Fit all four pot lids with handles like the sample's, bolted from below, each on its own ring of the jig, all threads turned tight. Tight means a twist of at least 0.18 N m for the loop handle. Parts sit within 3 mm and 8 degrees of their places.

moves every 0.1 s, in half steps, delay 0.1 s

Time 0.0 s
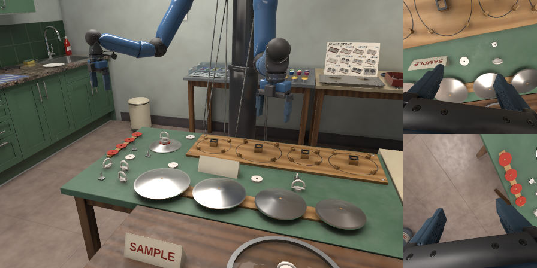C524 R376598607500600500578500437094e442556649 L561599499500600500577500437094e566565575

hold
R498502499 L493500506498502501500
R494508493498498501500 L479500516494506502500
R486516485497496503500 L459504532493512504500
R478526479495496504460 L437506550495520505460
R472534474493496504460 L419506568497524505460
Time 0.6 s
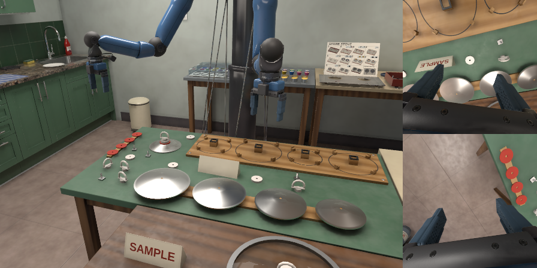C524 R374600605499600498579500438094e441556648 L554600504498600496573499432094e565567580

R467540470491494507460 L409508577500526506460
R467538470491494507500 L404508580502528508500
R472534473493494506460 L402508581504530507460
R479526477495496505461 L404510582504530507462
R487518483497498503500 L404510582507530509500
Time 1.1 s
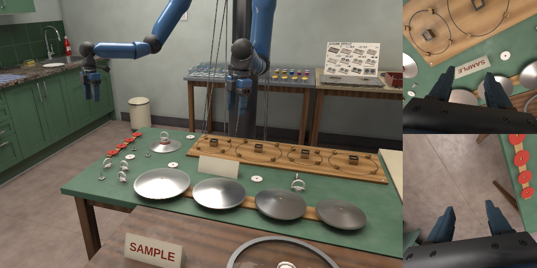C524 R365611597495600492582500442054e436551645 L528602525492600498552503415054e563570595

R492508492497498503500 L404508582508530506500
R498502499 L405508584508530506500
L405508584508530506500
L404508582507530504500
L402508581504528507500
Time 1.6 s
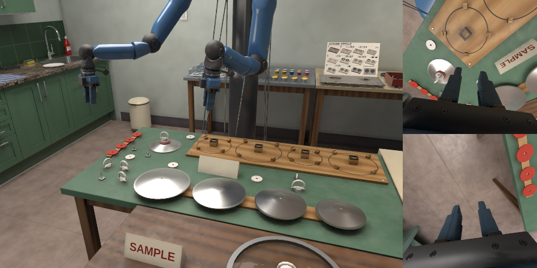C524 R364612595493599490582500443032e435550644 L502605548488599507525510404032e562571600

L402508581503528510500
L402508583501528510500
L402508581501528510500
L402508581501528510500
L402508581499528511500
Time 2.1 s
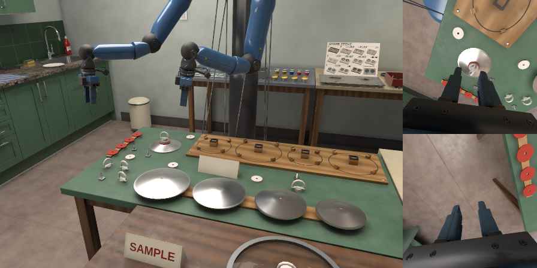C524 R364612595493599490582500443032e435550644 L475607571483598512498511401032e555570600

L402506581499530511500
L402506581499530511500
L400506581499528511500
L400506581499528513500
L402506581499528513500
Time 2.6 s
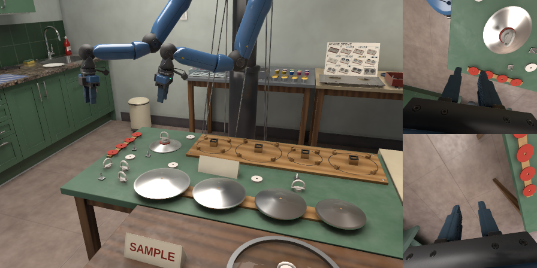C524 R364613595493599490582500443032e435550644 L448610593478596515470508405032e540567601

L402508581497528511500
L407506577497526511500
L415504569497524511500
L432502554498518509500
L454502535500512506500
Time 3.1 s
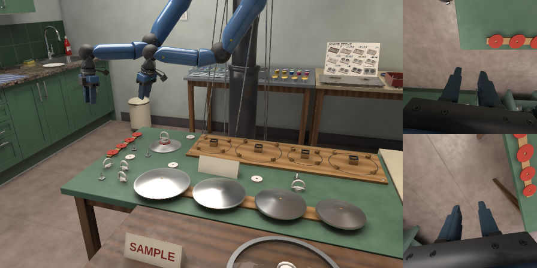C524 R364613595493599490582500443032e435550644 L423612614473595519447502415032e521558605

L476500519499506504500
L491498507
hold
hold
hold
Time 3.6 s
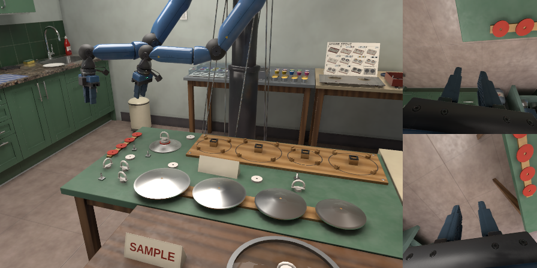C524 R364612595493599490582500443032e435550644 L419612617472594519444500417032e515554607

B501499504
B505498514
B510496529
B514495542
B518493553
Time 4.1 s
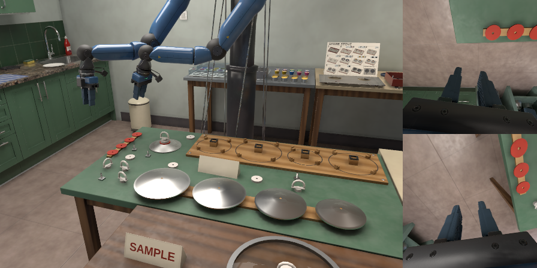C524 R366612584494599489586500448032e434550639 L419612609470594517449500414032e515554605

B522493562
B524492569
B524492571
B523492571
B523492568
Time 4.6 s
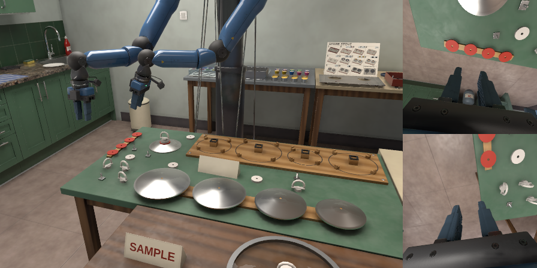C524 R379613534497599488596500472032e431550607 L424612572467594510472500404032e518554593

B521492563
B518493554
B514495544
B510496531
B506498517
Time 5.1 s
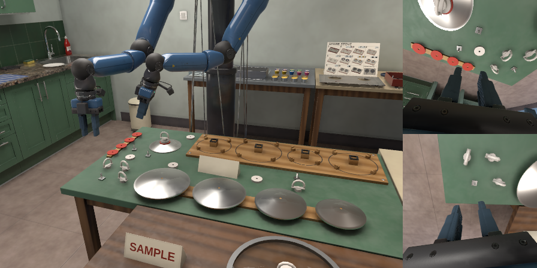C524 R399613497499599488600500492032e436550577 L435612543466594503493500400032e524554584

hold
hold
hold
hold
hold
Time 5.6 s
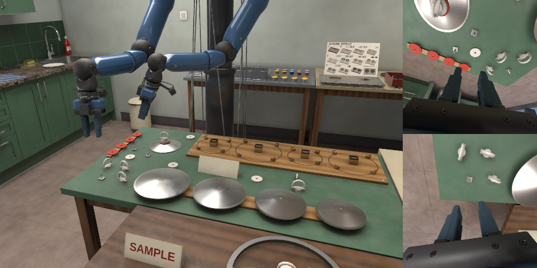C524 R401612495499599488600500494032e437550573 L437612542466594502494500400032e525554583

hold
hold
hold
hold
hold
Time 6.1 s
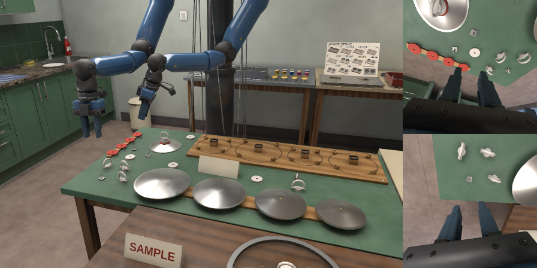C524 R401613494499599488600500494032e437550573 L437612541466594502495500400032e525554583

R500506500e500506500 L500506500e500506500
R500520500e500520500 L500520500e500520500
R500534500e500534500 L500534500e500534500
R500544500e500540500 L500544500e500540500
R500550500e500540500 L500550500e500540500
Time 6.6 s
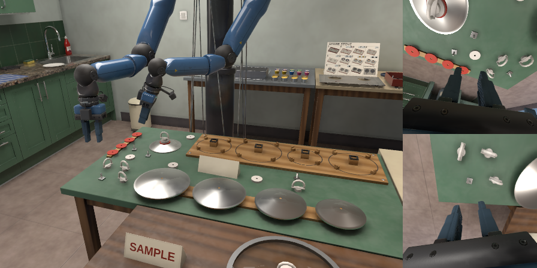C524 R401618494499599488600500494032e437554573 L437618542466594502495500400032e525558583

R500544500e500540500 L500544500e500540500
R500540500e500540500 L500540500e500540500
R500538500e500540500 L500538500e500540500
R502540501e500540500 L500540500e500540500
R500540500e500540500 L500540500e500540500
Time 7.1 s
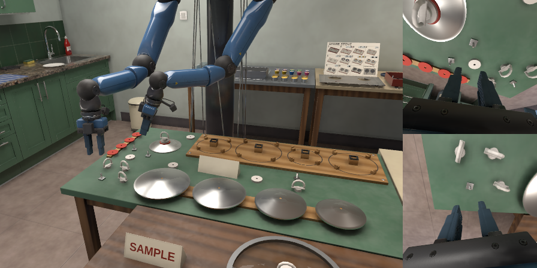C524 R401631494499599488600500494032e437565573 L437630542466594502494500400032e524570583

R500538500e500540500 L500538500e500542500
R500538500e500542500 L500538500e500542500
R500534500e500542500 L502534501e502542501
R501522502e501538502 L502524501e502538501
R501508502e501522502 Le500520500
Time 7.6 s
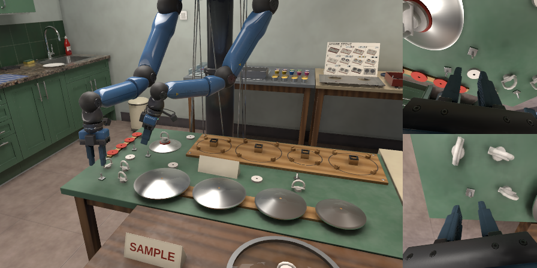C524 R401641494499599488600500494032e437577573 L437641542466594502494500400032e525581583

R500502500
L499498502
hold
hold
R502516499 L501516498
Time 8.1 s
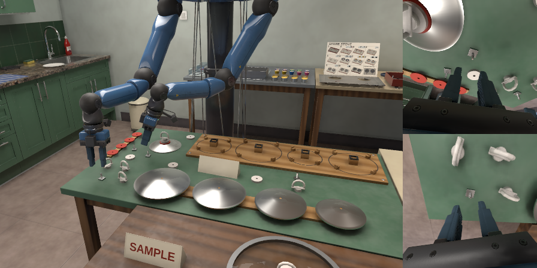C524 R401642494499599488600500494032e437579573 L437641542466594502495500400032e525584583

R503532497 L502534499
R503544497 L502546499
R503548497 L502550499
R502538499 L500538500
R500522500 L500522500
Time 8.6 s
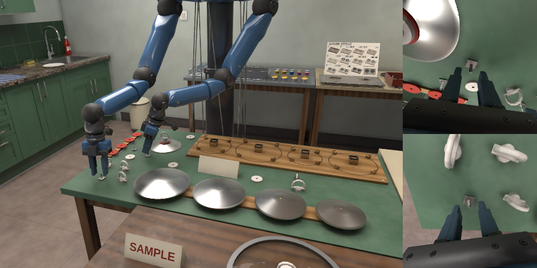C524 R402652494499599488600500494032e437578572 L437652541466594502495500400032e524583582

R499510502 L502510501
hold
hold
R500498500500500500468 L500500500500500500468
hold
R500500500
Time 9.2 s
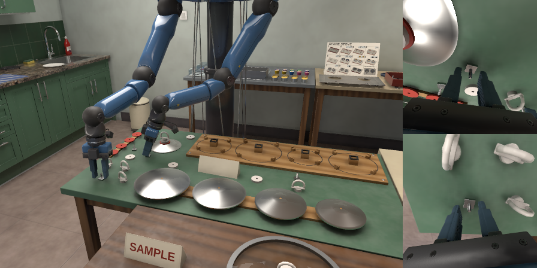C524 R402654494499599488600500494032e436577571 L437654541466594502494500400032e524583582

hold
hold
hold
hold
hold
R500490500 L499490502
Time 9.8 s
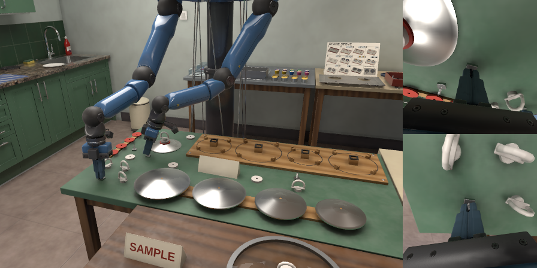C524 R402654494499599488600500494004e436577571 L437654541466594502494500400004e524583582

R502478501 L499478502
R503464503 L502466501
R509452507 L508454500500498500500
R525452513 L525452499501492498500
R545462525501498498500 L548460501502484494500
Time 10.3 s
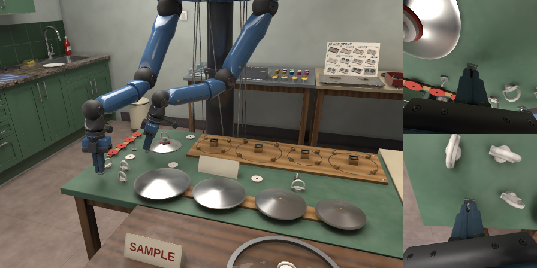C524 R403647494499599488600500494004e438580573 L438646541466594502495500400004e525584583

R570476541503498497500 L575476500504476493500
R590488550504496495500 L596488500505470491500
R600494558504496495500 L610496500503464488500
R603496561502496494500 L615498499503462488500
R606500559502496494500 L615500499503462488500
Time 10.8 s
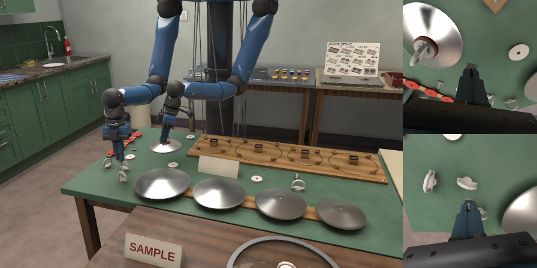C524 R422640506502599489600497497004e448591587 L459640541473596497520502402004e540593590

R606500559504496495500 L616500500501460488500
R604500559504496495500 L615500499499460489500
R603500561502496494500 L615500499498462491500
R603500561502498494500 L616500500498462491500
R604498559504498495500 L616500500498460491500
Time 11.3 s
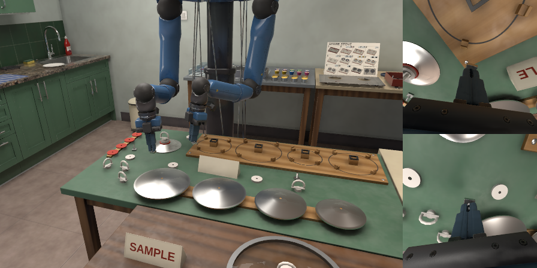C524 R451640522506599491600493500004e460598605 L491640541484598489554500416004e558599600

R604498559504496495500 L616498500496460493500
R606498559502496492500 L617498498496460493500
R606500559502496492500 L617500498494460492500
R604500559502496494500 L616500500493460494500
R604498559502496494500 L616498500493460496500
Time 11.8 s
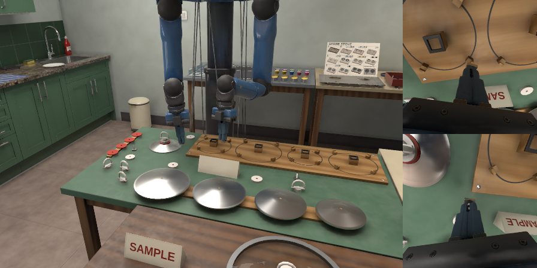C524 R480639539511599493599489503004e464601620 L523639542496598482581493442004e572601614

R604498559502496494500 L615498499491462495500
R597500555502496494500 L606500499491464493500
R584500549504498495500 L592500497491468495500
R561498534504498495500 L568500496493476496500
R540500520 L544500498497486497500
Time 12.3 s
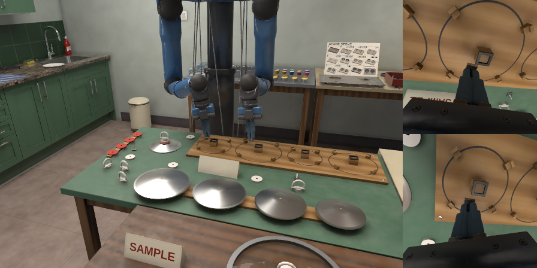C524 R506639555515599495599485506004e462601627 L553638542506597475596487474004e577599629

R521502508 L521500500498494499500
R506500502 L506500500
hold
hold
R502510501 L500510500
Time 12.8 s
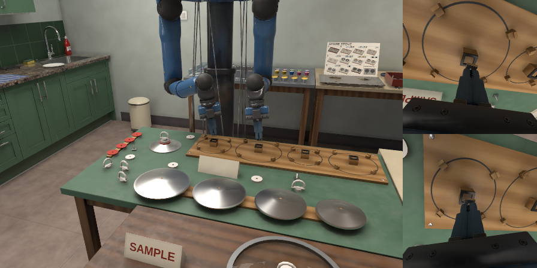C524 R511639557517599496598484506004e462601627 L559638542509596474597486480004e576598632

R504520501 L500520500
R502522501 L500522500
R500520500 L500520500
R499514502 L500514500
R500508500 L500508500
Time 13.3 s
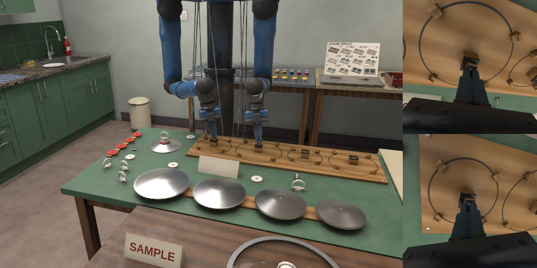C524 R511643558516599496598484506004e462601627 L559643542509596474597486480004e576598633

R497504497 L499502498
R495500495 L495500495
R494500498 L494500498
R494500500498500501500 L493500502
R496500499494500507500 L498502501496500507500
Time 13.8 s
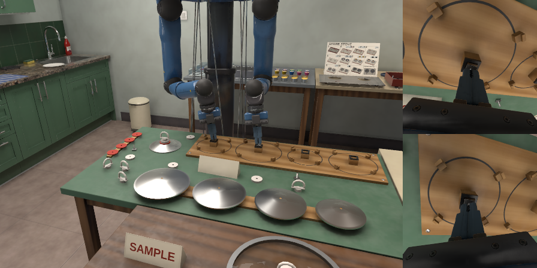C524 R511644557517599496598483506004e462601628 L558644541509596474597486480004e576598632

R500504500492500514500 L499504502494500515500
R502506501490500520500 L502504501490500520500
R502504501490500522500 L501504502490500522500
R502502501494500515500 L502502501494500515500
R500500500 L500500500
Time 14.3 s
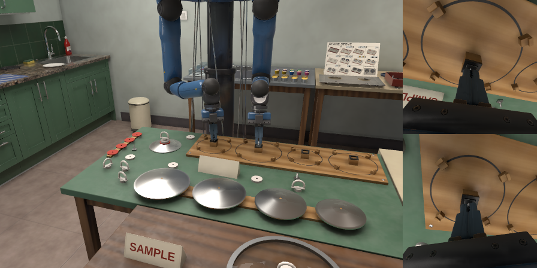C524 R511645557503599489600498507004e462601627 L559645542496594467598498481004e575596639

hold
hold
R500500500500500500511 L498500499500500500511
hold
hold
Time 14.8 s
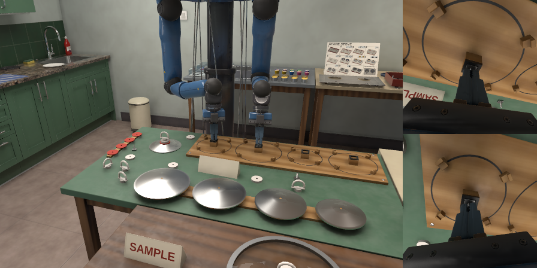C524 R511645558501599488600500507004e462601627 L559645542494594467598500481004e574596640

hold
hold
hold
R500498500
R500490500 L501492502
R498480499 L500484500
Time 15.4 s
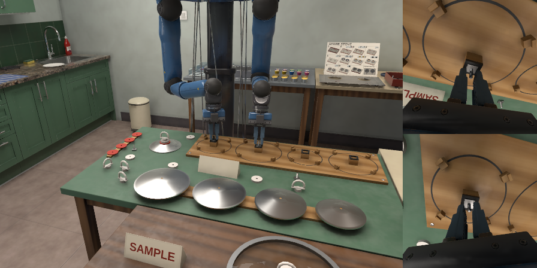C524 R511645557501599488600500507015e462601627 L558645542494594467598500481015e574596640

R487470501 L501474496
R475464501 L505468489
R451468498 L515472471502500499500
R426476498500500500517 L524480453506500500517
R402486499 L533494436509500498500
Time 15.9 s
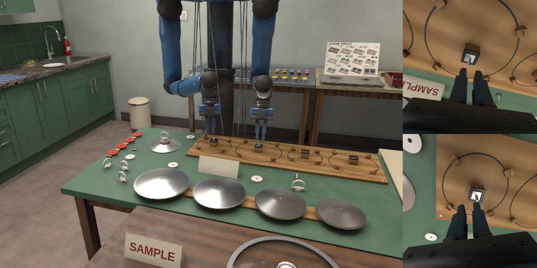C524 R505637557501599488600500507015e461601628 L560638539494594467598500481015e572597636

R388494497 L536504425509500498500
R383498496 L539508420509500498500
R384500498 L542508418509500496500
R384498498 L542508418511498497500
R384498498 L542508418511498497500
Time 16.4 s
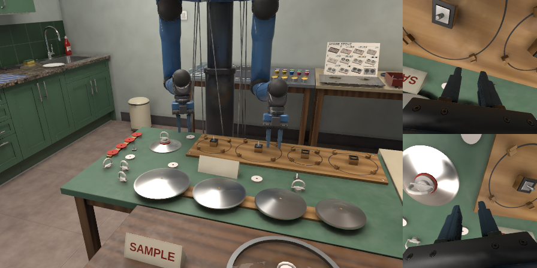C524 R475635556502599488600499507032e460600639 L570639518495597476598500480032e570601610

R382498498 L542508418509500496500
R382498498 L541508420509500498500
R383498496 L537508427509500498500
R383500496 L533506436507500498500
R392506499 L524504453505500497500
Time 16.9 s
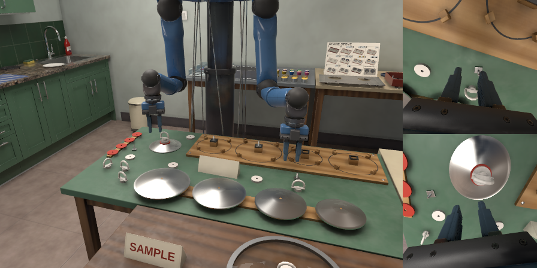C524 R443635556502599488600499507032e466600635 L582642496497599486598501481032e573596583

R407512499 L514502473
R432522499 L505500489
R458532501
R481530501
R494522498
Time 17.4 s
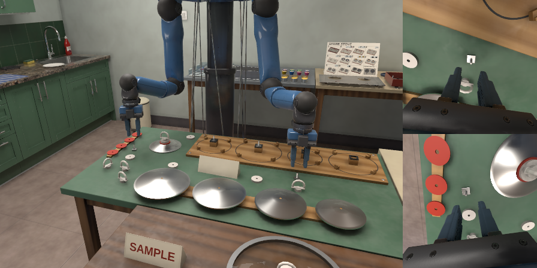C524 R421640555502599488600499507032e464601627 L586642489498599488598500481032e575593575

hold
R500504500
L500500500
hold
R500502500 L500502500
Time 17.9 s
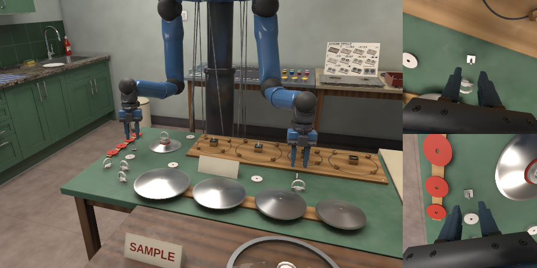C524 R421643555501599488600500507032e464601627 L586643489498599488598500481032e575593575

R500514500 L500514500
R500528500 L500528500
R500540500 L500542500
R500546500 L500548500
R500536500 L500536500
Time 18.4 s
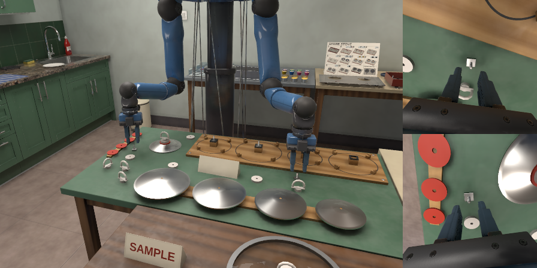C524 R420648555501599488600500507032e464601628 L586648489498599488598500481032e575593575

R500520500 L500520500
R500508500
hold
hold
R500500500500500500468 L500500500500500500468
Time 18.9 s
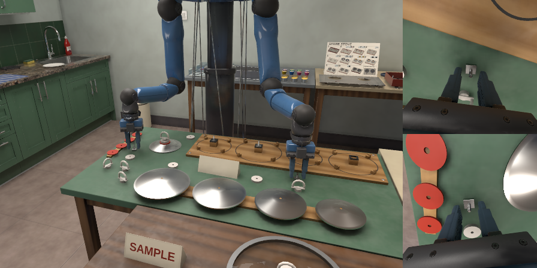C524 R420654555501599488600500507032e465601628 L586654489498599488598500481032e575593575

hold
hold
hold
hold
hold
hold
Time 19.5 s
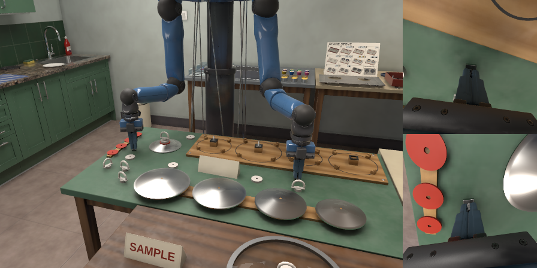C524 R420654555501599488600500507004e465601628 L586654489498599488598500481004e575593575

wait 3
R500488500 L500492500
R500476500 L500484500
R500462500 L500474500
R500448500 L499466502
R504436501500498500500 L498460506
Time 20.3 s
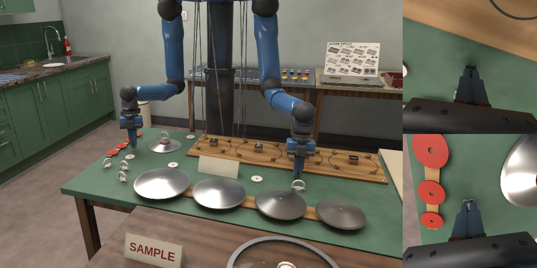C524 R420649555501599488600500507004e464601628 L586651489498599488598500481004e575593575

R512436503501496498500 L497458512
R532446505502488499500 L489464524498502499500
R559458506503478497500 L483474539499506498500
R587474510504466495500 L478484556497506497500
R609488512504458495500 L473490567496506499500
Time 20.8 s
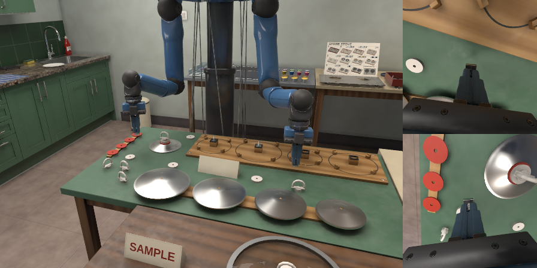C524 R428634556503599489599499516004e464601628 L583641494498599487598499479004e574595580

R621494514502454494500 L469492572494508498500
R623496514500454492500 L469492572495508496500
R623498514498452491500 L469494572497508497500
R623498512498452491500 L467494572497508497500
R625498513501454490500 L470494570495508496500
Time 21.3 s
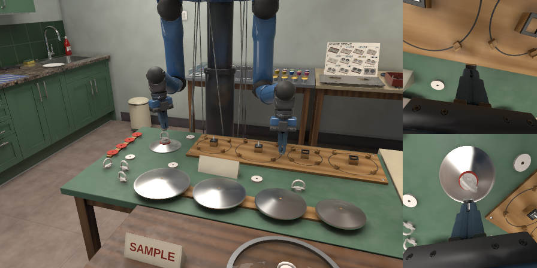C524 R460632560511599494583495556004e465600638 L575639514500598482596495472004e570600601

R625496515503454488500 L470494570494508498500
R625496515501452488500 L469494572496508499500
R625496513498452487500 L469492572497508497500
R623498512496454486500 L470492570495506496500
R615500512495458488500 L470494570495506496500
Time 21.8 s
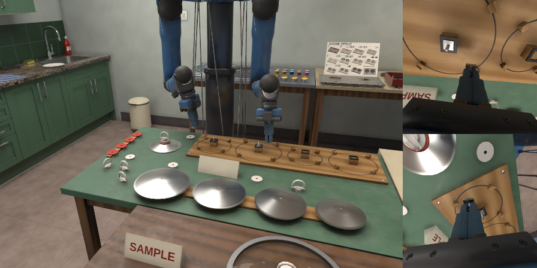C524 R494631564521598501549489586004e460600635 L566637534502597477593490465004e571600624

R593508510496466491500 L471494565497508497500
R571516508498474491500 L475494557498506499500
R541520503498486493500 L482496541498504499500
R517518499499494496500 L489498526
L494500513500502500500
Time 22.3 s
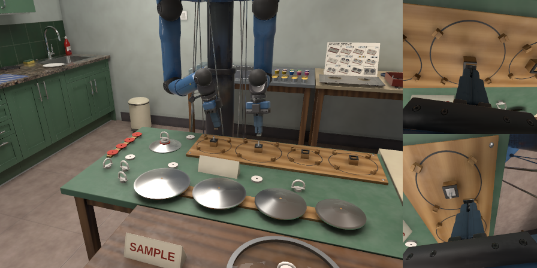C524 R516634567527596505522489597004e461601629 L559635550503596473591487461004e578595641

R501502498
hold
hold
hold
B501505500
B504514500
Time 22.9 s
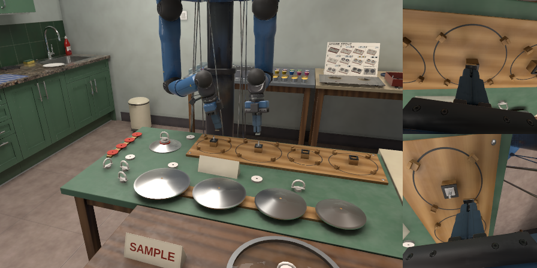C524 R517635566528596505521489597004e461601629 L558635551503596473591487460004e579595642

B507524500
R507500496499500502500 B510533500
R509502496 L507502496 B512542500
B514549500
B515554500
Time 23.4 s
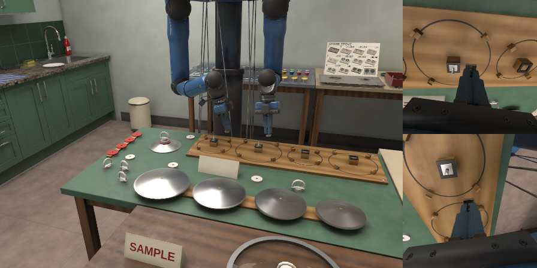C524 R530635560528596505521489597004e475601623 L571635545503596473591486460004e593595636

B516558500
R500498500 B517562500
B518563500
B518563500
B518562500
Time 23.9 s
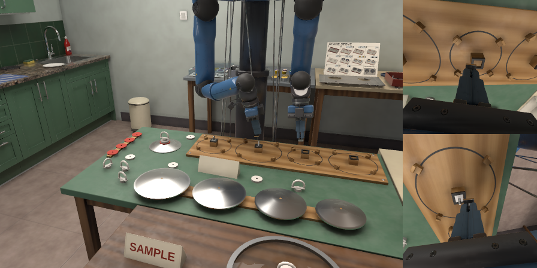C524 R562635547528596505521489597004e506601609 L603635532503596473591486460004e624595622

B517560499
B516555499
B514550500
B512543500
B510535500
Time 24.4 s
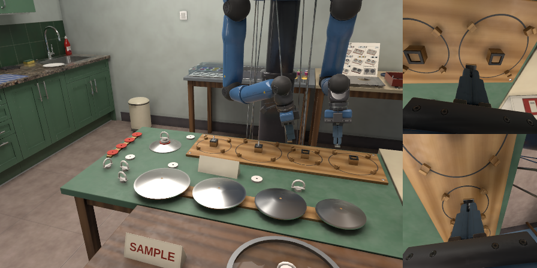C524 R593635533527596505521489597004e537601596 L634635518502596474591487460004e655595608

B507526500
B505517500
L495498503499500498500 B502507500
hold
hold
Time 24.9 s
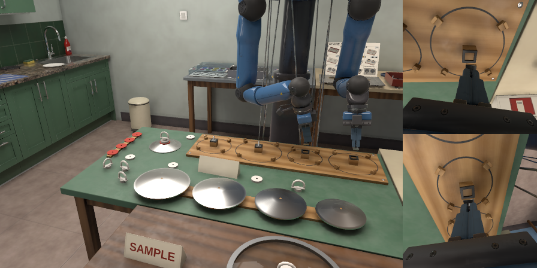C524 R606635527527596505521489597004e549601590 L646635512503596473591486460004e667595603

hold
hold
hold
hold
hold
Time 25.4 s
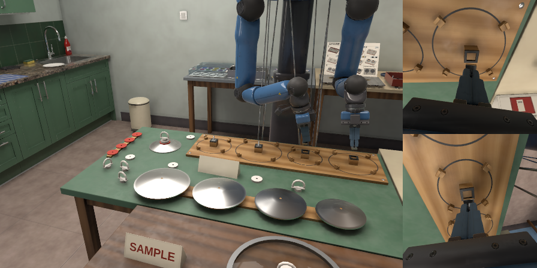C524 R605635528528596505521489597004e548601591 L645635513503596473591486460004e667595603

hold
hold
R500502500 L500502500
R502506501 L504506501
R504512501 L506512502
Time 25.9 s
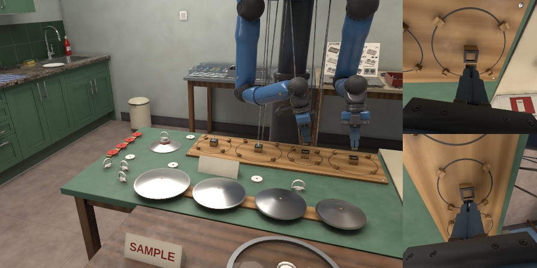C524 R605635528528596505521489597004e548601590 L645635513503596473591486460004e667595603

R506514502 L504514501
R504512501 L502512501
R502508501 L502508501
R500504500
hold
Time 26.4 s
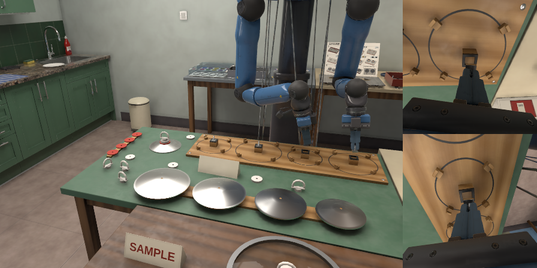C524 R606638528528596505521489597004e548601591 L647638513503596473591486460004e667594605

hold
R504508501 L501508498
R506518500 L503518497
R504522499 L503522497
R500520500 L501520498
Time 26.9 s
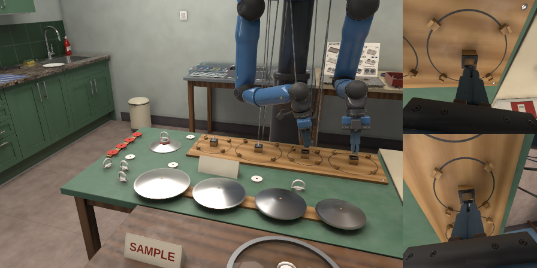C524 R606640528528596505521489597004e548601591 L647640513503596473591486460004e666594605

R499514502 L500514500
R499508502 L499508502
R496502501 L501504504
R494500500 L500500506
R495500496 L496500505
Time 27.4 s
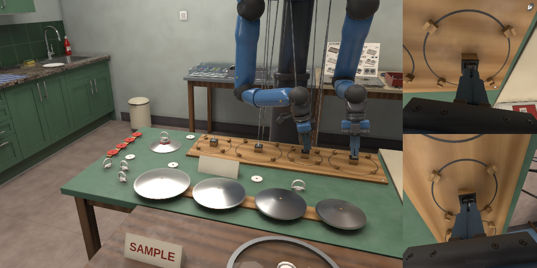C524 R606644528528596505521489597004e548601592 L647644513503596473591486460004e667594605

R498500493499500502500 L495500503502500501500
R499502496498500508500 L498502501507500504500
R501504498492500514500 L500504500514500508500
R502508501488500521500 L500508500522498510500
R502510501488500521500 L501508498524498509500
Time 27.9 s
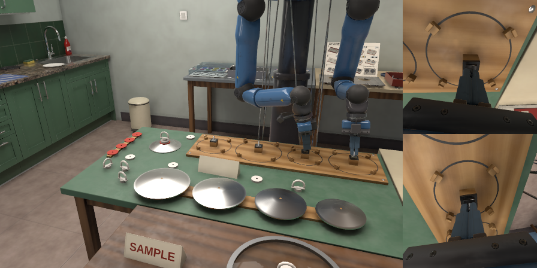C524 R606644528522597503521492597004e548601591 L647644513500597477591490459004e665595603

R501504498494500515500 L500506500517500507500
R501500498
R501498498498500499500 L499500502
hold
R499500498500500500511 L500500500500500500511
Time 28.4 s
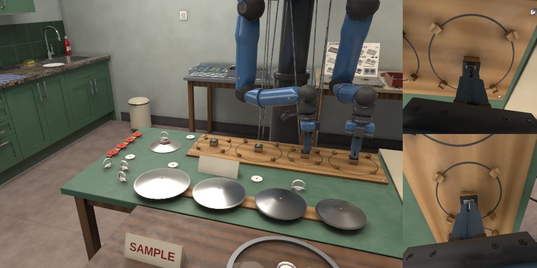C524 R606645528512599497522500598004e548601590 L647645513495599489591500459004e661597598

hold
hold
hold
hold
hold
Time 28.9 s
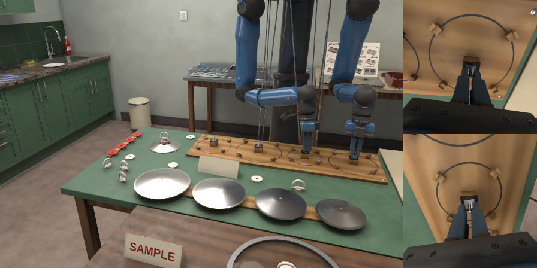C524 R606645528512599497522500598015e549601589 L647645513495599489591500459015e661597598

R502496501 L498498499
R501488502 L498490499
R501480498 L499482498500502500500
R499472483 L494474486500508500500
R496466463 L488470468501518498540
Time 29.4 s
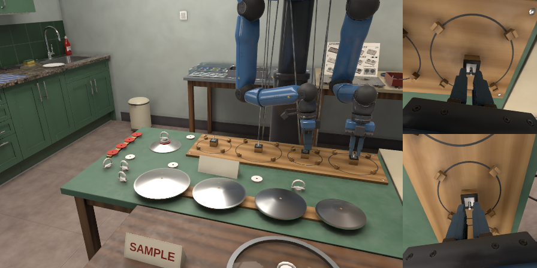C524 R606643527512599497522500598015e549601589 L647643512495599489591500459015e661597597

R494470434 L478474444502532499540
R491478406500500500540 L468480422503542497540
R490486387499500502540 L462486406503550497540
R489494376499500502540 L460490399502556499540
R490494373499502502540 L460492399502556499500
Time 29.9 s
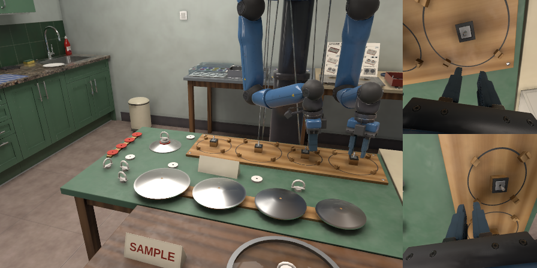C524 R605636507511599497522500598015e558600575 L640637495494600492573499431038e658601575

R490494374499502502540 L459492401501556498500
R490494374500500500528 L459490401500556500500
R490494374 L458490399500556500500
R490494374498500501500 L458490399500558500500
R489494376 L459490401499556502500
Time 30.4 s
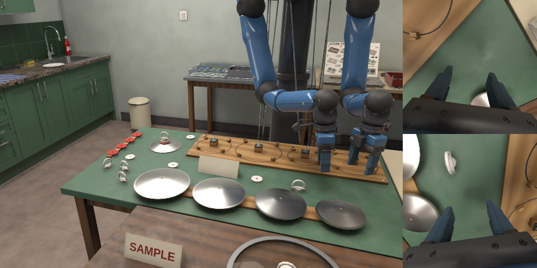C524 R602635472511599498522499597064e567589546 L629635467493600498526500404064e651596544

R490494387 L463492411499550502500
R492496402 L470494423499544502500
R495498428 L478494444499532502500
R498498456499502502500 L485494465498520501500
R502498480 L492498483498510501500
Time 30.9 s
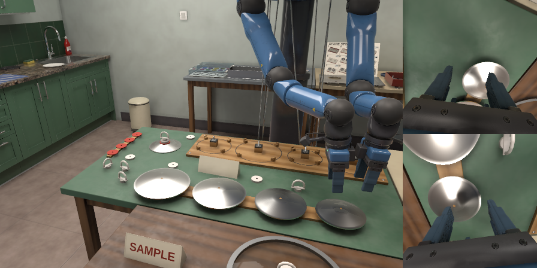C524 R599634443510599498522500597064e570569521 L620633444491600503482501402064e644583520

R502498494498500499500
hold
L499498502500500500500
L500498500
hold
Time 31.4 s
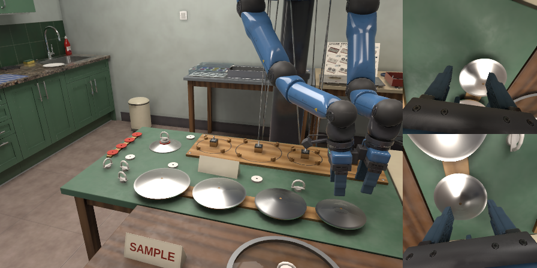C524 R599634440510599498523500597064e571565518 L619633442491600502477500403064e644582518

R502500501
L502500501
hold
hold
hold
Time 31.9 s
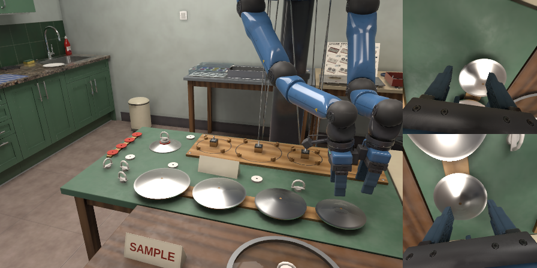C524 R600634440510599497523500597064e571565518 L619633442491600502477500403064e644581518

B501500496
B503498484
B506495471
B507494467
B505495477
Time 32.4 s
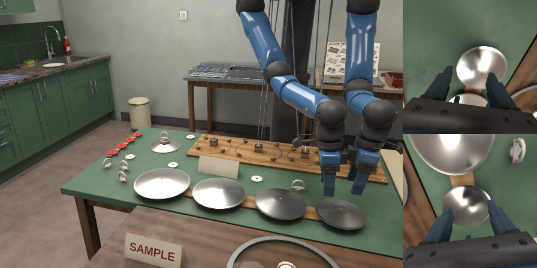C524 R589634440509600497529500596064e566565519 L608633440490599503471500404064e639581515

hold
R506498501
hold
hold
hold
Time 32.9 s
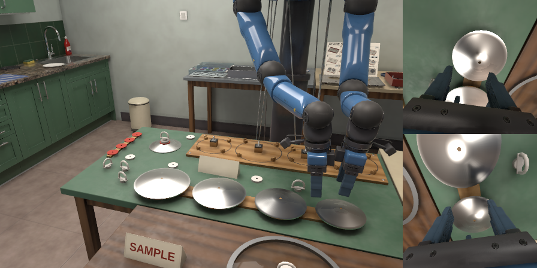C524 R584634439509599497531500595064e562565519 L603633439491600503469500405064e634581512

hold
hold
hold
hold
hold
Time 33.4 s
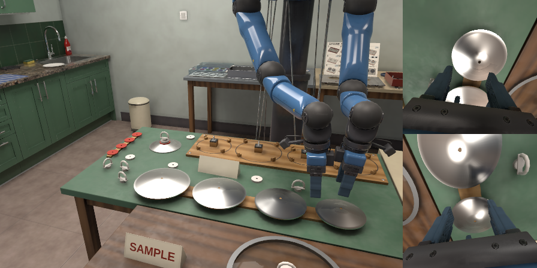C524 R583634439510599497531500595064e562565519 L602633439491600503469500405064e634581512

R502502500 L502502500
R498516500e500516500 L500516500e500516500
R498532500e500536500 L498532500e500534500
R498542500e500544500 L498542500e500544500
R500540500e500542500 L500540500e500542500
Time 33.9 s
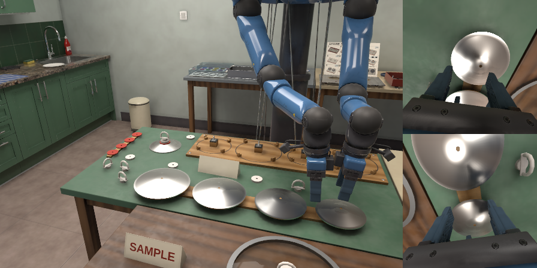C524 R583639439510599497531500595064e562568519 L602638439491600503469500405064e634585513

R502530500e500536500 L500530500e500534500
R502514500e500520500 L500514500e500518500
L500502502
hold
hold
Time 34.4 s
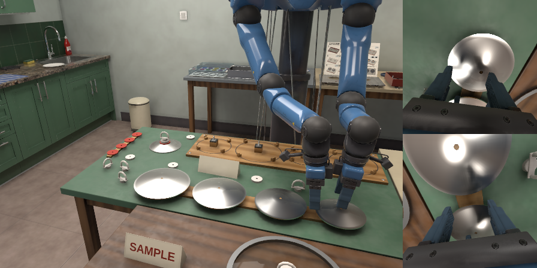C524 R583644439510599497531500595064e562576519 L602643439491600503469500405064e634592512

hold
R500502502 L512500492
R498504502 L523500484
R498504502 L540500473
R498502502 L554502463
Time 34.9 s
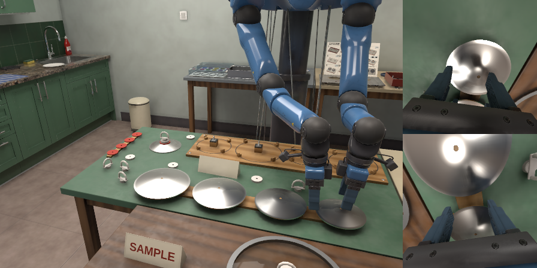C524 R583645439510599497531500595064e562576519 L606644437491600503469500405064e635592511

R500502500 L561504459
R500502500 L554506463
L537506475
L521506486
L509502494
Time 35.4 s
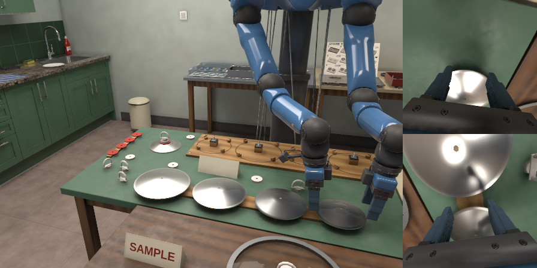C524 R583646439510599497531500595064e561576519 L619645428491600503469500405064e640587505

hold
hold
hold
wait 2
R500498502 L498500502
R498498502
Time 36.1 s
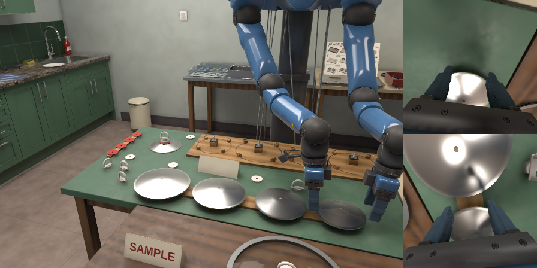C524 R583646439510599497531500595064e561576519 L620645427491600503469500405064e640587504

R498498502 L498498502
hold
hold
hold
R502512498 L502512500
R502526498 L502526498
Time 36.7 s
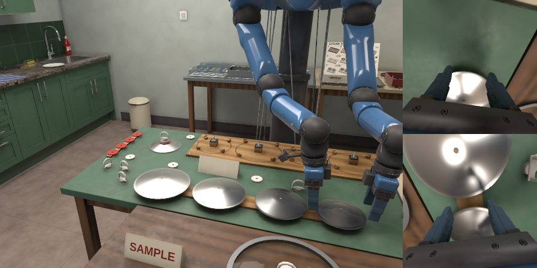C524 R582645440510599497531500595064e561576519 L619645427491600503469500405064e640587504

R502534498 L502534498
R503534496 L500534500
R507522497 L496522501
R508508500 L491508502
R508500500 L491500502
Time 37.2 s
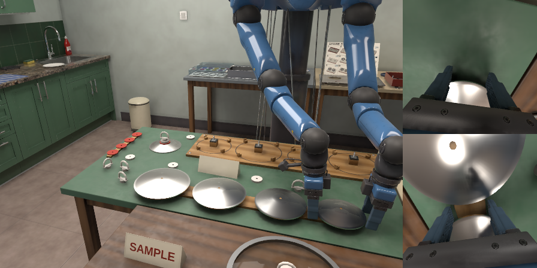C524 R583653439510599497531500595064e562571516 L619653427491600503469500405064e640586503

R509500498 L493500505
hold
hold
hold
R508490500 L493492503
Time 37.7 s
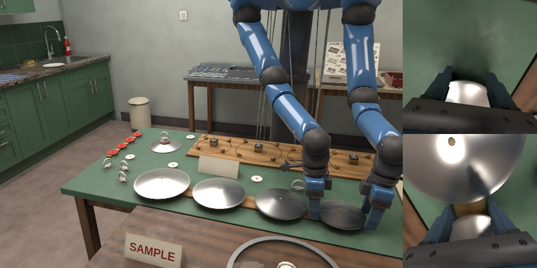C524 R584654439509600497531500595065e563569514 L619653427492600503469500405064e640586504

R508480500 L493482503
R508466500 L493468505
R507454505 L492456509
R508450520 L494452523
R509452536 L494454542
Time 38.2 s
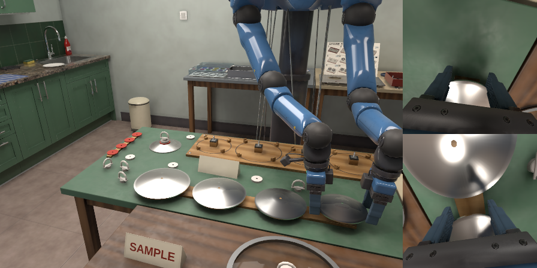C524 R584647439509600497531500595065e562574518 L619647428492600503469500405064e640587505

R509464559 L496466562
R512476578 L497478581
R511488594 L498490597
R511496602498500498500 L496496607
R510498606494500499500 L497500609497500506500
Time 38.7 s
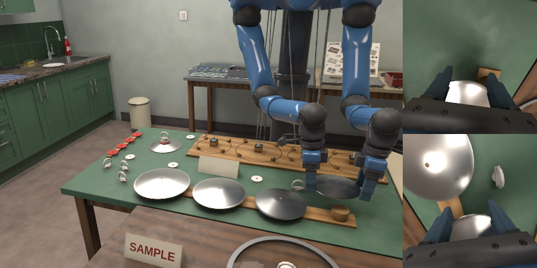C524 R585639457509600497531501595065e561592536 L620639445492600502469500405064e642599520

R513498604489500502500 L497500609493502507500
R513498604489500502500 L497498609491502506500
R511496604492500500500 L497498609493500505500
R511498604494500499500 L496500609495500505500
R511498604494500499500 L496500607
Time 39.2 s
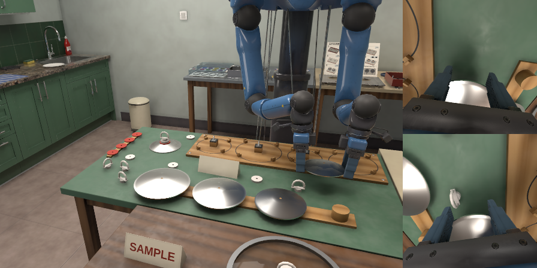C524 R585639485506599489532508594065e557607563 L621639474489599495469492405064e647610549

R511498604 L498500607499502504500
R513498604 L497500609
R513498604 L497500609504500503500
R512498600503498496500 L498500606506500501500
R511506590507498495500 L498508595508500501500
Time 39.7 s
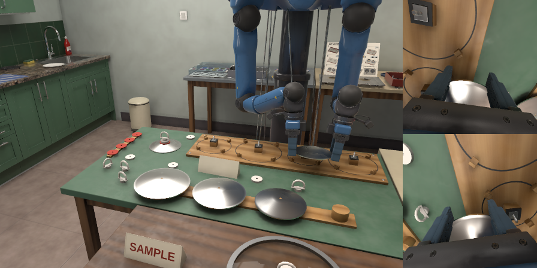C524 R586640514505599487532511594065e548612587 L621640503489599493469490406064e656611576

R510514577509500494500 L496516583510502500500
R510520557512500492500 L494522562513502498500
R509522536512500492500 L494524542513500498500
R509520518 L496522522510500502500
R507516503 L494518509
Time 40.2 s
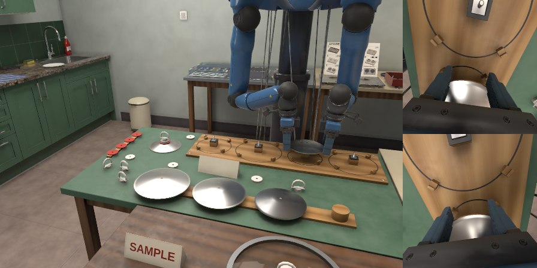C524 R587644533508600496532501595065e541611599 L622644522492600501469499405064e665608588

R506508499 L493510505502500502500
L493502503
hold
hold
R507498495 L494500501
R507502495500500498500 L494504501
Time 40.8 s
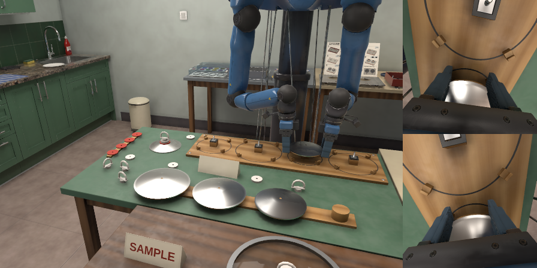C524 R587647534508600497532500595066e540611601 L622647523492600503469500405065e665608588

R509504496 L494506501501500504500
R509506496 L494508501
R507506497 L494508501
R507506497 L494508501
R507506497 L494510501
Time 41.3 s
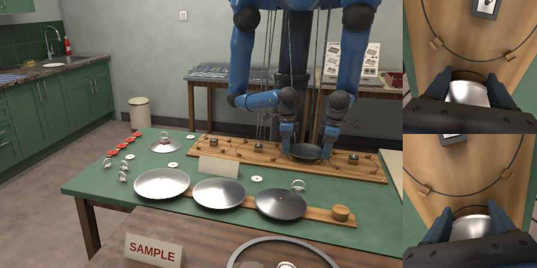C524 R587649534508600498532500595066e540611600 L622649523491600503469500405064e665608589

R507508497 L493510503
R507508497 L493508503
R507506497 L494508501
R507506497 L494508501
R507506497 L495508503
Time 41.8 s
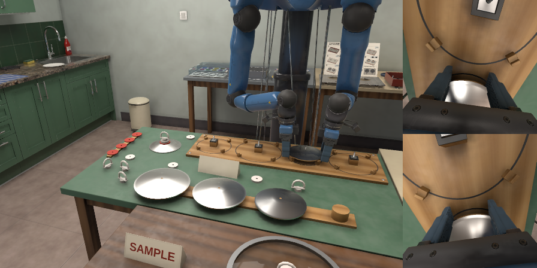C524 R587652534508600498532500595066e540611601 L622652523491600503469500405065e665607589

R507504497
L494502501
L494500501
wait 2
L496500501
R504496499 L498498502
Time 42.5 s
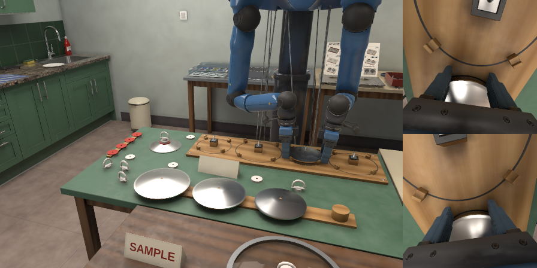C524 R587653534508600498532500595066e540611601 L622653523491600503469500405065e666607590

R500494500 L500494500
R496488499 L503488496
R494474497 L503476493
R494464489 L505466485
R493464464 L502466458498500500500
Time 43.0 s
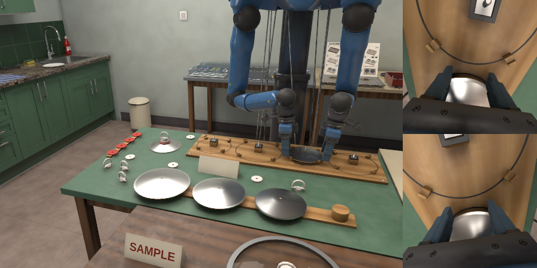C524 R586649533509600497532500595064e540611601 L623649521490599503469500405064e665608589

R494468436500500500512 L497470430496500501513
R492480405 L496482402496500501500
R490492384 L494494381496500501500
R489498374 L494498373
R489498374 L494500373
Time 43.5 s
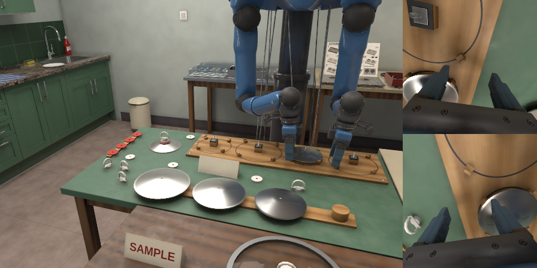C524 R584644510509600497532499595076e549611585 L622644497489599500469497405077e654611571

R489498374 L495500375502500498500
R489498374 L495498377505500497500
R489498374 L495498375505500497500
R489498374 L494500373
R489498374498500500500 L494500373
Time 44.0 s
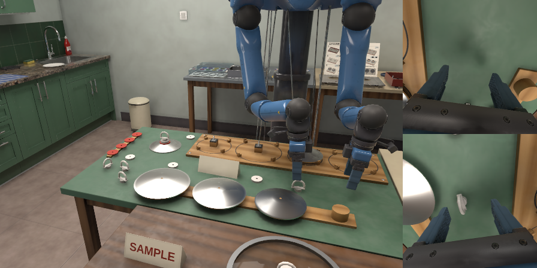C524 R581643475509600498532499595076e556604555 L621644462490599504468501405077e645607538

R489498374 L493500375
R491500384 L493500385
R494500403 L496500402
R495500432 L497500430
R498502459 L496502458
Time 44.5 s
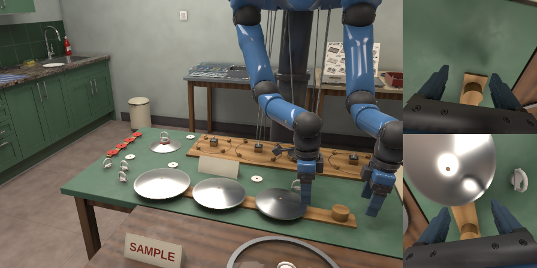C524 R579643444509600498532499595076e559584526 L620644431491599504468501405077e641591508

R501502484 L497502483
hold
R502500502
hold
B500499500
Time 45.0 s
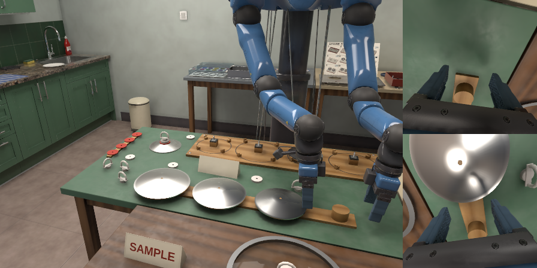C524 R579643440509600497532500595076e559578521 L620644427491599504468500405077e640586503

B500492500
B498480499
R496498501 B497466499
B496455499
B495448499
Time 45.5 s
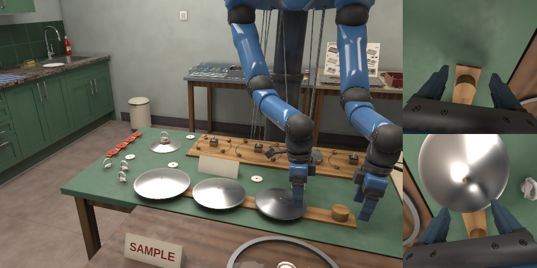C524 R570644443509600497532500595076e552578523 L610645430490599504468500405077e633586506

B495446499
B495449499
B496456499
B497468500
B498480500
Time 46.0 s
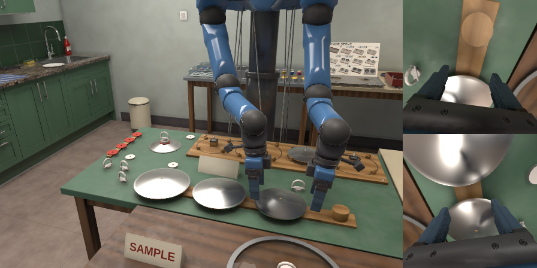C524 R541643453510599497532500595076e524578532 L582644439491600503468500405077e605586515

hold
hold
hold
hold
hold
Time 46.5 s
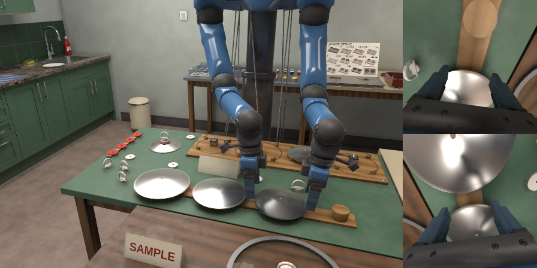C524 R539644453509600497532500595076e520578534 L580645440490599504468500405077e601586516

hold
hold
hold
hold
hold
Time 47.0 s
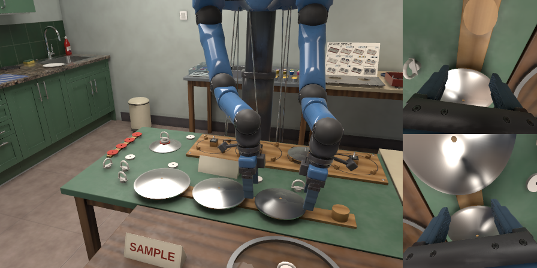C524 R538643454509600497532500595076e519578534 L579645440491600504468500405077e600586517

R504514499 L504512501
R504528499 L504526501
R504538499 L504536499
R504542499 L502538498
R509530498 L498526502
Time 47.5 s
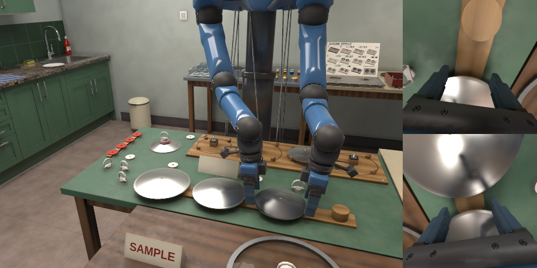C524 R539650453509600497532500595076e520576533 L580651440491599504468501405077e601586516

R509514498 L493512503
R509502498 L493502505
R506500499 L493498505
hold
hold
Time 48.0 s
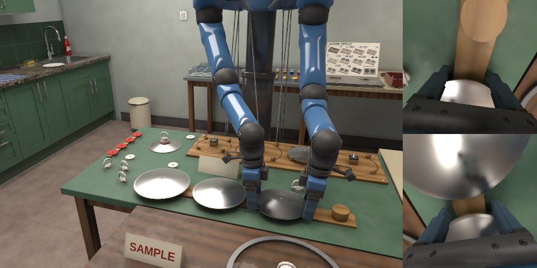C524 R541654453509600497532500595077e521573530 L580653440491600503468500405077e600586516

hold
R507490497 L493492503
R507480497 L493482505
R507464497 L491468504
R506452501498500498500 L490456508
R504446513 L488448520
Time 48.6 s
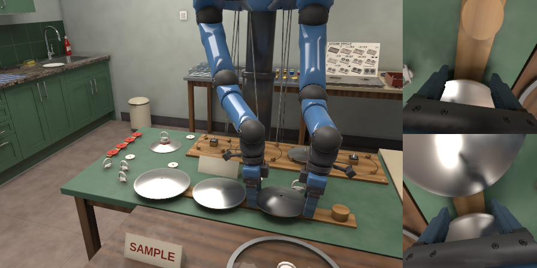C524 R541650453508600498532500595077e521575531 L579650440491600503468500405077e600586517

R499448526 L483450536502498502500
R494458546498498498500 L478462555
R488472565 L474476573
R482486584 L469488592502500502500
R481494594498498498500 L465494601502498502500
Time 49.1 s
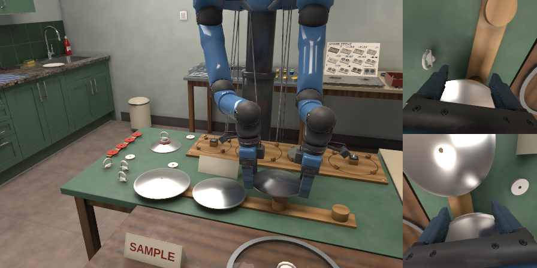C524 R538639463508600497531500595077e519588543 L577639451492600503470500405077e600594526

R480498598 L464498605499498504500
R480498598496498499500 L464500605497498504500
R480498598494498501500 L464500607495500503500
R480498598492498501500 L464498607495500505500
R480498598494496499500 L464500605497498506500
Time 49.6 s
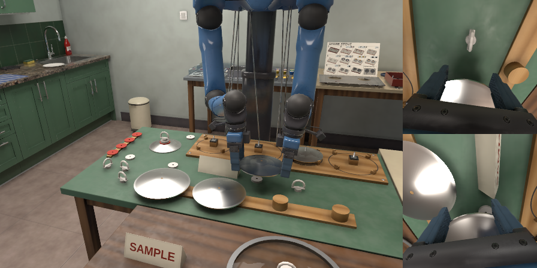C524 R530639489507600494529503596077e513604568 L569639478491600499472497404077e601606549

R480498598494496499500 L464500605497498506500
R480498598 L464498605
R480498598498498498500 L464498605499500504500
R478500598498496498500 L464500605499500504500
R478500598 L464500605499500504500
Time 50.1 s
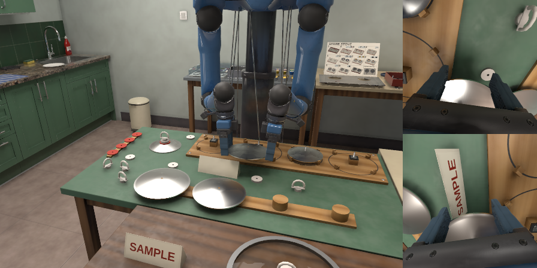C524 R522639517506599490527508596078e509611596 L561639506490599495474493404077e607611570

R480498598 L464498605501500504500
R480498598500496498500 L465498603501500504500
R480498596503496496500 L465498603504500503500
R481500592505498495500 L466500597508500503500
R486502579507498495500 L468500584509500504500
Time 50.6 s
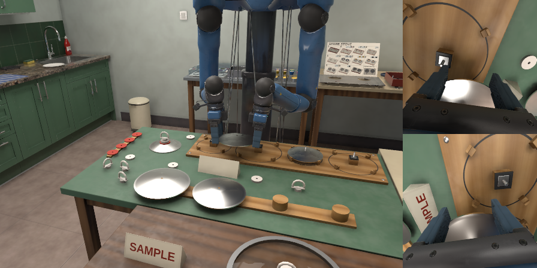C524 R514639543506599490525508597078e507609624 L553639534491599495476493403078e617611582

R491502561509498496500 L473502568510500502500
R494502542509498496500 L479502547508500501500
R500502524 L485502528508500503500
R504502511503500496500 L487500514
hold
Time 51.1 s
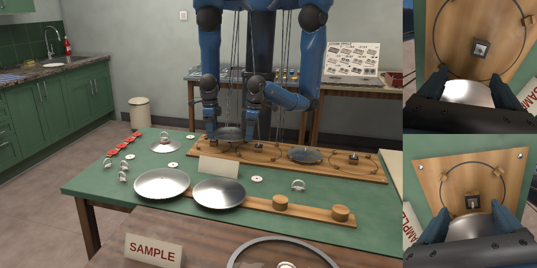C524 R510640559508600497524501597078e510605637 L549640549492600502477500403078e620611582

hold
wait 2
B500498498
B500496497
B501495496
B501494494
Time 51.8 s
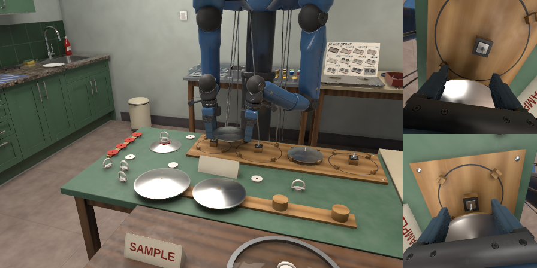C524 R509640559508600498524500597078e510605637 L548640550492600502477500403078e619611582

B501493493
B501492492
B501491492
B501490491
B502490491
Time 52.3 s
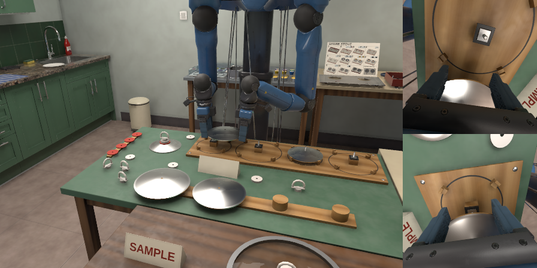C524 R503640561508600497527500596078e506605639 L542640551492600503474500403078e614611581

B502490491
B501491491
B501491491
B501492492
B501493494
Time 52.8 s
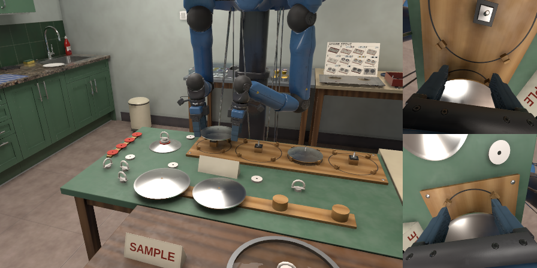C524 R496640564508600497530500595078e502605642 L535640552492600503471500404078e608611580

B501495495
B501496496
B500497497
hold
hold
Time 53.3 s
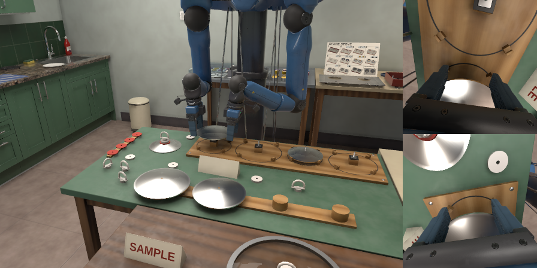C524 R492640566508600497532500595078e500605643 L531640553492600503469500405078e604611579

hold
B500499500
hold
hold
hold
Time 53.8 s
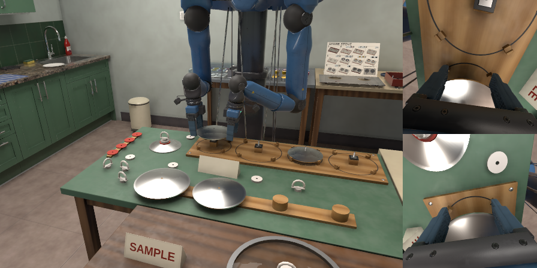C524 R492640566508600497532500595078e499605643 L531640553492600503469500405078e604611579

hold
hold
R508506497 L492504503
R508514497 L492512501
R508518497 L492518501
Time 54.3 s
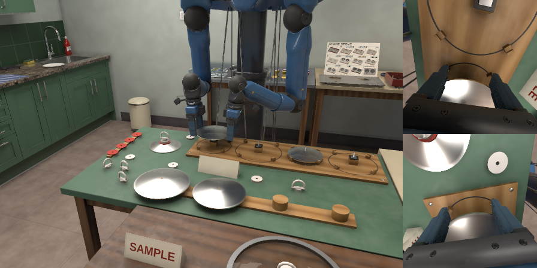C524 R492641566508600497532500595078e499605644 L531641553492600503469500405078e604611580

R508520497 L492520501
R508518499 L492518503
R506514497 L492514503
R506508497 L492508501
hold
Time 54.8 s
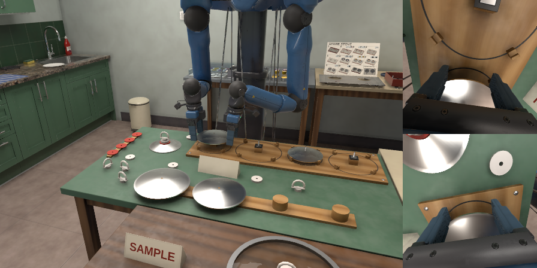C524 R492646566508600497532500595078e499605645 L531646553492600503469500405078e606611580

hold
hold
R506500499 L490498503
R504502496 L488502501
R504506496 L488504501
R504508496 L490506501
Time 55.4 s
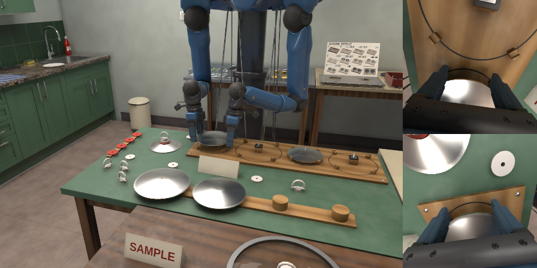C524 R492648566508600497532500595078e499605645 L531648553492600503469500405078e606611580

R506508499 L490506503
R506508499 L492508503
R506508497 L492508503
R506508497 L492508501
R506508497 L492508501
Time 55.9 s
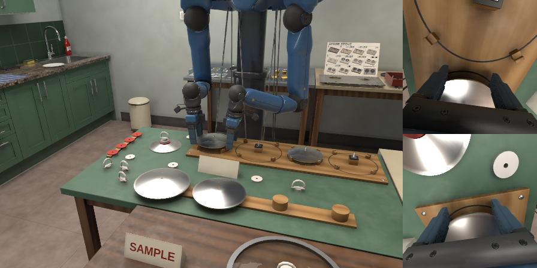C524 R492650566508600497532500595078e500604645 L530650553492600503469500405078e607611581

R506508499 L490508503
R506508499 L490506503
R506508499 L492506501
R508506497 L492504501
hold
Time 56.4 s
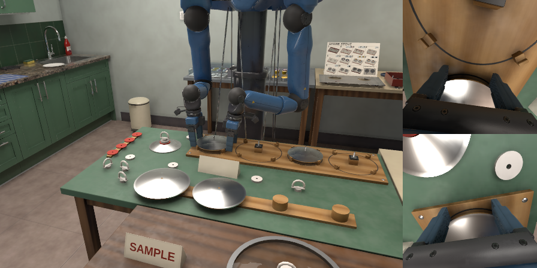C524 R492653566508600497532500595078e500604646 L530653553492600503469500405078e607611581

R500500500500500500500 L500500500500500500500
R502500498500500498500
hold
hold
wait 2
R504498498498500498500 L498498500
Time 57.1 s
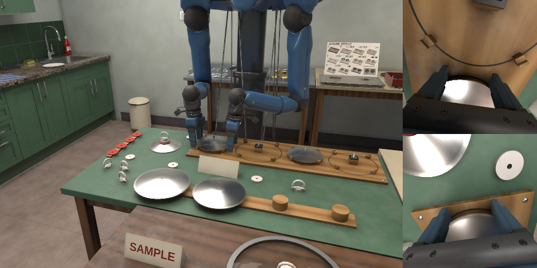C524 R492653566508600498532500595077e500604645 L531654553493600503469501405077e608611581

L500498500
R500496500 L504494498
R496494502 L506490497
R496484502 L506478497
R494472499 L504462498
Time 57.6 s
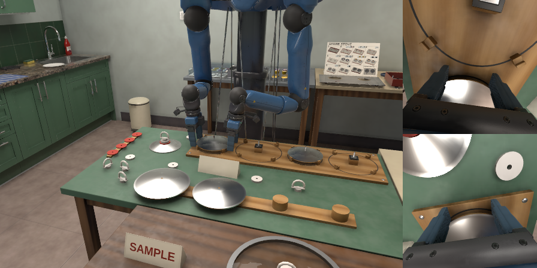C524 R491653566509600497532500595076e501604645 L532652552492600503469500405077e608611581

R487464491 L499450494500500502500
R478464476 L490446483498500504500
R467474451498500500500 L476454459497500506500
R454486431498500500512 L466470436497500506512
R446494418496500502500 L454486415498500504500
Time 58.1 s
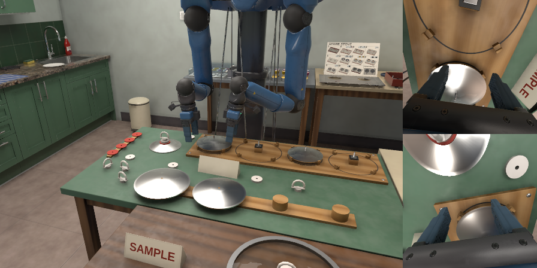C524 R485644558510599496532501595076e501607637 L529639546489599502469498405077e603611579

R440498412494500503500 L445496400498500500500
R438500412 L444500394
R438500414 L446500394500500496500
R440498414 L446500394503500494500
R442498414502500500500 L444500396503500494500
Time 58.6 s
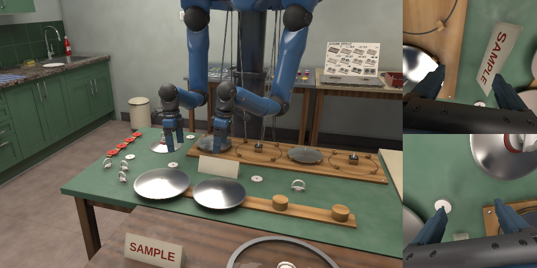C524 R469644534509599493532504595088e494612610 L514638518490599502469499405089e581610565

R442500414504500500500 L444500396
R440500414506500499500 L442500394
R440498414 L442500394
R440498414 L444500394
R440498414 L447506401
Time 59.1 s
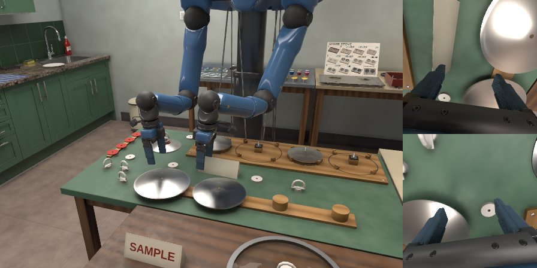C524 R452644509510599497531499595088e481607583 L499638489492600504469501405089e561598543

R442498414 L452512411
R449502425 L462520434
R458504438 L476528458
R472504459 L488528481
R484504478 L496522496
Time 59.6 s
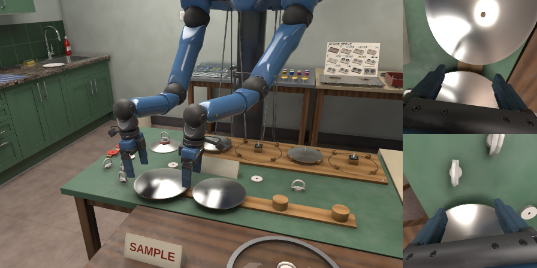C524 R438645489510599497531499595088e470594563 L489644470492600503469501405089e549580526

R495504491 L500512502
R500500498 L500502502500500500500
hold
L500500500
hold
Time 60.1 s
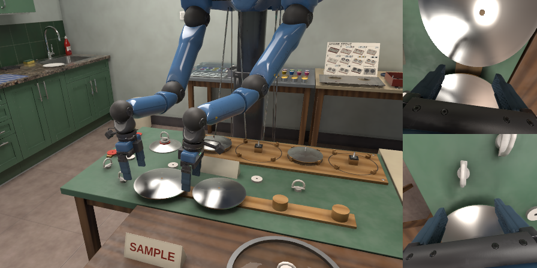C524 R437645487509600497531500595088e468592560 L489646470492600503469501405089e548579525

hold
hold
L502498500
hold
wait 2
R500512502 L498512502
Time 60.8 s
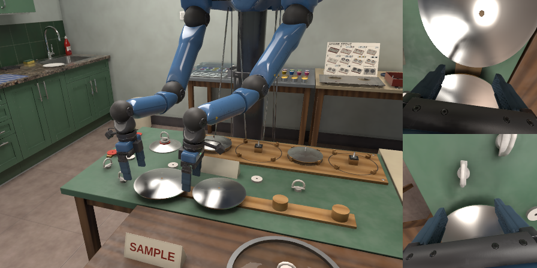C524 R437645487509600497531500595088e468592560 L489646469492600503469500405089e548579525

R502526502 L496526504
R502534502 L494532503
R502534500 L494532503
R504524498 L494522503
R508510497 L492508503
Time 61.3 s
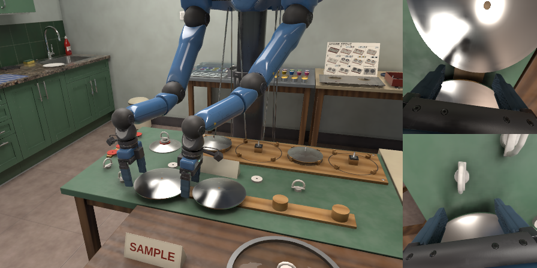C524 R438653487510599497531500595088e468592560 L487653470492600503469501405089e547576525

R508502497 L494502503
R508498499 L496500502
hold
L494498501
hold
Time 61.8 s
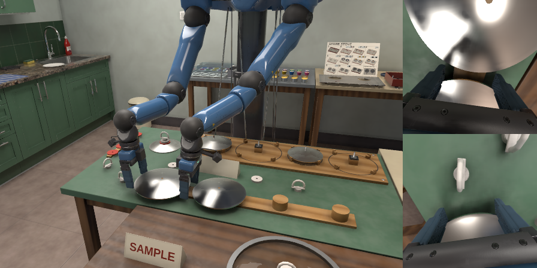C524 R439653486509600497532500595089e469592560 L487654471493600503469501405089e545575524

R506500501500500498500
L494496501
R506492499 L494490501
R506480499 L494478503
R508466499 L494464503
R510454501 L495452506
R521448508 L507446513
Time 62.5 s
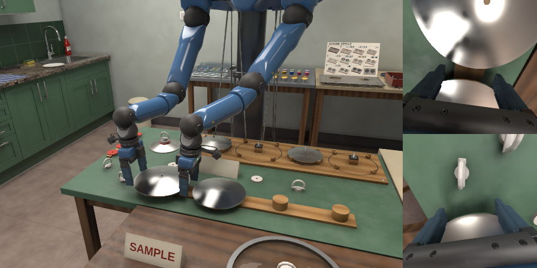C524 R438650486509600497532500595089e469592560 L487650471493600503468501405089e546576525

R534448517 L520446520
R554460527 L537458532
R569474539 L554472543
R584486548498500498500 L569486553500498504500
R593494553 L579492560498498504500
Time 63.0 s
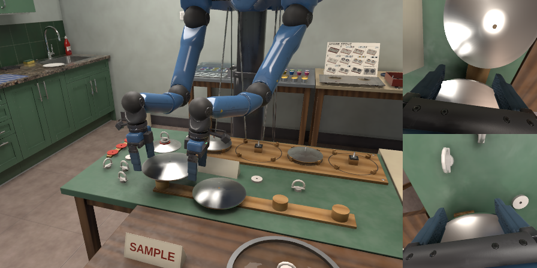C524 R448639493508600497532500595089e474598566 L496639477493600503468500405089e555589533

R597498558494500499500 L580496564496500504500
R597500558492500499500 L580498562493500505500
R597500558492498499500 L580498562493500505500
R597498556492498499500 L580496562496500504500
R597498556 L582498562496500504500
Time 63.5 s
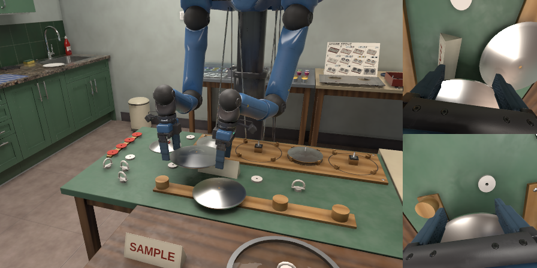C524 R471638508506599492532506594089e487608586 L519638492490599497469494405089e575605551

R597498556496498498500 L582498564
R597500558 L580498564
R597498556496498498500 L580498562500500502500
R597498556 L580498562
R597498556496498496500 L580498562500502504500
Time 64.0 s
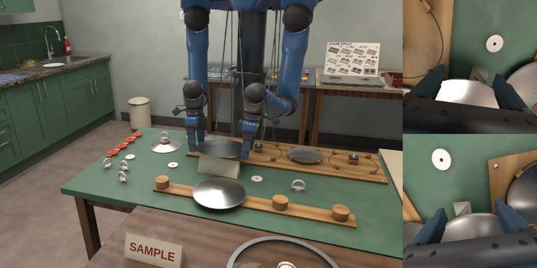C524 R495638525504599489532509594089e494611605 L544638509490599494469491405090e593611572

R597498556 L580498562
R597498556 L580498564
R597498556500498496500 L580498564504500500500
R593500553503498494500 L578500562506500499500
R584508546505498492500 L567510553508500499500
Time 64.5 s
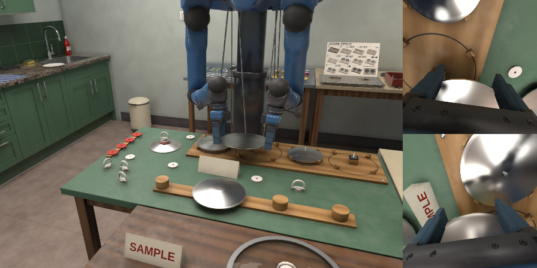C524 R520639541504599489532510594090e492611617 L568638525489599493469490405090e606609596

R571516537507500493500 L554520545512500499500
R554524525509500491500 L539526534512500499500
R539526514509498491500 L524528524512500499500
R524522506 L509524513
R514518499 L497520506504502500500
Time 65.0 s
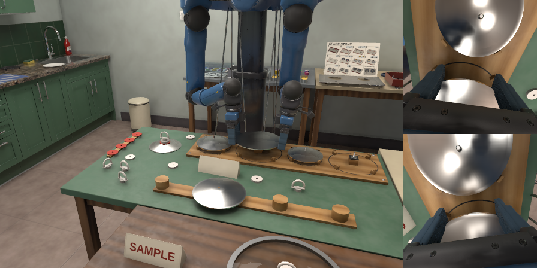C524 R534644551507600497532501595090e490611617 L582643535492600501469499405090e604605610

R510508497498500496500 L493510505
L493502505
R509496495
hold
L494500503
R509498495498500498500 L494504503504500504500
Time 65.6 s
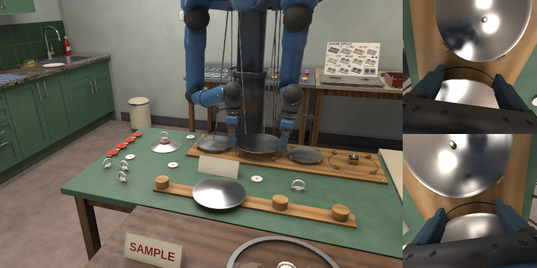C524 R535647551508600498532499595090e489611618 L583646536493600502469500405090e604604611

R509498495498500500500 L494508503503500506500
R509500495498500500500 L492510503
R509504495 L492510503
R509508495 L494510503502500504500
R509508495 L493510505
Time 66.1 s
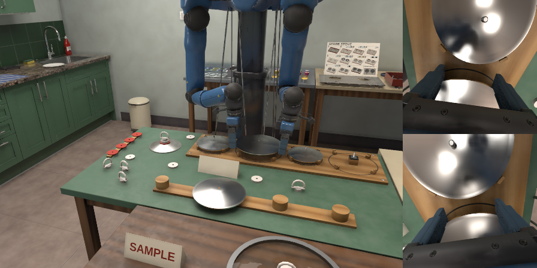C524 R535648551506600499532499595090e490611617 L583649535491600503469500405090e603604611

R509508495 L493510505
R509508495 L494510503
R509508495498500498500 L494510503
R509508495 L491510505
R509506495 L491510505
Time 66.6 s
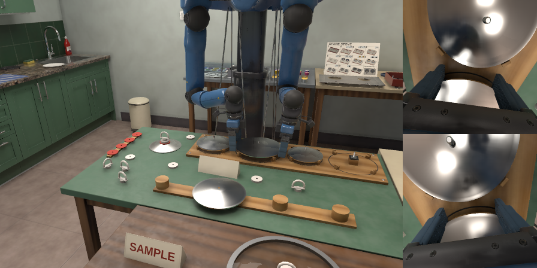C524 R535652551506600499532499595090e489611618 L583652535491600503469500405090e603604612

R509506495 L494510503
R509504495 L494506503
hold
hold
R506498497 L494500503
R504496496 L496500504
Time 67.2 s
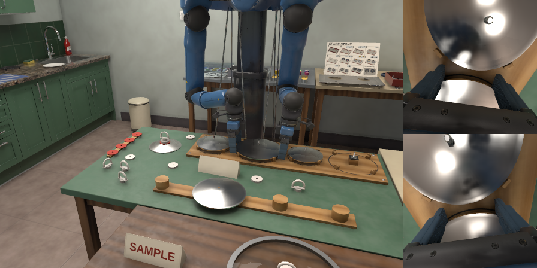C524 R535653551506600499532499595090e489611618 L583654536491600503469500405090e603604612

R502494498 L500496502
R498488500 L502490500
R496474500 L504476500
R494458499498500498500 L502460498
R488448495494498497500 L496448496498500502500
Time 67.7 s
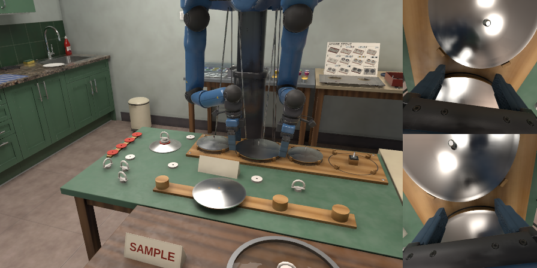C524 R534649551507600498532500595088e489611618 L584650536490599503469500405089e602604612

R481446486492498495500 L485444492496498502500
R458458474490496497500 L459454484494494501500
R434472459490492499500 L434468476494492503500
R413486447492490501500 L411484467496490504500
R399498440494488503500 L393496462500488504500
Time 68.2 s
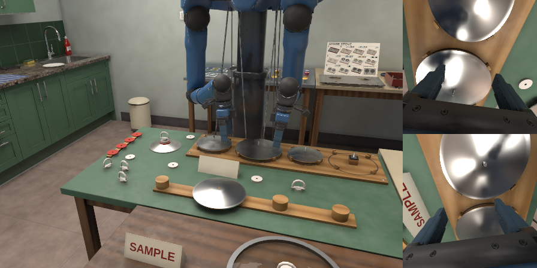C524 R523638544510599490527507596088e490611619 L573638531488599498474495404089e606607605

R391502437495486506500 L383500459502486504500
R390504437497486506500 L383500459502486502500
R390504437497488506500 L383500461502486502500
R390502437499488506500 L383502461504486500500
R389502439501486506500 L383502459504486498500
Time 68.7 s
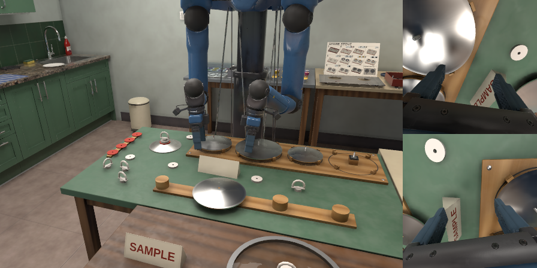C524 R493638527508599488515511598088e494612609 L541638520487599497487495401089e599611579

R389502439501486506500 L385502459504486498500
R390502437504488504500 L385502459504486496500
R391502439506488503500 L385500459504486496500
R391502439508486501500 L385500459502486498500
R391502439510486499500 L385502459502486500500
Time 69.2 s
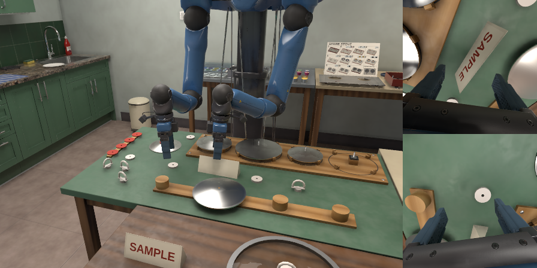C524 R463639510507600493502507600088e486608587 L509638509491600500500500400089e575607558

R391502441510486499500 L386502457500486500500
R393502442508486499500 L386500457498486500500
R393500440504486498500 L390502457498486502500
R395502440500486498500 L395506460500486502500
R411506447500488500500 L417514468500490502500
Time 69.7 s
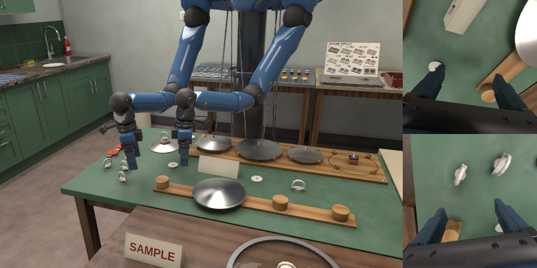C524 R436640495510600501490500599088e468594563 L480639499492600499512500401089e550592544

R430510459500492502500 L440520476500494502500
R454512474498496502500 L467522485500496502500
R479510486498498502500 L491516493
R494506495 L500510496
R500500498
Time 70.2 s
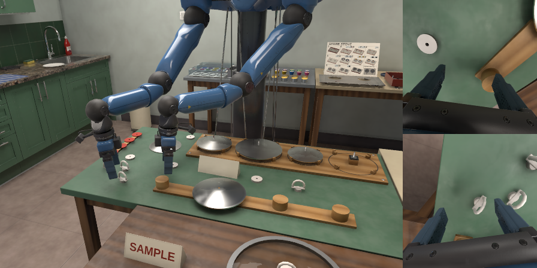C524 R419643485510599502483500599088e456579551 L466644493491600499518500402089e538579538

L502500498
hold
hold
R500500500
B500500504
B498501515
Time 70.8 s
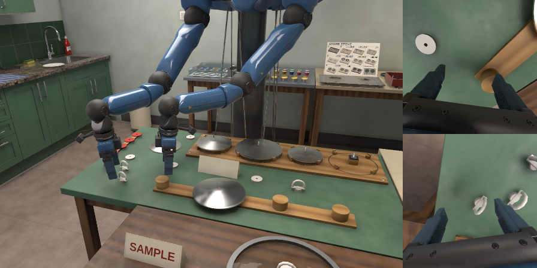C524 R419643485510600502483500599088e456579551 L466644493491600499518500402089e538579538

B496502530
B493503544
L504498501 B492504556
B491504564
B490504568
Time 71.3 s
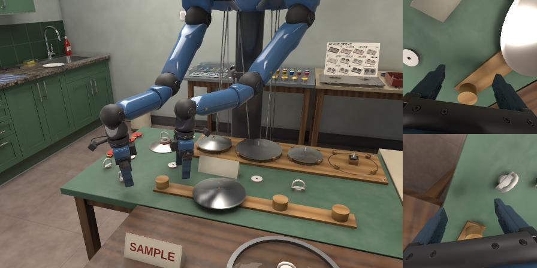C524 R439643471510599503470500595088e467579542 L484644485491600497530500405089e550579539

B490504568
B491503565
B492503558
B493503548
B495502534
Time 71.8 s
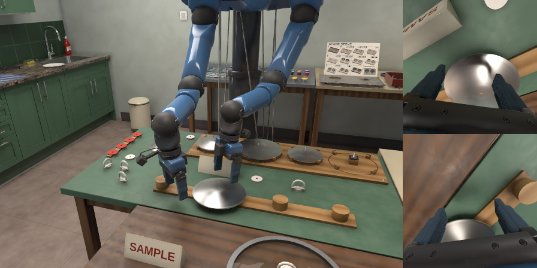C524 R481643452508600505447500585088e491579527 L522644477492600495553500415089e571579545

B497501519
hold
hold
hold
hold
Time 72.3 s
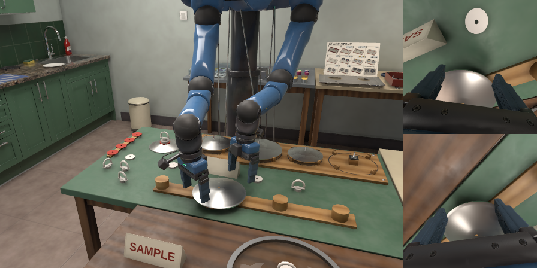C524 R493643449508600506442500581088e498579524 L532644476492600495559500419089e577579548

hold
hold
hold
hold
hold
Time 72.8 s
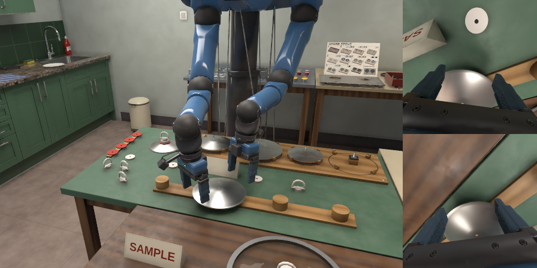C524 R493643448508600506442500581088e498579524 L532644476492600495559500419089e577579548

R500514500 L500514500
R502530501 L500528500
R502542501 L502538501
R502546501 L499540502
R503534502 L497528498
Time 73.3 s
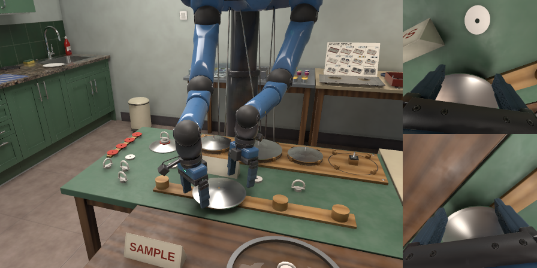C524 R493649449508600506442500581088e498578524 L532650476492600495559500419089e576577547

R505516503 L491512495
R507504504 L493504496
R507500507 L495500497
hold
hold
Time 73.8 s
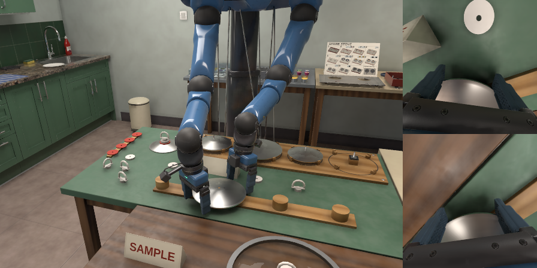C524 R494653449507600505441500581089e498578524 L531654476493600495559500419089e574573544

hold
R507494504 L493488496
R507484504 L493478496
R509470505 L495464497
R509458508 L497452498
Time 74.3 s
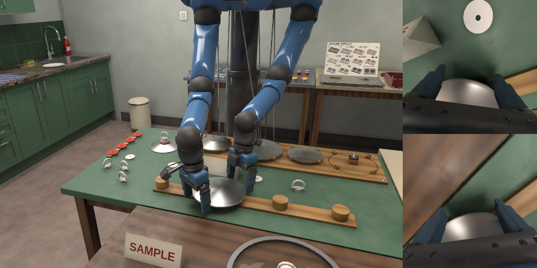C524 R494652449507600505441500581089e498579524 L531652475493600496558500419089e575573544

R520452512501504498500 L509446501498502503500
R534454521502508497500 L526448504498506503500
R551464528502512497500 L546460509499508502500
R567476536501514498500 L563472512499512502500
R583490544501516498500 L578484517498514503500
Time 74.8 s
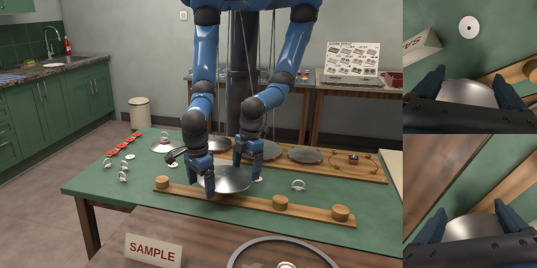C524 R500640452507600504445500583089e501585529 L537641477493600496555500416089e580582550

R592498549502518497500 L591492520499516502500
R597500552502520497500 L595496521499518502500
R596500554502520497500 L594496522499518502500
R596500554502520497500 L594496522501518503500
R597500552502520497500 L592498521501518503500
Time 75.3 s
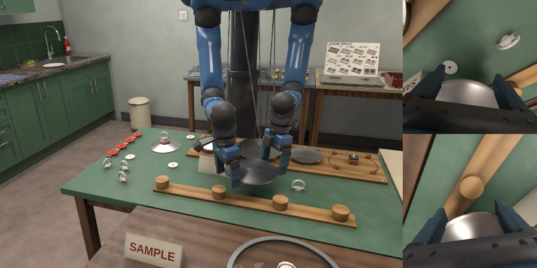C524 R522639464508600503459500591089e510595541 L563639483492600496540500408089e595595559

R600500551502520497500 L592498521499518502500
R600498551501520498500 L592498521499518502500
R600498551501520498500 L591498523499518502500
R602498553502520497500 L591498523499518502500
R602498553500520496500 L591498523500518500500
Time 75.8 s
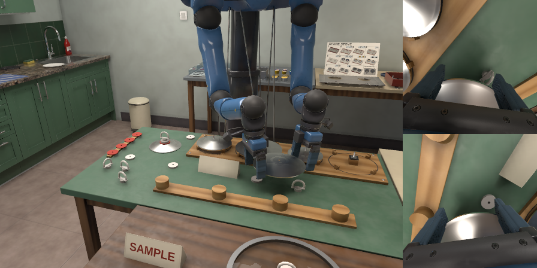C524 R546639478508600502476500597089e519600551 L590639489491600498523500403089e607601566

R600498551500520496500 L589498524500518500500
R601498550499520497500 L587498523501518503500
R603498551499520497500 L589500524499520502500
R603498551496520495500 L589500524497520501500
R604496549493520496500 L587500523496518502500
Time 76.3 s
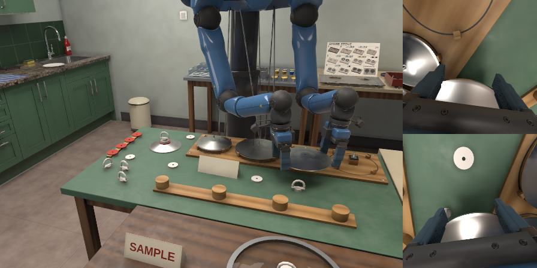C524 R572640492508600500494500600089e527601558 L617639494491600499505500400089e616604571

R604496549495520497500 L586498524496518502500
R604496549496520495500 L586500524496520502500
R605496547496520495500 L586500524496520502500
R605496547495520497500 L586500524496518502500
R606496546495520497500 L585502526497518501500
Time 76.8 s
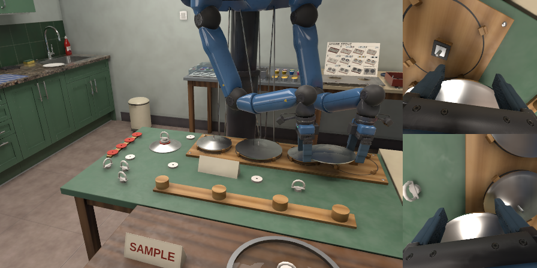C524 R598640506508600494513505599089e538600563 L642639500490599496487495401089e624604574

R603496546498520496500 L583504525500518500500
R594502541501518494500 L573510523504518500500
R580512535506514494500 L559516522510514499500
R561518523507510493500 L541522518510510499500
R543518514507508493500 L525526513510508499500
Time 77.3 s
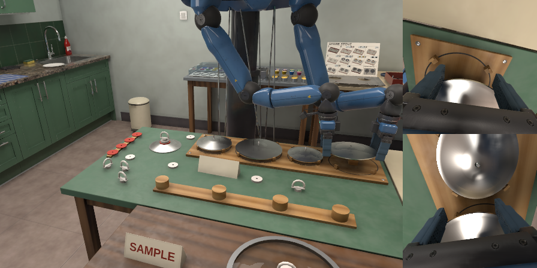C524 R622642518506600494528504596089e551594565 L665641505491600499472496404089e632602573

R525516506 L510524511
R513512498 L498520508
R508506498
hold
R507494497 L492502505
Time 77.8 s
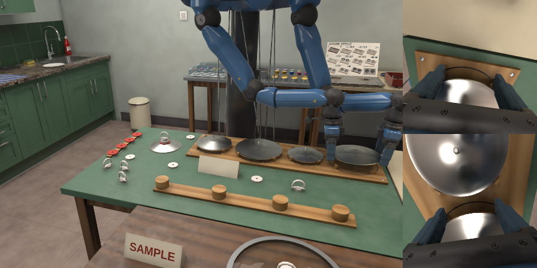C524 R627648521508600498531500595089e554592564 L669646507492600503469500405089e634602573

L492502505
hold
R507494497498502499500 L492502505
R505496499499502502500 L491506506503502507500
R504496500499502502500 L490510508504500509500
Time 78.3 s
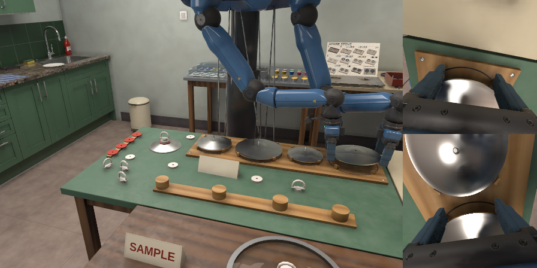C524 R627648521508600498531500595089e554592564 L669647506492600503469500405089e634602573

R505496499499502502500 L492510509
R507500497 L493512507
R507504497 L491512506
R505506496 L491512506
R507506497 L492512505
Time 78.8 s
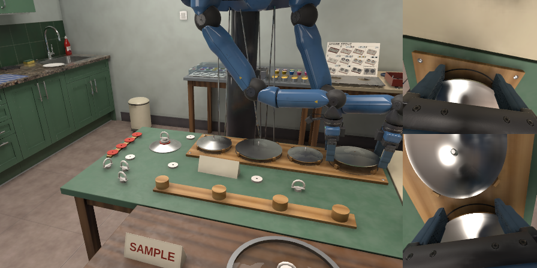C524 R626649521505600498531500595089e555591564 L669649507489599504469500405089e634602573

R508506495 L492512505
R508506495 L492512505
R507506497 L492512505
R507506497 L492512505
R507506497 L491512506
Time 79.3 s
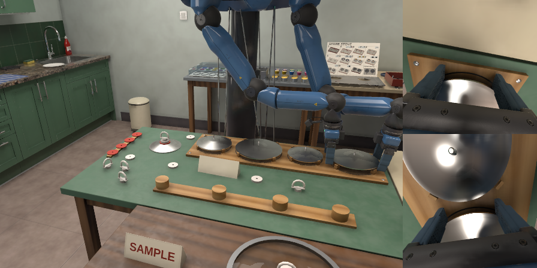C524 R626652521505600498531500595089e555591564 L669652507489599504469500405089e634602573

R507502497 L491508506
R500498500500500500500 L500498500500500500500
hold
hold
hold
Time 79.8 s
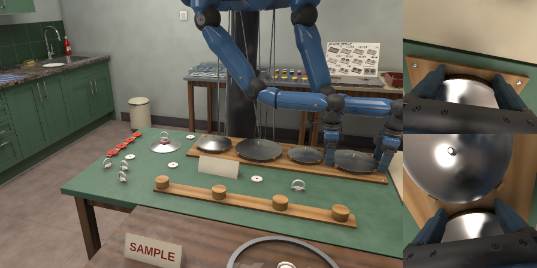C524 R626653521505600499531500595089e555591564 L669653507489599504469500405089e634602573

hold
hold
R497500501
R496498502 L500498500
R493496503 L503498499
R493490503 L505496499
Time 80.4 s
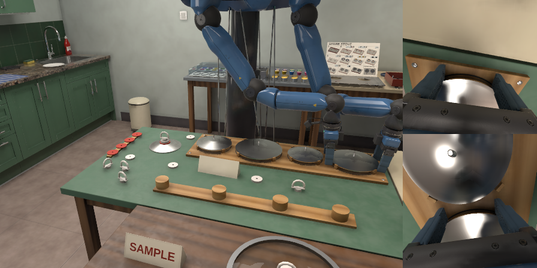C524 R626653522505600498531500595088e555591564 L669653507489599504469500405089e634602573

R495474501 L508490498
R493460500 L505482499
R484450500500502500500 L503470499
R468448499500504500500 L500460500
R441460497502508501500 L498452499495500497500
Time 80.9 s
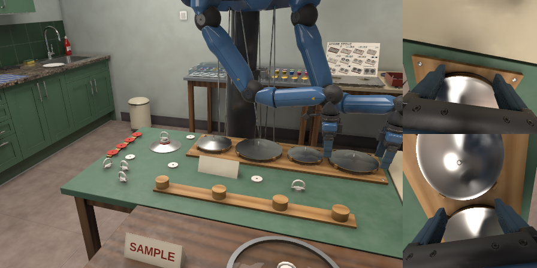C524 R623643522505600498532500595088e553593565 L671648506489599504469500405089e635601572

R414476495502512501473 L490452497491500495500
R392488493502514501500 L473464495490500494500
R379496492501516503500 L453476492490500494466
R374498491501518503500 L435488488493500496500
R373500493502518501500 L421498487497500498500
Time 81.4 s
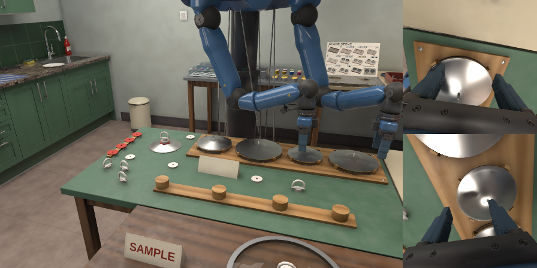C524 R596638519504600498544500590062e537602569 L663639505494600495469494405089e631603574

R374500491497516498500 L414504487
R375500490493516496500 L411506488
R373500493493518496500 L410506490502500501500
R373498497494518499500 L410504490503500502500
R374498503495516501500 L410504490
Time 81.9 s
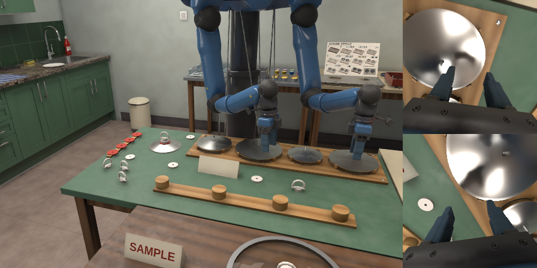C524 R561638517507600493558501581061e516610580 L639640501495600495469494405055e622606577

R375500508496516502500 L410504490502500501500
R375500513496518502500 L413504489503500499500
R372500514496518502500 L413504489503500499500
R372500514498516503500 L411504488503500499500
R373500512499516506500 L411504488505500499500
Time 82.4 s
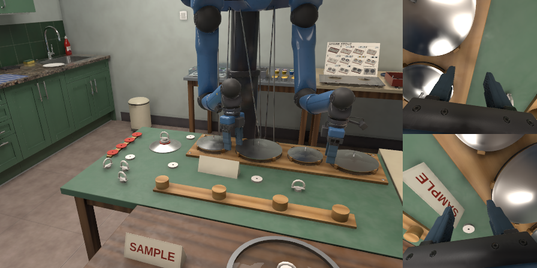C524 R526637520506599489571504571061e505612596 L614641498495600498469497405055e615606576

R373500512499518506500 L413504489
R372500514499518506500 L413504489503500499500
R372498514500518507500 L413504489501500498500
R372498514500516507500 L411504488499500497500
R371500515500516507500 L411506488
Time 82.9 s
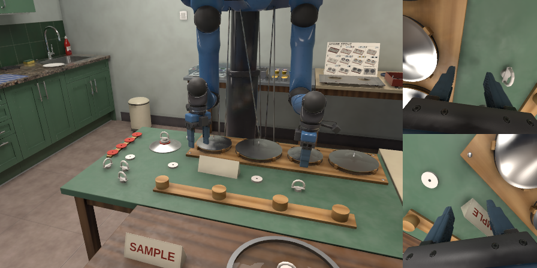C524 R491636523499599488581508558061e507611602 L590642495498600501469500405055e606603571

R370500517500518507500 L412504486498500499500
R371500520502518508500 L412504486499500497500
R374500526503516507500 L413504489499500497500
R374498531504516505500 L414504487
R374498533504516505500 L417504489498500499500
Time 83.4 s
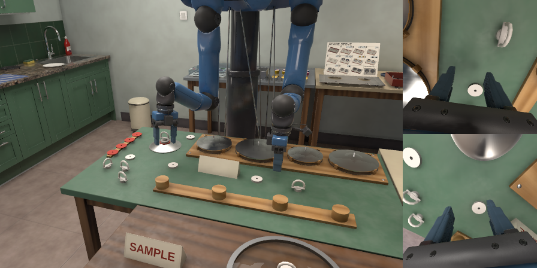C524 R457636529493599489589511545061e506612594 L565644491500600500469501405055e596599565

R375498536505516503500 L428508491
R377498537504516500500 L446512493498500499500
R377498537505516499500 L468512495
R379500537507516497500 L487510499
R382500536506516494500 L496506500
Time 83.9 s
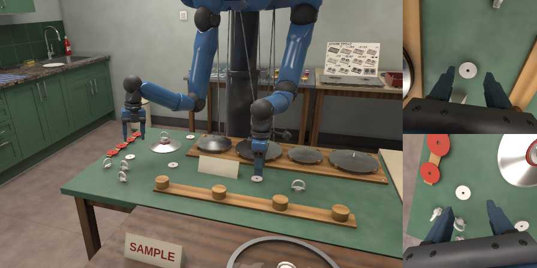C524 R423636539493600495595509531061e491610583 L550647489502600500469500405055e587593559

R389504533507514493500
R411512527506512494500
R434518520503510495500
R460520511 L502500501
R484518504502502501500
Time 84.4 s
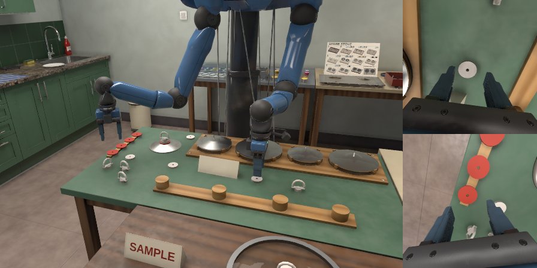C524 R399639546499600500598501520061e470603578 L550647489501600499469500405055e587593559

R496510502
hold
hold
hold
R500518500 L498512503
R502538501 L495526504
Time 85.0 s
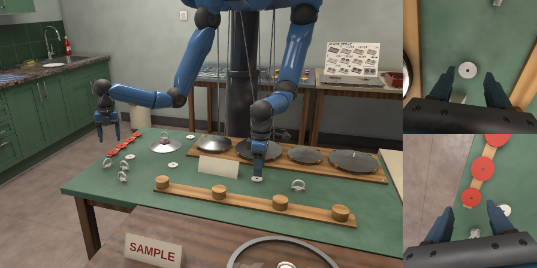C524 R398641547498600501598501520061e469602578 L550647489501600499469500405055e587593559

R502552501 L495538504
R502558501 L498540503
R499546502 L501532503
R499526502 L500518500
R500510500 L500508500
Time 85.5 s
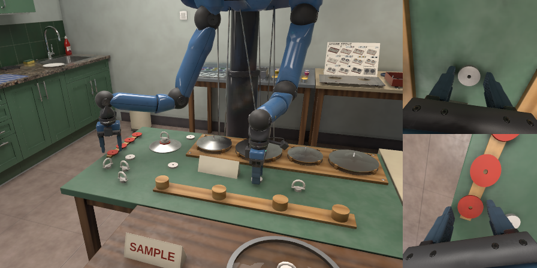C524 R398654547499600501598501520061e471603579 L549656490502600500469500405055e586593560

hold
hold
R500500500498500499460 L500500500500500500460
R500500500498500499460 L500500500500500500460
R500498500500500500460 L502500501500500500460
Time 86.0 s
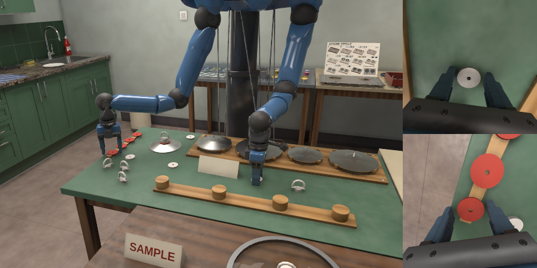C524 R398655547499600500598501520060e472604579 L549657490501600499469500405053e586593560

R500498500500500500460 L500500500500500500460
R500500500500500500490 L500500500500500500490
R500500500500500500490 L500500500500500500490
R500498500500500500490 L500500500500500500490
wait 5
R500490500 L500494500
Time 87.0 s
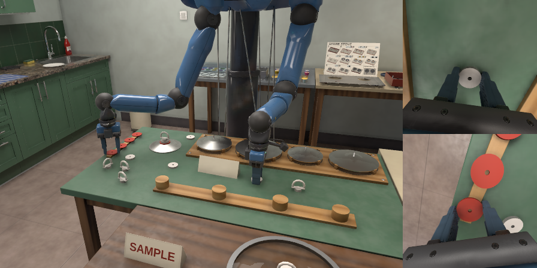C524 R398655547499600500598501520046e471604579 L549657490501600500469500405039e586593560

R503478499 L500488500
R507466497 L500480500
R513456489 L502472501
R532458475 L502466501
R551468459 L500464500
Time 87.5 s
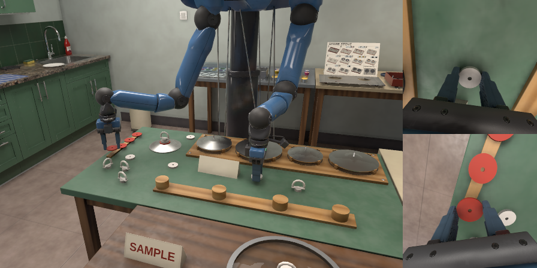C524 R399648546499600500598501520046e472604578 L549653490501600499469500405039e587593560

R571480440 L500462500
R586490428 L500462500
R592496425 L500462500
R592498425 L500462500
R595498432497500501500 L499464502
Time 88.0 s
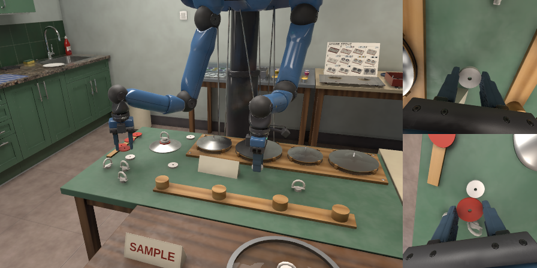C524 R419643529498600500598501520046e482606576 L549643490501600499469500405039e586593560

R600496444496500502500 L497468501
R606496464493500503500 L500478500
R611496483493500503500 L500486500
R618496499493500503500 L502492501
R620496510492500502500
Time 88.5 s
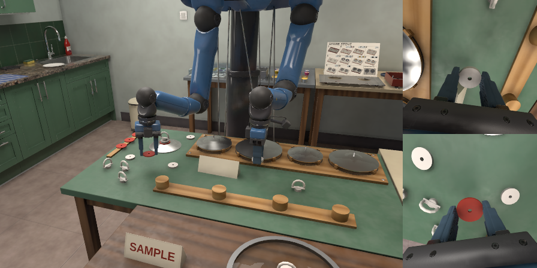C524 R448642516495600497598505520046e495610580 L549636490501600500469500405039e586592559

R619496516493498500500
R615496523495498497500
R605496538
R597498557498500496500
R587498576
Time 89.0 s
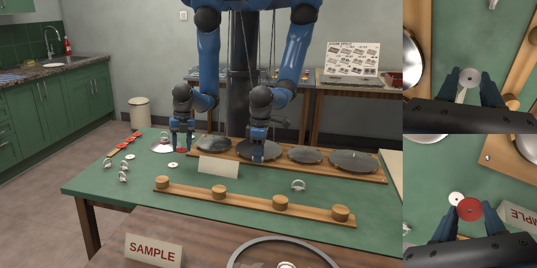C524 R480641522494599491598507520046e507611598 L549635490501600500469500405039e586592559

R579496590500500496500
R576496598505500496500
R573498599509500496500
R562502590512500496500
R554504577514500497500
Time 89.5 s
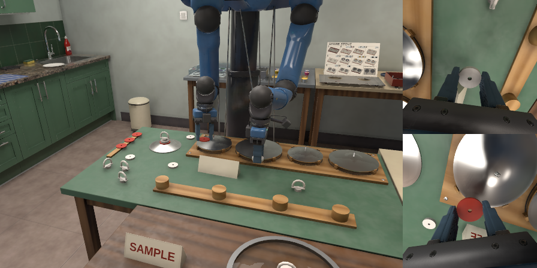C524 R502640547496600494598505520046e507606626 L549635490501600500469500405039e586592559

R539504552
R522506530
R511504513 L500500500
hold
R500500500
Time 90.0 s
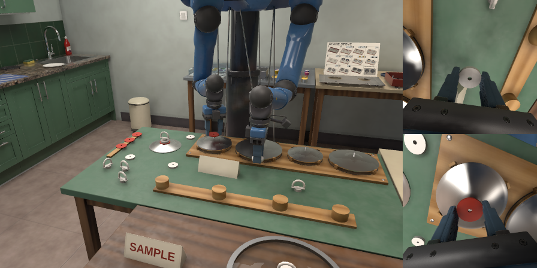C524 R511641559498600500598502520046e498601636 L549635490501600500469500405039e586592559

hold
hold
R500504500
R500506500
R500508500
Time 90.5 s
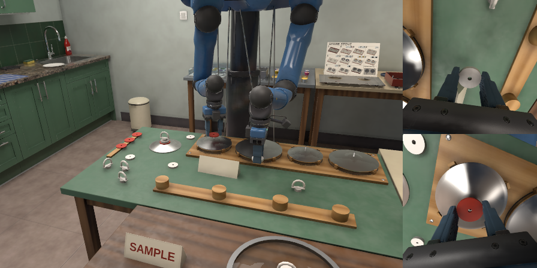C524 R511641559498600500598502520046e498601636 L549635490501600500469500405039e586592559

R500510500
R500512500
R500510500
R500508500
R500510500
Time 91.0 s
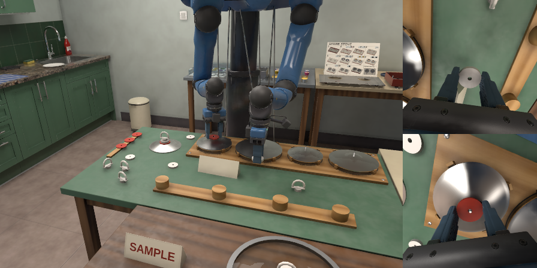C524 R511644559498600500598502520046e498601637 L549635490501600500469500405039e586592559

R500510500
R500508500
R500504500
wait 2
R500500500500500500512
hold
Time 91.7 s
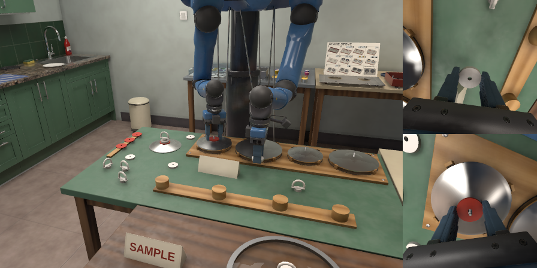C524 R511646559498600500598502520046e498600637 L549635490501600500469500405039e586592559

hold
hold
hold
hold
R500496500 L506500506
R501492498 L516500517
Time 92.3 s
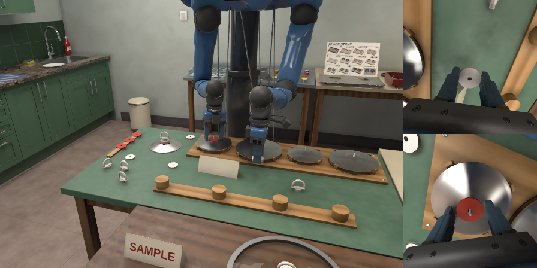C524 R511646559498600500598502520058e498600637 L549635490501600500469500405039e586592559

R506486490 L533500534497498501500
R512482477498498499500 L552500553
R518480459497496498503 L567502567495496501500
R523482444494496499500 L576502575489496503500
R526486434492496498500 L582502580486496503500
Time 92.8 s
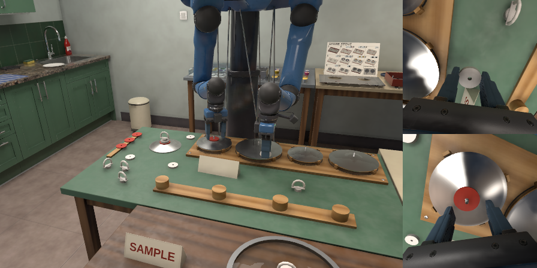C524 R513643554499600498598501522058e498603631 L559636501500600496471497404039e594601571

R528486431492494498500 L583502583487496502500
R528486428492494498500 L581502582490496501500
R529488426492496498500 L580502584495496501500
R530488427492494498500 L583504583498494499500
R530488427492494498500 L584504584499494497500
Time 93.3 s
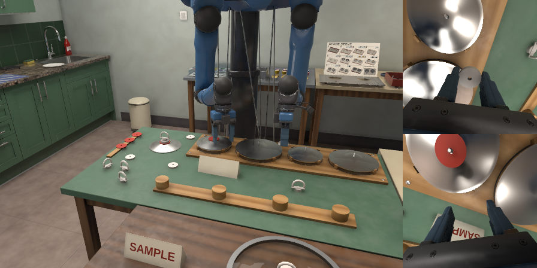C524 R521639534501600491597501526061e501610611 L582636524498599485475485404039e610611600

R527488432492496498500 L579502581500496496500
R523488439492496498500 L574502575505496496500
R519490450494496499500 L559502561
R514494466496496500500 L538502542501498498500
R507498481 L521502522
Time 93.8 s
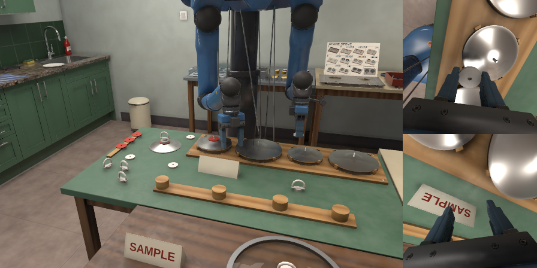C524 R528636517504599485595501531061e505612595 L602636545500599487479487403039e616610625

hold
R500500500 L502500501
hold
hold
B500499498
B500497491
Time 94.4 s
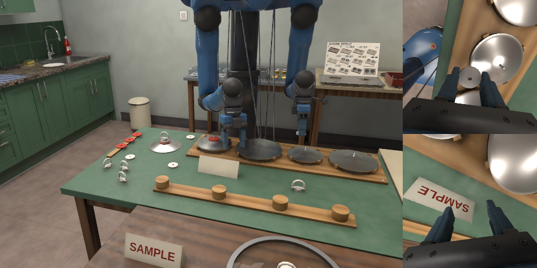C524 R529636514504599484595501532061e506612593 L605637548501599487479487403039e616609629

B499493480
B498489470
B498485461
B498482452
B497479444
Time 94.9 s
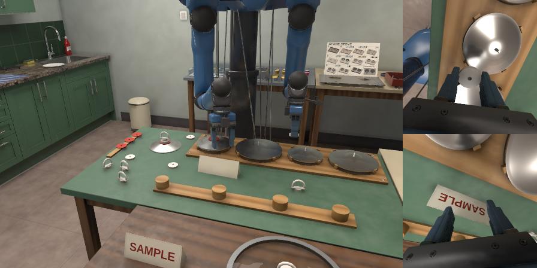C524 R516635517502599484597502523061e499612598 L594637544500599486471487405039e612609623

B496477438
B496475432
B496474427
B495473424
B495472423
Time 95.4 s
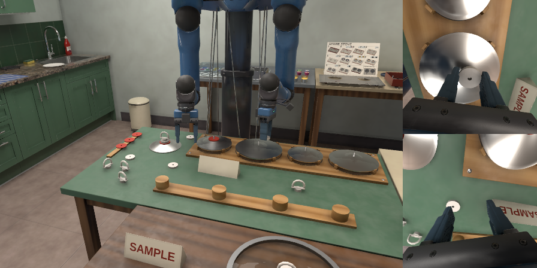C524 R478636532498599484600502498061e482612614 L560637538497599487448487415039e598609611

B495471423
B495472423
B495473425
B496474429
B496476434
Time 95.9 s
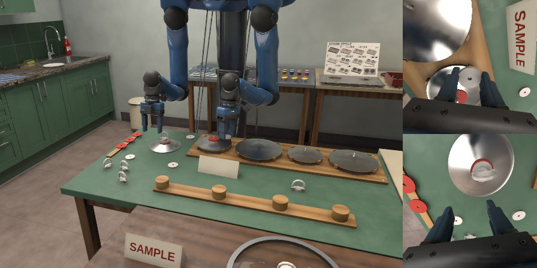C524 R439636561494599485595501469061e468612638 L520637543493599489426487434039e577609601

B496478440
B497481447
R502498500 B498484455
B498487464
B499490474
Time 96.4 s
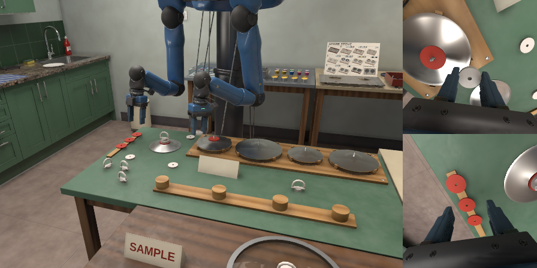C524 R417636589491599486586501449061e462612658 L492637554491599490413487452039e560609598

B500494484
hold
hold
hold
hold
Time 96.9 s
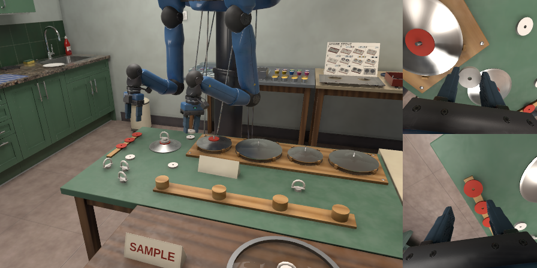C524 R413636597490599487583501444061e461612663 L485637557490599491411487457039e556609598

hold
hold
R500504500502500499500 L513500501501500497500
R504510499503500497500 L533504502503500497500
R506518498507500495500 L557506504504500494500
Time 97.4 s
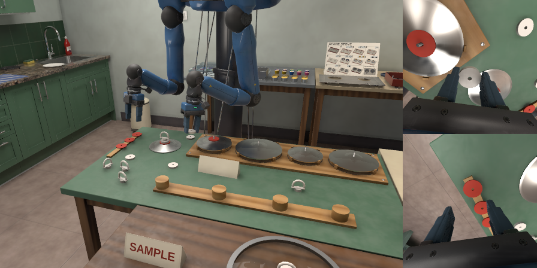C524 R413636596490599488583502444061e461612663 L487637557491599491410488457039e557609598

R506524498509500495500 L579508504505500490500
R507526497510500492500 L586510506506500489500
R506526500510500492500 L579510506506500489500
R504520500508500493500 L559510503505500492500
R504512499505500496500 L535508502502500495500
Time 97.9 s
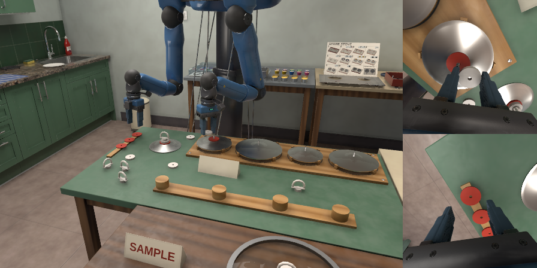C524 R415642596495600495583501444061e459611660 L504639559497600496410496457039e564605611

R501506497 L515504501
hold
hold
hold
hold
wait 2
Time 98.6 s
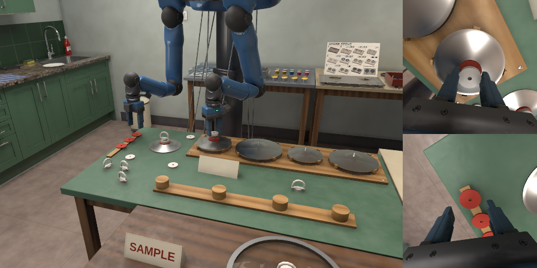C524 R415644596498600498583501444061e459611660 L511640559501600498410500457039e565603615

R502500499
hold
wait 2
R500502500 L500502500
R500506500 L500506500
R500508500502500499500 L500508500502500499500
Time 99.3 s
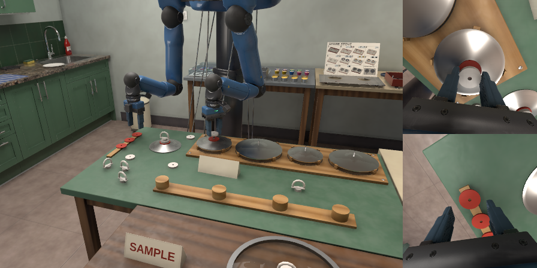C524 R415645596498600498583501444061e459611660 L511641559501600498410500457039e565603615

R500508500 L500510500
R500508500501500497500 L500510500
R501510502 L501510502
R501510502502500499500 L501510502
R501510502502500499500 L502510499
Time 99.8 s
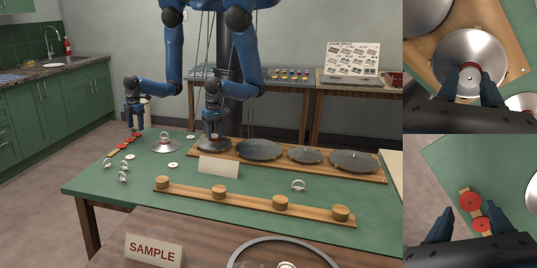C524 R415647596499600499583500444061e459611660 L511644559501600499410500457039e565603615

R500508500 L502508499
R500510500502500499500 L500504500
R500510500
R500510500
R500510500
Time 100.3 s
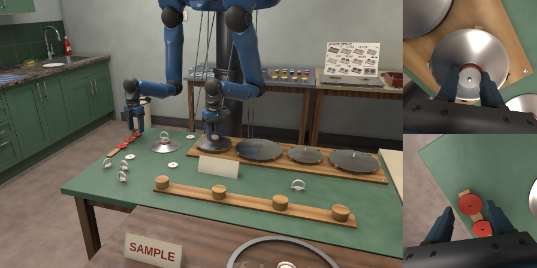C524 R415650596500600501583501444061e459611660 L511645559501600499410500457039e565603616

R500510500 L500500500
R500510500
R500510500
R500510500
R500510500
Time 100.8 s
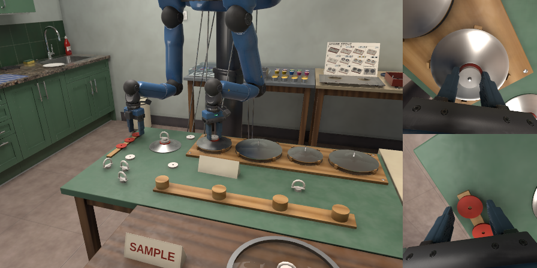C524 R415653596500600501583501444061e459611660 L511645559501600499410500457039e565603616

R500510500
R500508500
R501506502
R501504502
hold
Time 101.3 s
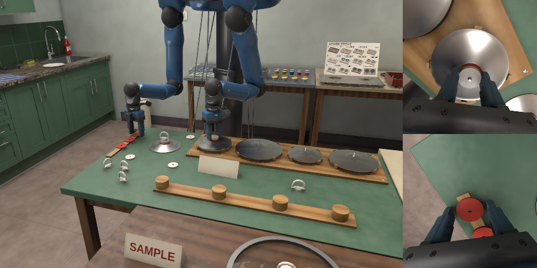C524 R415656596500600501583501444061e459611661 L511645559501600499410500457039e565603616

hold
R500500500500500500460
R500500500500500500460
R500498500500500500460
hold
R500500500500500500460
R500500500500500500490
R500500500500500500490
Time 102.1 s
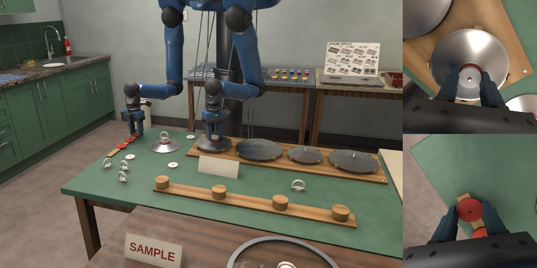C524 R415656596500600501583501444046e459611661 L511645559501600499410500457039e565603616

R500500500500500500490
hold
hold
hold
hold
L500500500500500500511
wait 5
R500498500 L500496500
R500492500 L500488500
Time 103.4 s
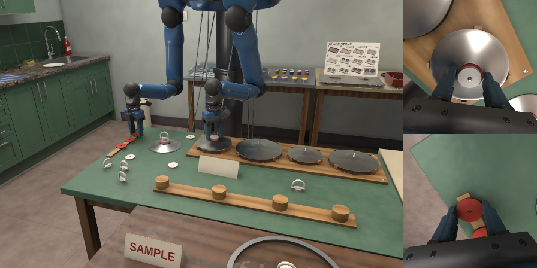C524 R415656596500600501583501444046e459611661 L511645559501600499410500457050e565603616

R500484500 L496476500498500501500
R500474500 L485466501495502504500
R500466500498500501500 L468462506493504509500
R500460506496500501500 L444468511492508514500
R500460517495500504500 L418480514493512515511
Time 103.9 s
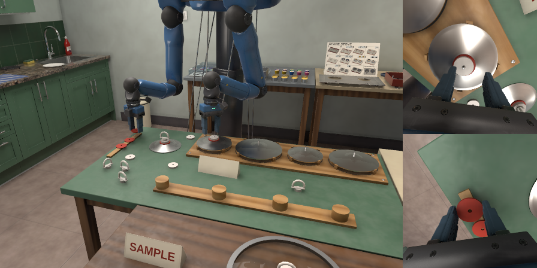C524 R415649596499600500583501444046e459611660 L506637560496600494409494459050e566603613

R501464530492500507500 L396490520494514513500
R502468544492500507500 L387498524498516511500
R503470559494500507500 L383500525501518508500
R503474563496500506500 L381500526502518506500
R501476559495500508500 L383500525503516503500
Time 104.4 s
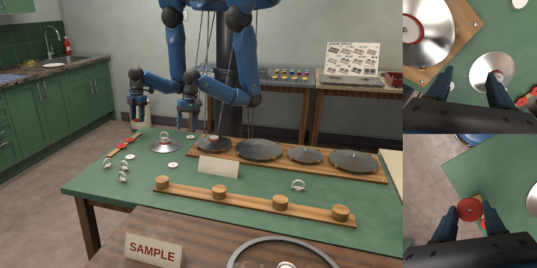C524 R416639608493600493583502444046e465611668 L476636565485599493405484473061e557609595

R502480551495500508500 L385500525502516499500
R503486535496500506500 L385500525501516497500
R501492519 L385500525503518497500
R500496506 L387500524502518495500
L387500524503516490500
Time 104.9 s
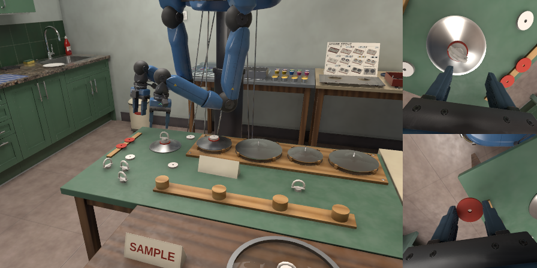C524 R416635618488599489583504444046e474610677 L445636572487599497402486488061e527611586

L387500524501516487500
L392502524501516487500
L405508521501514487500
L422516515502512489500
L446528510500508496500
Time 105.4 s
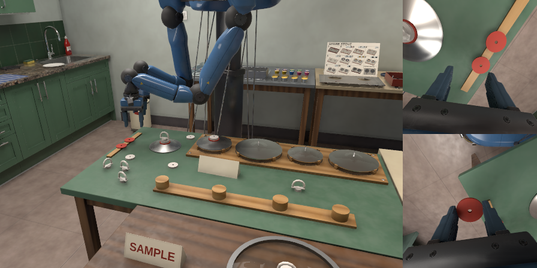C524 R416635618488599489583504444046e474610677 L416637579499600499400499503061e495601585

L469534503500504500500
L489530498
L499520498
L502510499
hold
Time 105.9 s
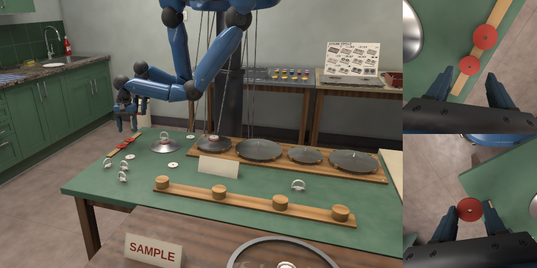C524 R416635618488599489583504444046e474610677 L410644580501600500400501506061e488597585

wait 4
L501500497
hold
hold
hold
L501512502
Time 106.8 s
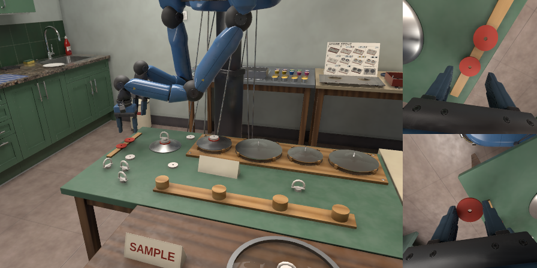C524 R416635618488599489583504444046e474610677 L410644579501600500400501506061e489597585

L501528502
L502542499
L500546500
L500536500
L500520500
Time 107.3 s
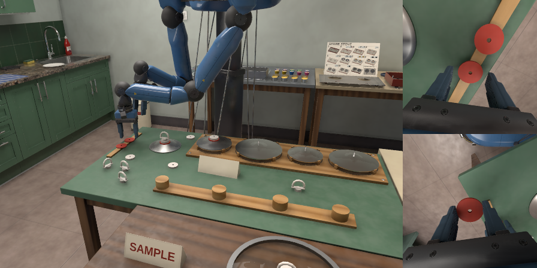C524 R416635618488599489583504444046e474610677 L410653580501600500400501505061e489597585

hold
L500502500
L500500500501500502460
L500498500500500500460
L500498500500500500460
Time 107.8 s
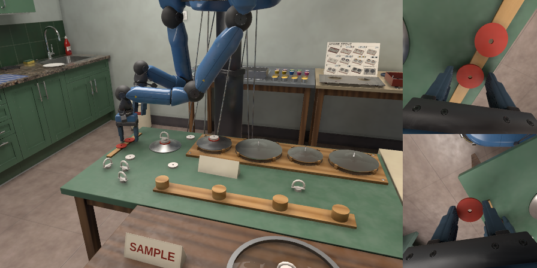C524 R416635618488599489583504444046e474610677 L410656580500600500400500506061e490598585

hold
hold
L500500500500500500460
L500500500500500500490
L500500500500500500490
L500500500500500500490
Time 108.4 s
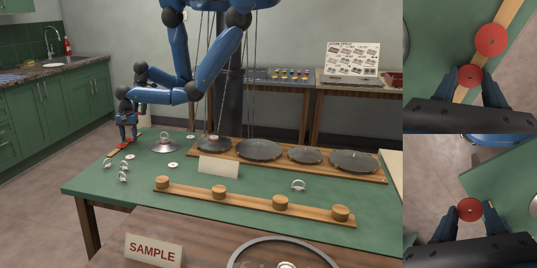C524 R416635618488599489583504444046e474610677 L410656580500600500400500506046e490597585

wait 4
R506500493 L500490500
R513498482 L502478499
R524498467501500497500 L505464496
R533498453 L513454489
R541500439497500499500 L532456471500496500500
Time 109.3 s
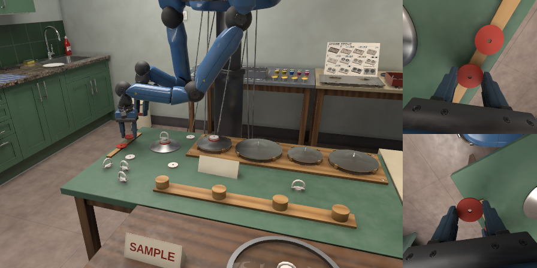C524 R420635612489599490583504444046e472610676 L411650579500600500400500506046e490598585

R547500433496500500500 L551466455500494500500
R548500430496500500500 L572478436499492498500
R548500428495500498500 L586488422499490498500
R550500429495500498500 L590494416500488500500
R550500429497500497500 L591494414499488503500
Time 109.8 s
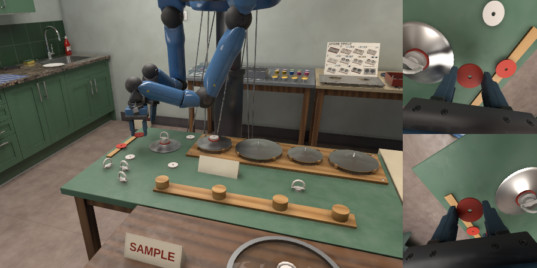C524 R433635594489599487583501444046e464611671 L429642563500600500400500498046e502604581

R548500430498500494500 L592494416498490505500
R549500432498500494500 L592494416496490506500
R549500432500500496500 L591494414495490504500
R549500432502500495500 L591494414494488502500
R549500432502500495500 L591496414494488502500
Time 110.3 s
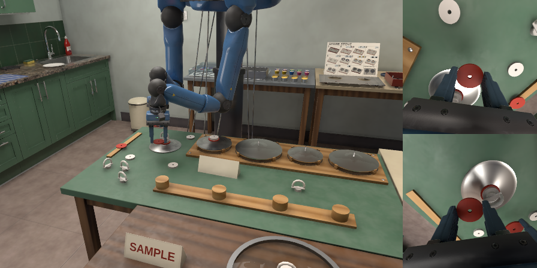C524 R447636574493599486583498444046e460611656 L454641539495600497401494488046e521609579

R549500432502500495500 L591496414494490502500
R547500433504500494500 L591494412496490500500
R547500433507500495500 L591494414496488500500
R549500432509500495500 L593494413495488498500
R549500436509500496500 L593494413497488497500
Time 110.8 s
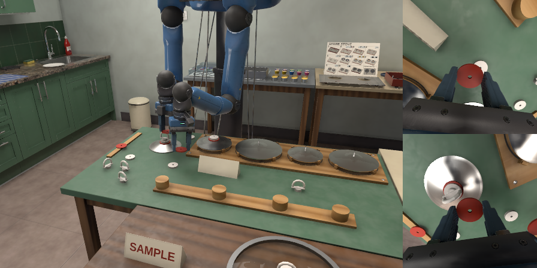C524 R461636556497600492582498443046e461607637 L480639516494600493403492477046e530611578

R541502446512500498500 L592494411499488496500
R532504456512502498500 L592494411499490496500
R521506471 L593494413499490496500
R511506485502500499500 L594492415499488496500
L594492415500488496500
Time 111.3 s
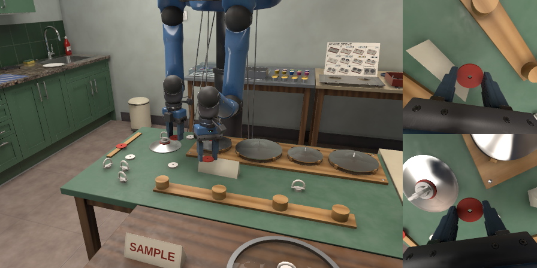C524 R470637543499600501582501443046e465600620 L506637493497600492406494467046e531609569

R500500500 L592494416503490497500
L582496424505490496500
L570500437507492497500
L547502456507494497500
L527502477507496497500
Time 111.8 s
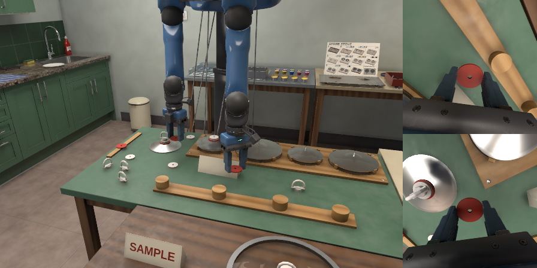C524 R470638543499600501582501443046e465600619 L528637473500600497409499459046e534604552

L512500491
hold
hold
hold
B500501501
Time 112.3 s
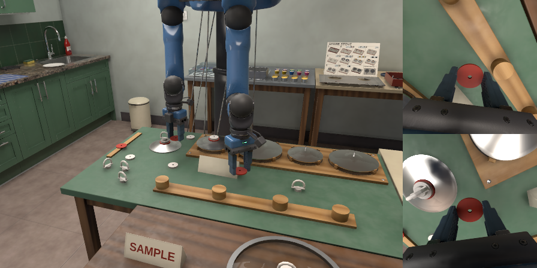C524 R470638543499600501582501443046e465600619 L530637471501600500409501458046e535602548

B498503507
B494506520
B489509534
B486513546
B482516556
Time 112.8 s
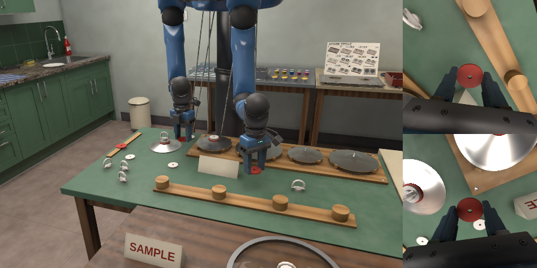C524 R481638540500600501586501449046e469600617 L547637473502600500413501451046e544602549

B480518564
B478519570
B478520572
B478519571
B479518567
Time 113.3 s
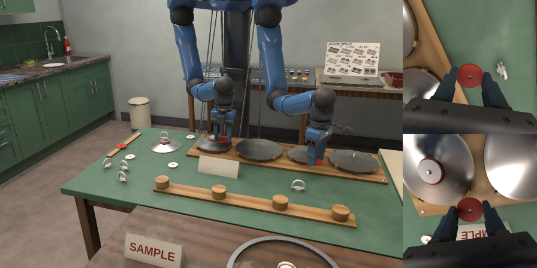C524 R524638537499600501596501473046e492600608 L605637489501600500428501430046e581602561

B481517561
B484514551
B488511541
B492508528
B496504514
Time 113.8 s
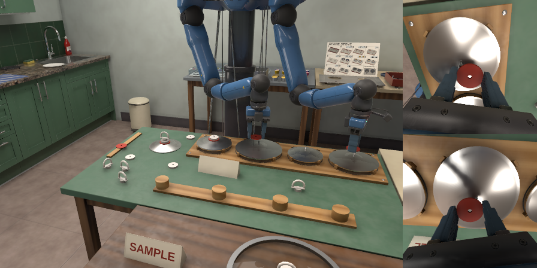C524 R557637543498600500600502493046e512600606 L646637512501600500444500417046e609602579

hold
hold
hold
hold
hold
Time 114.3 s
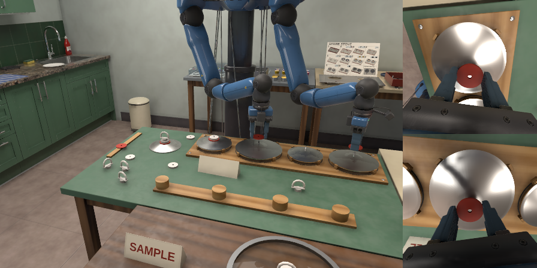C524 R558638543499600501600501494046e514600606 L647637514501600500445501417046e612602581

hold
hold
hold
hold
R500506500 L500502500
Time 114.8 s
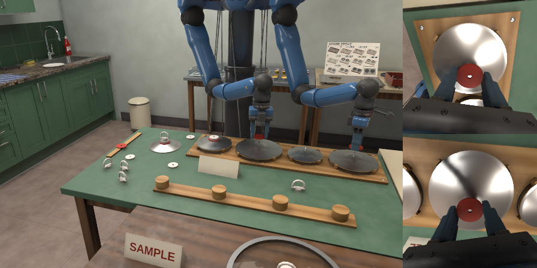C524 R559638543499600501600501494046e514600606 L648637514501600500445501417046e612602581

R502512502 L502508500
R502514502 L502512502
R502512500 L502514502
R500508500 L500514500
L500510500
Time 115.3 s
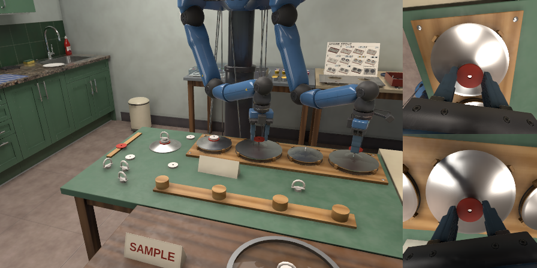C524 R559641543499600501600501494046e514600606 L648640514501600500445501417046e612602582

hold
hold
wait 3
L498500502
hold
hold
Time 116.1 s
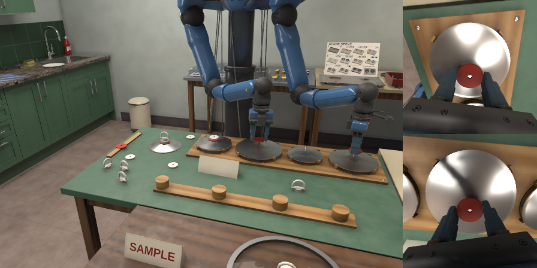C524 R559641543499600501600501494046e514600606 L648641514501600500445501417046e611603582

L500498500
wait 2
R500504500 L500504502
R500508500 L500508502
R500510500 L500510502
R500510500 L500510500
R500510500 L500510500
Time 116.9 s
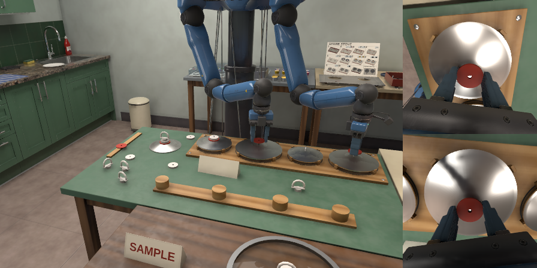C524 R559642543499600501600501494046e514600606 L648642514501600500445501417046e611603583

R500510500 L500510500
R500510500 L500510500
R500510500 L500510500
R500510500 L500510502
R500508502 L500508502
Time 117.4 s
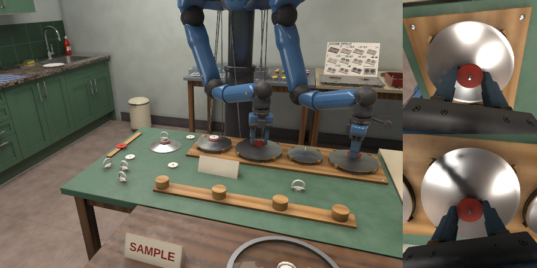C524 R559645543499600501600501494046e514601607 L648645514501600500445501417046e611603583

R500504502 L500504500
hold
hold
R500502500500500500512 L500500500500500500512
hold
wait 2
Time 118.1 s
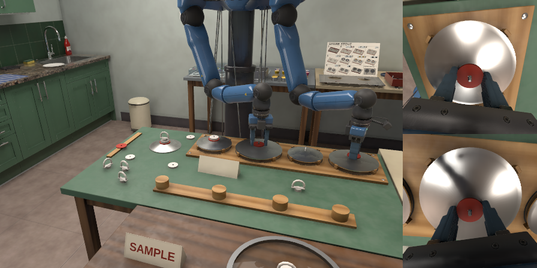C524 R559646543499600500600501494046e513601607 L648646514501600500445501417046e611603584

hold
hold
R500500500 L500498500
R500492500 L498490502
R498480500 L493480503
R486470501 L476476510
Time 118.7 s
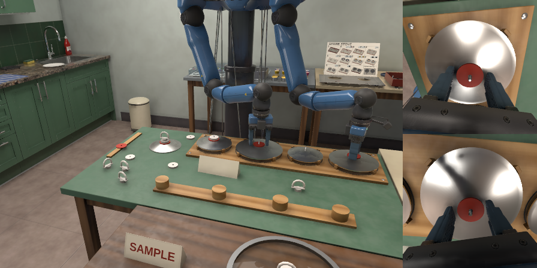C524 R559646543499600500600501494058e513601607 L647646514501600500445501417058e611603584

R469464504 L454474520498502502496
R442470507496500497500 L425480533492504500500
R419478511491500494503 L402486543488506498500
R398486513489500496500 L389492548490506500500
R387494515490500498500 L384496551491506502500
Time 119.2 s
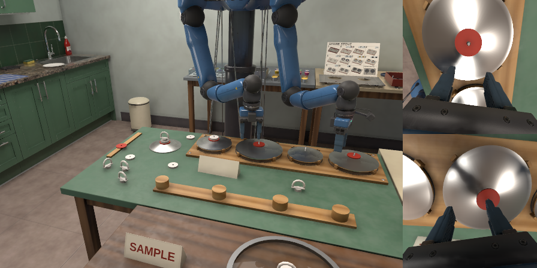C524 R547638544501600497600499494058e507604611 L632640521502600495443497418054e602608594

R383496515492500499500 L382500551493506505500
R383496515492500500500 L382500551494504509500
R384498513493500503500 L382500551498506512500
R384498513495500503500 L380500553500506512500
R381496514495500503500 L380500553502506513500
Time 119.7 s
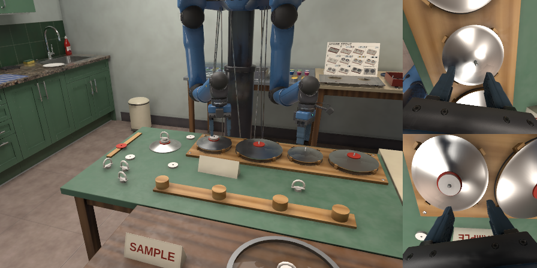C524 R515637548503599489600497494061e493610625 L599639535496599488439488422054e593612615

R381496516495500505500 L380500553506506513500
R381498514497500507500 L380500555508506514500
R381498514499502508500 L377498556507508516500
R381496514500502508500 L380498555510508514500
R381496516501500506500 L380500555514506513500
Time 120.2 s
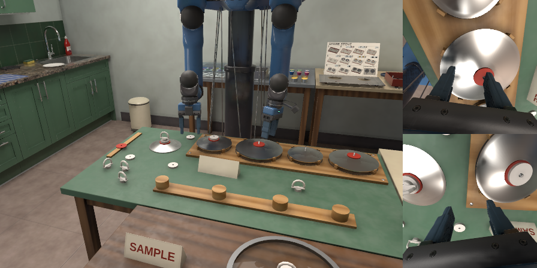C524 R482636552499599485600500494061e488611633 L566639550485599492436484425054e595611625

R379496514501500506500 L380500555514506511500
R379498514503500507500 L379498557517508509500
R379498516505500507500 L379498557517508507500
R379496516 L379498557517506505500
R381496516505502505500 L381498557518506501500
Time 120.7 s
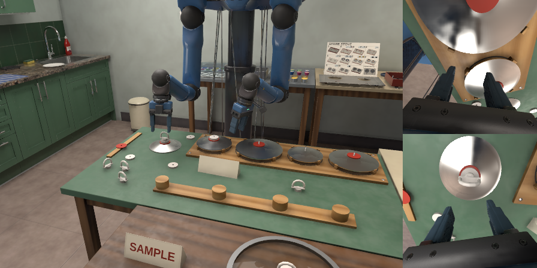C524 R449635557494599487600505494061e483611630 L533639565477597507432489428054e594612618

R379496516506502503500 L381498557516508499500
R379496514506500501500 L381498557515508497500
R385500515508500500500 L382498555515508497500
R399508516509500498500 L386502552510506502500
R420518513509500494500 L395506547505504505500
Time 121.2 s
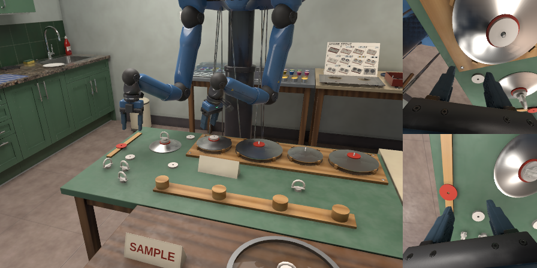C524 R417634561493599492600506494061e469607621 L501638580480595522427500432054e577610607

R449530509510500492500 L420516538503502505500
R475538505509500494500 L445524524503502505500
R491534502507500497500 L471524513
R498524500 L489520502
R500510498500500500500 L498512500
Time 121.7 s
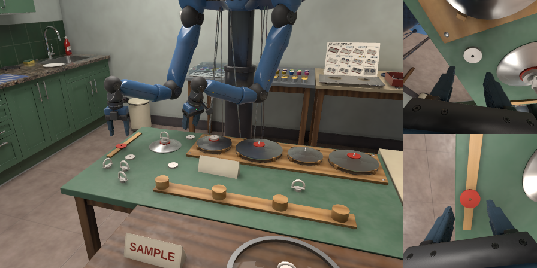C524 R404642564500600500600500494061e461604616 L482643589478594526425501434054e566607605

L500504500
R500500500
hold
R500502500 L500502500
R500514500 L500514500
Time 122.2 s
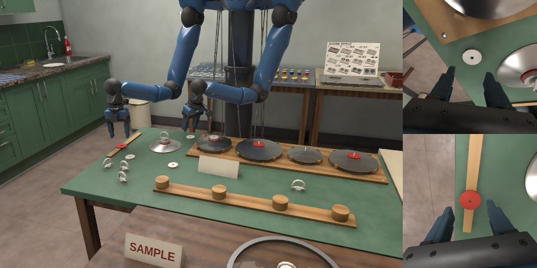C524 R404644563500600500600500494061e461604616 L482645589477594526425500434054e567607606

R500528500 L500528500
R502542500 L500540500
R500548500 L502546500
R500536500 L500536500
R500520500 L500520500
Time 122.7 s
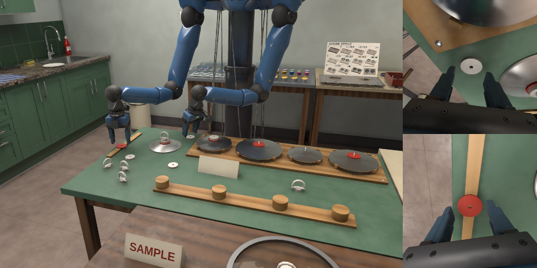C524 R404653563500600500600500494061e462604617 L482653589478594526425500434054e568607606

R500508500 L500508500
hold
hold
R500498500500500500460 L500498500500500500460
R500500500500500500460 L500500500500500500460
R500500500500500500460 L500500500500500500460
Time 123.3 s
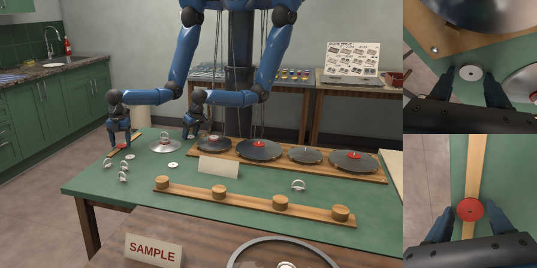C524 R404655563500600500600500494061e462604618 L482656589477594526425500434054e568607606

hold
R502498500500500500460
R500498500500500500490 L500498500500500500461
R500500500500500500490
R500500500500500500490
hold
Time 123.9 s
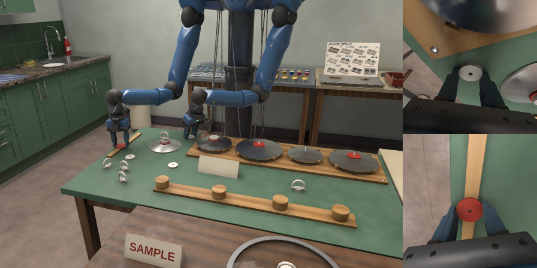C524 R404655563500600500600500494046e462604617 L482656589477594526425500434039e568607606

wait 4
R500490500 L500492500
R500478500 L500482500
R500460500 L500468500
R502446500 L502454500
R506438499498500502500 L509450496500498500500
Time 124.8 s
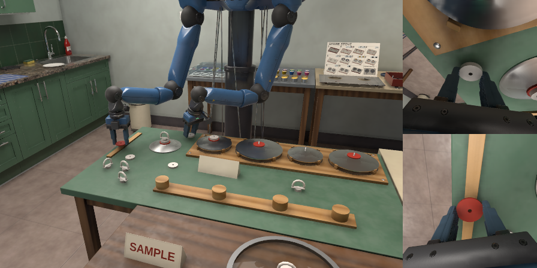C524 R404651563500600500600500494046e462604617 L482652589477594526425500433039e568607606

R515438497495500503500 L521454488500494498500
R538450491493500505500 L541466475498488498500
R564466486492500509500 L560476464498484498500
R591482481493498507500 L577488458499480496500
R610492478491498504500 L587494451499476496500
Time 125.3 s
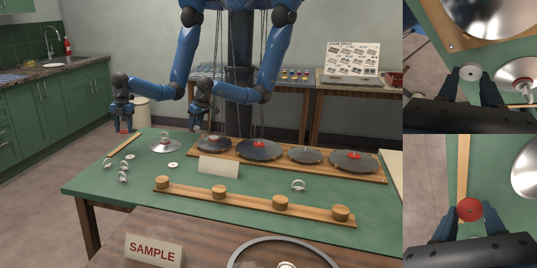C524 R412636561495600495600505494046e466606619 L490641584476594523431500427039e572608606

R617498475492498500500 L589496448499474496500
R619500476494498499500 L589496448497474495500
R619500476494498497500 L587498447497476495500
R619500476494498497500 L587498447499476496500
R621500476495498495500 L589496448499474496500
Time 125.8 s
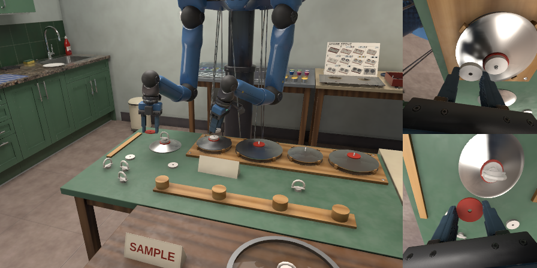C524 R444635555493599488600506495046e481610627 L515640570475596516450501413039e586611611

R621500476497498493500 L587496447496474497500
R621498476497498493500 L589498448496474497500
R623500476499498494500 L589498448498474498500
R623500476499498494500 L588496445496474499500
R621500476499498494500 L588496443494474499500
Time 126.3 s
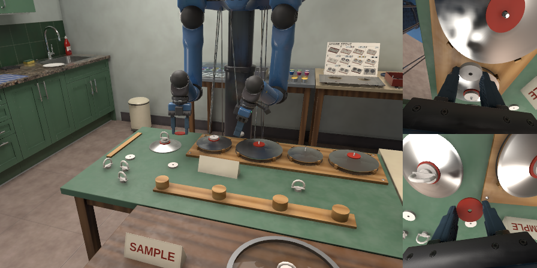C524 R478635549497599486600502497046e487611629 L540639556474596508474501404039e592612616

R621500476501498492500 L590498446494474499500
R623500476503498493500 L590498446494474501500
R623500476505498495500 L588496445496474501500
R623498476507498497500 L588496445496474499500
R621498476507498497500 L590496444496474499500
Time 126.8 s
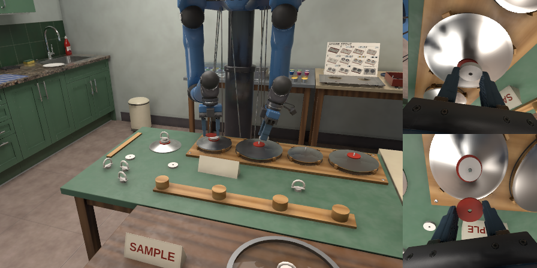C524 R511635543502599488600498499046e493609622 L564638541472596497498496400039e593612616

R620500478509498498500 L590496444498474502500
R620500478510498500500 L590496446500474502500
R620498478510498502500 L590496446500474502500
R620498478509498504500 L590496446500474502500
R620498478507498503500 L590496446502474502500
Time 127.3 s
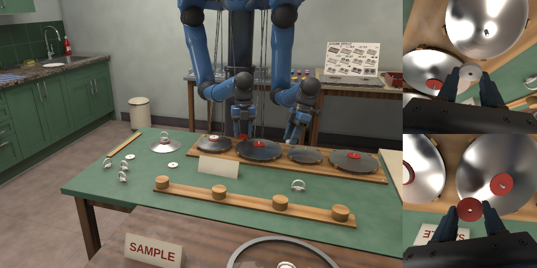C524 R544635538501600496600499500046e507602607 L589637527472595489523496403039e595611606

R620498478506498501500 L589496448504474503500
R616500477 L587496449503476505500
R599504480 L580496452501478504500
R578508484498498500500 L569496458501480504500
R549510489 L548498472500486502500
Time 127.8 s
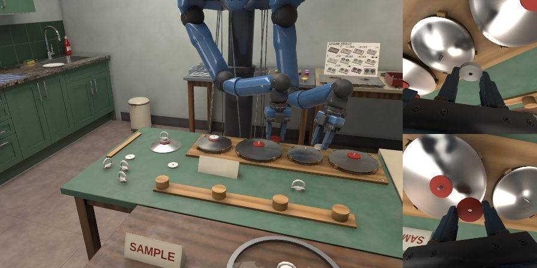C524 R576635533499600501600501501046e527588594 L613636513471594485545500411039e603607592

R524510492 L529498485498492500500
R509506498 L514498492
L502498498500498500500
hold
hold
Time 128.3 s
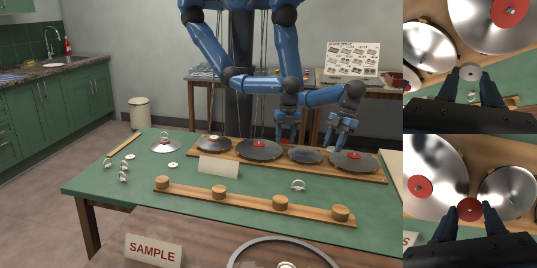C524 R583637531499600500600501502046e531583592 L621636508471594482552500415039e607606588

B501500501
B505501511
B512504528
B519506544
B523507550
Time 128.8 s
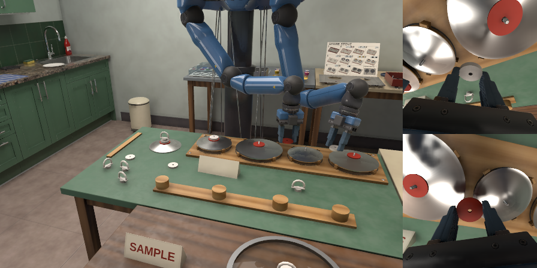C524 R587637531500600500600500506046e534583589 L626635510472594481555500417039e609606588

B521506546
B515504533
B506502515
hold
hold
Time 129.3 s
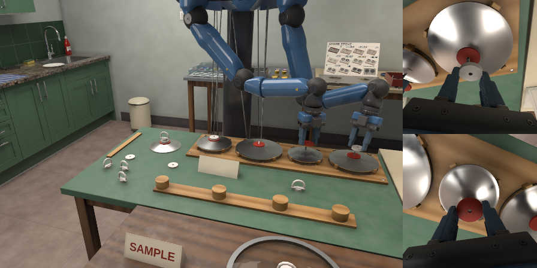C524 R606638527499600501598501520046e543583578 L647636511474594478567501425039e618606588

hold
hold
hold
hold
hold
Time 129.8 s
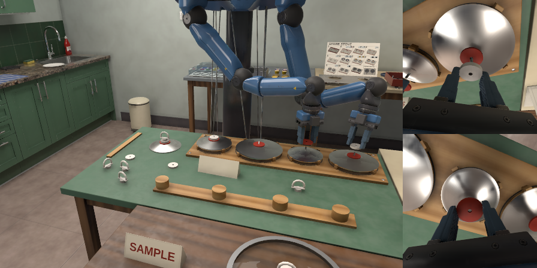C524 R605637528499600500598501520046e543583578 L646636512474594477566500425039e618606588

hold
hold
R499506502 L500502500
R500512500 L500508500
R500514500 L499512502
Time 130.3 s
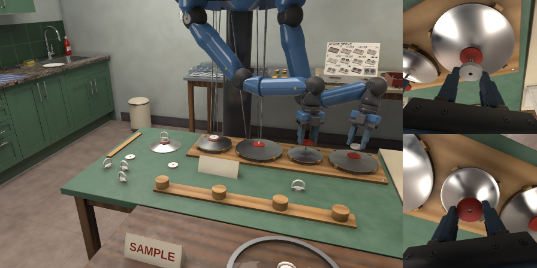C524 R605638528499600500598501520046e543583578 L646636513474594477566500425039e618606588

R499514502 L499512502
L499510502
L499508502
hold
hold
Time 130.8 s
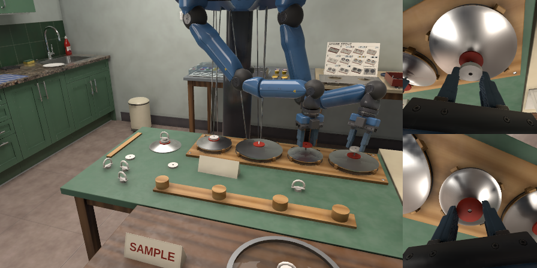C524 R604641528499600500598501520046e543584579 L646639513474594477566500425039e617606589

hold
R500502500 L500502500
R501506498 L499504502
R501508498 L499508502
R500510500 L500508500
R500510500 L500508500
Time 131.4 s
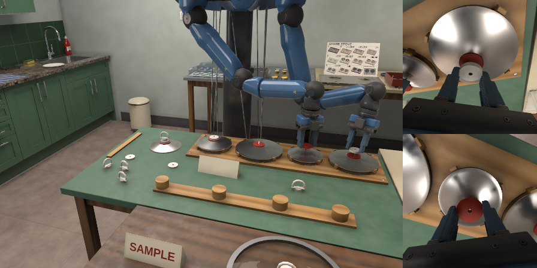C524 R605642528499600500598501520046e543583578 L646640513474594477566500425039e617606589

R500510500 L500508500
R500510500 L500508500
R500510500 L500508500
R500510500 L500510500
R500510500 L500510500
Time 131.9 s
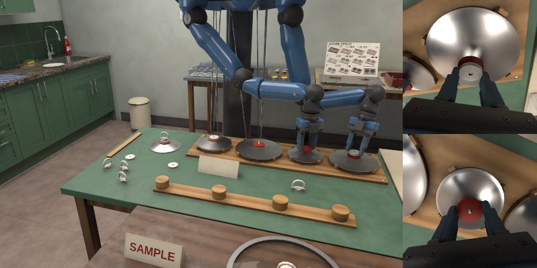C524 R605645528499600500598501520046e543583578 L646643513474594477566500425039e617606590

R500508500
hold
hold
R499500502500500500512 L500500500500500500511
hold
hold
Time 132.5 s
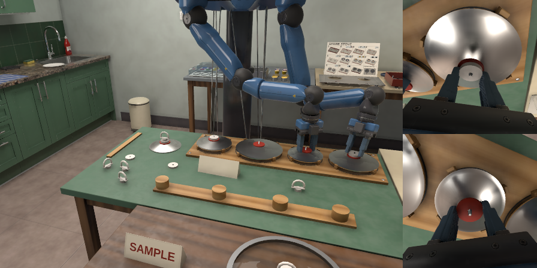C524 R605646528499600500598501520046e543583578 L646644513474594477566500425039e617606590

hold
hold
R500500500
R500498500 L497498501
R500490500 L496492500
R496480499 L491484501
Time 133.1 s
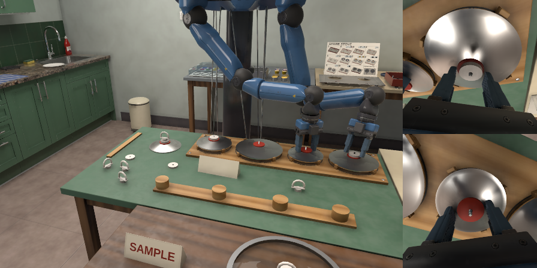C524 R605646528499600500598501520058e543583578 L646644513474594477566500425050e616607590

R483472500 L471478502
R463468503498500499500 L445476503500500500504
R430474505496500499500 L413482503
R402484505494500498496 L389488505
R385496505494500500500 L376494504
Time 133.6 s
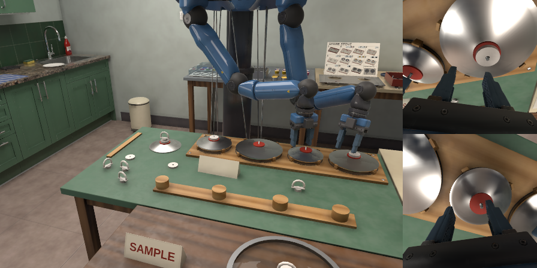C524 R596640528500600498598500520058e536590582 L634639513475594477566500425054e612608593

R376502506494500500500 L375498503
R373504507494500500500 L375500503
R374504505494500500500 L374500505
R372504505494500500500 L374498505
R371506506493500502500 L375498503
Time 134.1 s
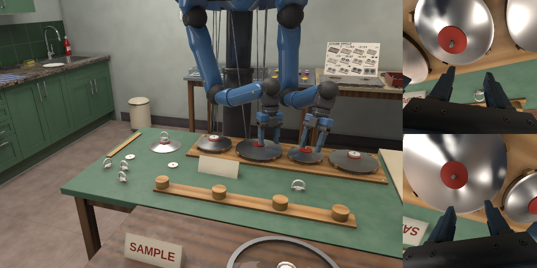C524 R563639530502600492598499520054e513605593 L599638514475594477566500425054e602611601

R371506506493500502500 L373500503
R371504506494500500500 L372500504
R371504506494500500500 L373498503
R374504505494500500500 L373500503
R374504505494500500500 L373500503
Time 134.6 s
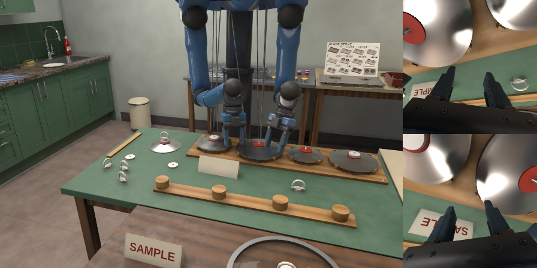C524 R528640531503599486598500520054e497611608 L564638515475594477567500425054e596611601

R372504505493502502500 L373498503
R372504504493502502500 L373498503
R371504506494500500500 L373498503
R371504506492500499500 L373498503
R372504505491500501500 L373498503
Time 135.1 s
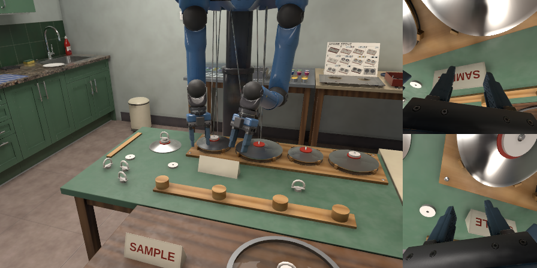C524 R493641533505598480598499520054e492612619 L529638516475594477566500425054e585608593

R372504505493500502500 L373498503
R372504505494500500500 L373498501
R370504504494500500500 L373498501
R370504504493500502500 L373498503
R371504506493502502500 L379502503
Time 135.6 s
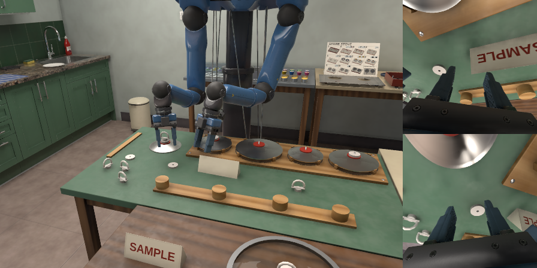C524 R458642534506596473598499520054e490611616 L494638516475594477566500425054e566599583

R373504507494502500500 L390506501
R385504505494500500500 L416516500
R402506503496500500500 L442524499
R433506502497500501500 L470526499
R463506503 L492520499
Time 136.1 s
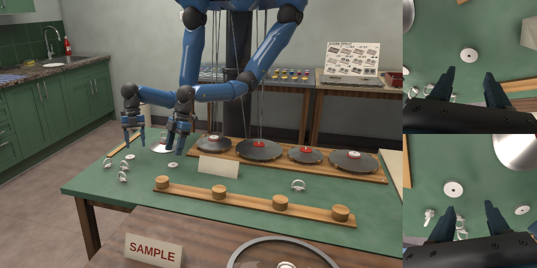C524 R426643535507594467598500520054e478610607 L467642517475594477566500425054e547585577

R485502501
L503502499
hold
hold
hold
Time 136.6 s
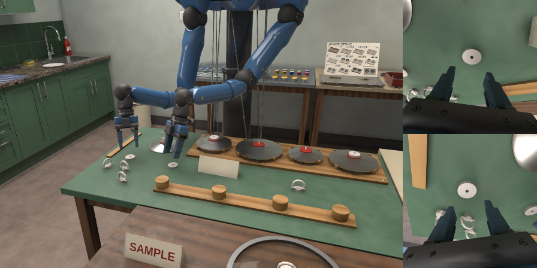C524 R421644535507594467598500520054e475609606 L467644517474594477566500425054e546584577

R499500502
R499508502498500499500 L500506500
R498522499 L500520500
R498536499 L499536502
R498548499 L501546503
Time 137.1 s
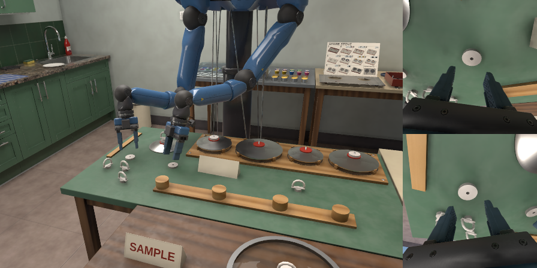C524 R420646535507594466598500520054e475609606 L466647517474594477566500425054e546584577

R500546500 L502542501
R500530500 L500528500
R500514500 L500512500
L500504500
hold
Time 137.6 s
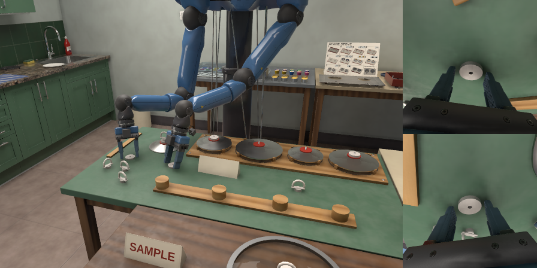C524 R420656535507594466598500520054e476609607 L466656517474594477566500425054e545582576

hold
R500498500500500500460 L500500500500500500460
R502500501500500500460 L502500501500500500460
R500500500500500500460 L502498501500500500460
hold
R499498502
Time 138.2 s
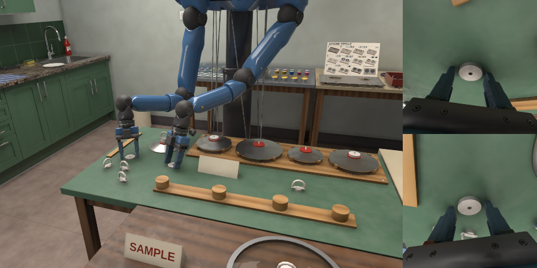C524 R420656535507594466598500520049e476609607 L467656517474594477566500425049e545582576

R501498503500500500460 L500500500500500500460
hold
R500500500
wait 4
R500490500 L500490500
R501478498 L500478500
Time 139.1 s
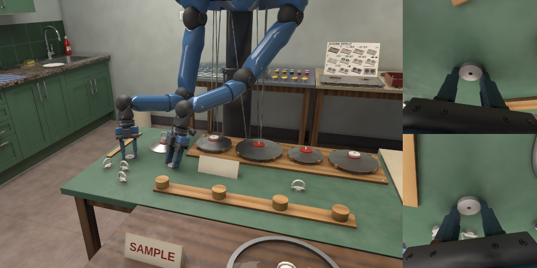C524 R420656535507594466598500520039e476609607 L467656517474594477566500425040e545582576

R504462500 L500460500
R512452502 L502444501
R531452503 L510436502
R555460502500498500500 L523440502
R585474502500494500500 L548454503
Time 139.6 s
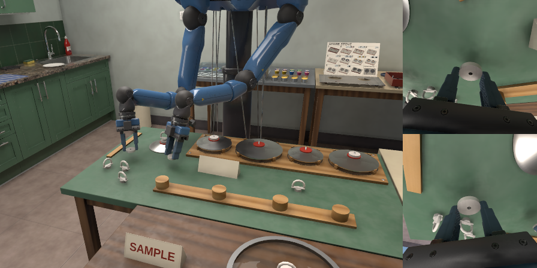C524 R423646536507594466598500520039e477610607 L467644517474594477566500425040e547585577

R607486505500494500500 L575470505
R618492505500494500500 L603486505
R621494503501492498500 L619496507
R623494504501492498500 L628502508
R620494505501494498500 L628504508
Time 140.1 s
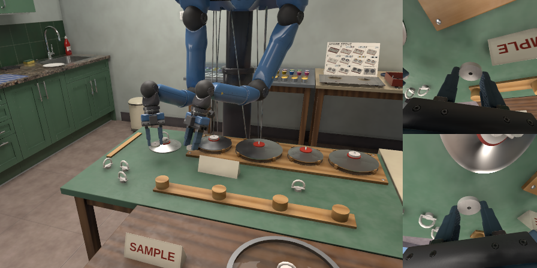C524 R452642537508594467597501526039e491612618 L490636519474594477566500425040e564598584

R620496505499494497500 L628504508
R621496503498492499500 L626502507
R623496504498492499500 L626502507
R623496504501492498500 L628504508
R621496503501492498500 L628504508
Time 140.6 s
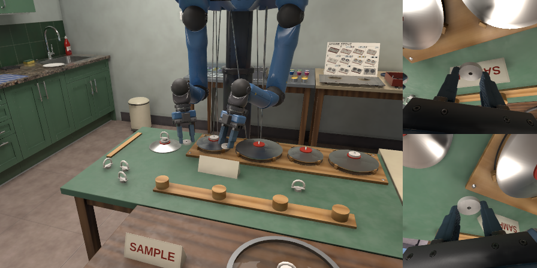C524 R485640538510594467595501532039e494611632 L525637521474594477566500425040e585608595

R621496503499494497500 L628504508
R621494503499494497500 L628502506
R623494504501492498500 L626502506
R623496502501492498500 L626504507
R623496502501494498500 L628504508
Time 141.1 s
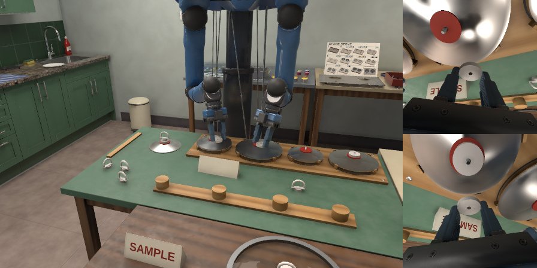C524 R519639540512594468593501538039e488611630 L560637524474594477566500425040e597611608

R623496502501494498500 L628502506
R621496503500492500500 L626502506
R606498502500492500500 L613506507
R587504501 L594508506
R558506501501496498500 L565508503
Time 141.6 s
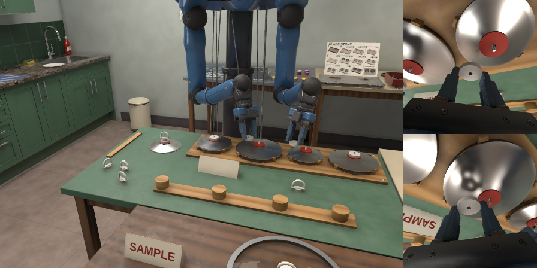C524 R551638542514594469590501543039e494611617 L593637526474594477566500425040e599612614

R532506500 L538508502
R513504499 L517506500
hold
hold
hold
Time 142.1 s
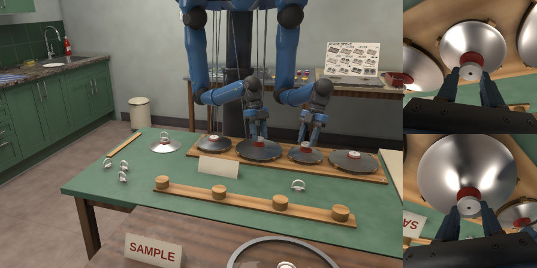C524 R560639542515594469589500545039e498611614 L603639527474594477566500425040e600612613

hold
hold
L501500498
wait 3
R502500501 L500502500
R503504499 L499506502
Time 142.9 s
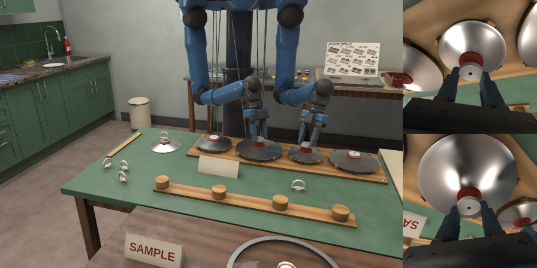C524 R560639542515594469589500545039e498611614 L603639527474594477566500425040e600612613

R503506499 L499508502
R500508500 L500510500
R500508500 L500510500
R500498500 L500500500
hold
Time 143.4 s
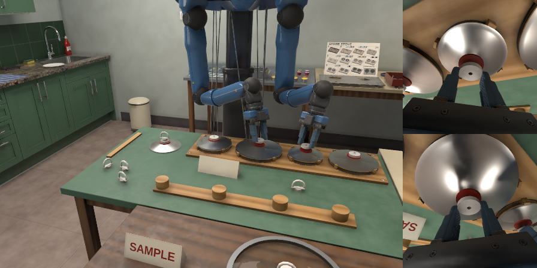C524 R560641542515594469589500545039e498611614 L603641527474594477566500425040e600612614

L500496500
hold
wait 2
L499502497
L497504497
L499502497
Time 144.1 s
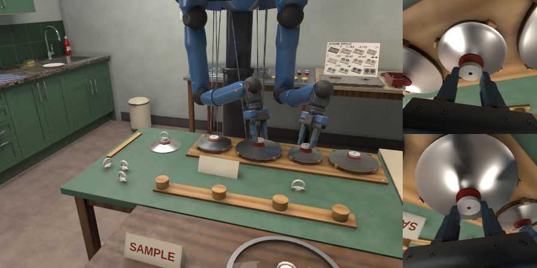C524 R560641541515594469589500545039e498611614 L603641527474594477566500425040e600612613

L503500499
L504500500
L504500501
L503500503
L500500504
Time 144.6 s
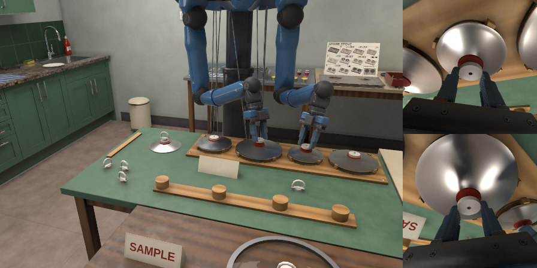C524 R560641541515594469589500545039e498611614 L604641527474594477566500425040e600612613

L497500503
L495500502
L496500500
L496500499
L500498496
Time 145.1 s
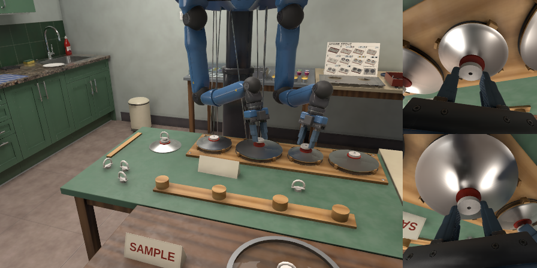C524 R560641541515594469589500545039e498611614 L603641527475594477566500425040e599612614

hold
L501500498
L502500501
hold
hold
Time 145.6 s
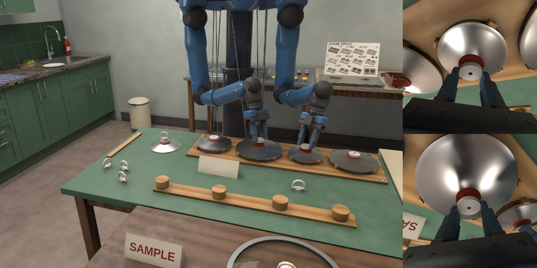C524 R560641541515594469589500545039e498611614 L603641527474594477566500425040e600612613

hold
R500502500 L500502500
R500506500 L500504500
R500510500 L500506500
R500510500 L500508500
R500510500 L500508500
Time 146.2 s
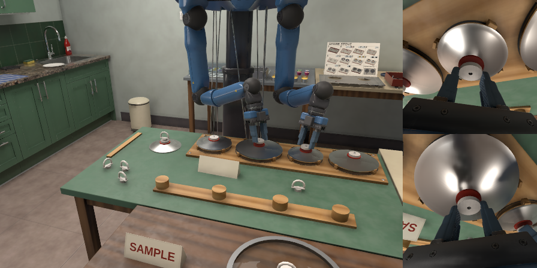C524 R560642541515594469589500545039e498611614 L603642527474594477566500425040e600612614

R500510500 L500508500
R500508500 L500506500
hold
hold
hold
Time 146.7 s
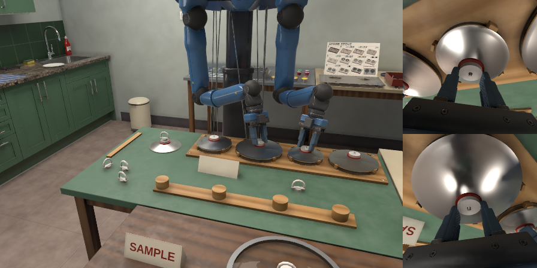C524 R560644541515594469589500545039e497611614 L603644527474594477566500425040e599612614

hold
L499498502
hold
hold
hold
R500500500500500500511 L500500500500500500510
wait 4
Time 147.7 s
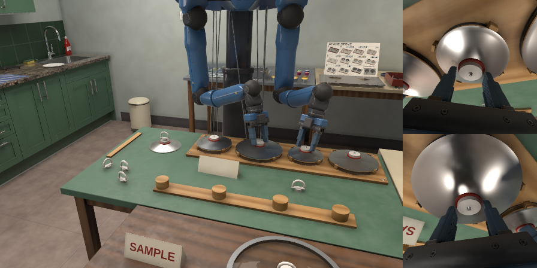C524 R560644541515594469589500545050e497611614 L603644527474594477566500425050e599612615

hold
R500496500 L498496499
R500492500 L496488499
R494486500 L486482492501504498500
R482480502 L466478483500510494500
R469478503 L441480469501514492484
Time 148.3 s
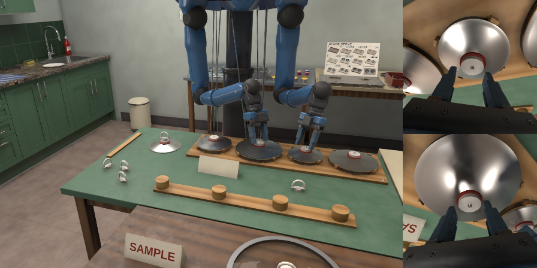C524 R559642541515594469589500545050e498611614 L601641526475594478565499424050e600612613

R456476503 L418488458502520488500
R447476503 L402494449503526486500
R441476503 L395496445503528486500
R438478504 L393498444503528486500
R438478504 L394500447503528486500
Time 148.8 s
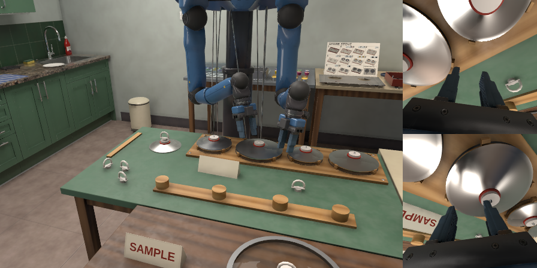C524 R546635542515594469589500545050e493612618 L576639512483597485546495411034e597610597

R443480504 L394500447505528487500
R447482503 L393498444505528487500
R458486503 L394498442504528489500
R471490502 L393498444506528490500
R485494501 L399498446506528490500
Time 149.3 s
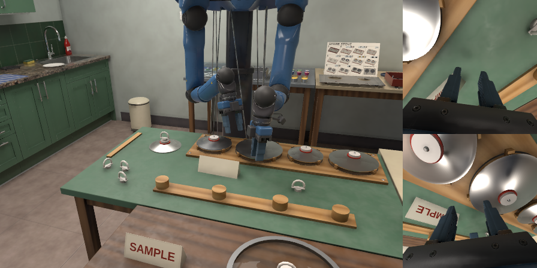C524 R532630543516594469589500545050e490611624 L546639497493600494520495402034e583600574

L408498450505526491500
L426498459505520493500
R500500500 L451498473504514495500
L473500486503508499500
L490500494
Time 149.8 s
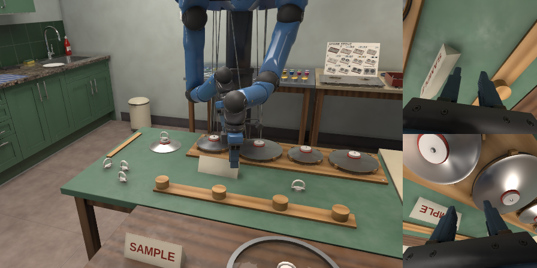C524 R530630543515594469589500545050e489611624 L526638486500600500500500400034e566582556

hold
hold
hold
hold
hold
B501498493
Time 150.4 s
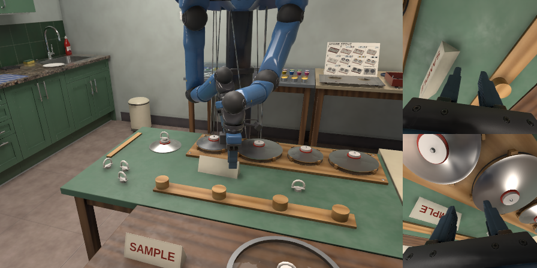C524 R530630543515594469589500545050e489611624 L525638486500600500500500400034e565580555

B504493481
B507488467
B509483455
B511480443
B512477435
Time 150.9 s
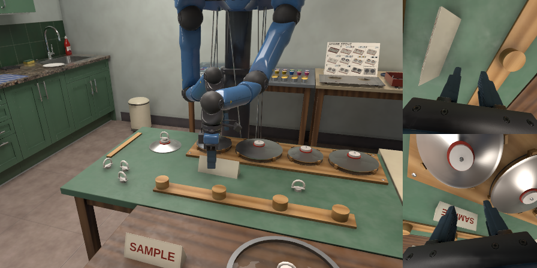C524 R514630543511594468594500534050e484611628 L502638486499600500488500401034e553580551

B513475431
B513474429
B512475429
B511476433
B511479440
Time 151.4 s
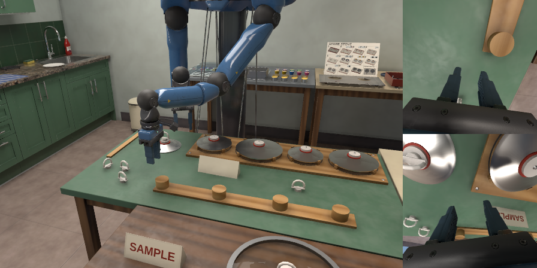C524 R475630549503594466600500508050e469611639 L448639498500600500462500407034e515580547

B509482450
B507487461
B505491474
B503497488
hold
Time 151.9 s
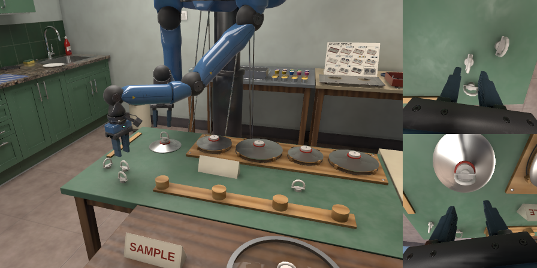C524 R453630558497594466600500492050e461611649 L419639512500600500448500414034e490580551

L504498497500500500500
hold
hold
hold
L498500502
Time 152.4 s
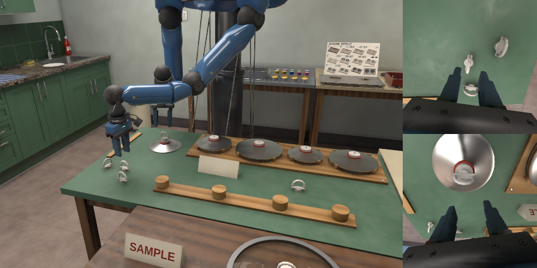C524 R454630558497594466600500492050e461611649 L420638511500600500448500414034e490580550

hold
hold
L502512502
L502528502
L501544504
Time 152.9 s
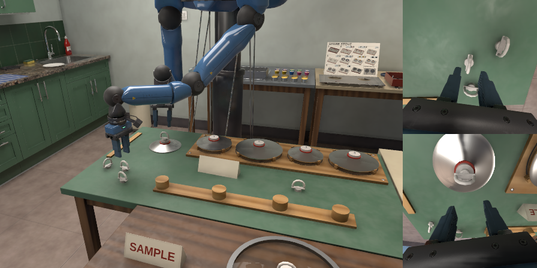C524 R454630558497594466600500492050e461611649 L420640512500600500448500414034e490580551

L500552502
L500550502
L502544500
L500530500
L500516500
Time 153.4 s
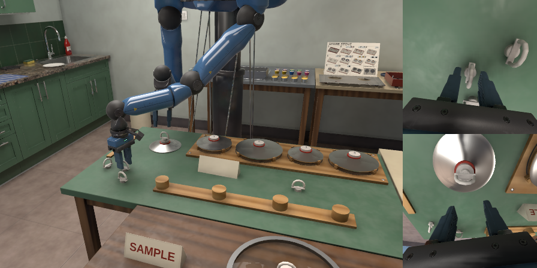C524 R454630558497594466600500492050e461611649 L421654512500600500448500414034e489579550

L500506500
hold
hold
L500498500500500500466
hold
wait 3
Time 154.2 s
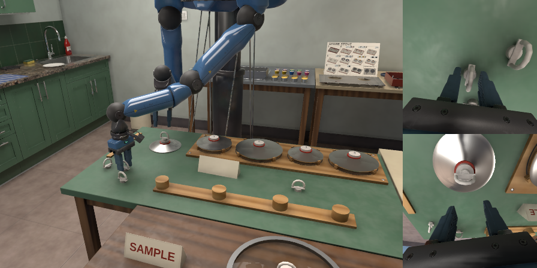C524 R454630558497594466600500492050e461611649 L420655512500600500448500414032e489578550

hold
hold
hold
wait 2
R490498502 L500490500
R476498504502498502500 L500478500
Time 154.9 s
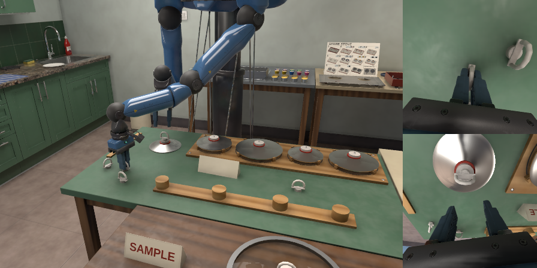C524 R454630558497594466600500492050e461611649 L420655512500600500448500414011e489578550

R459498509504494501500 L500462500
R441498512506492501484 L504450501500496500500
R427498515507492503500 L514450501500486500500
R419498514507490505500 L527456501500472500500
R418500517509490503500 L543470503500456500500
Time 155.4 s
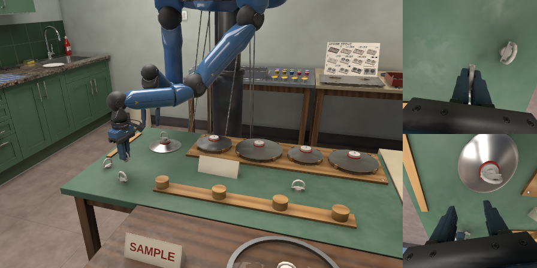C524 R439630561498595470600502499048e461612646 L422643512500600500455500411011e492582551

R415498515509490503500 L558484504500442500500
R415498515507490505500 L566492505498432500500
R415498515505490507500 L568494506498428500500
R417498515503490508500 L568496506500428500500
R416498517501490508500 L570496506500428502500
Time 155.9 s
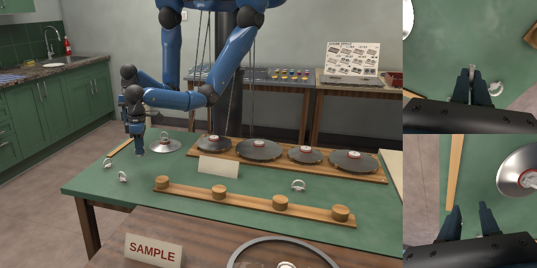C524 R415629565497597476599505510034e457611638 L439639514499600498514498401011e505594556

R415498515503492508500 L570496506500428502500
R415498515506492509500 L570496506500428502500
R415500515505490507500 L568496504500428502500
R415500515507490505500 L568496504500426502500
R416498517509490505500 L568496504497426505500
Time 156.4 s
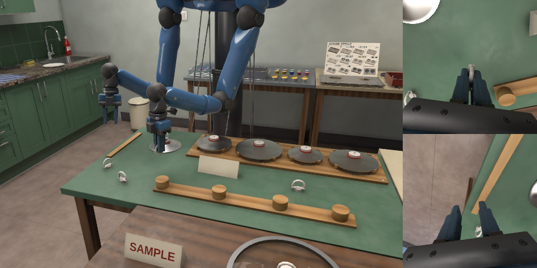C524 R391629569494598479598510519034e447610631 L458638515498600497574500433011e519603562

R416498517509490505500 L568496504495428509500
R418498517511490504500 L568496504498428511500
R418496517511490502500 L568496504498428511500
R418498517510490500500 L568494504499428508500
R418498517512490498500 L568494504499428508500
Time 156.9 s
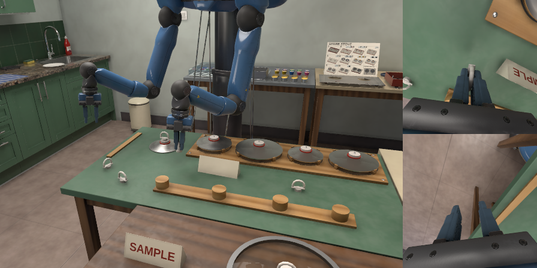C524 R368629574494599487595510530034e433605624 L477637517493599491600507497011e535609570

R418498517513490496500 L568496504502428510500
R420498518511490494500 L568496504502428510500
R428500517509492494500 L568496504502428510500
R439500513509492496500 L568496504502430510500
R459500509 L570496504503430508500
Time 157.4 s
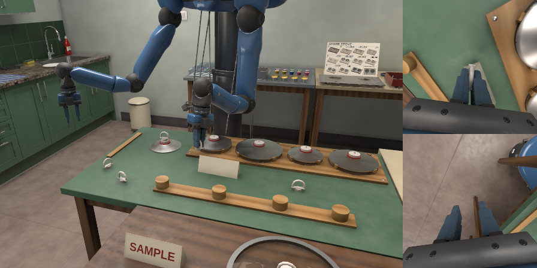C524 R346629578500600498592501539034e414594618 L496635518491599487578516561011e547611580

R477500506502498502500 L570496506503428508500
R490502502 L566498507503432508500
L560504506505438507500
L547516504509452503500
L533524504510468498500
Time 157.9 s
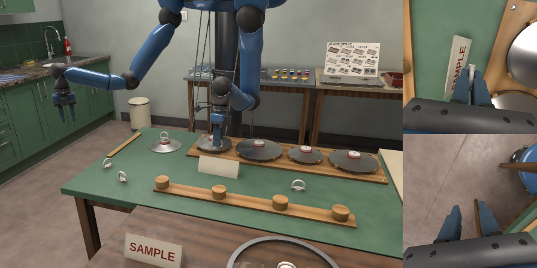C524 R341629579500600500591500541034e410591616 L514636519492599486525516596011e554611591

L517526503509484496500
L504520501508494497500
R500498500 L500510502506500497500
R500498500
hold
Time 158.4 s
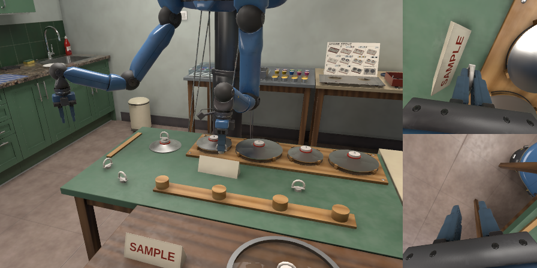C524 R341629579500600500591500541034e410591616 L517641520496600492515508599011e554611591

hold
R500494500 L500496500
R500482500e498480498 L500482500e500482502
R500466500e500462500 L500466500e500464502
R500458500e500456500 L502458500e500456502
R502462502e500460500 L502462500e500460502
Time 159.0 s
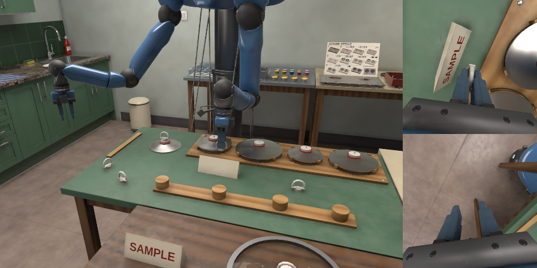C524 R341625579500600500591500541034e409586616 L517636520496600492515508599011e554607591

R502472502e500470500 L500472500e500470502
hold
hold
hold
hold
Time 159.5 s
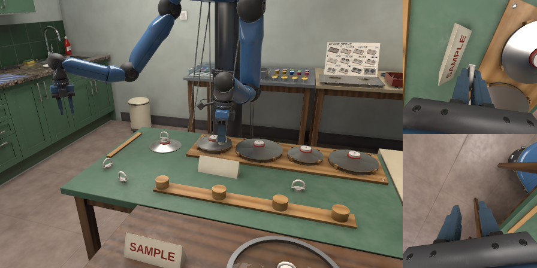C524 R342619579500600500591500541034e410580616 L517631520496600492515508599011e554601591

R500498500
B500500501
B499503508
B499508521
B498514536
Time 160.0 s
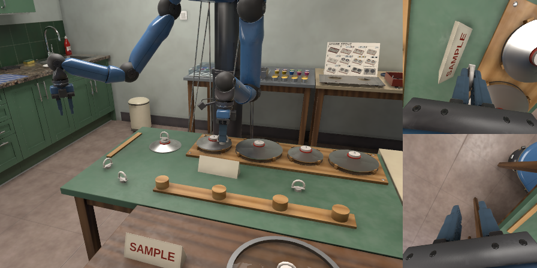C524 R343620576500600500590500543034e410580615 L520631520496600492513508599011e554601591

B496519548
B495523557
B495526564
B494528570
B493528572
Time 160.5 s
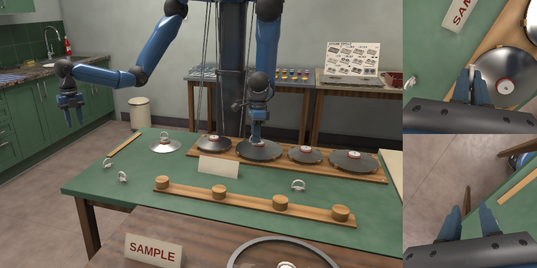C524 R370619536500600500580500561034e425580591 L555631519498600492492508599011e572601595

B493527570
B494525566
B495522560
B496519550
B497515538
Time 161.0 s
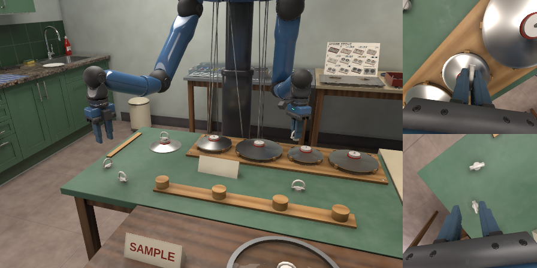C524 R413619498499600500562501579034e453580565 L596631528500600491467508594011e593601606

B499510525
B500504512
hold
L496498500
hold
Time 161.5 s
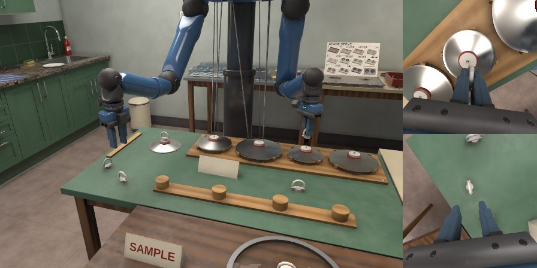C524 R424619490499600500557500582034e463580558 L605631531500600491462508592011e599601611

hold
hold
hold
hold
hold
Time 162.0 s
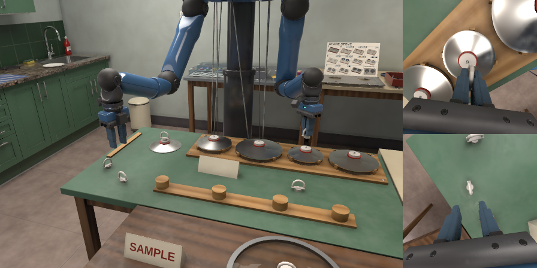C524 R424619490500600500557501582034e463580558 L605631532500600491462508592011e599601611

hold
R500508500
R500518500
R499532502
R499544502
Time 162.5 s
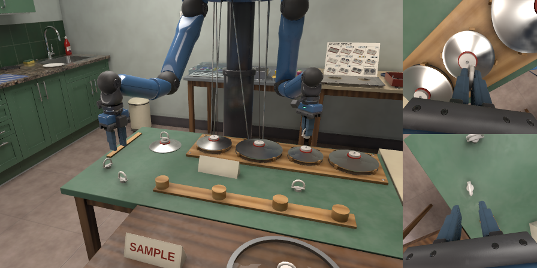C524 R424622490500600500557500582034e463581558 L605631532501600491462508592011e599601611

R499554502
R497558501
R497556501
R499548502500502500500
R499534502
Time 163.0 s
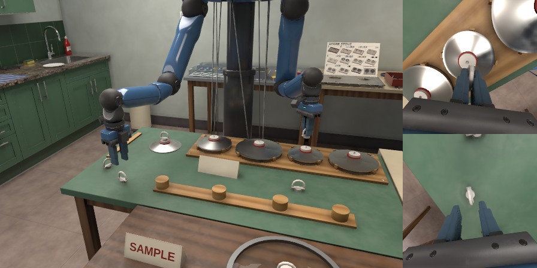C524 R424637491500600500557500582034e464582560 L605631532501600491462508592011e599601611

R499520502
R500510500
hold
hold
hold
R500514500500498500500
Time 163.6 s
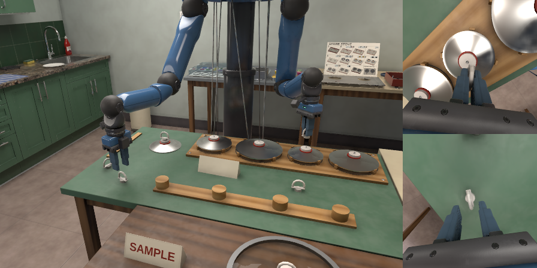C524 R423642491500600500557500582034e464582560 L605631532501600491462508592011e599601611

R500534500
R500550500500498500500
R500554500
R500542500
R500524500
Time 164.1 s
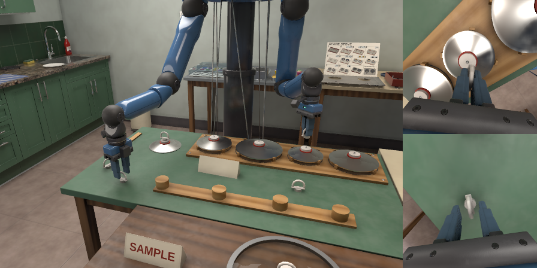C524 R423652491500600500556500583034e463582559 L605631532501600491462508592011e599601611

R500510500
hold
hold
R500498500500500500466
hold
hold
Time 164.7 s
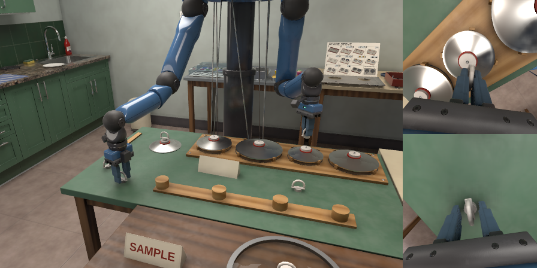C524 R423655491500600500556500583034e463581559 L605631532501600491462508592011e599601611

hold
hold
hold
hold
hold
R499490502 L501504498
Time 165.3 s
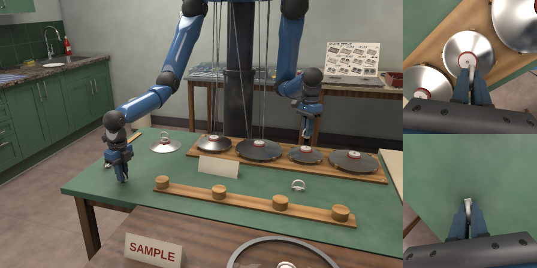C524 R423655491500600500556500583011e463581558 L605631532501600491462508592011e599601611

R499478502 L499508497502500501500
R503464503500498500500 L498514495506500500500
R509454505 L499520491508500501500
R523454518500494500500 L500522489508500501500
R542460531500486500500 L500522489508500501500
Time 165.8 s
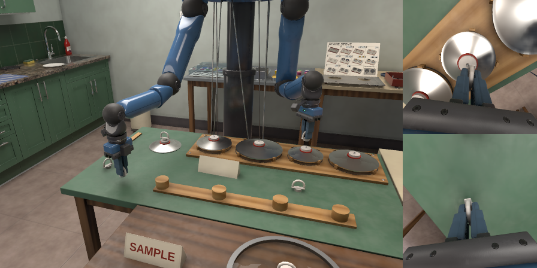C524 R424647491500600500555500583011e464583561 L605634530500600495462504592011e599601608

R567474550500478500500 L498516493506502500500
R582484564501474498500 L500508496
R592492572501472498500 L500504500500500500500
R594496573500470500500
R596496574502470501500
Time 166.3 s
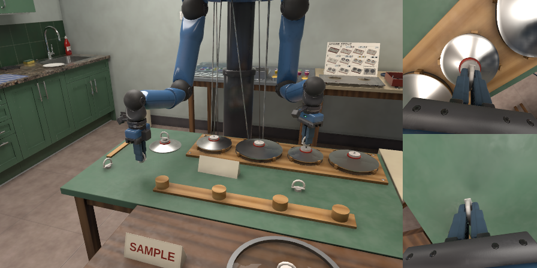C524 R442641505500600499538501593011e477595577 L605638528500600500462500593011e600601605

R596496574503470499500
R596496574501468498500
R596496574501468498500
R596496574501470498500
R596496574503470499500
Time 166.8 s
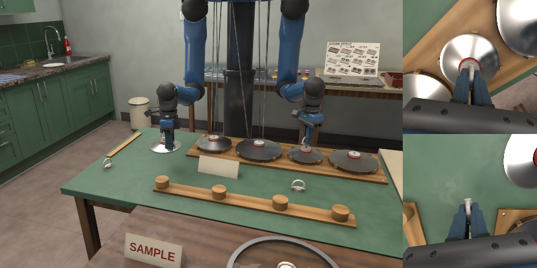C524 R468639526499600499509501600011e490601601 L605638528500600500462500593011e600601605

R596496574503470499500
R595496571501470498500
R597496572501470498500
R594498573501470498500
R584500565501472498500
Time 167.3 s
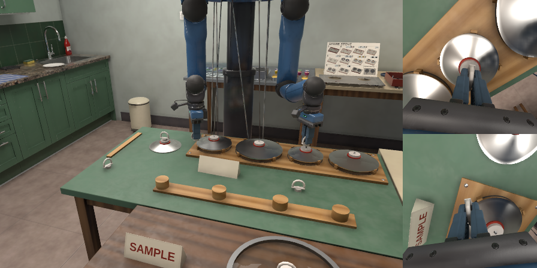C524 R495637546499600500481500598011e491600623 L605638528500600500462500593011e600601605

R571502555501476498500
R548504538501484498500
R528506522501492498500
R513504510500496500500
R506502502500498500500
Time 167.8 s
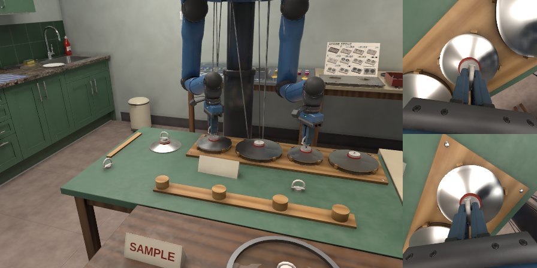C524 R511638559500600500463500593011e483598632 L605638528500600500462500593011e600601605

hold
R500500500
L500500500
R501504498 L500504500
R501508498 L501508498
R501510498 L500510500
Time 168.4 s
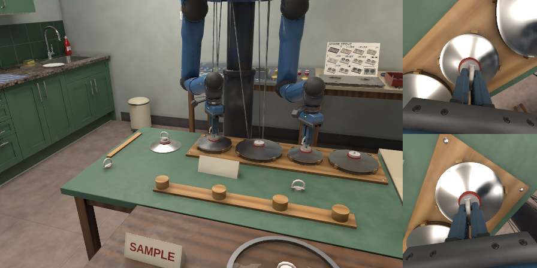C524 R511639559500600500462500593011e483598632 L605638528500600500462500593011e600601605

R500510500 L500510500
L500506500
hold
hold
R501502498500546500500 L500502500503548499500
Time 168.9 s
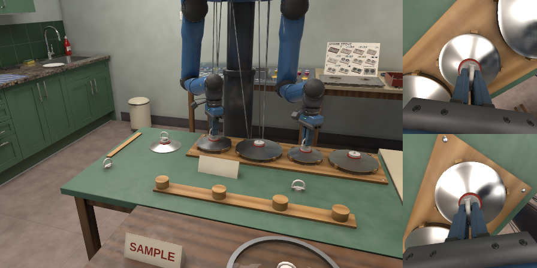C524 R511640559500600500462500593011e483598632 L605640528500600499462500593011e600601606

R501502498500590500500 L500502500501596498500
R501502498500606500500 L500502500500614500500
R500502500500608500500 L500502500500616500500
R500502500500608500500 L500502500502614501500
R501502498500608500500 L500502500502614501500
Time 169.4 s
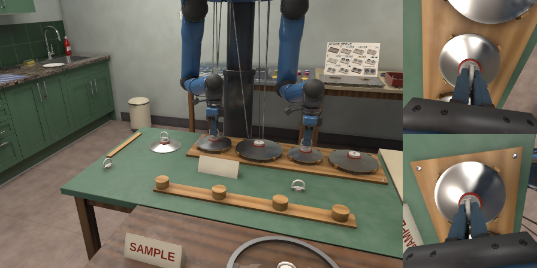C524 R511640559500600500525500597011e483598632 L605640528500600500529500596011e600601606

R501502498500608500500 L500502500500616500500
R501502498500608500500 L500502500500616500500
R500502500500608500500 L500502500500616500500
R500502500498608499500 L500502500500616500500
R500502500498608499500 L500502500500614500500
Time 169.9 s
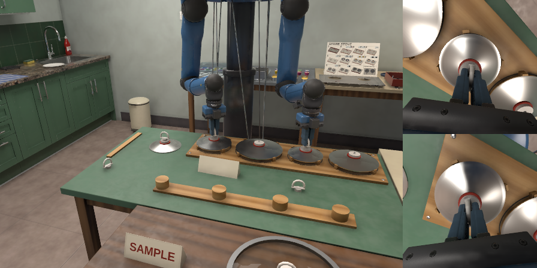C524 R511640559500600500598500519011e483598632 L605640528500600500600500507011e600601606

R501502498500606500500 L500502500500614500500
R501502498501606498500 L500502500500614500500
R501502498500608500500 L500502500500616500500
R500502500500608500500 L500502500500614500500
R500502500498608499500 L500502500500614500500
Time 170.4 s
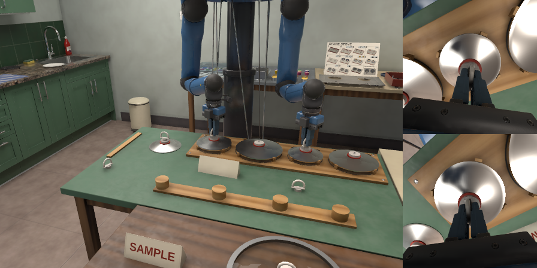C524 R511640559500600501568501427011e483598632 L605640528500600500552500415011e600601606

R500502500498608499500 L500502500500614500500
R501502498500608500500 L500502500501614498500
R501502498500608500500 L500502500501614498500
R501502498500608500500 L501502498502616501500
R501502498498608499500 L501502498502616501500
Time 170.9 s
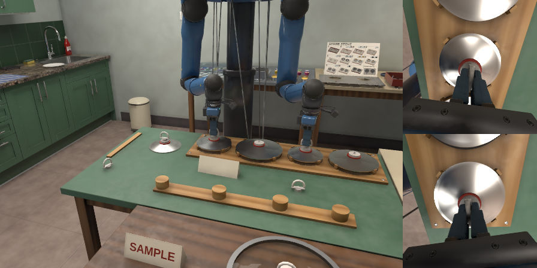C524 R511640559500600500473500404011e483598632 L605640528501600500449500414011e600601606

R501502498498602499540 L500502500500606500540
R501502498500562500540 L500502500500566500540
R501502498500522500540 L500502500500524500540
R501502498499504502540 L500502500500504500540
R500500500499500502533 L500500500500498500540
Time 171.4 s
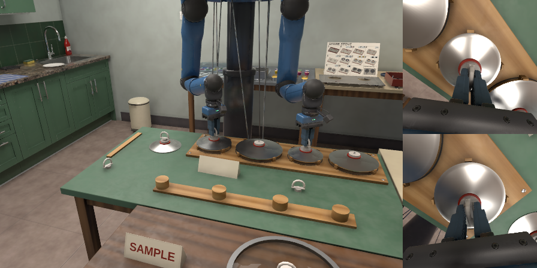C524 R511640559500600500418500443025e483598632 L605640528500600500404500471015e600601605

L500498500500498500528
hold
L500500500
hold
hold
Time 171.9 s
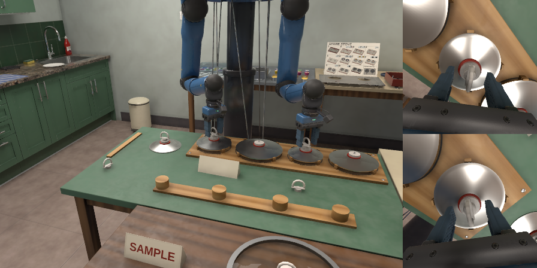C524 R511641559500600500418500443058e482598632 L605640528500600500404500471057e600601605

R500500500500492500500 L500500500500492500500
R500500500500450500500 L500500500500450500500
R500500500500406500500 L500500500500406500500
R500500500501388498500 L500498500500388500500
R500500500501384498500 L500498500500384500500
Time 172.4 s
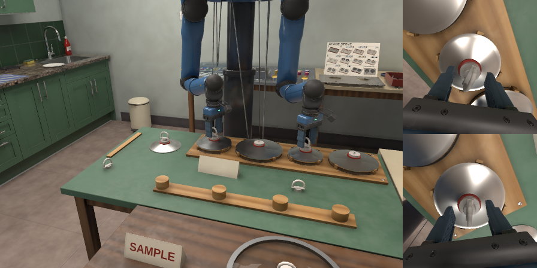C524 R511641559500600500445499417058e482598632 L605640528500600500422500438057e600601605

R500500500500382500500 L500500500500382500500
R500498500500384500500 L500500500500384500500
R500498500500384500500 L502500501500384500500
R500500500500384500500 L502500501500382500500
R500500500500382500500 L500500500500382500500
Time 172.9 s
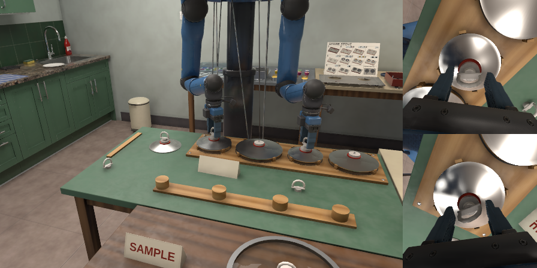C524 R511640559500600500550500413058e483598632 L605640528500600500521500402057e600601605

R501500498500382500500 L500498500501384498500
R501500498500384500500 L499498502500384500500
R500500500500384500500 L500500500500384500500
R499498502500384500500 L500500500500384500500
R499498502500382500500 L500500500500382500500
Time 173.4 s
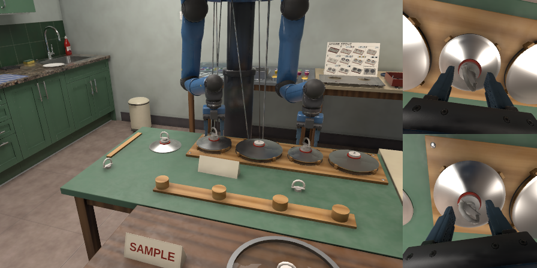C524 R511641559500600500600500507058e483598632 L605640528500600500597500476057e600601606

R500500500500382500500 L500500500500384500500
R502500501500384500500 L500500500500384500500
R502500501500384500500 L500498500500384500500
R500500500500384500500 L499498502500382500500
R500500500500384500500 L500500500500382500500
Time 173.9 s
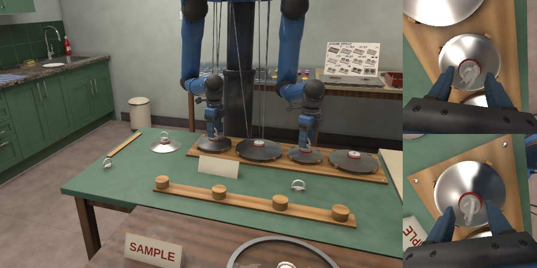C524 R511640559500600500536500593058e483598632 L605640528500600500564500577057e600601605

R500498500500384500500 L500500500500384500500
R500498500500382500500 L500500500500384500500
R500500500500382500500 L500500500500384500500
R499500502500384500500 L500500500500384500500
R499500502500384500500 L500498500500384500500
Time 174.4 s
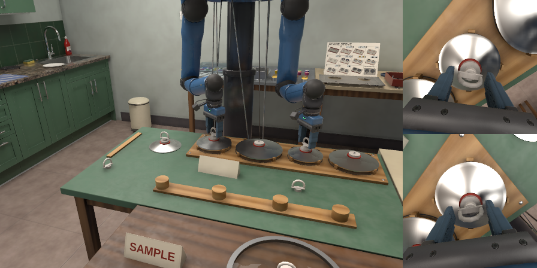C524 R511640559500600500432500573058e483598632 L605640528500600500458500591057e600601605

R498500499500384500500 L500498500500384500500
R498500499500392500460 L500500500501390498460
R500498500500434500460 L500500500501432498460
R500498500500478500460 L500500500498478499460
R500500500
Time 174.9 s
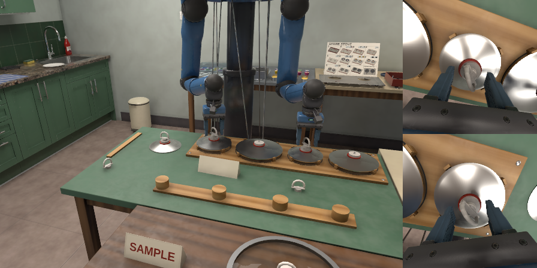C524 R511640559500600500401500487058e483598632 L605640528500600501402500518057e600601605

R500500500500500500460 L499500502500500500460
R500500500500500500468 L500498500500500500467
hold
L500500500
hold
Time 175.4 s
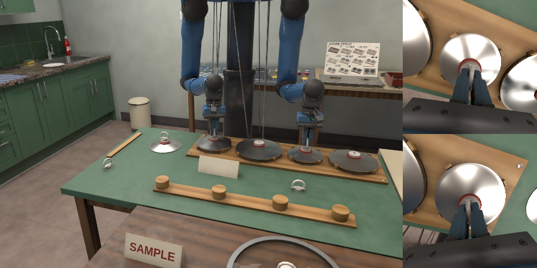C524 R511640559500600500401500486011e483598632 L605640528500600500401500517011e600601606

hold
R500500500500550500500 L500500500500550500500
R500500500500600500500 L500500500500600500500
R502500501500616500500 L500500500500616500500
R502500501500616500500 L500500500500616500500
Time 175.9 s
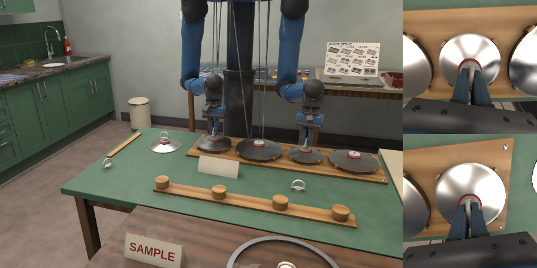C524 R511640559500600500406500534011e483598632 L605640528500600500420500561011e600601606

R502500501498616499500 L500500500500616500500
R503500499498616499500 L500500500502618501500
R503500499501616498500 L500500500502618501500
R503500499501618498500 L500500500500616500500
R503500499498618499500 L500500500500616500500
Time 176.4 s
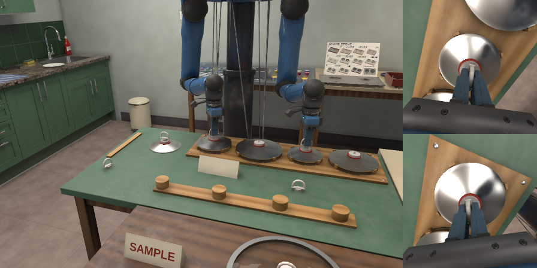C524 R511640559499600500489500599011e483598632 L605640528500600500520500598011e600601606

R503500497498616499500 L500500500502618501500
R503500497498616499500 L500500500502618501500
R501500496498616499500 L500500500502616501500
R501500496498616499500 L500500500500616500500
R501500496498618499500 L500500500500616500500
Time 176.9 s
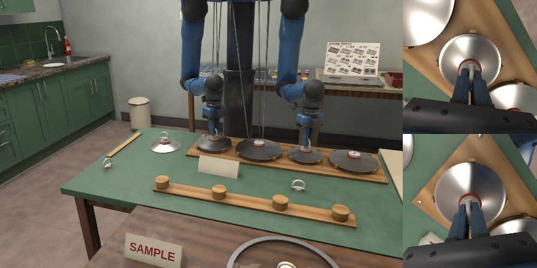C524 R511640559499600501584500554011e483598632 L605640528500600500597500525011e600601605

R501500496498618499500 L500500500500616500500
R500500496498618499500 L500500500500618500500
R500500496498616499500 L500500500500618500500
R499500497497616501500 L500500500501616498500
R499500497497618501500 L500500500501616498500
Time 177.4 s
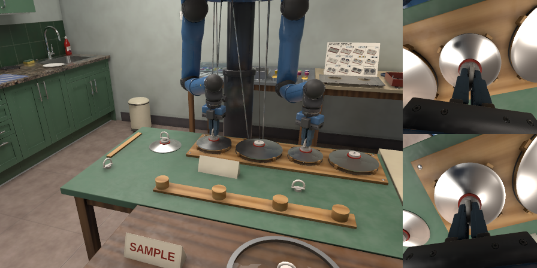C524 R511640559500600501585500447011e483598632 L605640528500600500565500424011e600601606

R499500497497618501500 L502500501500618500500
R499500497499618502500 L502500501500618500500
R499500497499616502500 L500500500501616498500
R498500499499616502500 L501500498501616498500
R498500499497618501500 L501500498500618500500
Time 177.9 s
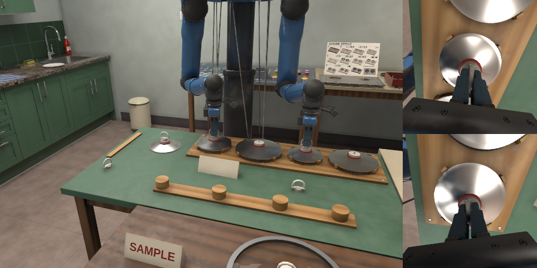C524 R511640559500600501490501401011e483598632 L604640528500600501460501408011e600601605

R498500499498618499500 L501500498500618500500
R500500500500610500540 L500500500500608500540
R500500500502566501540 L500500500500566500540
R500500500500522500540 L500500500498524499540
R500500500500504500540 L500500500498504499537
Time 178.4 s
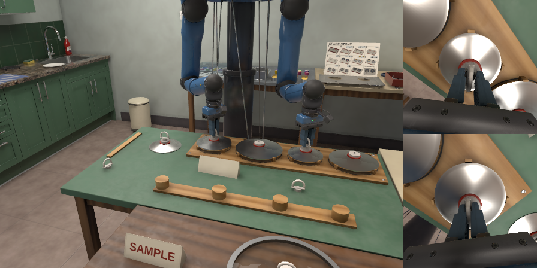C524 R511640559500600500418500443011e483598632 L605640528500600501404501471028e600601605

R500500500499500502540
R500500500499500502537
R500500500500500500500
hold
hold
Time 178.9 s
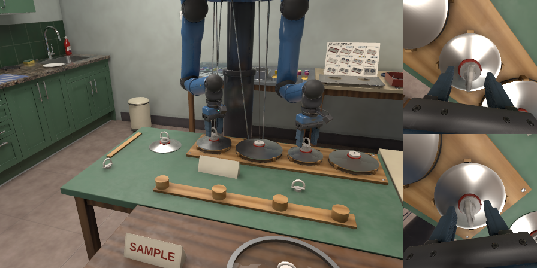C524 R511641559500600500417500443051e482598632 L605640528501600500404501471058e600601606

hold
hold
hold
R500500500500492500500 L500498500500492500500
R500500500500450500500 L500498500500450500500
R500500500500406500500 L500500500499406502500
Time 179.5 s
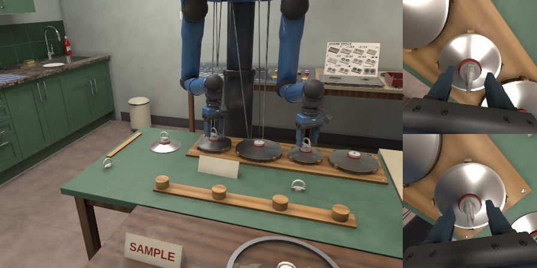C524 R511641559500600500419500441058e483598632 L605640528501600500405501469058e600601606

R500500500500386500500 L500500500500388500500
R498500499500384500500 L500500500500384500500
R498498499500384500500 L500500500500384500500
R500498500500384500500 L500500500500384500500
R500500500500384500500 L500500500500384500500
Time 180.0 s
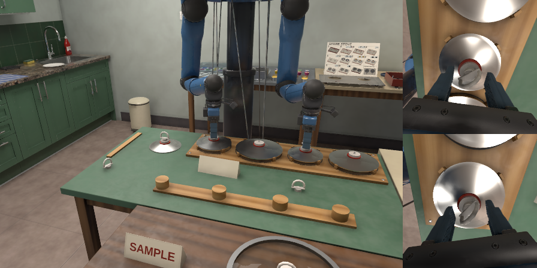C524 R511641559500600500508500400058e483598632 L605640528500600500477500403058e600601606

R500500500500382500500 L500500500500382500500
R500500500502382501500 L500500500500382500500
R502500501502384501500 L500498500500384500500
R503500499500384500500 L500498500500384500500
R500500500500382500500 L500500500500384500500
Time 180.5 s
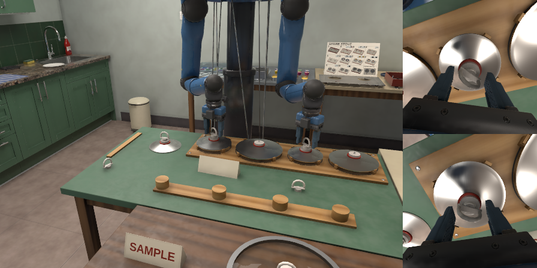C524 R511641559500600500593500463058e483598632 L605640528500600500577500437058e600601605

R500498500500382500500 L500500500500382500500
R500498500500384500500 L500500500500382500500
R500500500500384500500 L500500500500384500500
R500500500500384500500 L500500500500384500500
R500500500500384500500 L502500501500384500500
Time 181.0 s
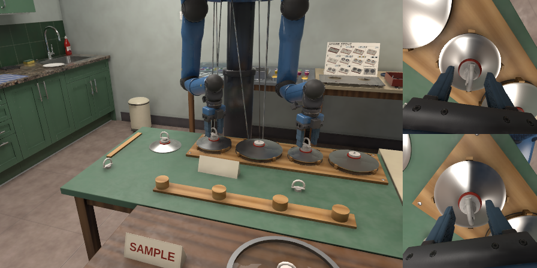C524 R511641559500600500574500568058e483598632 L605640528500600500591500542058e600601605

R499500502500384500500 L502500501500384500500
R499500502500384500500 L499498502500382500500
R500500500500382500500 L499498502500382500500
R500498500500382500500 L500500500500384500500
R500498500500384500500 L500500500500384500500
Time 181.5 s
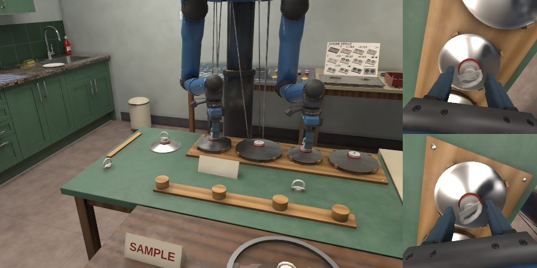C524 R511641559500600500471500596058e483598632 L605640528500600500501500600058e600601606

R500500500500384500500 L500500500500384500500
R500500500500384500500 L500500500500384500500
R499500502500382500500 L500500500501382498500
R499500502500392500460 L500500500501392498460
R500500500500434500460 L500498500498434499460
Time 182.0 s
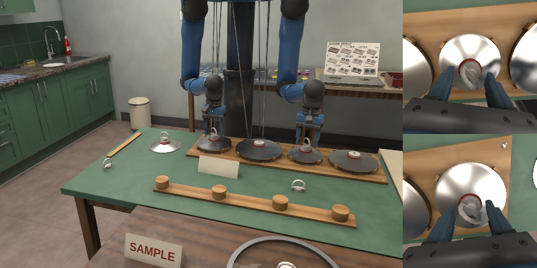C524 R511641559500600500401500516058e483598632 L605640528500600501411500545058e600601605

R500500500500476500460 L500498500498476499460
L500500500500496500460
L500500500500500500466
L500500500
hold
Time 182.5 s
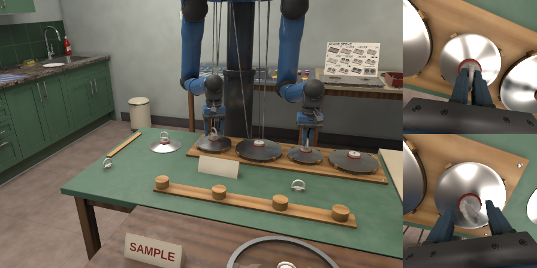C524 R511641559500600500401500486058e483598632 L605640528500600500401500516012e600601606

hold
R500498500500500500460
R500498500500500500461
hold
hold
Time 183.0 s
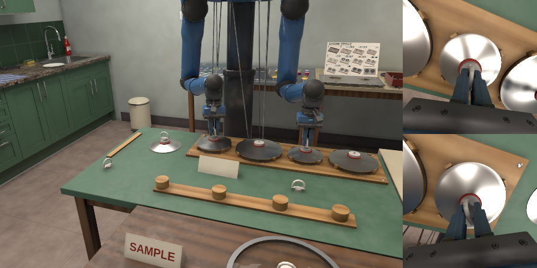C524 R511640559500600500401500486012e483598632 L605640528500600500401500516011e600601606

hold
hold
R500500500500550500500 L500500500502550501500
R501500498500600500500 L500500500502600501500
R501500498500616500500 L500500500500616500500
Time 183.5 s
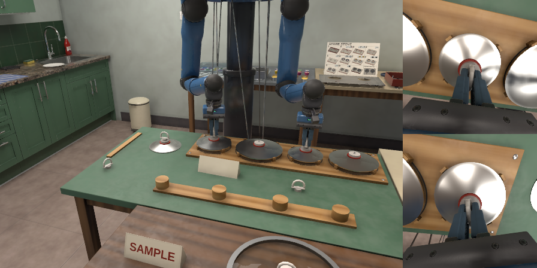C524 R511641559500600500401500512011e483598632 L605640528500600500409500542011e600601605

R501500498498616499500 L500500500500616500500
R501500498498616499500 L500500500500616500500
R501500498500618500500 L500500500500618500500
R501500498500618500500 L500500500502618501500
R501500498500616500500 L500500500502616501500
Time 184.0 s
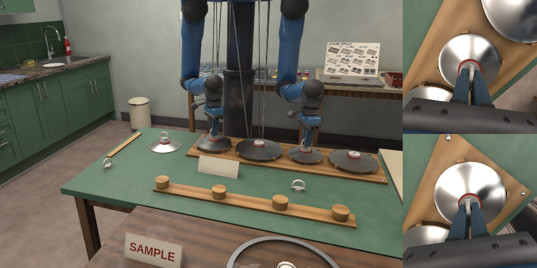C524 R511641559500600500468500595011e483598632 L605640528500600500498500600011e600601606

R501500498500616500500 L500500500500616500500
R501500496499618502500 L500500500500618500500
R501500496497618501500 L501500498500618500500
R501500496498616499500 L501500498500616500500
R501500498498616499500 L501500498500616500500
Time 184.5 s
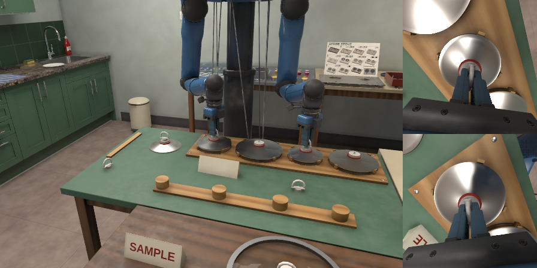C524 R511641559499600500571500571011e483598632 L605640528500600500589500546011e600601606

R501500498498618499500 L501500498500618500500
R501500498498618499500 L501500498500618500500
R500500496500616500500 L500500500500616500500
R500500496500616500500 L500500500500616500500
R499500497497618501500 L500500500500618500500
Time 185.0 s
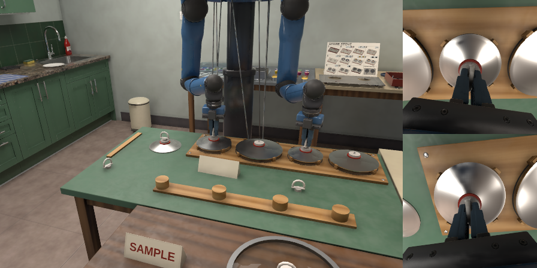C524 R511641559500600501595500467011e483598632 L605640528500600500580501440011e600601605

R499500497497618501500 L500500500500618500500
R499500497497616501500 L500500500500618500500
R499500497497616501500 L500500500500616500500
R499500497498618499500 L500500500500616500500
R499500497500618500500 L500500500500618500500
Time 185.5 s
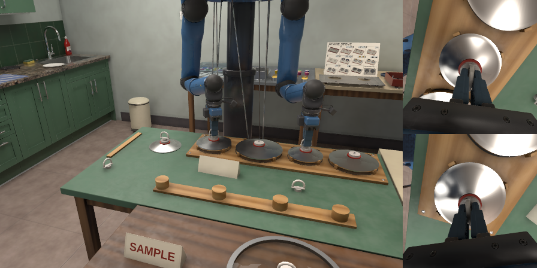C524 R511641559500600500512500401011e483598632 L605640528500600501481501402011e600601605

R500500500499618502500 L500500500500618500500
R500502500499618502500 L500500500500616500500
R500502500498608499540 L500500500500608500540
R500500500500568500540 L500500500500568500540
R500500500500524500540 L500500500500524500540
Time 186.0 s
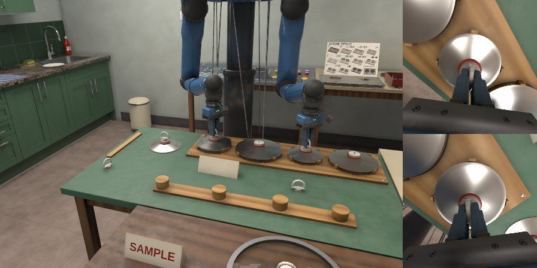C524 R511641559500600500420500440011e483597632 L605640528500600500406500467011e600601606

R501500498500502500540 L500500500500504500540
R500500500500498500534 L500500500500500500527
hold
hold
hold
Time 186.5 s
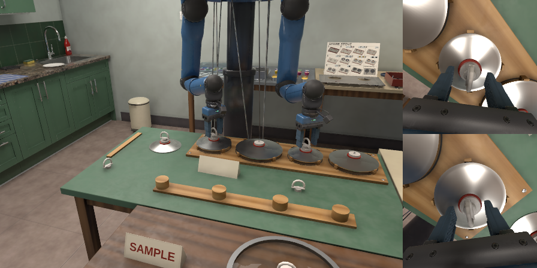C524 R511641559500600500418500443058e483598632 L605641528500600500404501471058e600601606

R500500500500492500500 L500500500500492500500
R500500500500452500500 L500500500500450500500
R500500500500406500500 L500500500500406500500
R498500499500386500500 L500498500500388500500
R498500499500384500500 L500498500500382500500
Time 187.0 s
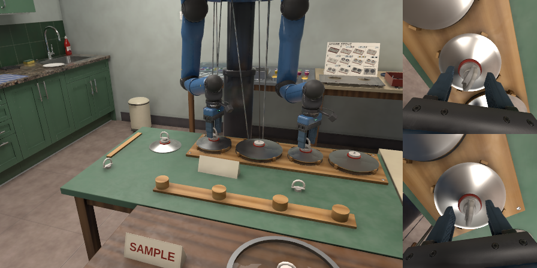C524 R511641559500600500454500411058e483598632 L605641528500600500428501430058e600601606

R500498500500384500500 L500500500500382500500
R501498498500382500500 L500500500500384500500
R501500498500382500500 L500500500500384500500
R500500500500384500500 L500500500500382500500
R500500500500384500500 L500500500500382500500
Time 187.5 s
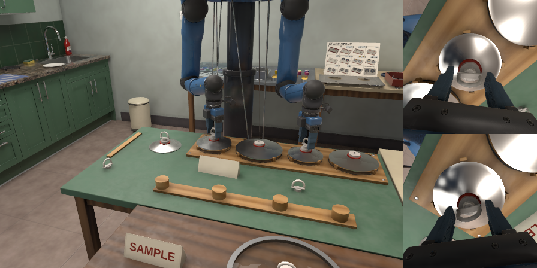C524 R511641559500600500560500420058e483598632 L605641528500600500532500405058e600601605

R500500500500384500500 L500500500500384500500
R502500501500384500500 L500500500500384500500
R502500501500382500500 L500498500500384500500
R500500500500382500500 L500498500500384500500
R500498500500384500500 L500500500500382500500
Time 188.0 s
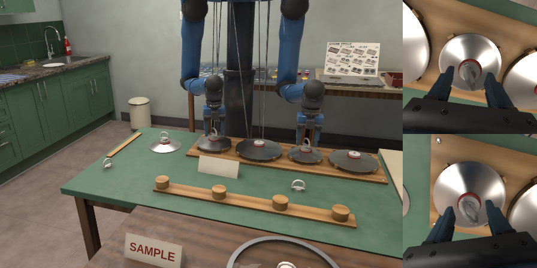C524 R511641559500600500598500518058e483598632 L605640528500600500599500487058e600601606

R500498500500384500500 L500500500500382500500
R500500500500384500500 L500500500500384500500
R500500500500382500500 L500500500500384500500
R500500500500382500500 L500500500500382500500
R499500502499384502500 L500500500500384500500
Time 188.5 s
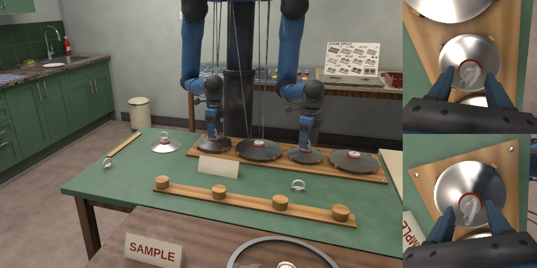C524 R511641559500600500526500597058e483598632 L605641528500600500555500584058e600601606

R499500502499384502500 L500498500500384500500
R500498500500384500500 L499498502500382500500
R500498500500384500500 L499500502500384500500
R500500500500384500500 L500500500500384500500
R500500500500382500500 L500500500500384500500
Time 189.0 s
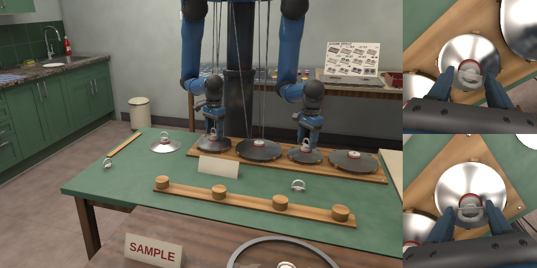C524 R511641559500600500425500566058e482598632 L605641528500600500449500586058e600601606

R500500500500382500500 L500500500500382500500
R499500502500392500460 L500500500500392500460
R499500502500434500460 L500500500500434500460
R500500500500478500460 L500498500500476500460
R500500500500496500500
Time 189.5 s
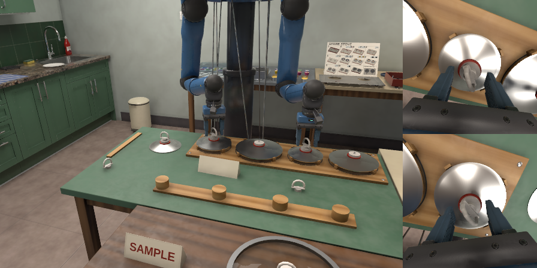C524 R511641559500600500401500488058e482597633 L605641528500600500402500519058e600601606

L500500500500500500460
R500498500500500500460 L500500500500502500464
R500498500500500500471
R500500500
hold
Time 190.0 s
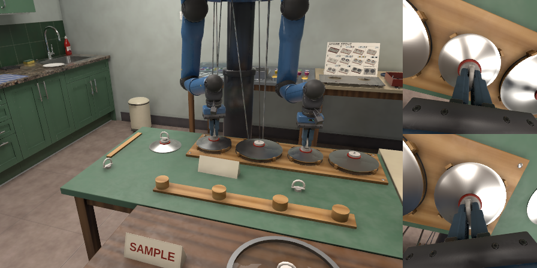C524 R511641559500600500401500486011e482598632 L605641528500600500401500517011e600601606

hold
R500500500500550500500 L500500500500548500500
R500500500500600500500 L500500500500598500500
R500500500500616500500 L502500501500616500500
R502500501500616500500 L502500501500618500500
R503500499500618500500 L502500501500616500500
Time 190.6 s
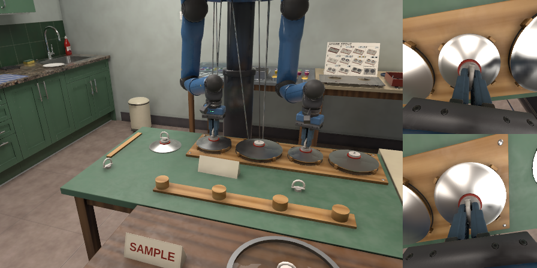C524 R511641559500600500410500544011e482598632 L605641528500600500428500569011e600601605

R503500499500618500500 L502500501500616500500
R503500499500616500500 L500500500500618500500
R503500499498616499500 L500500500500618500500
R503500499498618499500 L501500498500618500500
R501500496499618497500 L501500498500616500500
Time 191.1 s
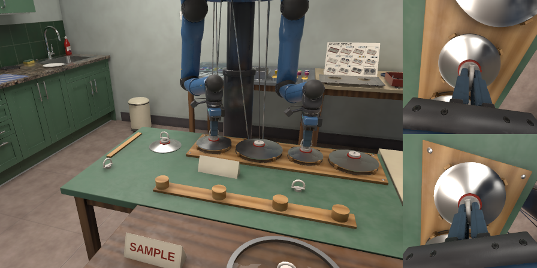C524 R511641559499600500500500600011e482598632 L604641528500600500531500595011e600601606

R501500496499616497500 L501500498500616500500
R501500496498616499500 L501500498500618500500
R501500496500618500500 L501500498500618500500
R501500496498618499500 L501500498500616500500
R501500496498616499500 L501500498500616500500
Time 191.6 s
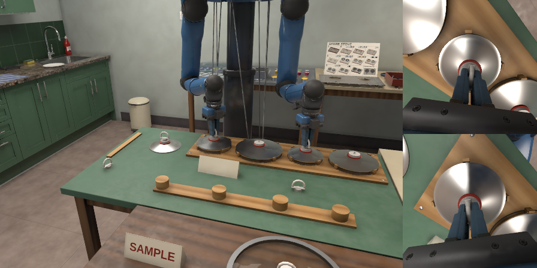C524 R511641559500600501590500543011e483598632 L605641529500600500599500514011e600601606

R500500496498616499500 L501500498500618500500
R500500496498616499500 L501500498500616500500
R500500496497618501500 L500500500500616500500
R499500497499618502500 L500500500500618500500
R499500497498618499500 L500500500500618500500
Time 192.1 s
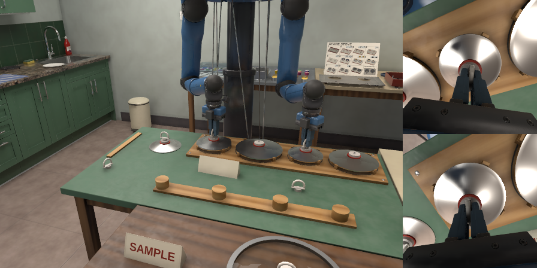C524 R511641559500600501579500438011e483598632 L605641528500600500556500417011e600601605

R499500497497618501500 L500500500500616500500
R499500497499618502500 L500500500500616500500
R499500497500618500500 L500500500500618500500
R498500499498616499500 L500500500500618500500
R498500499499616502500 L500500500500618500500
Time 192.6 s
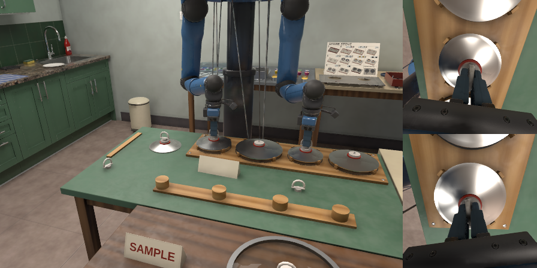C524 R511641559501600501478501402011e483598632 L605641528500600500450500414011e600601606

R498500499499608502540 L500500500500608500540
R500500500499568502540 L500500500500568500540
R500500500500524500540 L500500500500524500540
R500500500500504500538 L500500500500504500540
L500500500500500500528
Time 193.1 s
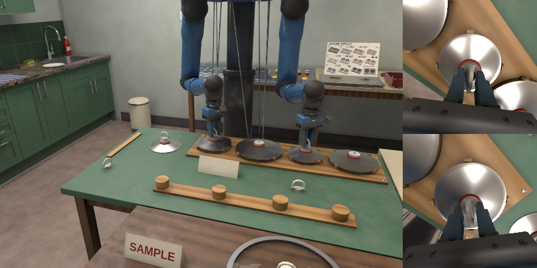C524 R511641559500600500418500443034e483598632 L605641528500600500404500471029e600601606

hold
hold
hold
R500500500500492500500 L500500500500492500500
R500500500500456500500 L500500500500456500500
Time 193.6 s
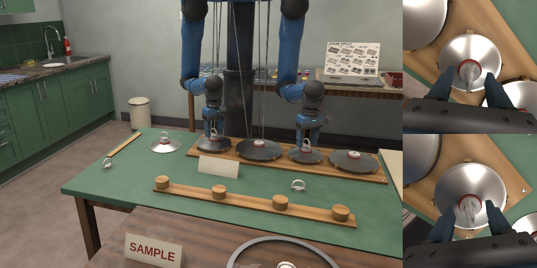C524 R511641559500600500418500443057e483598632 L605641528500600500404500471057e600601606

R500500500500418500500 L500500500500418500500
R498500499500402500500 L500498500500402500500
R498500499500398500500 L499498502500398500500
R500498500500398500500 L500500500501398498500
R500498500500398500500 L500500500501398498500
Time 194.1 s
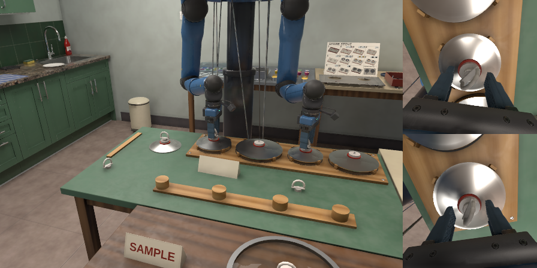C524 R511641559500600500475500403057e483598633 L605641528500600500447500415057e600601606

R500500500500398500500 L500500500500398500500
R500500500500398500500 L500500500500398500500
R500500500500398500500 L500500500500398500500
R500500500500398500500 L500498500500398500500
R501500498500398500500 L500498500500398500500
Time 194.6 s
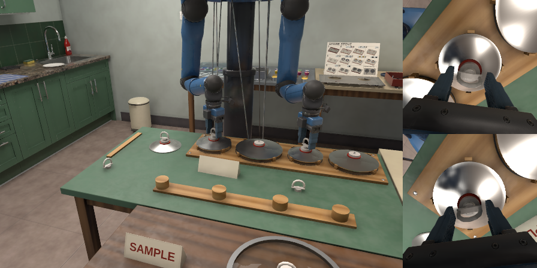C524 R511641559500600500567500425057e483598632 L605641528500600500541500409057e600601605

R503500499500398500500 L500500500500398500500
R502500501500398500500 L500500500500398500500
R500498500500406500460 L500500500500404500460
R500498500500442500460 L500500500500440500460
R500500500500480500460 L500500500500480500460
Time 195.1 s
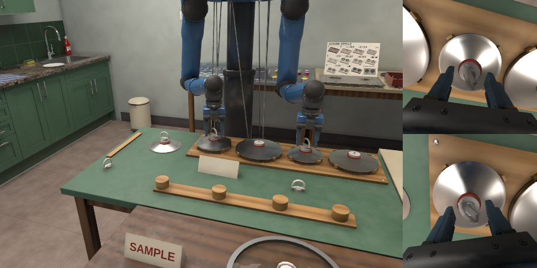C524 R511641559500600500599500512057e483598632 L605641528500600500598500481057e600601605

hold
L500500500500502500460
R500500500500500500460 L500500500500502500465
R500500500500500500472 L500498500500500500500
hold
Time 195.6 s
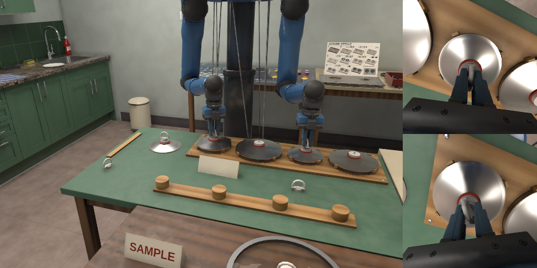C524 R511641559500600500598500520014e483598632 L605641528500600500599500489012e600601605

hold
hold
R499500502500528500500 L499500502500524500500
R499500502500558500500 L499500502500550500500
R500500500500582500500 L500498500500570500500
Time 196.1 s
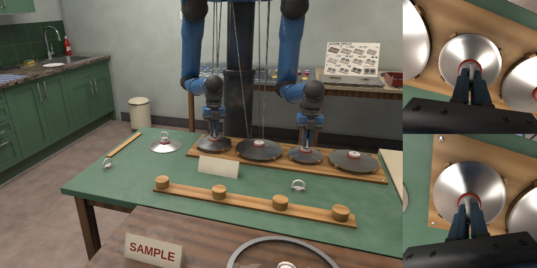C524 R511641559500600500600500505011e483598632 L605641528500600500597500477011e600601606

R500500500500598500500 L500498500500584500500
R500500500500606500500 L500500500500590500500
R502500501500608500500 L500500500500592500500
R502500501500608500500 L502500501500592500500
R502500501500604500500 L502500501500590500500
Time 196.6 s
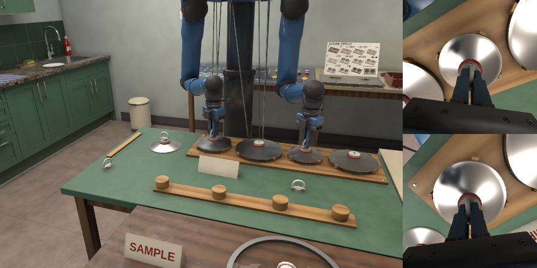C524 R511641559500600500562500422011e483598632 L604641528500600500550500413011e600601605

R502500501500598500500 L502500501500584500500
R503500499500590500500 L500500500500578500500
R503500499498580499500 L500500500500568500500
R503500499498570499500 L500500500500560500500
R503500497501556498500 L500500500500550500500
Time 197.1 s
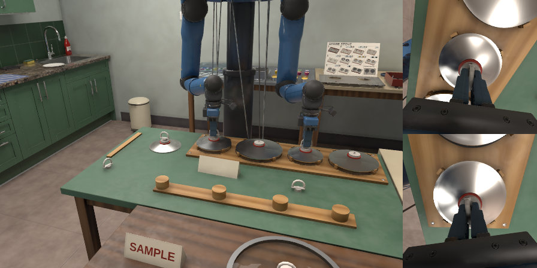C524 R511641559500600500483500401011e483597633 L604641528500600500481500402011e600601606

R503500497501544498500 L503500499500538500500
R503500497498526499500 L503500499500524500500
R503500497498512499500
hold
hold
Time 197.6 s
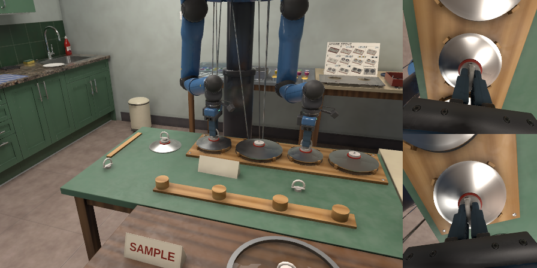C524 R511641560500600500459500409011e482597633 L604641528500600500460500408011e600601606

R503500499500500500500
hold
hold
hold
R501500498500502500525 L501500498500504500525
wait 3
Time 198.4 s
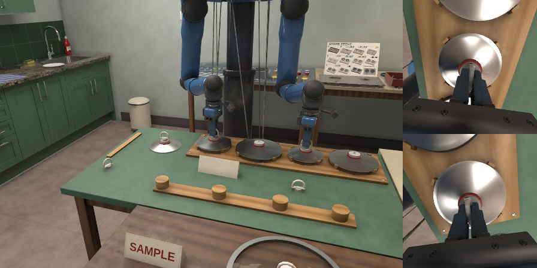C524 R511641560500600500460500408011e482597633 L604641528500600500460500409015e600601606

hold
L499498502
R499496502 L499496502
R502486501500502500500 L502492501
R501474496499502497500 L502482501498500499500
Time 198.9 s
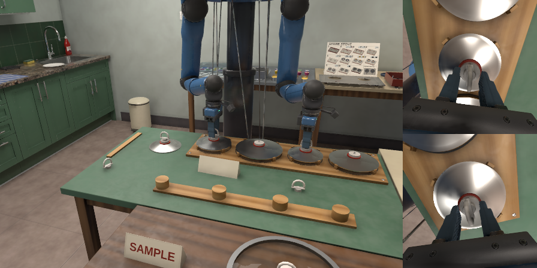C524 R511641559500600500459500409036e482597633 L605641528500600500458500409036e600601606

R498460493495500496500 L501470498494500500500
R488452493491496496500 L500462496487500499500
R466458487489486500500 L497458492486498499500
R440472477490478503497 L493462484487498499500
R414490467496468505500 L488474470491498501500
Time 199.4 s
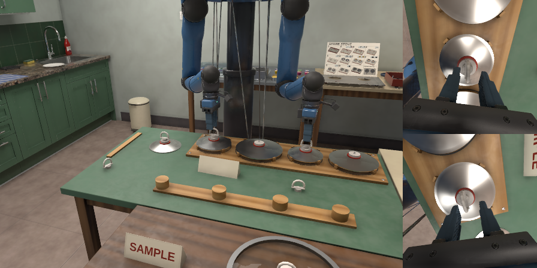C524 R507631557502600494463495407036e484597633 L605632527501600492459493409036e600601607

R396506459499462508500 L482490452497496501497
R386514456501458509500 L475506437504496501497
R383514454503458508500 L469516430508494501497
R382514456503458508500 L467518429512494502497
R381516458503456508500 L467516429513494501500
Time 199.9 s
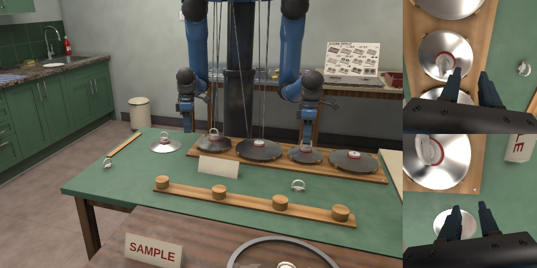C524 R480631546500600493498493400033e496600624 L599631514500600491462492408033e600601593

R383516459504456506500 L468516428511494500500
R383514459507456503500 L468516428506494500500
R383514459509456499500 L470516428502494501500
R384514457507456498500 L469518426500494500500
R384514457504456500500 L469518426500492500500
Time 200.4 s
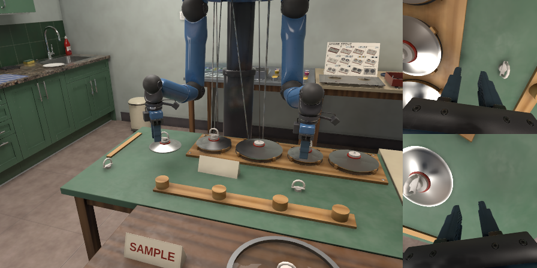C524 R447636535500600498539498408033e488601601 L590636493500600500468500405033e597595571

R384514457501456503500 L469516430
R384512455499456502500 L473516438497496501500
R388512456499458502500 L480514452497496501500
R397512462499462502500 L487510467498496499500
R415512469499468502500 L494506483
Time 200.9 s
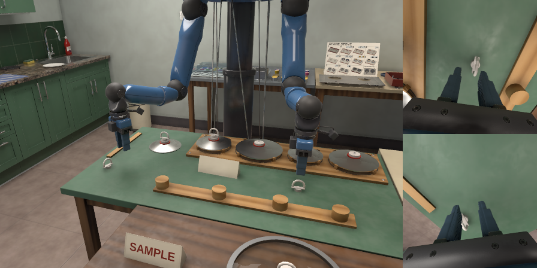C524 R416639523501600500572499431033e468594581 L583641475500600501473501404033e593587554

R442508478499478502500 L498502495
R467504485499486502500
hold
hold
hold
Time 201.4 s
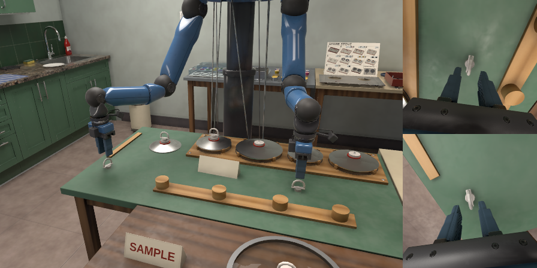C524 R401641517500600500584500446033e458588574 L582642473500600500473500404033e593585552

hold
R500516500 L500516500
R500536500500502500500 L500534500500498500500
R500550500 L500548500
R500556500 L500554500
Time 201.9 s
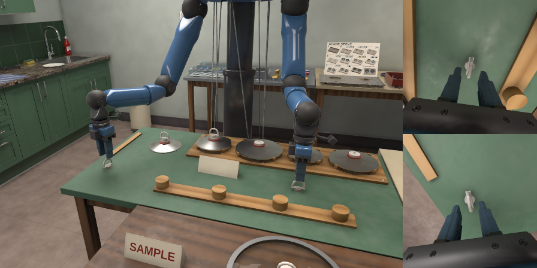C524 R402645517500600500584500445033e458588574 L582645473500600500474500403033e593585552

R500544500 L500544500
R500524500 L500526500
R500508500
L501500503
hold
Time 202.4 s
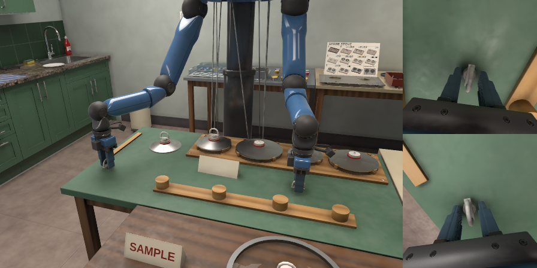C524 R402655517500600500583500445033e458587574 L582655473500600500474500403033e593585551

R500500500500500500467 L500500500500500500467
R500500500
hold
hold
hold
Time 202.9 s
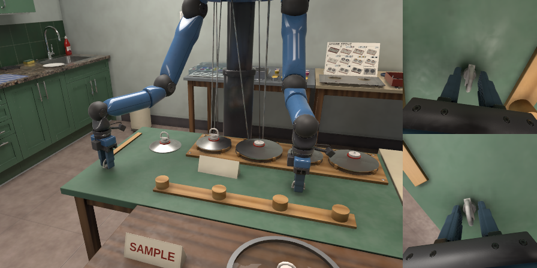C524 R402655517500600500583500445025e458587574 L582655473500600500474500403029e593585551

hold
hold
hold
R500490500 L500490500
R500478500 L502478501
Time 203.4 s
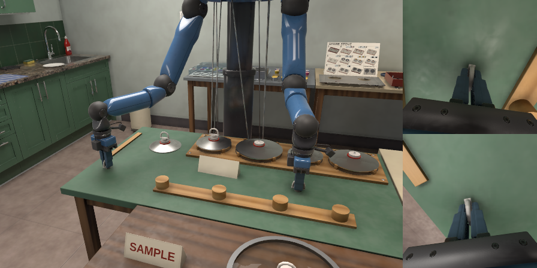C524 R402655517500600500583500445011e458587574 L582655473500600500474500403011e593585551

R504464501 L503462503500498500500
R509452504500496500500 L505450504502492501500
R528452506500486500500 L514452508502478501500
R550462509500476500500 L525460514500462500500
R579474512500464500500 L534476522500444500500
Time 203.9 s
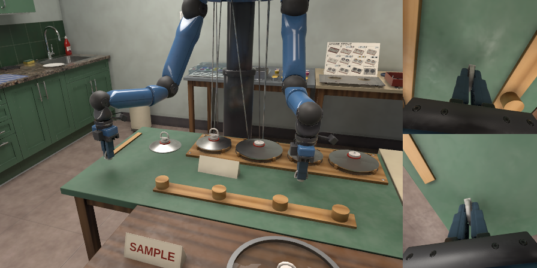C524 R406644518500600499587500451011e460589576 L584644474500600500486500401011e593586553

R599486515503456499500 L543488527500430500500
R611494518503450499500 L547494529500424500500
R616496517501446498500 L549496530500422500500
R617496520501446498500 L547496529500422500500
R615496519501446498500 L547496529500422500500
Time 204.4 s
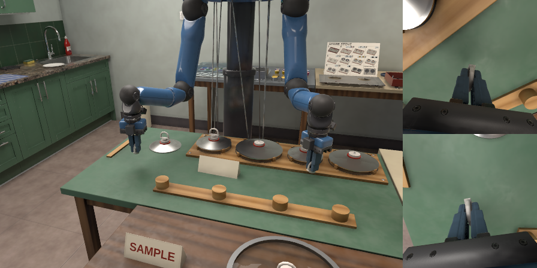C524 R434641523500600500600500494011e477597586 L596641482500600500552500415011e598591561

R615496519501446498500 L547496529502422501500
R615496519501446498500 L547496529502422501500
R616498517498446499500 L547496529501422498500
R616498517499446497500 L549496530501422498500
R618496518501446498500 L547496529500422500500
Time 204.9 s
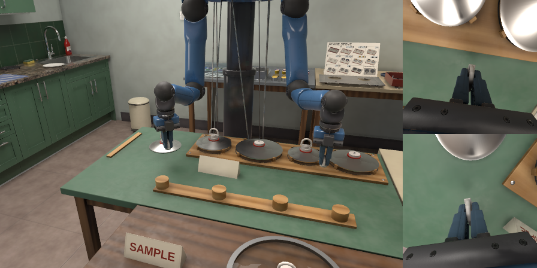C524 R466640528499600500590501544011e489601601 L609640490500600500596500474011e602594568

R618496518501446498500 L547496529500422500500
R616496517501446498500 L547496529500422500500
R614496516501448498500 L547496529500422500500
R616498517501448498500 L547496529500422500500
R616498517501446498500 L547496529500422500500
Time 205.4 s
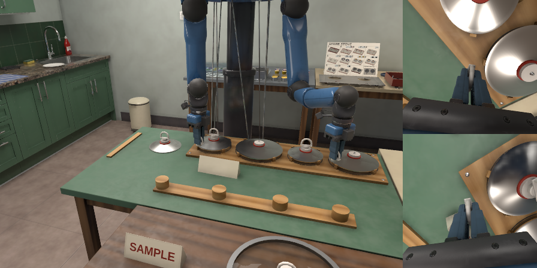C524 R498638533499600500556500583011e492601610 L622639498499600500588501547011e606596574

R618496518501446498500 L547496529502422501500
R618496518501446498500 L547496529503422499500
R618496518501446498500 L549496530501422498500
R618496516501446498500 L549496530500422500500
R618498516501446498500 L547496529500422500500
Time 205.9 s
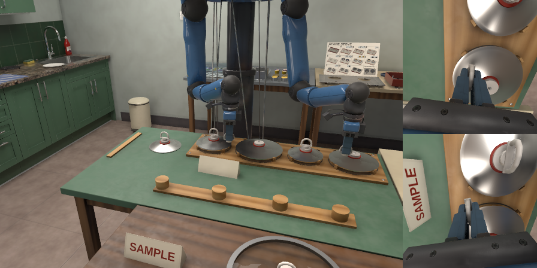C524 R530637539499600500508500600011e493601607 L636638506500600500532500595011e608598579

R615498515501448498500 L545496528500424500500
R602500514501454498500 L542498525500432500500
R584504511501462498500 L534500522500442500500
R557506507499476497500 L524504516501460498500
R531506503499486497500 L513504510501476498500
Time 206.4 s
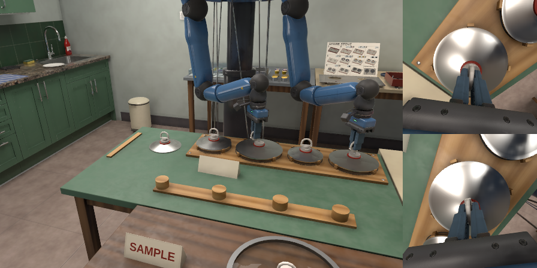C524 R557638543499600500466500594011e502600598 L647638513499600499469500595011e611598582

R512504502
L500500500500498500500
hold
hold
R501500498 L500500500
R501504498 L499504502
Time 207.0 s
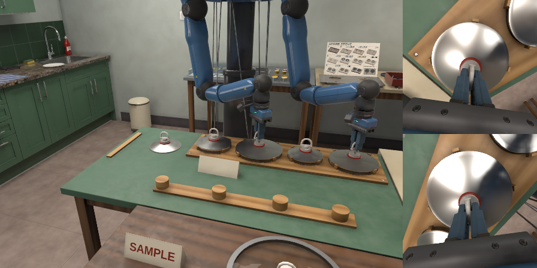C524 R559638543500600500462500593011e503600597 L648638514500600500462500593011e611598582

R503508499 L499508502
R503510499 L499510502
R500508500 L500510500
R501506498500500500500
hold
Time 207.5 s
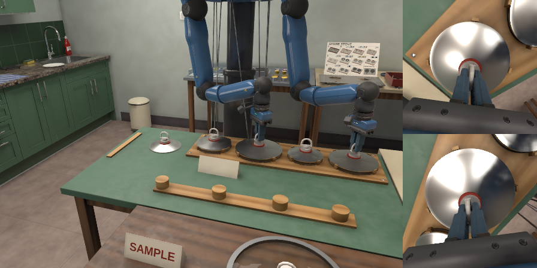C524 R560640543500600500462500593011e503600597 L648640514500600500462500593011e611598583

hold
R501502498500544500500 L500502500500548500500
R501502498500590500500 L500502500500598500500
R501502498500606500500 L500500500500612500500
R501502498500608500500 L500502500502614501500
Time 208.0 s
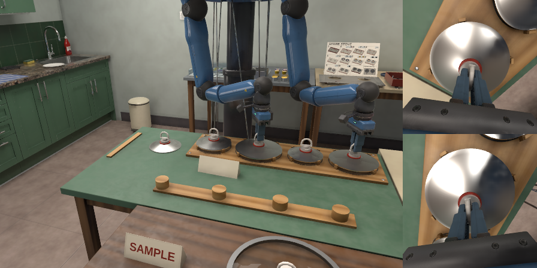C524 R560640543500600500494500600011e504600597 L648640514500600500497500600011e611598583

R501502498500608500500 L500502500502614501500
R501502498498608499500 L500502500500614500500
R501502498498608499500 L500502500500616500500
R501502498500606500500 L500502500500614500500
R501502498500606500500 L500502500500614500500
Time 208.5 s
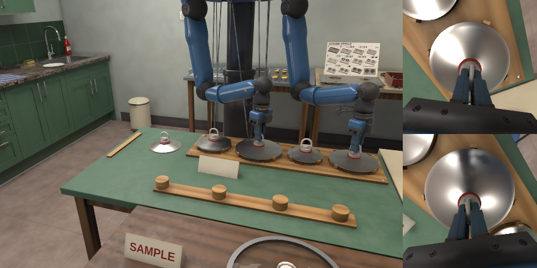C524 R559640543500600500582500557011e503600597 L648640514500600500588500548011e611598583

R501502498498608499500 L500502500500614500500
R501502498498608499500 L500502500500614500500
R501502498498608499500 L500502500500614500500
R501502498500608500500 L500502500500614500500
R501502498498608499500 L500502500500614500500
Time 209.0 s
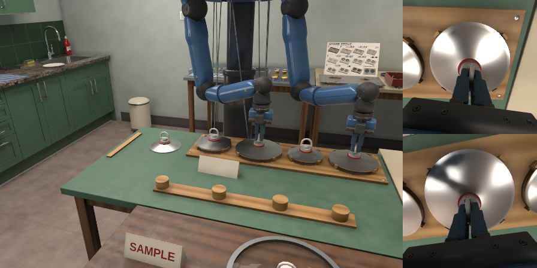C524 R559640543500600500592500461011e503600597 L648640514500600500583500445011e611598583

R501502498498608499500 L500502500500616500500
R501502498498608499500 L500502500500614500500
R501502498498608499500 L500502500500614500500
R501502498498608499500 L500502500500614500500
R501502498500608500500 L500502500500614500500
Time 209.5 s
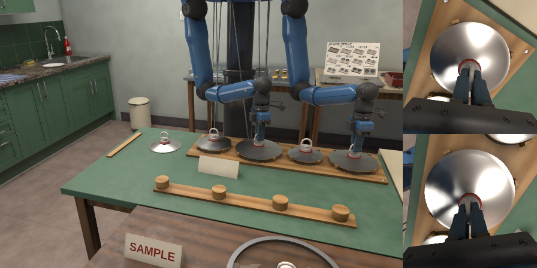C524 R559640543500600500515500401011e503600597 L648640514500600500489500401011e611598583

R503502499500600500540 L500502500500606500540
R501502498497562501540 L500502500502566501540
R501502498497522501540 L500502500502524501540
R503502499500504500539 L500502500500504500540
L500500500500500500537
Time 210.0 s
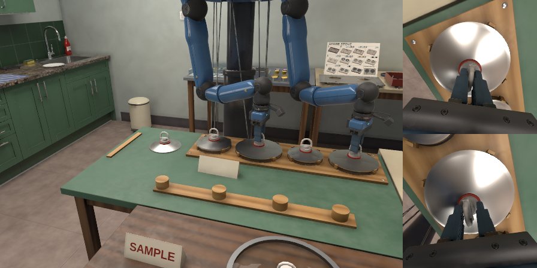C524 R559640543499600500449499414034e503600597 L648640514500600500425500434020e611598583

hold
hold
hold
hold
hold
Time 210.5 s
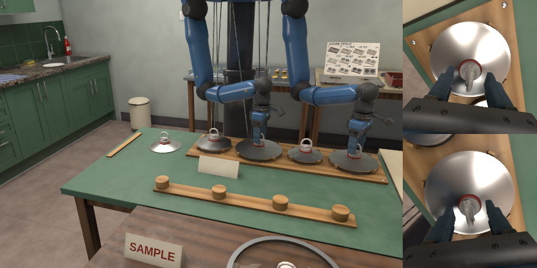C524 R559641543500600500449500414058e504600597 L648641514500600500425500434057e611598583

R499500502500492500500 L500500500500490500500
R497500501500450500500 L500500500498450499500
R498500499500406500500 L500498500498406499500
R500498500500388500500 L500498500500388500500
R500498500500384500500 L500500500500384500500
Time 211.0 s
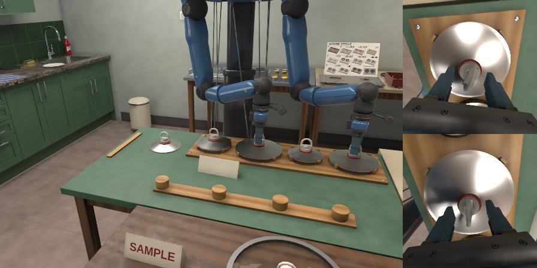C524 R559641543500600500484500401058e503600597 L648641514500600500455500411057e610599583

R501500498500384500500 L500500500500382500500
R501500498500384500500 L500500500500384500500
R500500500500384500500 L500500500500384500500
R500500500500382500500 L500500500500382500500
R500500500502382501500 L500498500500382500500
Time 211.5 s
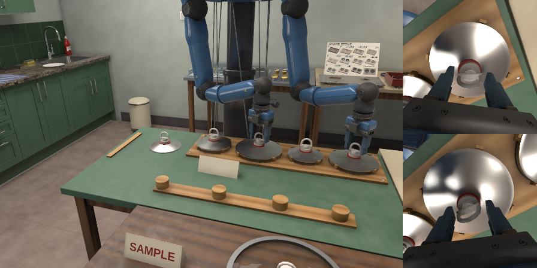C524 R559641543500600499581500442058e503600597 L648641514500600500560500420057e611598583

R500498500502384501500 L500498500500384500500
R502498501500384500500 L500500500500384500500
R502500501500384500500 L500500500500384500500
R499500502500384500500 L500498500500384500500
R499500502500382500500 L499498502500384500500
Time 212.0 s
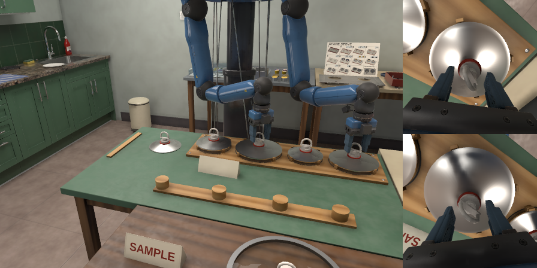C524 R560641543500600500588500548058e503600597 L648641514500600500598500519057e611598583

R500500500500382500500 L499500502500382500500
R500500500500384500500 L500500500500382500500
R500498500500384500500 L500500500500384500500
R499498502500384500500 L500500500500384500500
R499500502500384500500 L500500500500384500500
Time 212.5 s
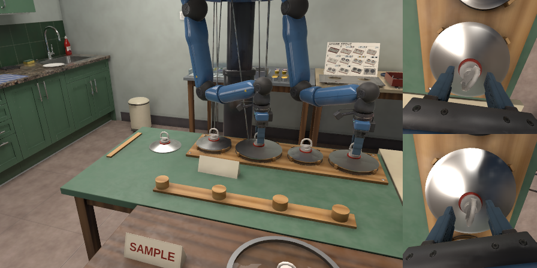C524 R559641543500600500495500600058e503600597 L648640514500600500525500597057e611598583

R499500502500382500500 L500498500500384500500
R500500500500382500500 L499498502498384499500
R500498500500384500500 L500500500498382499500
R500498500500384500500 L500500500500382500500
R500500500500384500500 L500498500500384500500
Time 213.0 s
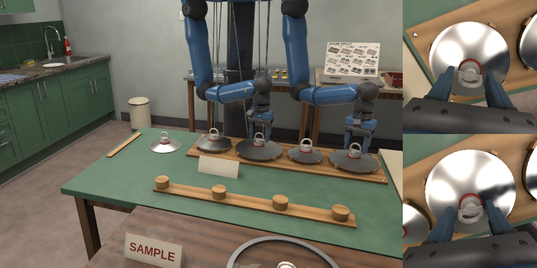C524 R559640543500600500408500539058e503600597 L648640514500600500424500565057e611599583

R500500500500384500500 L500500500500384500500
R500500500500392500460 L500500500500392500460
R500500500500432500460 L500498500500432500460
R500500500500476500460 L500498500500476500460
R500498500500496500460
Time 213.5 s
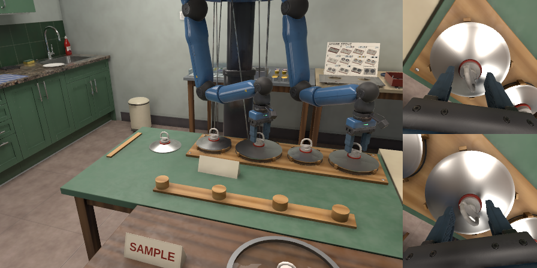C524 R559641543499600500415500447053e504600597 L648640514500600500403500475057e611598583

R500498500500500500462
hold
hold
L499500502500500500460
L499500502500500500468
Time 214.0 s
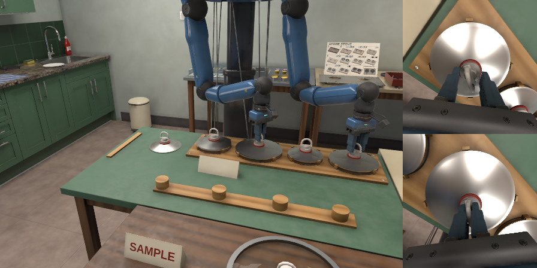C524 R559640543500600500416500445011e504600597 L648640514500600500404500474032e611598583

hold
hold
hold
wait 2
R499500502500550500500 L500500500500550500500
R499500502500600500500 L500500500500600500500
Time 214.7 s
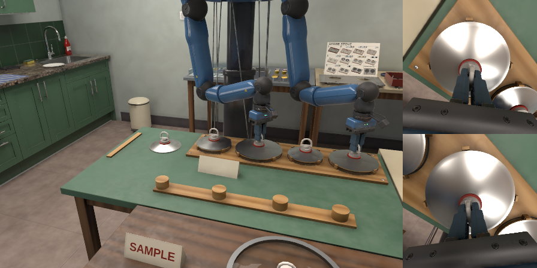C524 R559640543500600500416500445011e504600597 L648640514500600500404500474011e611599583

R500500500500616500500 L500500500500616500500
R502500501500616500500 L500500500500616500500
R502500501500616500500 L500500500500616500500
R502500501500616500500 L500500500500618500500
R504500500500618500500 L500500500499618502500
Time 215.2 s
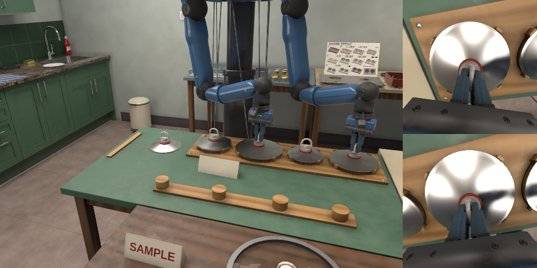C524 R559640543499600500411499545011e503600597 L648640514500600500429500570011e611598583

R504500500498618499500 L500500500501616503500
R504500500499616497500 L498500499502616501500
R505500498499616497500 L498500499500618500500
R505500498499618497500 L498500499499618502500
R503500497499618497500 L500500500501616503500
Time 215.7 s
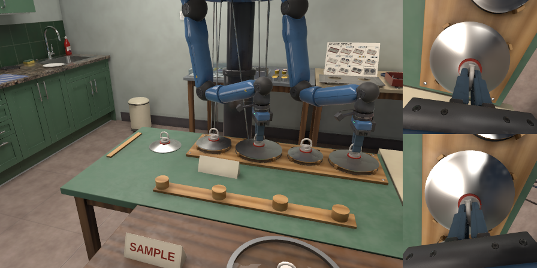C524 R559640543499600501502499600011e504600597 L648640514500600500532500595011e611598583

R504500495499616497500 L499500502502616501500
R504500495498616499500 L499500502500618500500
R504500495496618499500 L499500502500618500500
R502500494496618499500 L499500502502616501500
R502500494496616499500 L500500500502616501500
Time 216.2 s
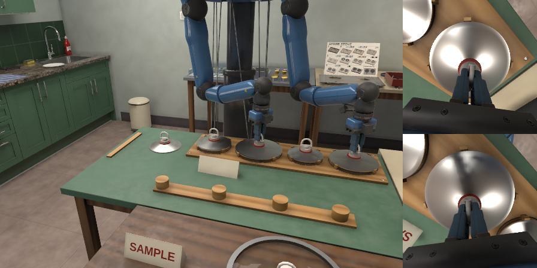C524 R559640544500600501591500542011e503600597 L648640514500600500599500512011e611598583

R500500494497618501500 L500500500502618501500
R500500494497618501500 L499500502500618500500
R500500496496616500500 L499500502500616500500
R498500495496618500500 L500500500501616498500
R498500495497618501500 L500500500501618498500
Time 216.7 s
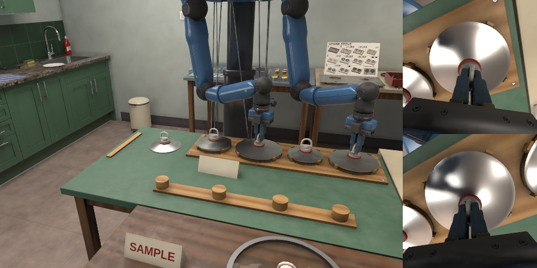C524 R560641544500600501578501437011e503600597 L648640514500600500555500416011e611598583

R497500497497618501500 L502500501500618500500
R497500497497618501500 L502500501500616500500
R499500497499616502500 L502500501501616498500
R499500497499608502540 L500500500501608498540
R498500499499568502540 L500500500500568500540
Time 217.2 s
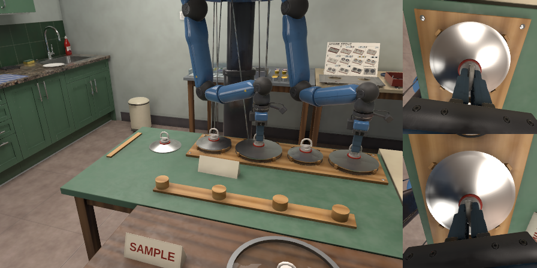C524 R559641543500600501477501403011e503600597 L648640514500600500448500414011e611598583

R498500499499522502540 L500500500500524500540
R500500500500504500538 L500500500500504500540
R500500500 L500500500500500500530
hold
hold
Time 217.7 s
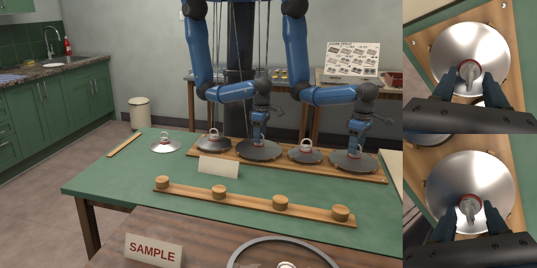C524 R559641543500600501449500414051e503600597 L648641514500600500425500434057e611598583

hold
R500500500499490502500 L500500500500490500500
R500500500500450500500 L500500500500450500500
R500500500500406500500 L500498500500406500500
R500500500500386500500 L500498500500386500500
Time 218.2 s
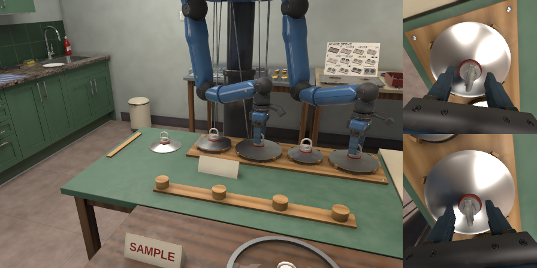C524 R559641543500600500464500407057e503600597 L648641514500600500437500422058e611598583

R500498500500384500500 L500500500500384500500
R500498500501384498500 L500500500500384500500
R500500500501384498500 L500500500500384500500
R500500500500384500500 L498500499500384500500
R500500500500382500500 L498500499500382500500
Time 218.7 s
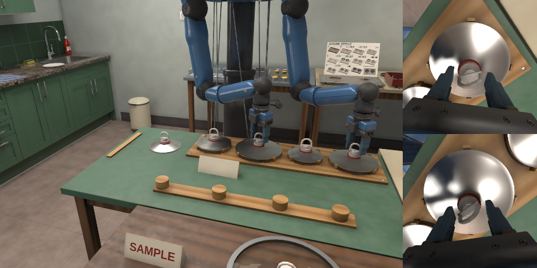C524 R559641543500600500567500425057e503600597 L648641514500600500541500409058e611598583

R500500500500382500500 L500498500500384500500
R500500500500384500500 L502498501500384500500
R500500500500384500500 L500500500502384501500
R502498501500382500500 L499500502502382501500
R502498501500384500500 L499500502500382500500
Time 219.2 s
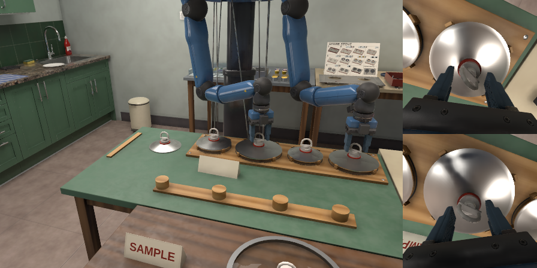C524 R559641543500600500596500528057e503600597 L648641514500600501600500497058e611598582

R500500500500384500500 L500500500500382500500
R500500500500382500500 L500498500500384500500
R500500500500384500500 L500498500500384500500
R499500502500384500500 L500500500500384500500
R499500502500384500500 L500500500500384500500
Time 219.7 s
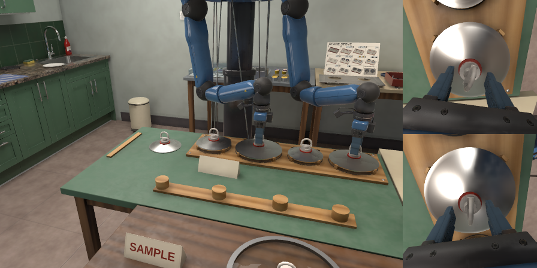C524 R560641543500600500517500599057e503600597 L648640514499600500546500589058e611598583

R499498502500384500500 L499500502500384500500
R500498500500382500500 L499500502500384500500
R500500500500382500500 L500500500500382500500
R500500500500384500500 L500498500500382500500
R500500500500384500500 L500498500500384500500
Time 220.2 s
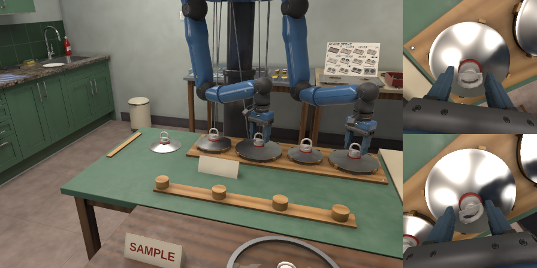C524 R559641543500600501419500558057e503600597 L648641514499600500440500580058e611598583

R500500500500382500500 L500500500500384500500
R499500502500382500500 L500500500501382498500
R499498502500392500460 L500500500500392500460
R500498500500434500460 L500500500500434500460
R500500500501478498460 L499500502500476500460
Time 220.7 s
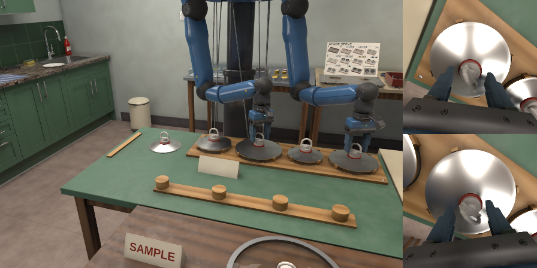C524 R559641543499600500411499454057e503600597 L648641514500600500401500484058e611599583

L500498500500496500500
R498500499500500500460 L500498500500500500460
R500500500500500500460 L500500500500500500472
R500500500 L500500500
hold
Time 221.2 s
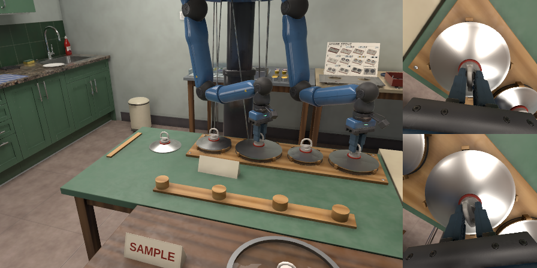C524 R559640543500600500416500446012e503600597 L648641514500600500404500474015e611598583

hold
hold
R499502502500550500500 L500500500500550500500
R499502502499600502500 L500500500500600500500
R499502502500616500500 L500500500500616500500
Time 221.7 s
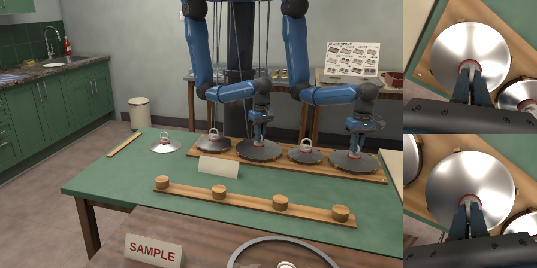C524 R559641543500600500405500469011e503600597 L648641514500600500400500500011e611598583

R502502501500618500500 L500500500500616500500
R502502501500618500500 L500500500500616500500
R502502501500618500500 L500500500500618500500
R504502501501620498500 L500500500500618500500
R504502500501620498500 L500500500502618501500
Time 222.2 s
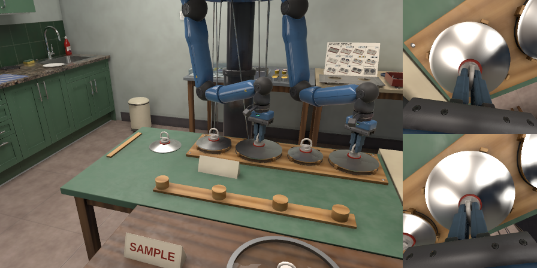C524 R559641543499600500430499572011e503600597 L648641514500600500456500590011e611598583

R504502500499618497500 L500500500502618501500
R505502498498618499500 L500500500501616503500
R505502498498618499500 L500500500499616502500
R505502498499618497500 L500500500500618500500
R504502495499618497500 L500500500502616501500
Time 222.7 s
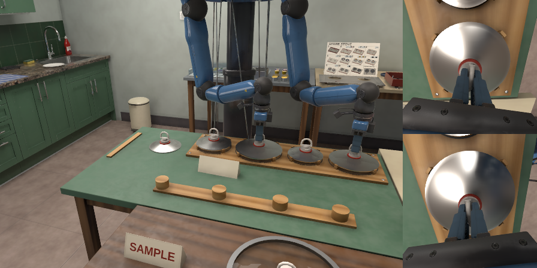C524 R559641543499600500534500594011e504600597 L648641514500600500562500579011e611598583

R504502495499620497500 L500500500502616501500
R504502495496620499500 L500500500500618500500
R502502494496618499500 L500500500500616500500
R502502494496618499500 L500500500502616501500
R500502494497620501500 L500500500502618501500
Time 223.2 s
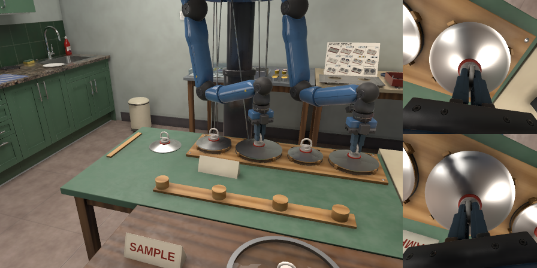C524 R559641544500600501599500511011e503600597 L648641514500600500598500479011e611598583

R500502494497620501500 L500500500500618500500
R500502494497618501500 L499500502500616500500
R498502495496618500500 L499500502501616498500
R498502495496618500500 L500500500501616498500
R497502497497620501500 L500500500502618501500
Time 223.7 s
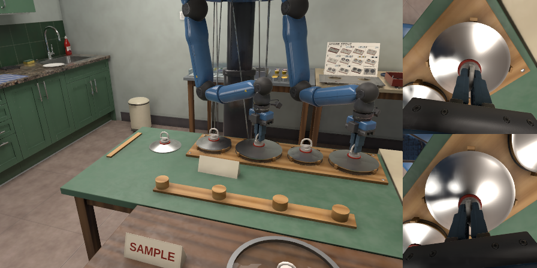C524 R560641544500600501553500415011e503600597 L648641514500600500524500403011e611598583

R497502497499620502500 L500500500502618501500
R497502497499618502500 L500500500500616500500
R496502499499610502540 L500500500500608500540
R496502499499570502540 L500500500500568500540
R498502499499526502540 L500500500500524500540
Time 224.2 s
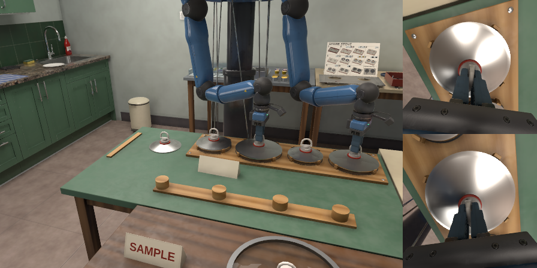C524 R560641543500600500453501412011e503600597 L648641514500600500428500430011e611598583

R498502499499504502540 L500500500500504500540
R500500500500500500530 L500500500500500500528
hold
hold
hold
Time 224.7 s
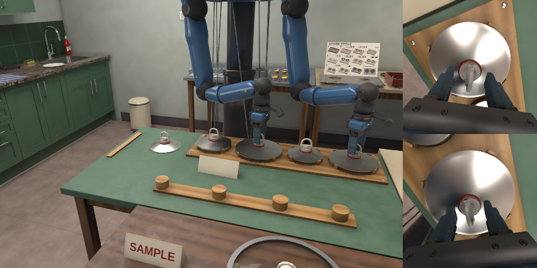C524 R559641543500600500449500414051e503600597 L648641514500600500425500434057e611598583

hold
hold
R500500500500492500500 L500500500500490500500
R500500500500450500500 L500500500500450500500
R500500500500406500500 L500498500500406500500
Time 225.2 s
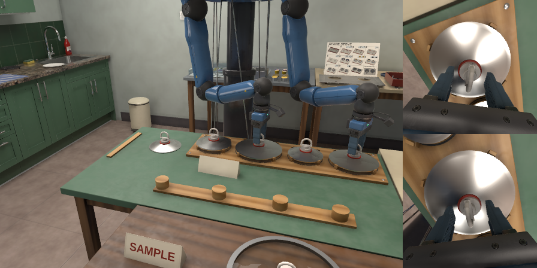C524 R559641543500600500456500410058e503600597 L648641514500600500431500428057e611598583

R500498500500386500500 L500498500500386500500
R500498500500384500500 L500500500501384498500
R500500500500384500500 L500500500501384498500
R500500500500384500500 L500500500500384500500
R500500500500384500500 L500500500500384500500
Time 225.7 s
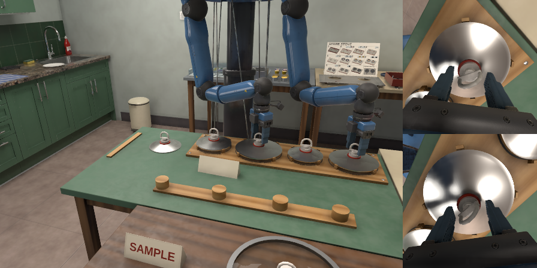C524 R559641543500600500558500419058e503600597 L648641514500600501530500405057e611598583

R500500500500382500500 L499500502500384500500
R500500500500382500500 L499498502500382500500
R500500500500384500500 L500498500500382500500
R500500500500384500500 L500500500500384500500
R500500500502382501500 L500500500500384500500
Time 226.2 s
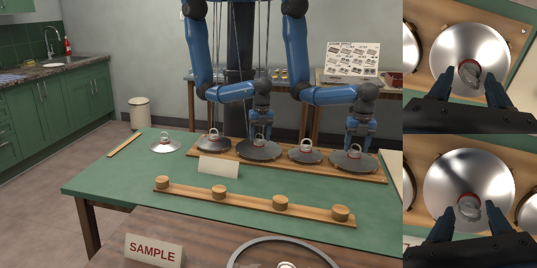C524 R559641543500600499599500517058e503600597 L648641514500600500599500486057e611598583

R500498500502384501500 L500500500500382500500
R502498501500384500500 L500500500500382500500
R502500501500382500500 L500500500500384500500
R499500502500382500500 L500498500500384500500
R499500502500384500500 L500498500500384500500
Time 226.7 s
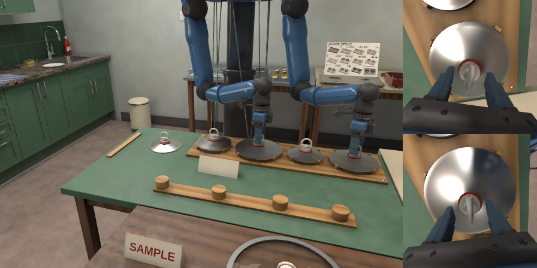C524 R560641543500600500528500596058e503600597 L648641514500600500556500583057e611598583

R499500502500384500500 L499500502500382500500
R500500500500384500500 L499500502500382500500
R500498500500384500500 L500500500500384500500
R499498502500382500500 L500500500500384500500
R499500502500382500500 L500498500500384500500
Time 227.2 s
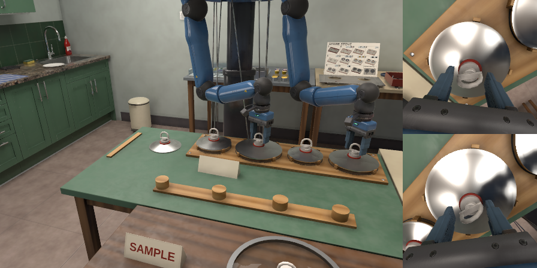C524 R560641543500600500426500567058e503600597 L648641514499600500450500586057e611598583

R500500500500384500500 L500498500500384500500
R500500500500384500500 L500500500500382500500
R498500499500384500500 L500500500501384498500
R498500499500390500460 L500500500501392498460
R500500500500432500460 L500500500500432500460
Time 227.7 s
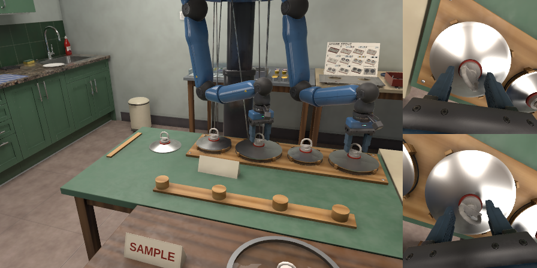C524 R559641543500600500407500463058e503600597 L648641514500600500400500494057e611598583

R500500500500478500460 L500500500500476500460
R500498500500496500460
R500498500500500500465
L500498500500500500460
L500498500500500500472
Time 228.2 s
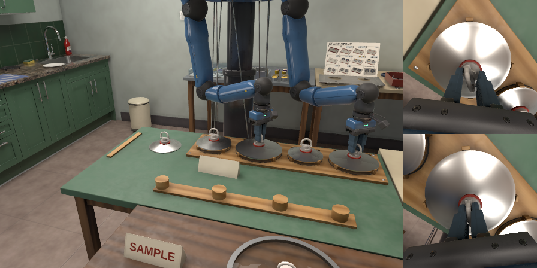C524 R559641543500600500416500446011e503600597 L648641514500600500403500474021e611598583

L500500500
hold
hold
R500500500500550500500 L500500500500550500500
R500502500500600500500 L500500500500600500500
R500502500500616500500 L500500500500616500500
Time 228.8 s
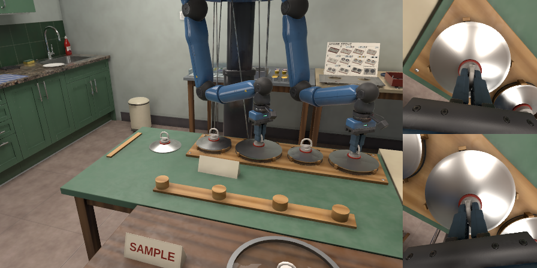C524 R559641543500600500409500459011e503600597 L648641514500600500401500489011e611598583

R502502501500616500500 L500500500499616502500
R502502501500616500500 L500500500499616502500
R502502501500616500500 L500500500500618500500
R504502500500616500500 L500500500500618500500
R504502500498616499500 L500500500499616502500
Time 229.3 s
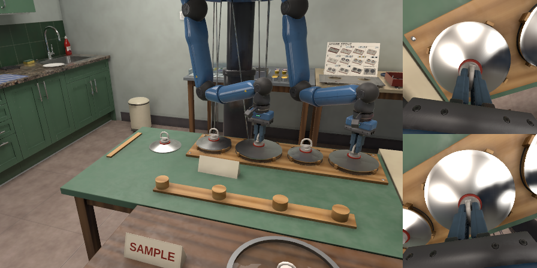C524 R559641543499600501423499564011e503600597 L648641514500600500446500584011e611598583

R504502500498618499500 L498500499501616503500
R505502498499618497500 L498500499502618501500
R505502498499616497500 L498500499502618501500
R504502495499616497500 L498500499501616503500
R504502495496616499500 L500500500501616503500
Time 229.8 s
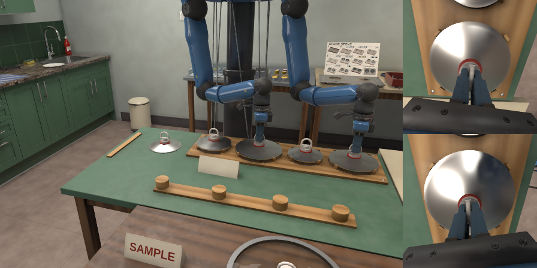C524 R559641543499600501524499597011e503600597 L648641514500600500553500585011e611598583

R504502495496618499500 L499500502500618500500
R502502494496618499500 L499500502500616500500
R502502494498618499500 L500500500502618501500
R502502494498616499500 L500500500502616501500
R500502494496616500500 L500500500503616499500
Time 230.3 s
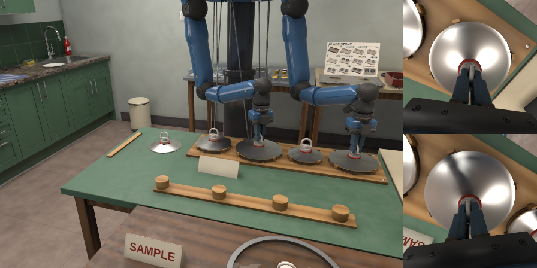C524 R559641544500600501598500521011e503600597 L648641514500600500599500490011e611598583

R500502494496618500500 L499500502501618498500
R498502493497618501500 L499500502500616500500
R498502495497618501500 L500500500502616501500
R498502495496618500500 L500500500503618499500
R497502497497616501500 L500500500500618500500
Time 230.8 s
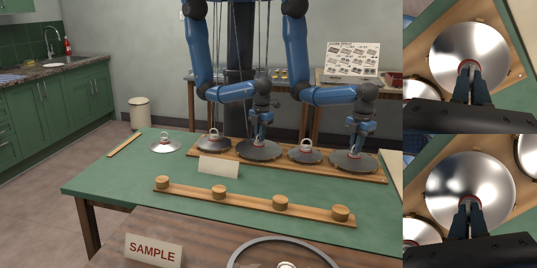C524 R560641543500600501561501421011e503600597 L648641514500600500535500406011e611598583

R497502497497616501500 L500500500500616500500
R497502497499618502500 L500500500500616500500
R498502499499610502540 L500500500500608500540
R498502499499568502540 L500500500500568500540
R498502499499522502540 L500500500500524500540
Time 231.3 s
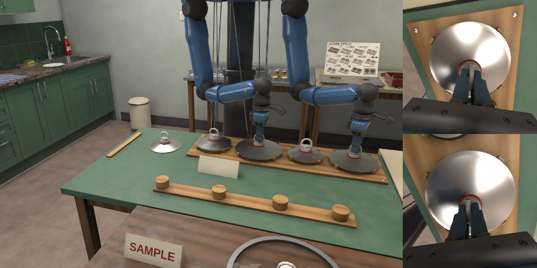C524 R560641543500600500458501409011e503600597 L648641514500600500433500426011e611598583

R498502499499502502540 L500500500500504500540
R498500499500500500540 L500500500500500500540
R499500502500500500527 L500500500500500500535
hold
hold
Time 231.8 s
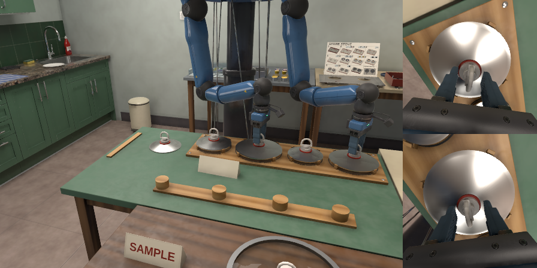C524 R559641543500600500449500414051e503600597 L648641514500600500425500434051e611598583

hold
hold
R500500500500492500500 L500500500500496500500
R500500500500450500500 L500500500500476500500
R500500500500406500500 L500498500498456499500
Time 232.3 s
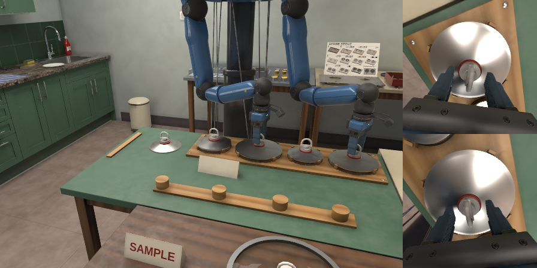C524 R559641543500600500451500413058e503600597 L648641514500600500426500433057e611598583

R500500500500386500500 L500498500498446499500
R500500500500384500500 L500500500500444500500
R499498497500384500500 L500500500502446501500
R499498497500382500500 L500500500500446500500
R500500500500384500500 L500500500500446500500
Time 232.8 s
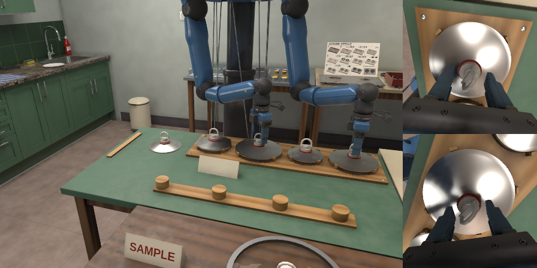C524 R559641543500600499549500413058e503600597 L648641514500600500466500406057e611598583

R500500500500384500500 L500500500500446500500
R500500500502382501500 L500498500500446500500
R502500501502382501500 L499498502500446500500
R502500501500384500500 L500500500500446500500
R500498500500384500500 L500500500500446500500
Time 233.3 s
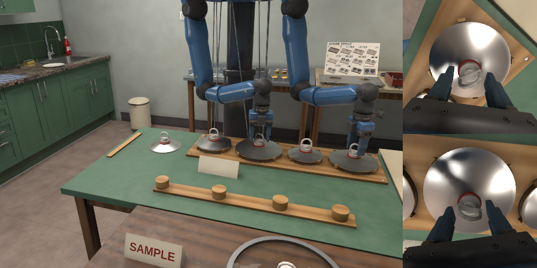C524 R559641543500600500600500506058e503600597 L648641514500600500517500402057e611598583

R500498500500384500500 L498500499500446500500
R502500501500384500500 L498500499500446500500
R501500503500384500500 L500500500500446500500
R499500502500382500500 L500498500500446500500
R500500500500382500500 L500498500500444500500
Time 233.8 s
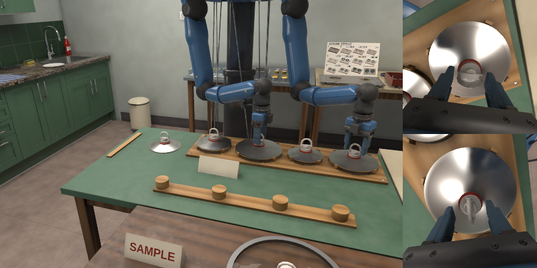C524 R560641543500600500539500592058e503600597 L648641514500600500564500423057e611598583

R500500500500384500500 L500500500502446501500
R499500502500384500500 L500500500502446501500
R499500502500384500500 L500500500500446500500
R500498500500384500500 L499500502500446500500
R500498500500382500500 L499500502500446500500
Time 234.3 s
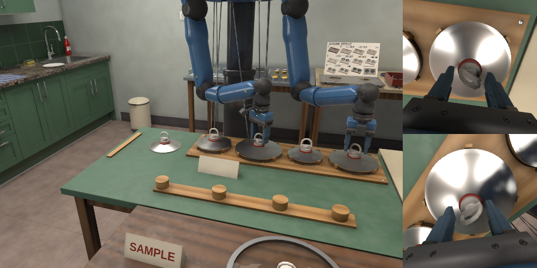C524 R560641543500600500434500575058e503600597 L648641514500600501594501466057e611598583

R499500502500382500500 L500498500500446500500
R499500502500384500500 L500498500500444500500
R498500499500384500500 L500500500500444500500
R498500499500392500460 L500500500500450500460
R500500500500432500460 L500500500500470500460
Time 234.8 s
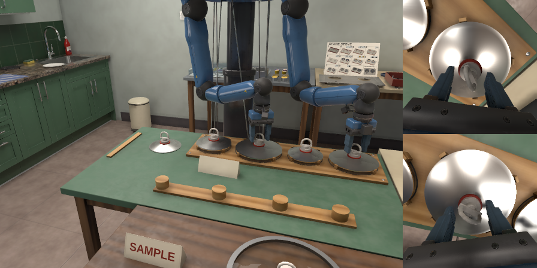C524 R559641543500600500404500473058e503600597 L648641514499600500598500519057e611598583

R500500500500476500460 L500500500500490500460
R500498500500496500460
R500498500500500500461 L500498500500500500460
L500498500500500500471
hold
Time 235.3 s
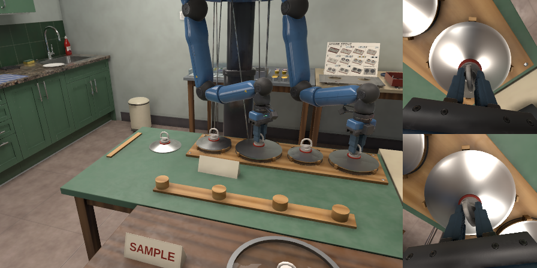C524 R559641543500600500416500445012e503600597 L648641514499600500595500532015e611598583

hold
hold
hold
R500502500500524500500 L500500500500522500500
R500502500500550500500 L500500500500544500500
R500502500500576500500 L500500500500568500500
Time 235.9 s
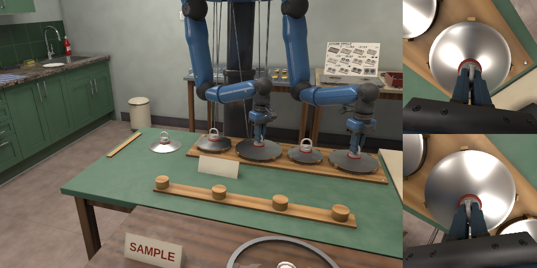C524 R559641543500600500412500452011e503600597 L648641514500600501597500526011e611598583

R500502500500596500500 L500500500500588500500
R502502501500606500500 L500500500500596500500
R502502501500608500500 L500500500500596500500
R502502501500608500500 L500500500500596500500
R502502501500608500500 L500500500500596500500
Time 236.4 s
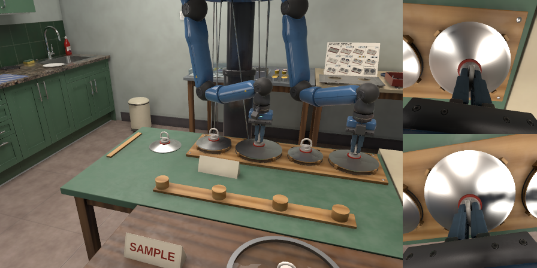C524 R559641543500600500407500537011e503600597 L648641514500600501586500449011e611598583

R504502500500608500500 L500500500500596500500
R504502500500608500500 L500500500500596500500
R505502498500600500500 L500500500500590500500
R505502498500590500500 L500500500502582501500
R506502496500580500500 L500500500502572501500
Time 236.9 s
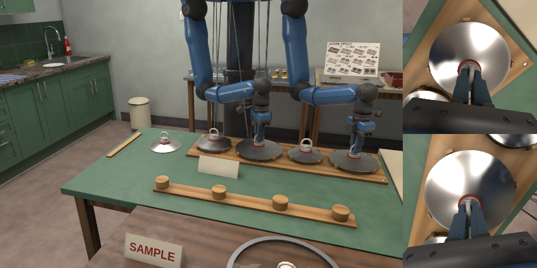C524 R559641543500600500480500598011e503600597 L648641514501600500514500401011e610598583

R506502496500570500500 L500500500500564500500
R506502496500558500500 L500500500499554502500
R506502496500546500500 L500500500502542501500
R506502496500530500500 L500500500502526501500
hold
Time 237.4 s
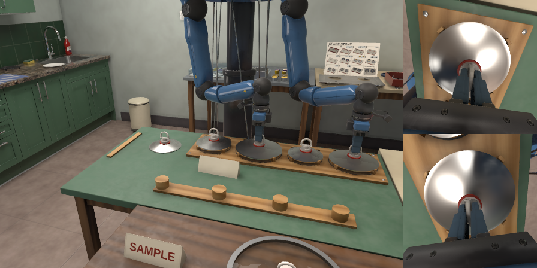C524 R559641544500600500536500593011e503600598 L648641514501600500463500407011e610599583

hold
R501500498500500500500
hold
hold
hold
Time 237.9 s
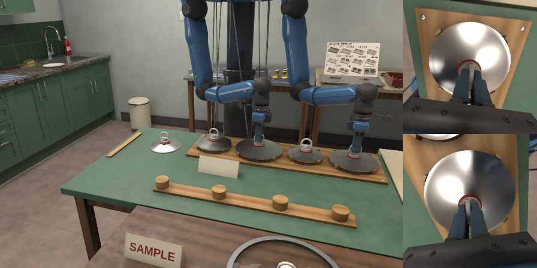C524 R559641544500600500539500592011e503600598 L648641514501600500461500408011e610599583

R500500500500500500500
hold
hold
hold
R500500500500502500525 L500500500502506501525
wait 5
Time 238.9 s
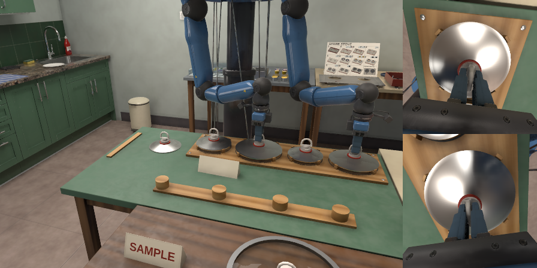C524 R559641544500600500538500592011e503600598 L648641514500600500459500409023e611599583

hold
hold
hold
R500494500500502500500 L499494502
R503486499498506499500 L499486502498500499500
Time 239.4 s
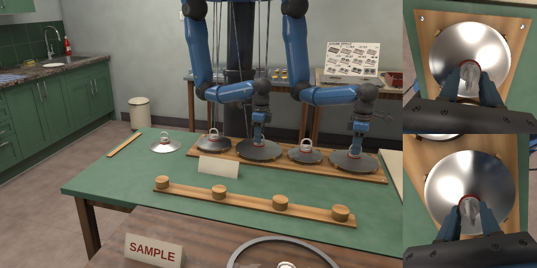C524 R559641544500600500539500592036e503600598 L648641514500600501458501409036e611598583

R499472502495506496500 L498468506494498498500
R489452511493502491540 L492448514491496496540
R479436520488500487540 L487430523484494492540
R473426526483500483540 L482420534476490489540
R475434527485500483540 L482430536476490489540
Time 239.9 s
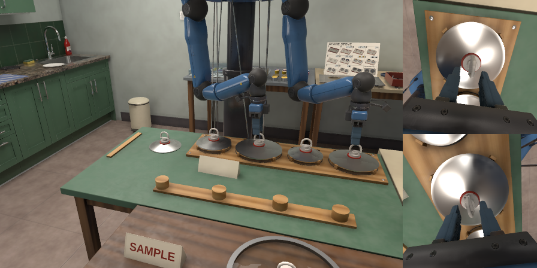C524 R557631545507600494542503591043e499601601 L646630517504600493461495408036e608600587

R479450522487500489537 L484452530483492493540
R487472512494500493500 L490478520493494497531
R493492506 L496500509502496501500
L499508502
R500502500
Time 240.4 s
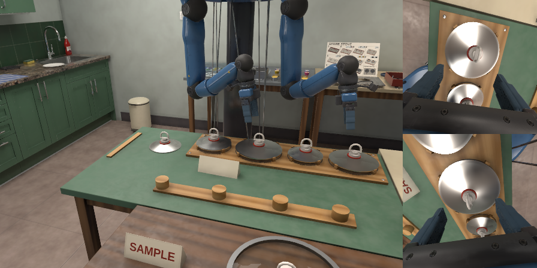C524 R552619551516597485542507590094e492601608 L643619524511598481466486407094e603601596

R500502500499500502500
R499500502
hold
hold
hold
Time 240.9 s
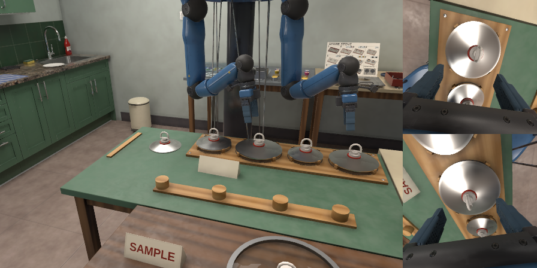C524 R552620551515598485542507590094e492601608 L643620524510598482467486407094e604601596

hold
hold
hold
hold
hold
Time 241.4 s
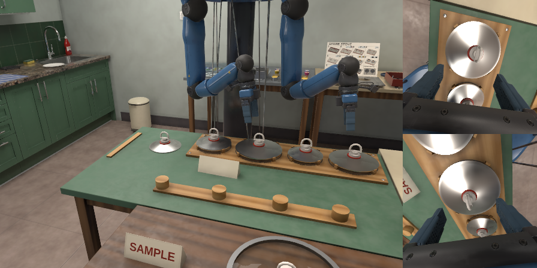C524 R552620551515598485542507590094e492601608 L643620524510598482467486407094e604601596

hold
hold
hold
hold
hold
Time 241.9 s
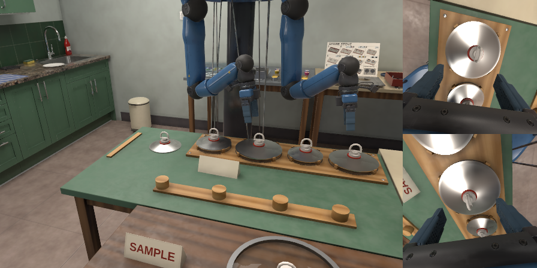C524 R552620550515598485542507590094e492601608 L643620524510598482467486407094e604601596

done
